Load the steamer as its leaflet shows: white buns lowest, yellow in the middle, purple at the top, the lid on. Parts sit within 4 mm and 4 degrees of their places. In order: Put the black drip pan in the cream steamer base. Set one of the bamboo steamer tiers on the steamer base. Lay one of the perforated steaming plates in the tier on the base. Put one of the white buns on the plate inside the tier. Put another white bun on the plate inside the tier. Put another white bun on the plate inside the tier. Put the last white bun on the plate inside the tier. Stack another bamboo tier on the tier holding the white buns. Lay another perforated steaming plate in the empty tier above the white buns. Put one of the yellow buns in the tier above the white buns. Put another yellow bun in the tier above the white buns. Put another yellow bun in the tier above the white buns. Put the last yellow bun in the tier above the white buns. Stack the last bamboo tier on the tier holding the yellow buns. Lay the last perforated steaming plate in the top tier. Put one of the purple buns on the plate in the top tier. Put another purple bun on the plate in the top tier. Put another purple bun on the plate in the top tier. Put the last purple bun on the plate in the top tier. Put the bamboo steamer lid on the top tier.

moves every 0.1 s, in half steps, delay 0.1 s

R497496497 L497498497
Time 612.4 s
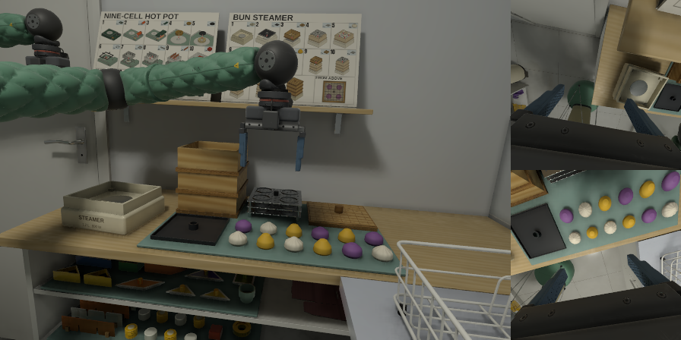C512 R509536414500600500598500480110e398495469 L347509487500600500598500480110e223472491

R497496497 B495498497
B483493489
B470488481
B461486476
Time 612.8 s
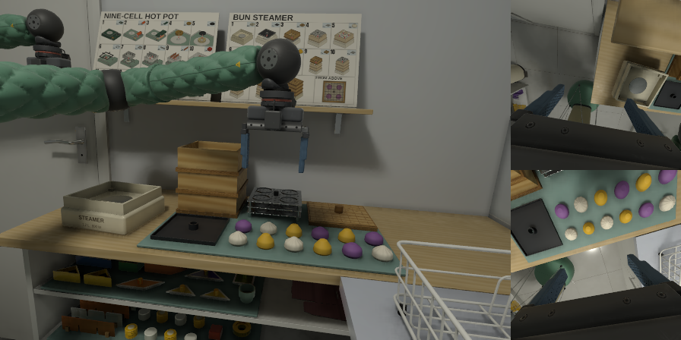C512 R511536407500600499598500478110e401495465 L350510483500600499597500478110e226472489

L506490486 B461486475
B470489481
B486494492
hold
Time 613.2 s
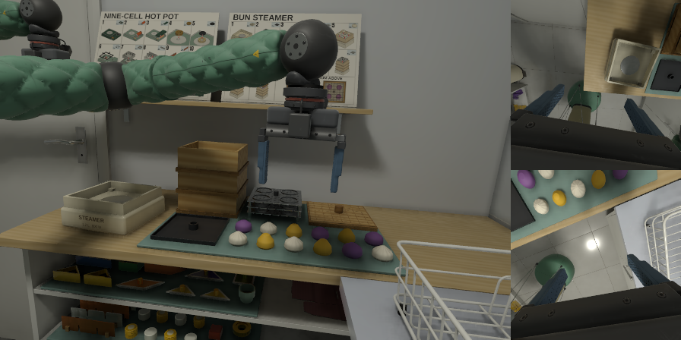C512 R519536375499600501596501472110e412495442 L363507461499600501596501472110e238472478

hold
hold
hold
hold
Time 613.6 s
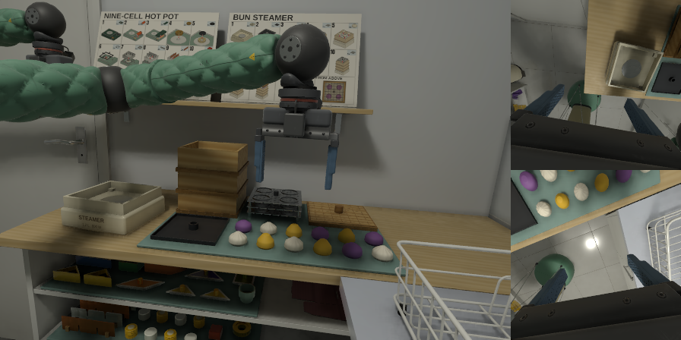C512 R518537380500600499596500472110e411495442 L362510466500600499596500472110e238473477

hold
hold
hold
hold
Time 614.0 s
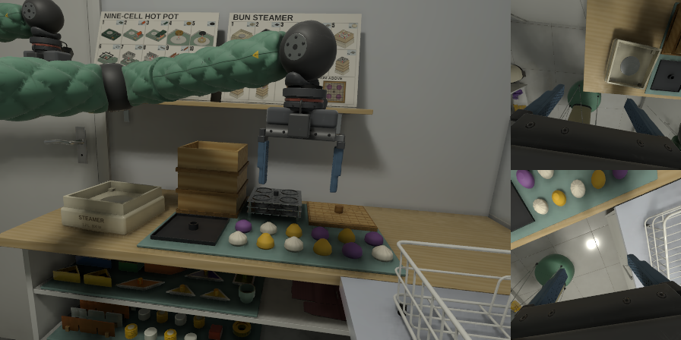C512 R518536377500600500596500472110e412495441 L363508463500600500596500472110e239472477

hold
R499492496 L500492494
R499482493e496494501 L499480493e506494503
R499466496e494478503 L496466496e503478503
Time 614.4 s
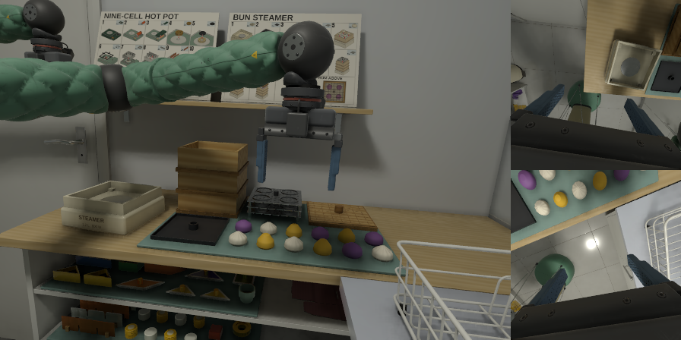C512 R518536378500600500596500472110e412495442 L362508464500600500596500472110e239472477

R496450499e494464503 L496452499e503466503
R494442500e494460503 L496444499e506462503
R496444499e496462501 L496446499e507462501
R499454499e496468501 L497454500e507468501
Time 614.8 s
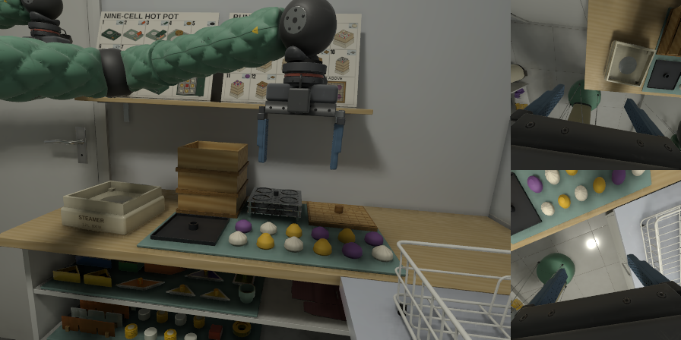C512 R518526378500600500596500472110e412486441 L362498464500600500596500472110e239464477

R499462499e496474501 L499462499e507476504
R499460499e496472501 L499460499e507472504
R499456499e496468501 L499458499e506466503
R497456497e496470501 L496458499e506470503
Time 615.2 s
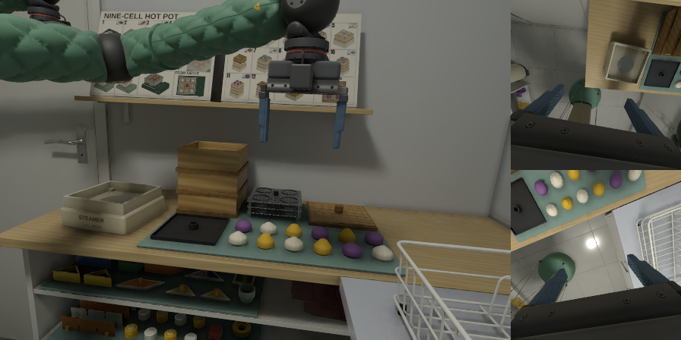C512 R518517378500600500596500472110e412478441 L362489464500600500596500472110e239455477

R497462497e494474503 L494464497e504474504
R496474499e494482503 L496476499e504480504
hold
hold
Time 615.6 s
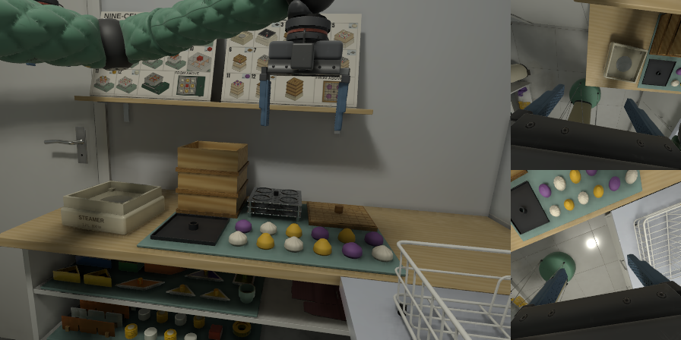C512 R518511378500600500596500472110e412470442 L362483464500600500596500472110e238447477

R499498499
hold
hold
L496496496
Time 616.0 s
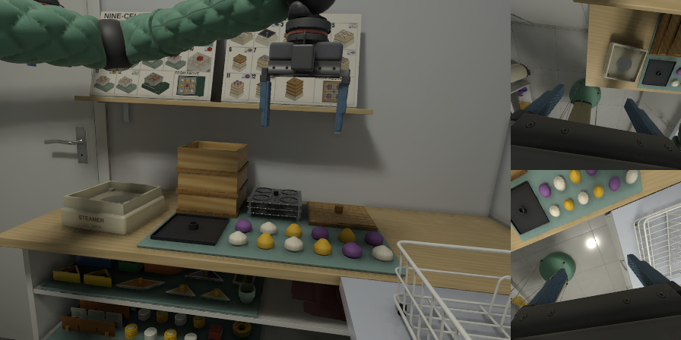C512 R518512378500600500596500472110e412470442 L362484464500600500596500472110e239447477

R503498500501502499500
R514504509504506496500e503518500
R530512516507510490500e506532500
R542516523511514486500e510542499
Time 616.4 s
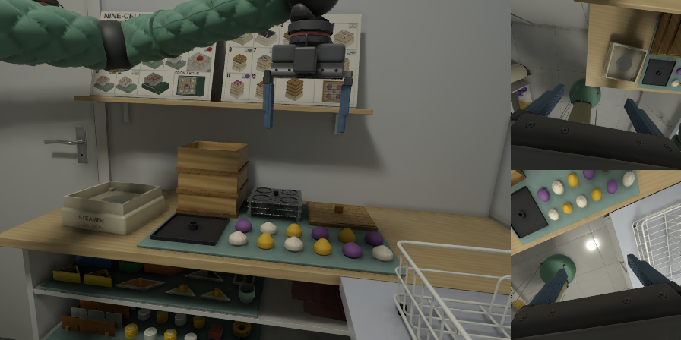C512 R521513379502600502595499469110e413471441 L362484464500600500596500472110e238447477

R555520530514518483500e514548497 Le506508503
R562524534518522482500e516556496 Le506510503
R569526539523526480500e518564493
R573526543526528480500e523568489
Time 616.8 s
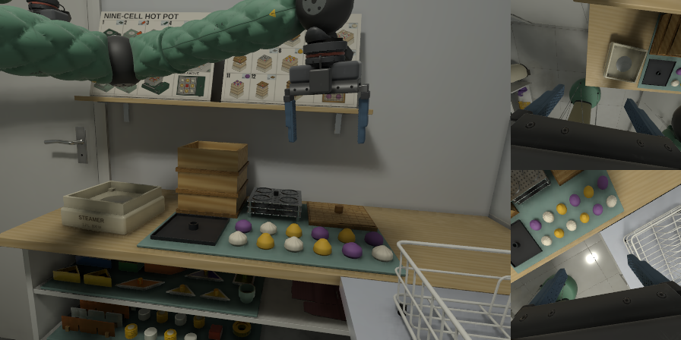C512 R533518386515598512589492455110e417479440 L362484464500600500596500472110e239447477

R577524547530528482500e526568486
R577522547535528482500e524568485
R575524544537528483500e524574482
R570518546537526486500e524572479
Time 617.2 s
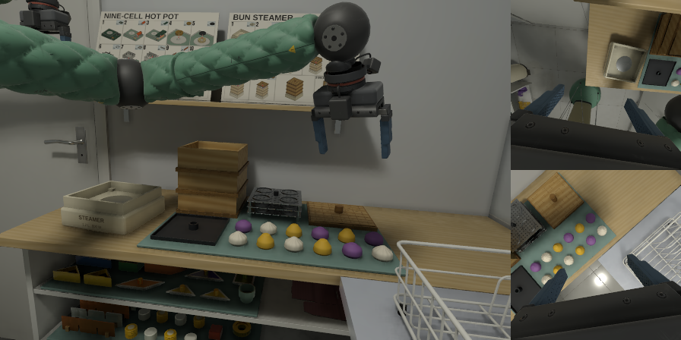C512 R550525397530591528577494436110e423492437 L362484464500600500596500472110e238447477

R566514541540526489500e523570478
R558512539540522492500e520566477
R549508533535520493500e520558477
R541504527533516496500e514554480
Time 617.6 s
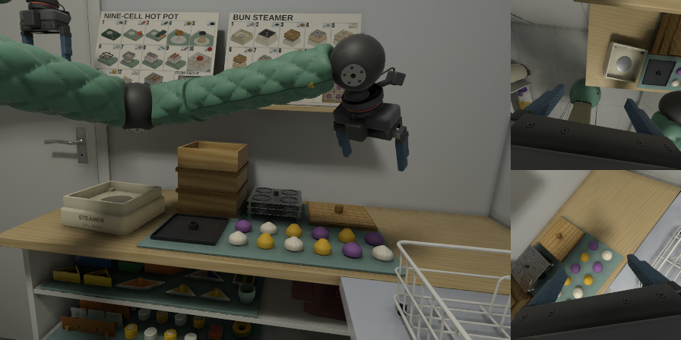C512 R564529406542579545564509424110e428506433 L362484464500600500596500472110e238447477

R531502523528512497500e513546482
R524500516524510499500e511538483
R515498510517506497500e506526489
R508496506510504499500e501518493
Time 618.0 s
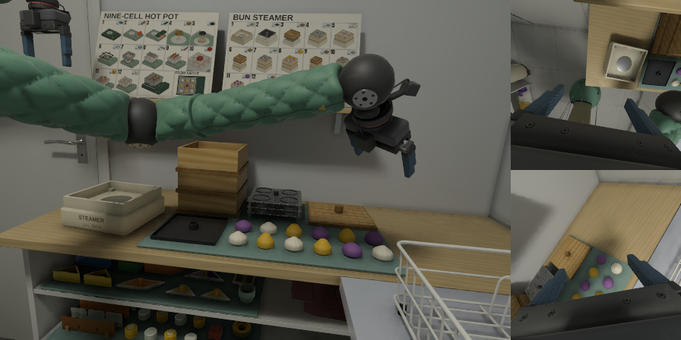C512 R571530410547569555557523422110e431514429 L362484464500600500596500472110e238447477

Re501512496
hold
hold
hold
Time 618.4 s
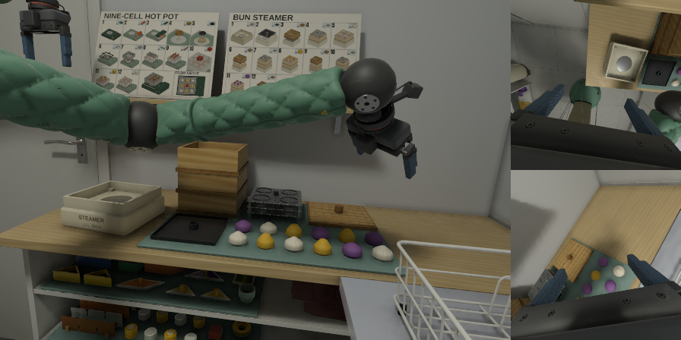C512 R571530411548567556557525422110e432516428 L362484464500600500596500472110e238447477

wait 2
R497494497
R496492496
R494492494
hold
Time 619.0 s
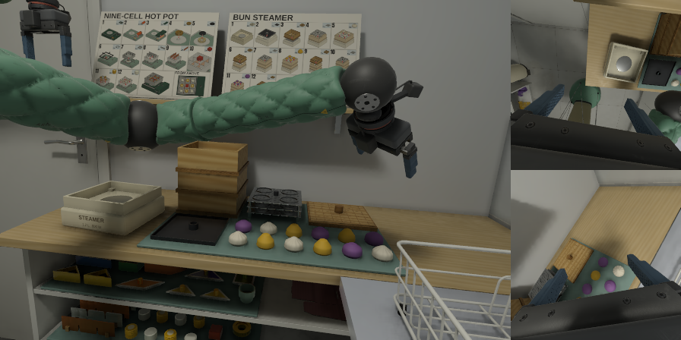C512 R571530411548567556557525422110e432516428 L362484464500600500596500472110e238447477

hold
hold
R499496499e500518494
Re502550482
Re507576468
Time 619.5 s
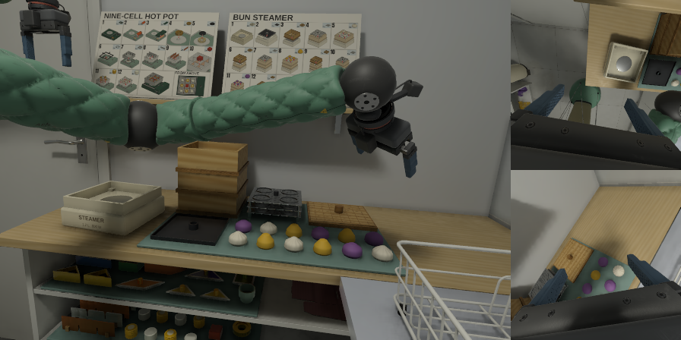C512 R571529411548567556557525422110e432517428 L362484464500600500596500472110e238447477

Re507584462
Re509582458
Re509578455
Re510572453
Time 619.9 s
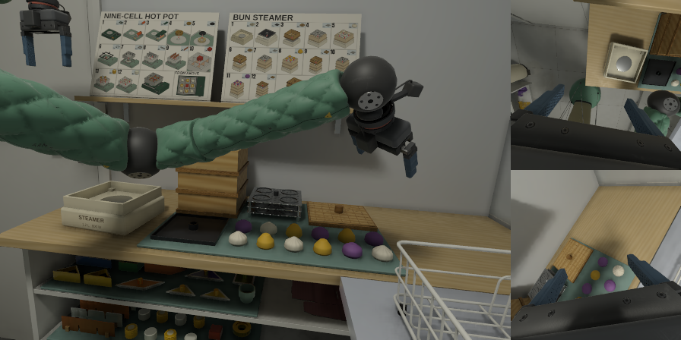C512 R571530411548568556556525421110e434533420 L362484464500600500596500472110e238447477

Re512572449
Re513570445
Re516566442
Re517560441
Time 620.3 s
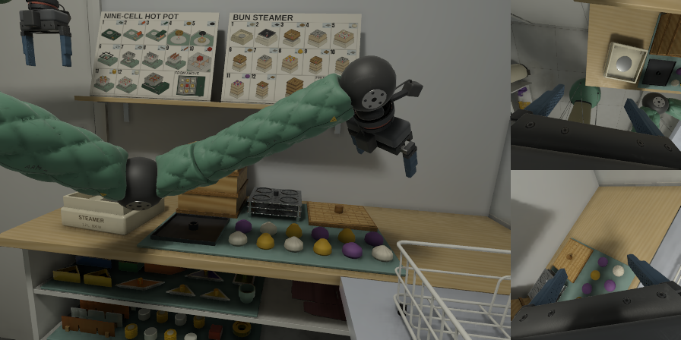C512 R571529411548568556556525421110e437548410 L362484464500600500596500472110e238447477

Re517558438
Re519556434
Re520552432
Re522546431
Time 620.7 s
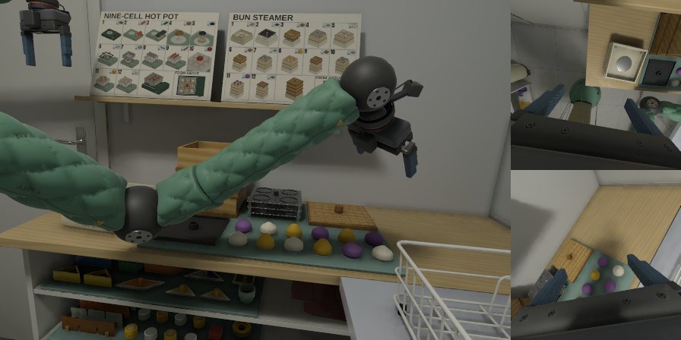C512 R571530411548568556556525421110e441560396 L362484464500600500596500472110e238447477

Re522542428
Re523538429
Re525534425
Re526530424
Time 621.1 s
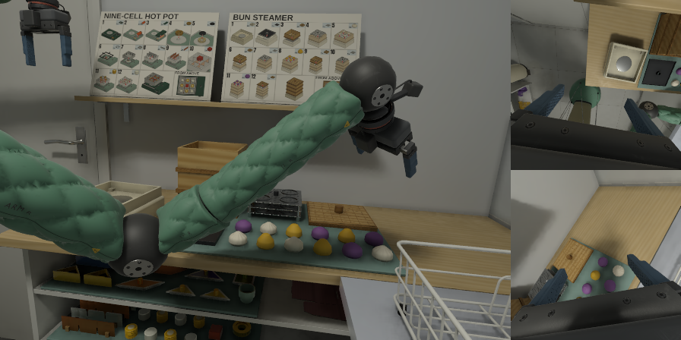C512 R571529411548568556556525421110e446570381 L362484464500600500596500472110e238447477

Re527524422
Re524520431
hold
Re506502489
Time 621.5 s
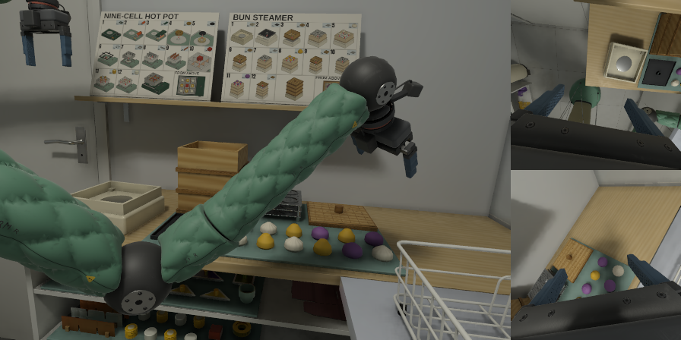C512 R571530411548568556556525421110e452575365 L362484464500600500596500472110e238447477

hold
hold
hold
R480496503499496501500 L496496496503506500500
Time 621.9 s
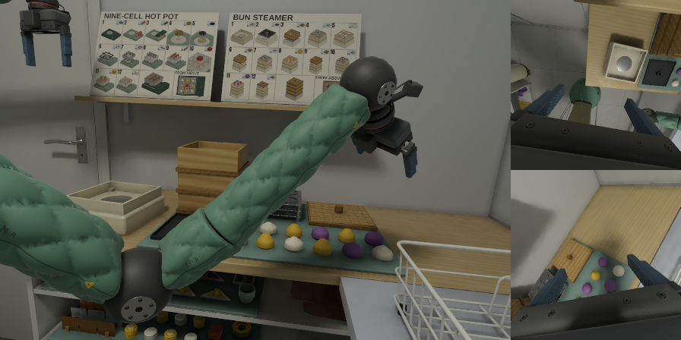C512 R571529411548567556557525422110e453576363 L362484464500600500596500472110e238448477

R458500508497492506500 L493496496504512499500
R428514518491486511500 L486498497507522496500
R405532523487482513500 L480500497511530494500
R391546526483478514500 L477500494513534493500
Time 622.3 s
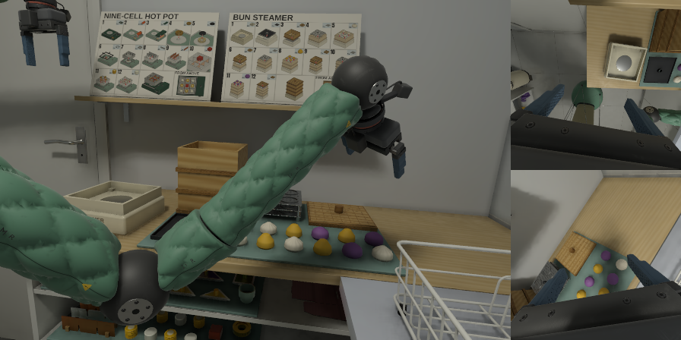C512 R563531413542571557560525424110e450578363 L361484464501600503593500464110e236448477

R392550525483478514500 L476500493513534493500
R394550526482478513500e456532498 L475502491511534492500
R392554528482476513460e453532498 L473504490511536492500
R397550526482476510460e469530474 L470504490511534492500
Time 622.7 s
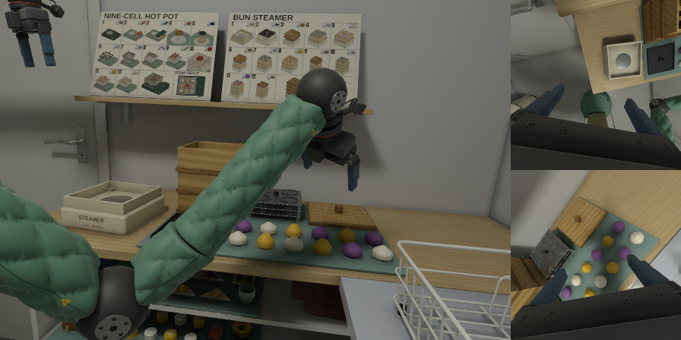C512 R541542418526581552569522431110e441585361 L357485463508599511581500441110e230451477

R401546525482478510460e509528412 L469506488509532492500
R399544526480476508460e546518365 L468506487507532490500
R397544526480474508475e560500365 L465506484509534489500
R392546530477474508500e559484389 L461508483509536489500
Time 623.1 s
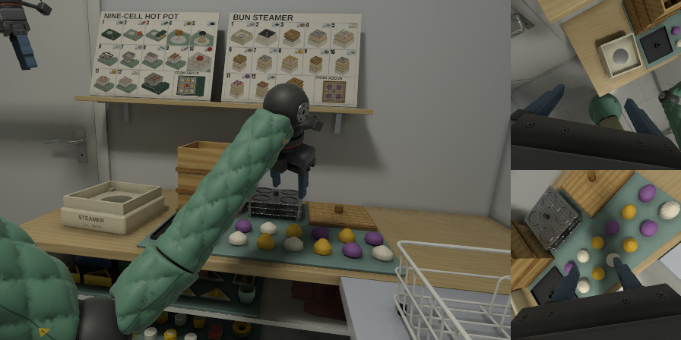C512 R520552424513589543579517441052e442591345 L351486461518597515564500423110e220455475

R392542533477474506500e557472418 L458512486507534487500
R392540536477472506500e560462441 L453514487506534486500
R394538538476472504500e562456461 L452516483504536487500
R397534538477472503500e568444478 L452514480504534487500
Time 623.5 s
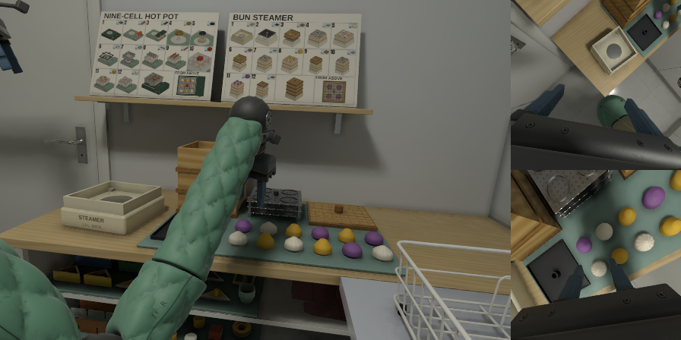C512 R497563431503596529588511454046e454587325 L342489457531594514542500409110e204463471

R398534539477470500500e575432491 L452514477504532487500
R398534539476470498500e578422508 L458510480501526490500
R399534538476470498500e572420527 L469506486501520493500
R421534531482476498500e554436531 L484504493
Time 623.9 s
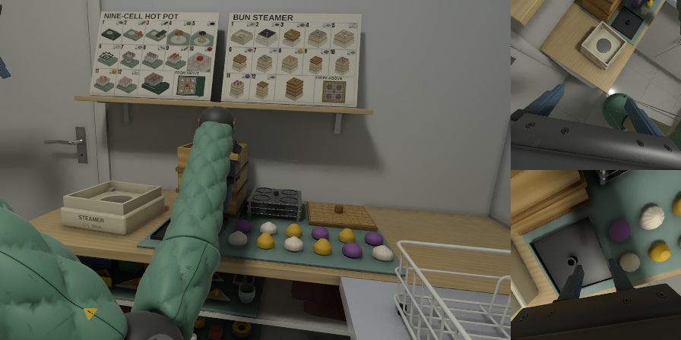C512 R475571440499599511596504472046e469573321 L333492453541591509519500402110e189471465

R443534522487482499500e537454529
R470524510e523470517
R489512503e516480507
R499502499e508488506
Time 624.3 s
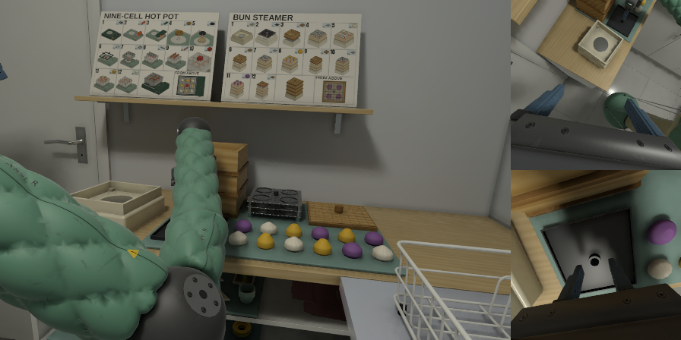C512 R462578444500600500599500485046e478562325 L331493453543590507515501401110e186472464

hold
R499496499500500500500
hold
hold
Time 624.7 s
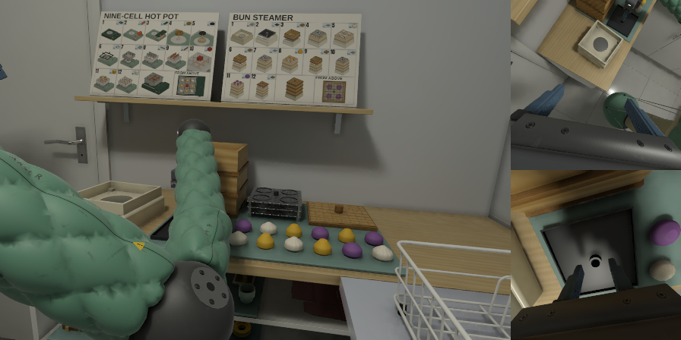C512 R462579444500600501599500485046e480560324 L331493452543590507515501401110e186472463

hold
L497496497
R499498499 L496494496
hold
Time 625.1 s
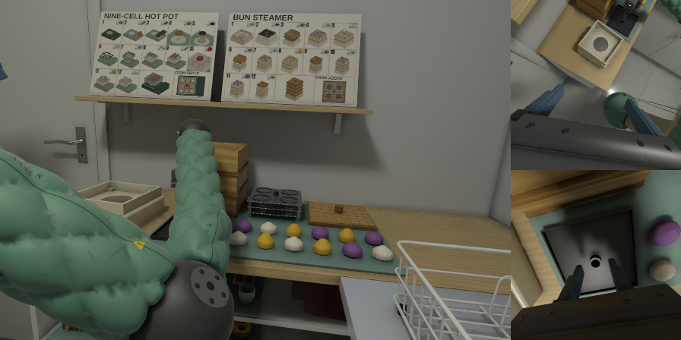C512 R462579445500600500599500485046e480560324 L331493453543590507515500401110e186472464

R499496499
hold
hold
R497514497e507490501
R496530496e517476497
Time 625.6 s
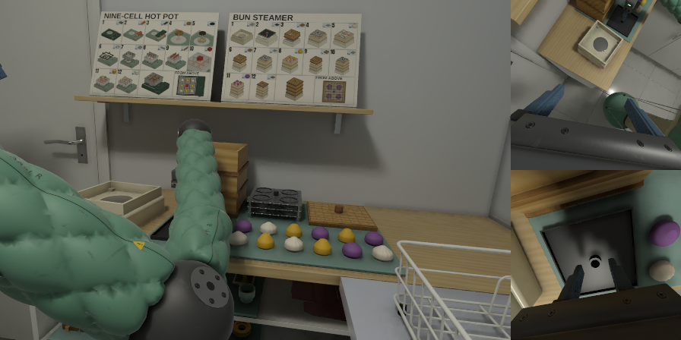C512 R463579445500600500599500485046e480560324 L331493452543590507515500401110e186472463

R496532496e517476497
R496524499500498500500e510486501
R496512499e503496509
L496498499
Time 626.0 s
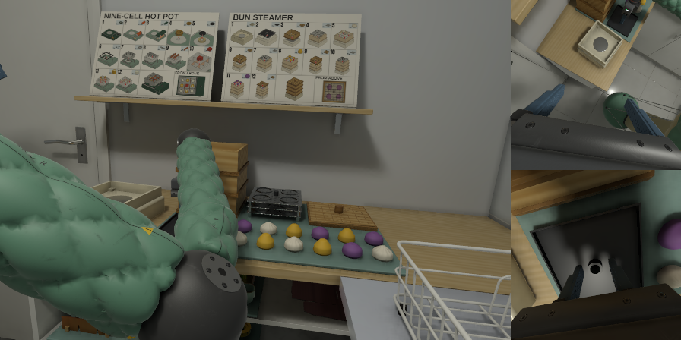C512 R462586444500600500599500485046e483555322 L331493452543590507515501401110e186472463

hold
R499496499500500500474
hold
R499496499
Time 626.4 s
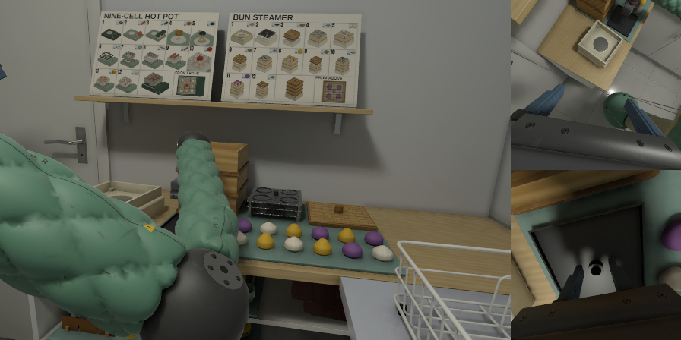C512 R462586444500600500599500486046e484555322 L331493452543590507515500401110e186472463

hold
hold
hold
R499494499500500500492
R499480499e511480511
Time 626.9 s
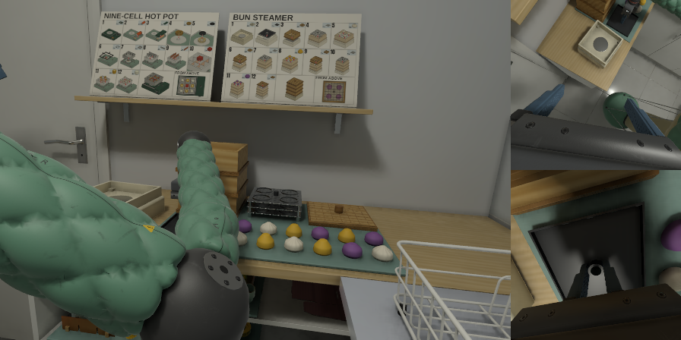C512 R462586444500600500599500486025e484555322 L331493452543590507515500401110e186472463

R496462499e527454513
R490432499e538432519
R480408497500502500500e541424524
R460400497500504500500e532434533
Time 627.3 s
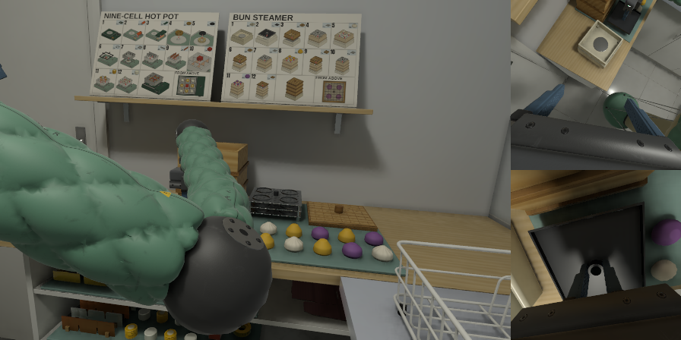C512 R461577444500600500599500486025e489546323 L331493452543590507515501401110e186472463

R435410497500504500500e522444540
R411440498501504501500e511462548
R394466501501506501500e501478555
R387488508499506501500e494492568
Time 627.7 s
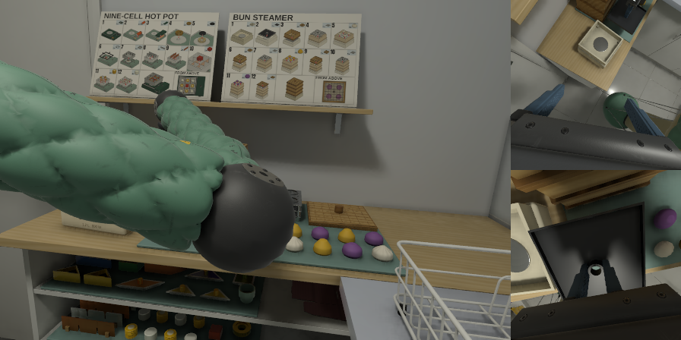C512 R447561444501600501598500482025e495532329 L331493452543590507515501401110e186472463

R385492518500506500500e483504582
R391494535500506500500e477506596
R398492550501506501500e474496607
R408490566e470494612
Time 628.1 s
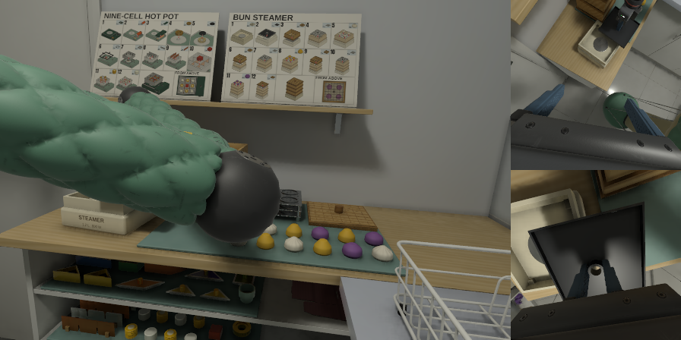C512 R423560449501600500597499477025e493531344 L331493452543590507515501401110e186472463

R420492570500502500500e465492610
R440504556500502500500e471486588
R462516535e478496552
R482516515501502501500e486506525
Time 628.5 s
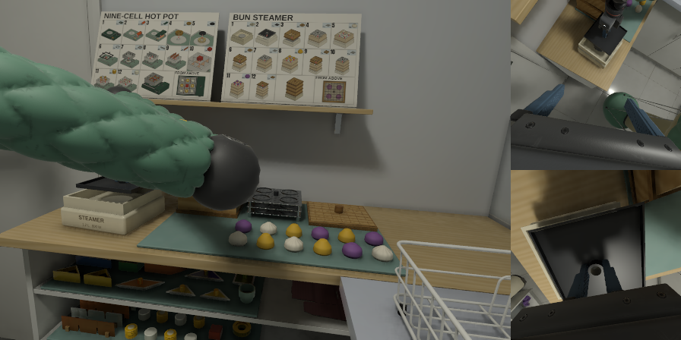C512 R408561462501600500597499475025e487528364 L331493453543590507515500401110e186472464

R494510503
hold
hold
hold
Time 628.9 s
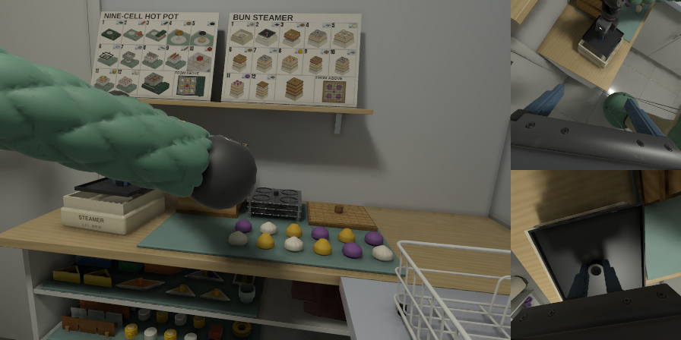C512 R407563463500600500597500475025e486528367 L331493452543590507515501401110e186472463

hold
hold
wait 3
R489500497
R479504498
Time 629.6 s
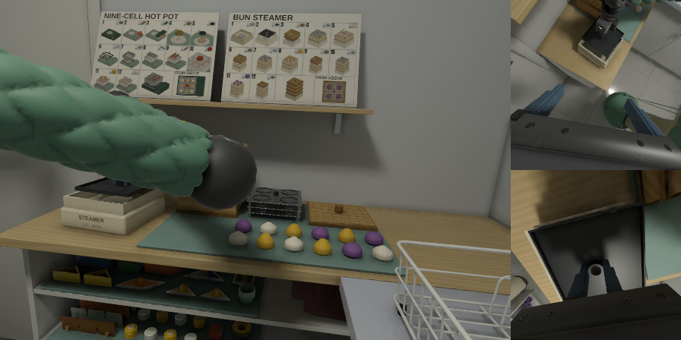C512 R407563464500600500597500475025e486528367 L331493452543590507515500401110e186472463

R476506498500498500500
R480508497
R489512497
R494514497
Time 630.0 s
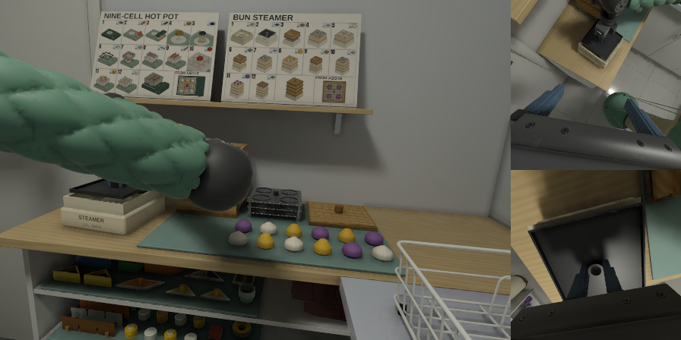C512 R403565463500600500597500476025e484530369 L331493453543590507515500401110e186472463

R499514499
R499516499
R500518497
R500516497
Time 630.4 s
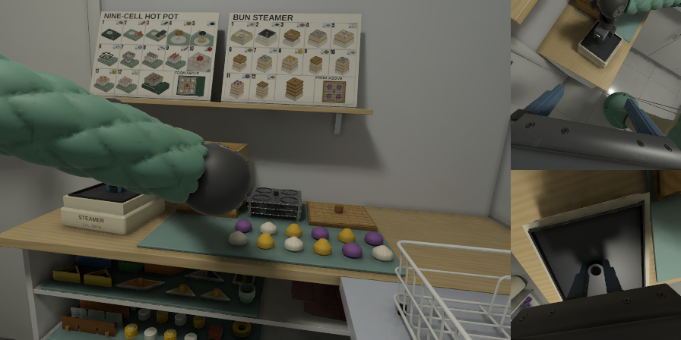C512 R402569463500600500597500476025e483532368 L331493452543590507515500401110e186472463

R499512499
R499508499500500500512
hold
hold
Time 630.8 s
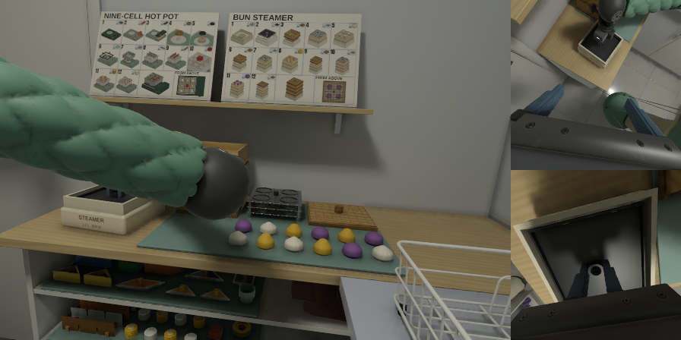C512 R402572463500600500597500476025e483533368 L331493452543590507515500401110e186472463

hold
R499494499
R499480499
R501462496500502500500
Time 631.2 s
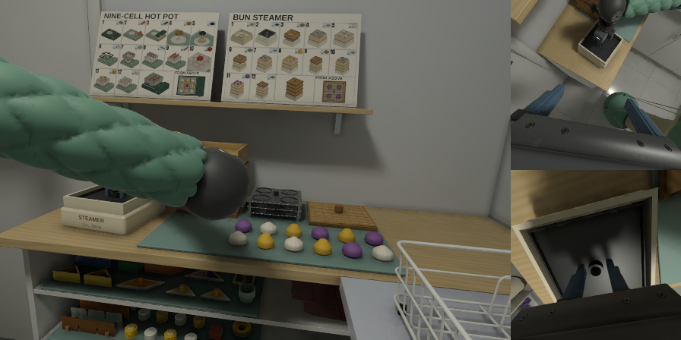C512 R402572463500600500597500476037e483533368 L331493452543590507515500401110e186472463

R510446490500512500500
R518438485500522500500
R528436480500530500500
R534442478500536500500e524458485
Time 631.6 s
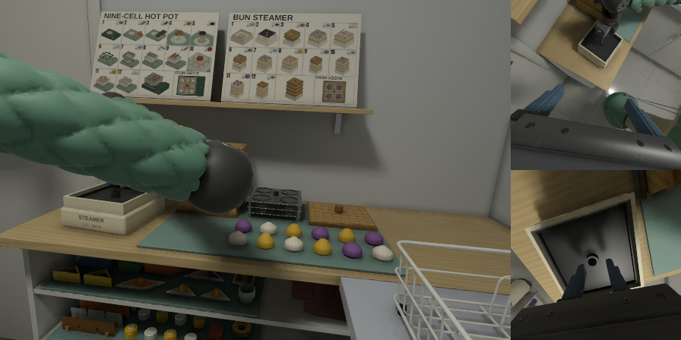C512 R404563462500600500595500468037e485530367 L331493452543590507515500401110e186472463

R534448475500538500500e530442482
R534450475500540500500e526456478
R536452476500540500500
R537452478500540500507
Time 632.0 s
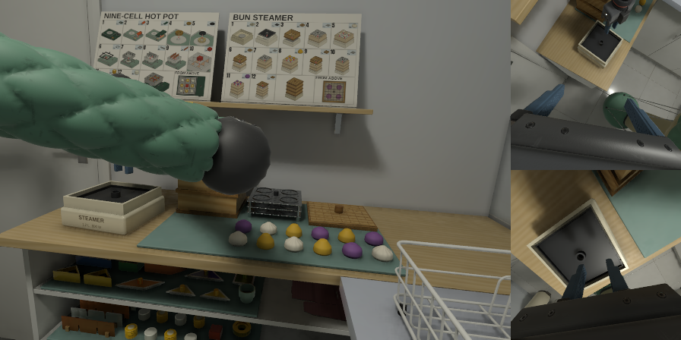C512 R412552457500600500582500443037e491520362 L331493452543590507515500401110e186472463

R540454480500540500500
R541458485500538500500
R547458490500538500500e513470485
R550462493499538499500e518452482
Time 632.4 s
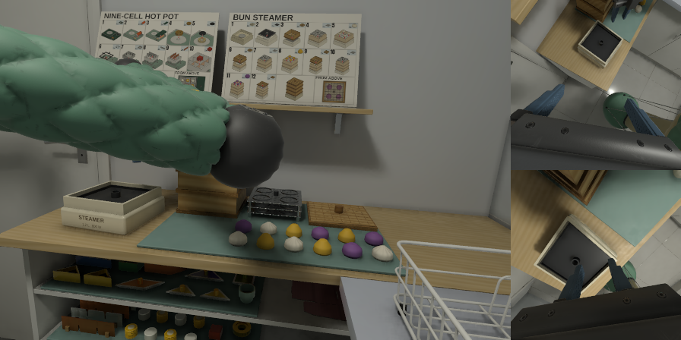C512 R421542454500600501562501421044e495516355 L331493452543590507515500401110e186472463

R557464500500540500500e516458482
R561468507500540500500e509474489
R568474517500538500500
R573476526500538500500
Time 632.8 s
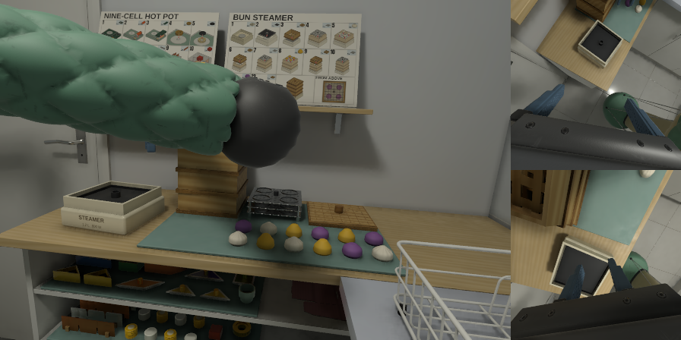C512 R433535454500600500536500407044e499507350 L331493452543590507515501401110e186472463

R582480534500538500500
R590484543500540500500
R590488546501538499500
R587494546501536499500
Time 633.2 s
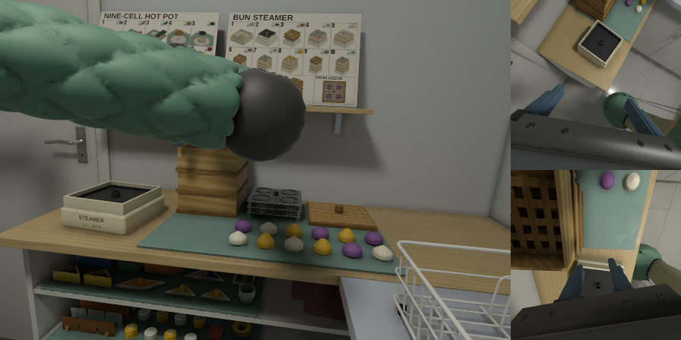C512 R451532462499600500508500400044e499505348 L331493452543590507515501401110e186472463

R569502536500528497500
R547508524500520497500
R521510513501510499500
R506506503
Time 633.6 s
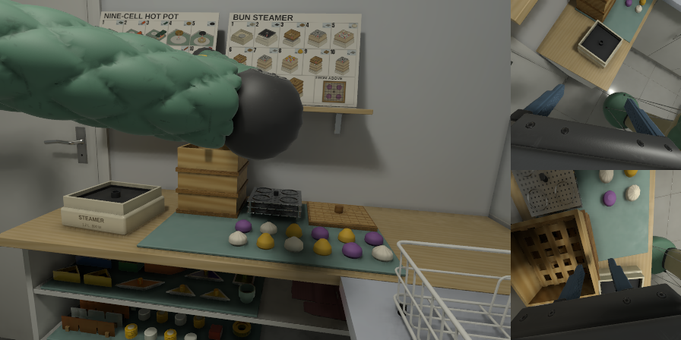C512 R466532470500600500487500401044e499505351 L331493452543590507515501401110e186472463

R499502499
hold
hold
hold
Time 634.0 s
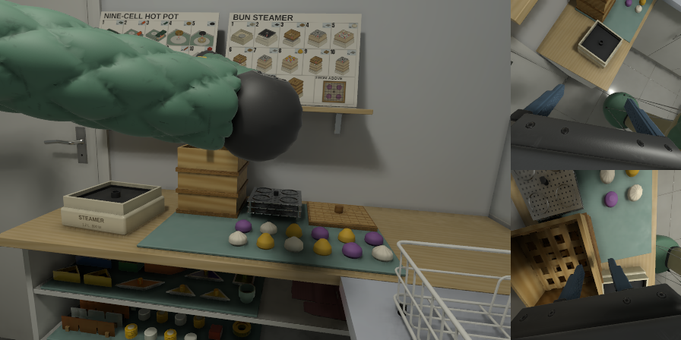C512 R467534471500600500485500401044e499505350 L331493452543590507515501401110e186472463

hold
hold
R494496497
hold
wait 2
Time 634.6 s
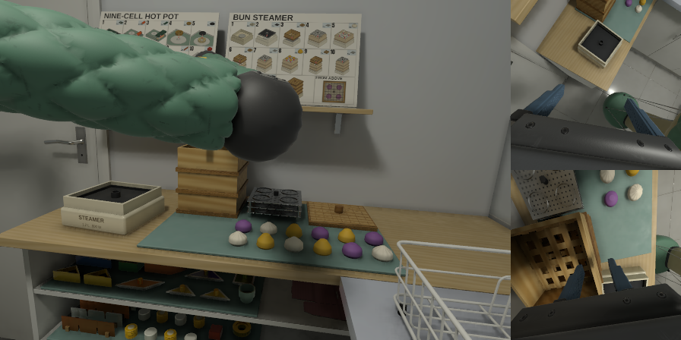C512 R467534471500600500485500401044e499505351 L331493452543590507515501401110e186472463

R499508504
R499522507
R499536507
R499542504e493516513
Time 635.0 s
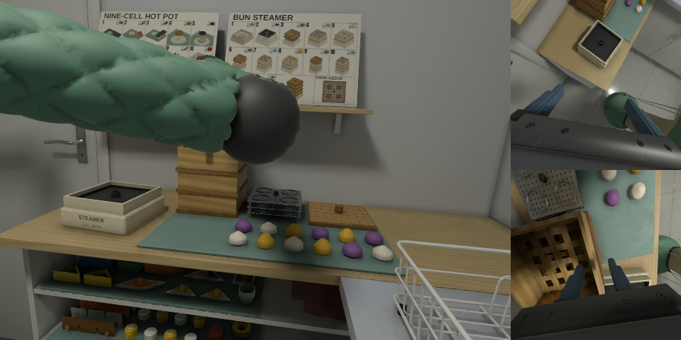C512 R467537472500600500485500401044e498507351 L331493452543590507515501401110e186472463

R499544501e493516513
R499542501e493516513
R497530500
R497516500
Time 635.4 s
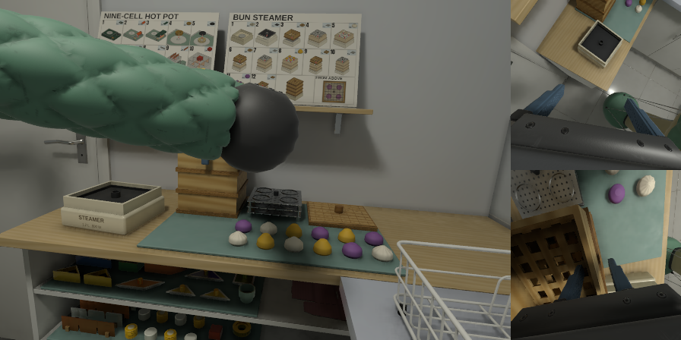C512 R467547473500600500485500401044e498509351 L331493452543590507515501401110e186472463

R497506497
hold
hold
R497496500500500500460
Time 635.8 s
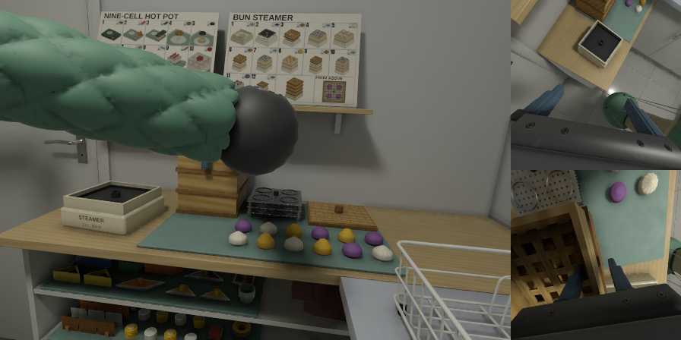C512 R467549473500600500485500401044e498510350 L331493452543590507515501401110e186472463

R497496500500500500460
R499496499500500500460
hold
hold
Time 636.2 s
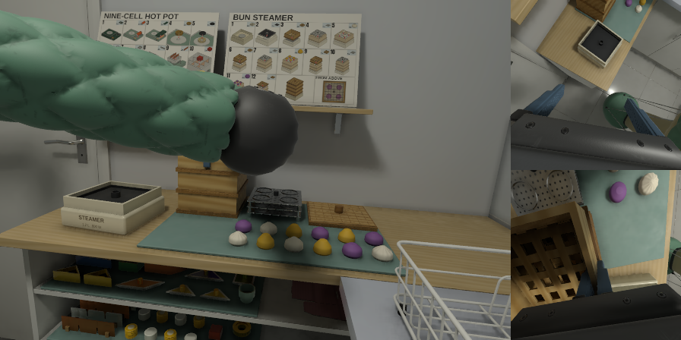C512 R467549473500600500485500401007e498510350 L331493452543590507515500401110e186472463

hold
R496494499
R496484499
R494472497
R483462489
R466458474
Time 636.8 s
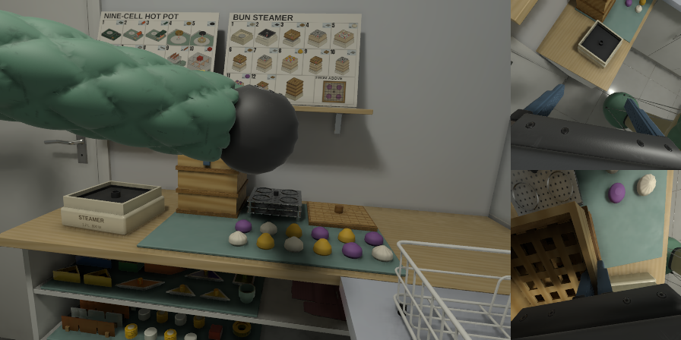C512 R467547473500600500485500401007e498509351 L331493452543590507515500401110e186472463

R439464456501502499500
R420474442
R410486434
R408492433e503504486
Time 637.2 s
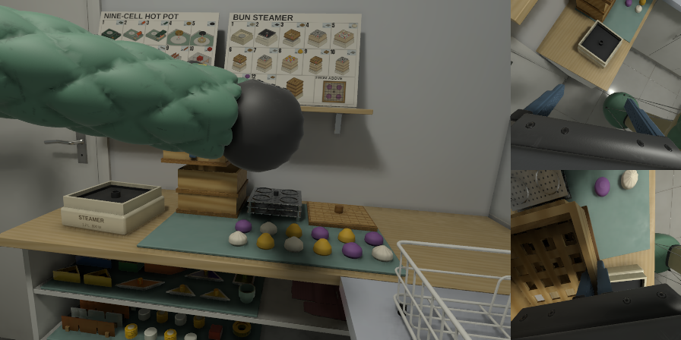C512 R456541464501600500484500401007e499508347 L331493452543590507515500401110e186472463

R408498433e501504490
R408500436499502501500e499508499
R406502441
R401502446501504501500
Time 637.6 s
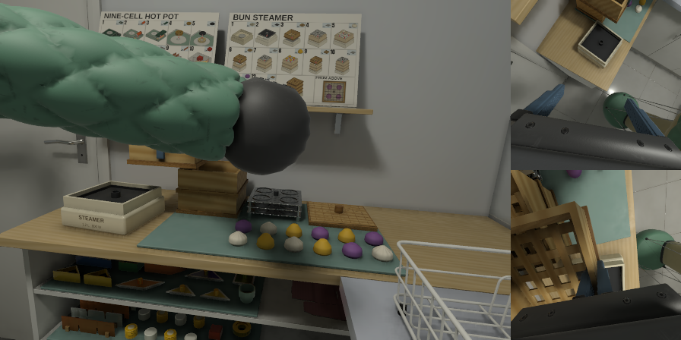C512 R437541450501600500484500401007e500508343 L331493452543590507515501401110e186472463

R397502453501504501500
R393504465500504500500
R391512487500506500500
R392522505501508501500
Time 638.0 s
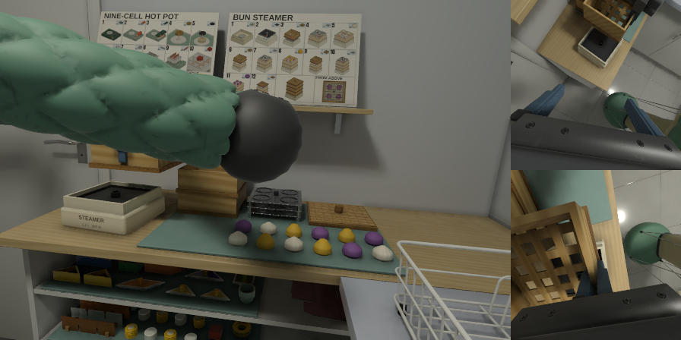C512 R417542440500600500481500402007e498512348 L331493452543590507515501401110e186472463

R416548512501508501500e464544563
R438570511e469546542
R466568505501502499500e480538520
R487550499503502500500
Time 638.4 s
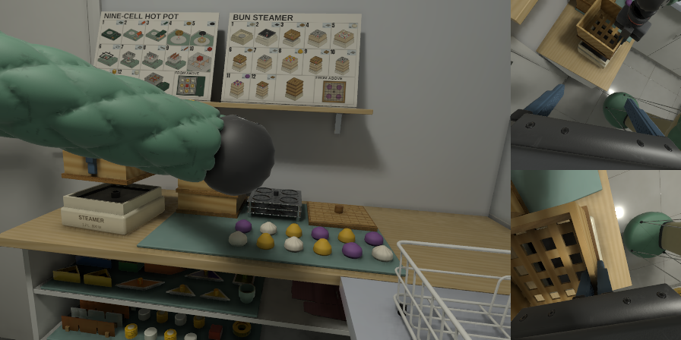C512 R398552442500600499476499403007e491521360 L331493453543590507515500401110e186472464

R497528497
R500512497
R499502499
hold
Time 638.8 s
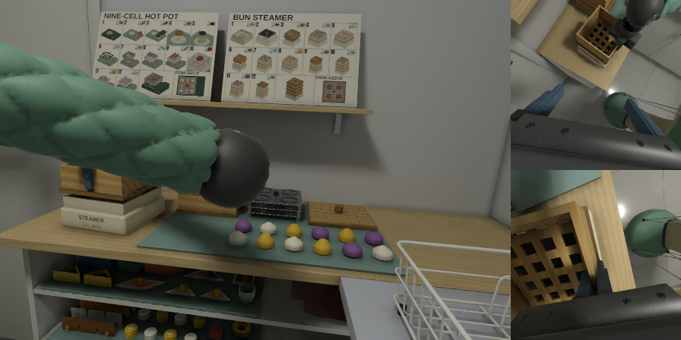C512 R397560442500600500475500403007e490525360 L331493452543590507515501401110e186472463

hold
hold
hold
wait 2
R501496499
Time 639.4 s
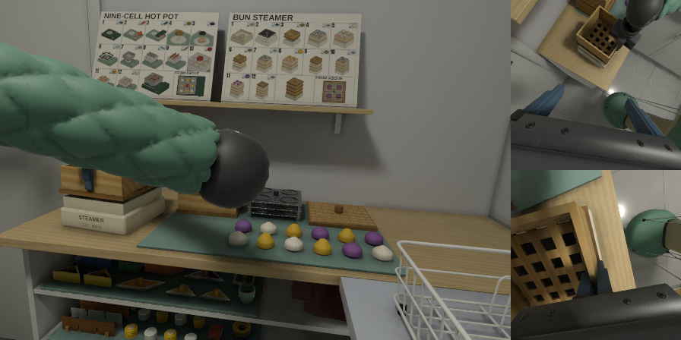C512 R397561442500600500475500403007e490525359 L331493452543590507515500401110e186472463

hold
hold
hold
R499500499
R499506499
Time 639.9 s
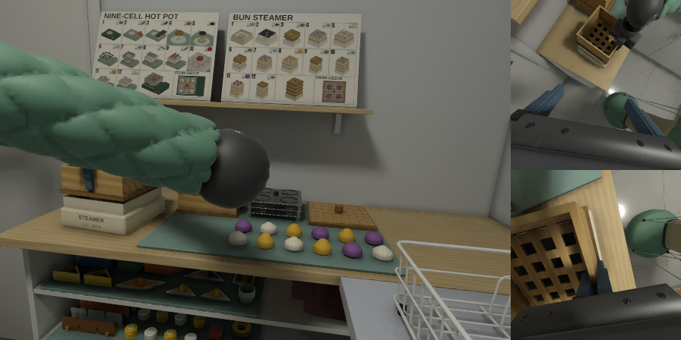C512 R397561442500600500475500403007e490525359 L331493452543590507515500401110e186472463

R499512499
R499512499
R499510499
R499506499499500499517
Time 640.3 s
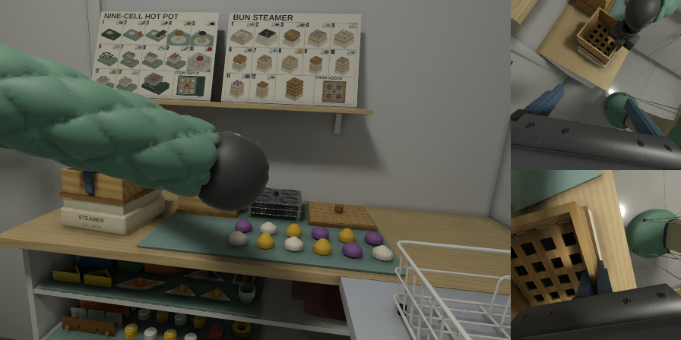C512 R397563442500600500475500403007e490526359 L331493452543590507515500401110e186472463

R499502499
hold
hold
R499496499
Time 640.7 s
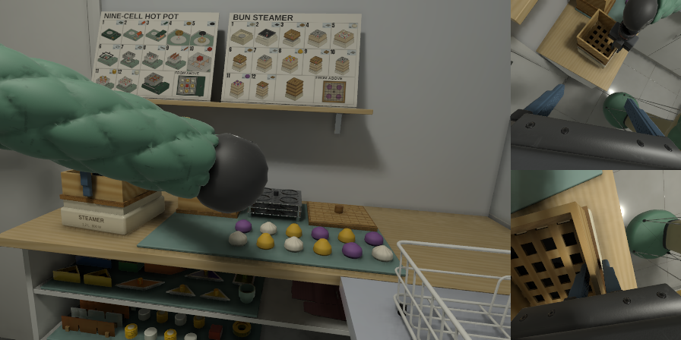C512 R397565442500600499475499403024e489527359 L331493452543590507515500401110e186472463

R499482499
R499462499
R499444499
R503434497
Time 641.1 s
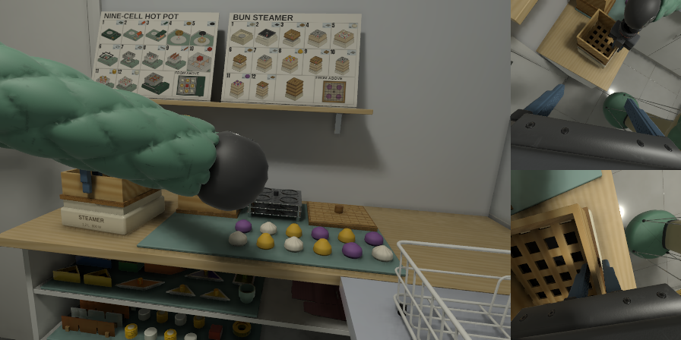C512 R397561442500600499475499403024e490526360 L331493452543590507515500401110e186472463

R523436497501492499500
R548444497500484497500e520458486
R578462496499476493500
R600476494499470493500
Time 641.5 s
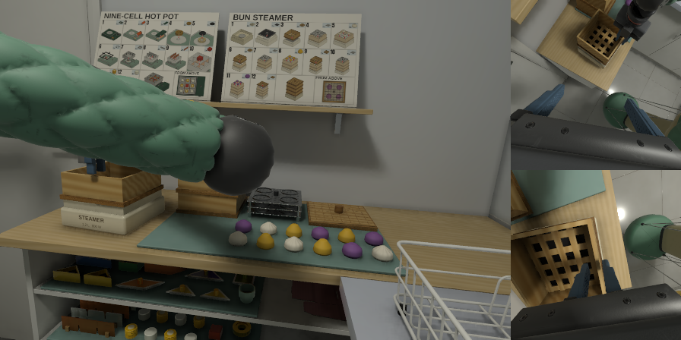C512 R402549442501600500480500402024e492519359 L331493452543590507515500401110e186472463

R609488494499468493500
R612492496500466492500
R612494499501466490500
R610494501501466490514
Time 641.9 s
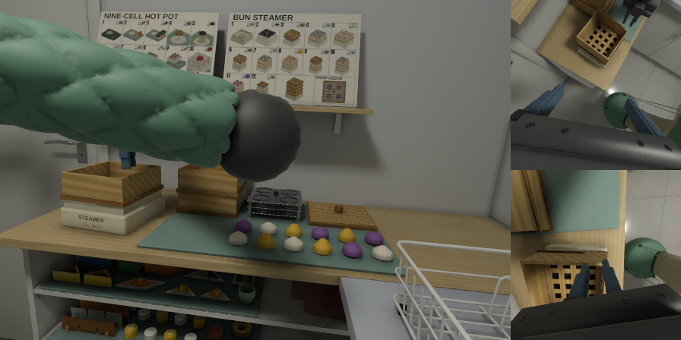C512 R424546442507600500504500400024e499511345 L331493452543590507515501401110e186472463

R609496508501464490500e514470452
R609498513501464490500
R606498519503466489500
R606498525504464490500
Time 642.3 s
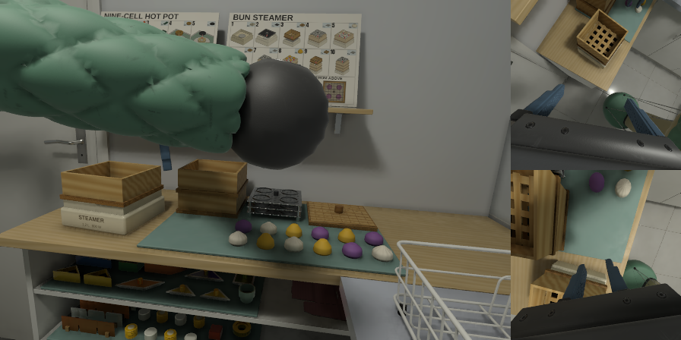C512 R448545444513599504529500404038e503504332 L331493452543590507515501401110e186472463

R602498532506466492500
R602498537506466492500
R599500543506466492500
R596500549506466492500
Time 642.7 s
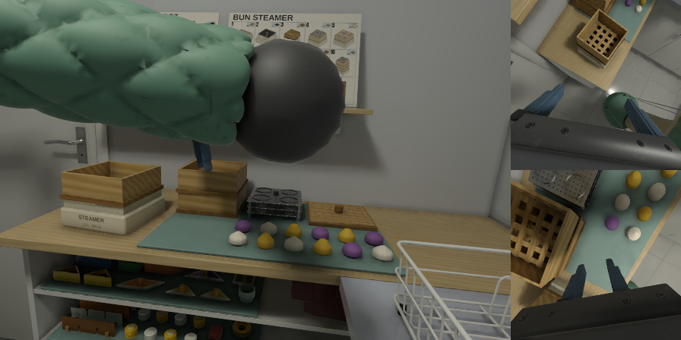C512 R471546451517598511553500415038e504501326 L331493452543590507515501401110e186472463

R593502554506466492500e498500521
R589504559507468493500
R586506559507468493500
R586512561507468493500
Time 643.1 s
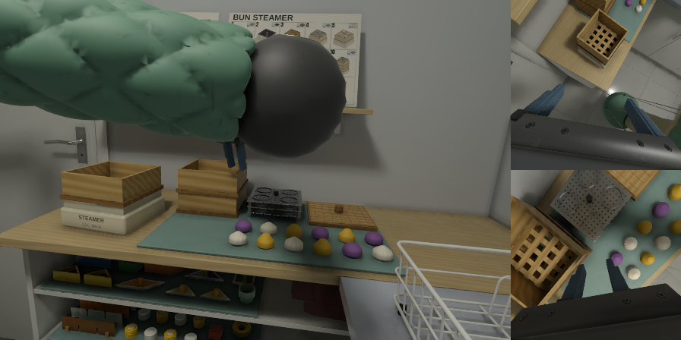C512 R492547462518597519572500431038e504500327 L331493452543590507515501401110e186472463

R583520561507470496500
R577530561507472496500
R568544557507476496500
R555556553504482496500
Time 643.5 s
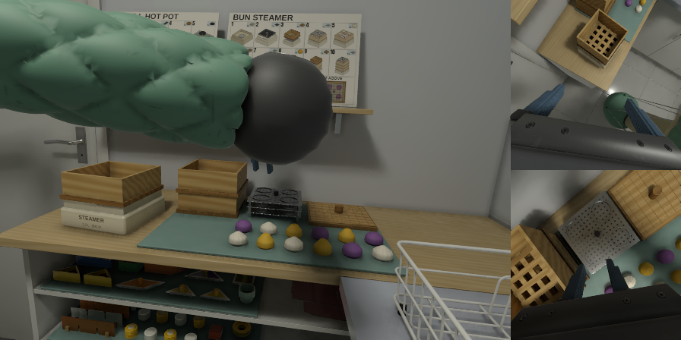C512 R511552476516595527586500449038e503503333 L331493452543590507515501401110e186472463

R537556540503490497500e484528552
R517546526e487520541
R503524511501498499500
R496510504
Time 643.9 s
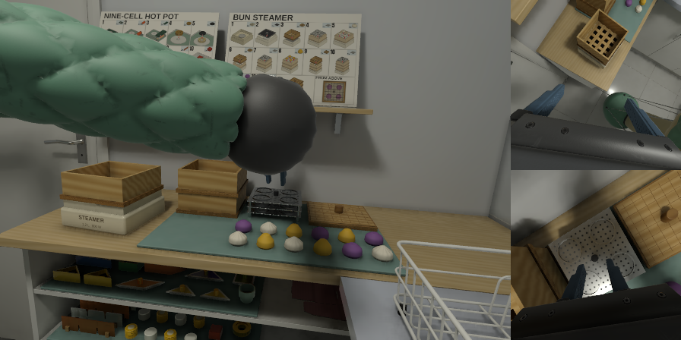C512 R520564484515594530590500456038e501507341 L331493453543590507515500401110e186472463

R496500501
hold
hold
hold
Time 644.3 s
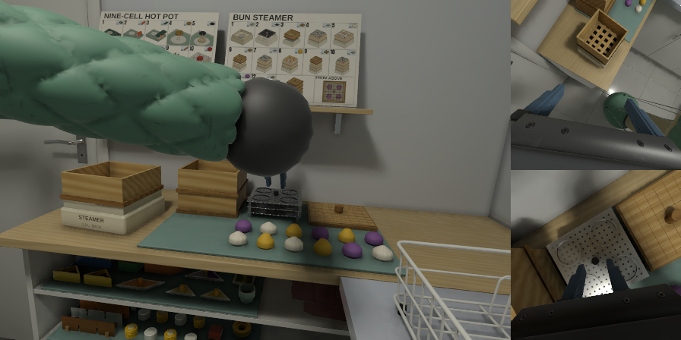C512 R520566485515594531590500457038e500508341 L331493452543590507515501401110e186472463

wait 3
R497494497
hold
R496496499
R496496499
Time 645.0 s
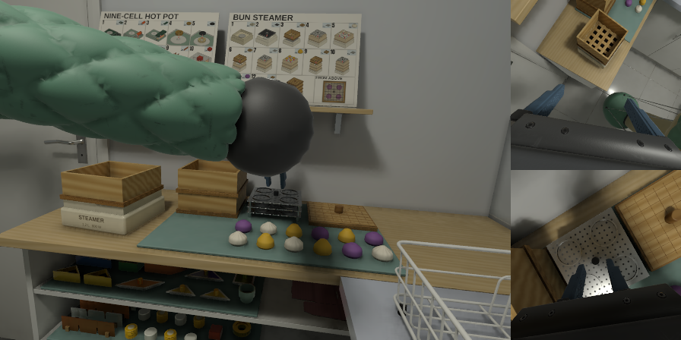C512 R520566485515594531590500457038e500508341 L331493452543590507515501401110e186472463

hold
R499504501
R501520507
R503528509
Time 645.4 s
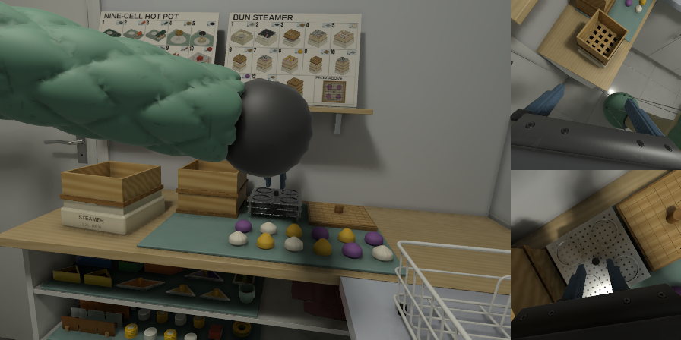C512 R520567486515594531590500457038e500508342 L331493452543590507515501401110e186472463

R503526509
R501514504
hold
hold
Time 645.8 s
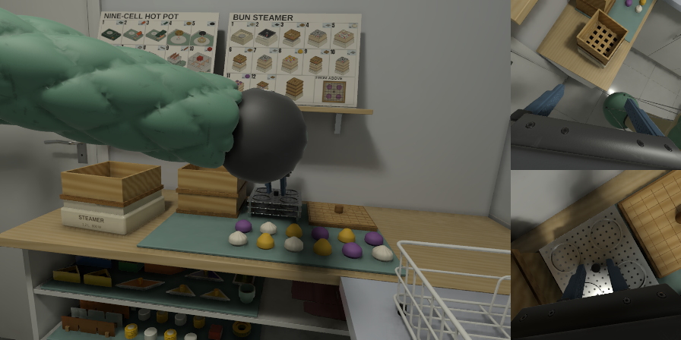C512 R521573487515594530590500457038e499511344 L331493452543590507515500401110e186472463

R496494499501500499462
hold
hold
hold
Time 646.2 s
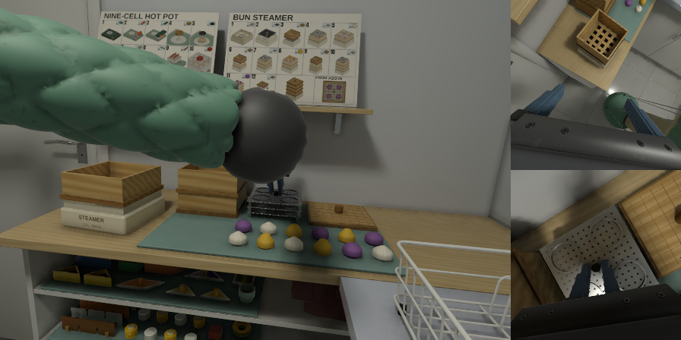C512 R521572487515594531590500457015e499511344 L331493452543590507515501401110e186472463

hold
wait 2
R497486497
R496470493
R490440484
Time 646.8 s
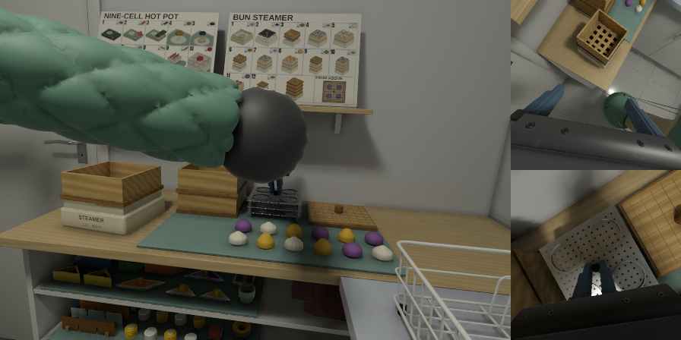C512 R521571487515594531590500457015e499511344 L331493452543590507515500401110e186472463

R485414473
R480396463
R475394460e510466482
R472392457e510464479
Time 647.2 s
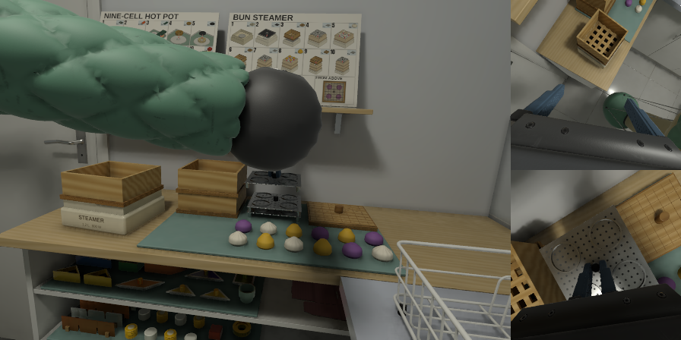C512 R518554481516594531590499457015e502506338 L331493452543590507515501401110e186472463

R469390455e509468477
R462398450499502501500e507472476
R454404445e507470470
R440428436
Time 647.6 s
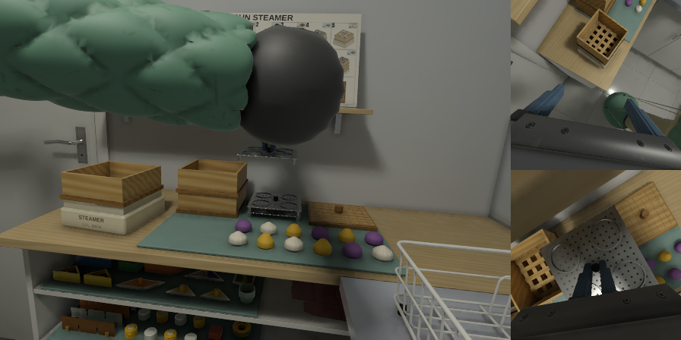C512 R511532471516594531590500456015e504497329 L331493452543590507515500401110e186472463

R427454432501502501500
R416496437
R406526447499504501500
R397538464
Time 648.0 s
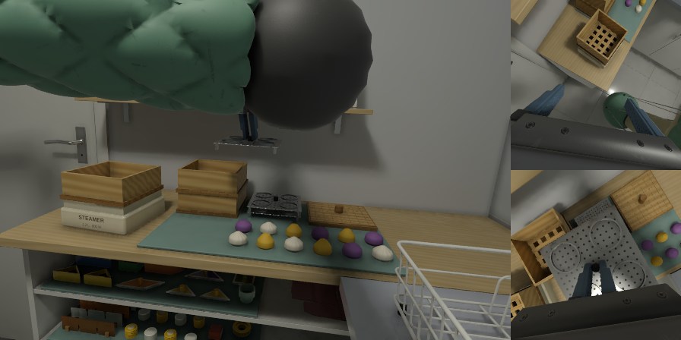C512 R496527458516594531589500455015e506492317 L331493452543590507515501401110e186472463

R391530478500502500500
R384522491500502500500
R384512499500504500500e495522552
R380508503e493524566
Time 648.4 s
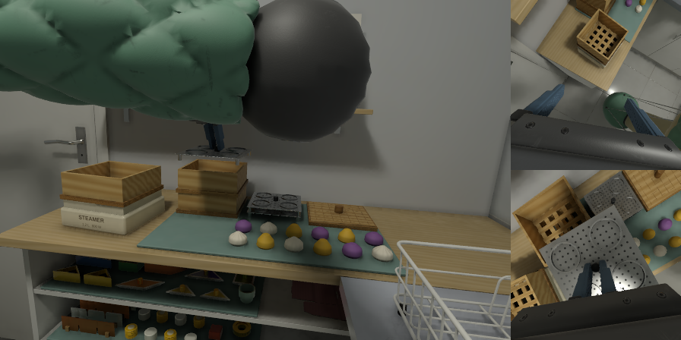C512 R473533454517594530588500453015e506495317 L331493452543590507515500401110e186472463

R383502509500502500500e491526573
R384500513499502501500e490528581
R384498516499502501500
R385498518500504500500
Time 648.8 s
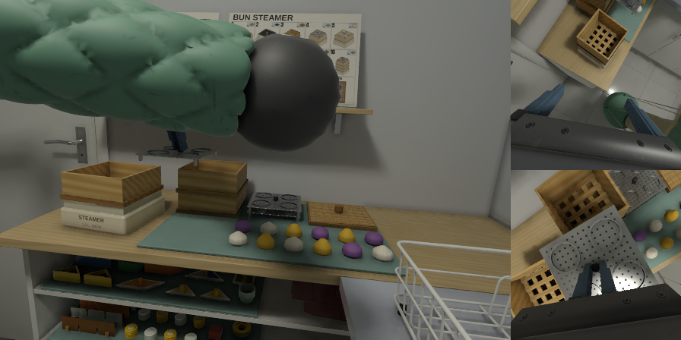C512 R448534456517594530587500451015e504499330 L331493452543590507515501401110e186472463

R381498519
R384500519500502500500
R381502519e464530606
R385510518500502500500e460526604
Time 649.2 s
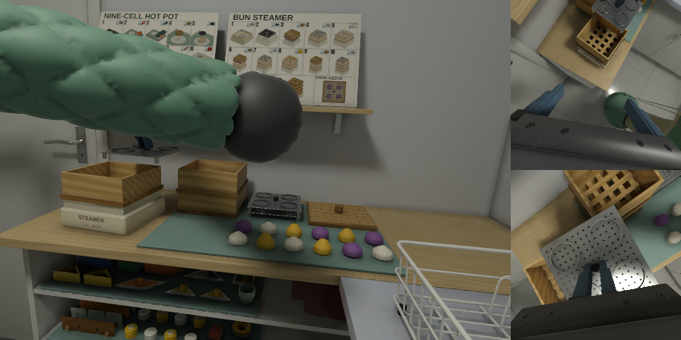C512 R424535460518594529586500449015e499506350 L331493452543590507515500401110e186472463

R391516518501502501500
R419526512501502501500
R448530507
R475524500
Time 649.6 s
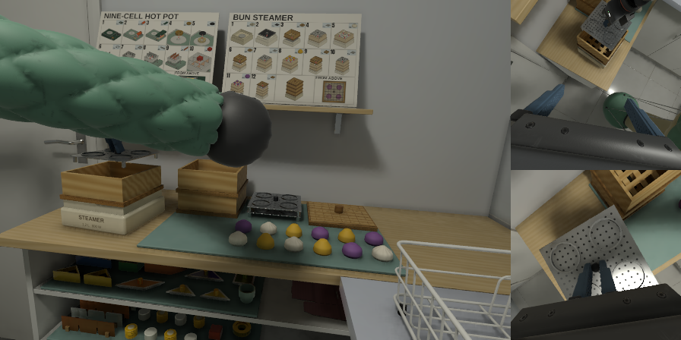C512 R404540463518594529585500448015e491511368 L331493453543590507515500401110e186472464

R493510499
hold
hold
R500498497
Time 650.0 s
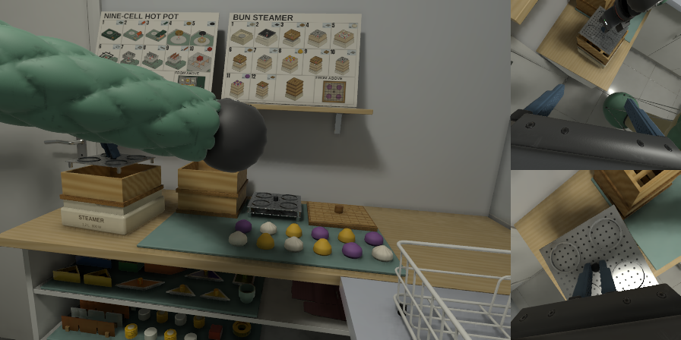C512 R402543464518594529585500448015e489514370 L331493452543590507515501401110e186472463

hold
hold
hold
R501496499
R501498499
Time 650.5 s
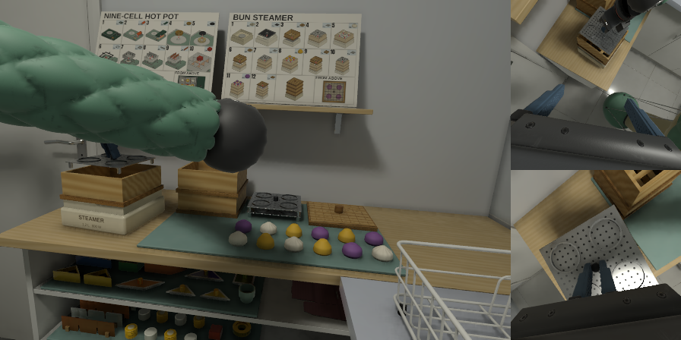C512 R402543464518594529585500448015e489514370 L331493452543590507515500401110e186472463

hold
hold
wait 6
R499504496
R499514496
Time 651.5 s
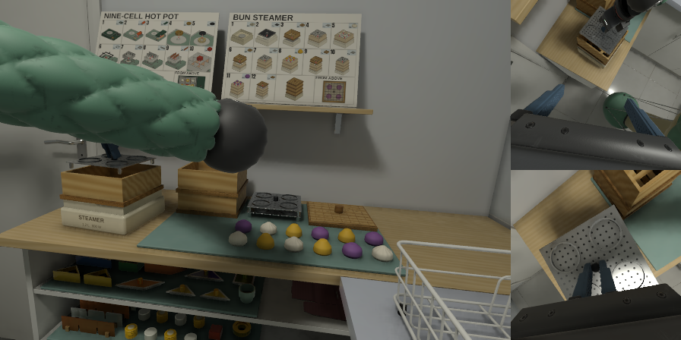C512 R403544464518594529585500448015e489514370 L331493452543590507515500401110e186472463

R499528499
R499536499
R499542499
R500544497
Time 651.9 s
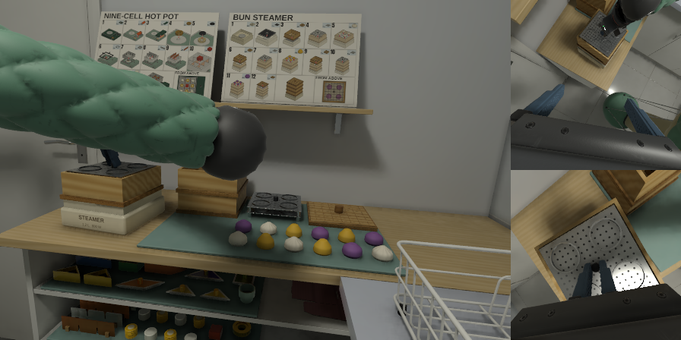C512 R402551464518594529585500448015e489517369 L331493452543590507515500401110e186472463

R500542497e494516497
R499536499
R499524499
R497512497500500500511
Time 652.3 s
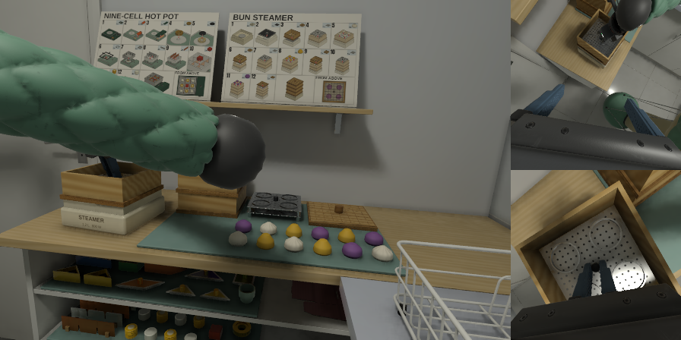C512 R402560464518594529585500448015e489520367 L331493452543590507515501401110e186472463

R499500499
hold
hold
R500494497
R496480493
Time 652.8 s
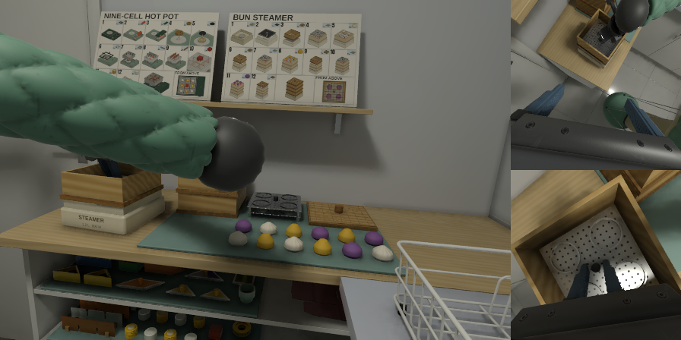C512 R402561464518594529585500448026e488521367 L331493452543590507515500401110e186472463

R494462486
R507444473497500500500
R529434461496502501500
R557446452497506503500e533462445
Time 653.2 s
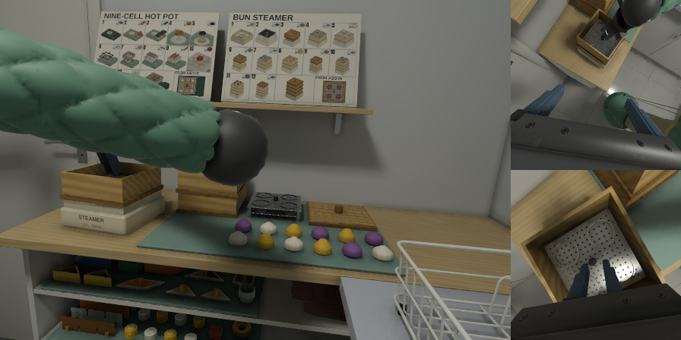C512 R404552460518594528585500448026e490518366 L331493453543590507515500401110e186472463

R585466447494508503500e542464417
R601482448493508504500e539466405
R601496454493508504500e533470405
R602502458493510504500e529470407
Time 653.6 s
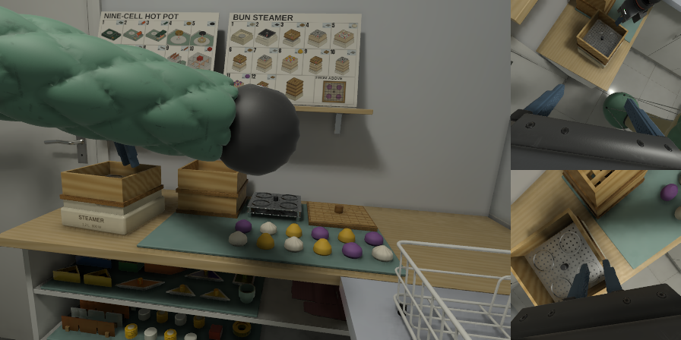C512 R422546449516596524582500443026e498510349 L331493452543590507515501401110e186472463

R601506460494510506530
R602510458493510504500
R599514458493510504500
R601520460493512507500
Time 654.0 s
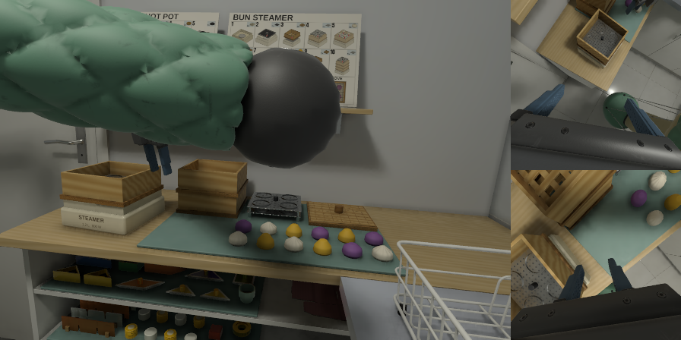C512 R444548441514597518578500437054e504503327 L331493452543590507515500401110e186472463

R599526461493512507500
R599532464490512507500
R594540467490514507500
R592548468491516508500
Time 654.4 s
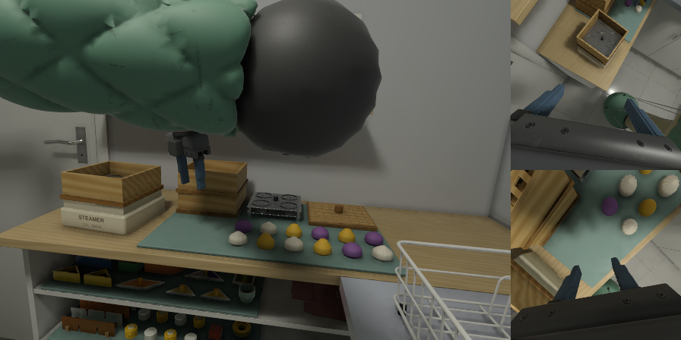C512 R466555434510599510572500431056e505497311 L331493452543590507515501401110e186472463

R588556469490516510500
R585558472490516510500
R577558475493514510500e499504499
R560552481494512508500e500502503
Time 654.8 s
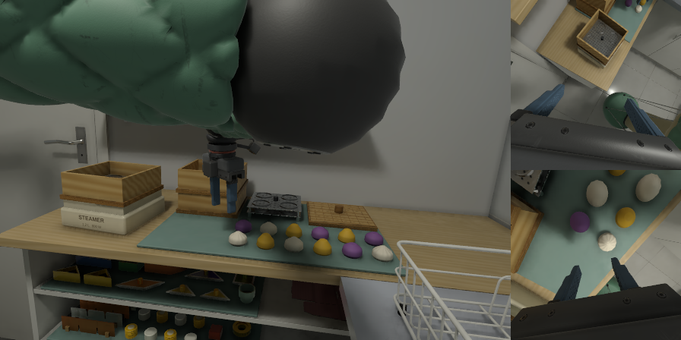C512 R485568428503600502563500422056e505495303 L331493452543590507515501401110e186472463

R538538488496508504500e500510508
R516524493
R501512496
hold
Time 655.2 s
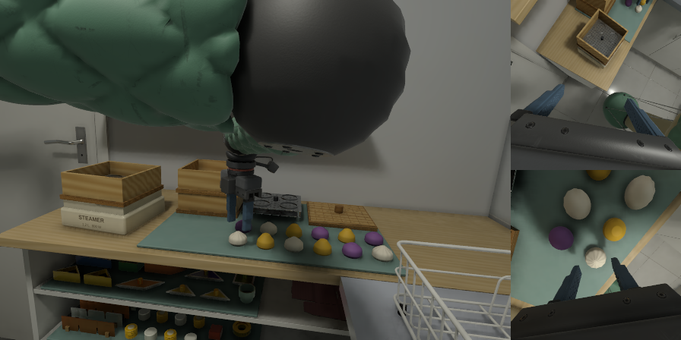C512 R493576426500600500559500420056e505495302 L331493452543590507515500401110e186473463

hold
R497496500
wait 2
R499496499
R499502499
R499514499
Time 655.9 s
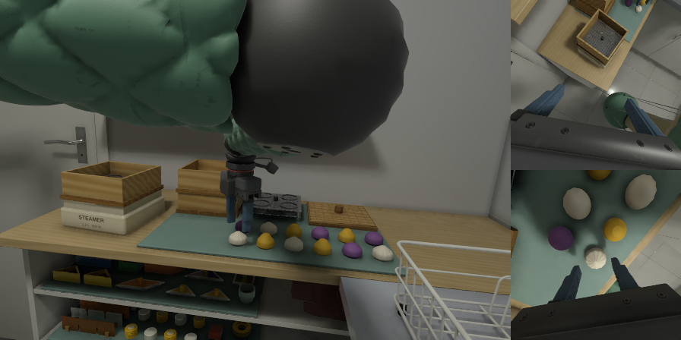C512 R493576426500600500559500420056e505496302 L331493452543590507515500401110e186472463

R497528497
R499538499
R497536500500500500497
R496524499
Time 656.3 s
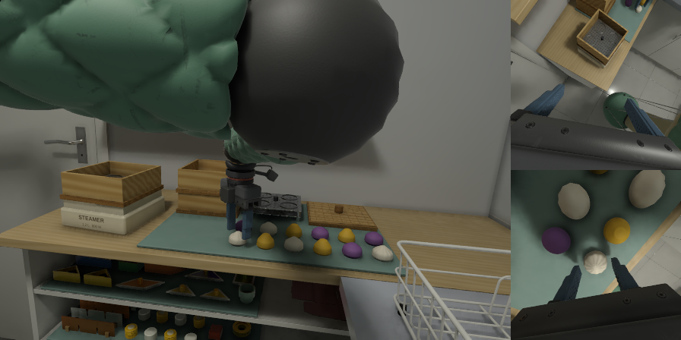C512 R493582426500600500559500420056e505498303 L331493452543590507515501401110e186472463

R496510499
hold
hold
R499496499500500500497
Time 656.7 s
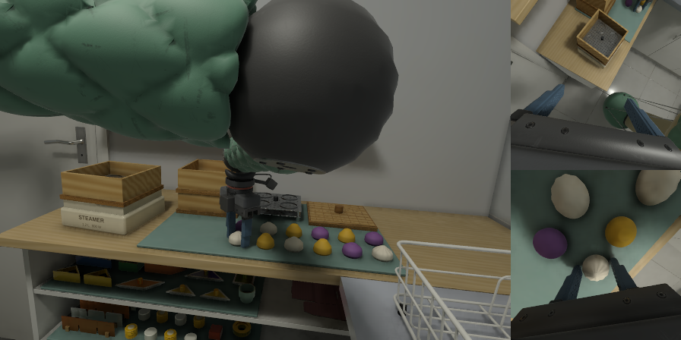C512 R493586426500600500559500420053e505499304 L331493452543590507515500401110e186472463

hold
R499498499501500499497
hold
R499496499500500500497
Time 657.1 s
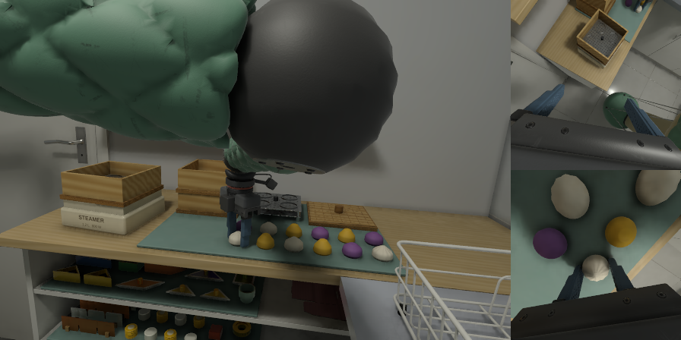C512 R493587426500600500559500420047e505499304 L331493452543590507515500401110e186472463

hold
R497492500500500500497
R493482501
R487468504
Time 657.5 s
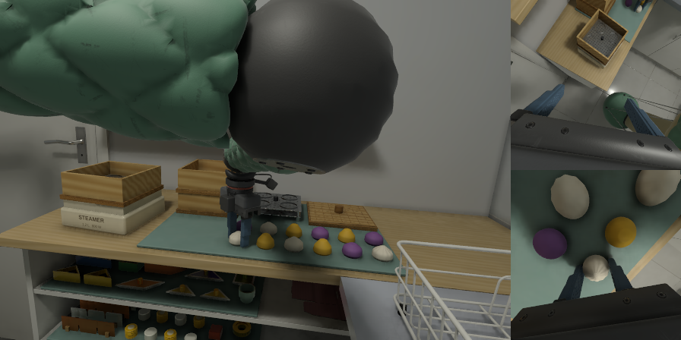C512 R493586426500600500559500420044e505499304 L331493452543590507515501401110e186472463

R467450518500502500497
R445436532
R428432543500502500500
R421432548500504500497e500516562
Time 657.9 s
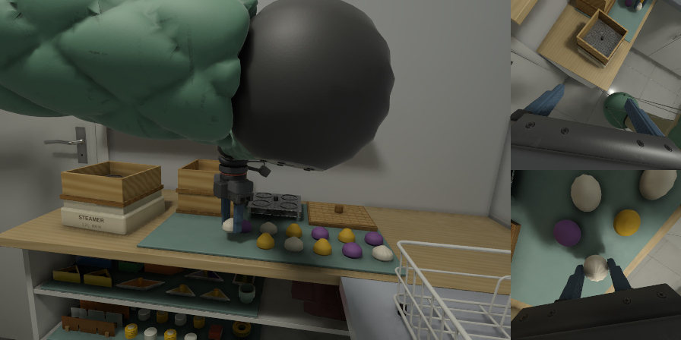C512 R487578430500600500559500419042e505499306 L331493452543590507515501401110e186472463

R419438549
R418438550500502500500
R416440549500504500497
R413440549
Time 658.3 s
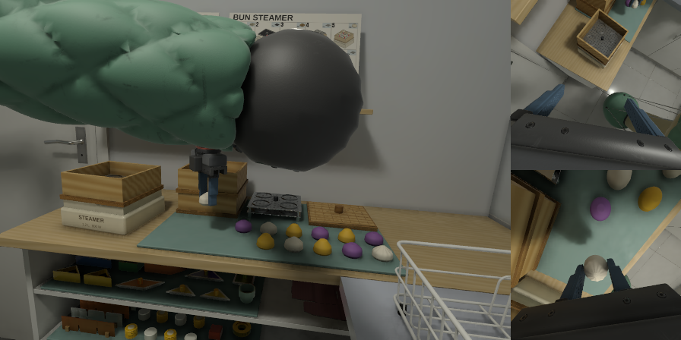C512 R470564440500600500557500418041e505502318 L331493452543590507515500401110e186472463

R413444549500502500500
R413448552500504500500
R411452552500504500497e480516599
R406458553e475514603
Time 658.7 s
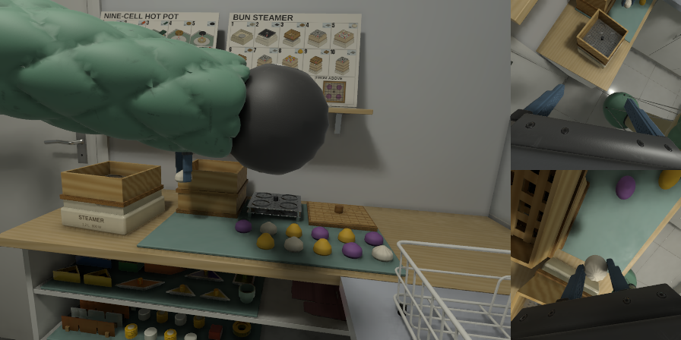C512 R452553451500600500555500416039e502506335 L331493452543590507515501401110e186472463

R406464550500502500500
R405472552500504500500
R404482550500504500500
R406492548501504501497
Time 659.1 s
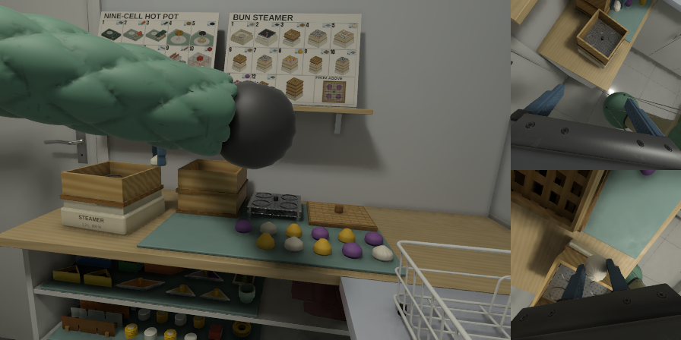C512 R432546462500600500553500415038e496509355 L331493452543590507515500401110e186472463

R426504536
R450512524500502500500e473514552
R474512511
R493508501
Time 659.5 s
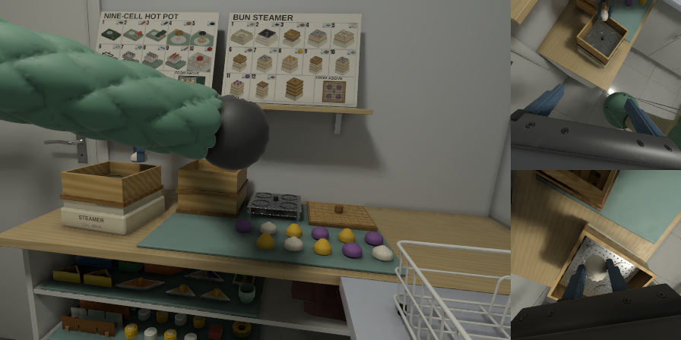C512 R416547471500600500551500414037e489513370 L331493453543590507515500401110e186472463

hold
hold
hold
hold
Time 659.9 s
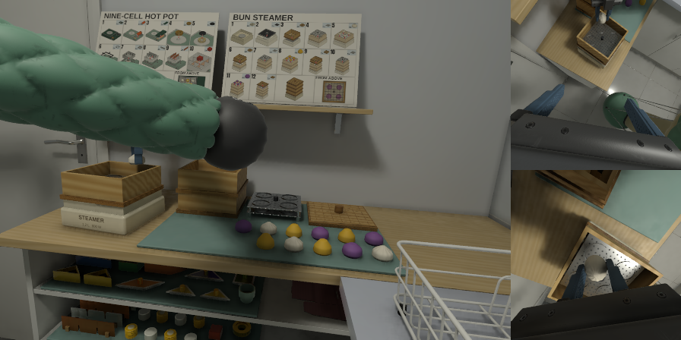C512 R415548471500600500551500414037e489513371 L331493452543590507515501401110e186472463

R499510499
R499524499
R499534499
R500536497
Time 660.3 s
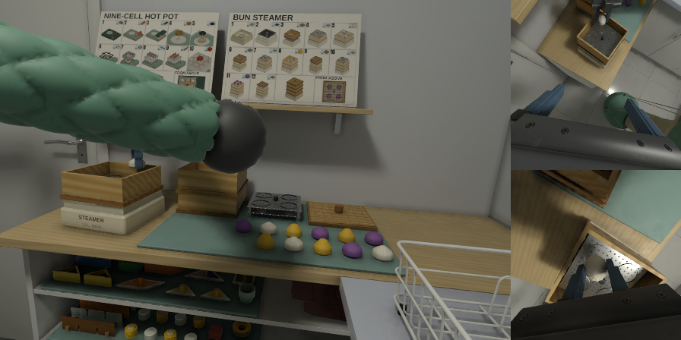C512 R415552471500600500551500414037e489514370 L331493452543590507515500401110e186472463

R500536497
R499534499
R497522497
R497510497501500499516
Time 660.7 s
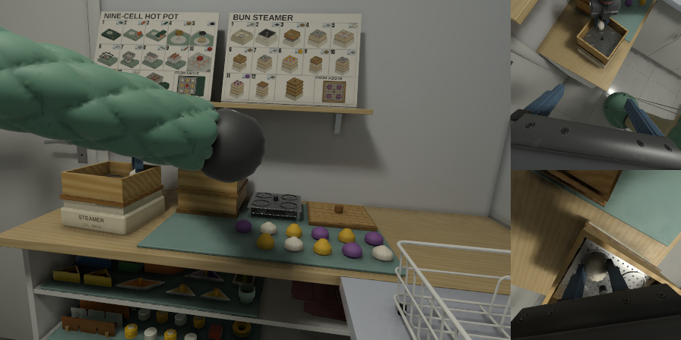C512 R415560471500600499551500414037e488518369 L331493452543590507515500401110e186472463

hold
hold
hold
R499494499
R499478499
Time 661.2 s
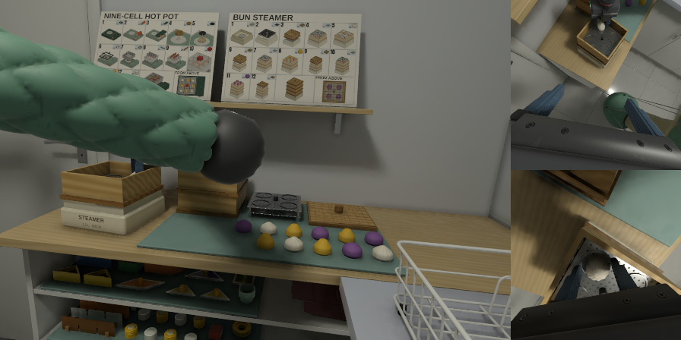C512 R415561471500600500551500414053e488519369 L331493452543590507515500401110e186472463

R501460499
R509438494
R523430489e508466503
R555446479
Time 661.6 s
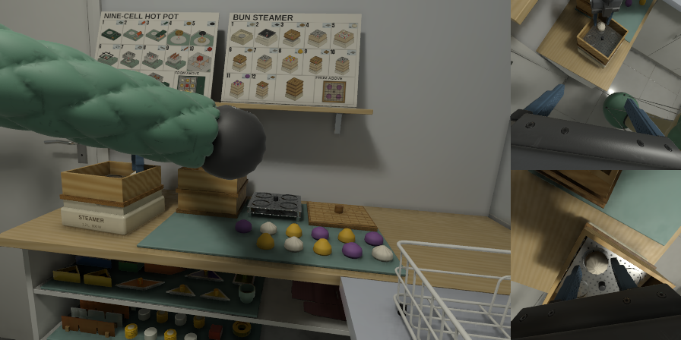C512 R416554471500600500551500414053e489516369 L331493453543590507515500401110e186472463

R588472469500498500500
R608498461
R608514461
R609522462500498500500
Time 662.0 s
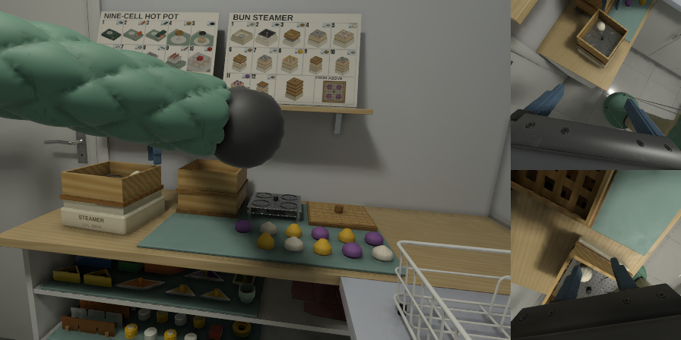C512 R433547466500600500552500414053e496510357 L331493452543590507515500401110e186472463

R603524465500498500503e520488435
R603528465500498500500e517486438
R603528465
R603528465500498500500
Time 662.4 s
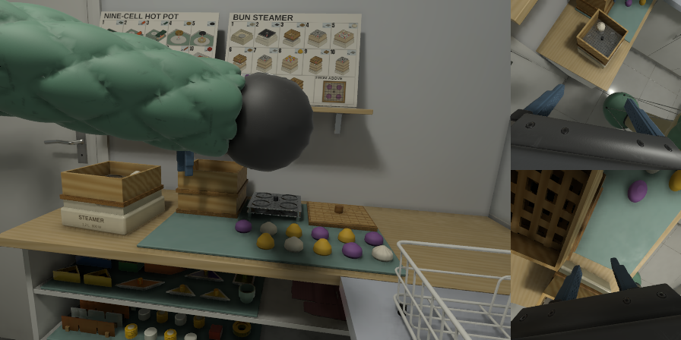C512 R456553459500600500553500415056e501506340 L331493452543590507515500401110e186472463

R601530465
R602530467500496497500
R603530468500496497500
R602530470500496500500
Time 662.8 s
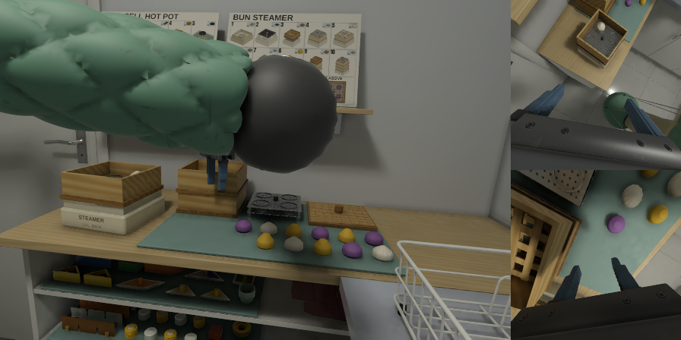C512 R479560452500600500554500416056e504504327 L331493452543590507515501401110e186472463

R603534471500496500500e503494477
R601538471501494499500e502496484
R593536475501494499500e500504492
R572538479e499510501
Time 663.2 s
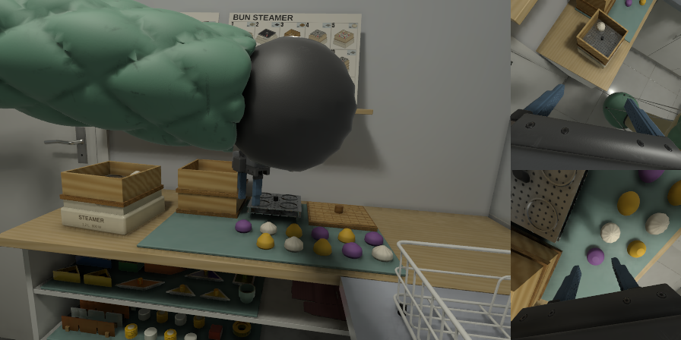C512 R501568446500600500557500418056e505502319 L331493452543590507515500401110e186472463

R548534486499498499500
R520522494
R503510497
R497500497501500499500
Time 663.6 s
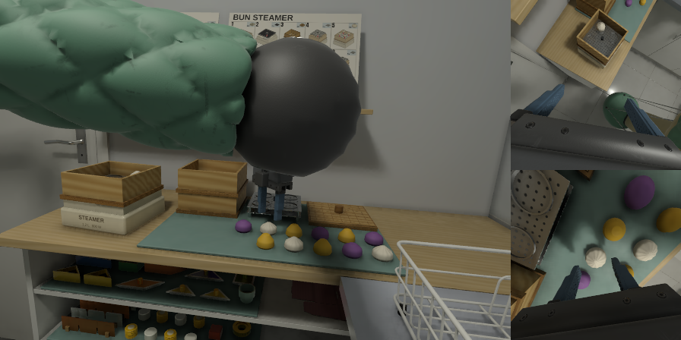C512 R513576443500600499559500419056e505503318 L331493452543590507515501401110e186472463

R499496499
hold
hold
hold
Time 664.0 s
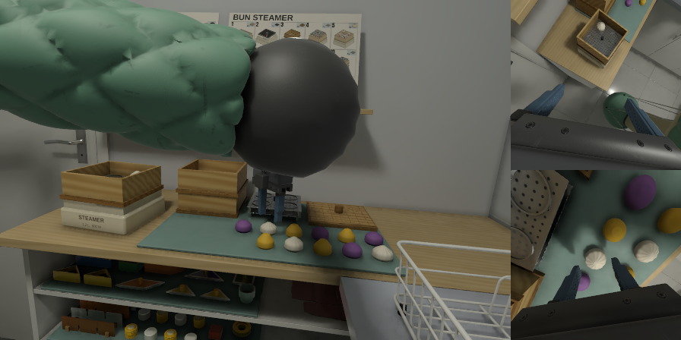C512 R513577443500600500559500419056e505503317 L331493452543590507515501401110e186472463

hold
R496494499
R494494500
hold
hold
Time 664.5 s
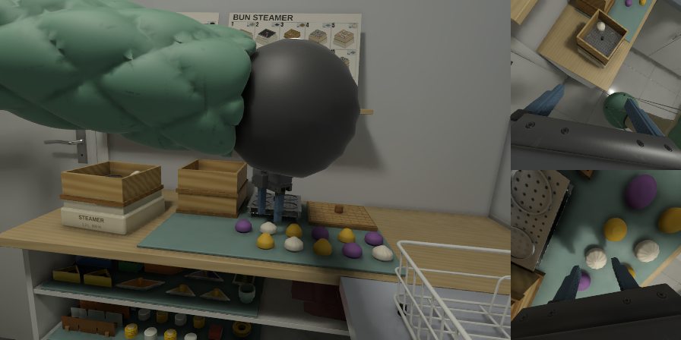C512 R513576443500600500559500419056e505503317 L331493452543590507515500401110e186472463

hold
R499508496
R499522496
R499536496
R499540499500500500497
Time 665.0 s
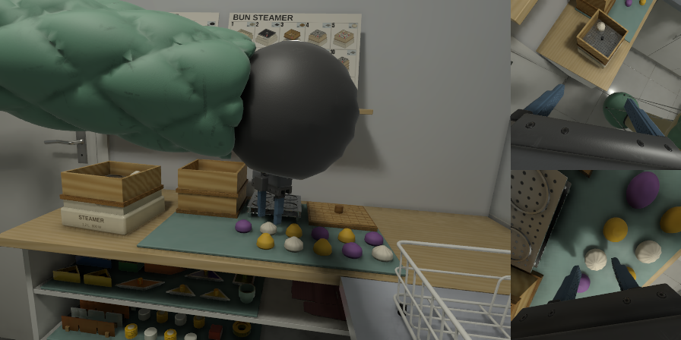C512 R513579443500600500559500419056e504503318 L331493452543590507515501401110e186472463

R499532499
R496518499
R496504499500500500497
hold
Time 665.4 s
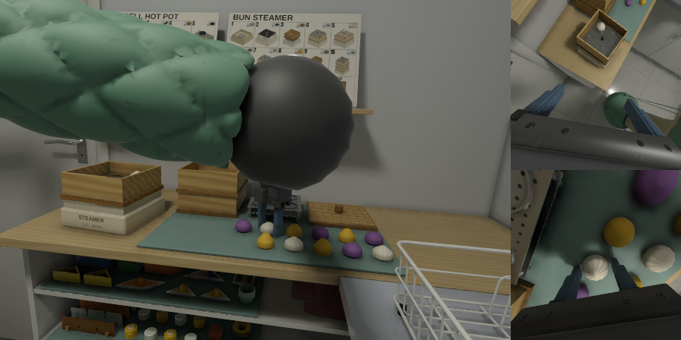C512 R513586443500600500559500419053e504506318 L331493452543590507515500401110e186472463

R497496500501500499497
hold
R499496499500500500497
hold
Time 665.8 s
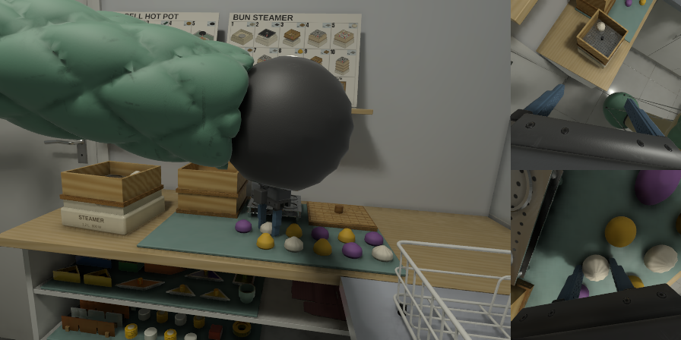C512 R513587443500600500559500419047e504506318 L331493452543590507515501401110e186472463

R497496497500500500497
hold
R496494499
R497482500500500500497
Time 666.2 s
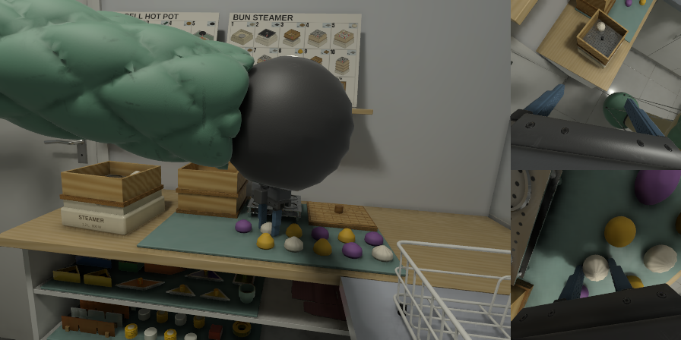C512 R513587443500600500559500419044e504506318 L331493452543590507515500401110e186472463

R493466501
R472444505
R448428512500500500497
R426426519e500492525
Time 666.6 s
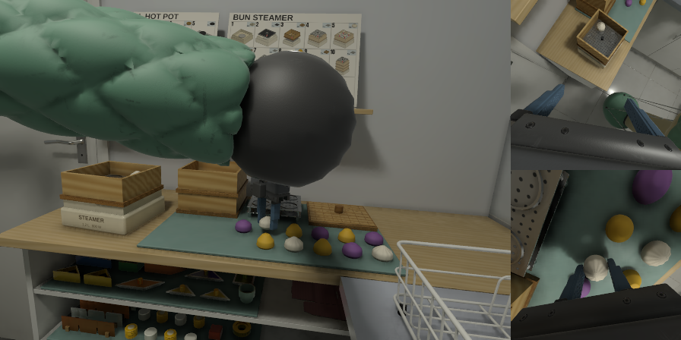C512 R511581444500600500559500419042e504505318 L331493452543590507515500401110e186472463

R414436521500502500500
R407440525500504500497
R404446525
R402448526500502500500
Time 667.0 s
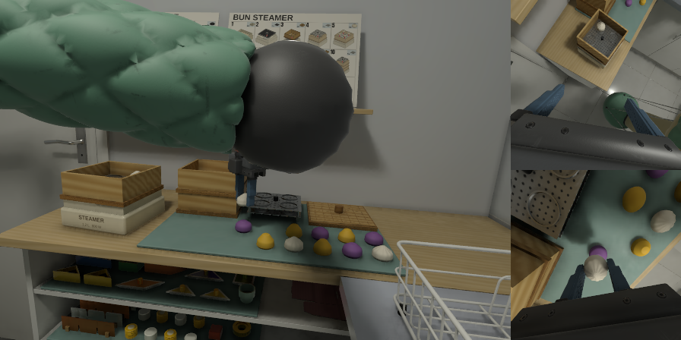C512 R493567448500600500558500418040e504503322 L331493452543590507515501401110e186472463

R402452523500502500497
R397454526e491512562
R399458526500502500500e490510566
R395460528e485516573
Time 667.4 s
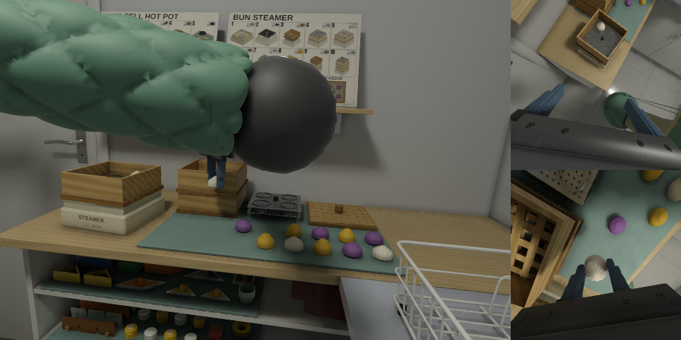C512 R473557453500600500557500418039e503504330 L331493452543590507515500401110e186472463

R397462526499504501497e484518572
R398466528e481514578
R398468528500502500500e477516582
R394472529500502500500
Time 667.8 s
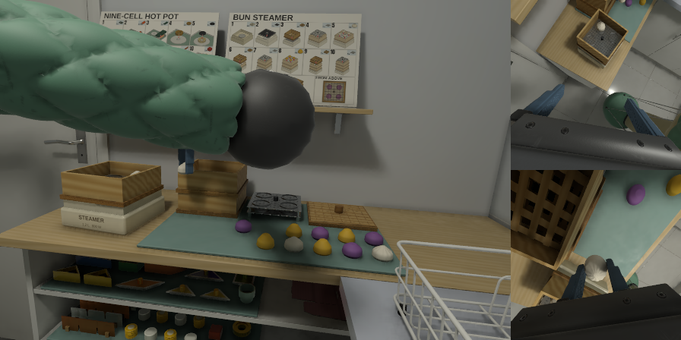C512 R451550459500600500555500416038e500506343 L331493452543590507515500401110e186472463

R395476530
R395480530501502501500
R395486530501504501500
R392492530e457520590
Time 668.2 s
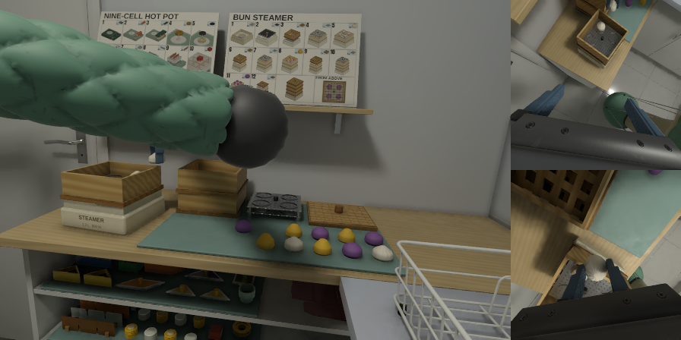C512 R429545466500600500554500416038e495510360 L331493452543590507515500401110e186472463

R392496530500502500500e453516592
R395498530500502500500e450518589
R401502530500502500500e447518586
R425508524500502500500e456520563
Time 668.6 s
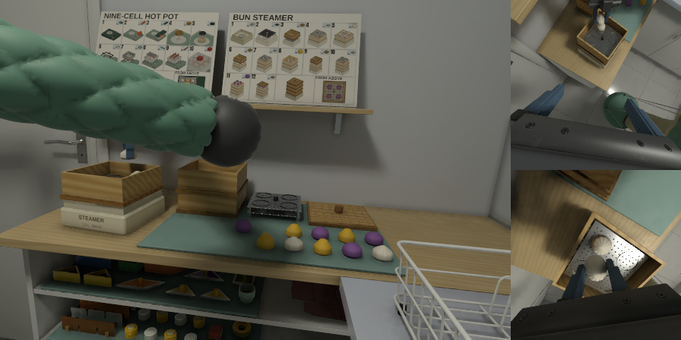C512 R406545473500600500552500415038e485513377 L331493452543590507515500401110e186472463

R450514512
R476514504
R496508499
hold
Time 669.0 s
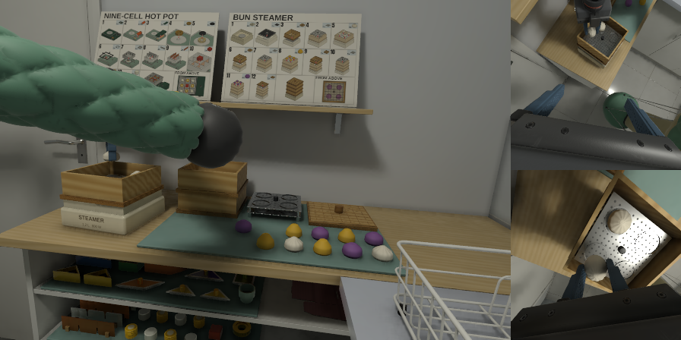C512 R394548476500600499551499414038e479516386 L331493453543590507515500401110e186472463

R500498497
hold
hold
hold
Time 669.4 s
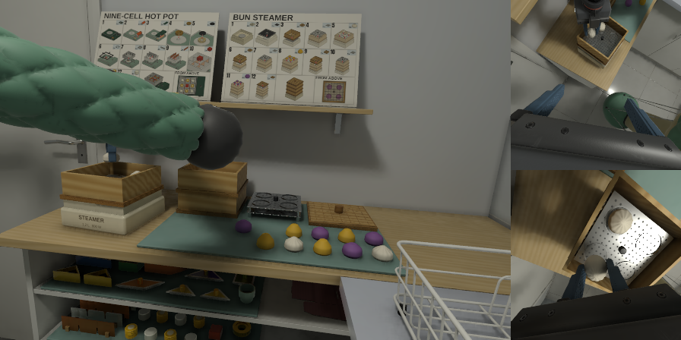C512 R394548476500600500551500414038e479517386 L331493452543590507515500401110e186472463

hold
R503498497
R504498496
hold
hold
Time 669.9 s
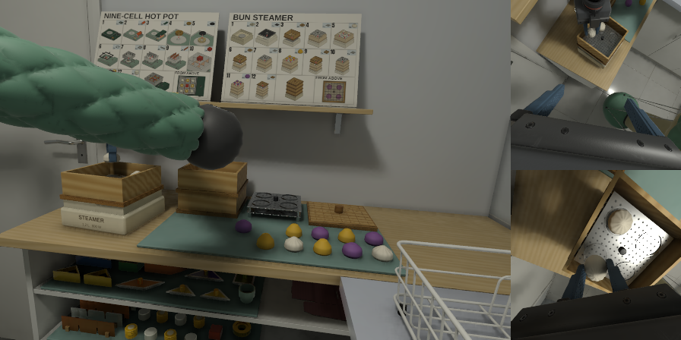C512 R395549476500600500551500414038e479517386 L331493452543590507515500401110e186472463

hold
R499510499
R497522500
R499534499
R499538499
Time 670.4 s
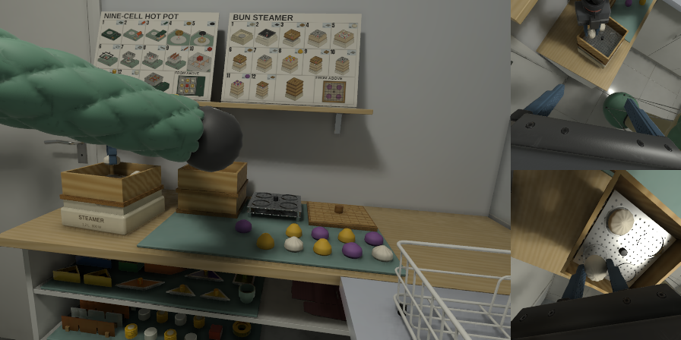C512 R395551476500600500551500414038e479518385 L331493452543590507515500401110e186472463

R499536496
R499530496
R500520497501502499500
R500510497501502499516
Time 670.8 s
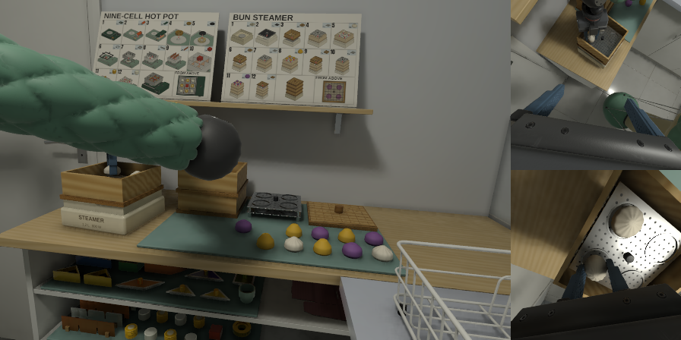C512 R395559476500600500551500414038e479521384 L331493453543590507515500401110e186472463

R499502499500500500500
hold
hold
R500494497
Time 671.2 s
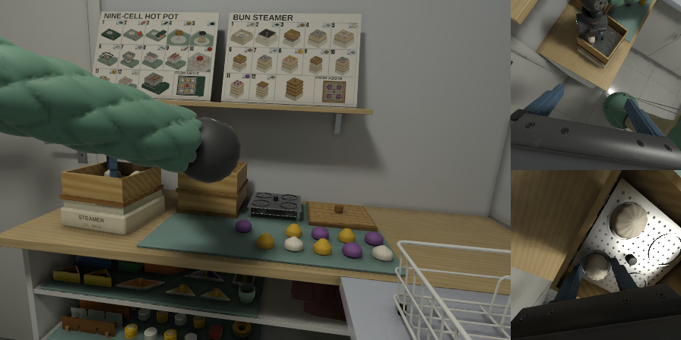C512 R394561476500600500551500414054e478522384 L331493452543590507515500401110e186472463

R500480497
R501462496
R507444493e506472509
R521434487e513468499
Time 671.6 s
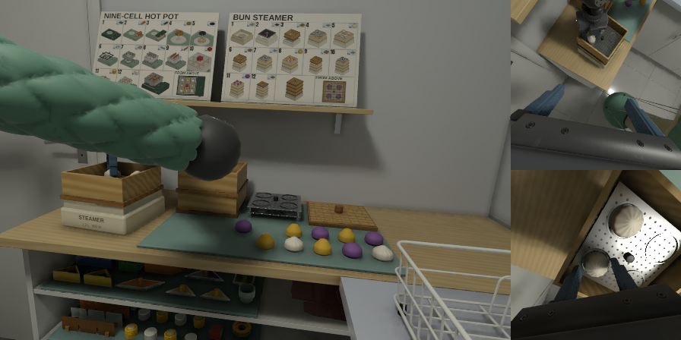C512 R395557476500600500551500414054e479521384 L331493453543590507515500401110e186472463

R551444472e527474470
R581464457500498500500e541480439
R596482447e547482423
R599494447e544486417
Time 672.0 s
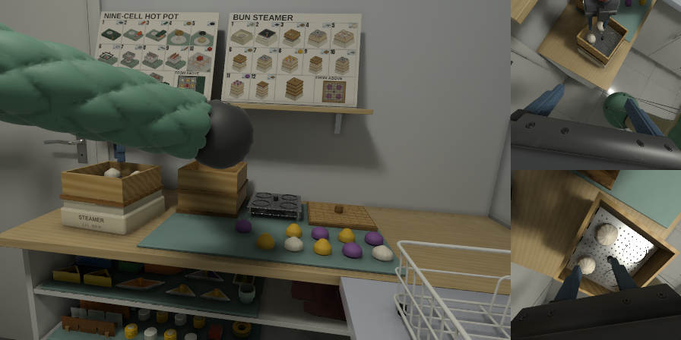C512 R405547471500600500551500414054e486514376 L331493453543590507515500401110e186472463

R598500448500498500500e540486415
R595502448e536484417
R596506447e533484414
R596508447500498500503e529482415
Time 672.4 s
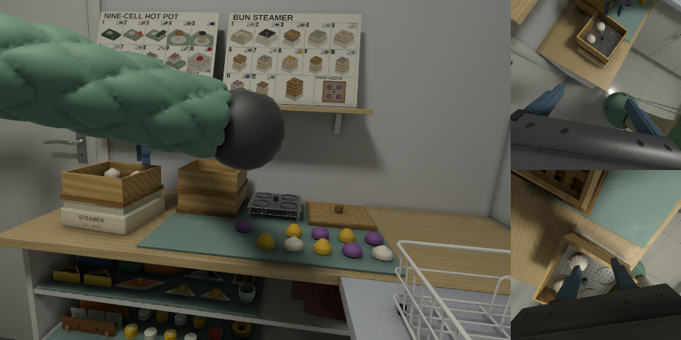C512 R426547461500600500552500415054e496510357 L331493452543590507515501401110e186472463

R598508448
R594510450
R596510450
R595512451500498500500
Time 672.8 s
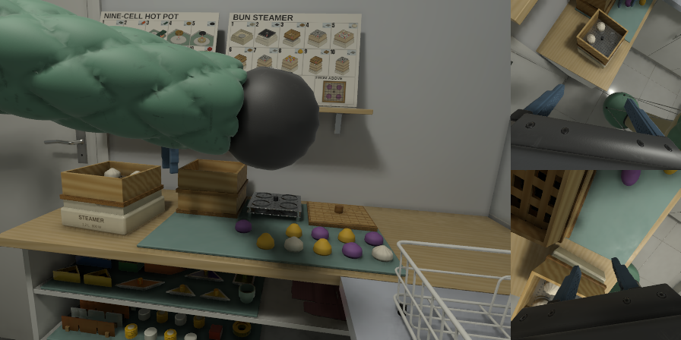C512 R447549450500600500553500415057e502505336 L331493452543590507515501401110e186472463

R595514454
R596516455499498499500
R595518457499498499500
R598520457501498499500e503476449
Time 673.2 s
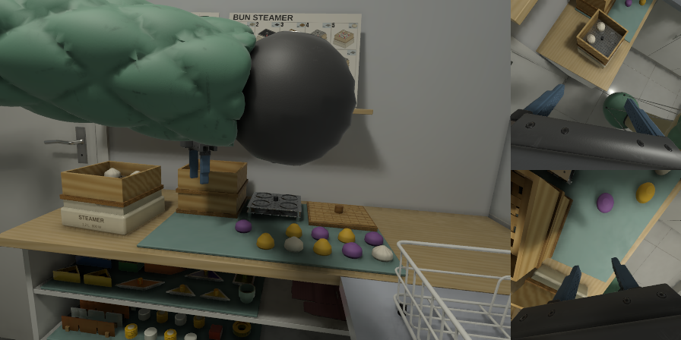C512 R468553440500600500554500416057e505500319 L331493452543590507515501401110e186472463

R595522460501496499500
R599524458
R595530462500498500500
R595530465500498500500
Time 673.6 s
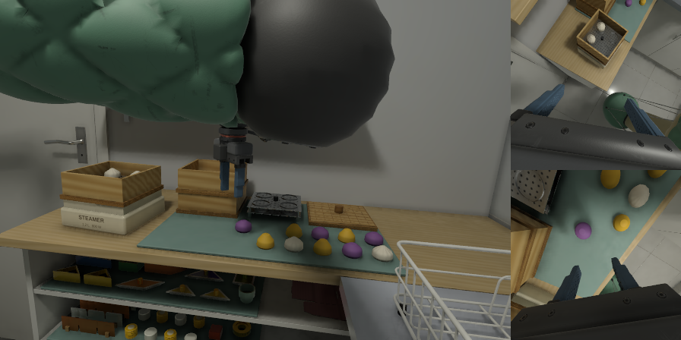C512 R490558432500600500556500417057e506494306 L331493452543590507515501401110e186472463

R596534467499496499500
R596536469
R594538469500498500500
R589538471501498499500
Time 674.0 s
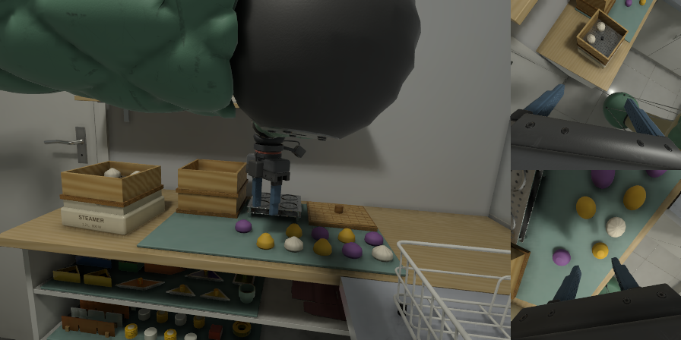C512 R511566425500600500558500418057e505493300 L331493452543590507515501401110e186472463

R567536476
R541528485500498497500
R518518493
R503508497
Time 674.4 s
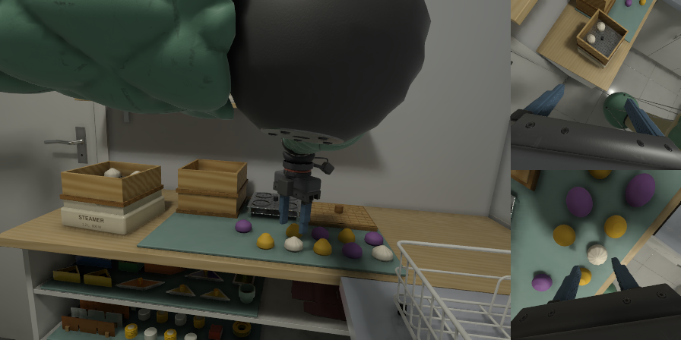C512 R526575421500600500559500419057e505493298 L331493452543590507515501401110e186472463

R496500499500500500500
hold
R499496499
hold
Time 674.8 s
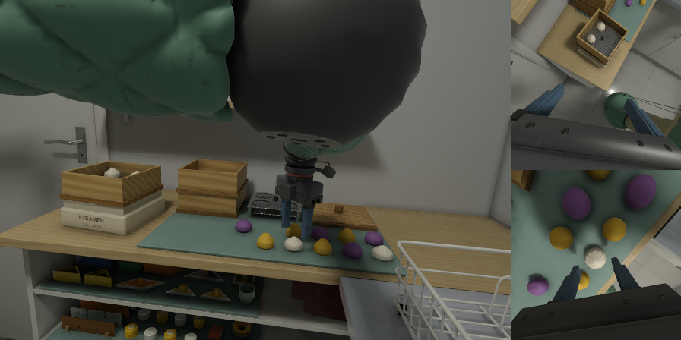C512 R527576420500600500559500420057e505493298 L331493452543590507515500401110e186472463

hold
hold
R494494500
hold
hold
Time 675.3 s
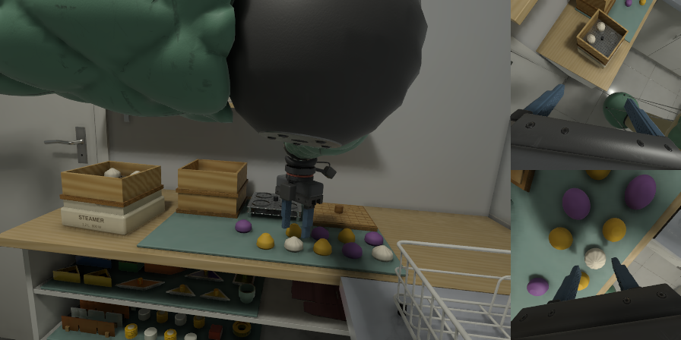C512 R527576421500600500559500419057e505493298 L331493452543590507515501401110e186472463

hold
R499508499
R499522499
R499536499
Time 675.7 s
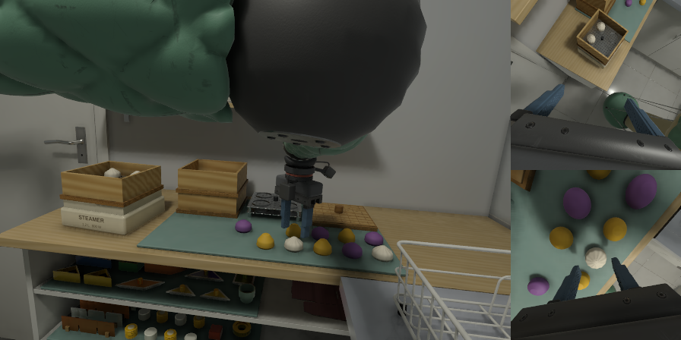C512 R527577421500600500559500419057e505494298 L331493452543590507515501401110e186472463

R499538499500500500497
R497532497
R497518500501500499497e501508518
hold
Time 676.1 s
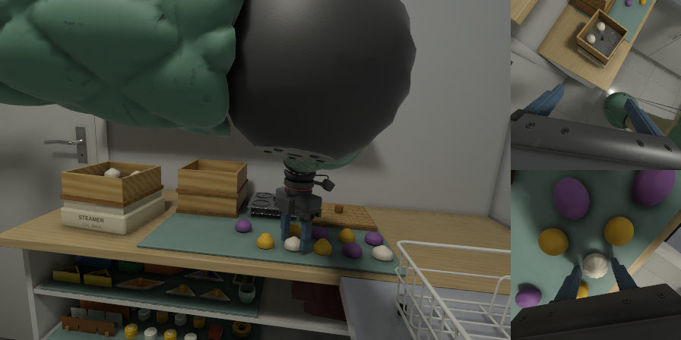C512 R527585421500600500559500419054e505496300 L331493452543590507515500401110e186472463

hold
hold
R497498497500500500497
hold
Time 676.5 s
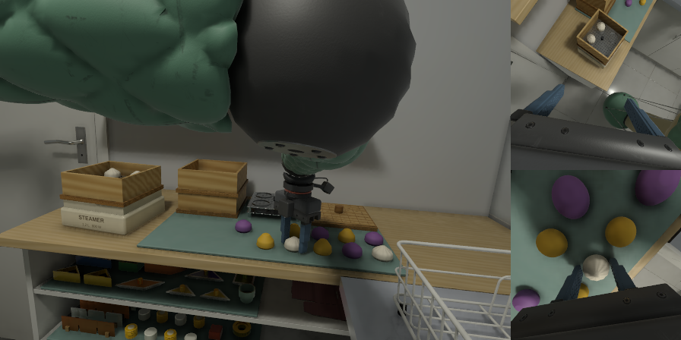C512 R527586421500600500559500419051e505495300 L331493452543590507515501401110e186473463

R499496499500500500497
hold
R496496499500500500497
R496496499
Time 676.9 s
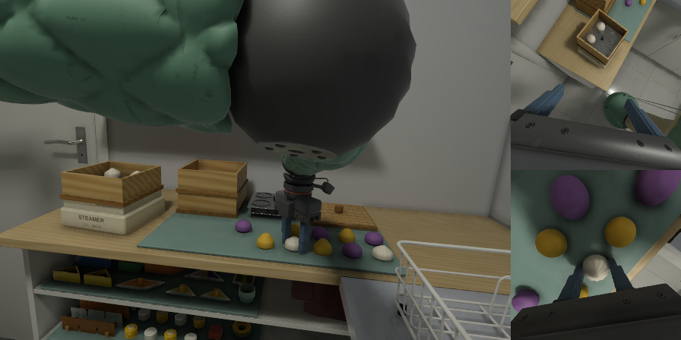C512 R527586421500600500559500419046e505495300 L331493452543590507515500401110e186473463

R496488499
R496476499500500500497
R484456501
R463436505
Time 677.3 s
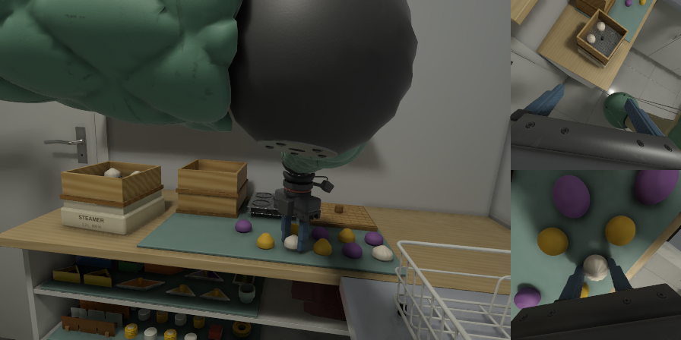C512 R527585421500600500559500419043e505495300 L331493452543590507515500401110e186473463

R439428510500502500497
R419428512
R408436515500502500500
R407444516500502500497
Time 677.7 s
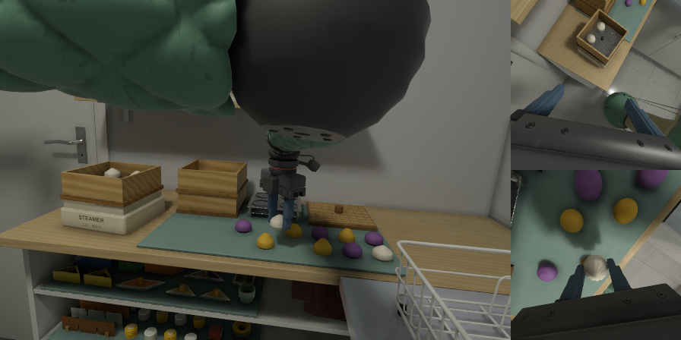C512 R515571423500600500559500419041e505492298 L331493452543590507515501401110e186473463

R404448516500502500500
R401450516
R402454518500502500497
R398458519
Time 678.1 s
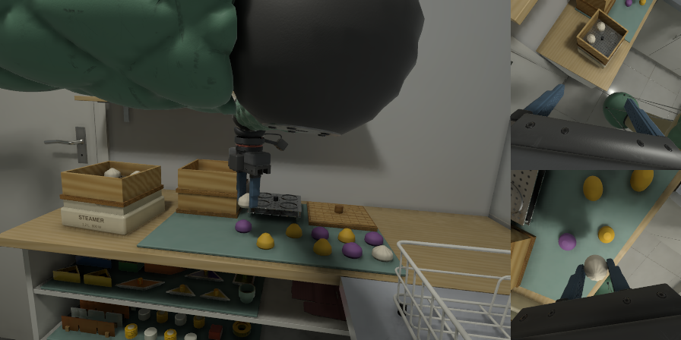C512 R495561426501600500558500418040e505492300 L331493452543590507515500401110e186473463

R397460521499502501500e503518548
R395462522500504503500e501516558
R398466525501504501497
R395472525500502500500
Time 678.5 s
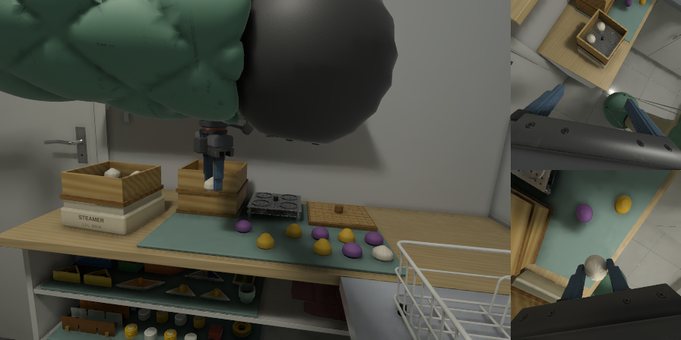C512 R474552431500600500556500417039e506494308 L331493452543590507515501401110e186472463

R394474529500502500500
R397478529
R395482530500502500500
R397484532500504500500
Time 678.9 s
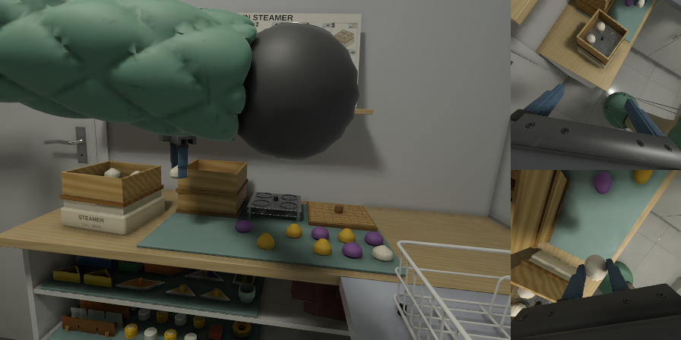C512 R452548436500600500554500416038e505500322 L331493452543590507515500401110e186472463

R395486533e481532597
R397490535500502500500e478532597
R397494535500502500500e473534600
R398498533499502501500e468530602
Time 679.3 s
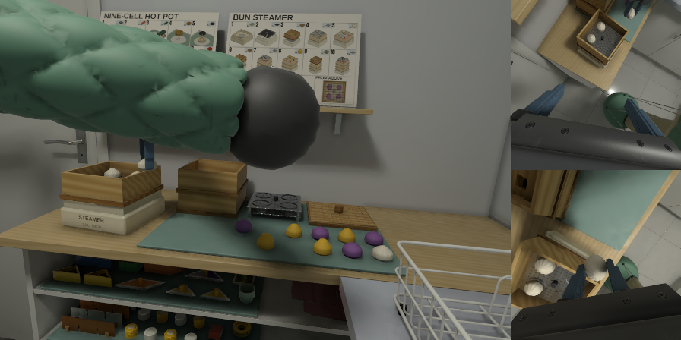C512 R430545444500600500552500415038e501506341 L331493452543590507515501401110e186472463

R409500528501502501500e467528589
R439508518501502501500
R463512508
R484510501
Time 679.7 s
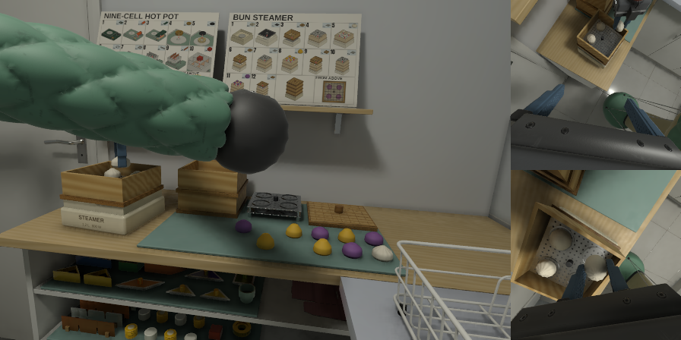C512 R412546450500600500551500414038e495512357 L331493453543590507515500401110e186472464

R497504497
hold
hold
hold
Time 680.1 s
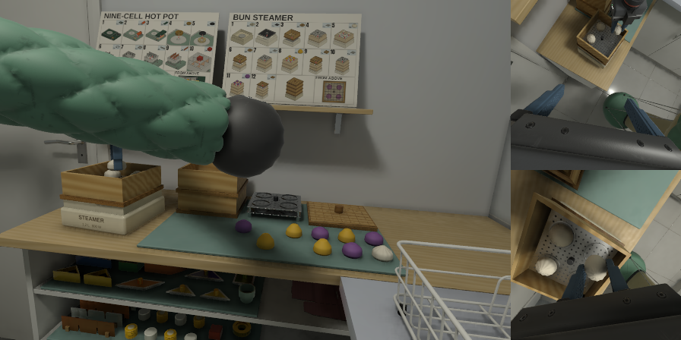C512 R410548450499600500551500414038e494513358 L331493452543590507515501401110e186472463

hold
hold
R500498497
hold
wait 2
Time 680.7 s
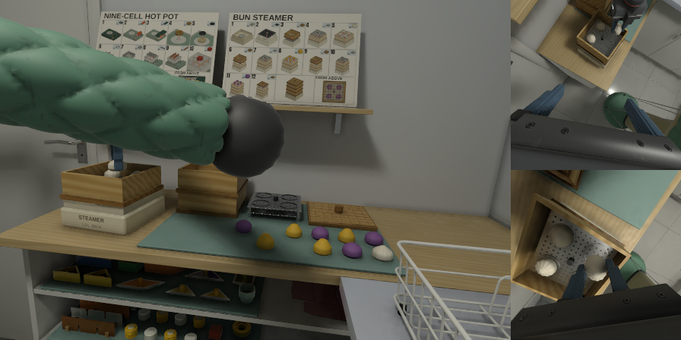C512 R410548450499600500551500414038e494513358 L331493452543590507515500401110e186472463

R497510500
R497522500
R497534500
R500536500
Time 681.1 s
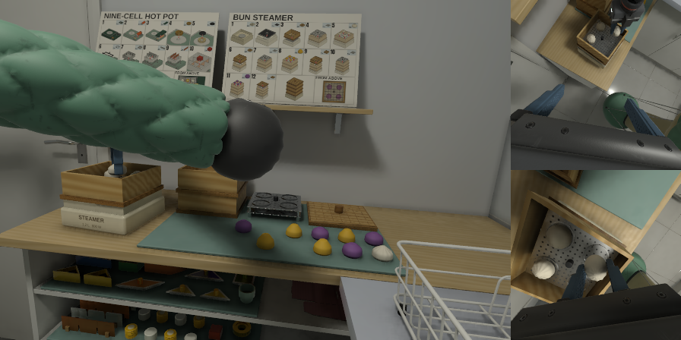C512 R410552450499600500551500414038e494514358 L331493452543590507515500401110e186472463

R499538499
R500532497
R499520499
R499510499499500499516
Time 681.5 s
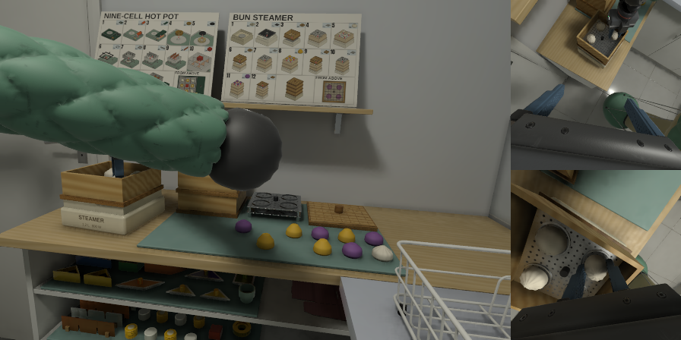C512 R410560450499600500551500414038e494517357 L331493452543590507515500401110e186472463

hold
hold
hold
R497494497
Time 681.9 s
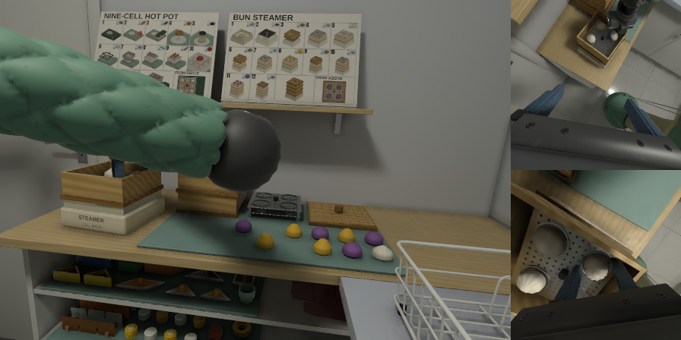C512 R410561450500600499551499414054e493518357 L331493452543590507515500401110e186472463

R497480497
R500462497
R507442496
R521432493e508468500
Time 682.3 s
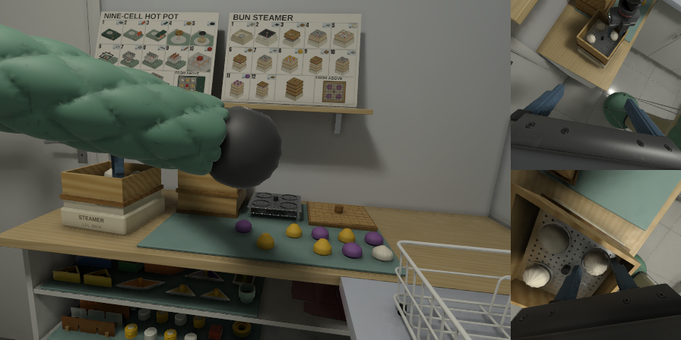C512 R410556450500600499551500414054e494517357 L331493452543590507515500401110e186472463

R555444485
R588466475
R606486468
R608496470
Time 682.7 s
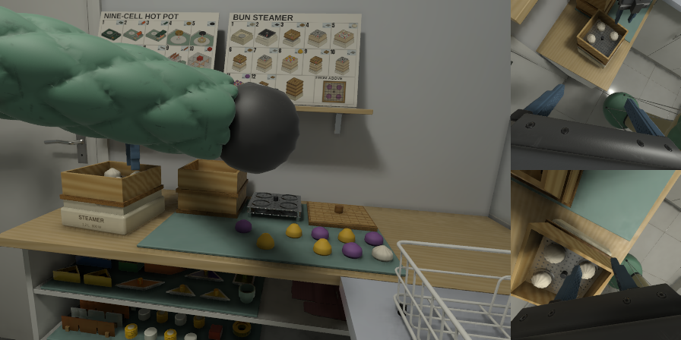C512 R424546447500600500551500414054e498509349 L331493452543590507515500401110e186472463

R611504470500498500500
R605510472
R603512474e513474434
R605514472501500499500
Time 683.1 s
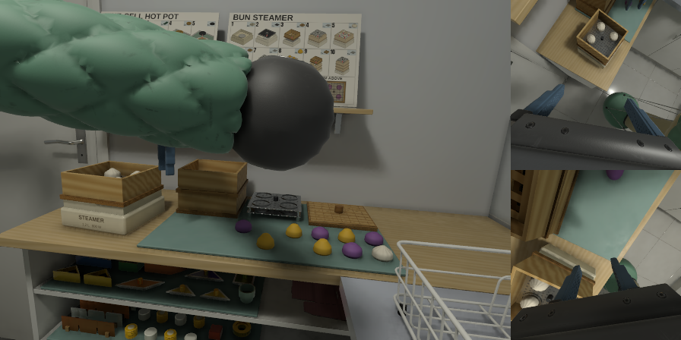C512 R448548441499600500552500415054e503504330 L331493452543590507515501401110e186472463

R603514471501498499500
R603516471501498499503
R603516471
R606516471
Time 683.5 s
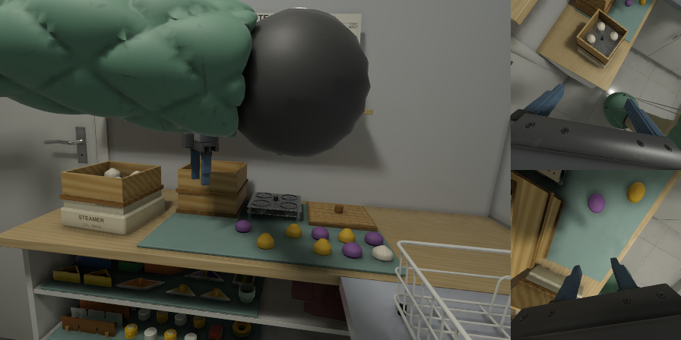C512 R471552436500600500553500415056e505498315 L331493452543590507515501401110e186472463

R603516474500498500500
R606516474
R605516472499498499500
R602516472
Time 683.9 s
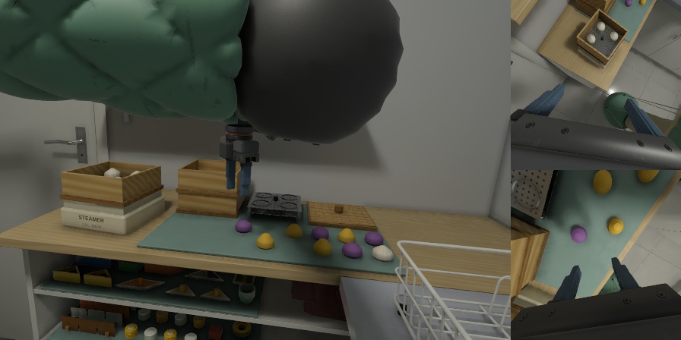C512 R494557430499600500554500416057e506494305 L331493452543590507515501401110e186472463

R605516472501498499500
R605516472501498499500
R605516472
R603514477e501500510
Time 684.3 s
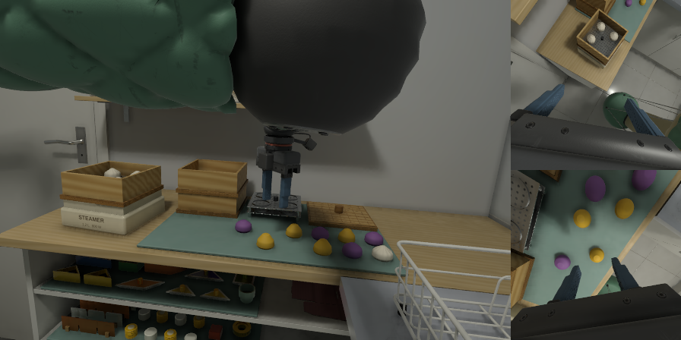C512 R517561425499600500555500416057e505492299 L331493452543590507515501401110e186472463

R608516475499498499500
R606514477501496499500
R605516475501496499500
R606516477
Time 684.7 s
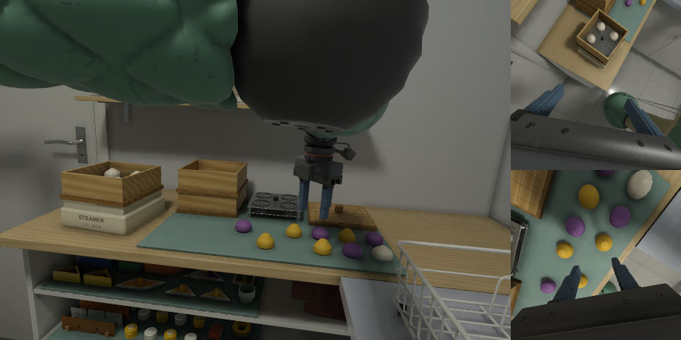C512 R540565420499600500556501417057e505491299 L331493452543590507515500401110e186472463

R605518478499498499500
R602518478499496499500
R602522478
R599524478501498499500
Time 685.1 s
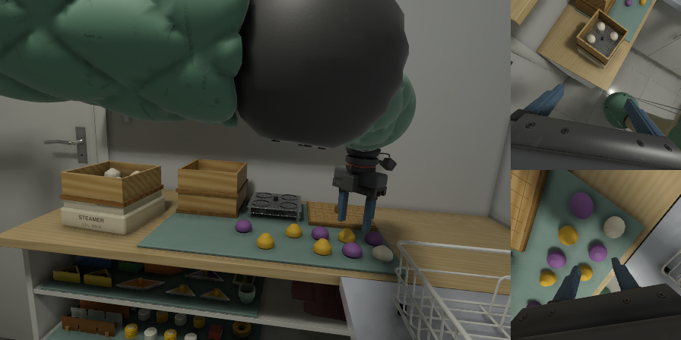C512 R563570416499600500558500419057e505494303 L331493452543590507515501401110e186472463

R574522483501498499500
R550520488
R520514494
R503508497
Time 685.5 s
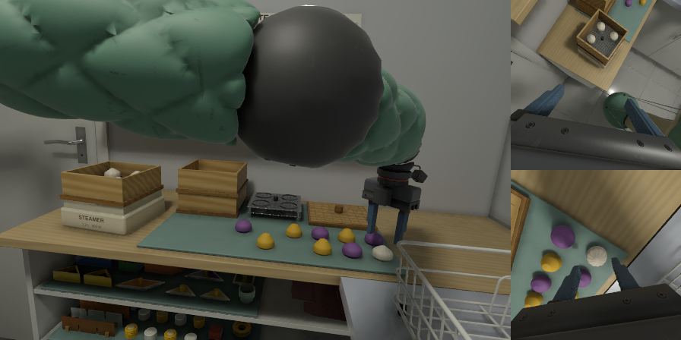C512 R578575413499600500559501419057e505499310 L331493452543590507515501401110e185472463

hold
hold
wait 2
R499496499
R499498499
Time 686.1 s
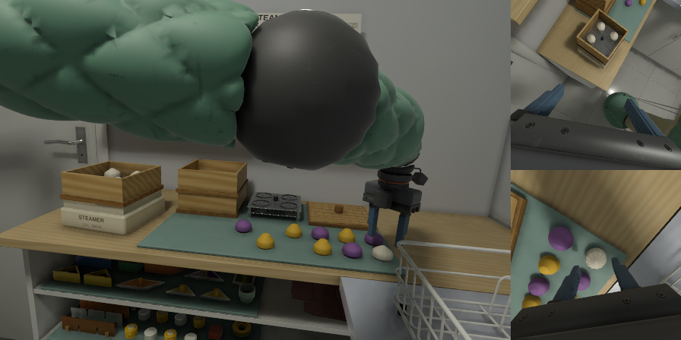C512 R578576413500600500559500419057e505499311 L331493452543590507515501401110e185472463

R499508499e500508525
R496520499
R496532499
R497540497500500500497
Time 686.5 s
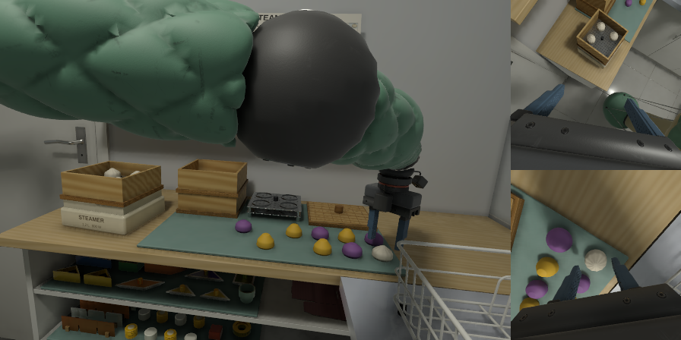C512 R578579413500600500559500419057e505499311 L331493452543590507515501401110e185473463

R499532499
R497518500
R497504497500500497497
hold
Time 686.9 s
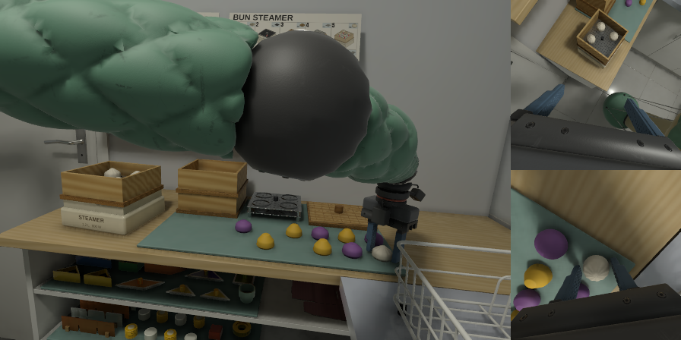C512 R578586413499600500559500419054e505502313 L331493452543590507515500401110e185472463

R497494497500500500500
R497496500500500500497
hold
R499496499500500500497
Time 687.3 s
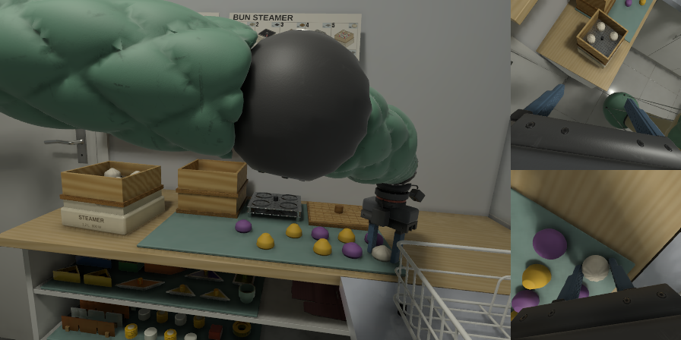C512 R578587413500600500559500419048e505502313 L331493452543590507515501401110e185472463

hold
R497494497500500500497
hold
R496492499
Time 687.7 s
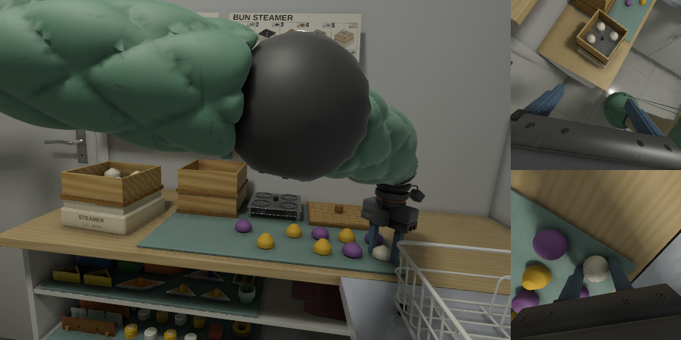C512 R578587413500600500559500419045e505502313 L331493452543590507515500401110e185472463

R496480499500500500497
R490464501
R467442504
R441428508500500500497
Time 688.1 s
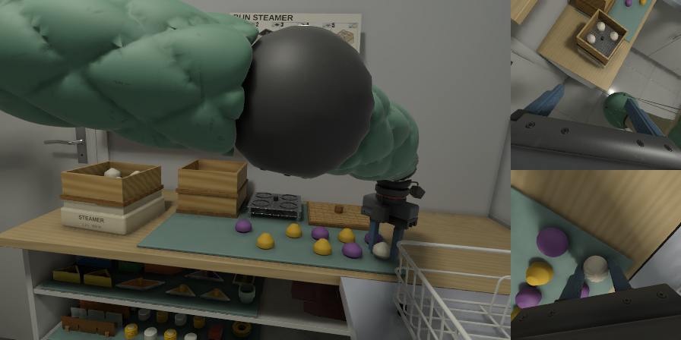C512 R578583413500600500559500419043e505501312 L331493452543590507515500401110e185472463

R419428512
R404436516
R397448518500502500497
R392454519
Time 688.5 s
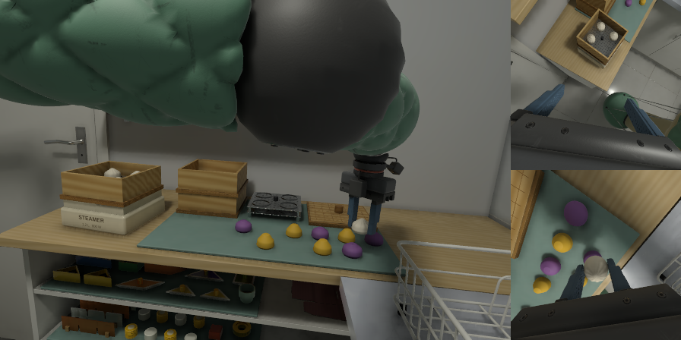C512 R562570416500600500559499419041e505495303 L331493452543590507515501401110e185473463

R390460519501502501500
R387464519501502501497
R388466518
R387468519e501498510
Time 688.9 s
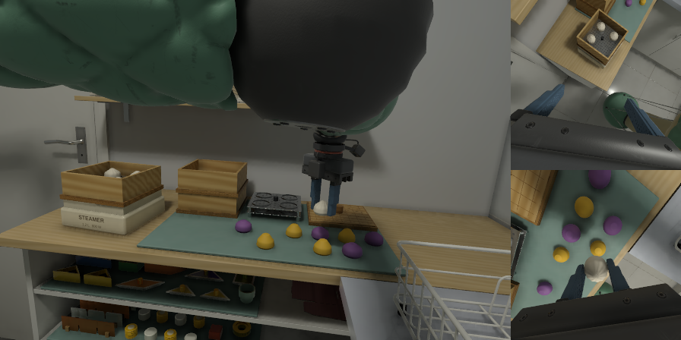C512 R539562420501600500558500418039e505491297 L331493452543590507515500401110e186473463

R385470520e501500513
R384470522499502501497e503504523
R388474521e503512528
R387474522501502501500
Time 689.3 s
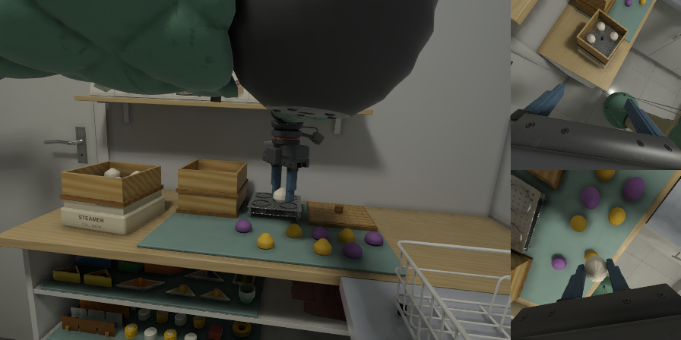C512 R516556424501600500557500418038e505489297 L331493452543590507515501401110e186472463

R385476523501502501500
R385478523
R385480523499502501500
R390480525
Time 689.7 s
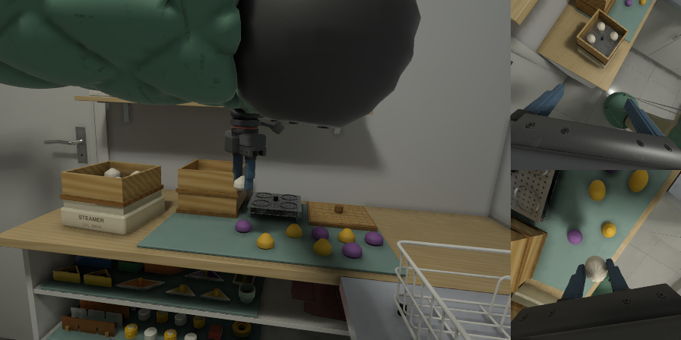C512 R492551428500600500556500417038e506491302 L331493452543590507515500401110e186472463

R388482526
R387484528500502500500
R385486526
R387486528e495528578
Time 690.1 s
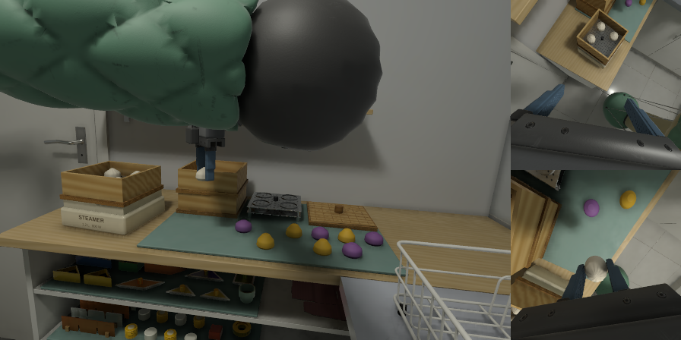C512 R468548434500600500555500416038e506497313 L331493452543590507515500401110e186472463

R388488529501502501500
R387488530
R384490530500502500500
R385492532500502500500
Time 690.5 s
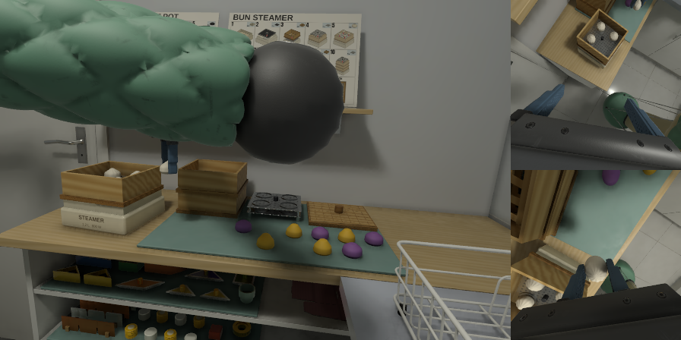C512 R445546440500600500554500416038e504502329 L331493452543590507515500401110e186472463

R389494530
R387496530500502500500e467532606
R387496530e463528607
R387496530500502500500e455530609
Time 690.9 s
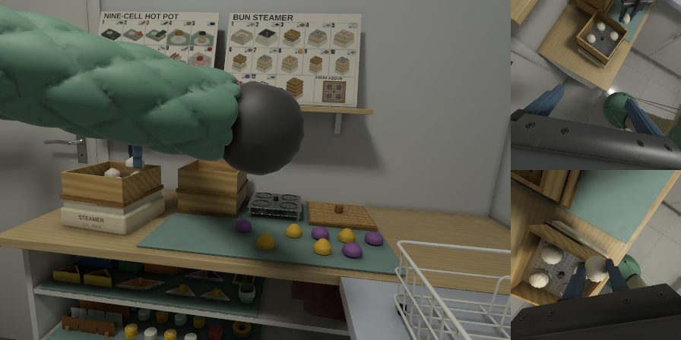C512 R421546447500600500552500415038e498510349 L331493452543590507515500401110e186472463

R388498532e451530607
R392500530501502501500
R414506524
R441508514
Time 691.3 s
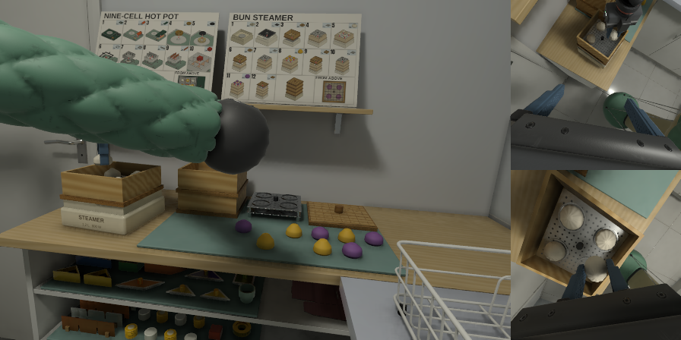C512 R397546454500600500551500414038e489515371 L331493453543590507515500401110e186472463

R470510504
R490508499
hold
R501498499
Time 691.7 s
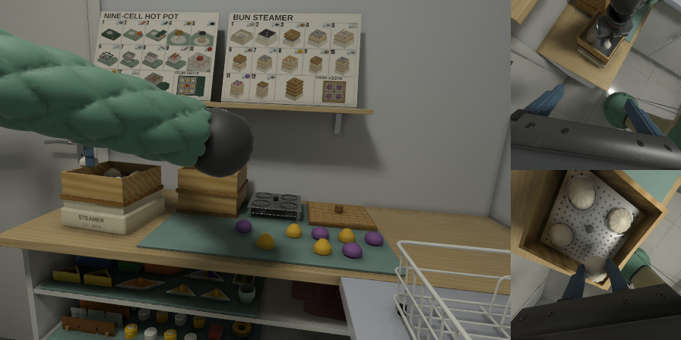C512 R389548456500600500551500414038e484518377 L331493452543590507515500401110e186472463

hold
hold
R501510499
R503524497
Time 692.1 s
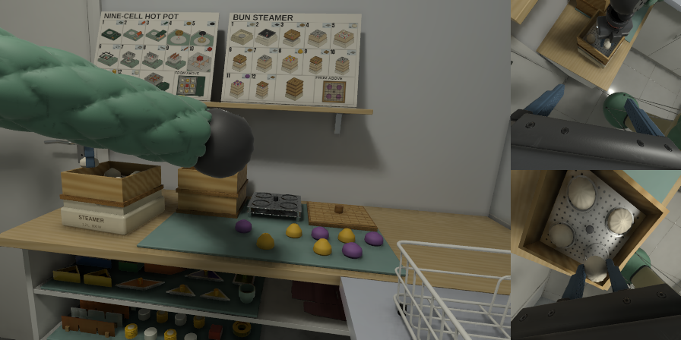C512 R389549456500600500551500414038e484518377 L331493452543590507515500401110e186472463

R501534496
R500538497
R500536500
R500530500
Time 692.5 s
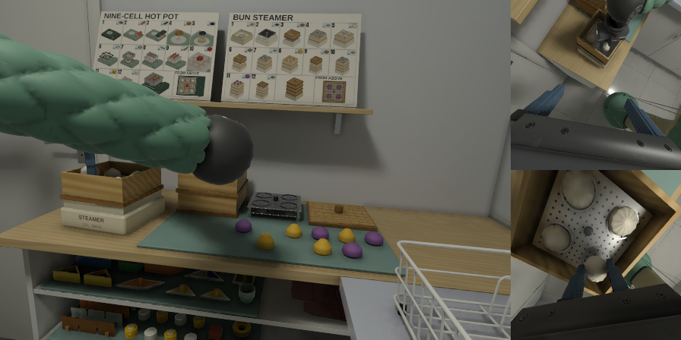C512 R389556456500600500551500414038e484521375 L331493452543590507515500401110e186472463

R500520497
R499510496500500500516
R500502497
hold
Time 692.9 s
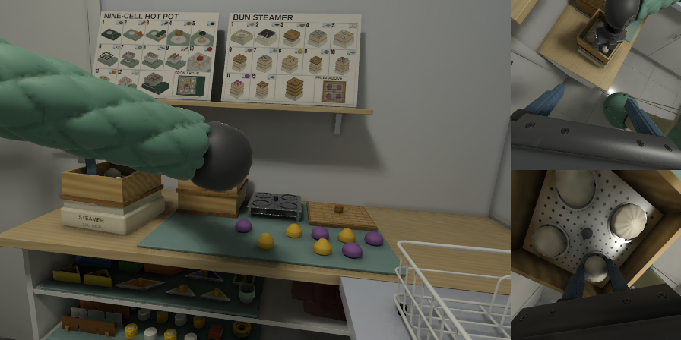C512 R389561456500600500551500414038e484524374 L331493453543590507515500401110e186472463

hold
R499494499
R499480499
R501462499
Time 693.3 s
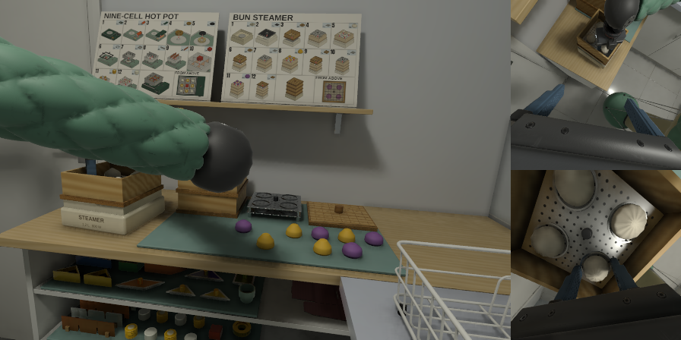C512 R389561456500600500551500414054e484524374 L331493452543590507515500401110e186472463

R510448499500502500500
R524446502500506500500e508472503
R557454509500512500500
R590468515500518500500
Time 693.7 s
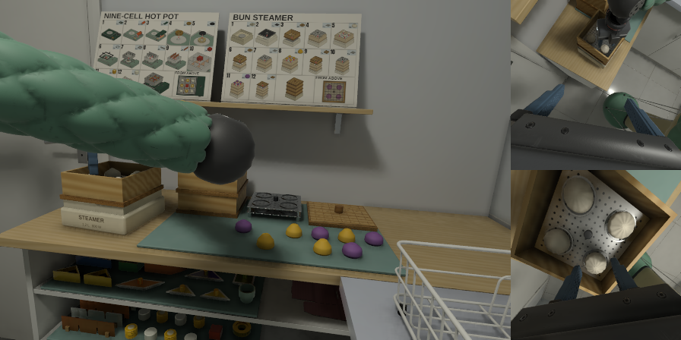C512 R392552456500600500550500413054e485519374 L331493452543590507515500401110e186472463

R609482516500522500500
R610488518500522500497
R610490518500524500500
R607492518500524500500e517480466
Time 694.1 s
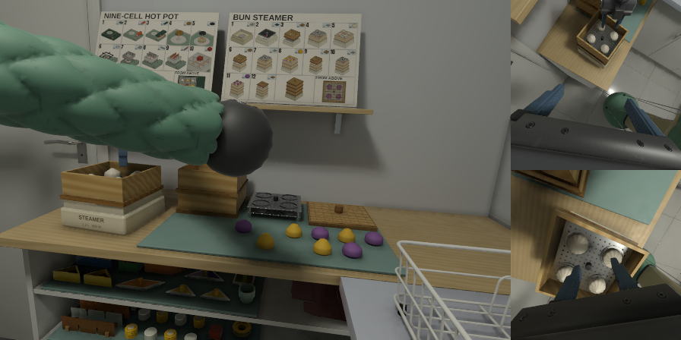C512 R413547460500600500536500407053e492514364 L331493452543590507515500401110e186472463

R612492519501526499497
R606494519501528499500
R607494518499532499497
R609496519499532499500
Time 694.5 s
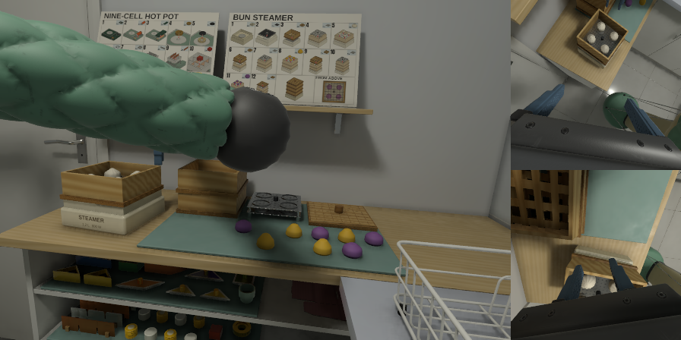C512 R436546465500600500518500402048e496510355 L331493452543590507515501401110e186472463

R606498519501532499500
R600504516501534499500
R579510512501528499500e501496499
R549514507501516499500
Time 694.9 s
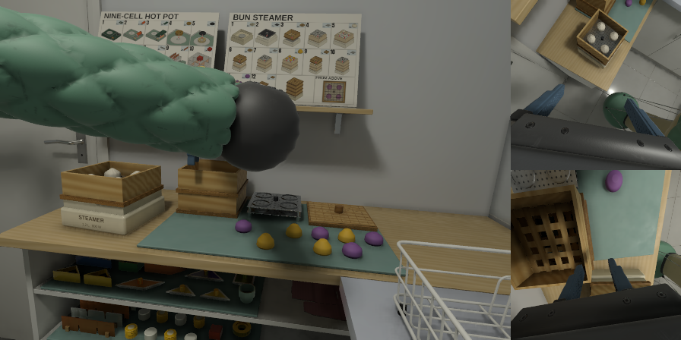C512 R460547469500600500493500400045e498509350 L331493452543590507515501401110e186472463

R521512504501508499500
R506508500
R496502499
hold
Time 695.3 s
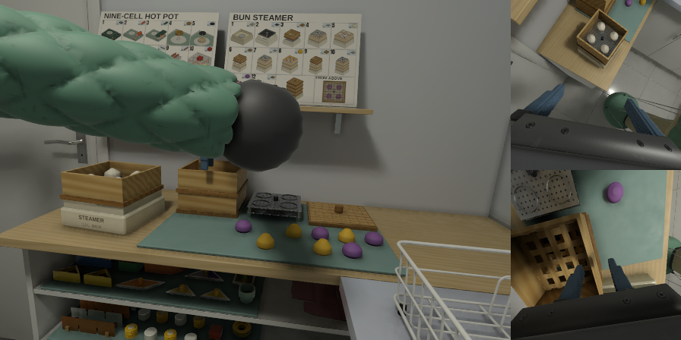C512 R467550471500600500484500401045e499508348 L331493452543590507515501401110e186472463

hold
hold
R497508503
R497522506
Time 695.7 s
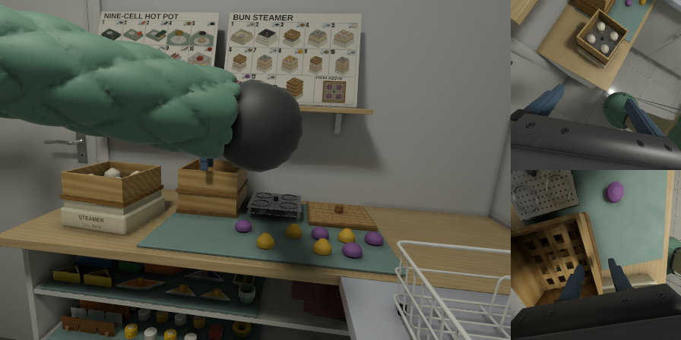C512 R467551471500600500485500401045e499508348 L331493452543590507515501401110e186472463

R497534506
R499540504
R499544504
R499542501
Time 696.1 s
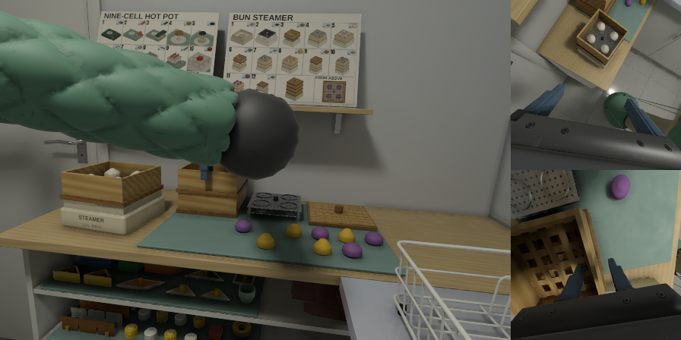C512 R467559472500600500485500401045e498511349 L331493452543590507515500401110e186472463

R497530500
R497518500
hold
R497498497
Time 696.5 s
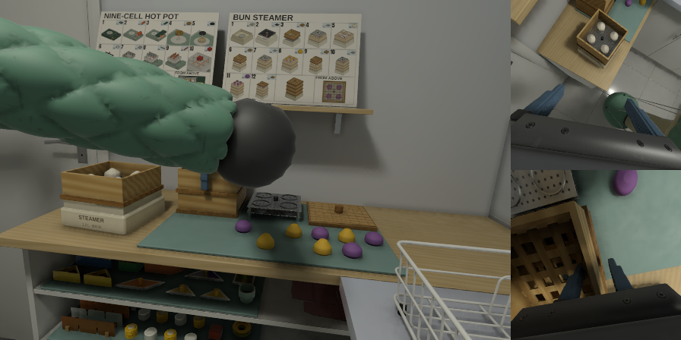C512 R467566473500600500485500401045e497514349 L331493452543590507515501401110e186472463

R497496497500500500460
R499496499500500500460
R499496499500500500461
hold
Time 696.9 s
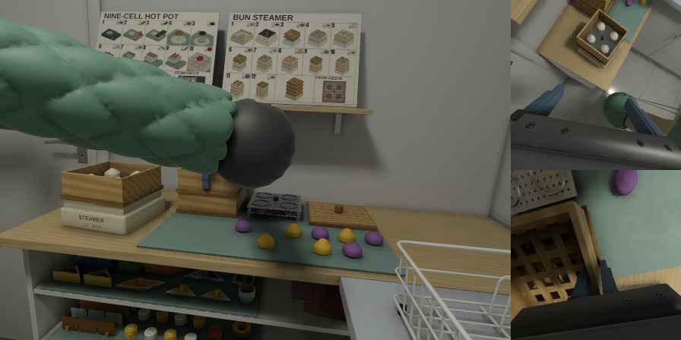C512 R467566473500600500485500401008e497514349 L331493452543590507515501401110e186472463

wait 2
R497494497
R497486497
R499472499
R496454499
R490436496e500482517
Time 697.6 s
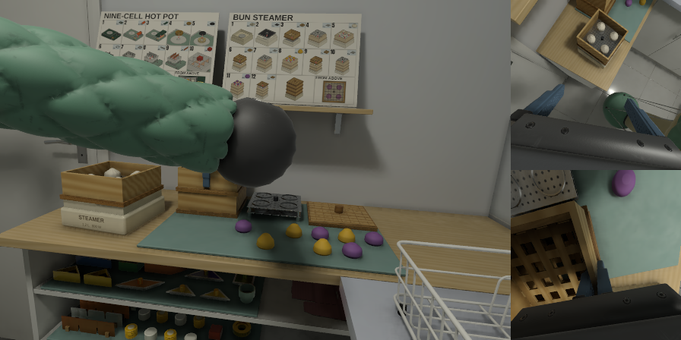C512 R467564473500600500485500401007e497514349 L331493452543590507515500401110e186472463

R477420489e501476516
R461410480e501478513
R439422467501502499500e501486507
R421442457501504499500e500492506
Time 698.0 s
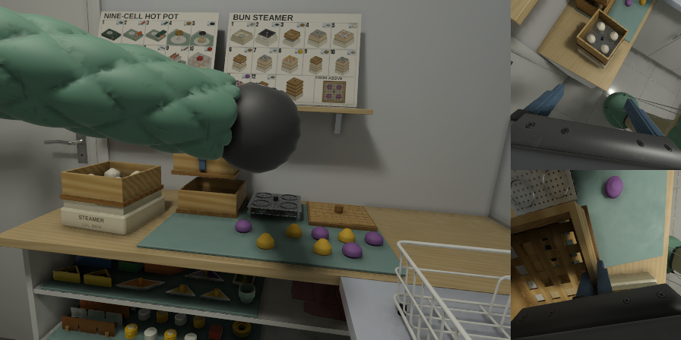C512 R463549470500600500485500401007e498508349 L331493452543590507515501401110e186472463

R410466451500504500500
R404480448
R400490450501504501500
R397494453501504501500
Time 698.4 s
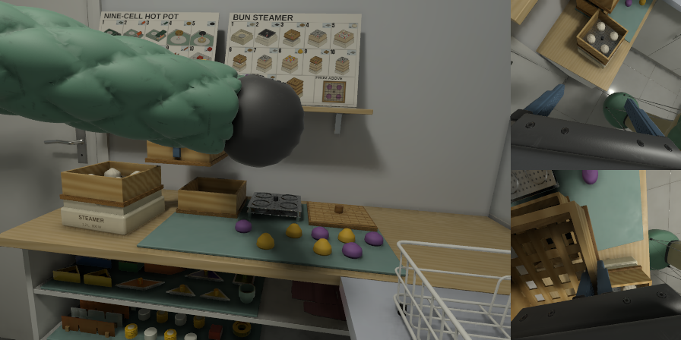C512 R445541460501600500482500402007e499507348 L331493452543590507515501401110e186472463

R397494456500504500500
R398494460500504500500e486514537
R394496464500504500500e484516544
R394496467501504501500e480522548
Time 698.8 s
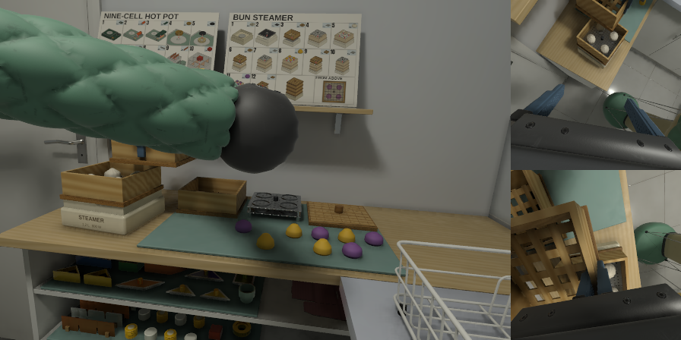C512 R424540451501600500479500402007e498509351 L331493452543590507515500401110e186472463

R396500468501504501500e474528554
R404504471500504500500e474526554
R427510477e479520544
R452514486e483522528
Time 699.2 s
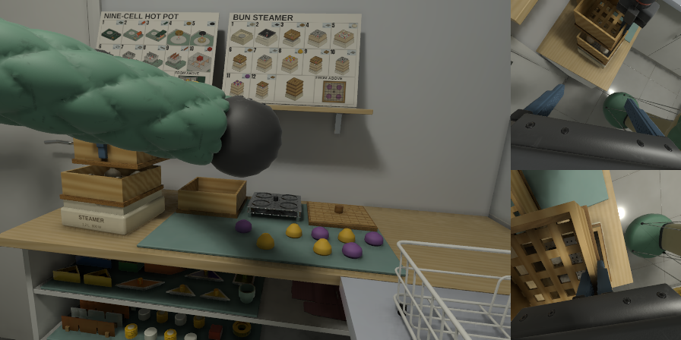C512 R403541444501600500476500403007e493514361 L331493452543590507515500401110e186472463

R477512491e490516513
R493508496
hold
hold
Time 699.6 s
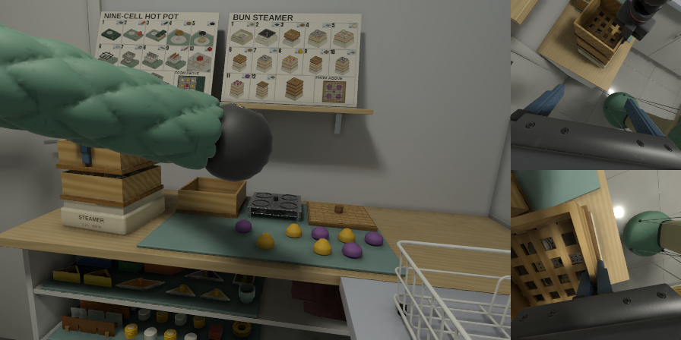C512 R396544442500600500476500403007e491516364 L331493452543590507515500401110e186472463

hold
R499502499503502500500
R499508499
R500512497
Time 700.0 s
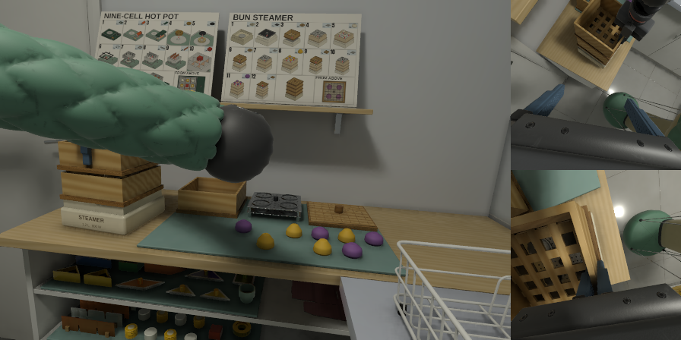C512 R397545442500600500475500403007e491516364 L331493452543590507515500401110e186472463

R500512497
R499510499
R499508499500500500517
hold
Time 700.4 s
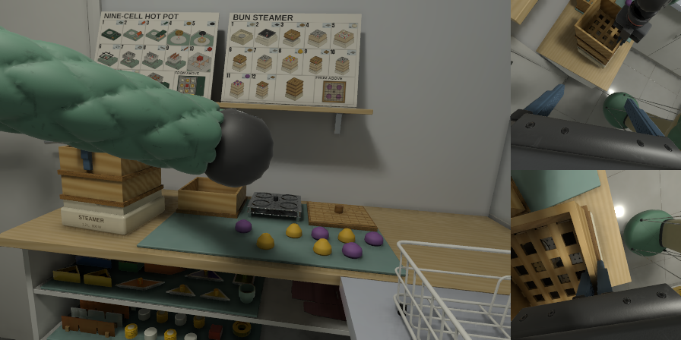C512 R397548442500600500475500403007e491518363 L331493452543590507515500401110e186472463

hold
hold
R499494499
R499480499
R499462499
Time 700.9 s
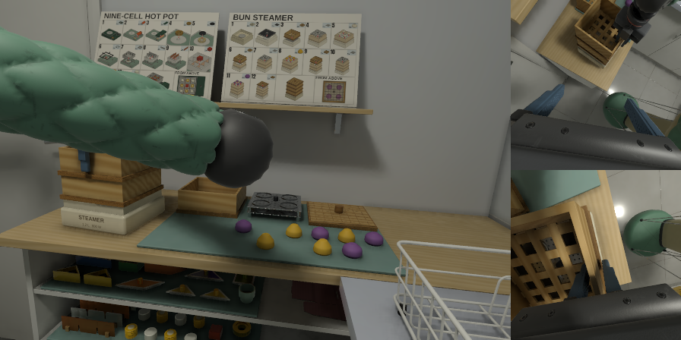C512 R397548442500600500475500403024e491518363 L331493452543590507515500401110e186472463

R499444499e500470520
R500432497e507440521
R511422500499498499500e513426516
R527418504500494497500e516418504
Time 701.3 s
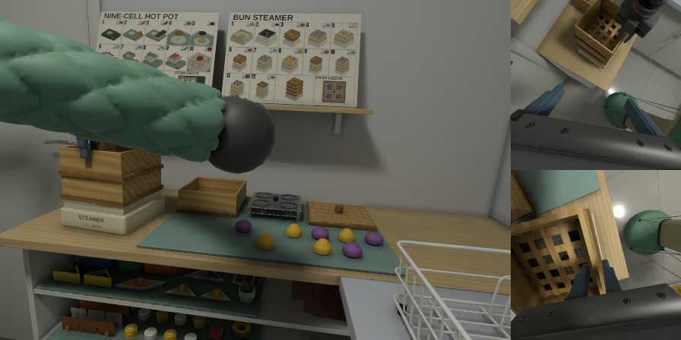C512 R397538442500600500475500403024e492511365 L331493452543590507515500401110e186472463

R558444507499486496500e520442477
R590470512499478496500e521466456
R605500515499474496500e520488449
R607516518500474494514
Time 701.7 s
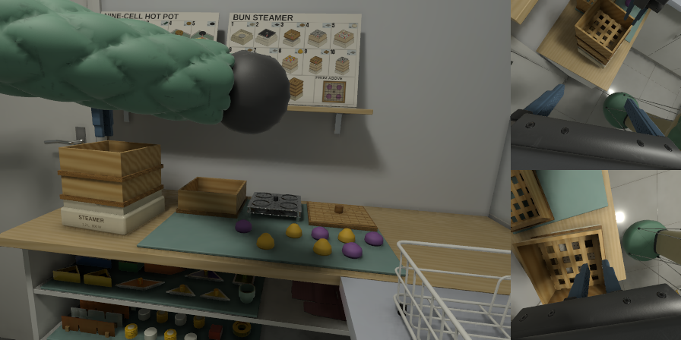C512 R409526444503600499484500401024e497497360 L331493452543590507515500401110e186472463

R606526519500474492500
R605532520500474492500
R599534523500472492500
R597532525501470490500
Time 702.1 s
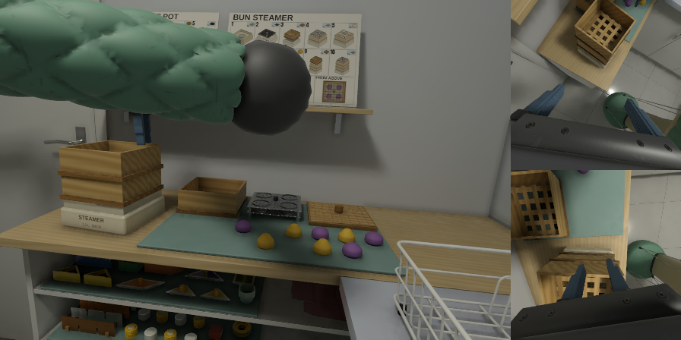C512 R432532449507600500504500400038e501497348 L331493452543590507515500401110e186472463

R600534527503468492500e504502476
R596532532503468492500e504498482
R597534533503468492500
R595534533504468490500
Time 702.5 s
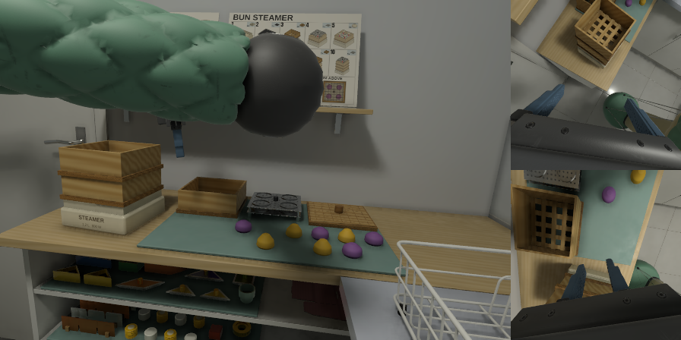C512 R454540456512599503527500404038e503496341 L331493452543590507515501401110e186472463

R596534537504466490500
R593534537504464490500
R595536539506464492500
R593534540507464493500
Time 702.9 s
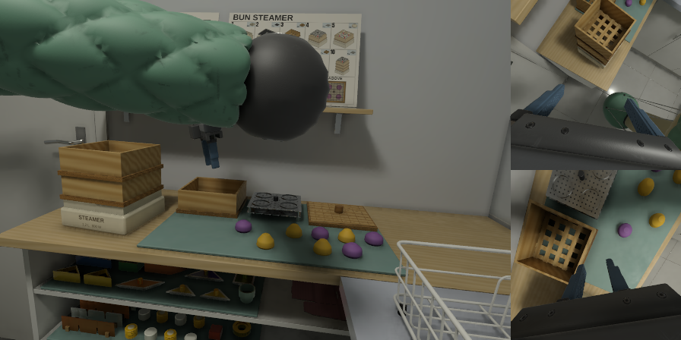C512 R475548464517598509550499413038e503497337 L331493452543590507515501401110e186472463

R593536540509464492500e497508511
R590536540509464492500e497506514
R592536542509464492500
R589536542507464493500
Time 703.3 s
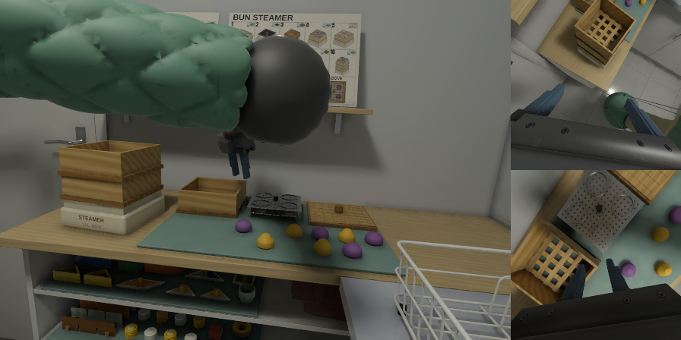C512 R495557472518597518571500429038e503498336 L331493452543590507515501401110e186472463

R586538542507464493500
R582540540509466494500
R563534533507476496500
R539526523506484497500
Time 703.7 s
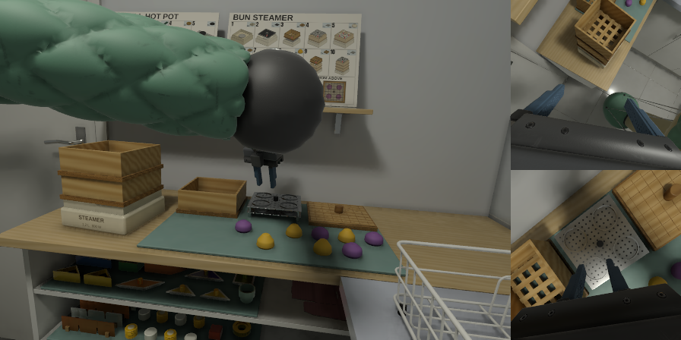C512 R515566481516595527587500450038e502501339 L331493452543590507515501401110e186472463

R515514513
R501506504
hold
R497496500
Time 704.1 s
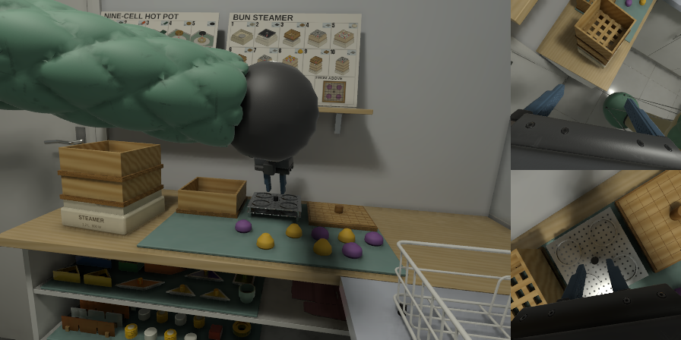C512 R520570485515594531590500457038e501504341 L331493452543590507515501401110e186472463

hold
hold
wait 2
R496494499
hold
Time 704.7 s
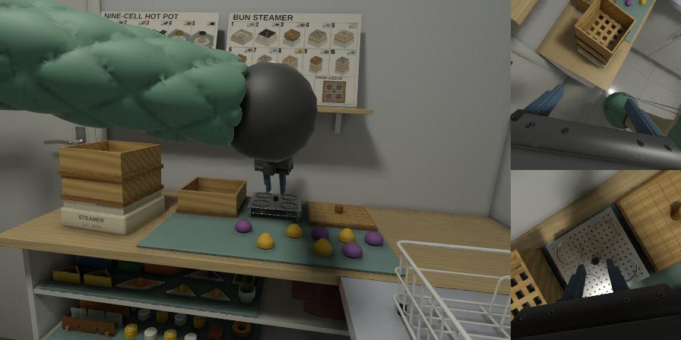C512 R520570485515594531590500456038e501504342 L331493452543590507515500401110e186472463

hold
hold
R499512504
R501526510
R501530510
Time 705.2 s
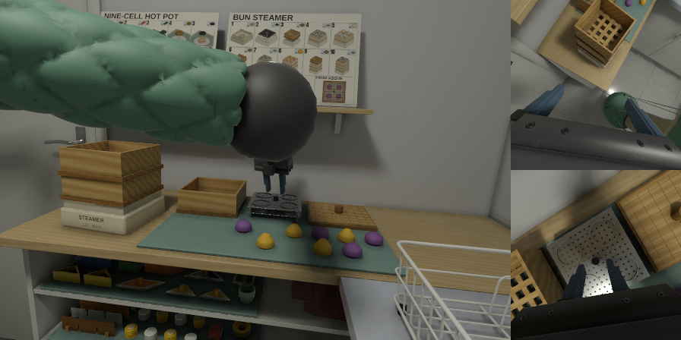C512 R520571485515594531590500456038e501504342 L331493452543590507515501401110e186472463

R500522508
R500510503
Re494502520
hold
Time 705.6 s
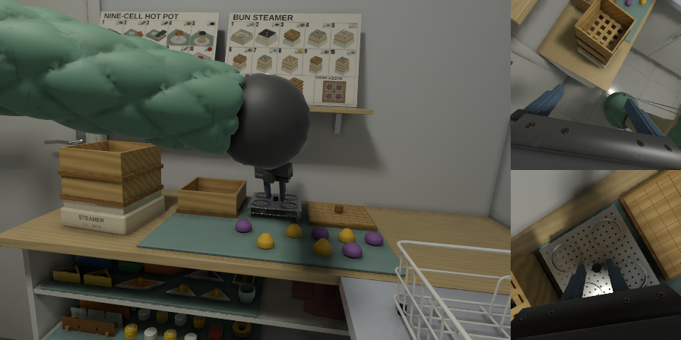C512 R521577488515594531590500456038e500507345 L331493453543590507515500401110e186472463

R497494497500498500462
hold
R499496499500500500500
hold
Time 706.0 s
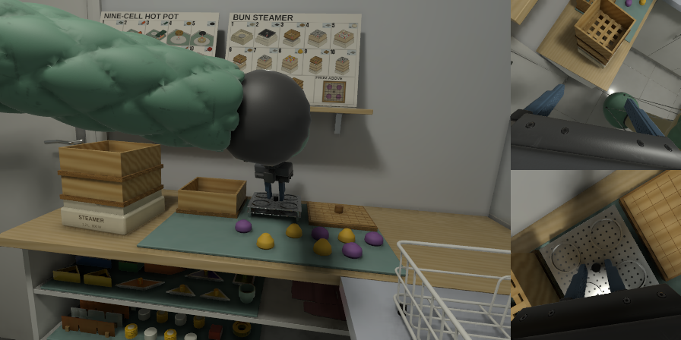C512 R521577487515594531590500457021e500506345 L331493452543590507515501401110e186472463

hold
hold
R496490499
R497480497
R492462491
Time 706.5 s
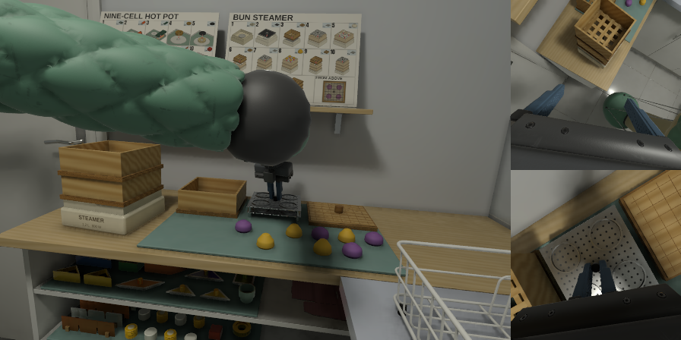C512 R521576487515594531590500457015e500506345 L331493452543590507515500401110e186472463

R482440484
R466420477
R449412474
R437414476500502500500e506476492
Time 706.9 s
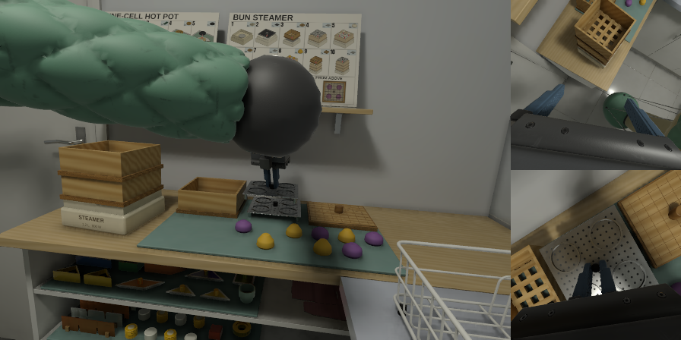C512 R516564484515594531590500457015e502502340 L331493452543590507515501401110e186472463

R425418478e504476496
R421424483500502500500
R414428484500502500500
R408434484
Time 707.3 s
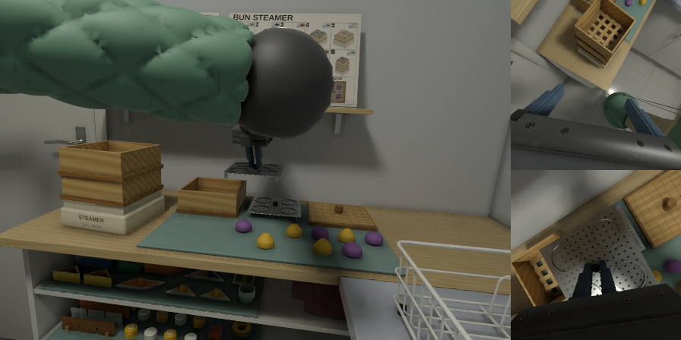C512 R501547479516594531589500455015e504496336 L331493452543590507515500401110e186472463

R407440485499502501500
R403440487
R403444487500502500500e496492530
R398450485500502500500e496488532
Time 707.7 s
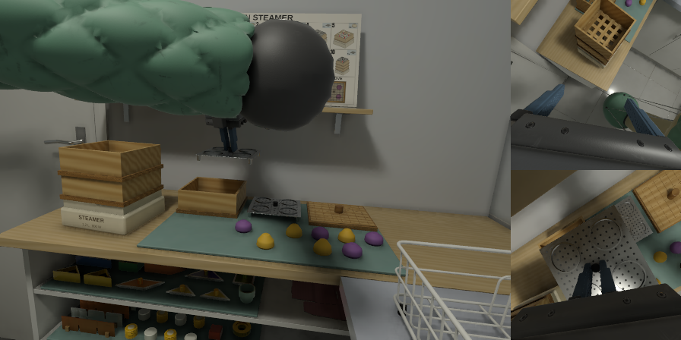C512 R482535476516594530589500454015e504494336 L331493452543590507515500401110e186472463

R395454485500504500500
R395460485
R393464485
R393470485500502500500
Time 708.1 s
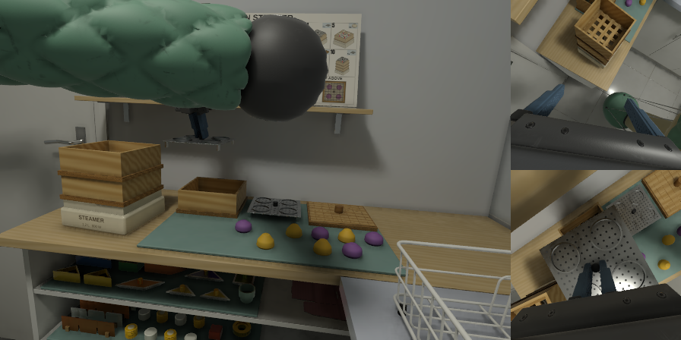C512 R460527473517594530588500452015e503492341 L331493452543590507515500401110e186472463

R391476484
R390484482499504501500e486504556
R387490482e483502562
R388494484500502500500
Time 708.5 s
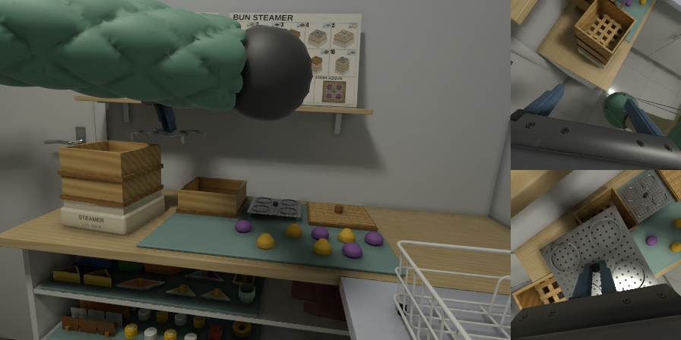C512 R437523469517594530587500450015e501492350 L331493452543590507515501401110e186472463

R393496482500502500500
R393498482500502500500
R393502482500504500500e468512576
R408508484e470514566
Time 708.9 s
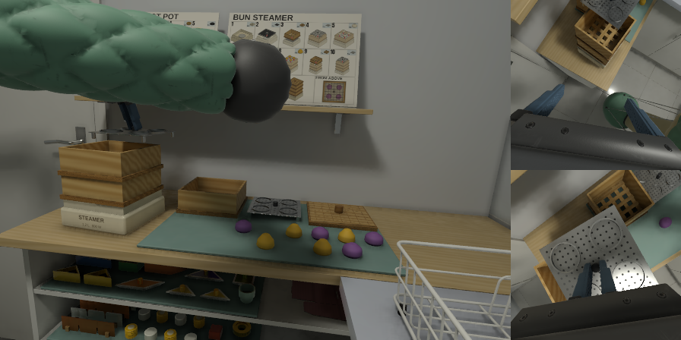C512 R414523466518594529586500449015e496494363 L331493452543590507515500401110e186472463

R435512488e477512548
R462514493
R484508496
R497504497
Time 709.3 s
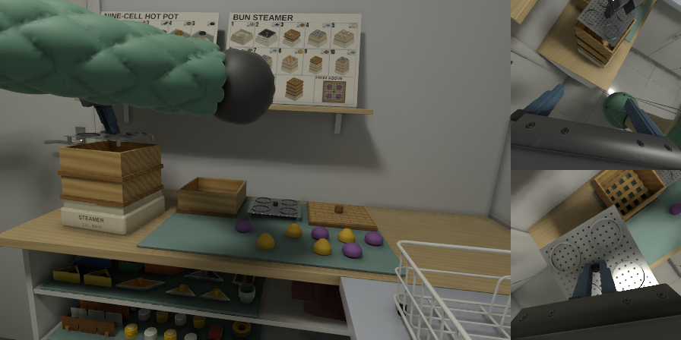C512 R402526464519594529585499448015e492495373 L331493453543590507515500401110e186472463

hold
R500498497
hold
hold
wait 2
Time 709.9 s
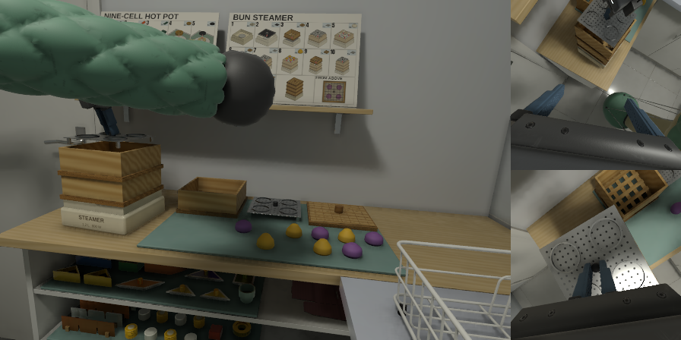C512 R402527464518594529585500448015e491496373 L331493452543590507515500401110e186472463

R500496497
hold
R500498497
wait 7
R500504497
R500514497
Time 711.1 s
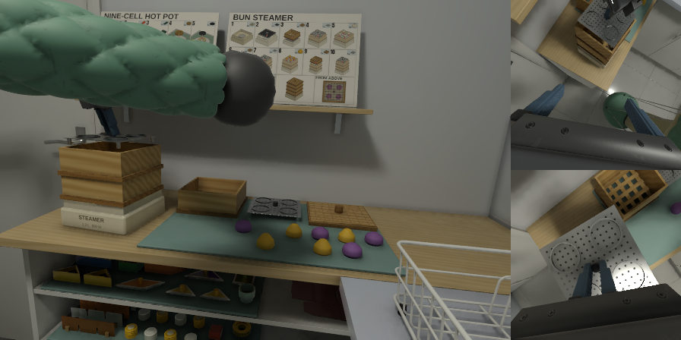C512 R403527464518594529585500448015e492496373 L331493452543590507515500401110e186472463

R500528497501500501500
R499538499
R500544497
R500544497
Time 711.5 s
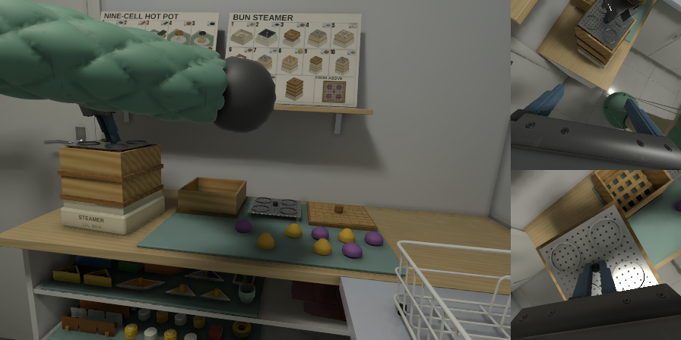C512 R403533464518594529585500448015e492499371 L331493452543590507515500401110e186472463

R499540499
R499532499
R497522497
R499512496500500500511
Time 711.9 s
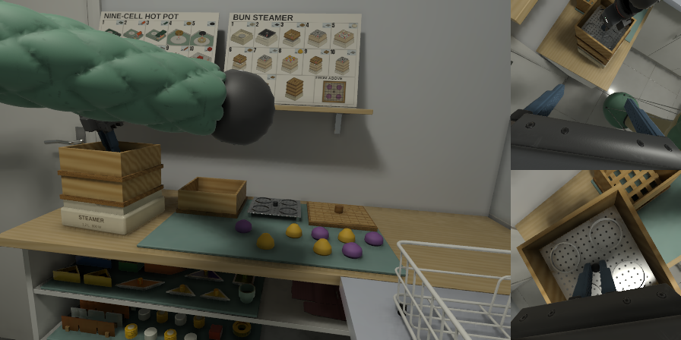C512 R403542464518594529585500448015e492504370 L331493452543590507515500401110e186472463

hold
hold
hold
R499494499
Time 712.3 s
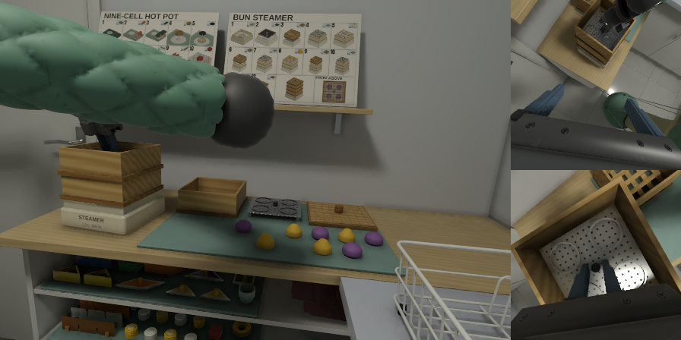C512 R403544464518594529585500448026e492505370 L331493452543590507515500401110e186472463

R496480493e497490508
R494462486e499484507
R507442473499502501500e509474492
R526432461496504501500
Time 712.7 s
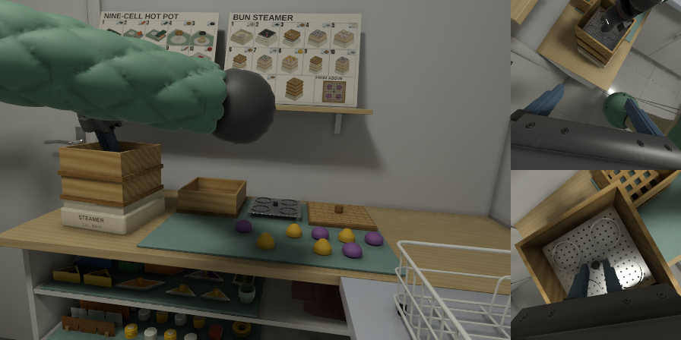C512 R402541462518594529585500448026e492502370 L331493453543590507515500401110e186472463

R557442449496506501500
R581464445494508503500
R601484445493508504500
R605496450494508506500e532482393
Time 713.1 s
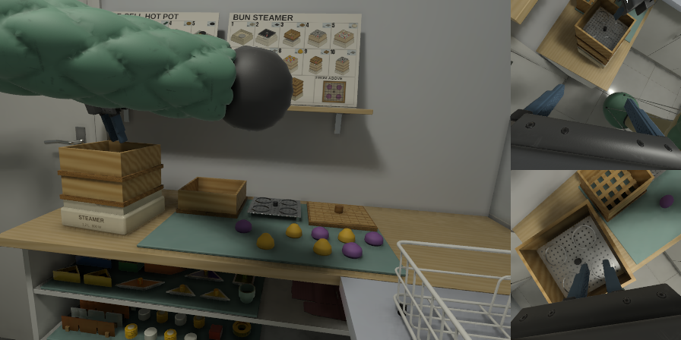C512 R413530453517595526583500444026e498496357 L331493452543590507515500401110e186472463

R602504453494510506500e525480400
R601506454493510504530
R599512458493508504500
R602514458493508504500
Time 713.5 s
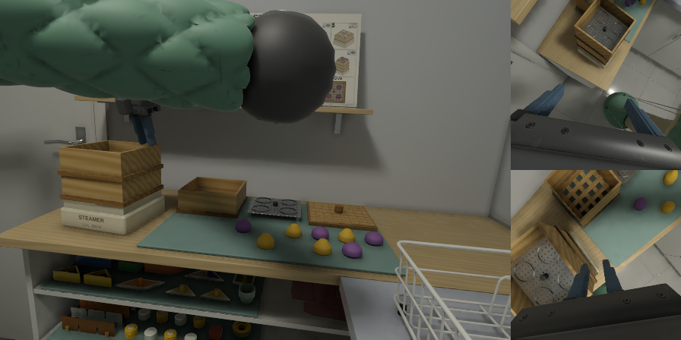C512 R436531443515597520579500439026e505492334 L331493452543590507515501401110e186473463

R602520458493510504500
R601524460493510504500
R598532462494510506500
R595536465494510506500
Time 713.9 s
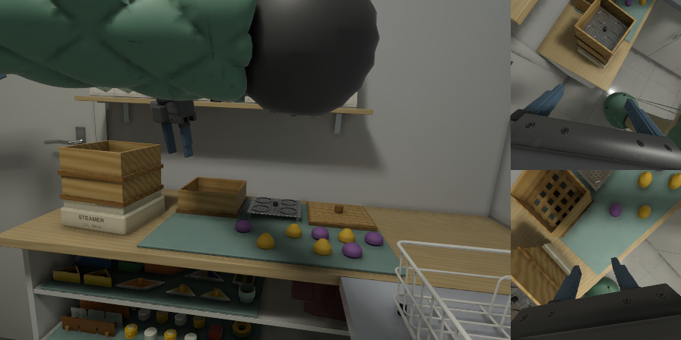C512 R458536435512598514575500434056e506489314 L331493452543590507515501401110e186473463

R596544469494510506500
R589548474494510506500e499492467
R586556476494510506500
R586562479494510506500
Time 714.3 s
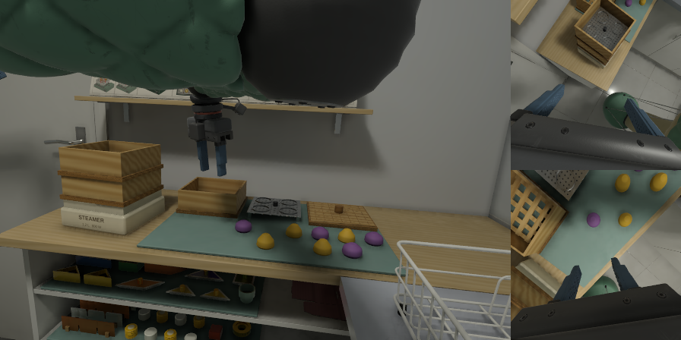C512 R479545429508599509570501429056e506487301 L331493452543590507515501401110e186473463

R581568482493510507500
R578570485493512507500
R576574484494512506500
R572572485496510504500
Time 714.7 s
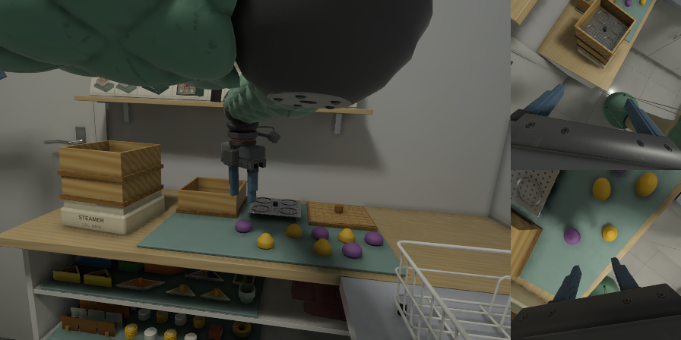C512 R497560425503600503564500423056e506488298 L331493452543590507515501401110e186473463

R554560489496506504500
R534546492497504503500
R513526496
R501510499
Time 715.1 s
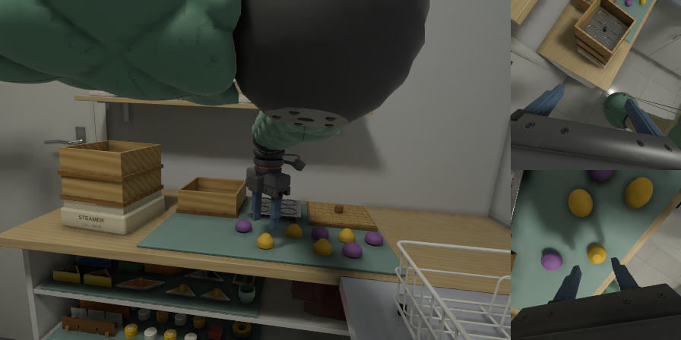C512 R510574423500600500560500420056e506490299 L331493452543590507515501401110e186473463

R497500500
hold
R499496499
hold
R497498497
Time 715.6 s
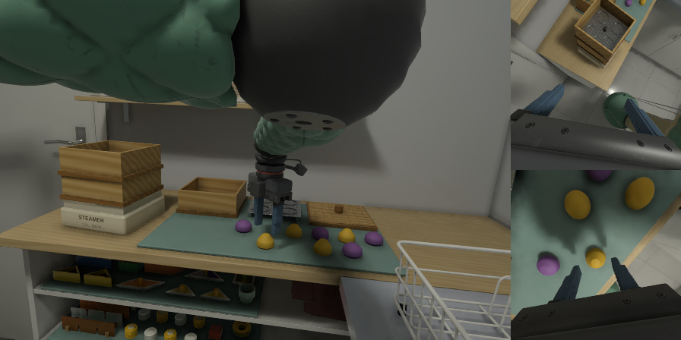C512 R510576423500600500560500420056e506491300 L331493452543590507515500401110e186473463

R496508499
R496522499
R497534500
R499540499500500500497
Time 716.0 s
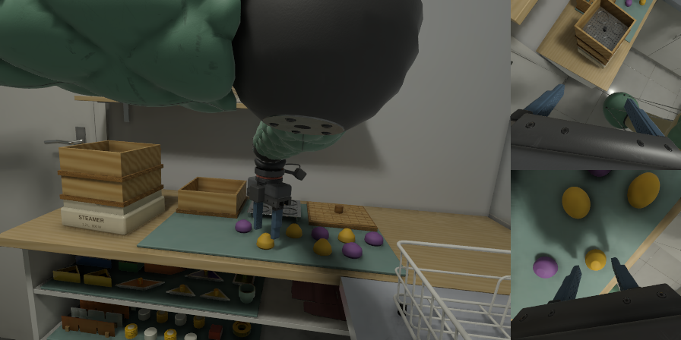C512 R510580423500600500560500420056e506492300 L331493452543590507515501401110e186473463

R497532497
R497518497
R497506500501500499497
hold
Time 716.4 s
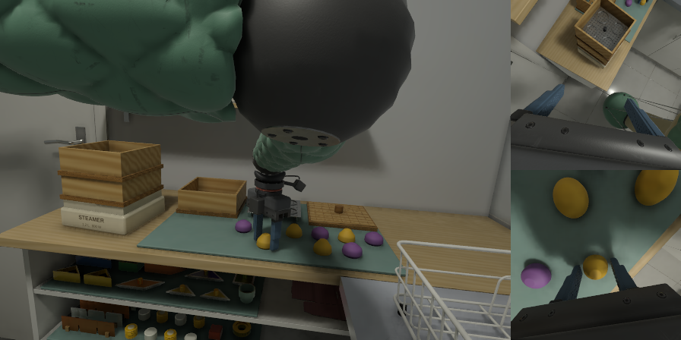C512 R510586423500600500560500420050e505494302 L331493452543590507515500401110e186473463

hold
R497496497500500500497
hold
R499496499500500500497
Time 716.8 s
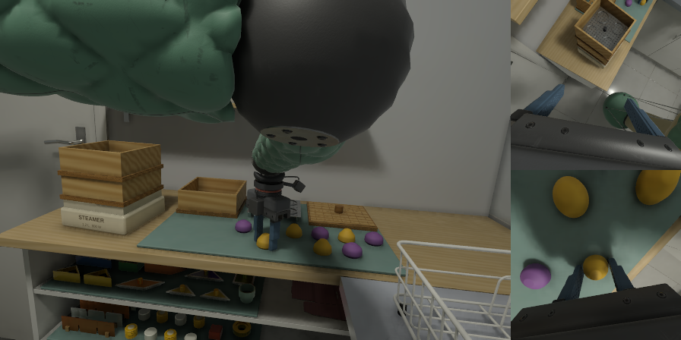C512 R510587423500600500560500420047e505494302 L331493452543590507515501401110e186473463

hold
R499496499500500500497
hold
R496492499
R496480499500500500497
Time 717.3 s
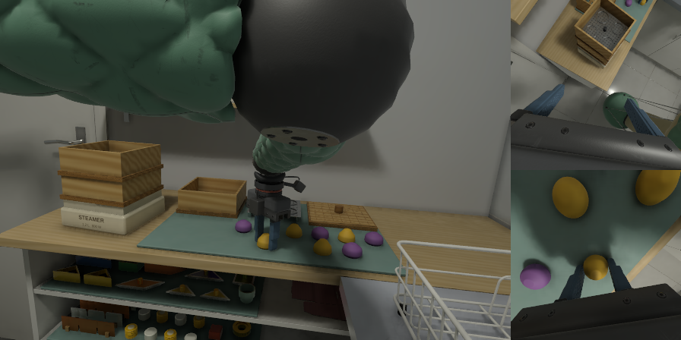C512 R510587423500600500560500420043e505494302 L331493452543590507515500401110e186473463

R493464501
R477440508500502500500
R456420515500502500497e503488517
R438414522500502500500
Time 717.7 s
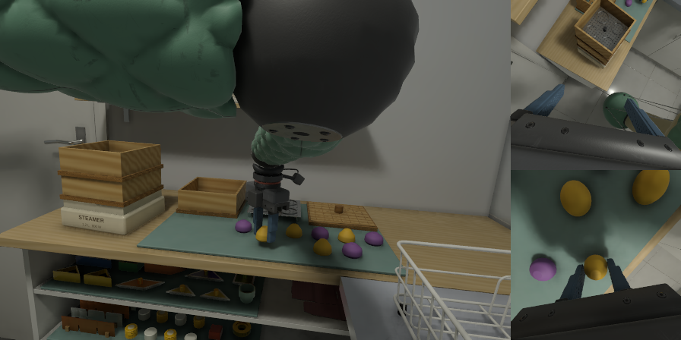C512 R508580424500600500559500419041e506492301 L331493452543590507515501401110e186473463

R428416526500504500500
R419424529500504500497
R415428533
R411432535500502500500
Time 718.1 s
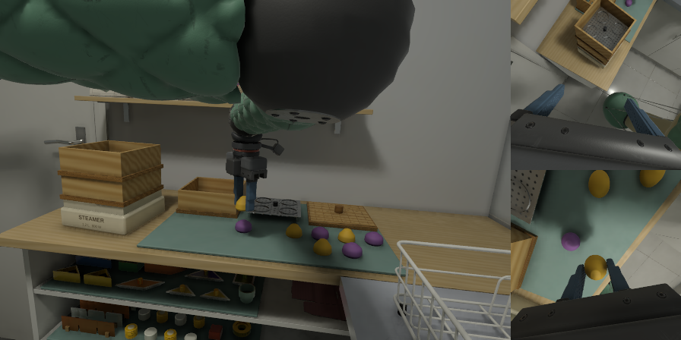C512 R494563429500600500557500418039e506490304 L331493452543590507515500401110e186473463

R412434533500504500497
R408438535500504500500
R409440536
R411444540499502501500e497506582
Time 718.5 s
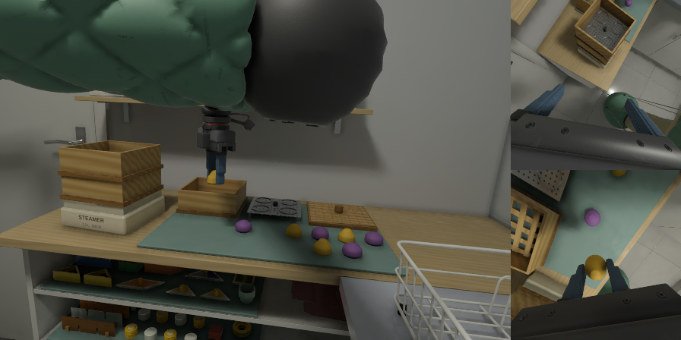C512 R475550437500600500555500417037e506492314 L331493452543590507515500401110e186473463

R408448543499504501497
R408450546500504500500
R409454548
R406458550500502500500
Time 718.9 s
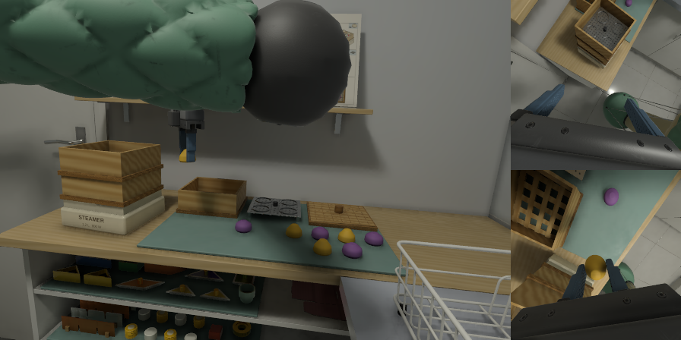C512 R455539446500600500553500415036e505493330 L331493452543590507515500401110e186472463

R405460555
R406464556500502500500e472504609
R408470557500502500500e467500612
R406476559501502501500
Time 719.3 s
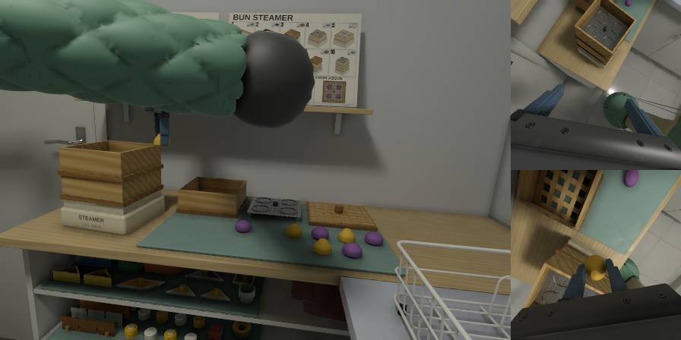C512 R436531458500600500552500415036e500494351 L331493452543590507515501401110e186472463

R412488556501502501500
R430502543500502500500
R456516527
R479518510
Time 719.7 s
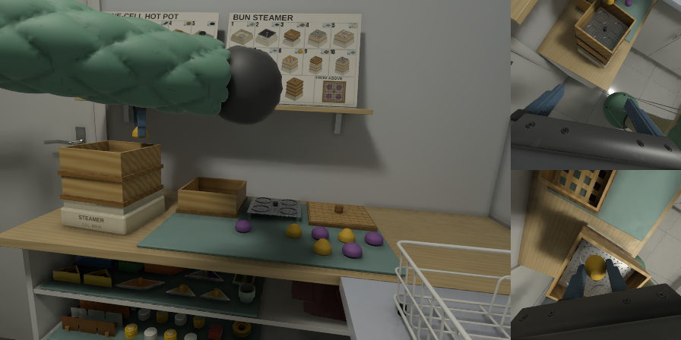C512 R418529470500600500551500414036e493495370 L331493453543590507515500401110e186472463

R494510500
hold
hold
hold
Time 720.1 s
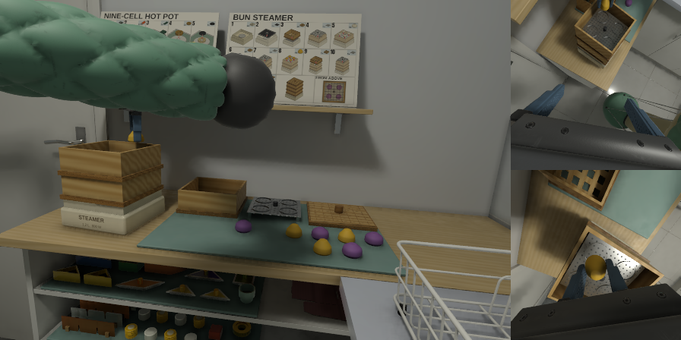C512 R415532471500600500551500414036e492497373 L331493452543590507515501401110e186472463

R499510499
R500524497
R500534497
R500536497
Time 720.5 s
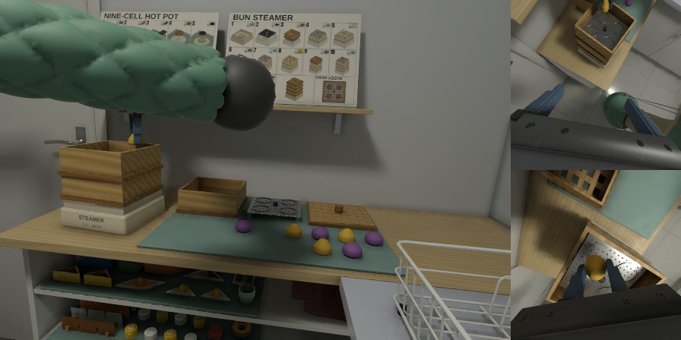C512 R415535471500600500551500414036e492498372 L331493452543590507515500401110e186472463

R499536499
R499532499
R497520497e494506508
R497508497501500499515
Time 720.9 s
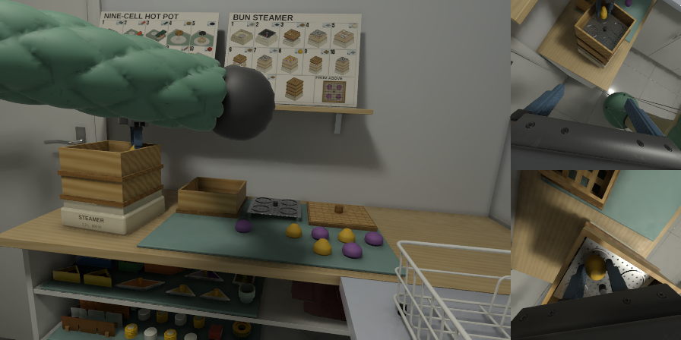C512 R415543471500600500551500414036e491502371 L331493452543590507515500401110e186472463

hold
hold
hold
R499494499
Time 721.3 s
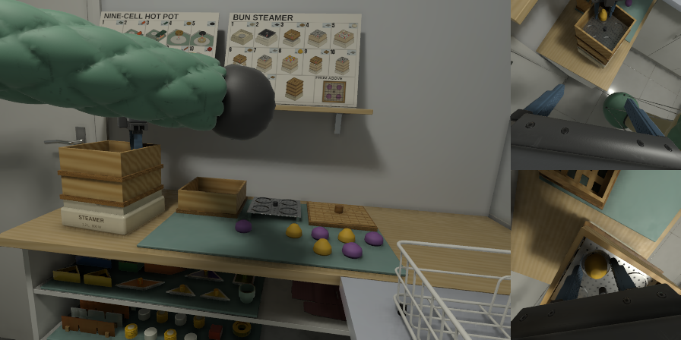C512 R415544471500600500551500414051e492501371 L331493452543590507515500401110e186472463

R499480499
R500460497
R507438496
R517430492
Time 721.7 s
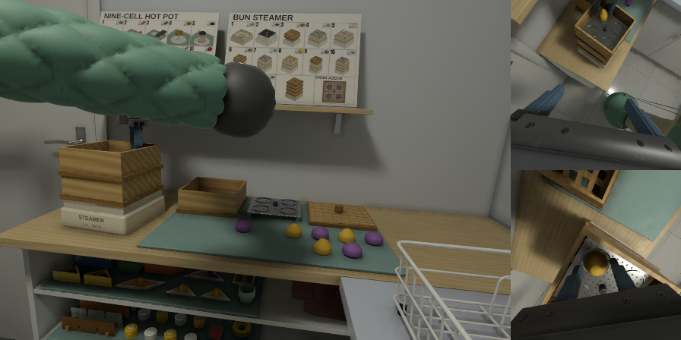C512 R416541471501600500551500414051e492500371 L331493453543590507515500401110e186472463

R551442483
R585470472
R606498465e530490428
R606518465500498500500
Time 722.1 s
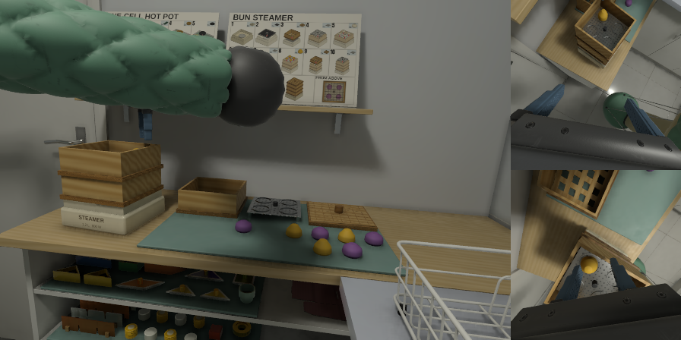C512 R426530468501600500551500414051e496495364 L331493453543590507515500401110e186472463

R605528467
R602534470500498500500
R599536470
R596538469500498500505
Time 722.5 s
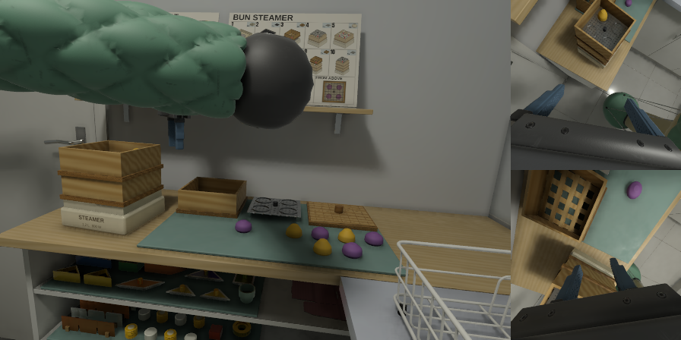C512 R449536462500600500552500415051e501495347 L331493452543590507515501401110e186472463

R599538470e510498448
R599540470
R599538470501498499500
R598542468
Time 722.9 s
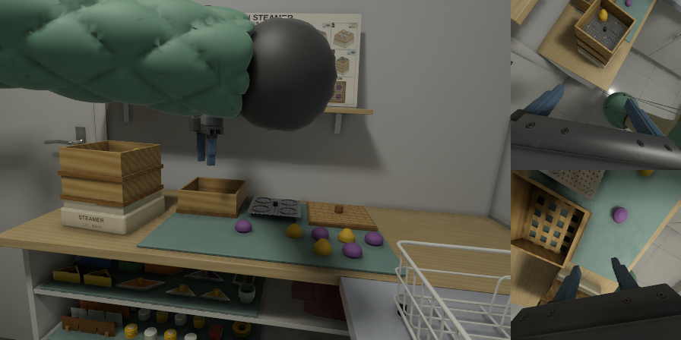C512 R471545456500600500553500415056e504494333 L331493452543590507515501401110e186472463

R599540470499498499500
R599540472499496499500
R599542472
R598544471501496499500e502500484
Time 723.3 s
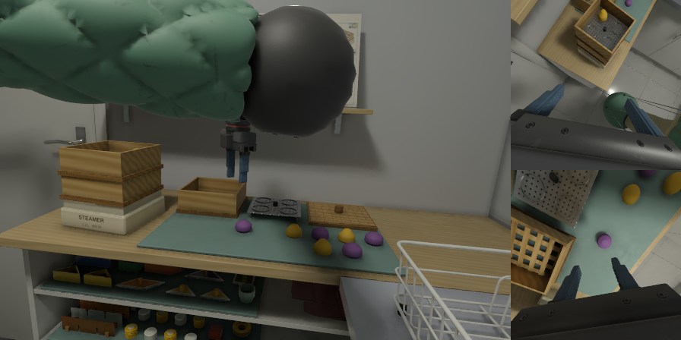C512 R493554450500600500555500416056e505495323 L331493452543590507515501401110e186472463

R596544472501496499500
R599544472501496499500
R593546475500496500500
R588548475500496500500
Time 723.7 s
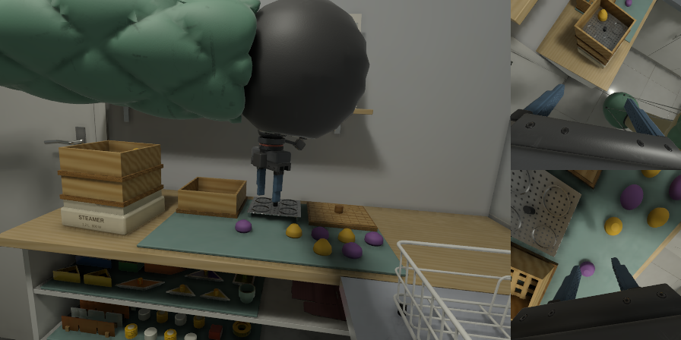C512 R514565444500600500557500418056e506495318 L331493452543590507515500401110e186472463

R568544481
R543536486500498497500
R520520494
R503508497
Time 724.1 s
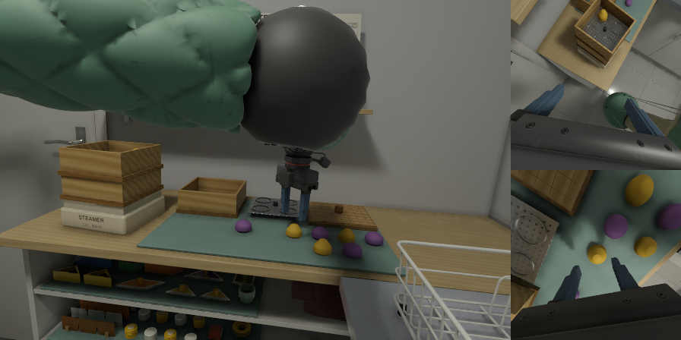C512 R529575441500600500559500419056e505497317 L331493452543590507515501401110e186473463

hold
hold
R499496499
hold
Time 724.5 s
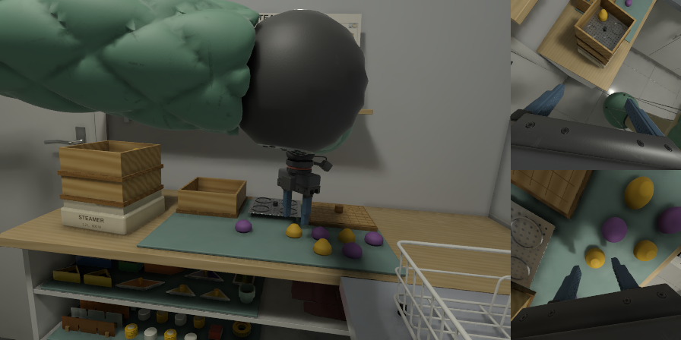C512 R530576440500600500559500419056e505497317 L331493452543590507515500401110e186473463

R497500500
R497508500
R496520499
R496534499
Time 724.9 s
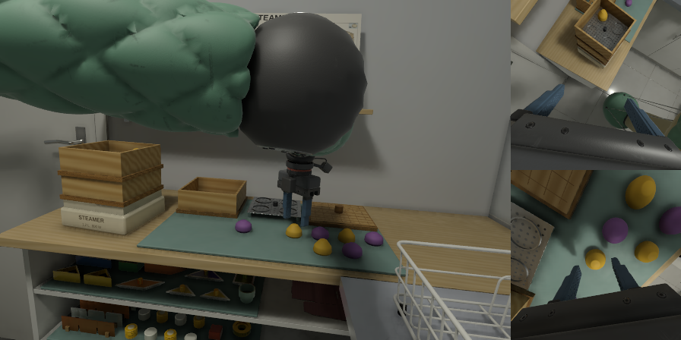C512 R530578440500600500559500419056e505498318 L331493452543590507515501401110e186473463

R497538500500500500497
R497530500
R497518500
R497504497500500500497
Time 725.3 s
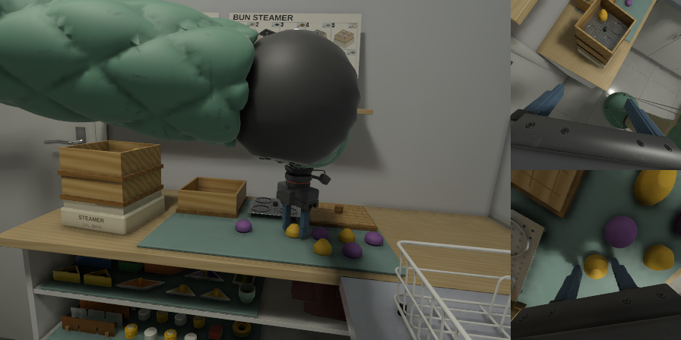C512 R530586441500600500559500419053e505500319 L331493452543590507515500401110e186473463

hold
R497494497501500499497
R499496499
R499496499500500500497e498502518
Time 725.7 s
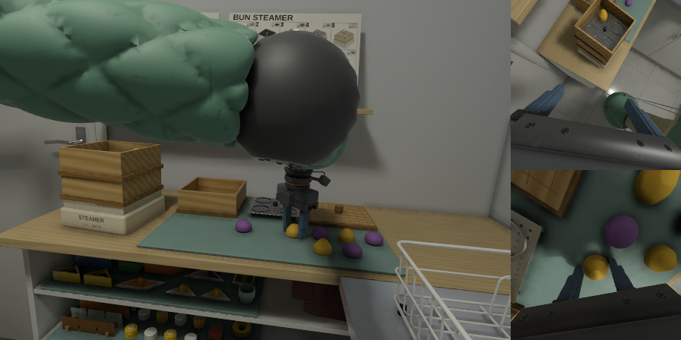C512 R530587440500600500559500419047e505501319 L331493452543590507515501401110e186473463

hold
R497496500500500500497
hold
R499494499
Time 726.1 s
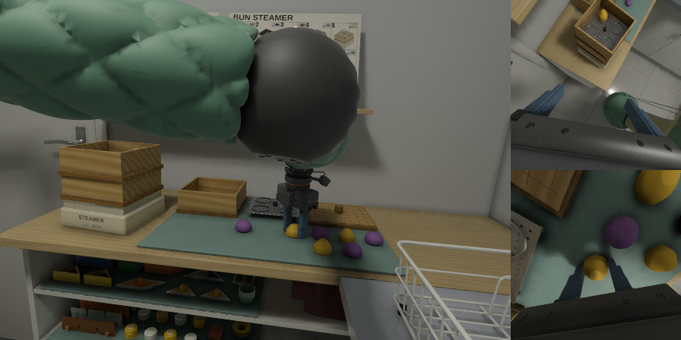C512 R530587441500600500559500419043e505500320 L331493452543590507515500401110e186472463

R496482499500500500497
R487468501
R465448504
R442432510500500500497
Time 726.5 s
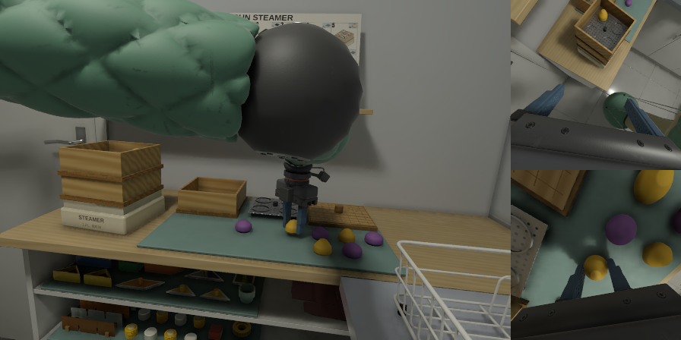C512 R528583441500600500559500419041e505499319 L331493452543590507515501401110e186472463

R426424514
R416424518
R412428516500500500497
R412430516e500492523
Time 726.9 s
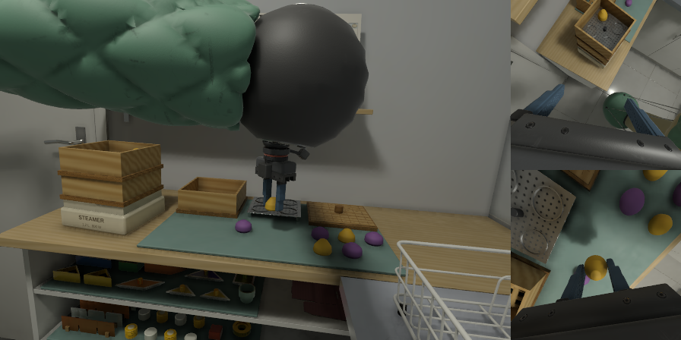C512 R513568444500600500559500419039e505496318 L331493452543590507515500401110e186472463

R415430516e500490528
R411430518500500500497e500492534
R408434518
R408438518499502501500
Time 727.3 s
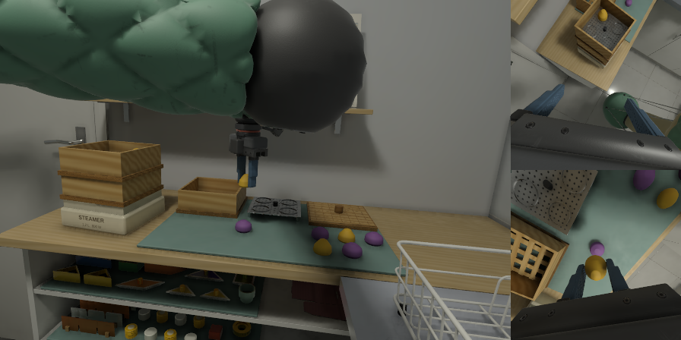C512 R494554448501600500559500419038e506493320 L331493452543590507515500401110e186472463

R409440519
R405444521501502501497
R404446522
R404452522
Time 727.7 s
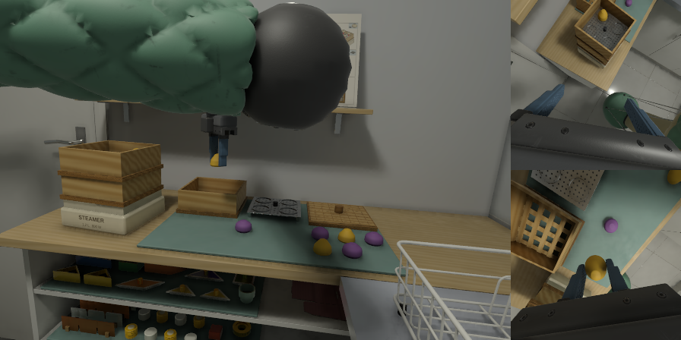C512 R475542452500600501558500418037e505493328 L331493452543590507515500401110e186473463

R399456526500502500500e488502573
R398460528e485500579
R399466529500502500500e483504582
R394472529499502501500e478508589
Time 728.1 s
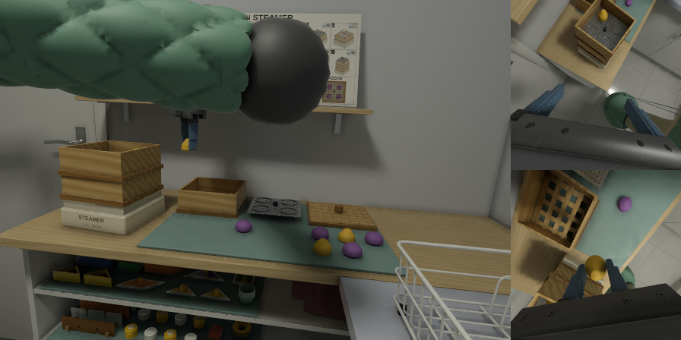C512 R454533458500600500557500418036e503493340 L331493452543590507515501401110e186472463

R395476530499504501500
R394480532500504500500
R394488532500504500500
R392490533
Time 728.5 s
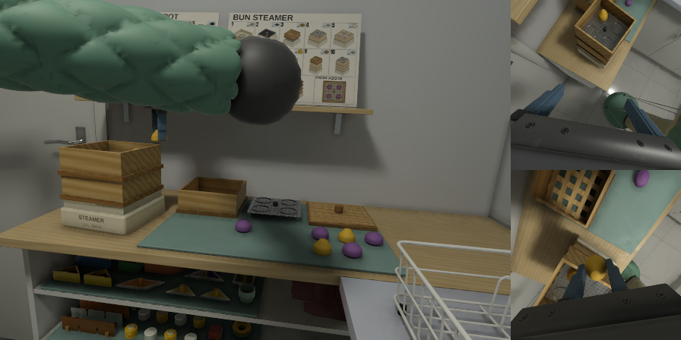C512 R432530464500600500555500416036e499494356 L331493452543590507515500401110e186472463

R395492533501504501500e458506594
R394494535501504501500
R395496533500504500500
R401502530500504500500
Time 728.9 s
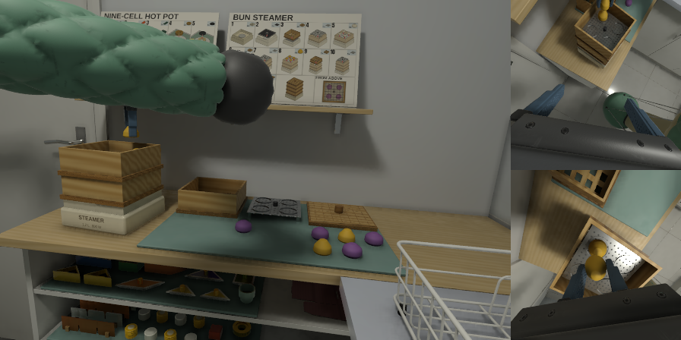C512 R409529472500600500552500415036e491495374 L331493452543590507515500401110e186472463

R422508524
R449512514
R476510507
R494506500
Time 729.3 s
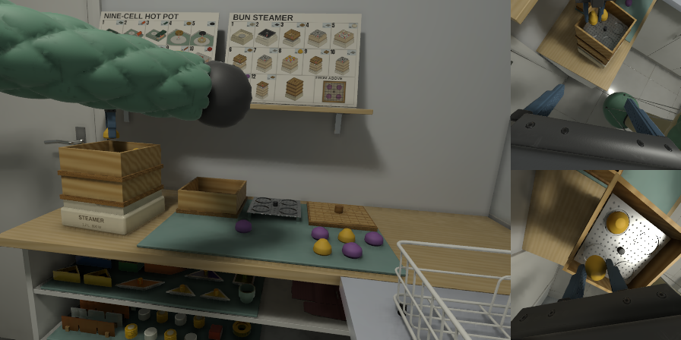C512 R395531476500600500551500414036e483498388 L331493453543590507515500401110e186472463

R501502496
hold
hold
hold
R500510500
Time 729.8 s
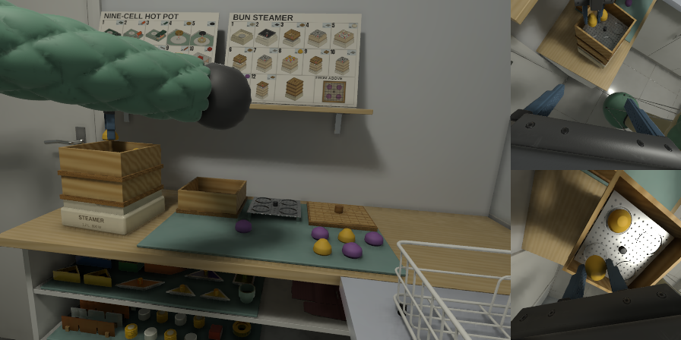C512 R395532476500600500551500414036e482499388 L331493452543590507515500401110e186472463

R500522500
R500534497e497516500
R501538496e494514503
R500536497
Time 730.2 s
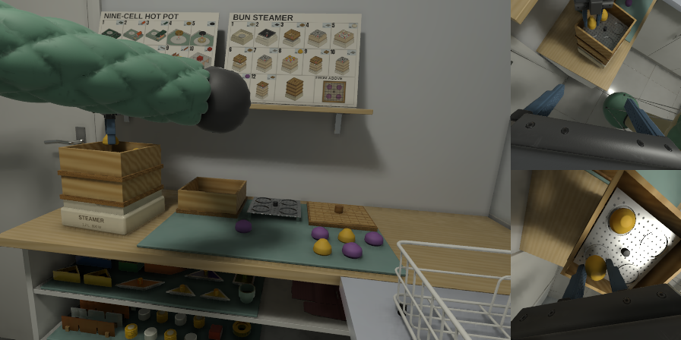C512 R394537477500600500551500414036e482500388 L331493453543590507515500401110e186472463

R500530497
R500520497
R500510497500502500515
hold
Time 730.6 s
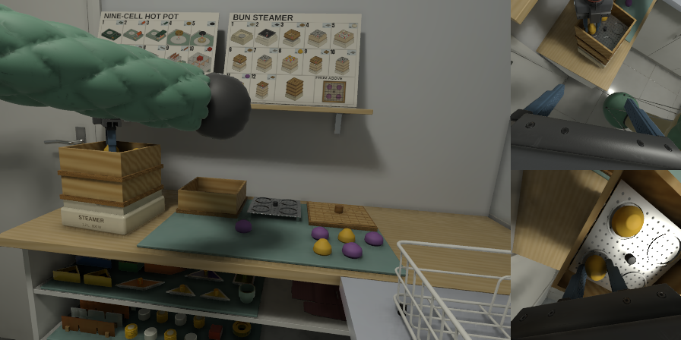C512 R395544477500600500551500414036e482503387 L331493452543590507515500401110e186472463

hold
hold
R499494499
R499480499
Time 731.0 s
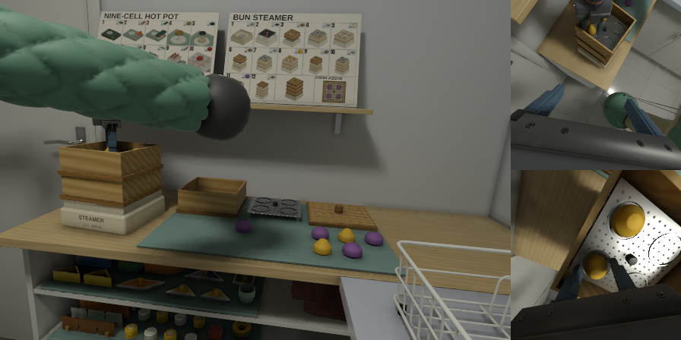C512 R395544477500600500550500413051e482504387 L331493452543590507515500401110e186472463

R500462497
R509444492
R521436482
R550446462500498500500
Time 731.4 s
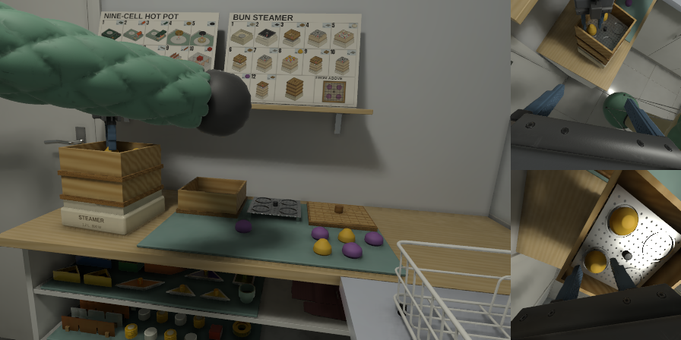C512 R395538476500600500550500413051e483501387 L331493453543590507515500401110e186472463

R575464442e541478434
R590482434
R591492433
R591498433500498500500
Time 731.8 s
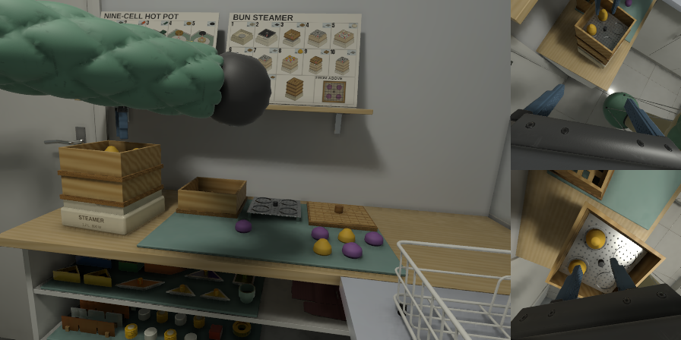C512 R409530466500600500551500414051e492496373 L331493452543590507515500401110e186472463

R590500434500498500505
R588504438
R589506440e527488405
R589510443499498499500e522488411
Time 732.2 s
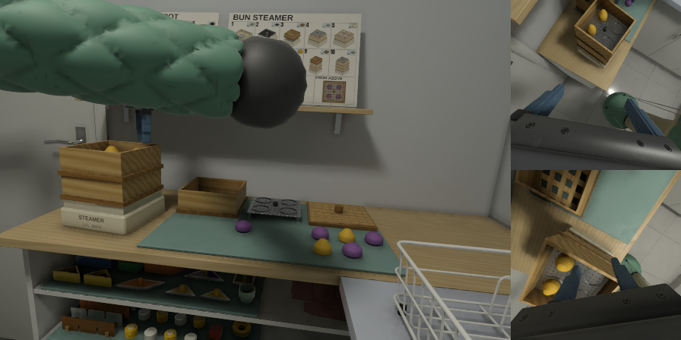C512 R429530453500600500552501414056e501495350 L331493452543590507515500401110e186472463

R591512444e518492412
R594516450e513492417
R598518451500498500500e509488421
R596520455
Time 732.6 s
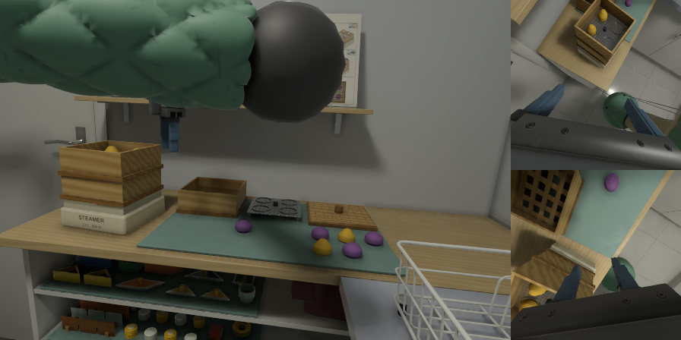C512 R450534441500600500552500415056e505491328 L331493452543590507515501401110e186472463

R598522460501498499500
R599522464
R598526465500498500500
R596528469499498499500
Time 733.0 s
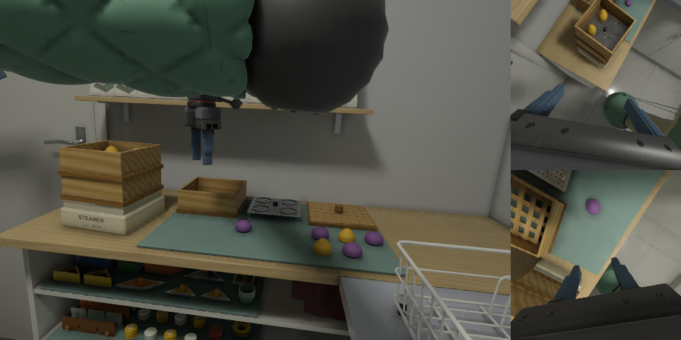C512 R472539433500600500554500416056e506489311 L331493452543590507515501401110e186472463

R601530471499498499500
R598532474501498499500
R598534477501496499500
R601534477
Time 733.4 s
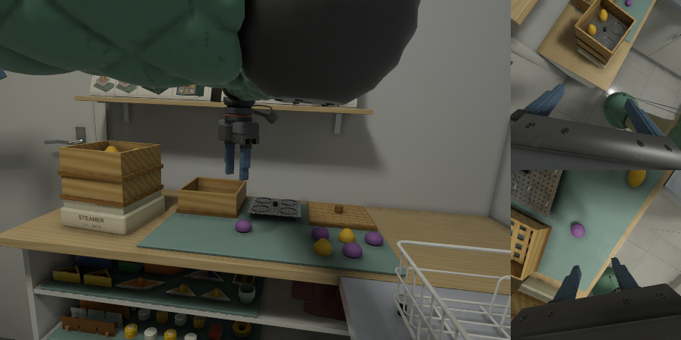C512 R493546427500600500555500417056e506487301 L331493452543590507515500401110e186472463

R601536479500498500500
R596536481500498500500
R596538481
R596542481500498497500e501504510
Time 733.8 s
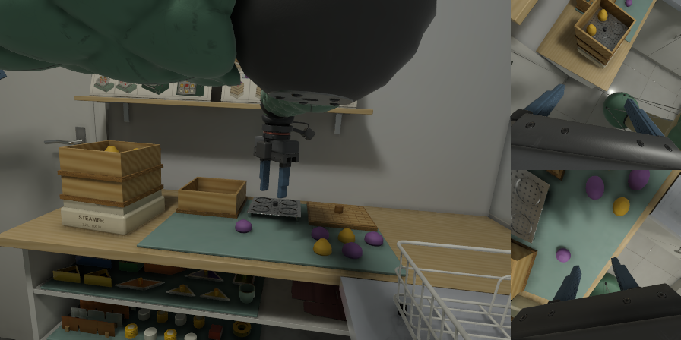C512 R515555423499600500557500418056e505487297 L331493452543590507515501401110e186473463

R595548479500496497500
R589550482
R578556482
R555554488501498499500
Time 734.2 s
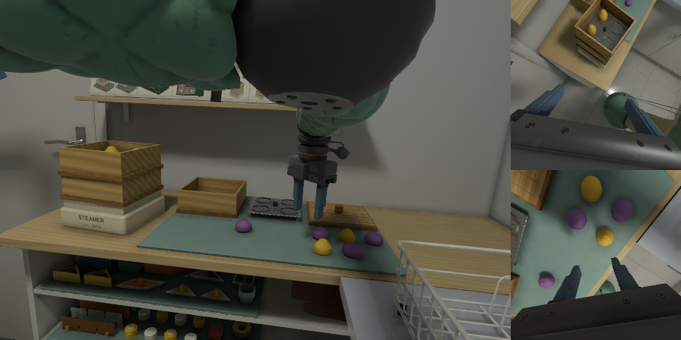C512 R536566420500600500559500419056e506488298 L331493452543590507515501401110e186472463

R530544493
R509526497
R500510497
hold
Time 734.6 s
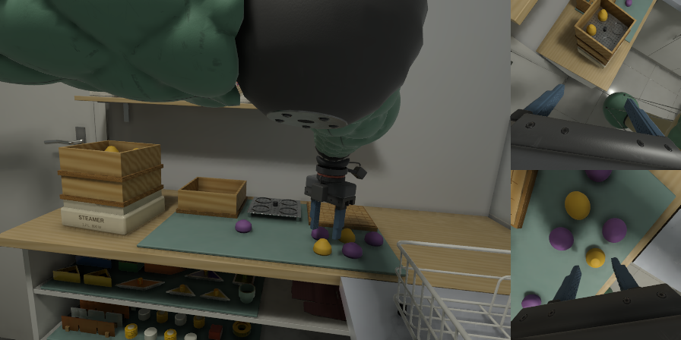C512 R544576418500600500559500419056e506490300 L331493452543590507515501401110e185473463

hold
hold
hold
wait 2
R494494500
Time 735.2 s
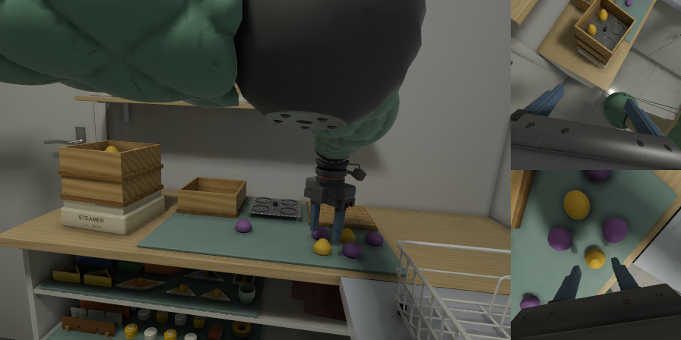C512 R544577418500600500559500419056e506491300 L331493452543590507515500401110e186473463

hold
hold
R499496499
hold
R499498499
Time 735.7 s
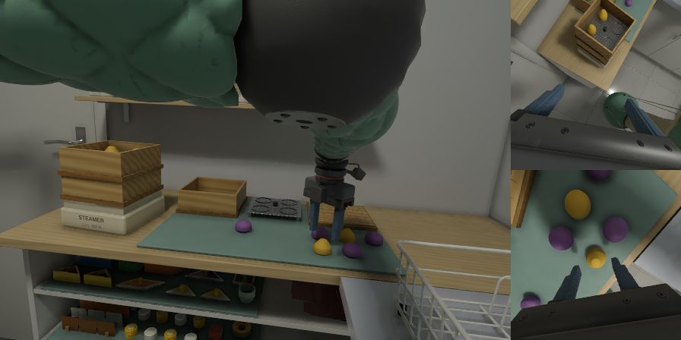C512 R544576418500600500559500419056e506491300 L331493452543590507515501401110e186473463

R499508499
R497522497
R497534497
R499538499500500500497
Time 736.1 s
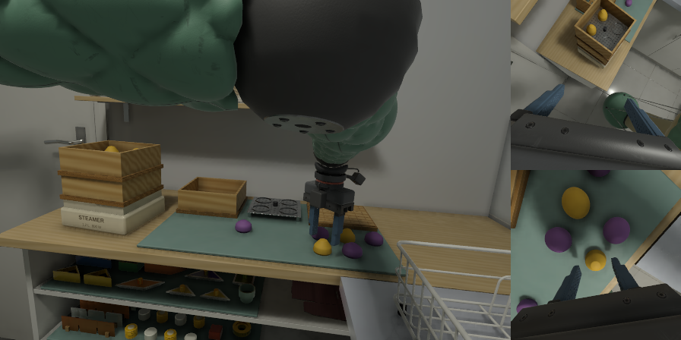C512 R544580418500600500559500419056e506491301 L331493452543590507515501401110e186473463

R497532500
R497518500
R497504500500500500497
hold
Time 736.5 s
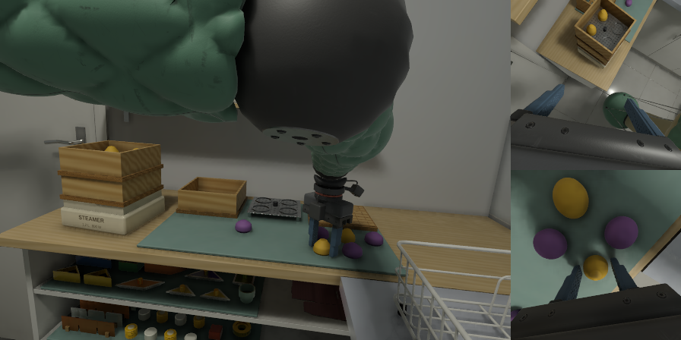C512 R544587418500600500559500419050e506493302 L331493452543590507515500401110e186473463

R497496497
R497496497501500499497
hold
R497496500500500500497
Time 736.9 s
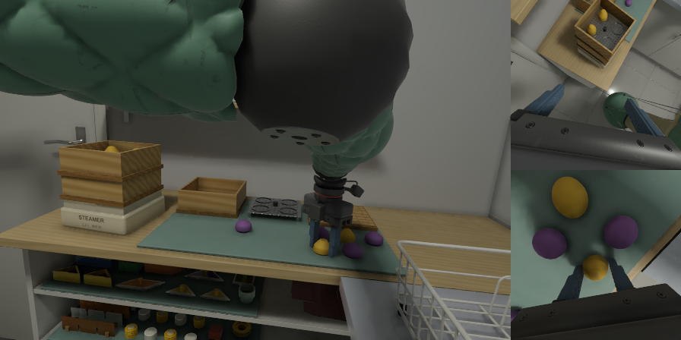C512 R544587418500600500559500419047e505493302 L331493452543590507515501401110e186472463

hold
R499496499500500500497
hold
R499492499
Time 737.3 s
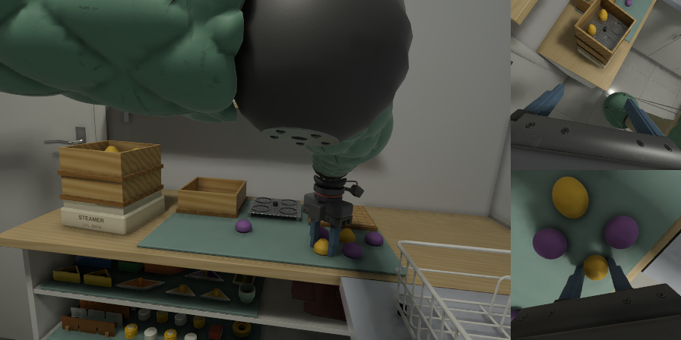C512 R544587418500600500559500419043e505494302 L331493452543590507515500401110e186472463

R493482499500500500497
R484466501
R459450504
R431436509500500500497
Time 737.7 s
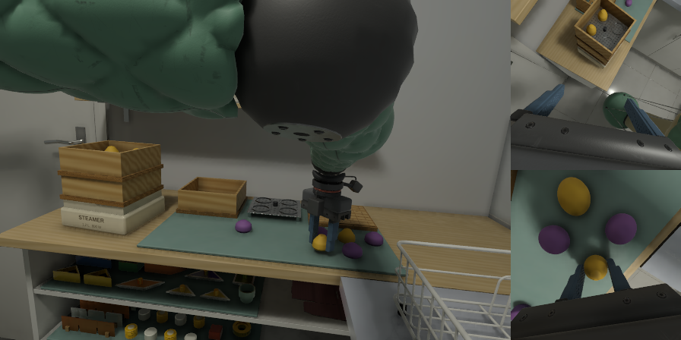C512 R542583418500600500559500419041e506493301 L331493452543590507515500401110e186472463

R412432511
R405432512500502500500
R401436514500502500497
R399440515
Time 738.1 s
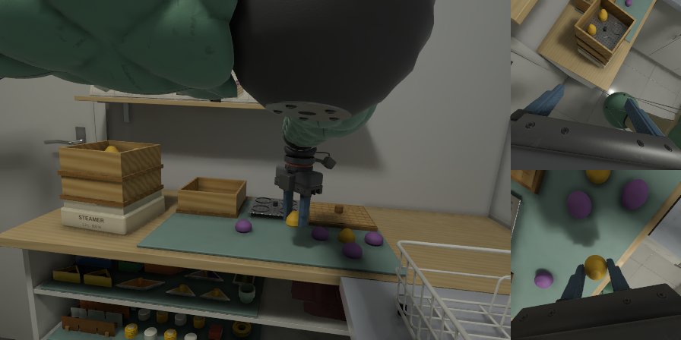C512 R524569421500600500559500419039e505489297 L331493452543590507515500401110e185473463

R401442516e503496517
R399442515499500501497e503498523
R398442516e504498527
R397446518500502500500e503506534
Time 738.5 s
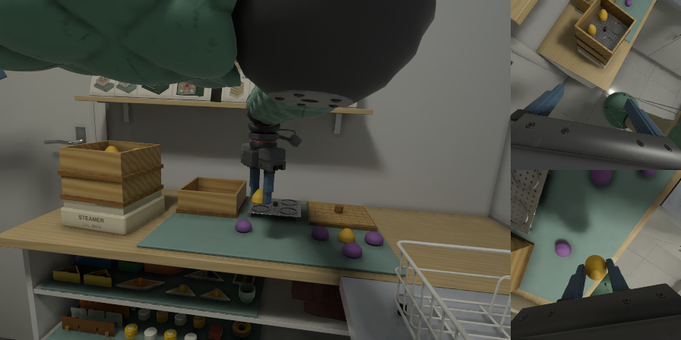C512 R503557424500600500559500419038e506487298 L331493452543590507515500401110e186472463

R394446521e504508538
R395450522499502501497
R397452523
R397454523500502500500
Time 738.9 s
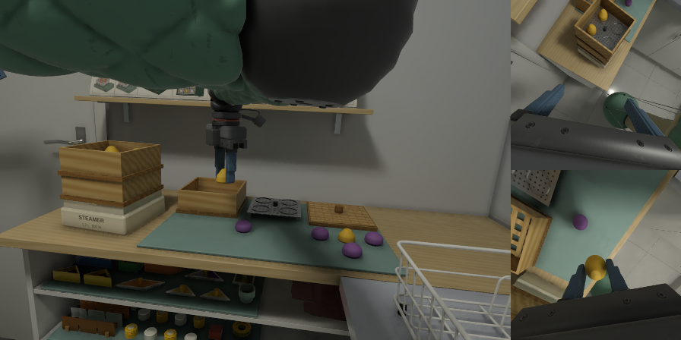C512 R481547429500600500557500418037e506488303 L331493452543590507515500401110e186473463

R394458526501502501500
R394458529501504501500
R395460530500504500500
R394462532e495512592
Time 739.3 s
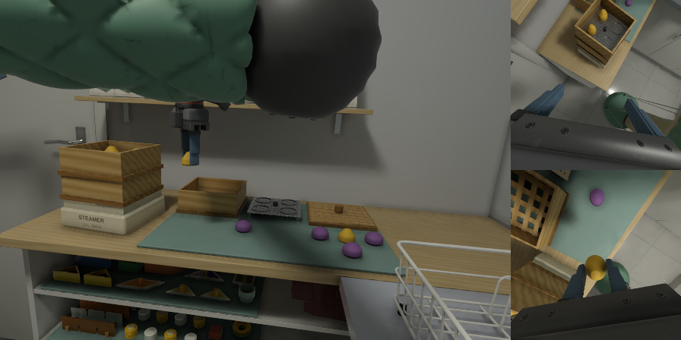C512 R459538434500600500555500417036e506490315 L331493452543590507515501401110e186472463

R395468533499504501500e492508595
R392468533
R395470533500504500500
R395472533
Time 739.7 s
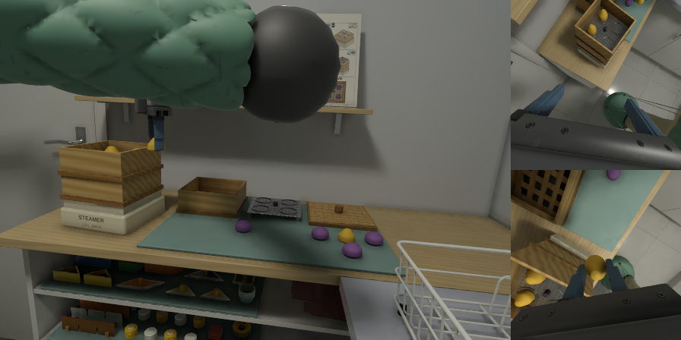C512 R436532442500600500554500416036e504492334 L331493452543590507515500401110e186472463

R392478533500504500500
R395486533501504501500
R416502526e471510585
R448514515500502500500e481512552
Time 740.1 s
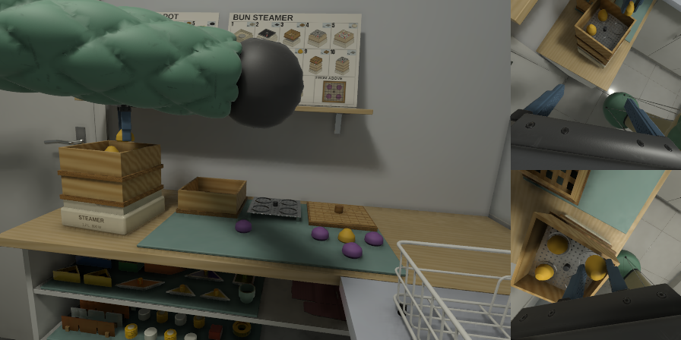C512 R415529449500600500551500414036e499495355 L331493453543590507515500401110e186472463

R473514507
R493510499
hold
hold
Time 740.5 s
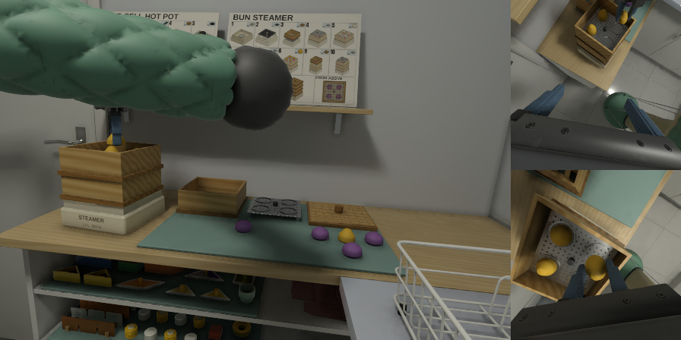C512 R410532450500600500551500414036e497496361 L331493452543590507515501401110e186472463

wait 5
R499498499
hold
hold
hold
R497508497
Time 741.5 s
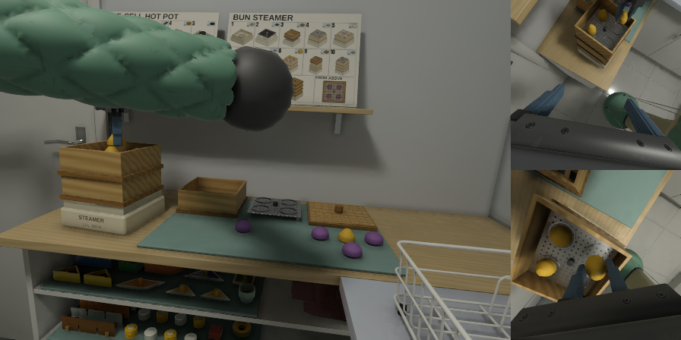C512 R410532450500600500551500414036e497496361 L331493452543590507515500401110e186472463

R497522497
R497532497
R497538497
R500536497
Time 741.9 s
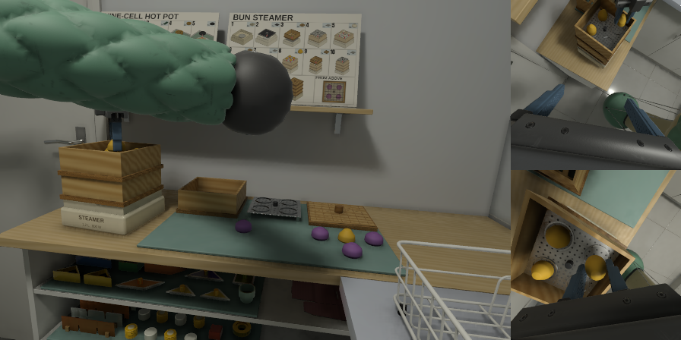C512 R410537450500600500551500414036e497498360 L331493452543590507515500401110e186472463

R500530497
R499518499
R497508497500500500515
R497502497
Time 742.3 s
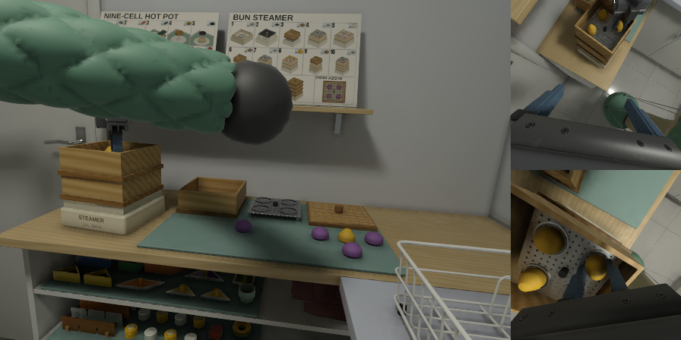C512 R410544450500600500551500414036e497501359 L331493452543590507515500401110e186472463

hold
hold
R499494499
R499480499
R499460499
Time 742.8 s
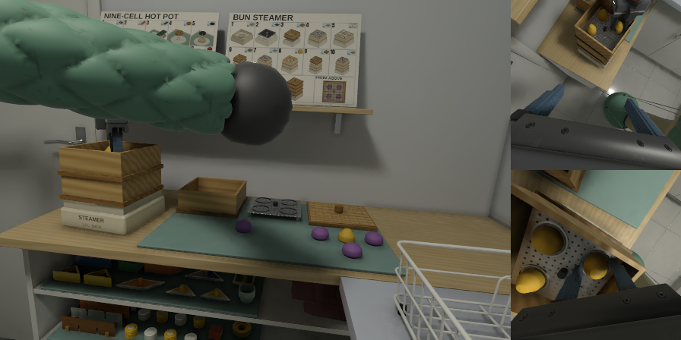C512 R410544450500600500551500414051e497502359 L331493452543590507515500401110e186472463

R506440497e501478507
R518430496e504466501
R552446490
R586468485
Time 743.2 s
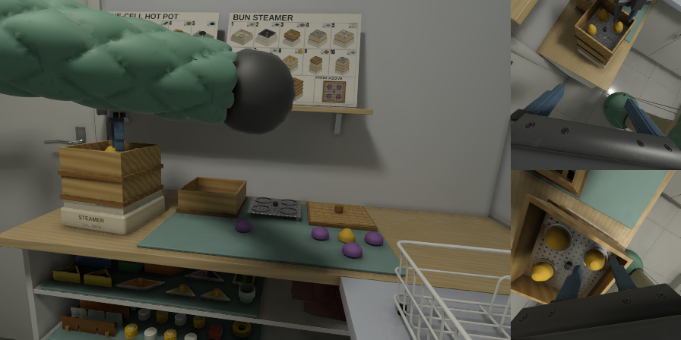C512 R412534450500600500551500414051e497496359 L331493452543590507515500401110e186472463

R605492484
R612508482500498500500
R608520484
R605524484
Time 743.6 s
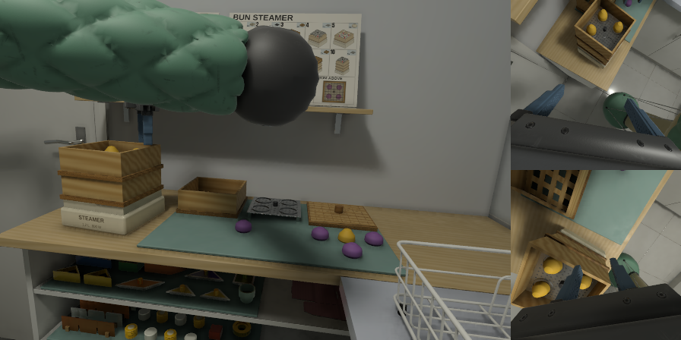C512 R433531447500600500551500414051e502493343 L331493452543590507515501401110e186472463

R603526485e510494442
R601528485
R602530484501498499500
R602530484501498499505
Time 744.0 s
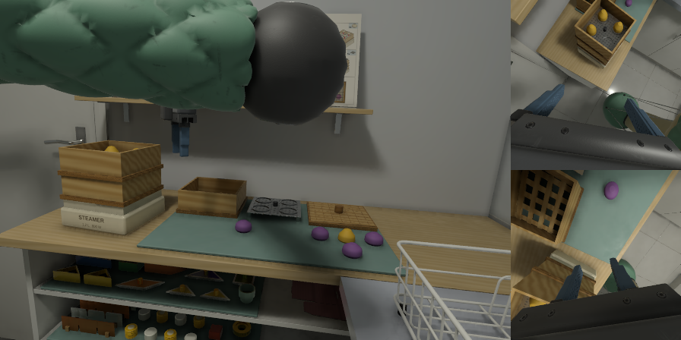C512 R456537444500600500551500414051e505492328 L331493452543590507515500401110e186472463

R603530485
R603532485
R603532485
R602530486500498500500e500500486
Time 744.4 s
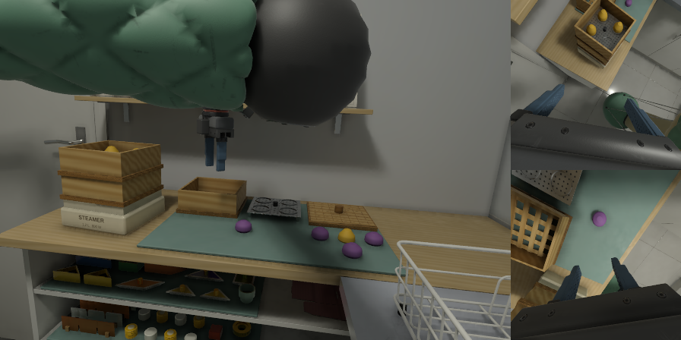C512 R479545442500600500552500415056e506492318 L331493452543590507515501401110e186472463

R602530486e500500492
R603530488501498499500e500500494
R603532485500498497500
R602528486
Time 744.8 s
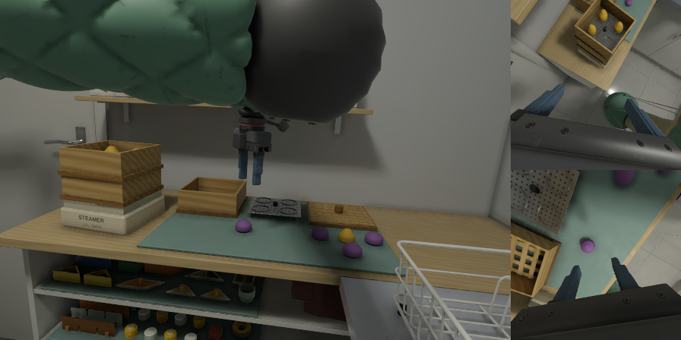C512 R501552439499600500553500415056e506491312 L331493452543590507515501401110e186472463

R603530488501498499500
R605530489501496499500
R603530491
R600528494501496499500
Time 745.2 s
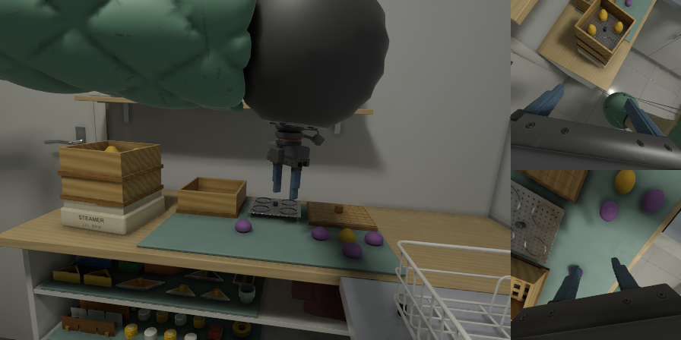C512 R524560437499600500555500416056e506492312 L331493452543590507515501401110e186472463

R602530492501496499500
R602532492499496499500e497516548
R602534492499496499500
R593532495501496499500
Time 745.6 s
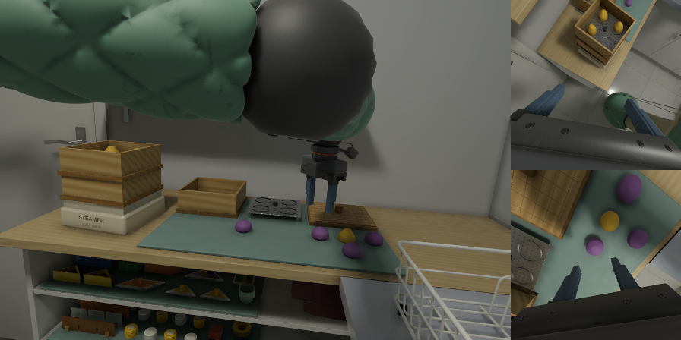C512 R547567436499600500557500418056e506495317 L331493452543590507515501401110e186472463

R572532493
R547528496500498497500
R518518499
R503508500
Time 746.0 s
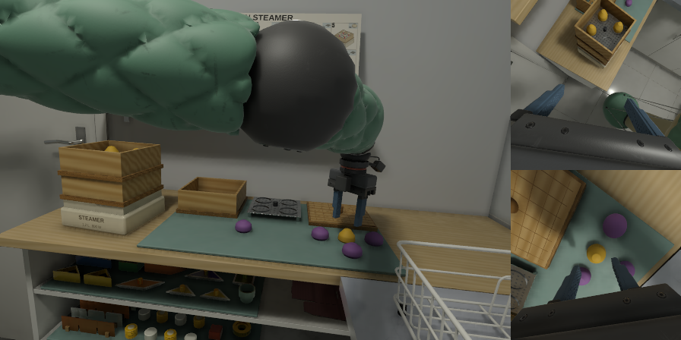C512 R564575435499600500559500419056e505498323 L331493452543590507515501401110e186472463

hold
hold
hold
hold
R497510500
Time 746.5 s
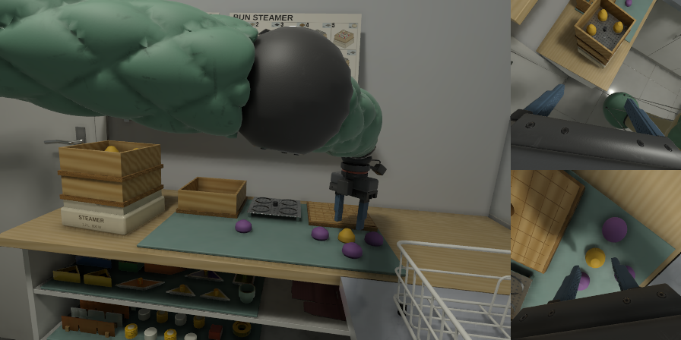C512 R564576435500600500559500419056e505499324 L331493452543590507515501401110e185472463

R497522500
R496534499
R497538497500500500497
R497532500
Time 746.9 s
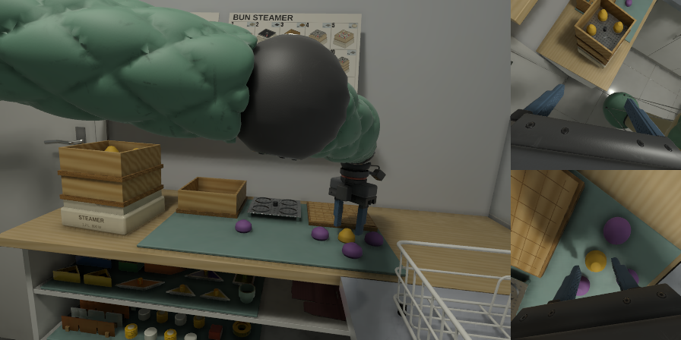C512 R564581435500600500559500419056e504501325 L331493452543590507515500401110e186472463

R497518500500500500497
R496504499
R497498497
hold
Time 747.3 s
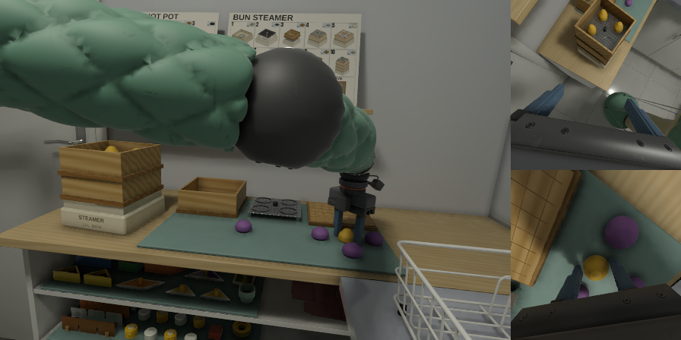C512 R564587435500600500559500419050e504503326 L331493452543590507515500401110e185472463

R499496499500500500497
hold
R497496500501500499497
hold
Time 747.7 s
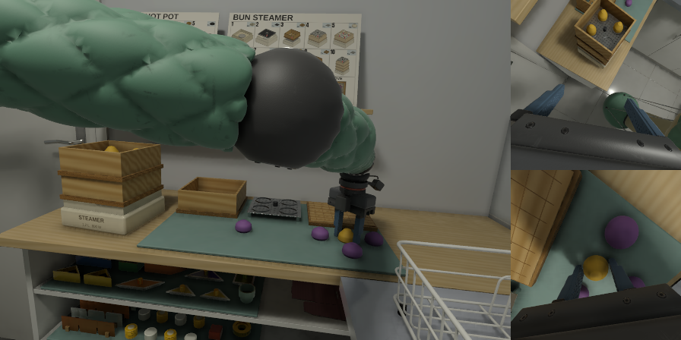C512 R564587435500600500559500419047e504503327 L331493452543590507515501401110e186472463

R497494497500500500497
hold
R496492499
R496480499500500500497
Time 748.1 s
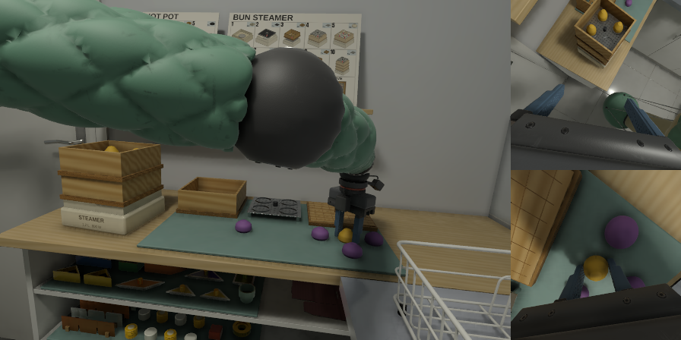C512 R564587435500600500559500419043e504503326 L331493452543590507515501401110e186472463

R490462499
R467440501e503480497
R443426502500502500497
R422420504
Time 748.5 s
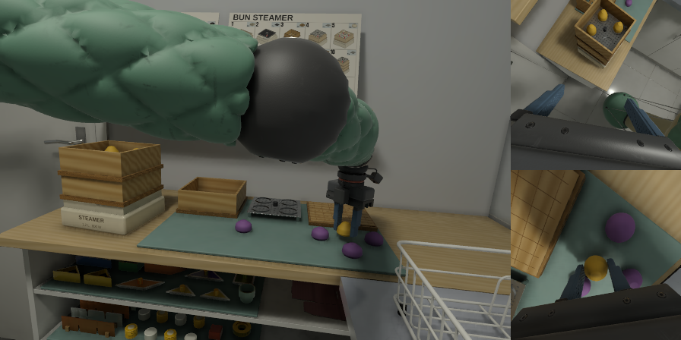C512 R561580436500600500559500419041e505500324 L331493452543590507515500401110e185472463

R408428506
R401438508500502500497
R397446506
R394448506
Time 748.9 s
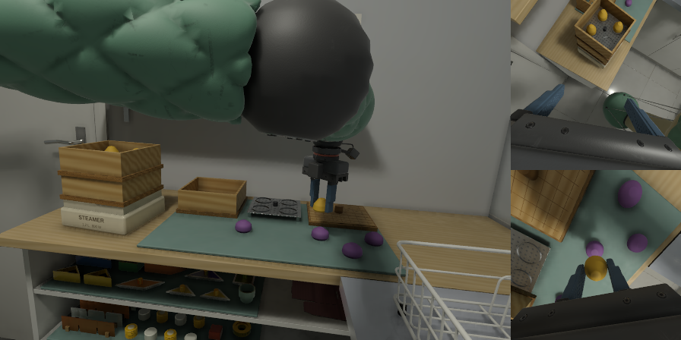C512 R543565437501600500558500419039e506494316 L331493452543590507515501401110e185472463

R392450508500502503497
R391452506e501492510
R391456506500502500500e501490513
R388456509500504500500
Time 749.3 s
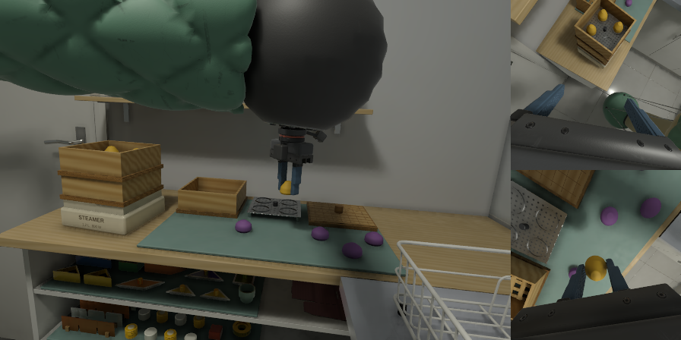C512 R521556438500600500557500418038e506491312 L331493452543590507515500401110e186472463

R387456511500502503497
R387458511500502503500
R390460511500502500500
R387462511500502500500
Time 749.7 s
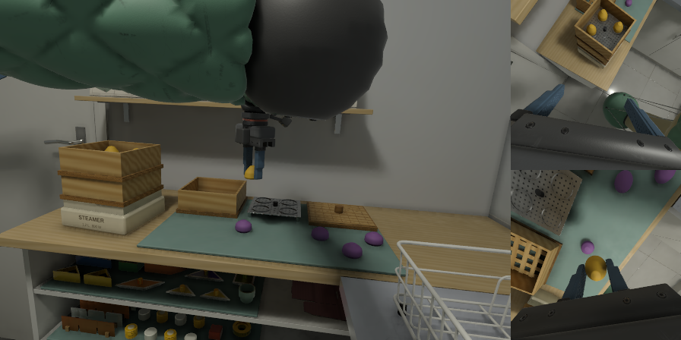C512 R498547440500600500555500417037e506490313 L331493452543590507515500401110e186473463

R387464511
R388464512499502501500e498502552
R388466512e497502559
R388468515500502500500
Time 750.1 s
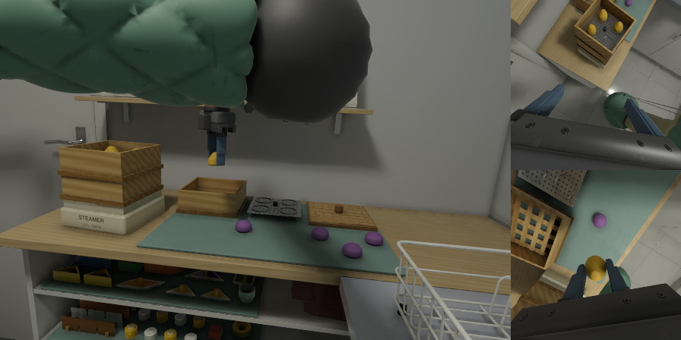C512 R474540442500600500554500416036e506491320 L331493452543590507515501401110e186472463

R387472513
R385470515
R388472515500502503500
R387476516
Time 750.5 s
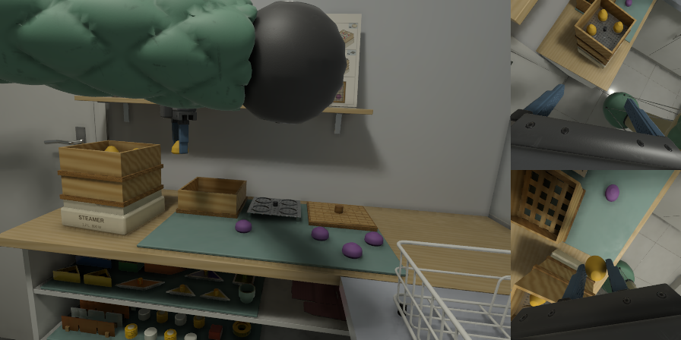C512 R450534446501600500553500415036e505492332 L331493452543590507515500401110e186472463

R385478518500502500500e480506593
R384478519
R388480518500502500500
R387484519
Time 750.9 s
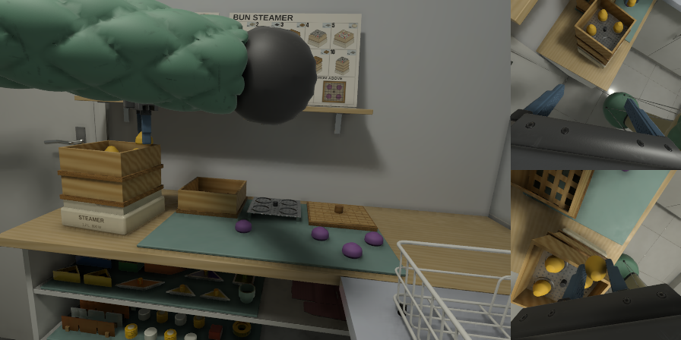C512 R426530449500600500552500415036e501493350 L331493452543590507515501401110e186472463

R387486519
R387492519500502500500
R392500516e454512596
R414512512e463510573
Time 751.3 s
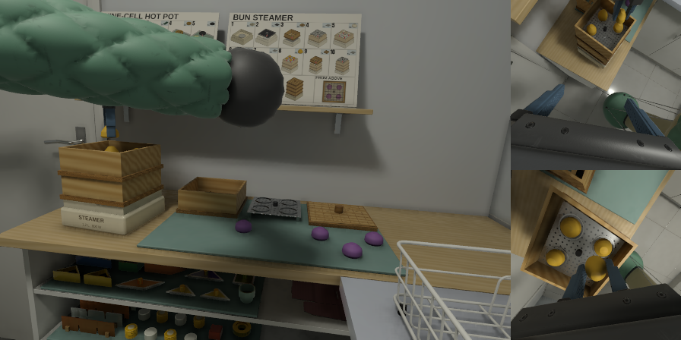C512 R402528454500600500551500414036e493496370 L331493452543590507515500401110e186472463

R445520507e474516545
R473518501
R494510497
hold
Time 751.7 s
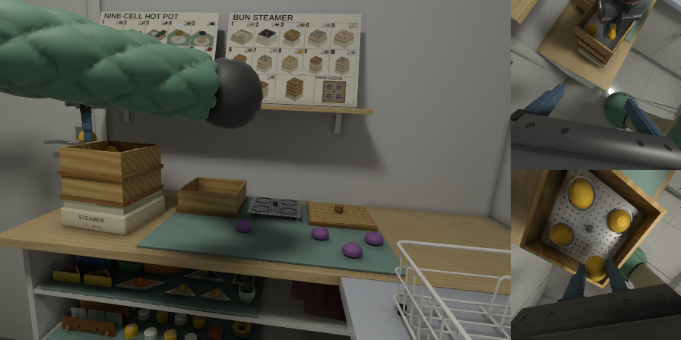C512 R389531456501600500551499414036e487498380 L331493453543590507515500401110e186472463

hold
hold
hold
R500510500
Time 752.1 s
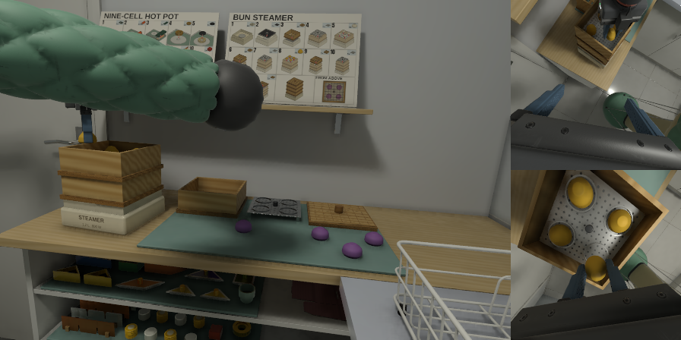C512 R389532456500600500551500414036e487498380 L331493452543590507515500401110e186472463

R501522499
R501534499
R501538499
R500538497
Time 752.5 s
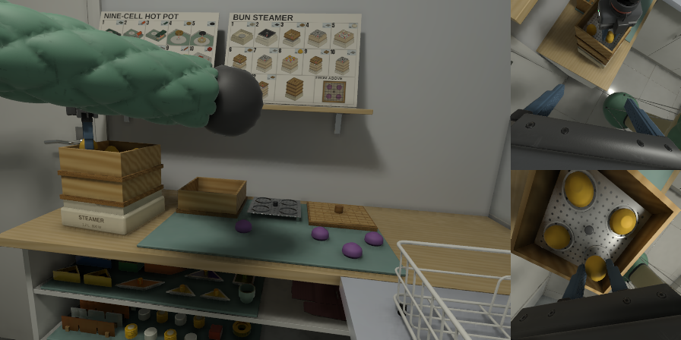C512 R389538456500600500551500414036e487501379 L331493452543590507515500401110e186472463

R500532497
R500520497
R499508499500500500515
hold
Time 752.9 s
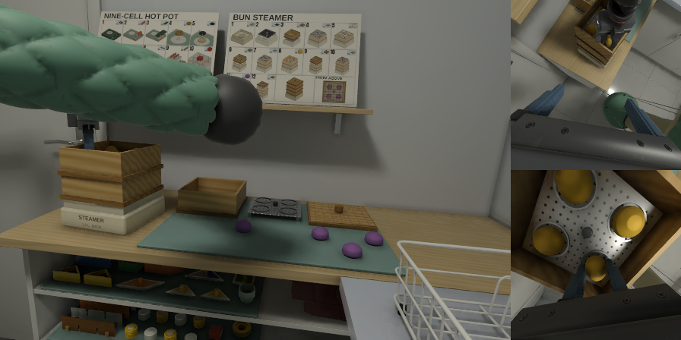C512 R389544456500600500551500414036e487504378 L331493452543590507515500401110e186472463

hold
R500498497
R500494497
R500480497
R500464497
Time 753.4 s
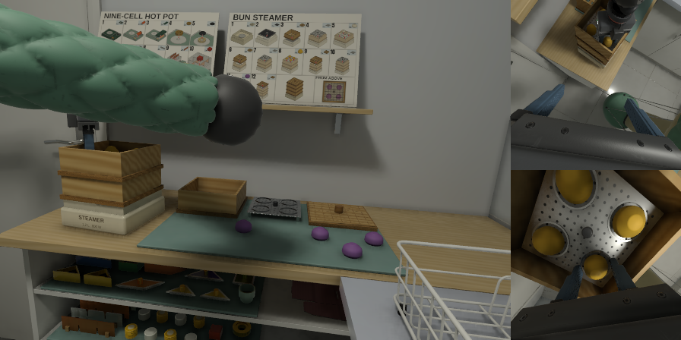C512 R389544456500600500551500414051e487504378 L331493452543590507515500401110e186472463

R507448499501502501500
R518440502501506501500
R551448506500514500500e514474480
R582462509499522499500e524472462
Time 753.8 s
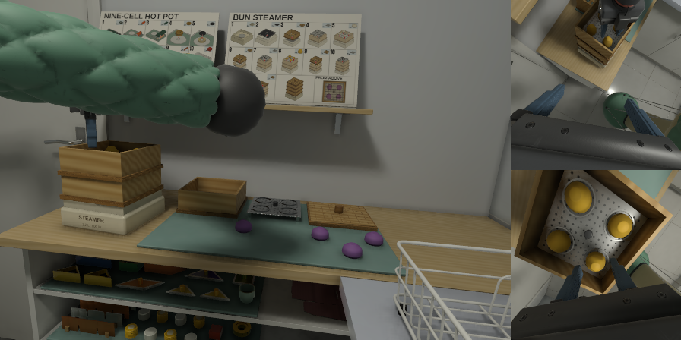C512 R392534456500600500548500412051e488501378 L331493452543590507515500401110e186472463

R605474512500526500500
R609486513500528500497
R609494516500528500500
R606502516500528500497
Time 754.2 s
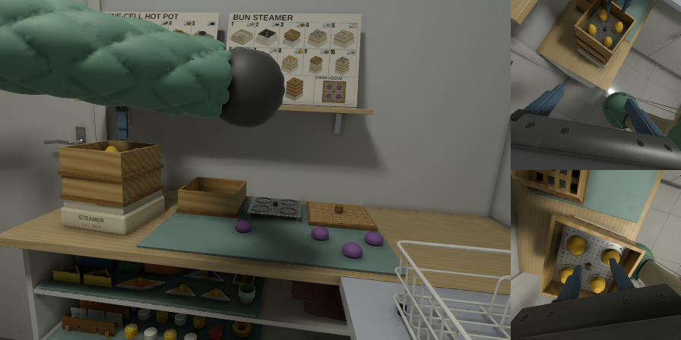C512 R414529460500600500530500405048e494496367 L331493452543590507515501401110e186472463

R606506519501528499500
R603510519501526499500
R603514519501526499500e509498475
R603520519500526500500e507496479
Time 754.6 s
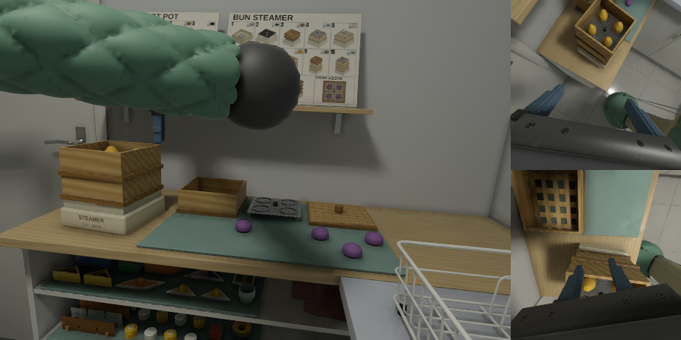C512 R437532464499600500511500401045e498496356 L331493452543590507515500401110e186472463

R599532518500524500500e503508486
R588546518501522499500e500518492
R576566515500520497500e499522496
R559580512500516497500
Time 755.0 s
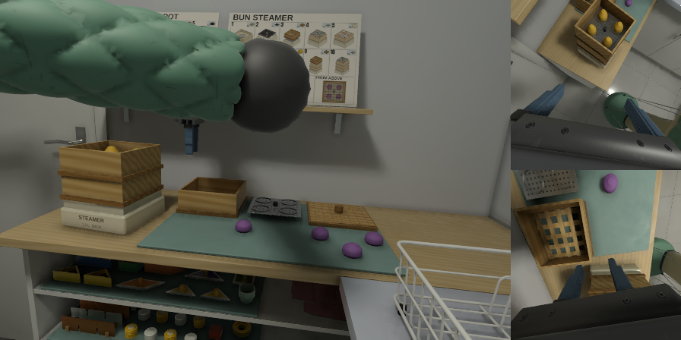C512 R458540469499600500493500400045e500496350 L331493452543590507515501401110e186472463

R542592509501512499500
R524594504
R511578500501504499500
R501556499
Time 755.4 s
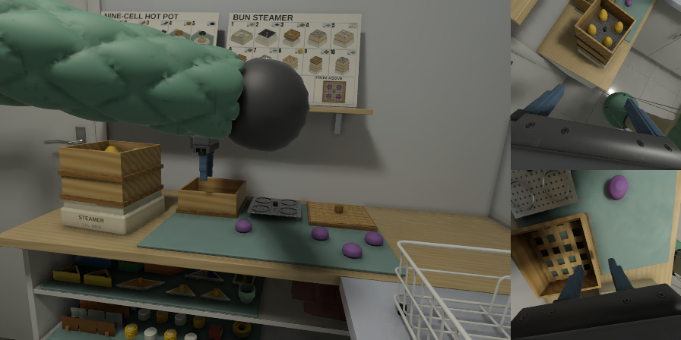C512 R467560471500600500486500401045e500502348 L331493452543590507515501401110e186472463

R499528499
R496512499
hold
hold
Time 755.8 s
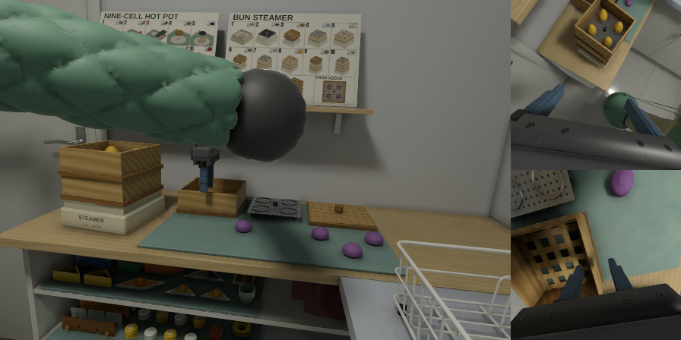C512 R467567471500600500485500401045e500505348 L331493452543590507515501401110e186472463

R499496499
hold
R499498499
R499508501
R499520507
R499532507e490512527
R499540504
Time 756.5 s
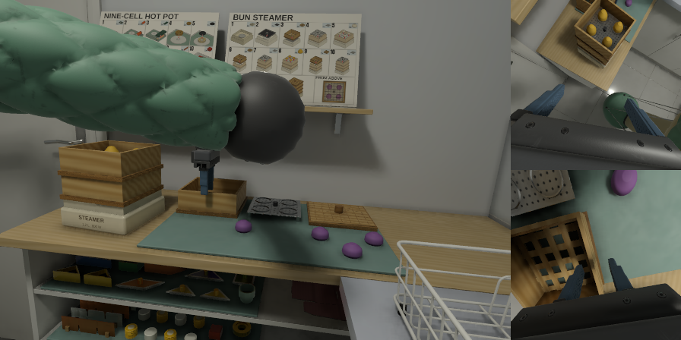C512 R467569472500600500485500401045e499506349 L331493452543590507515501401110e186472463

R497544503
R499542501
R497532500
R497516500
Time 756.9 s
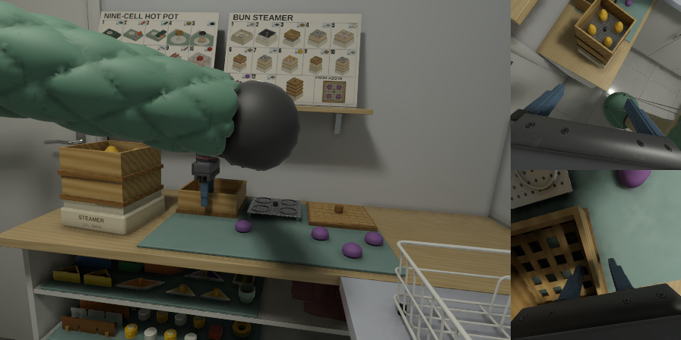C512 R467579473500600500485500401045e498509350 L331493452543590507515500401110e186472463

R497506500
hold
hold
R497496497500500500460
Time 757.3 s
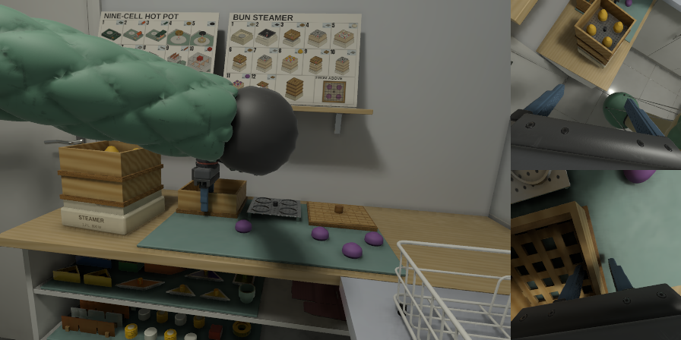C512 R467582473500600500485500401045e498510350 L331493452543590507515501401110e186472463

R497496497500500500460
R499496499500500500460
R499496499500500500463
hold
hold
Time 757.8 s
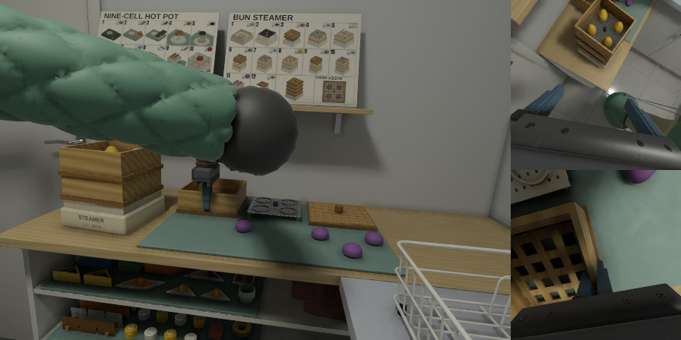C512 R467582473500600500485500401007e498510350 L331493452543590507515501401110e186472463

R499494499
R499484499
R499472499
R496452499
R494430497
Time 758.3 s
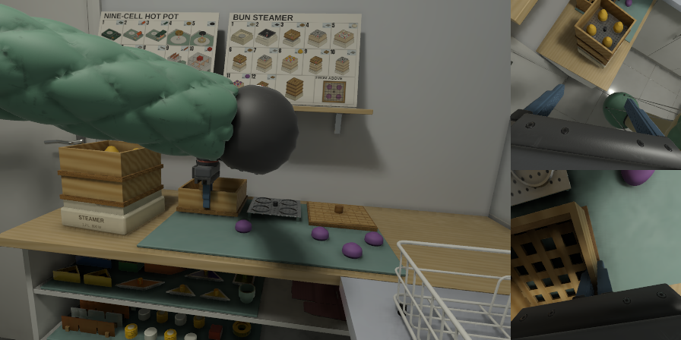C512 R467580473500600500485499401007e498510350 L331493452543590507515500401110e186472463

R494406494e504470507
R492394489e506464506
R489386483e506466503
R485388476e504472501
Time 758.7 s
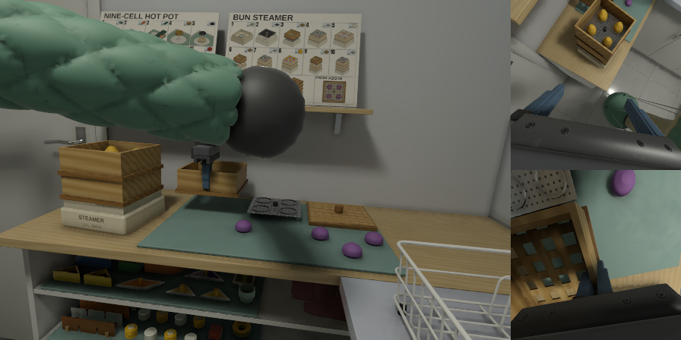C512 R467563472500600500485500401007e500503349 L331493452543590507515501401110e186472463

R479392467e506470494
R473398459e507472487
R465408445500502500500e507476482
R457418433e509480472
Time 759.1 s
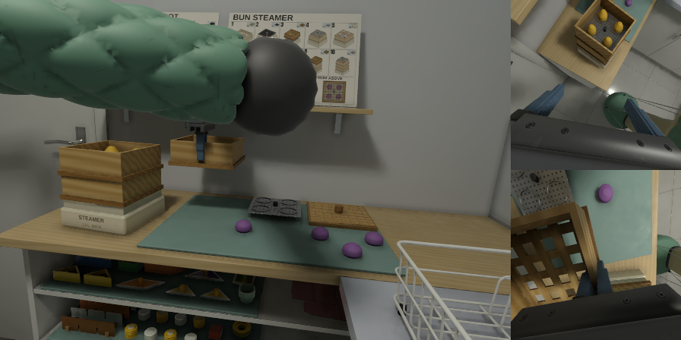C512 R463541465500600500485500401007e502496344 L331493452543590507515500401110e186472463

R451434422e510480462
R445452413501502501500e509484458
R443470408e507490453
R441482406500502500500e506492455
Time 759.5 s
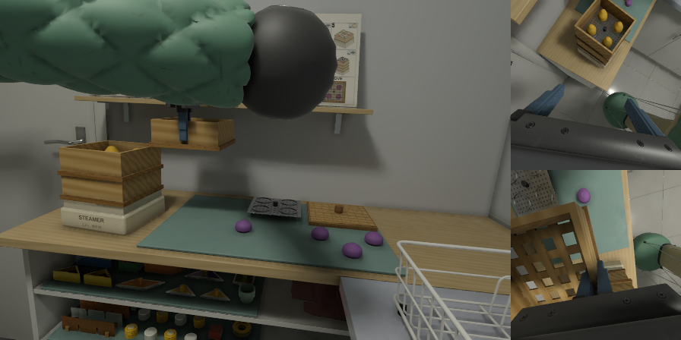C512 R453527449500600500483500401007e504490334 L331493452543590507515500401110e186472463

R434488408500504500500
R427492412
R417492425500502500500
R407492440500504500500
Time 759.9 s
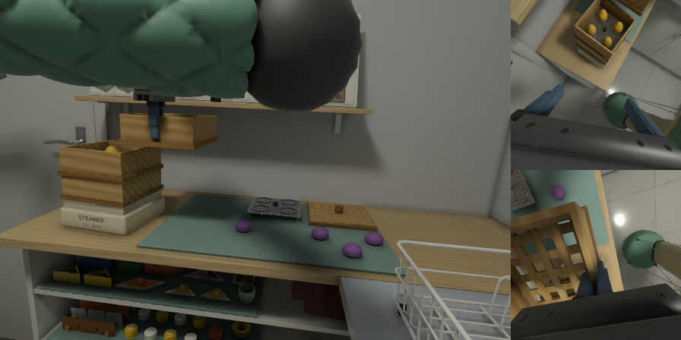C512 R441524429500600500481500402007e506488323 L331493452543590507515501401110e186472463

R397494472
R392496508501504501500e487514597
R399496543501504501500
R411496563501504501500
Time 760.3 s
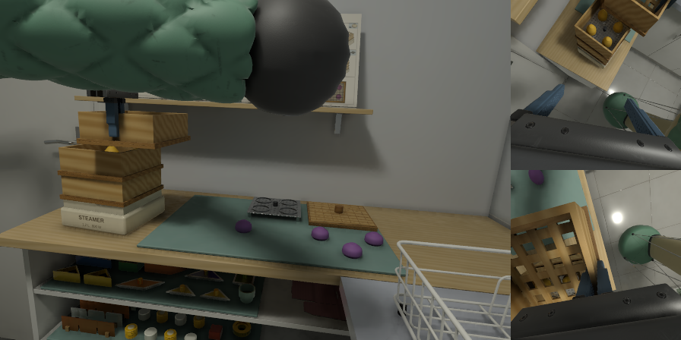C512 R420524423500600500478500402007e505490333 L331493452543590507515501401110e186472463

R415500570500504500500
R419504569
R437508553503502500500
R459512535
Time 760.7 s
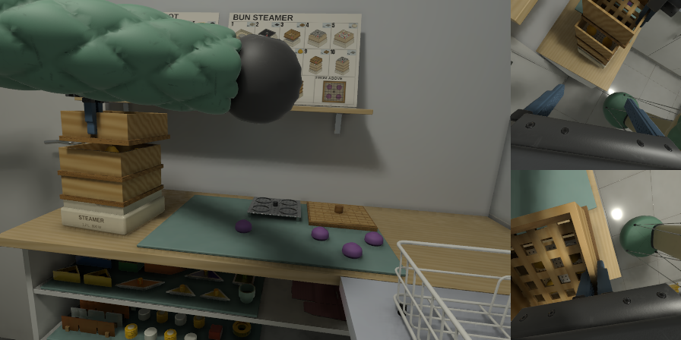C512 R402525437500600499476499403007e498494359 L331493453543590507515500401110e186472464

R479512515
R493508501
hold
hold
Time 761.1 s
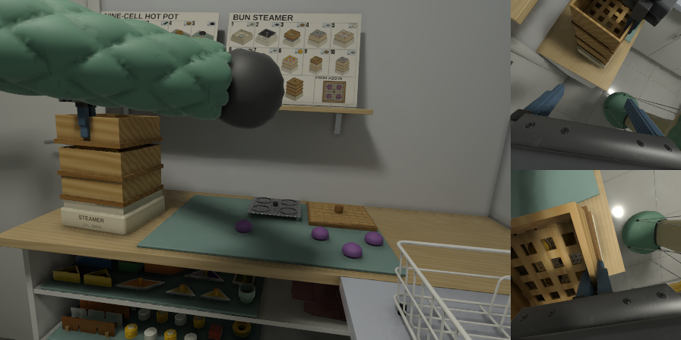C512 R397527442500600500475500403007e494496366 L331493452543590507515501401110e186472463

hold
hold
R499502499
R499506499
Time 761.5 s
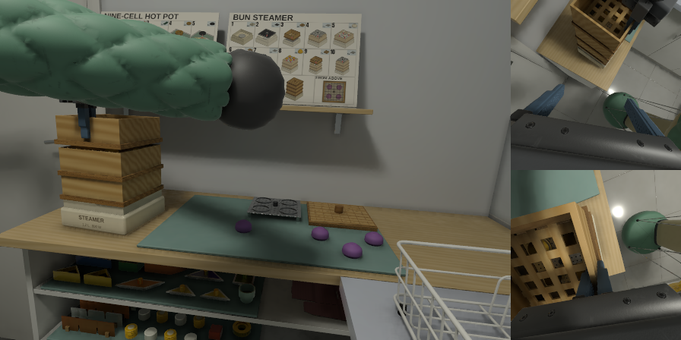C512 R397528442500600500475500403007e494496366 L331493452543590507515500401110e186472463

R500510500e497506503
R500512500501502499500e499502504
R499510499
R497506497500500500517
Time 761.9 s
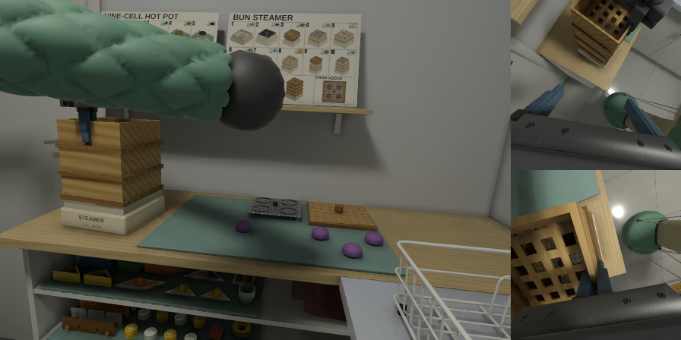C512 R397531442500600500475500403007e495497366 L331493452543590507515501401110e186472463

R499500499
hold
hold
hold
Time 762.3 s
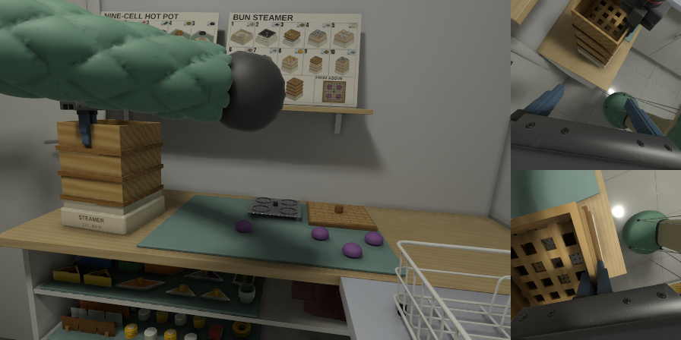C512 R397532442500600500475500403007e495497366 L331493452543590507515500401110e186472463

hold
R497496497
R497480497
R499462499
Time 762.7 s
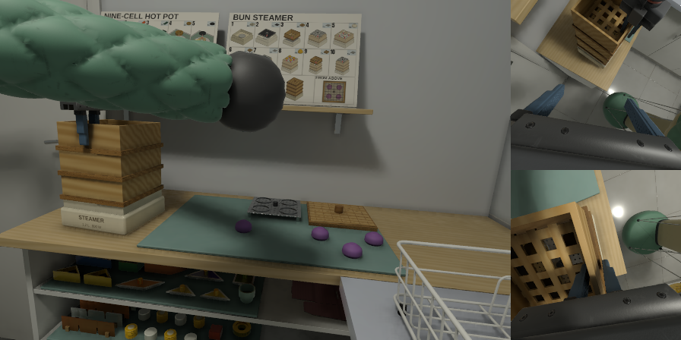C512 R397532442500600500475500403024e495497366 L331493452543590507515500401110e186473463

R499444499
R501432499
R517424500500494497500e506442500
R540430503500488497500e511434483
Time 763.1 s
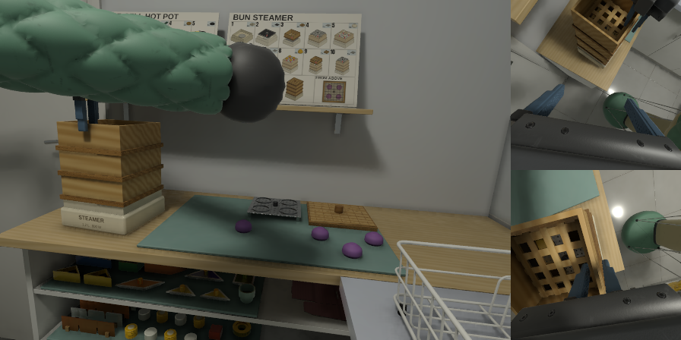C512 R397521442500600500475500403024e494493367 L331493452543590507515500401110e186472463

R571452509499482496500e516460468
R596484512497474494500e519494453 Le501506501
R609500516499470493500
R612512516500470492500
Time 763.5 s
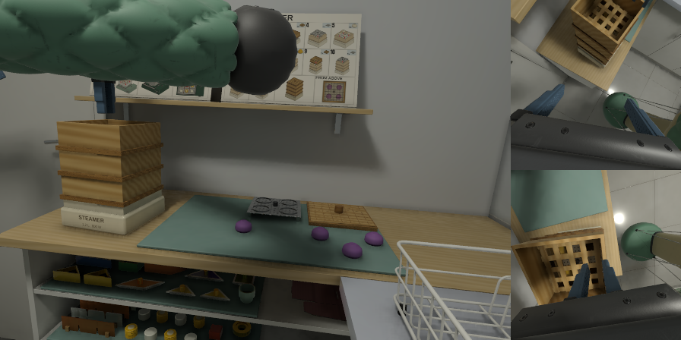C512 R411512444503600499488500401024e498484360 L331493452543590507515500401110e186473463

R607524515500470492500
R607524518501470490514
R606526519503470492500
R605528520503468492500e507506465
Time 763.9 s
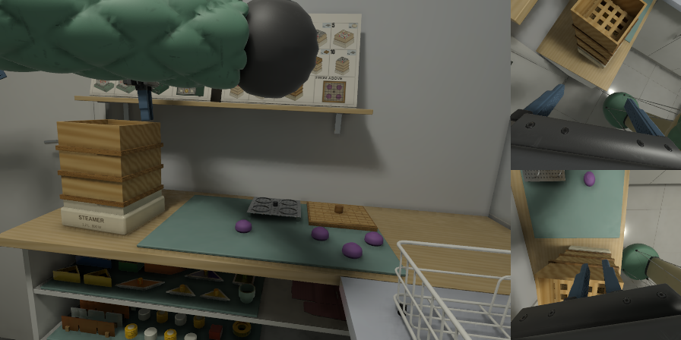C512 R435516449509600501510500401024e502485348 L331493452543590507515501401110e186472463

R600530522501468490500e507502470
R599530526504468490500
R597532527504466490500
R599532529504464490500
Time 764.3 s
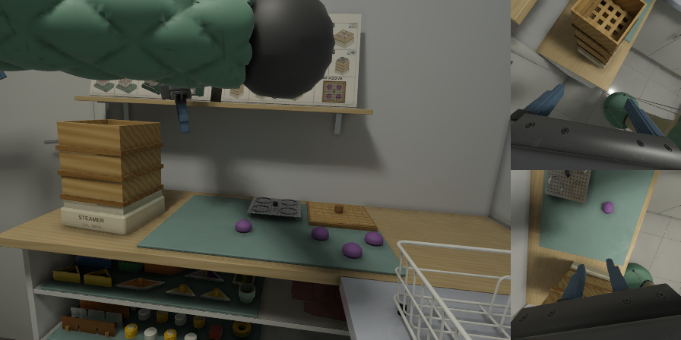C512 R457523454514599505533500406038e504486338 L331493452543590507515500401110e186472463

R597536530504464490500
R596536532506464492500
R593540535506464492500e500508497
R593542537506462492500
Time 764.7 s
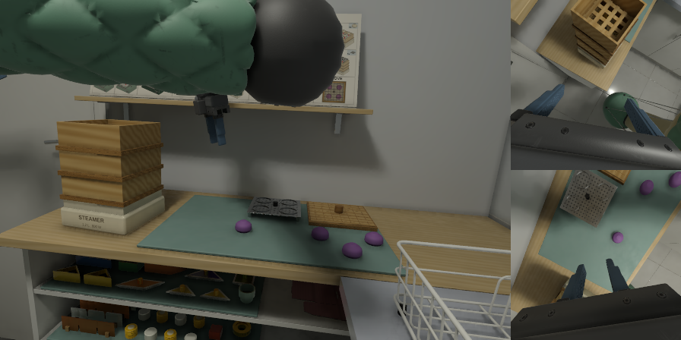C512 R479531461517598512557500418038e505488333 L331493452543590507515501401110e186472463

R589542539509464492500
R585548537509466494500
R579556537509468494500
R576562540507470493500
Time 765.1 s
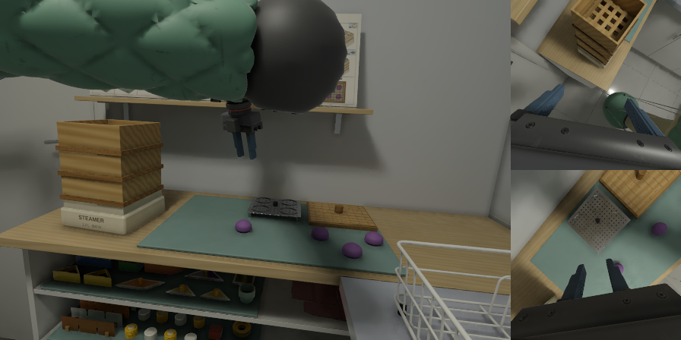C512 R498542469518596521576500435038e505490332 L331493452543590507515501401110e186472463

R565570540506474494500
R556576540506478497500e490530544
R545584540506484497500e488528548
R537584537506490497500
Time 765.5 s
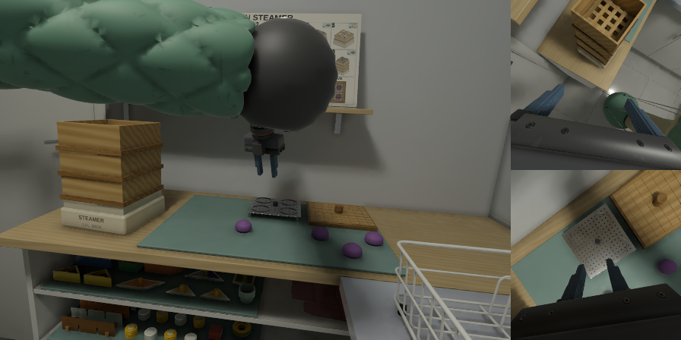C512 R514557478515595528588500452038e504495336 L331493452543590507515501401110e186472463

R520572528504494499500
R508550520
R500528511
R497510506500500500500
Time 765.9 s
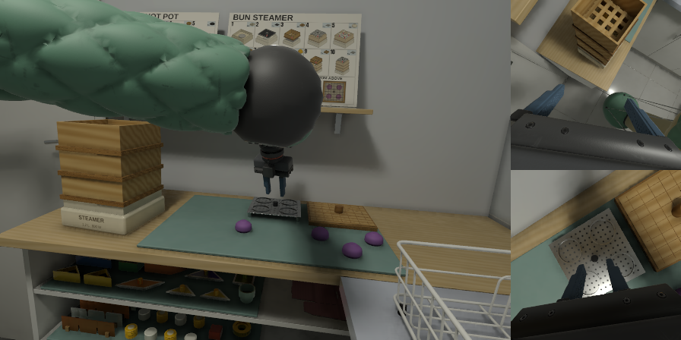C512 R520573484515594531590500456038e502500342 L331493452543590507515500401110e186472463

hold
R497496500
hold
hold
hold
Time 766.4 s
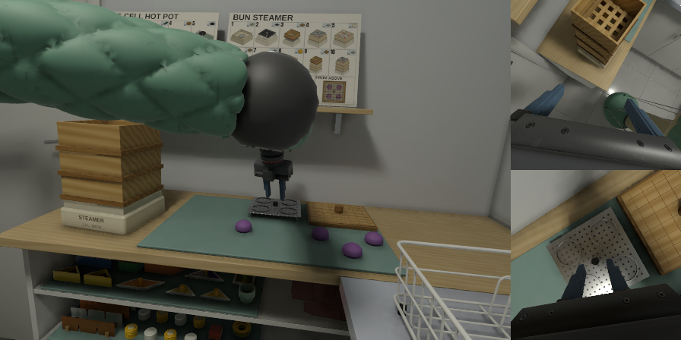C512 R520575485515594531590500457038e502501343 L331493452543590507515501401110e186472463

hold
R496494499
hold
R496494499
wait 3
R500512503
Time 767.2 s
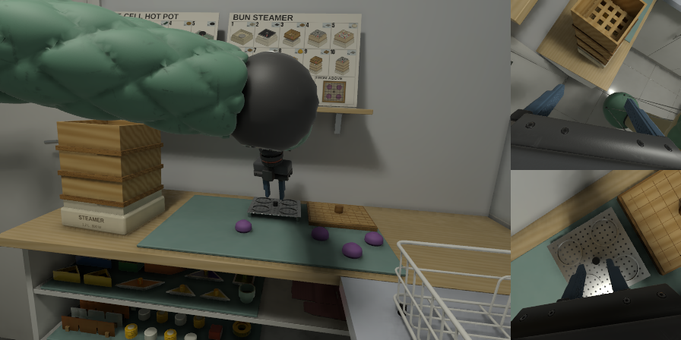C512 R520575485515594531590500456038e502501343 L331493452543590507515501401110e186472463

R503526509
R501528510
R501520507
R499508501
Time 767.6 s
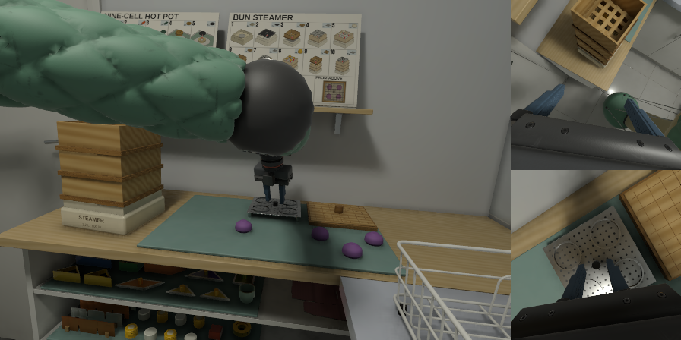C512 R521580487514594531590500457038e501503345 L331493452543590507515501401110e186472463

R499500499
hold
R499494499500500500462
hold
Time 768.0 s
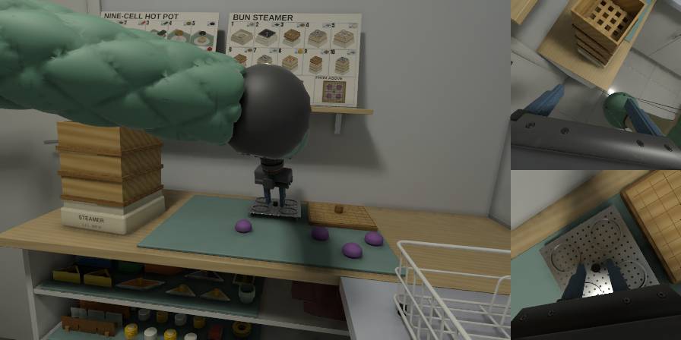C512 R521582487515594531590500456038e500504346 L331493452543590507515501401110e186472463

hold
hold
R497494497
R497486497
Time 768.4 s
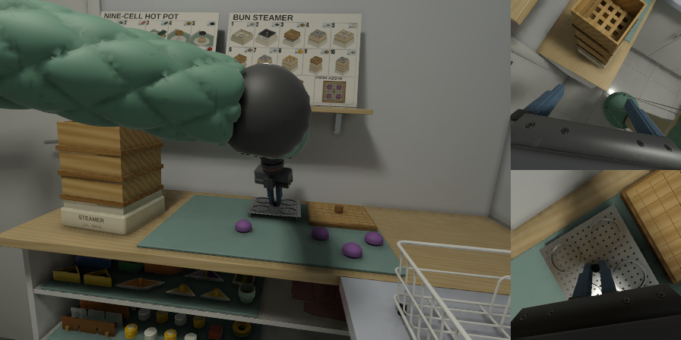C512 R521581487514594531590500457015e500504346 L331493452543590507515500401110e186472463

R496470496
R489446486
R479426476e507472487
R469410469
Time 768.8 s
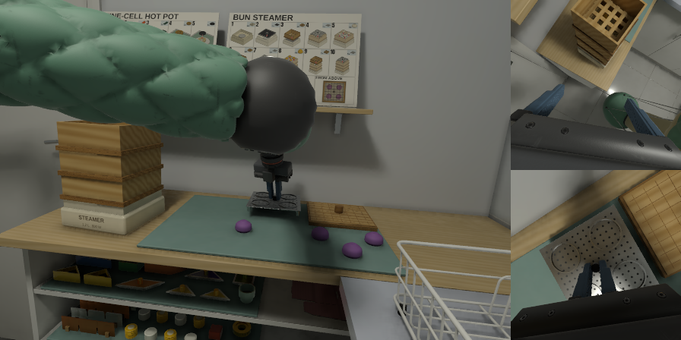C512 R520574485515594531590500456015e501502344 L331493453543590507515500401110e186472463

R461400466
R451402464500500500500
R444404466
R437410467500502500500
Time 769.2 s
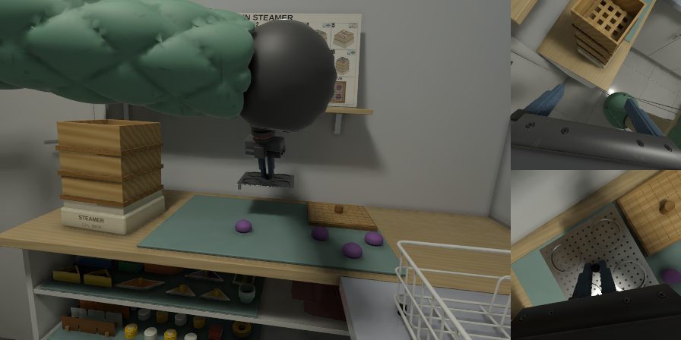C512 R511555478515594531590500456015e504494335 L331493452543590507515501401110e186472463

R432414468
R425418467e503478492
R421420468500502500500e501480499
R417424470e500486506
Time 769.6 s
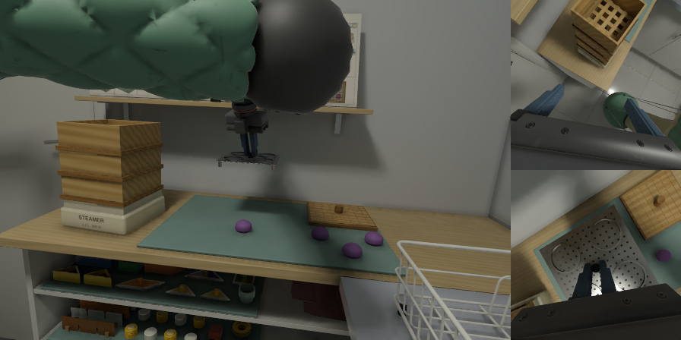C512 R497537471516594531589500455015e505489329 L331493452543590507515500401110e186472463

R412428471499502501500e500488508
R410432471499502501500e498486518
R408436473e498486521
R403438475500502500500
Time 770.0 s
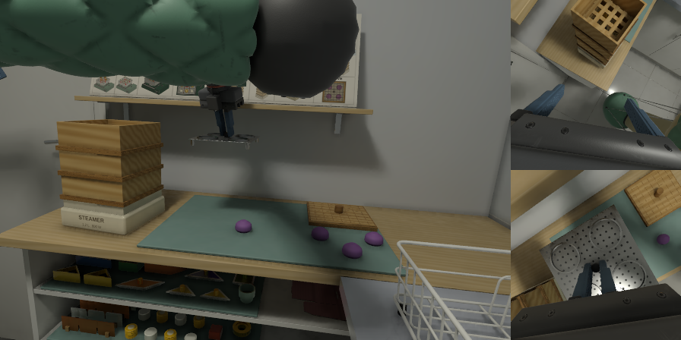C512 R479523465516594531589500454015e506485327 L331493452543590507515500401110e186472463

R400442478500504500500
R397448481
R398454485499502501500
R394460489499502501500
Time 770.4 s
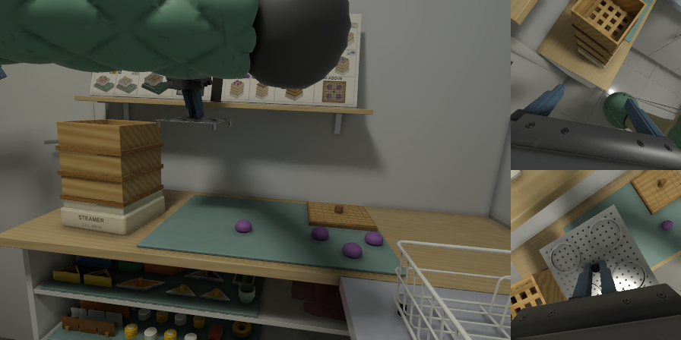C512 R459512461517594530588500452015e505483331 L331493452543590507515500401110e186472463

R390466494500502500500e487490572
R385474501500504500500e483490585
R388482506e480494588
R388492509500502500500e475500595
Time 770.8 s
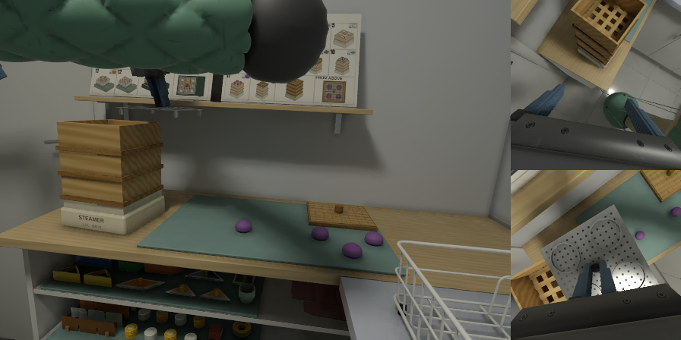C512 R436506460517594530586500450015e503480344 L331493452543590507515501401110e186472463

R387496511500502500500e468502599
R387504513500502500500e464504603
R397506512500502500500
R417512509500502500500
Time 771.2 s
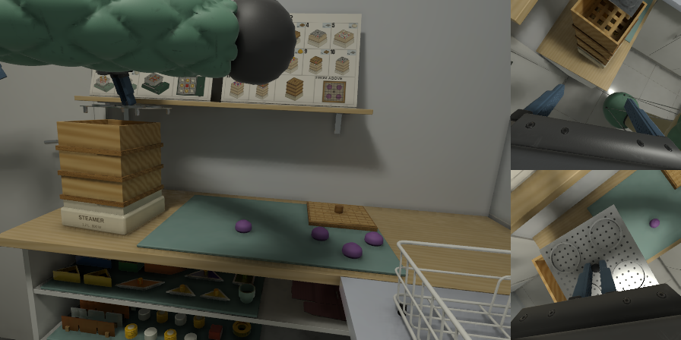C512 R413506462518594529586500448015e497480363 L331493453543590507515500401110e186472463

R442516504
R472512500
R492508497501500501500
hold
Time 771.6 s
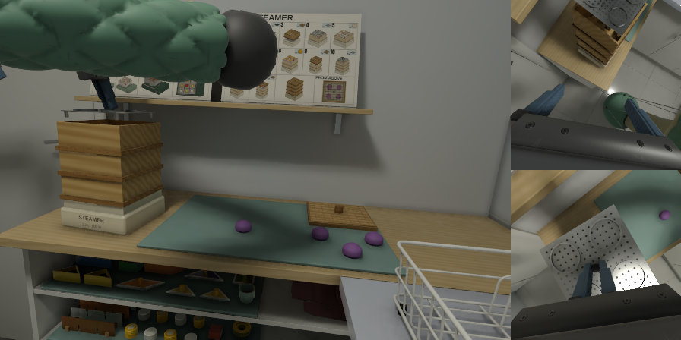C512 R402510464518594529585500447015e492481374 L331493453543590507515500401110e186472463

hold
hold
hold
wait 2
R500496497
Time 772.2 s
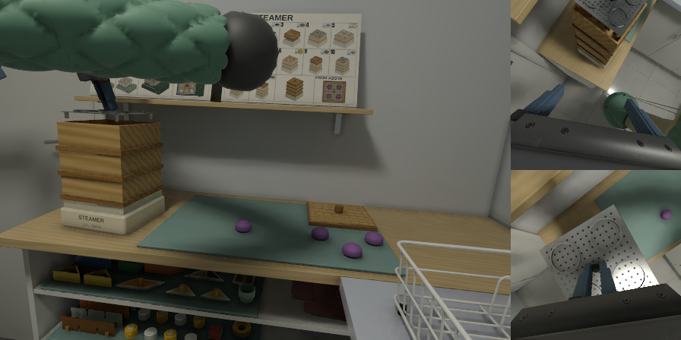C512 R402510464518594529585500448015e492482374 L331493453543590507515500401110e186472463

hold
R500498497
R500498497
hold
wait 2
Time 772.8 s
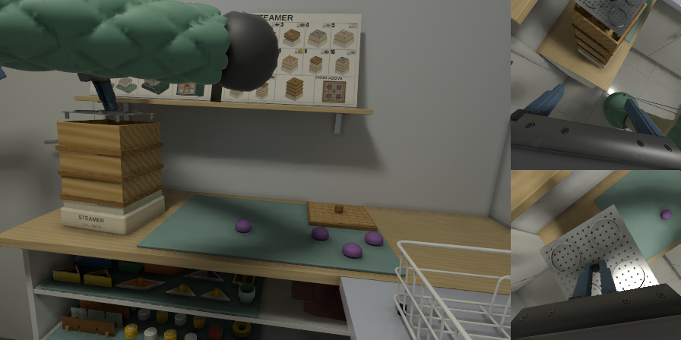C512 R403511464518594529585500447015e492482374 L331493452543590507515500401110e186472463

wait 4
R499504499
R500512500
R500526500500502500500
R499538499
R497544497
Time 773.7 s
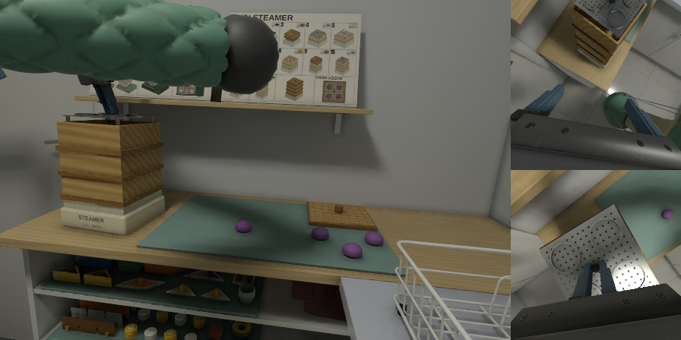C512 R403514464518594529585500447015e492484374 L331493452543590507515500401110e186472463

R497544497e501522499
R499540496e499516499
R500536497
R499522499
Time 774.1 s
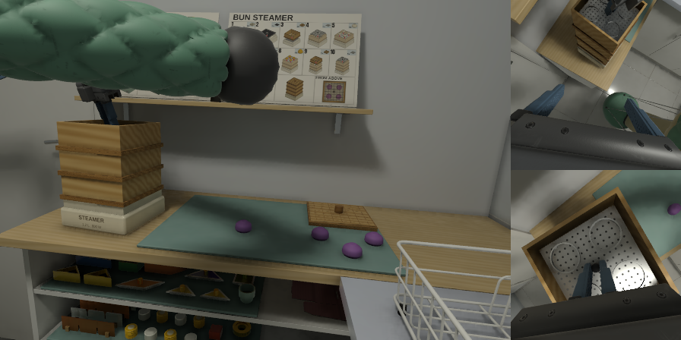C512 R403524464518594529585500447015e492488373 L331493453543590507515500401110e186471463

R499514496500500500511
R499500499
hold
hold
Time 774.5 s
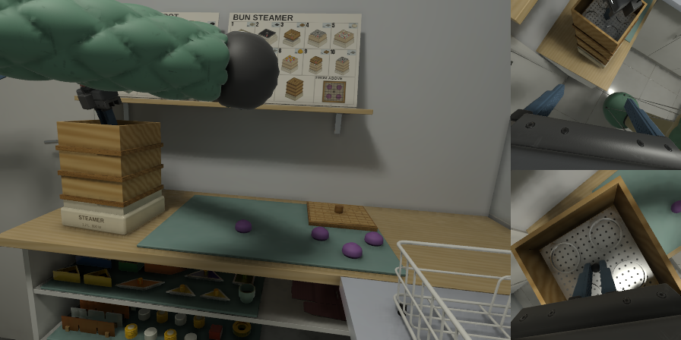C512 R403528464518594529585500447018e492489372 L331493452543590507515500401110e186471463

R499494496
R496482493
R496464487
R509446477499502501500
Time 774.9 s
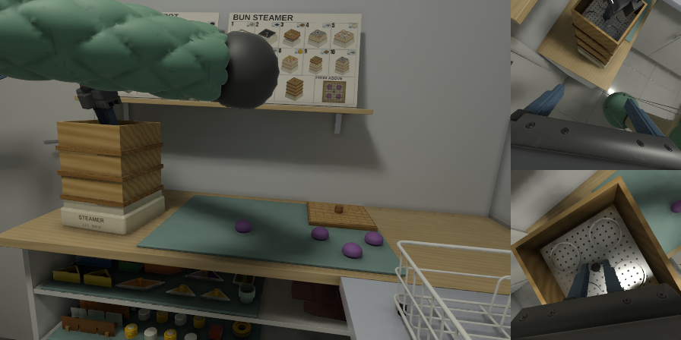C512 R402527464518594529585500447026e492489372 L331493453543590507515500401110e186471463

R530436470497504503500
R560446466494506503500
R585458467493508504500
R599476470491510506500e529488424
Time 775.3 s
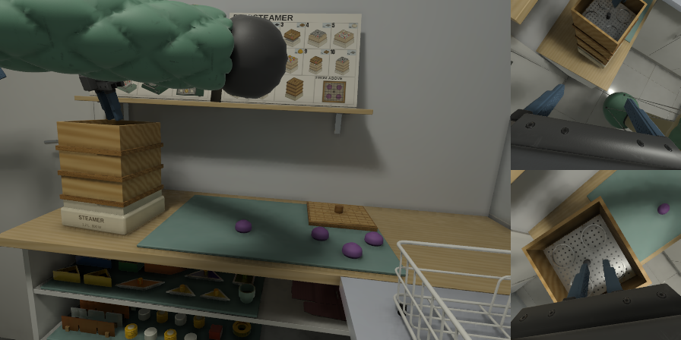C512 R409515458518595527583500445026e496484365 L331493452543590507515500401110e186471463

R605488472491510506530e527492420
R605504475491510506500e522504425
R599516478493512507500e517508429
R595536479491512506500e513514439
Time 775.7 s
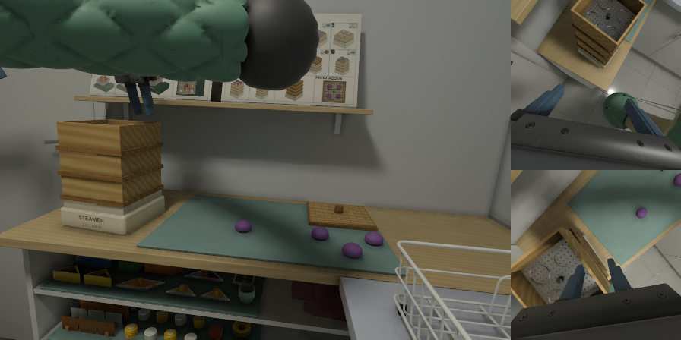C512 R431513453515597520579500439053e502482347 L331492452543590507515501401110e186472463

R595542482493512504500e509512446
R588550486494510506500e506518455
R588556486494510506500e504516459
R584564488493510507500e503514469
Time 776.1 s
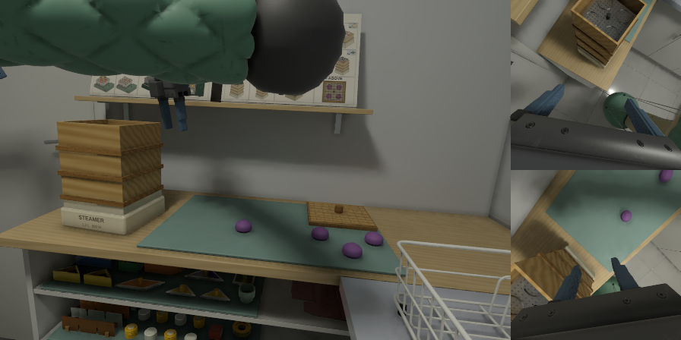C512 R452522450511598513574500432056e505485332 L331493452543590507515501401110e186471463

R578564491494510506500
R575566491494510506500
R575570491494510506500
R574574489494510506500
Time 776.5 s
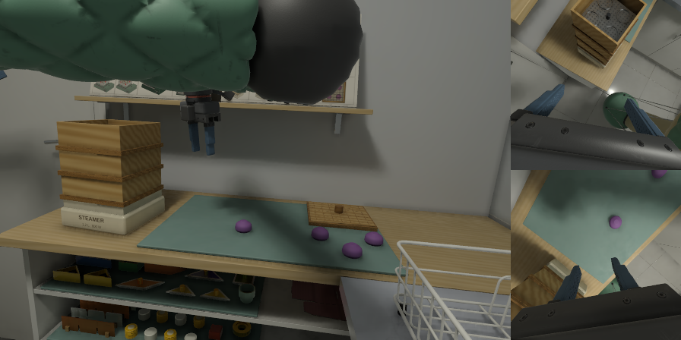C512 R470537448507599508568501427056e506487324 L331493452543590507515500401110e186472463

R569574491494510506500
R565576492496508504500
R562582492496508504500
R554584495496508504500e497522514
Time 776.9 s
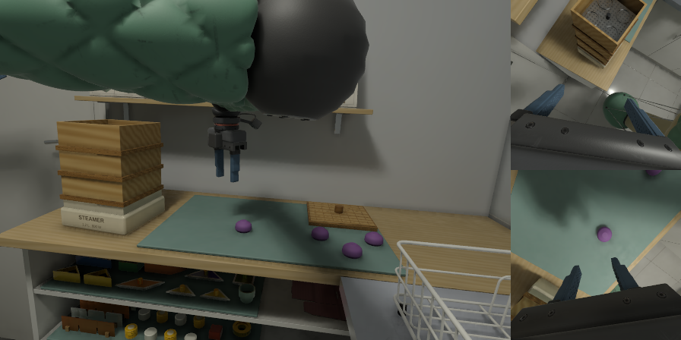C512 R485554446503600503563500422056e506491320 L331493452543590507515501401110e186472463

R544582496497506503500e497520520
R527572496499504501500e497520520
R511550497e497518520
R501524499
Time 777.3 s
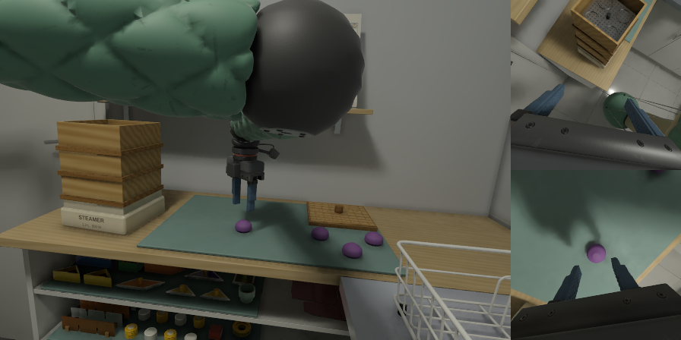C512 R495572446500600500559500420056e506495321 L331493452543590507515500401110e186472463

R500510497500500500500
R497502497
hold
hold
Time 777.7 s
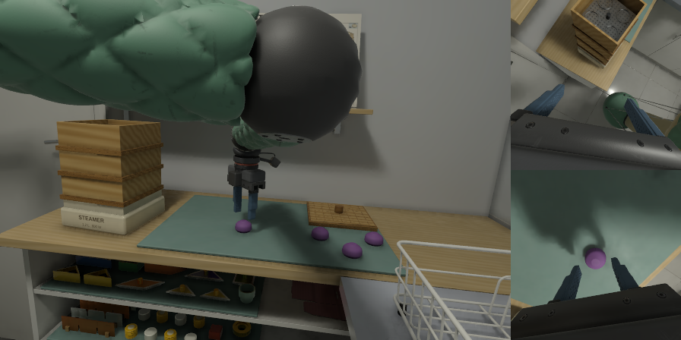C512 R496576445500600500559500420056e505496321 L331493452543590507515501401110e186472463

hold
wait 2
R497494500
hold
R497494500
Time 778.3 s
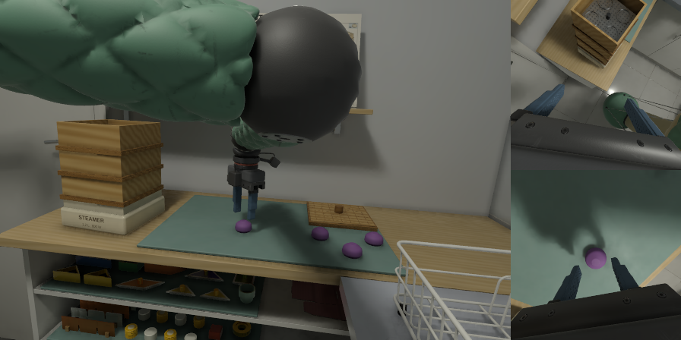C512 R496576446500600500559500420056e505496321 L331493452543590507515501401110e186472463

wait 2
R497510497
R497524497
R499536496
R499538499500500500497
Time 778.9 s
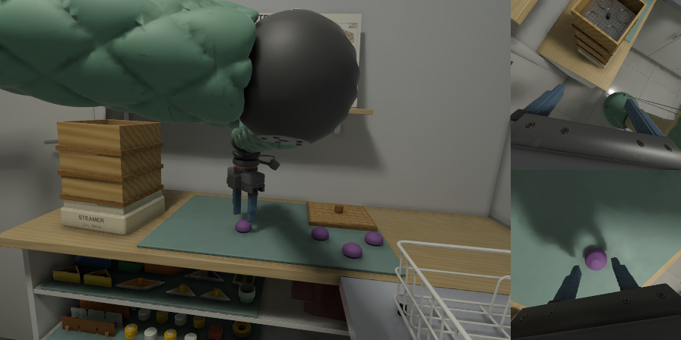C512 R496579446500600500559500420056e505496322 L331493452543590507515501401110e186472463

R497532497
R496518499
hold
R497500500
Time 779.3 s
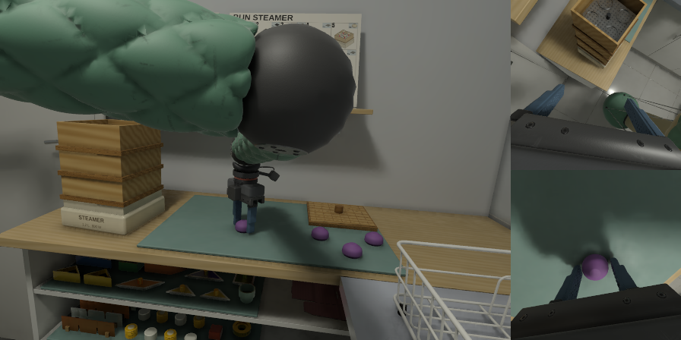C512 R496586445500600500559500420053e505499323 L331493452543590507515500401110e186472463

R499496499501500499497
hold
R499496499500500500497
hold
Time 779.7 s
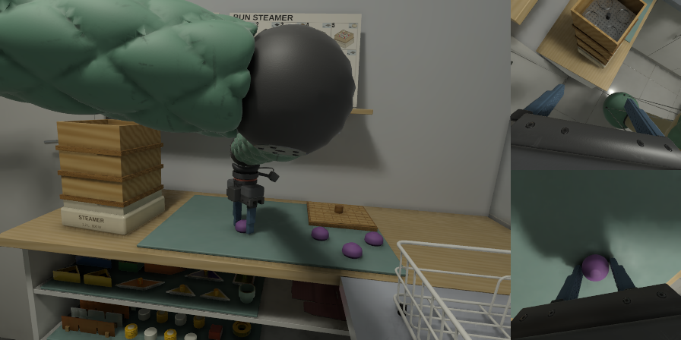C512 R496586445500600500559500420050e505499322 L331493452543590507515501401110e186472463

R497496500500500500497
hold
R497494497500500500497
R497482497
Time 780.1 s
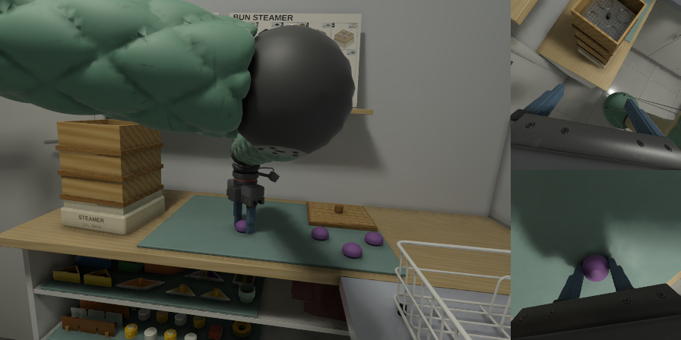C512 R496587446500600500559500420045e505499323 L331493452543590507515500401110e186472463

R496464499
R490436501500500500497
R482412501
R470402504500502500500e501480513
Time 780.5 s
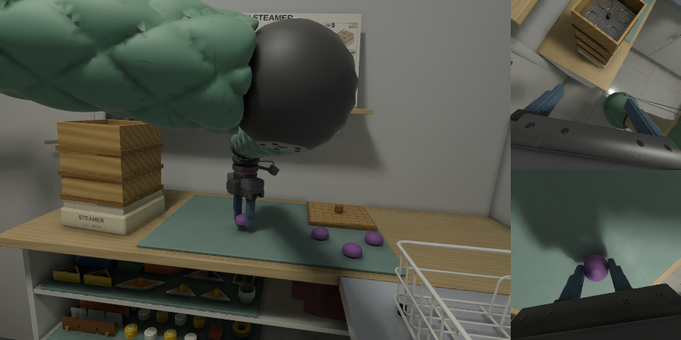C512 R495580446500600500559500420043e505497322 L331493452543590507515500401110e186472463

R459398507500502500497e501478518
R449396511500502500500e500482528
R442404512500502500500e498490533
R435410514500502500497e498490535
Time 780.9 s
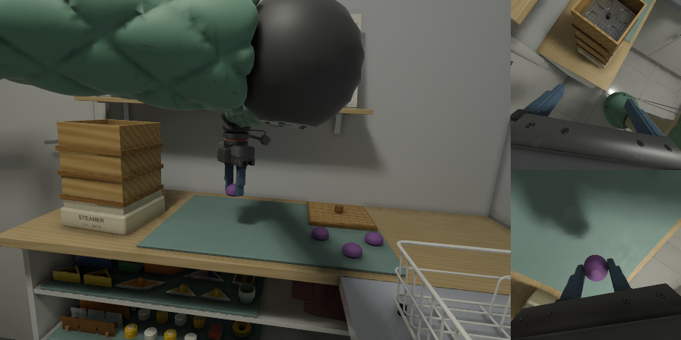C512 R487559447500600500558500419041e506492322 L331493452543590507515500401110e186472463

R431414512500502500500e497492542
R426416514500504500500e497490545
R424418516
R422420518500502500497
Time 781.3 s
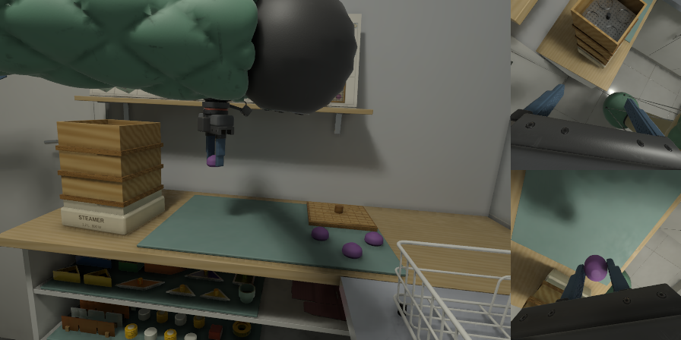C512 R473541450500600500557500418040e506489327 L331493452543590507515500401110e186472463

R418424519500502500500
R416430521500504500500
R412434525499504501500e487488575
R411440529e481484586
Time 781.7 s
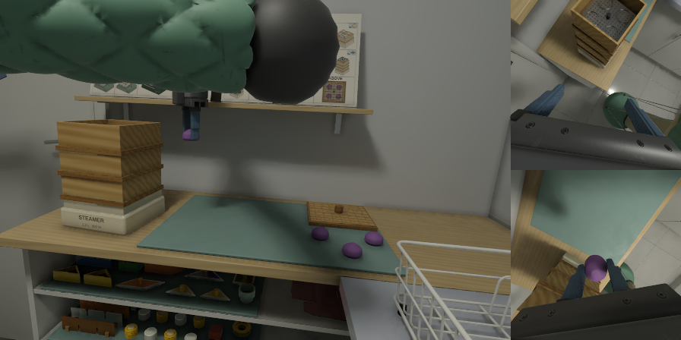C512 R456525454500600500555500416038e504486338 L331493452543590507515500401110e186472463

R406448533500502500497
R404458536500504500500
R402468540500504500500
R399480543500504500500
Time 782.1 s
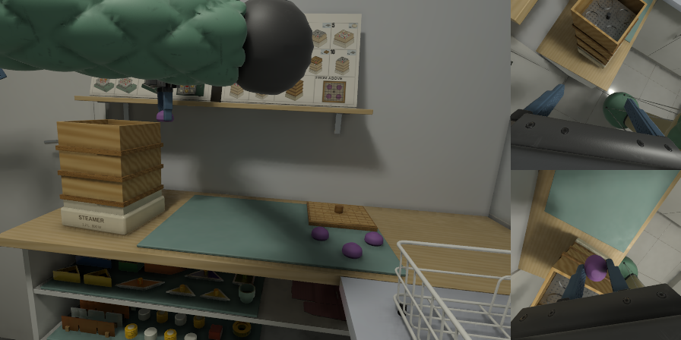C512 R437515461500600500553500415038e500483354 L331493452543590507515500401110e186472463

R405490540500504500500e461498595
R429502531
R452512519
R480516506
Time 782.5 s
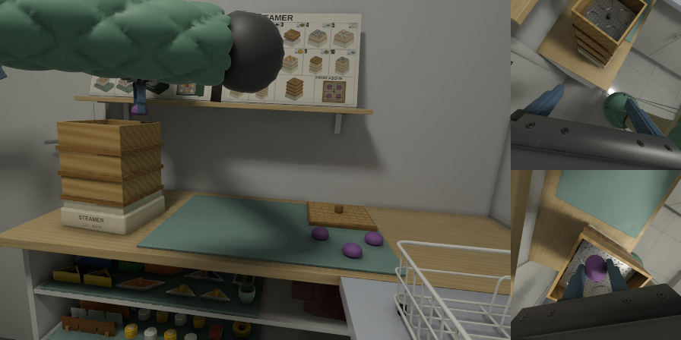C512 R418513470500600500551500414037e493483371 L331493453543590507515500401110e186471463

R496508499
R500502497
hold
hold
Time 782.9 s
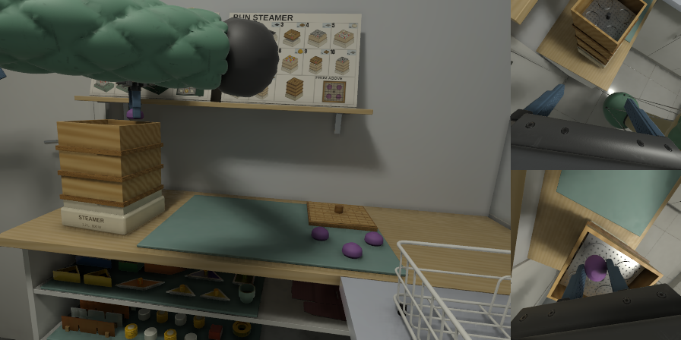C512 R415516471500600500551500414037e492484374 L331493452543590507515501401110e186471463

hold
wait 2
R500498497
hold
hold
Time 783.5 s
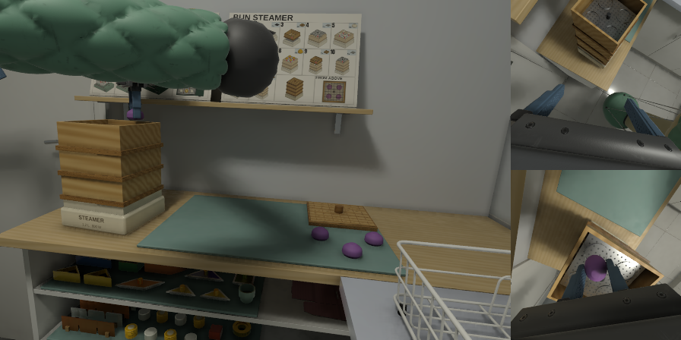C512 R415516471500600500551500414037e492484373 L331493452543590507515500401110e186471463

hold
R499508499
R500522497
R499532496
R497536497
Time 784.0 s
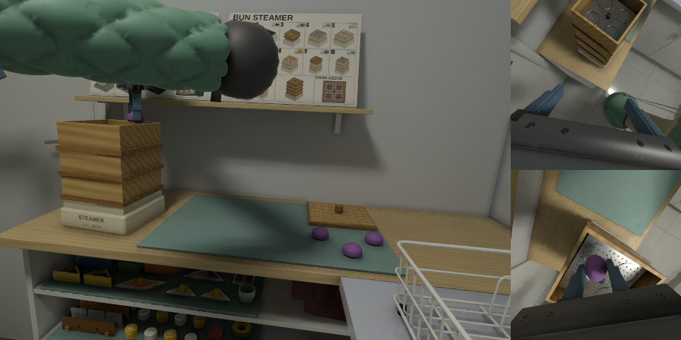C512 R416518471500600500551500414037e492485373 L331493452543590507515500401110e186471463

R499538499
R500530497
R499520496
R497508497500502500516
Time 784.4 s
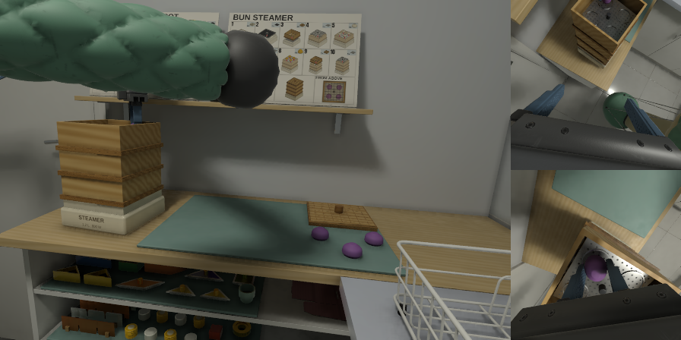C512 R416526471500600500551500414037e492489372 L331493452543590507515500401110e186471463

R499502499
R499498499
hold
R499494499
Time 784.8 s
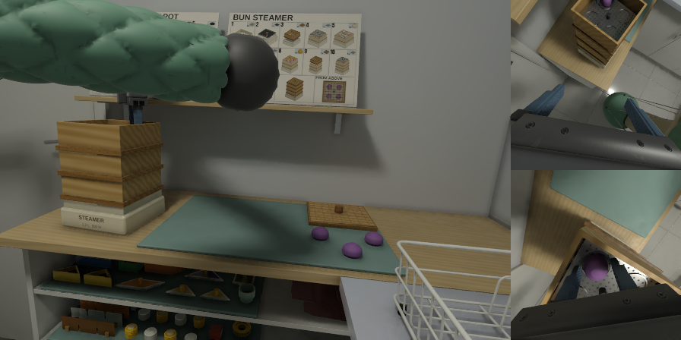C512 R416528471500600500550500413053e492490372 L331493452543590507515500401110e186471463

R499480499
R500460497e494484514
R504436496e496470513
R514428492
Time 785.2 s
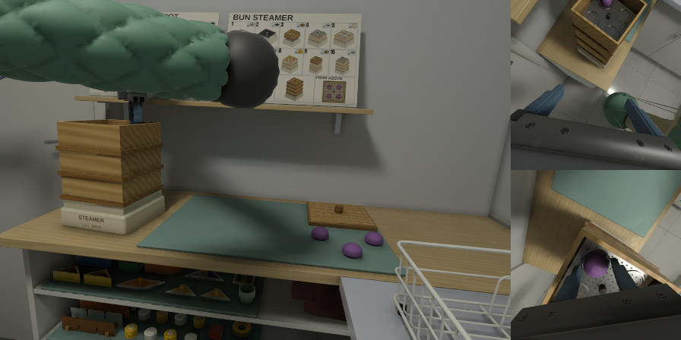C512 R416524471500600500550500413053e492488372 L331493452543590507515500401110e186471463

R550440482500498500500
R584468471
R602496464500498500500
R605516464
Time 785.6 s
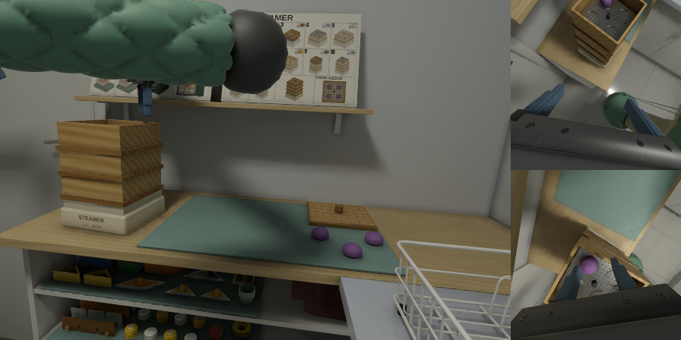C512 R426513468500600500551500414053e496483365 L331493453543590507515500401110e186472463

R602530467e522510434
R601534468500498500500e520506432
R596536469
R598538468501498499503
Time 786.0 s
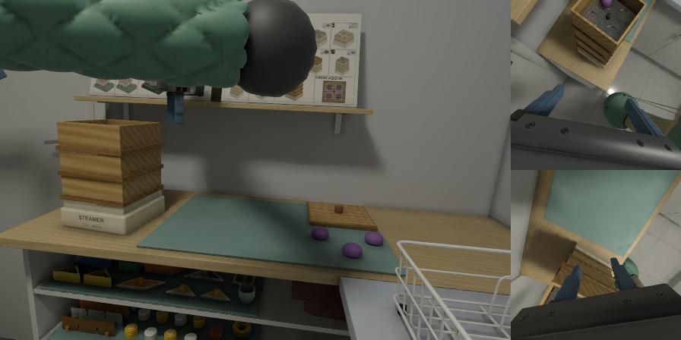C512 R449519461499600500552500415053e502484348 L331493452543590507515501401110e186472463

R595540468
R596542467
R596542469499498499500e506506458
R595542471e504504462
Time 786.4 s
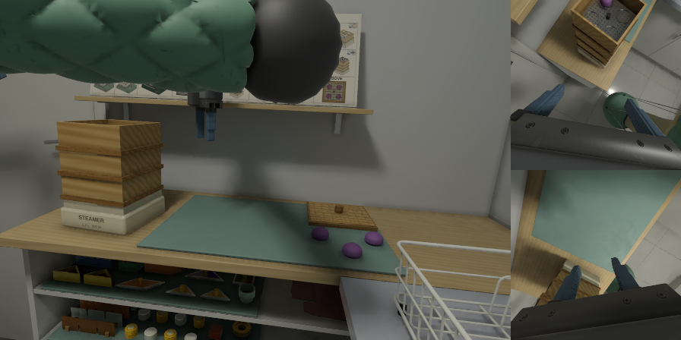C512 R470528455500600500553501415056e505487333 L331493452543590507515501401110e186472463

R594542472500498500500e503506466
R595544471
R595544474501498499500
R596546472
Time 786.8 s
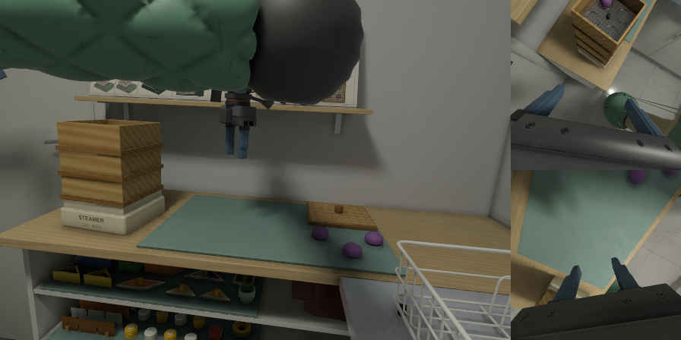C512 R491538449499600500554500416056e506487323 L331493452543590507515501401110e186472463

R595546474501498499500
R596548475500496500500
R595550477
R595552479500496497500e500506511
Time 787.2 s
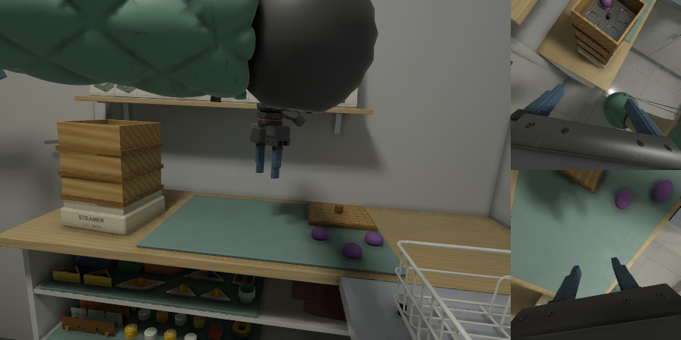C512 R512549444499600500556500417056e506489317 L331493452543590507515501401110e186472463

R592554479e499510513
R592554479501498499500e498520521
R585560481500498500500e497518525
R578562482501496499500
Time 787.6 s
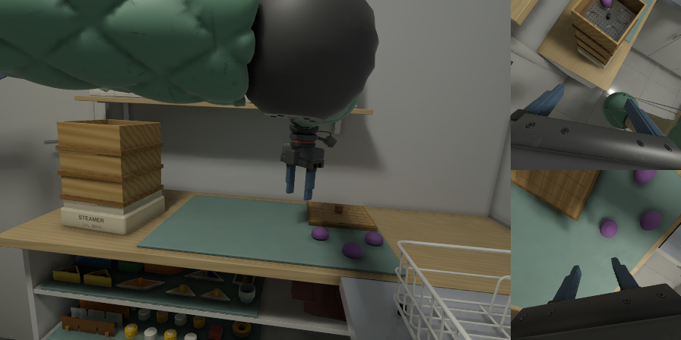C512 R533562440499600500558500418056e506491316 L331493452543590507515501401110e186472463

R558556488
R534546492
R511526497
R500510497499500499500
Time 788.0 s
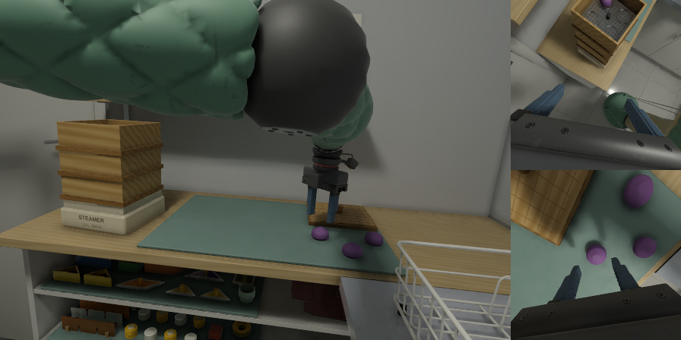C512 R547575438499600500559501419056e506494319 L331493452543590507515501401110e185472463

hold
hold
R497496500
hold
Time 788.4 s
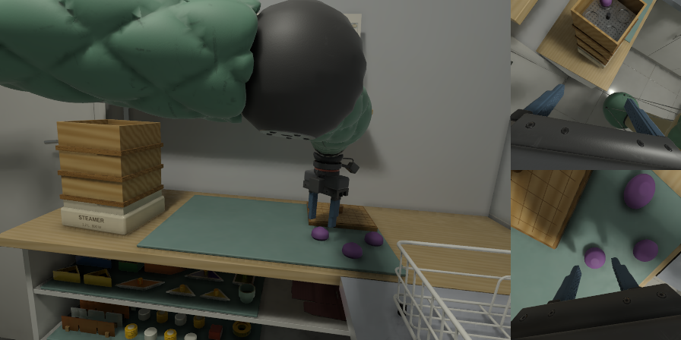C512 R547576437500600500559500419056e506495320 L331493452543590507515501401110e185472463

hold
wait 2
R496494499
hold
hold
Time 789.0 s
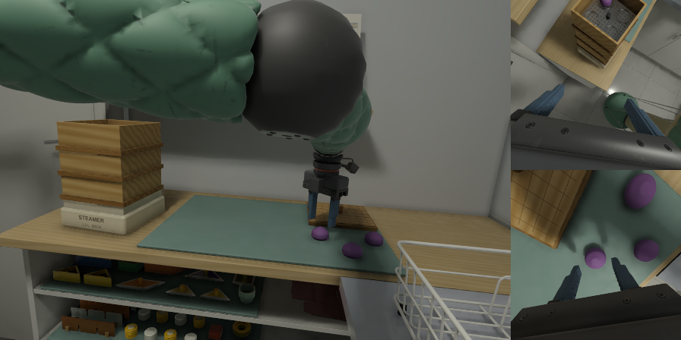C512 R547576438500600500559500419056e506495320 L331493452543590507515501401110e185472463

hold
R499508499
R499522499
R499534499
R499538499501500499497
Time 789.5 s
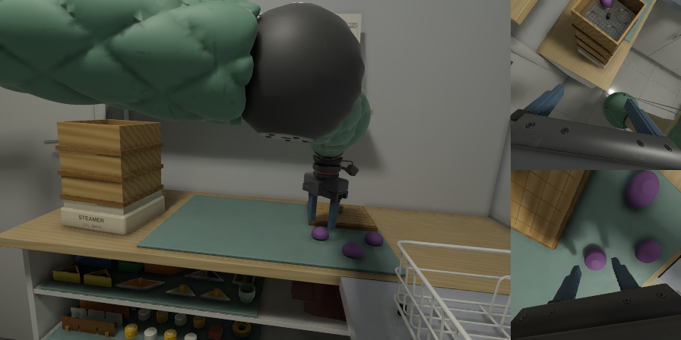C512 R547579438500600500559500419056e505495320 L331493452543590507515501401110e185472463

R497532497
R497516497
R497504500500500500497
hold
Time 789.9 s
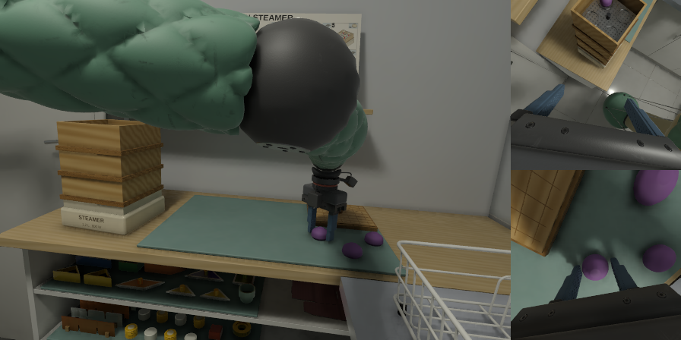C512 R547586438500600500559500419053e505498321 L331493452543590507515500401110e185472463

hold
R497496497500500500497
hold
R499496499500500500497
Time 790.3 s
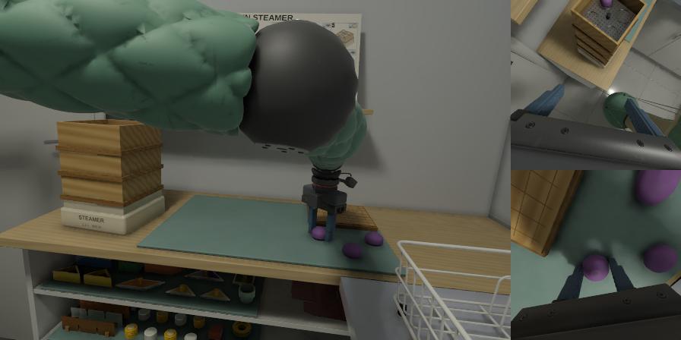C512 R547586438500600500559500419047e505498322 L331493452543590507515501401110e185472463

hold
R497496497500500500497
hold
R496494499
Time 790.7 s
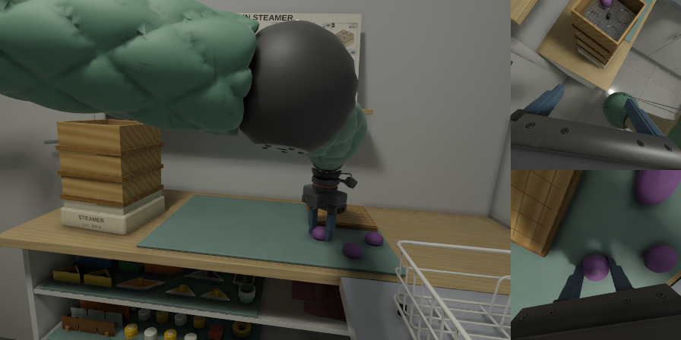C512 R547587438500600500559500419045e505498322 L331493452543590507515501401110e185472463

R494482500500500500497
R490466501
R469444503
R445426507501500499497
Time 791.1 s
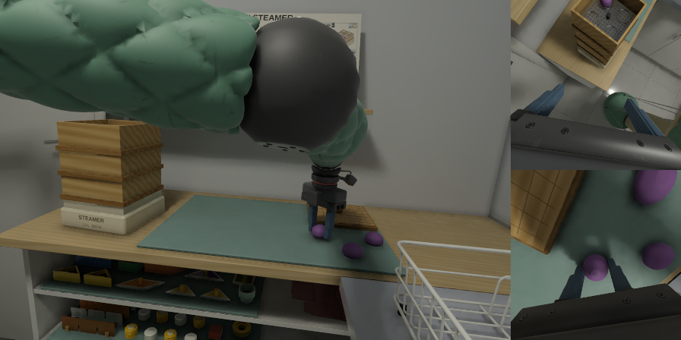C512 R546584438500600500559500419043e505497321 L331493452543590507515500401110e185472463

R429420511
R419422512e501482501
R416424512499502501497e501482507
R416426512
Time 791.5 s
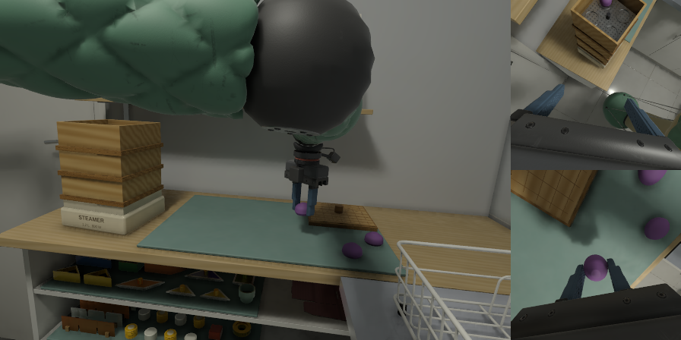C512 R532568440501600500559500419041e506492317 L331493452543590507515501401110e185472463

R415428514
R412426514500500500497
R412430511
R411430512501502501500
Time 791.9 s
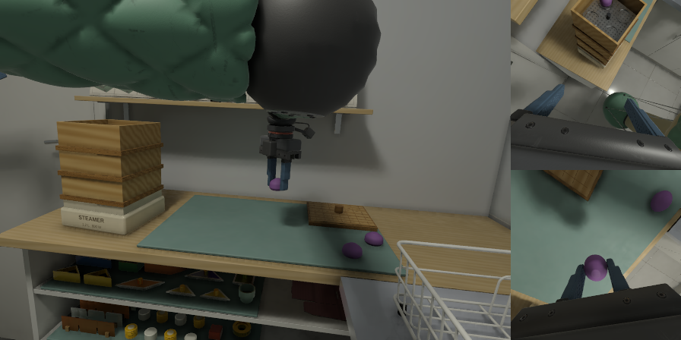C512 R515554443500600500558500419039e506489316 L331493452543590507515500401110e186472463

R409430514
R409434516499502501497e500490537
R408438518
R407438519
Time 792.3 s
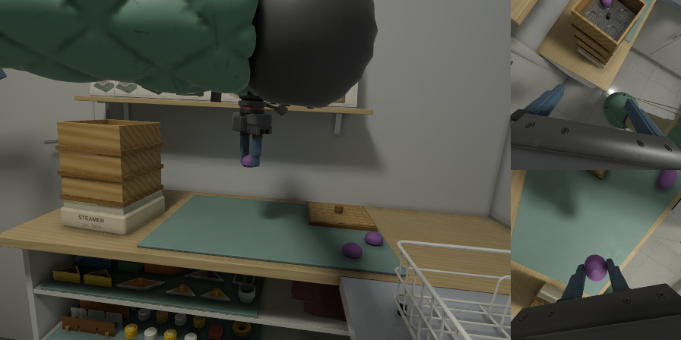C512 R496540446500600500557500418038e506487319 L331493452543590507515501401110e186472463

R404442519
R402444521500502500500
R402448521
R401452525500502500500
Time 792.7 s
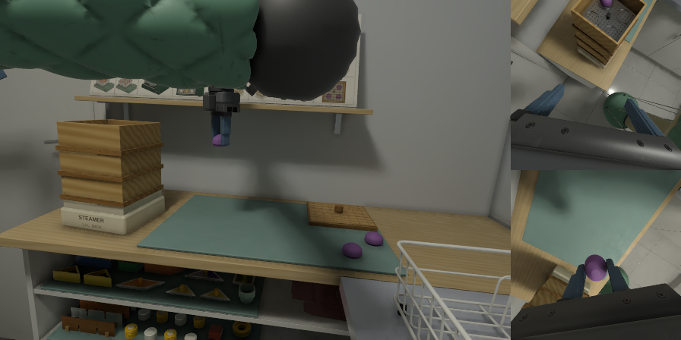C512 R476528450500600500556500417038e506486327 L331493452543590507515500401110e186472463

R398454528e488494576
R401460528500502500500e485492579
R398462528501502501500e483496582
R397468529500502503500e478500589
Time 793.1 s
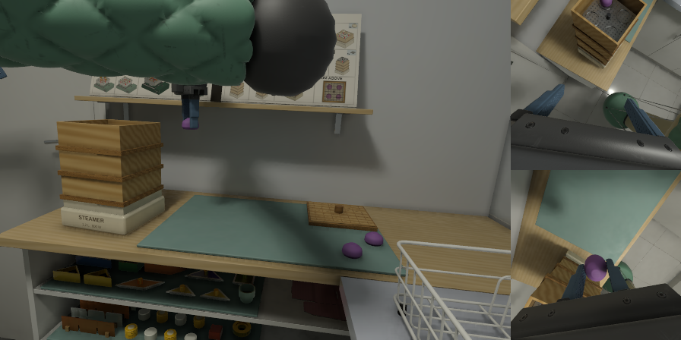C512 R455518456501600500555500417038e504484341 L331493453543590507515501401110e186471463

R398472533500504500500e475498592
R394474538e471496596
R397478535500502500500e467498595
R394480535e463498596
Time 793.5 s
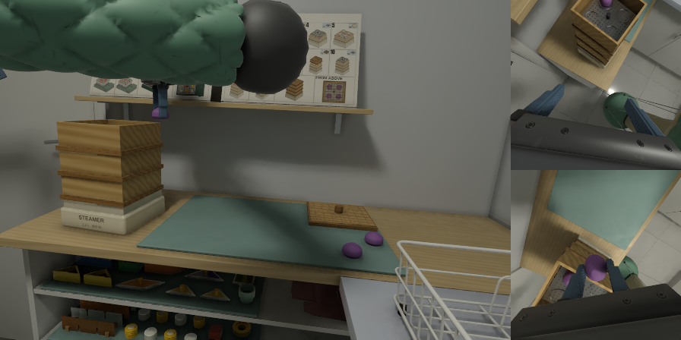C512 R433513463500600500553500415038e499483358 L331493452543590507515500401110e186472463

R394488535500504500500e457504599
R395488536e454500596
R398494536501502501500e451502593
R402500535501502501500e449506587
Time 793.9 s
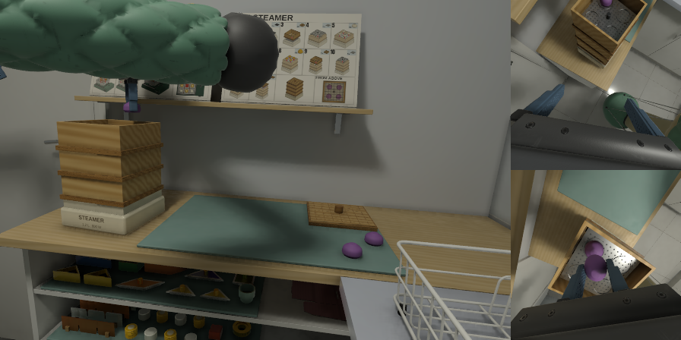C512 R411511470501600500552499414038e491482376 L331493452543590507515500401110e186471463

R426516525e460514565
R453520515500502500500
R482524501
R496510499
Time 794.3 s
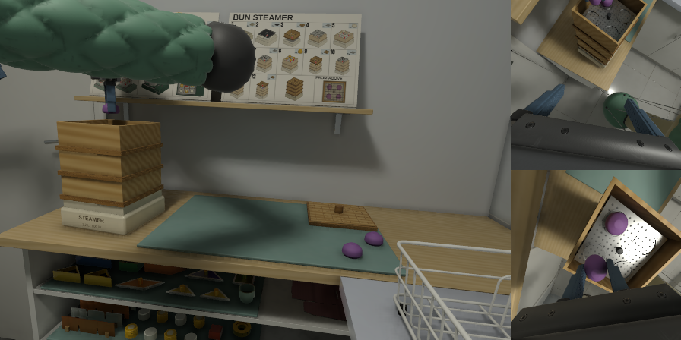C512 R395514476500600500550500414038e483483389 L331493453543590507515500401110e186471463

R503500497501500501500
hold
hold
hold
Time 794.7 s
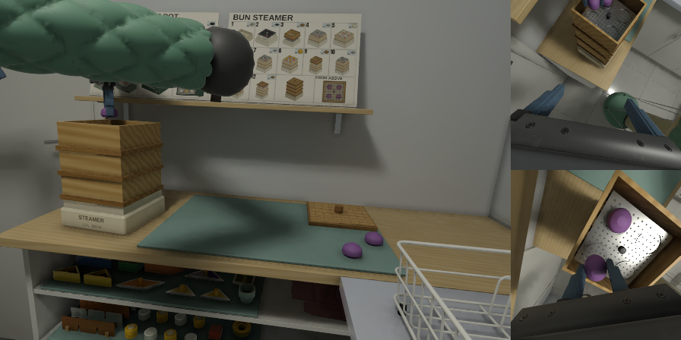C512 R395515476500600500550500414038e483484389 L331493452543590507515500401110e186471463

R499498499
hold
R500500497
hold
R501498496
hold
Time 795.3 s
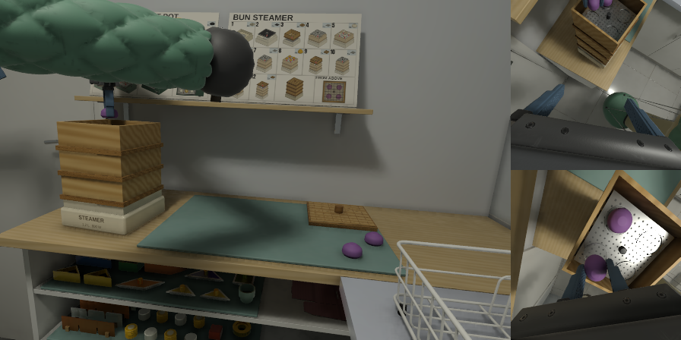C512 R395516477500600500550500414038e483484389 L331493453543590507515500401110e186471463

hold
R499508499
R499522499
R499534499
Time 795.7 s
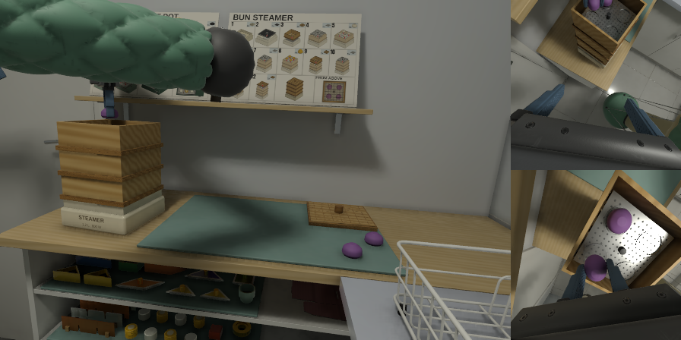C512 R395516476500600500550500414038e483484389 L331493452543590507515500401110e186471463

R499538499
R500536497
R500530497
R500518497
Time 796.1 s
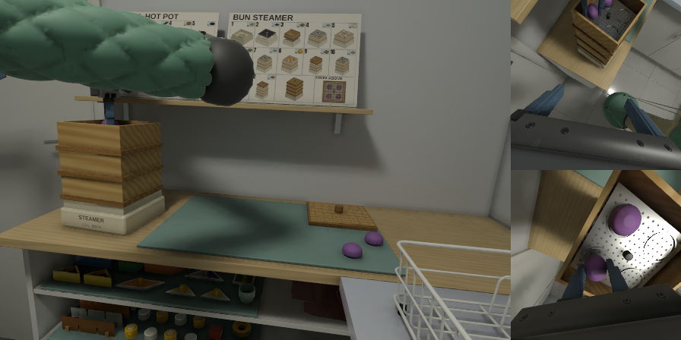C512 R395525477500600500550500414038e483489388 L331493453543590507515500401110e186471463

R500510497500500500516
hold
hold
hold
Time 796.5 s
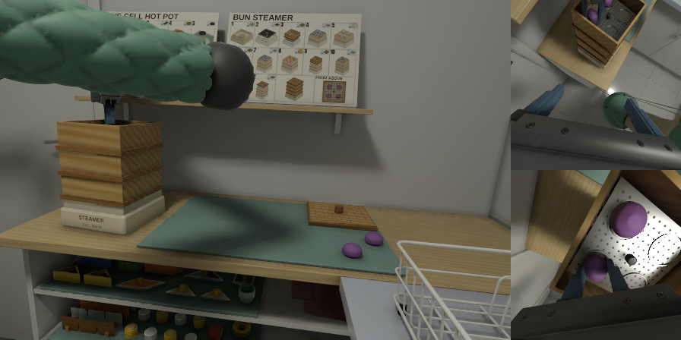C512 R395528477500600500550500414048e483490388 L331493452543590507515500401110e186471463

R499494499
R499480499
R500462497
R503440494
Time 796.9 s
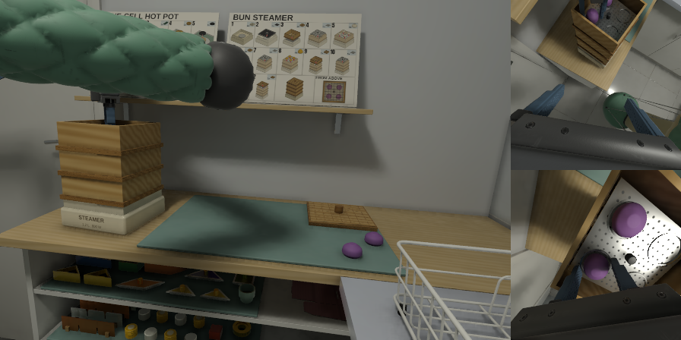C512 R395527477500600500550500414054e483490388 L331493453543590507515500401110e186471463

R510426490e501468501
R538430476e514466480
R567444459
R589468445
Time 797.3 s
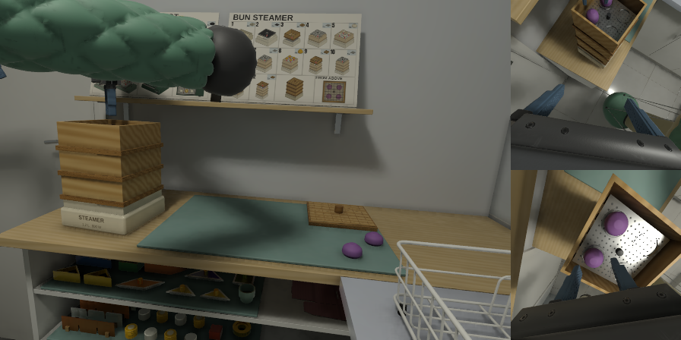C512 R398513475500600500550500414054e485483386 L331493453543590507515500401110e186470463

R597486441
R597508441
R594516444e536510414
R595520445e533508411
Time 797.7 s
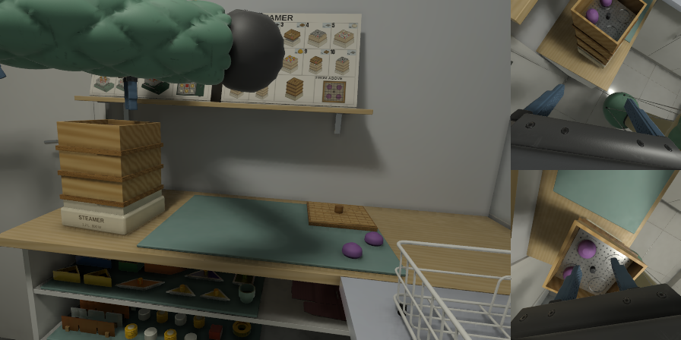C512 R418510464500600500550500414054e495483367 L331493452543590507515501401110e186471463

R591524447500498500503e527506414
R592528448e523508415
R592526451e520506415
R595530451e515508421
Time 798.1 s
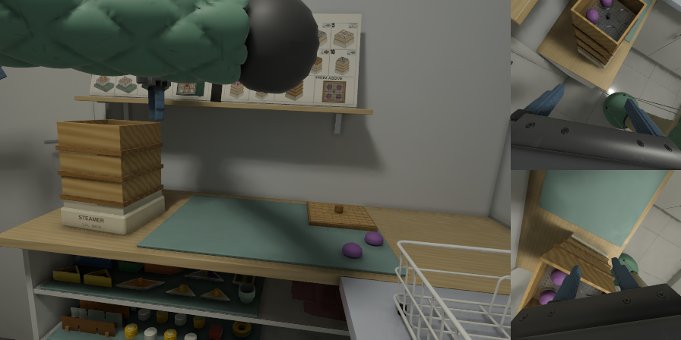C512 R438516453499600500551500414057e502483346 L331493452543590507515501401110e186471463

R592530454e512504427
R592530457500498497500
R595530460
R595530462500498500500
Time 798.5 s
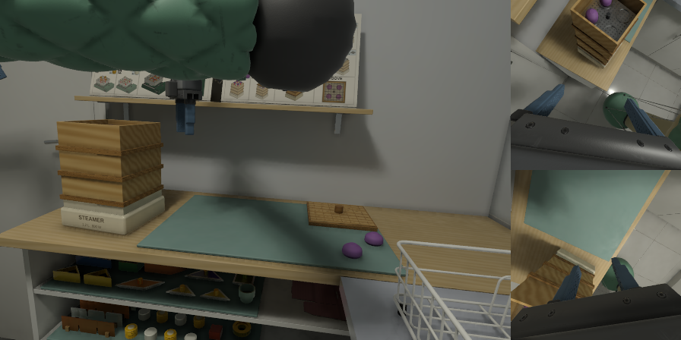C512 R459523443500600500552500414057e506484327 L331493452543590507515500401110e186472463

R595534462
R594536464500498500500
R596536467
R594536469500498497500e499498467
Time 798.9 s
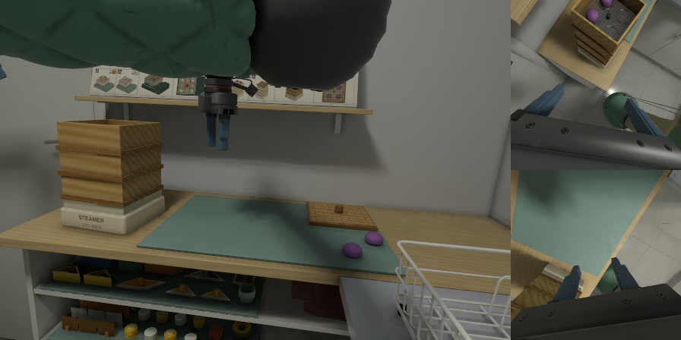C512 R480531436499600500553500415057e506484312 L331493452543590507515501401110e186472463

R596536469500498497500e499496470
R592536471500496500500e499498479
R595538471
R598536474501498499500
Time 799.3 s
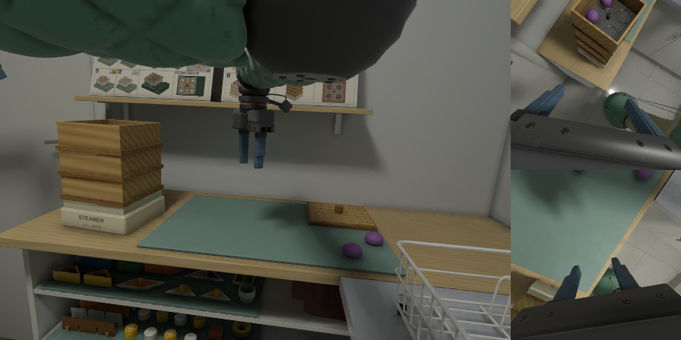C512 R501540430499600500554500416057e506483303 L331493452543590507515500401110e185471463

R595538474
R598540474500498497500
R595542474499496499500
R593542475500496500500
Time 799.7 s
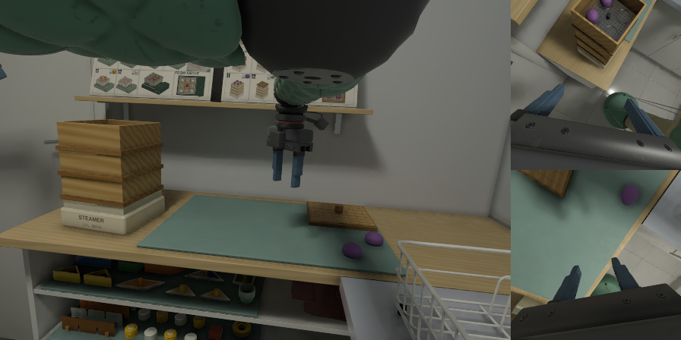C512 R523549425500600500556500417057e506484299 L331493452543590507515501401110e185471463

R593544475
R591546475501498499500
R589550477
R585556478500498497500
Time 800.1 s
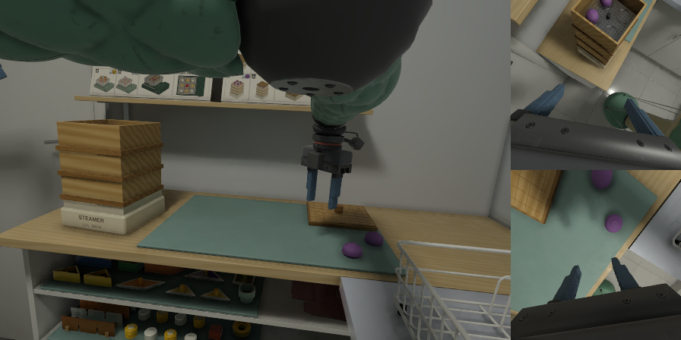C512 R544559420499600500558501418057e506486299 L331493452543590507515501401110e185471463

R578560479500496497500e503516540
R554554483
R530540490
R509526497
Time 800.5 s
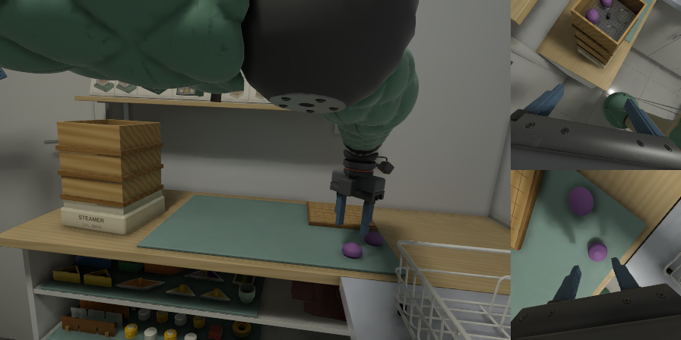C512 R560572416500600500559500419057e506488304 L331493452543590507515500401110e185471463

R499510499
hold
hold
R499496499
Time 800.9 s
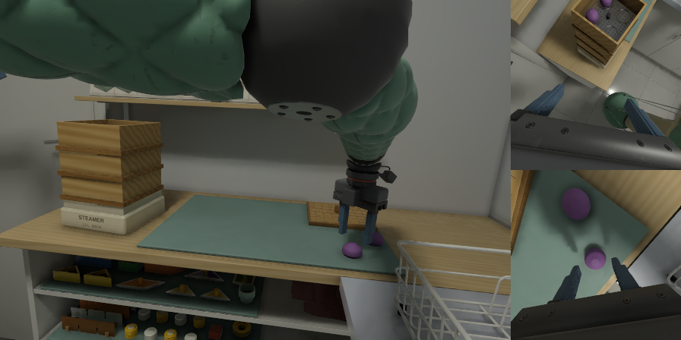C512 R561577415500600500559500419057e506489305 L331493452543590507515501401110e185471463

hold
hold
hold
R496492499
hold
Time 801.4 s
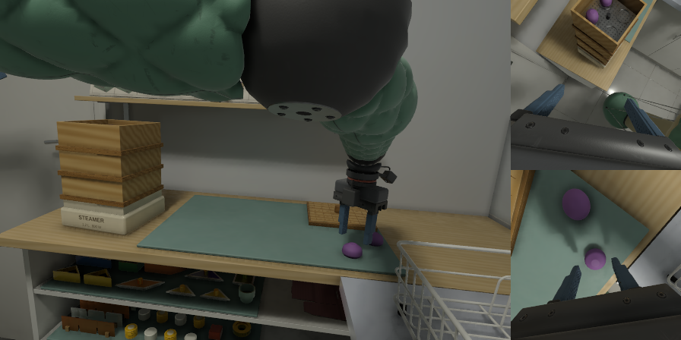C512 R561577415500600500559500419057e506489305 L331493452543590507515500401110e185471463

hold
hold
R496508499
R496522499
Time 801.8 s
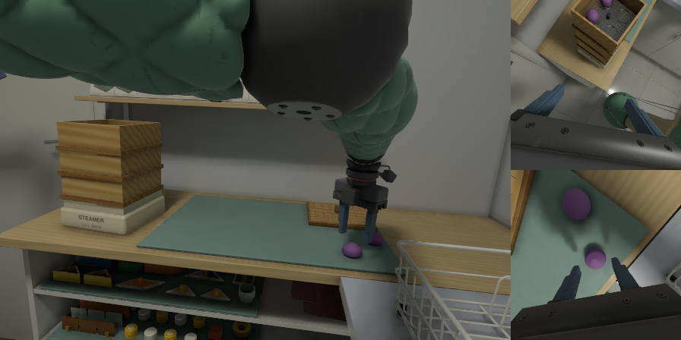C512 R561576415500600500559500419057e506489305 L331493452543590507515501401110e185471463

R496536499
R497540500500500500497
R497532500
R496518499
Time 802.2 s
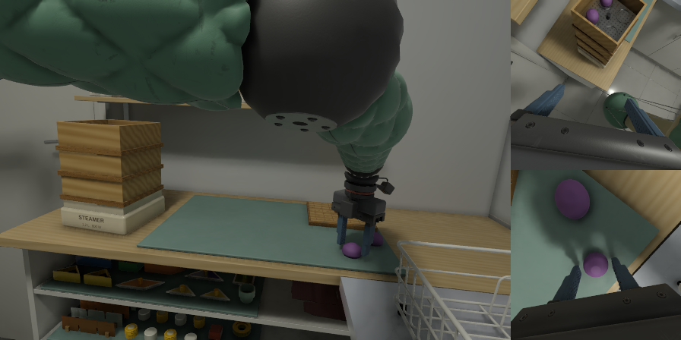C512 R561585416500600500559500419055e506491306 L331493452543590507515500401110e185471463

R497504497500500500497
hold
hold
R497496500500500500497
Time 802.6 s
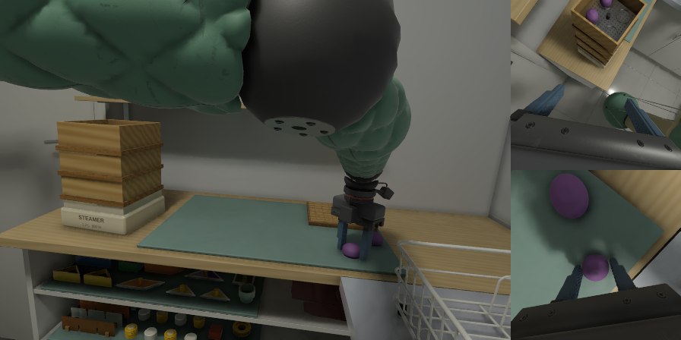C512 R561586415500600500559500419051e506492307 L331493452543590507515501401110e185471463

hold
R499496499501500499497
hold
R497496497500500500497
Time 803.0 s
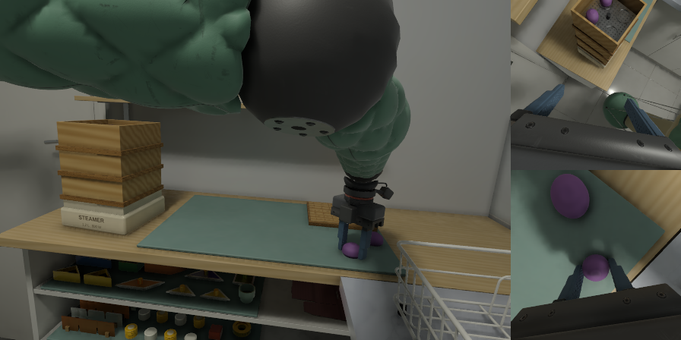C512 R561587415500600500559500419046e506492307 L331493452543590507515500401110e185471463

hold
R497492500
R497480500500500500497
R492462500
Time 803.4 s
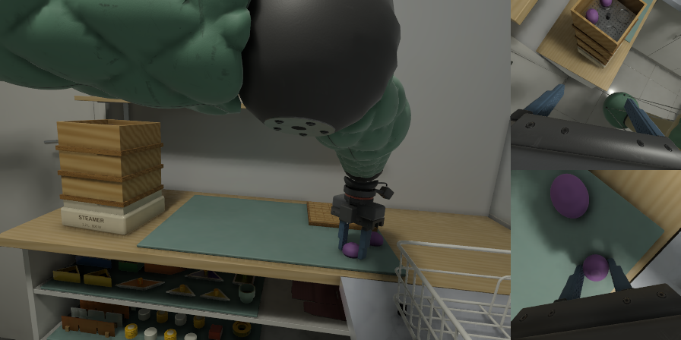C512 R561586416500600500559500419043e506492307 L331493452543590507515501401110e185471463

R475438503
R453418507500502500497
R433412509
R416418512500502500500
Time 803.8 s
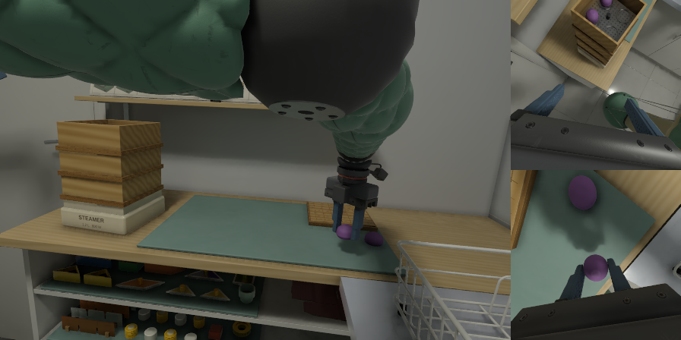C512 R555573417500600500558500419042e506489303 L331493452543590507515501401110e185471463

R408426515500502500497
R402432518
R402438518500502500500
R402442518500504500497
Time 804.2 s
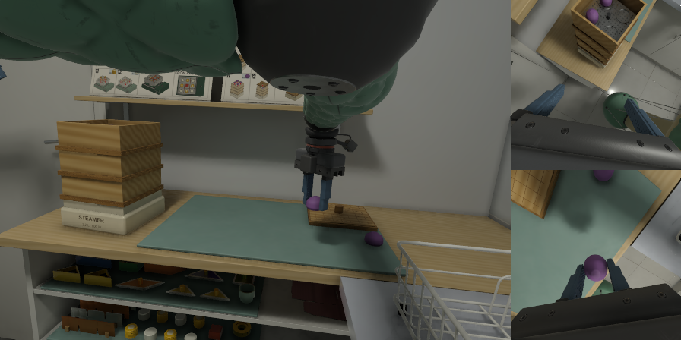C512 R535558420500600500558500418040e506485298 L331493452543590507515500401110e185471463

R399444518
R395444519500502503500e504492521
R394446518500502503500
R395446519500502500497
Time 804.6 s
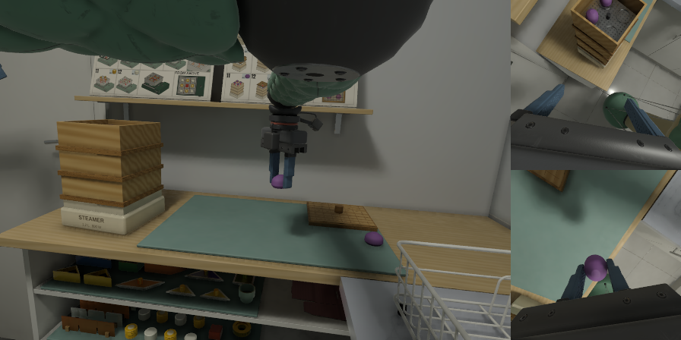C512 R514547424500600500556500417039e506483297 L331493452543590507515500401110e185471463

R395450519500502500500
R397450521
R397450523499502501500
R392452525499502501500
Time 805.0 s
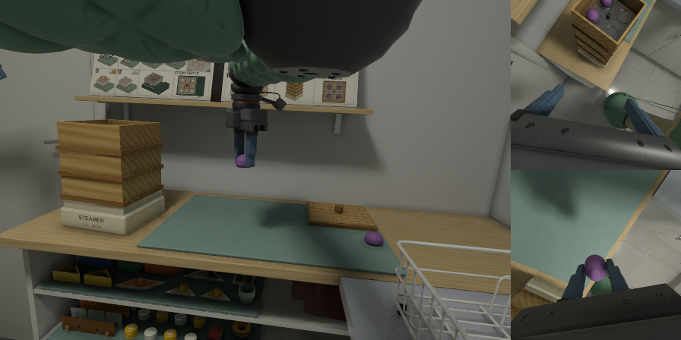C512 R492537428501600500555500416038e506483301 L331493452543590507515500401110e185471463

R394452523501504501500
R397454523
R395454525e501500572
R395456525499502501500e500498579
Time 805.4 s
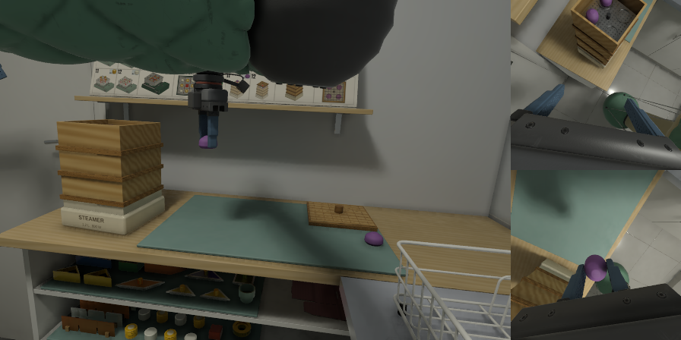C512 R470527433500600501553500415038e506484311 L331493452543590507515500401110e186471463

R394456529e497502588
R395460528e494504590
R394462529500502500500e489502598
R394462529e485500602
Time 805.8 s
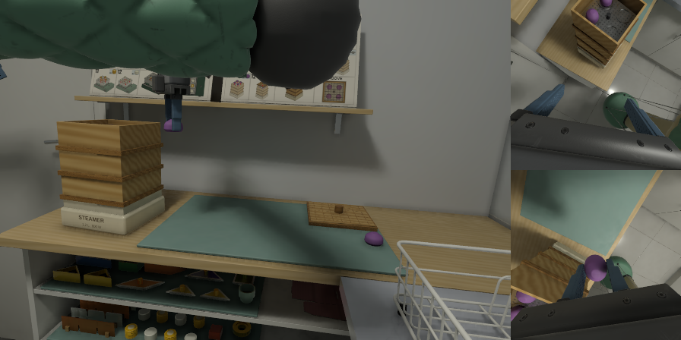C512 R448519439500600500552500415038e506483326 L331493452543590507515500401110e186471463

R391464532
R389468530
R389474530500502500500
R397484529
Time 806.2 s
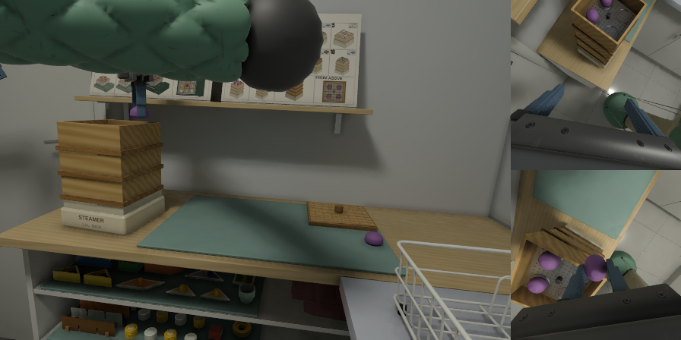C512 R425512446500600500551500414038e502483347 L331493452543590507515500401110e186471463

R419502524e475502578
R446518514e481508552
R476518504
R493510499
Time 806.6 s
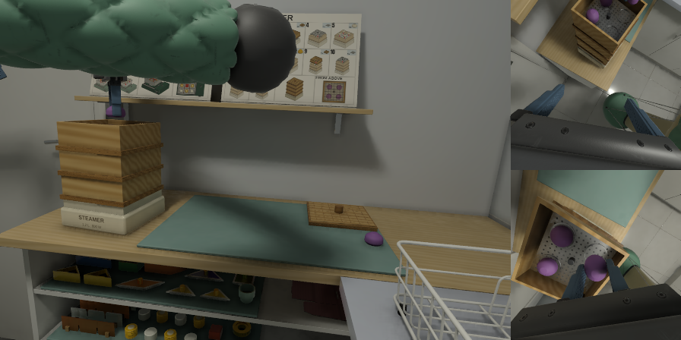C512 R410514450500600500550499414038e497483362 L331493453543590507515500401110e186471463

R500502497
hold
hold
hold
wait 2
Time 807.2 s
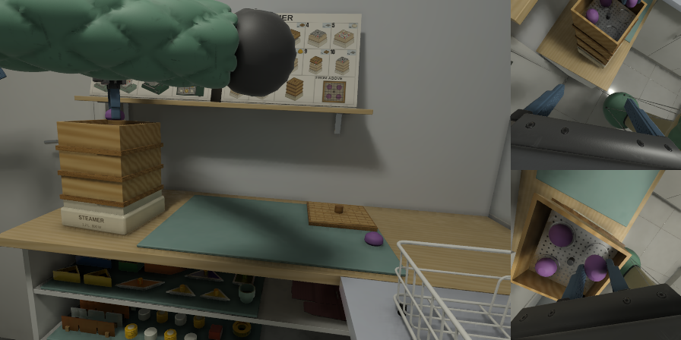C512 R410515451500600500550500414038e497484363 L331493452543590507515500401110e186471463

hold
R500498497
hold
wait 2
R497510497
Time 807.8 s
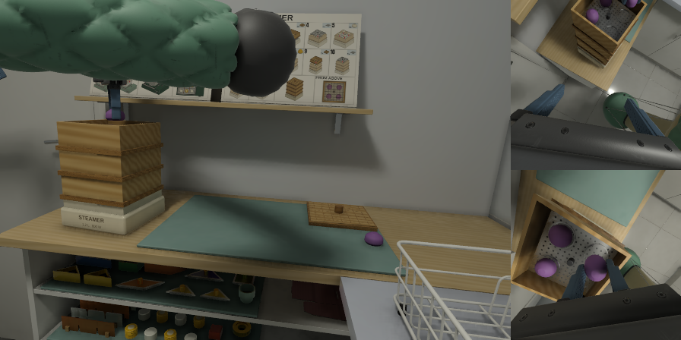C512 R410516450500600500550500414038e497484362 L331493452543590507515500401110e186471463

R496522496
R497532497
R499538499
R499536499
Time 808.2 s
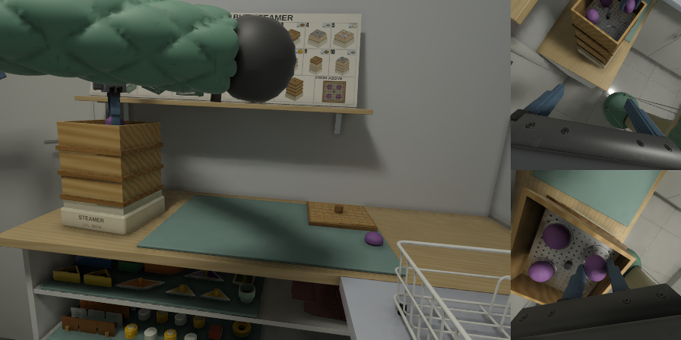C512 R410521450500600500550500414038e497486362 L331493452543590507515500401110e186471463

R497532497
R497520497
R497508497500500500516
hold
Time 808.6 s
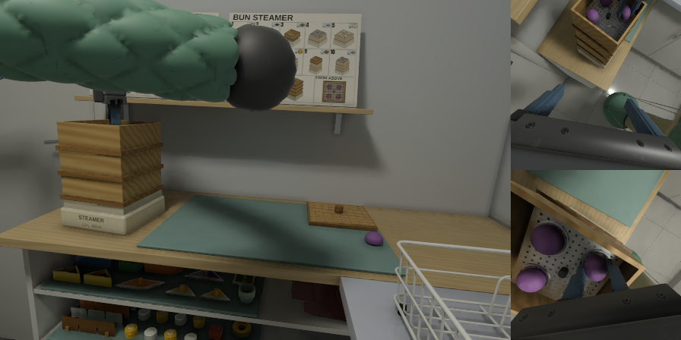C512 R410528450500600500551500414038e497489361 L331493452543590507515500401110e186471463

R499498499
hold
R499494499
R499480499
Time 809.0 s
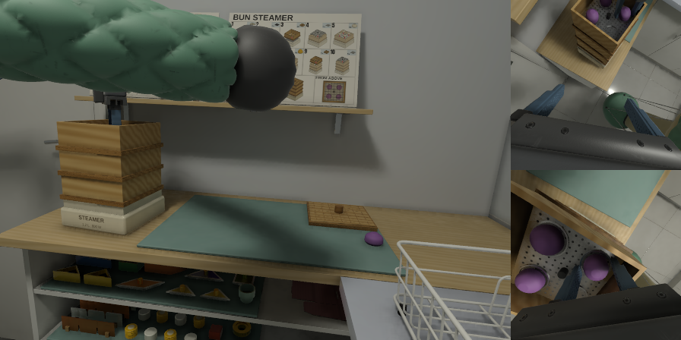C512 R410528450500600500551500414054e497490361 L331493452543590507515500401110e186471463

R500462497
R504440496e501476504
R516428493
R550442482
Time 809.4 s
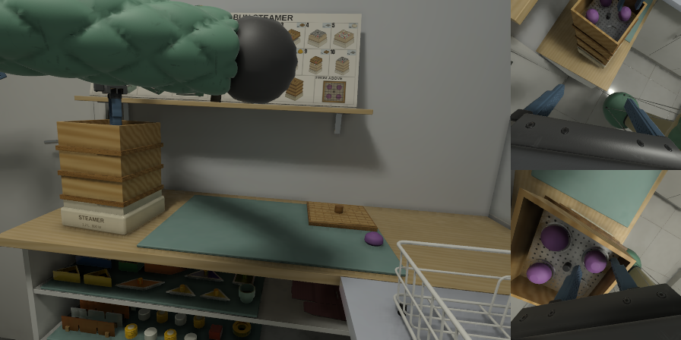C512 R411519450500600500551500414054e497487361 L331493453543590507515500401110e186471463

R584472471
R603494465500498500500
R608510467
R606522468500498500500e519502414
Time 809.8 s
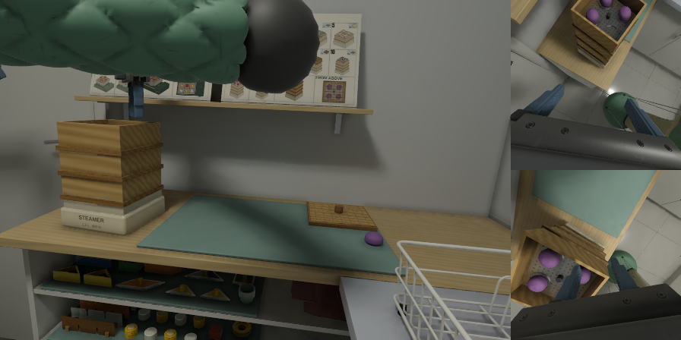C512 R429514445500600500551500414054e502483348 L331493452543590507515501401110e186471463

R602526470500498500503e513500422
R602528470e510502425
R601530474501498499500e506506435
R602530478e505504439
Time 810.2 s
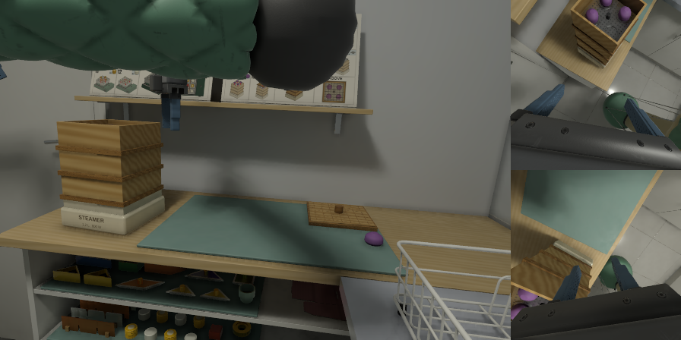C512 R451521439499600500552500415057e506483328 L331493452543590507515500401110e186471463

R603532479500498500500e502502453
R601530482
R603530485500498497500
R602530486
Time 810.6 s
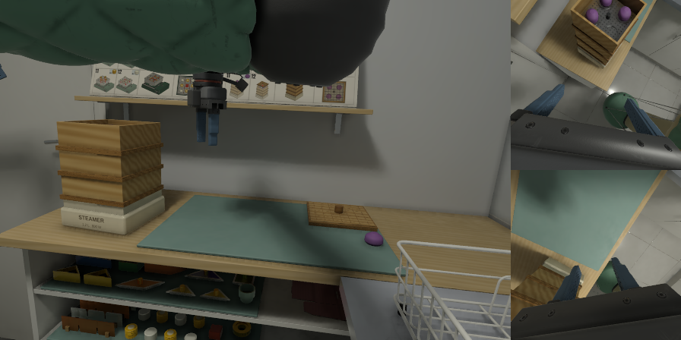C512 R474528435499600500553500415057e506483314 L331493452543590507515501401110e186471463

R603534488500498500500
R602532489500498500500
R602532492
R602532492501498499500
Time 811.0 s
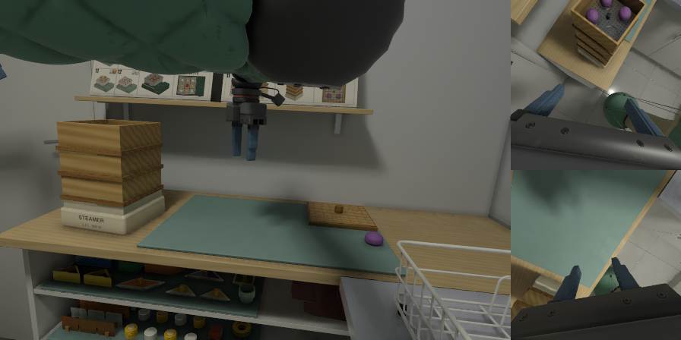C512 R497536433499600500555500416057e506484307 L331493452543590507515501401110e186471463

R600532494501498499500e500504508
R603532494e501502518
R603532496500498497500
R603534496
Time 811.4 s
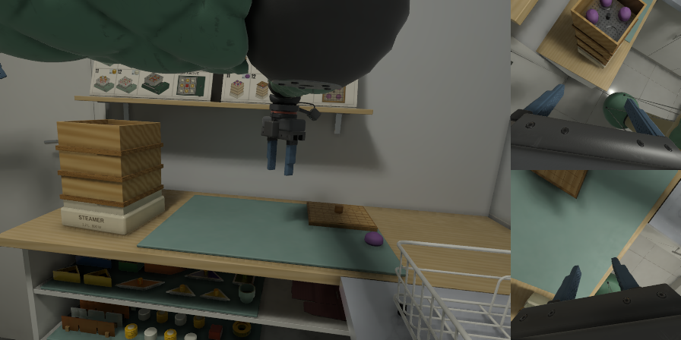C512 R520544432499600500556500417057e506484306 L331493452543590507515501401110e185471463

R600534499501498499500
R600534499501498499500
R600534499
R599536498500498497500
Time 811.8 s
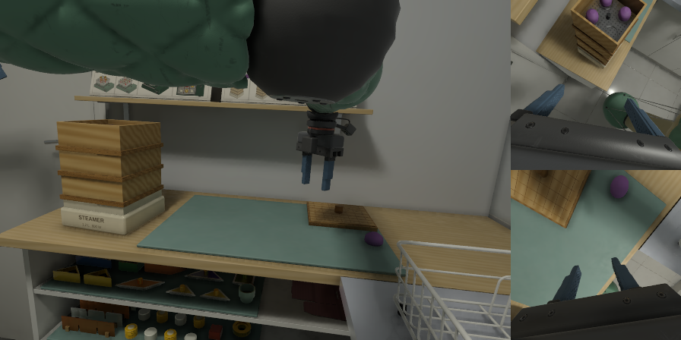C512 R542552433499600500557500418057e506487310 L331493452543590507515501401110e185471463

R598538499
R598542499500498500500e495522569
R598546499500498500500e494520579
R592550499
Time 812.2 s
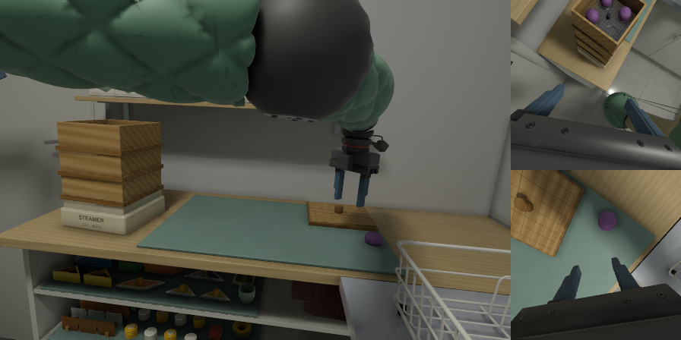C512 R564562432499600500558501419057e506490319 L331493452543590507515501401110e185471463

R582554501500498497500
R558550499
R528542500
R511526500
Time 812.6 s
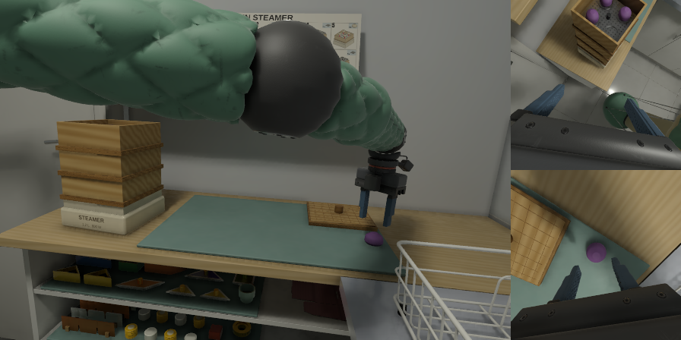C512 R580574432499600499559500419057e504495332 L331493453543590507515500401110e185471463

R500510500
hold
hold
hold
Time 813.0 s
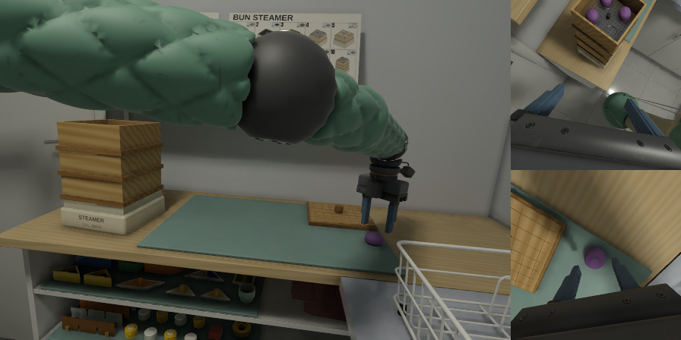C512 R581576432500600500559500419057e504497334 L331493452543590507515501401110e185471463

hold
R497496500
hold
R496494499
hold
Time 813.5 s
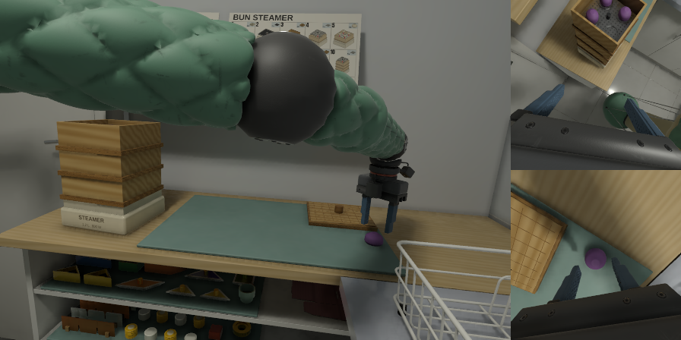C512 R581577433500600500559500419057e504497334 L331493452543590507515500401110e185471463

R496494499
hold
hold
R497508500
R499522499
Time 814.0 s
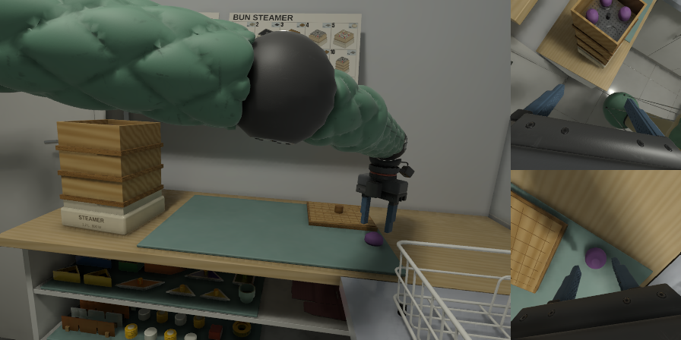C512 R581576433500600500559500419057e504497334 L331493452543590507515501401110e185471463

R497534497
R497536497501500499497
R496530499
R496518499500500500497
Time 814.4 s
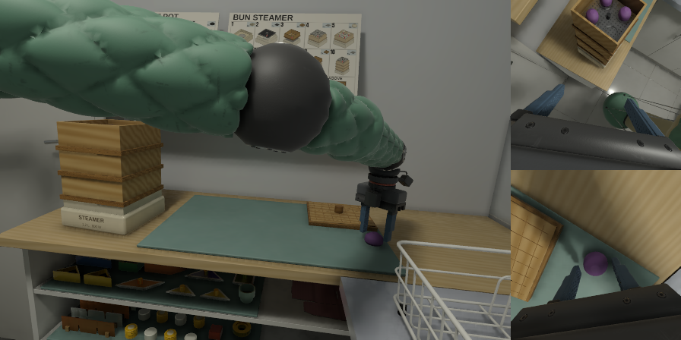C512 R581584433500600500559500419054e503500335 L331493452543590507515500401110e185471463

hold
hold
R499494496500500500497
R499496499
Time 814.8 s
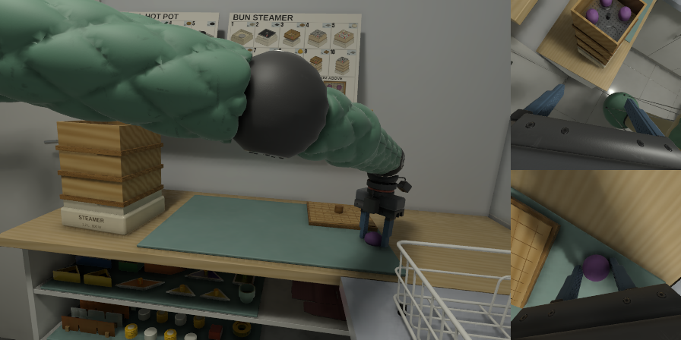C512 R581586433500600500559500419051e503502336 L331493452543590507515501401110e185471463

R499496499500500500497
hold
R497496497501500499497
hold
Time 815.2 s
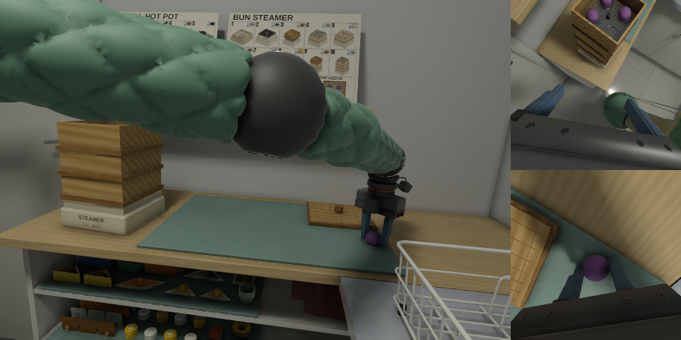C512 R581587433499600500559500419046e502502337 L331493452543590507515501401110e185471463

R496494499
R493482499500500500497
R484466498
R459446498
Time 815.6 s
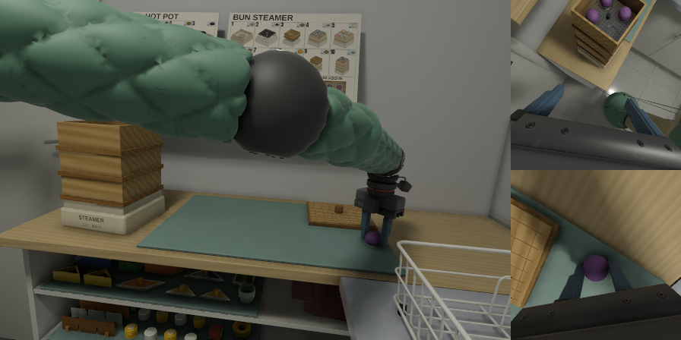C512 R581586433500600500559500419043e503501336 L331493452543590507515501401110e185471463

R431434501500502500497e507470462
R412428499
R404434499
R398436502500502500497
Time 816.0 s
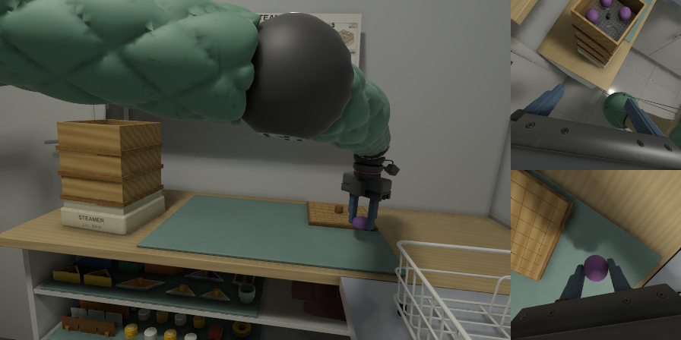C512 R569574433500600500558500419041e505494324 L331493452543590507515501401110e185471463

R401440502
R398440502500502503500
R397442501500502503497
R394440501
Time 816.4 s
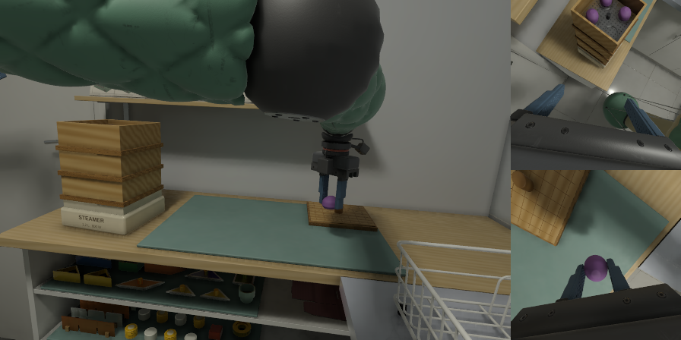C512 R548562433501600500557500418040e506490313 L331493452543590507515500401110e185471463

R394442501e501486496
R394444501499502501500e500486494
R395444502500502503497
R394444504501502501500
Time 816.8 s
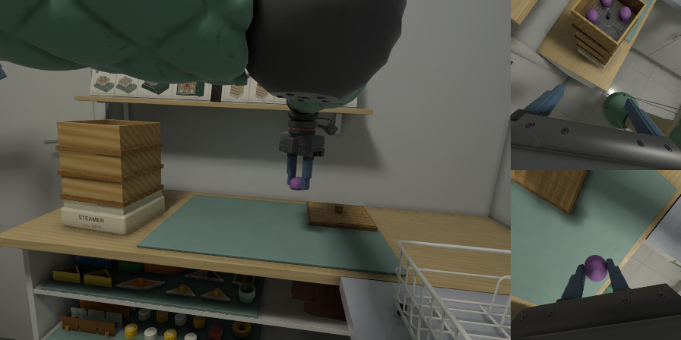C512 R526550433501600500557500418039e506486307 L331493452543590507515500401110e185471463

R394446504
R395448505499502501500
R391448506
R394450506
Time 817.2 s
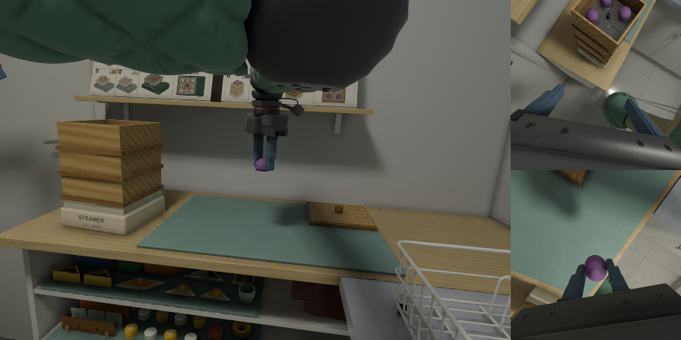C512 R504539434500600500555500417038e506485306 L331493452543590507515500401110e185471463

R395450508500502500500e503494534
R390450511e501496547
R391454512
R391458512500502503500
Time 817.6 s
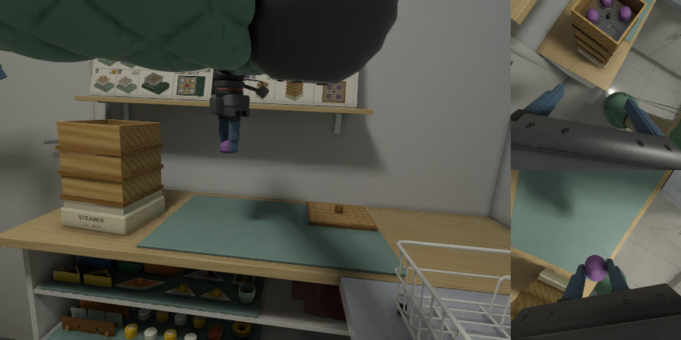C512 R482530435501600500554500416038e506483311 L331493452543590507515500401110e185471463

R391458515
R390458516500502500500
R390462519500502500500e494500582
R391466521e492498583
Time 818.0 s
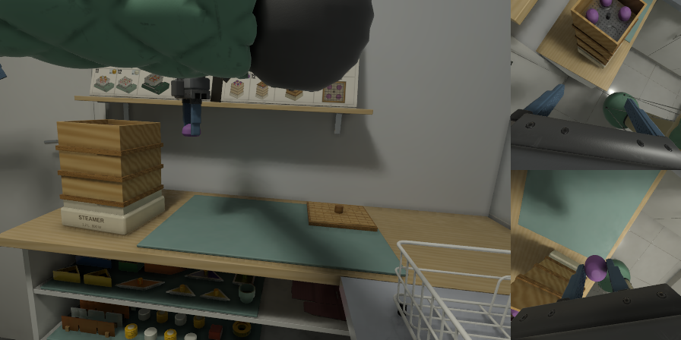C512 R459521438500600500553500415038e506484322 L331493452543590507515500401110e186471463

R392468522e488502590
R390472522499502501500e484506597
R391472526e480498602
R388476529
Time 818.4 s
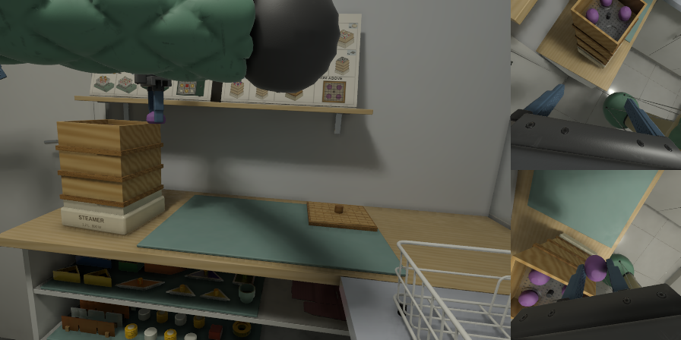C512 R436515443500600500552500415038e504484339 L331493452543590507515500401110e186471463

R391478529500502500500
R391480529
R388484529
R391494529e454502607
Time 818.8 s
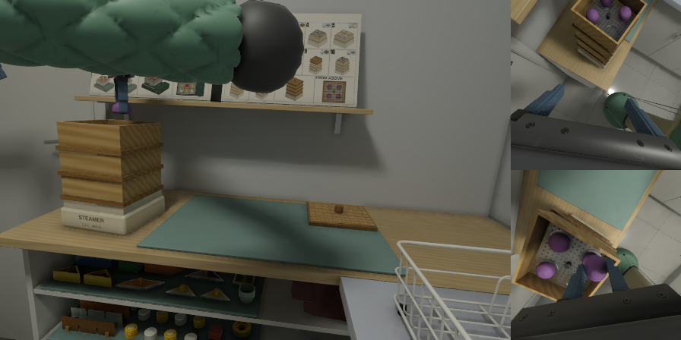C512 R413511449500600500551500414038e498483361 L331493452543590507515500401110e186471463

R395502528501502501500e453502597
R421514519
R450522510
R479524501500500500500
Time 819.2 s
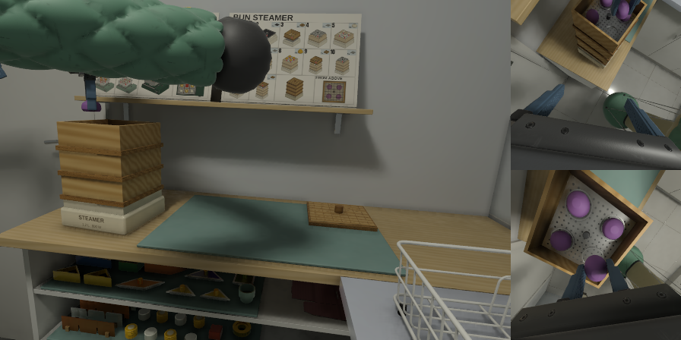C512 R392511455500600500550500414038e489483379 L331492453543590507515500401110e186470463

R496510499
hold
hold
hold
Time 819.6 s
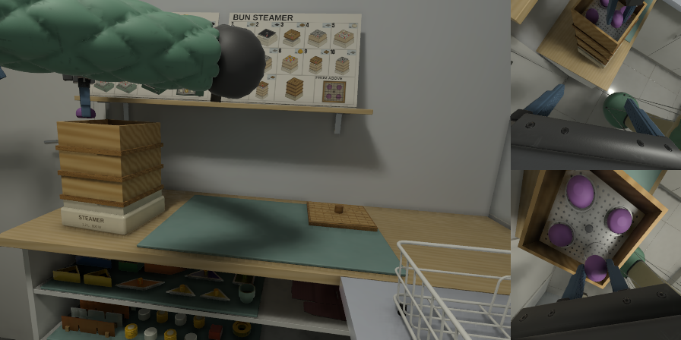C512 R389515456500600500550500414038e488485382 L331493452543590507515500401110e186470463

hold
hold
R500498497
R503498497
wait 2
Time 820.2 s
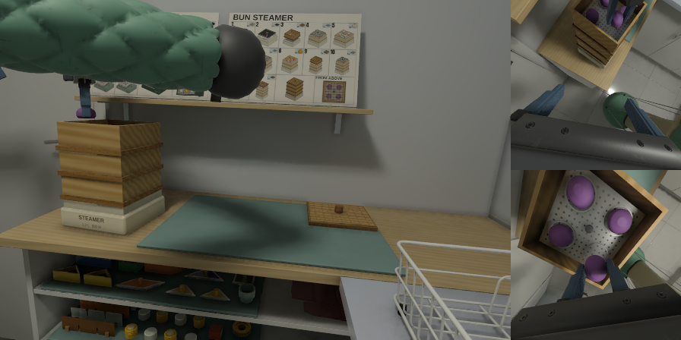C512 R389515456500600500550500414038e488485381 L331493453543590507515500401110e186470463

R500498497
hold
R499500499e496514507 Le506516503
R499510499
R500522497
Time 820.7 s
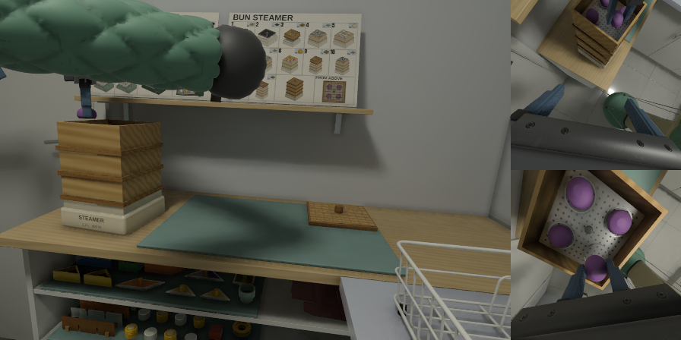C512 R389516456500600500550500414038e488485381 L331493452543590507515501401110e186471463

R500530497
R499538496
R497538497
R499532499
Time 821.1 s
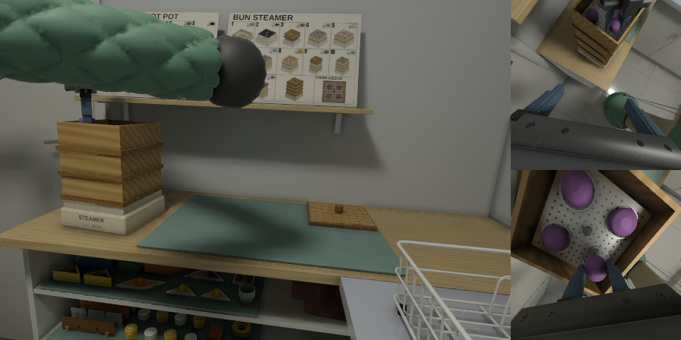C512 R389523456500600500550500414038e488489381 L331493452543590507515500401110e186472463

R500520497
R500510497500500500516
hold
hold
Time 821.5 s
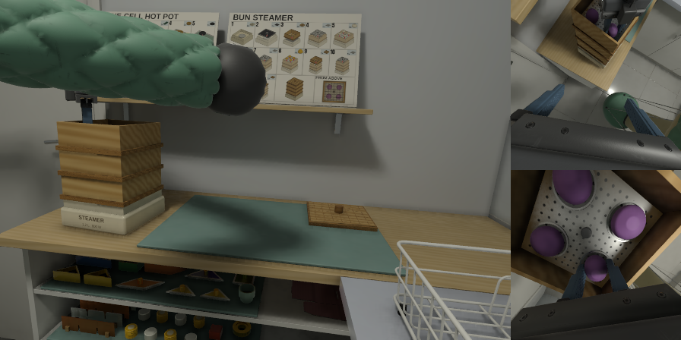C512 R389528456500600500550500414044e488492380 L331493453543590507515500401110e186472463

hold
R500494497
R500480497
R500462497
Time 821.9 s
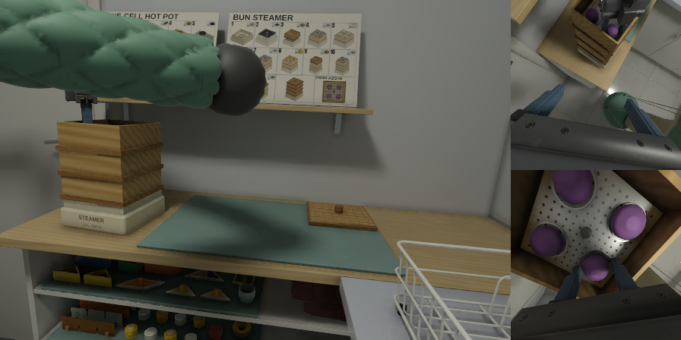C512 R389527456500600500550500414054e488492380 L331493452543590507515500401110e186472463

R503438497
R510424496
R540424489501498499500e513464479
R574440481
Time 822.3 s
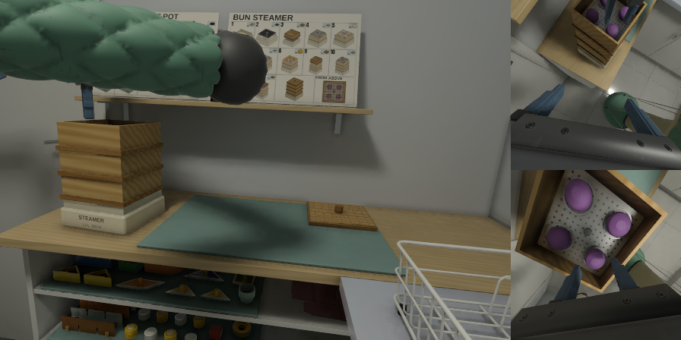C512 R391515455500600500551500414054e488487380 L331493453543590507515500401110e186472463

R598466474501498499500
R608494470501498499500
R608510472501498499500
R608520475501496496500
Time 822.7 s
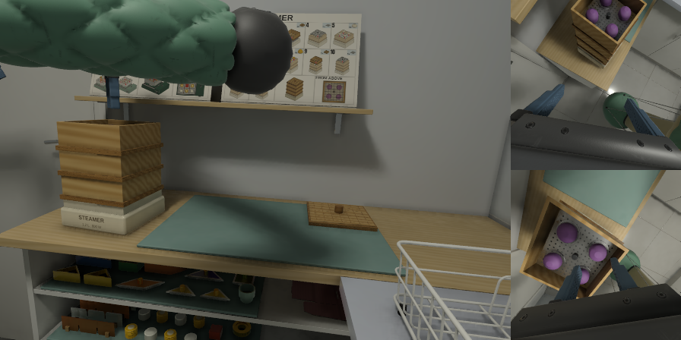C512 R412509450501600501552501415054e496483365 L331493452543590507515501401110e186471463

R605526475
R603528477501498496497
R602530481501496496500
R605532484501496496500
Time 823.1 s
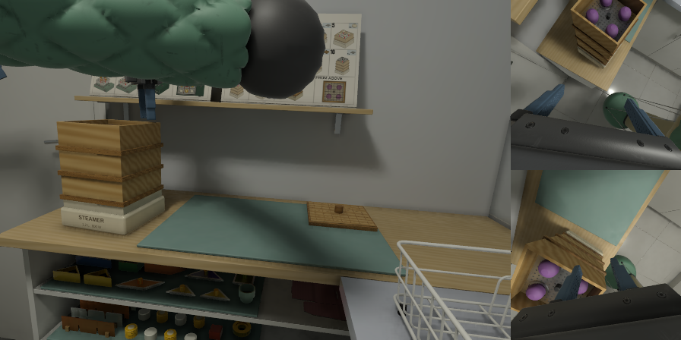C512 R435516446503600502554500416051e503485345 L331493452543590507515500401110e186471463

R606534491503496497500
R605536495504494496500
R602534501503494494500
R602534503503494494500
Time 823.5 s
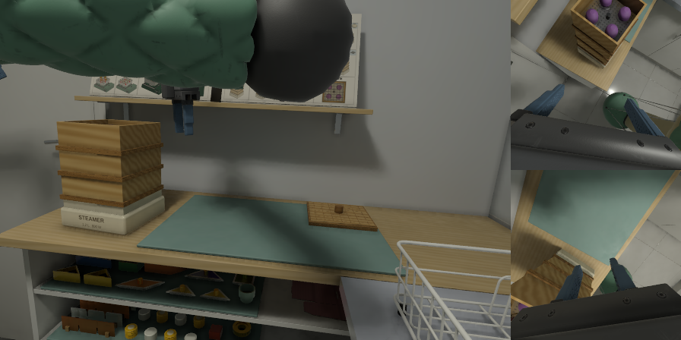C512 R459524445505600504557500418051e505486329 L331493452543590507515501401110e186471463

R605536509504494493497e503502477
R602538512504494493500e501504487
R600534516504492493500e500508497
R600534519506492494500
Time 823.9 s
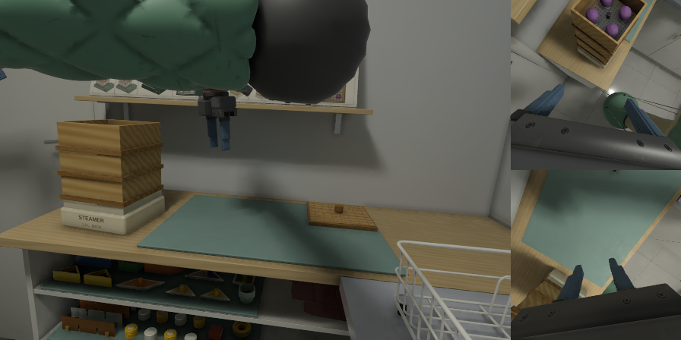C512 R481532447509599507561500421048e506487321 L331493452543590507515500401110e186472463

R599538520506492494500
R600538522504492493500
R599538526506492492500
R597538530507492493500
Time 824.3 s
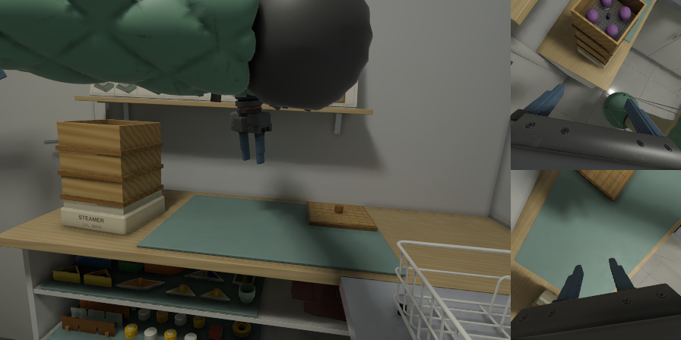C512 R504541452512599510566500425048e506488320 L331493452543590507515501401110e186472463

R596540532507492493500
R595538533507492493500e497512542
R593538535507492493500
R593536535507492493500
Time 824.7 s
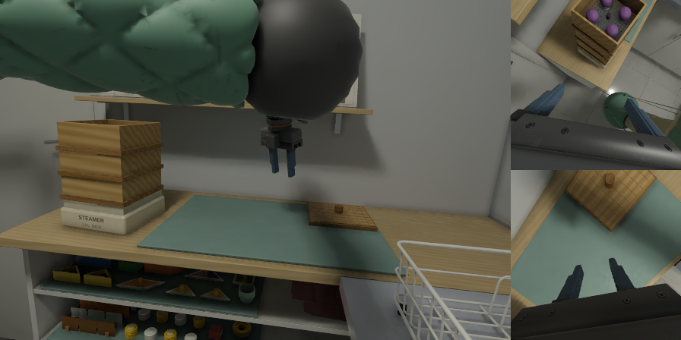C512 R525551460515598516570500429048e506491323 L331493452543590507515501401110e186472463

R593540535504490493500
R597540536507490493500
R595542536507492493500
R593542535507492493500
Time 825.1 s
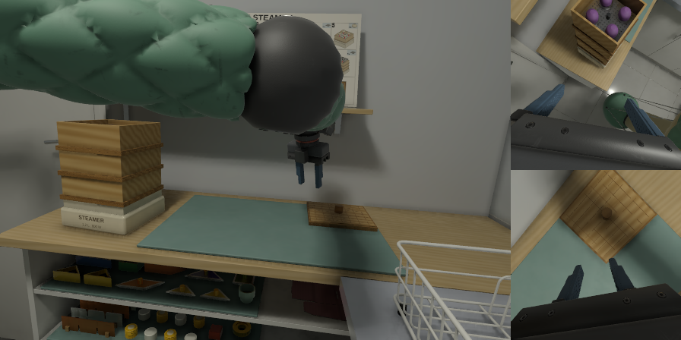C512 R546560467518596521575500434048e504495332 L331493452543590507515501401110e186472463

R589542536507492493500
R585544534506492494500e475526589
R562538529504494496500e474526582
R542528523504496496500e476526569
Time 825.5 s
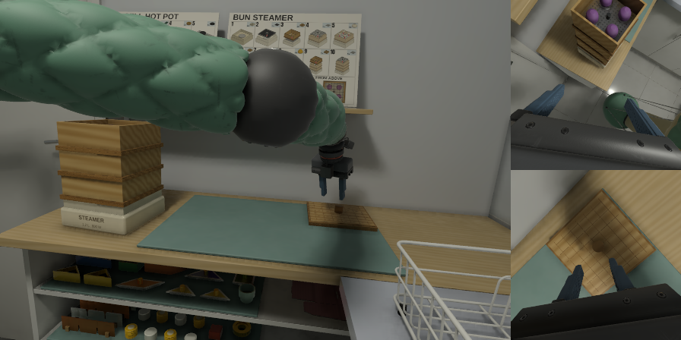C512 R566570475520595525579500439048e501500344 L331493452543590507515501401110e186472463

R520520511e481522552
R503506506
R497500500
hold
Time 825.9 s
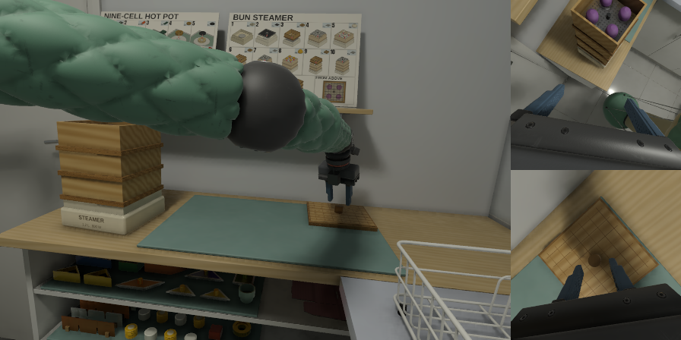C512 R570574477521594527580500440048e499502351 L331493452543590507515501401110e185472463

hold
hold
hold
hold
R496494499
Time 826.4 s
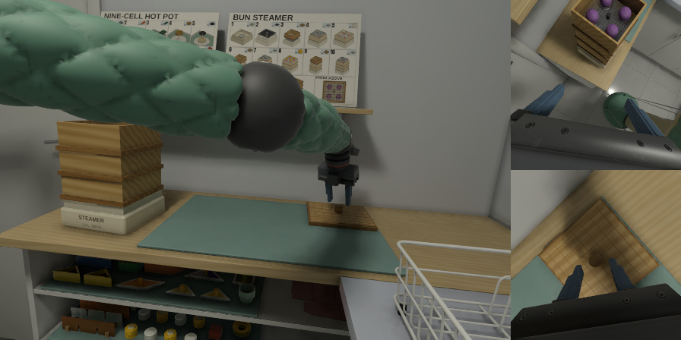C512 R570575477521594527580500440048e499502351 L331493452543590507515500401110e185472463

R493492499
hold
hold
hold
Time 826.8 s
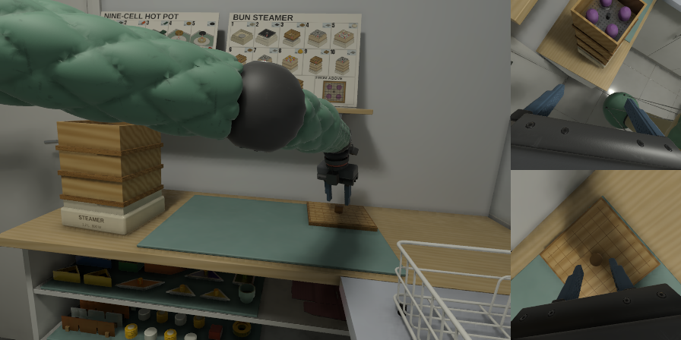C512 R570574477521594527580500440048e499502351 L331493452543590507515501401110e185472463

R504514504
R508530509
R506534511
R504524507
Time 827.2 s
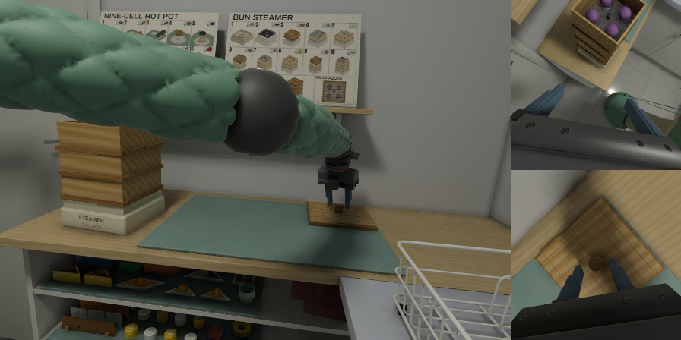C512 R571579479521594527580500440048e498504354 L331493452543590507515501401110e185472463

R500510503
hold
hold
R497494497500500500460
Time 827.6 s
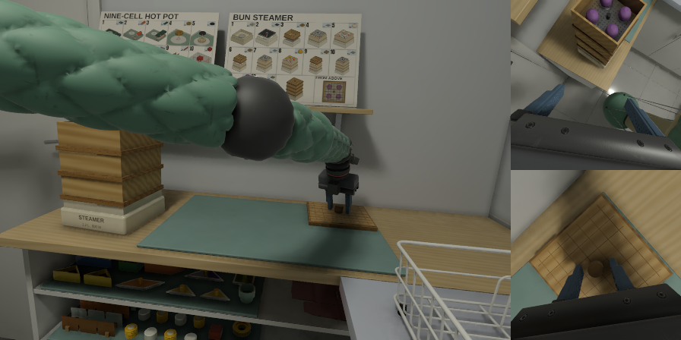C512 R572582480521594527580500440048e497506356 L331493452543590507515501401110e186472463

R499496499500500500460
R497496500500500500460
R496496499500500500465
hold
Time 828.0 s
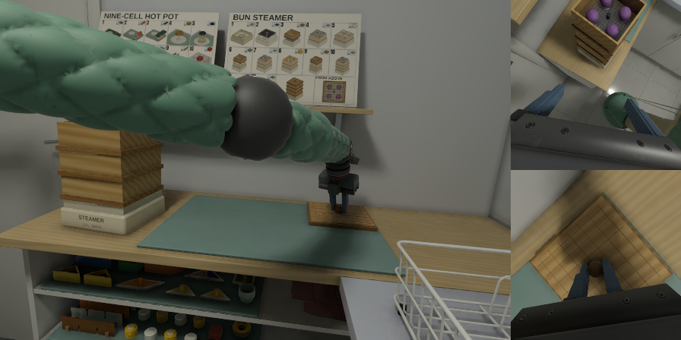C512 R572582480520594527580500440025e496506357 L331493452543590507515500401110e185472463

hold
R496488496
R493476496
R480456489
R461434480
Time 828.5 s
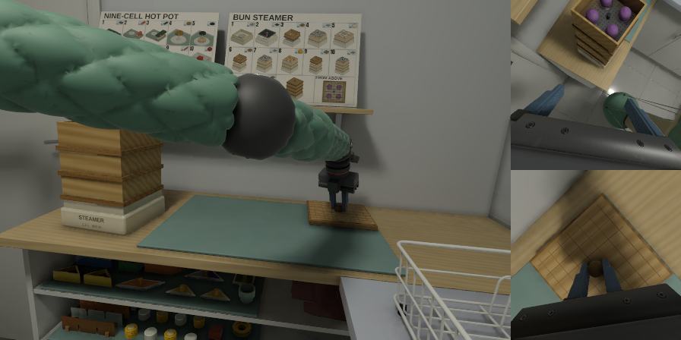C512 R571580479520594527580500440025e497506356 L331493452543590507515500401110e185472463

R442420473501502499500e519470451
R425416470e519466448
R417420470
R414426473
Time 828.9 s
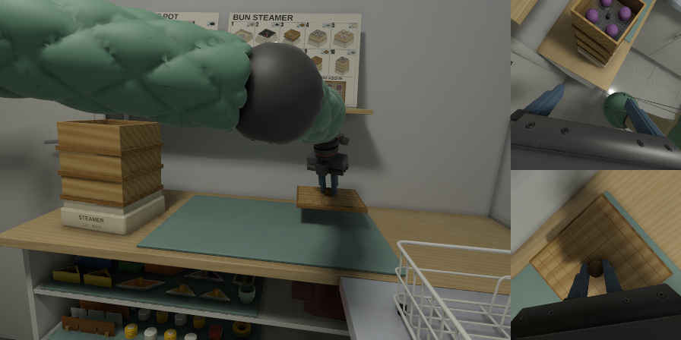C512 R558565474522594527579499439025e502498341 L331493452543590507515501401110e185472463

R410430474500502503500
R410432474
R408432473
R408432473500502500500
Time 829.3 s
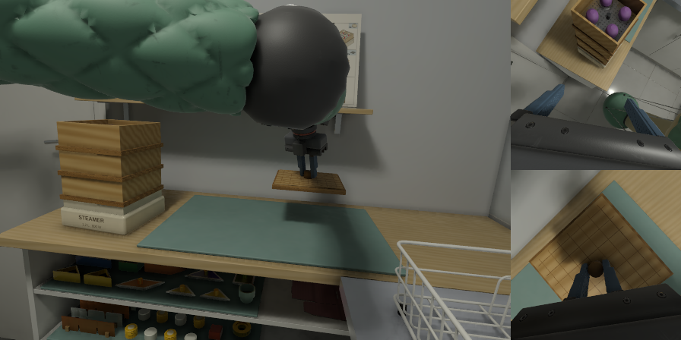C512 R540551468521594527578500438025e505493329 L331493452543590507515500401110e185472463

R405432473e503482483
R404436474e503480489
R404438474499502501500
R404440477
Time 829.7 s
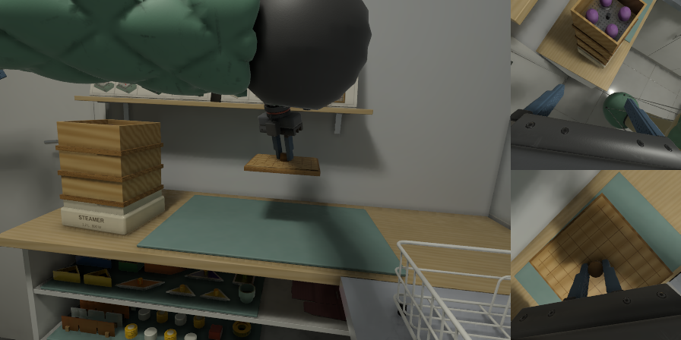C512 R521538462522594527578500437025e506488321 L331493452543590507515500401110e185472463

R401438477
R400440478500502500500
R400442481
R395444482
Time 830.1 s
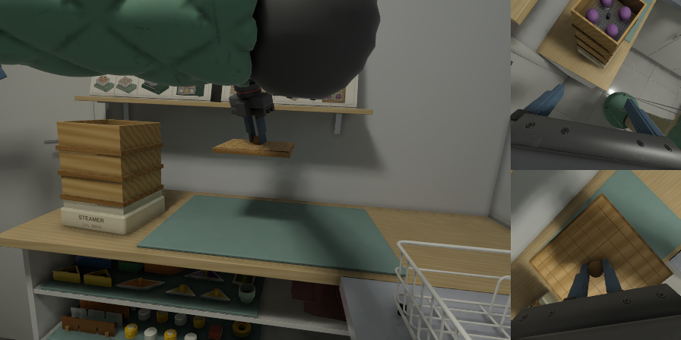C512 R501526457523594526577500436025e506486317 L331493452543590507515500401110e186472463

R395450485
R393452488500502500500e498490538
R394456492
R391458495500502500500
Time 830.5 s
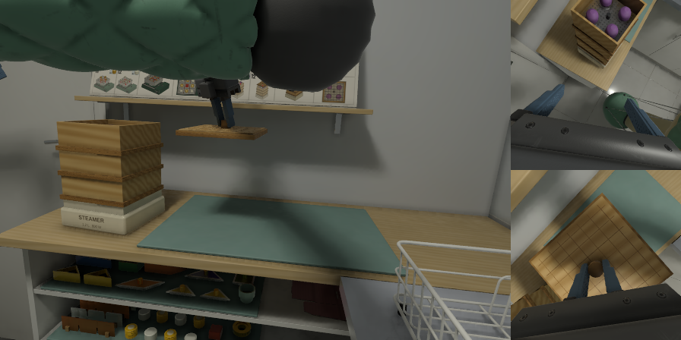C512 R479516454523594526576500435025e506484320 L331493452543590507515500401110e186472463

R390462499499502501500
R388466504
R390472508500502500500e488498582
R385476512e487494586
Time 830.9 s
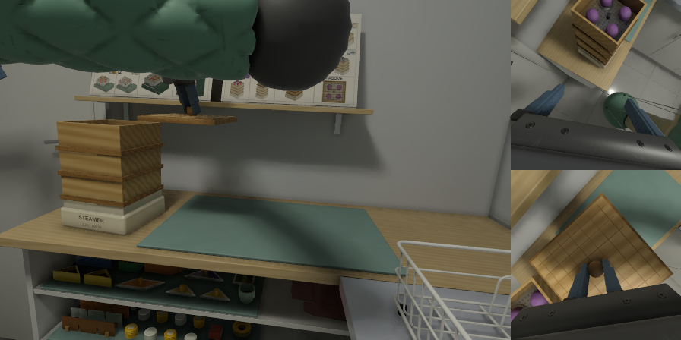C512 R456509454523594525575500434025e505483331 L331493452543590507515500401110e186472463

R387482516501502501500
R385488518
R390492522500502500500
R388494523e467502609
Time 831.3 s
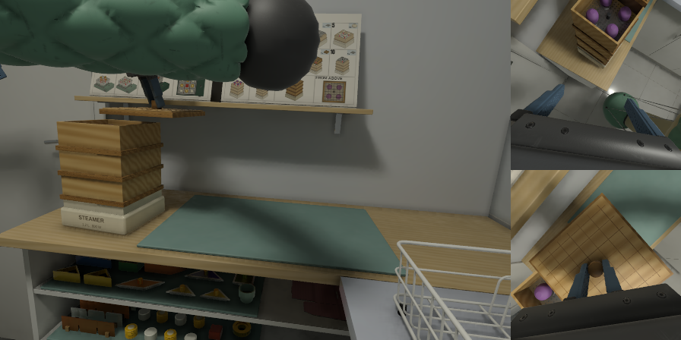C512 R433507458523594525574500433025e502482348 L331493452543590507515500401110e186472463

R388498523500502500500e463500607 Le503508503
R391500521e458498603
R404504516e461480586 Le501498501
R432518508500500500500e473486558
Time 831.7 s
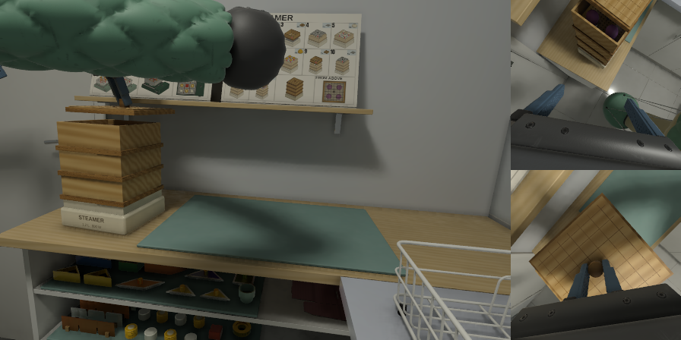C512 R410507463524594525573500432025e494481370 L331493452543590507515500401110e186472463

R460512505e484492535
R486516500e491508517
R499506499
hold
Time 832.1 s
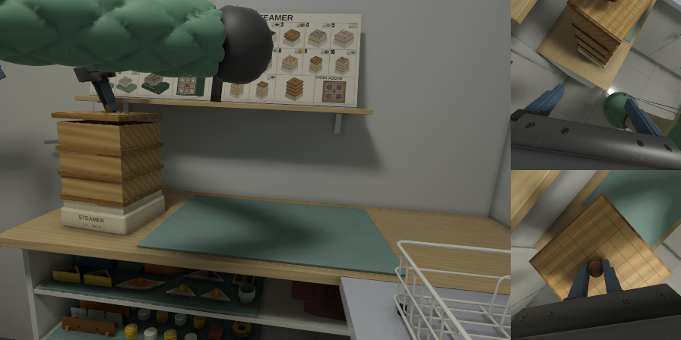C512 R403511464524594525573500431025e490479377 L331493452543590507515500401110e186472463

hold
R500496497
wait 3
R500498497
hold
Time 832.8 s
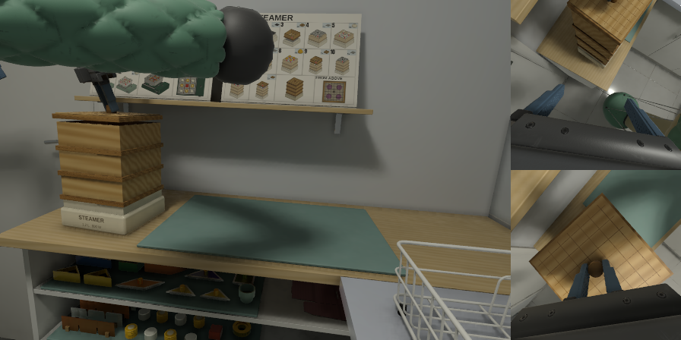C512 R403511464524594525573500432025e490479377 L331493452543590507515500401110e186471463

R500496497
hold
R500496497
hold
R499502499
R497506497
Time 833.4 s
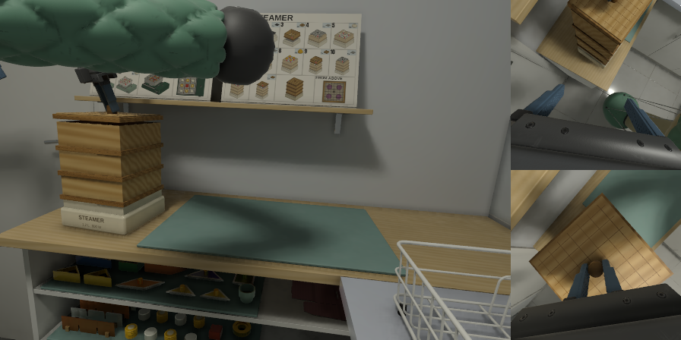C512 R403511464524594525573500431025e491479377 L331493452543590507515500401110e186471463

R497512497
R499512499
R499510499
R500506497500500500511
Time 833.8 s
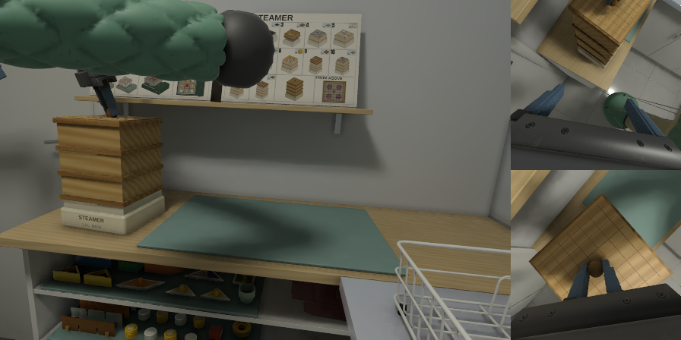C512 R403514464524594525573500431025e491481377 L331493452543590507515500401110e186471463

hold
hold
hold
R497496497
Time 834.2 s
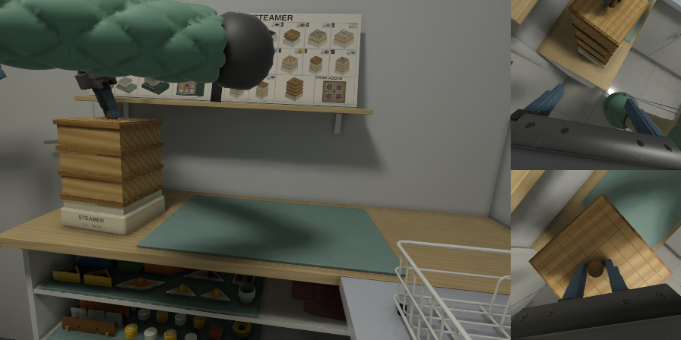C512 R403515464524594525573500432036e491482377 L331493452543590507515500401110e186471463

R494482494
R493464490
R502444482
R517434475500500500540e509456480
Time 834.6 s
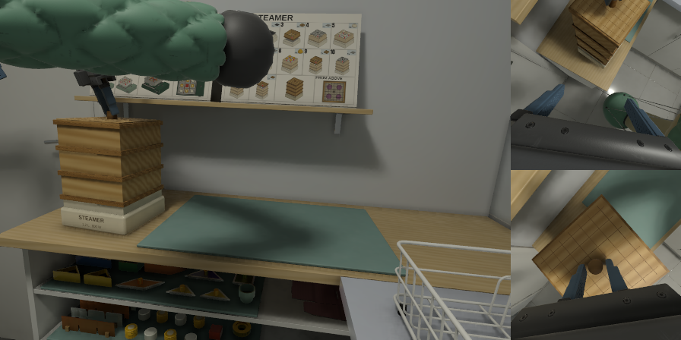C512 R402512463524594525573500431036e490480377 L331493453543590507515500401110e186471463

R553440471500500500540e523458449
R582454469500500500540e533478425
R599472472499500501540
R605484475500500500536
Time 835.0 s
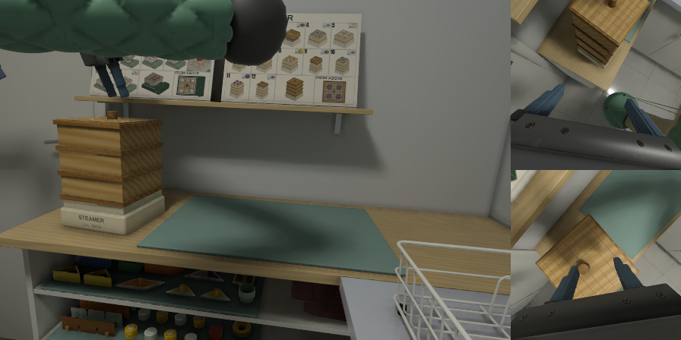C512 R412500458524594525573500432074e495473366 L331493452543590507515500401110e186471463

R605490481500500500500
R595492482
R572494485
R545496489
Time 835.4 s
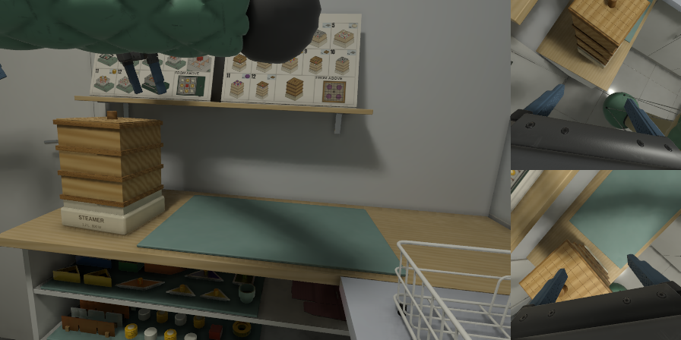C512 R434498454523594525573500432110e502474347 L331493452543590507515501401110e186472463

R518496496
hold
hold
hold
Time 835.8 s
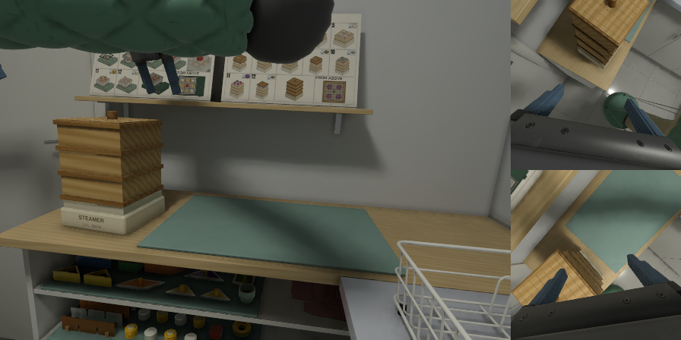C512 R441498453523594525573500432110e503475342 L331493452543590507515501401110e186472463

hold
hold
Re497496511
R494496497
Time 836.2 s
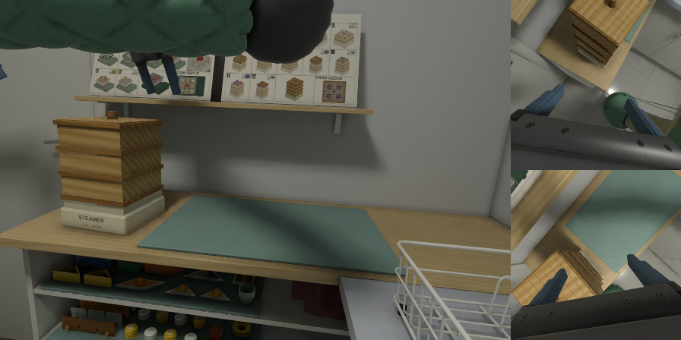C512 R441498453523594525573500432110e503475342 L331493452543590507515501401110e186472463

hold
hold
hold
hold
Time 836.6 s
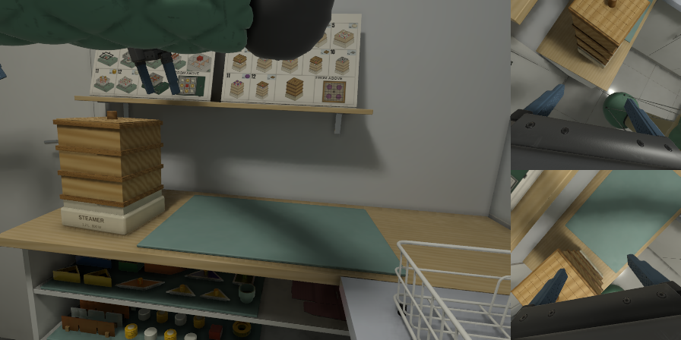C512 R441498453523594525573500432110e503474342 L331493452543590507515500401110e186471463

hold
hold
hold
hold
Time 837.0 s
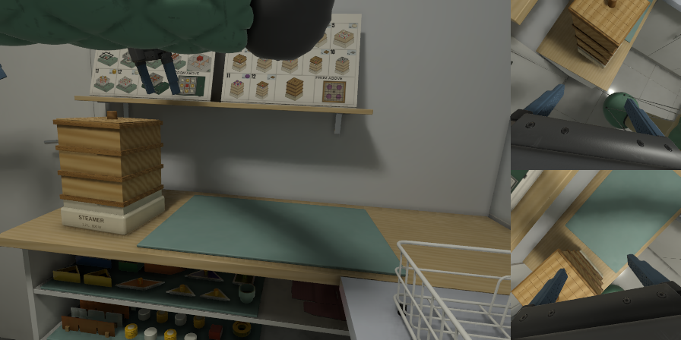C512 R441498453523594525573500432110e503474342 L331493452543590507515501401110e186471463

hold
hold
hold
hold
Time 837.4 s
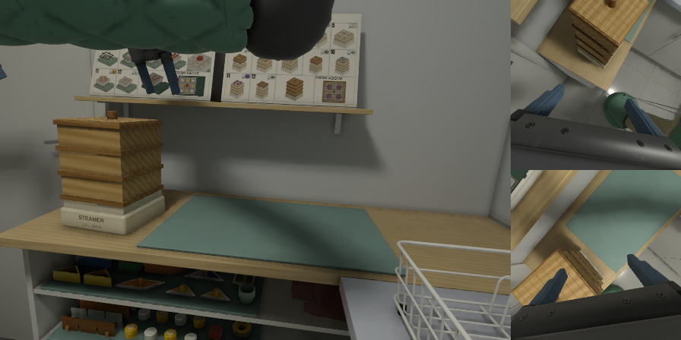C512 R441498453523594525573500432110e503474342 L331493452543590507515501401110e186471463

done
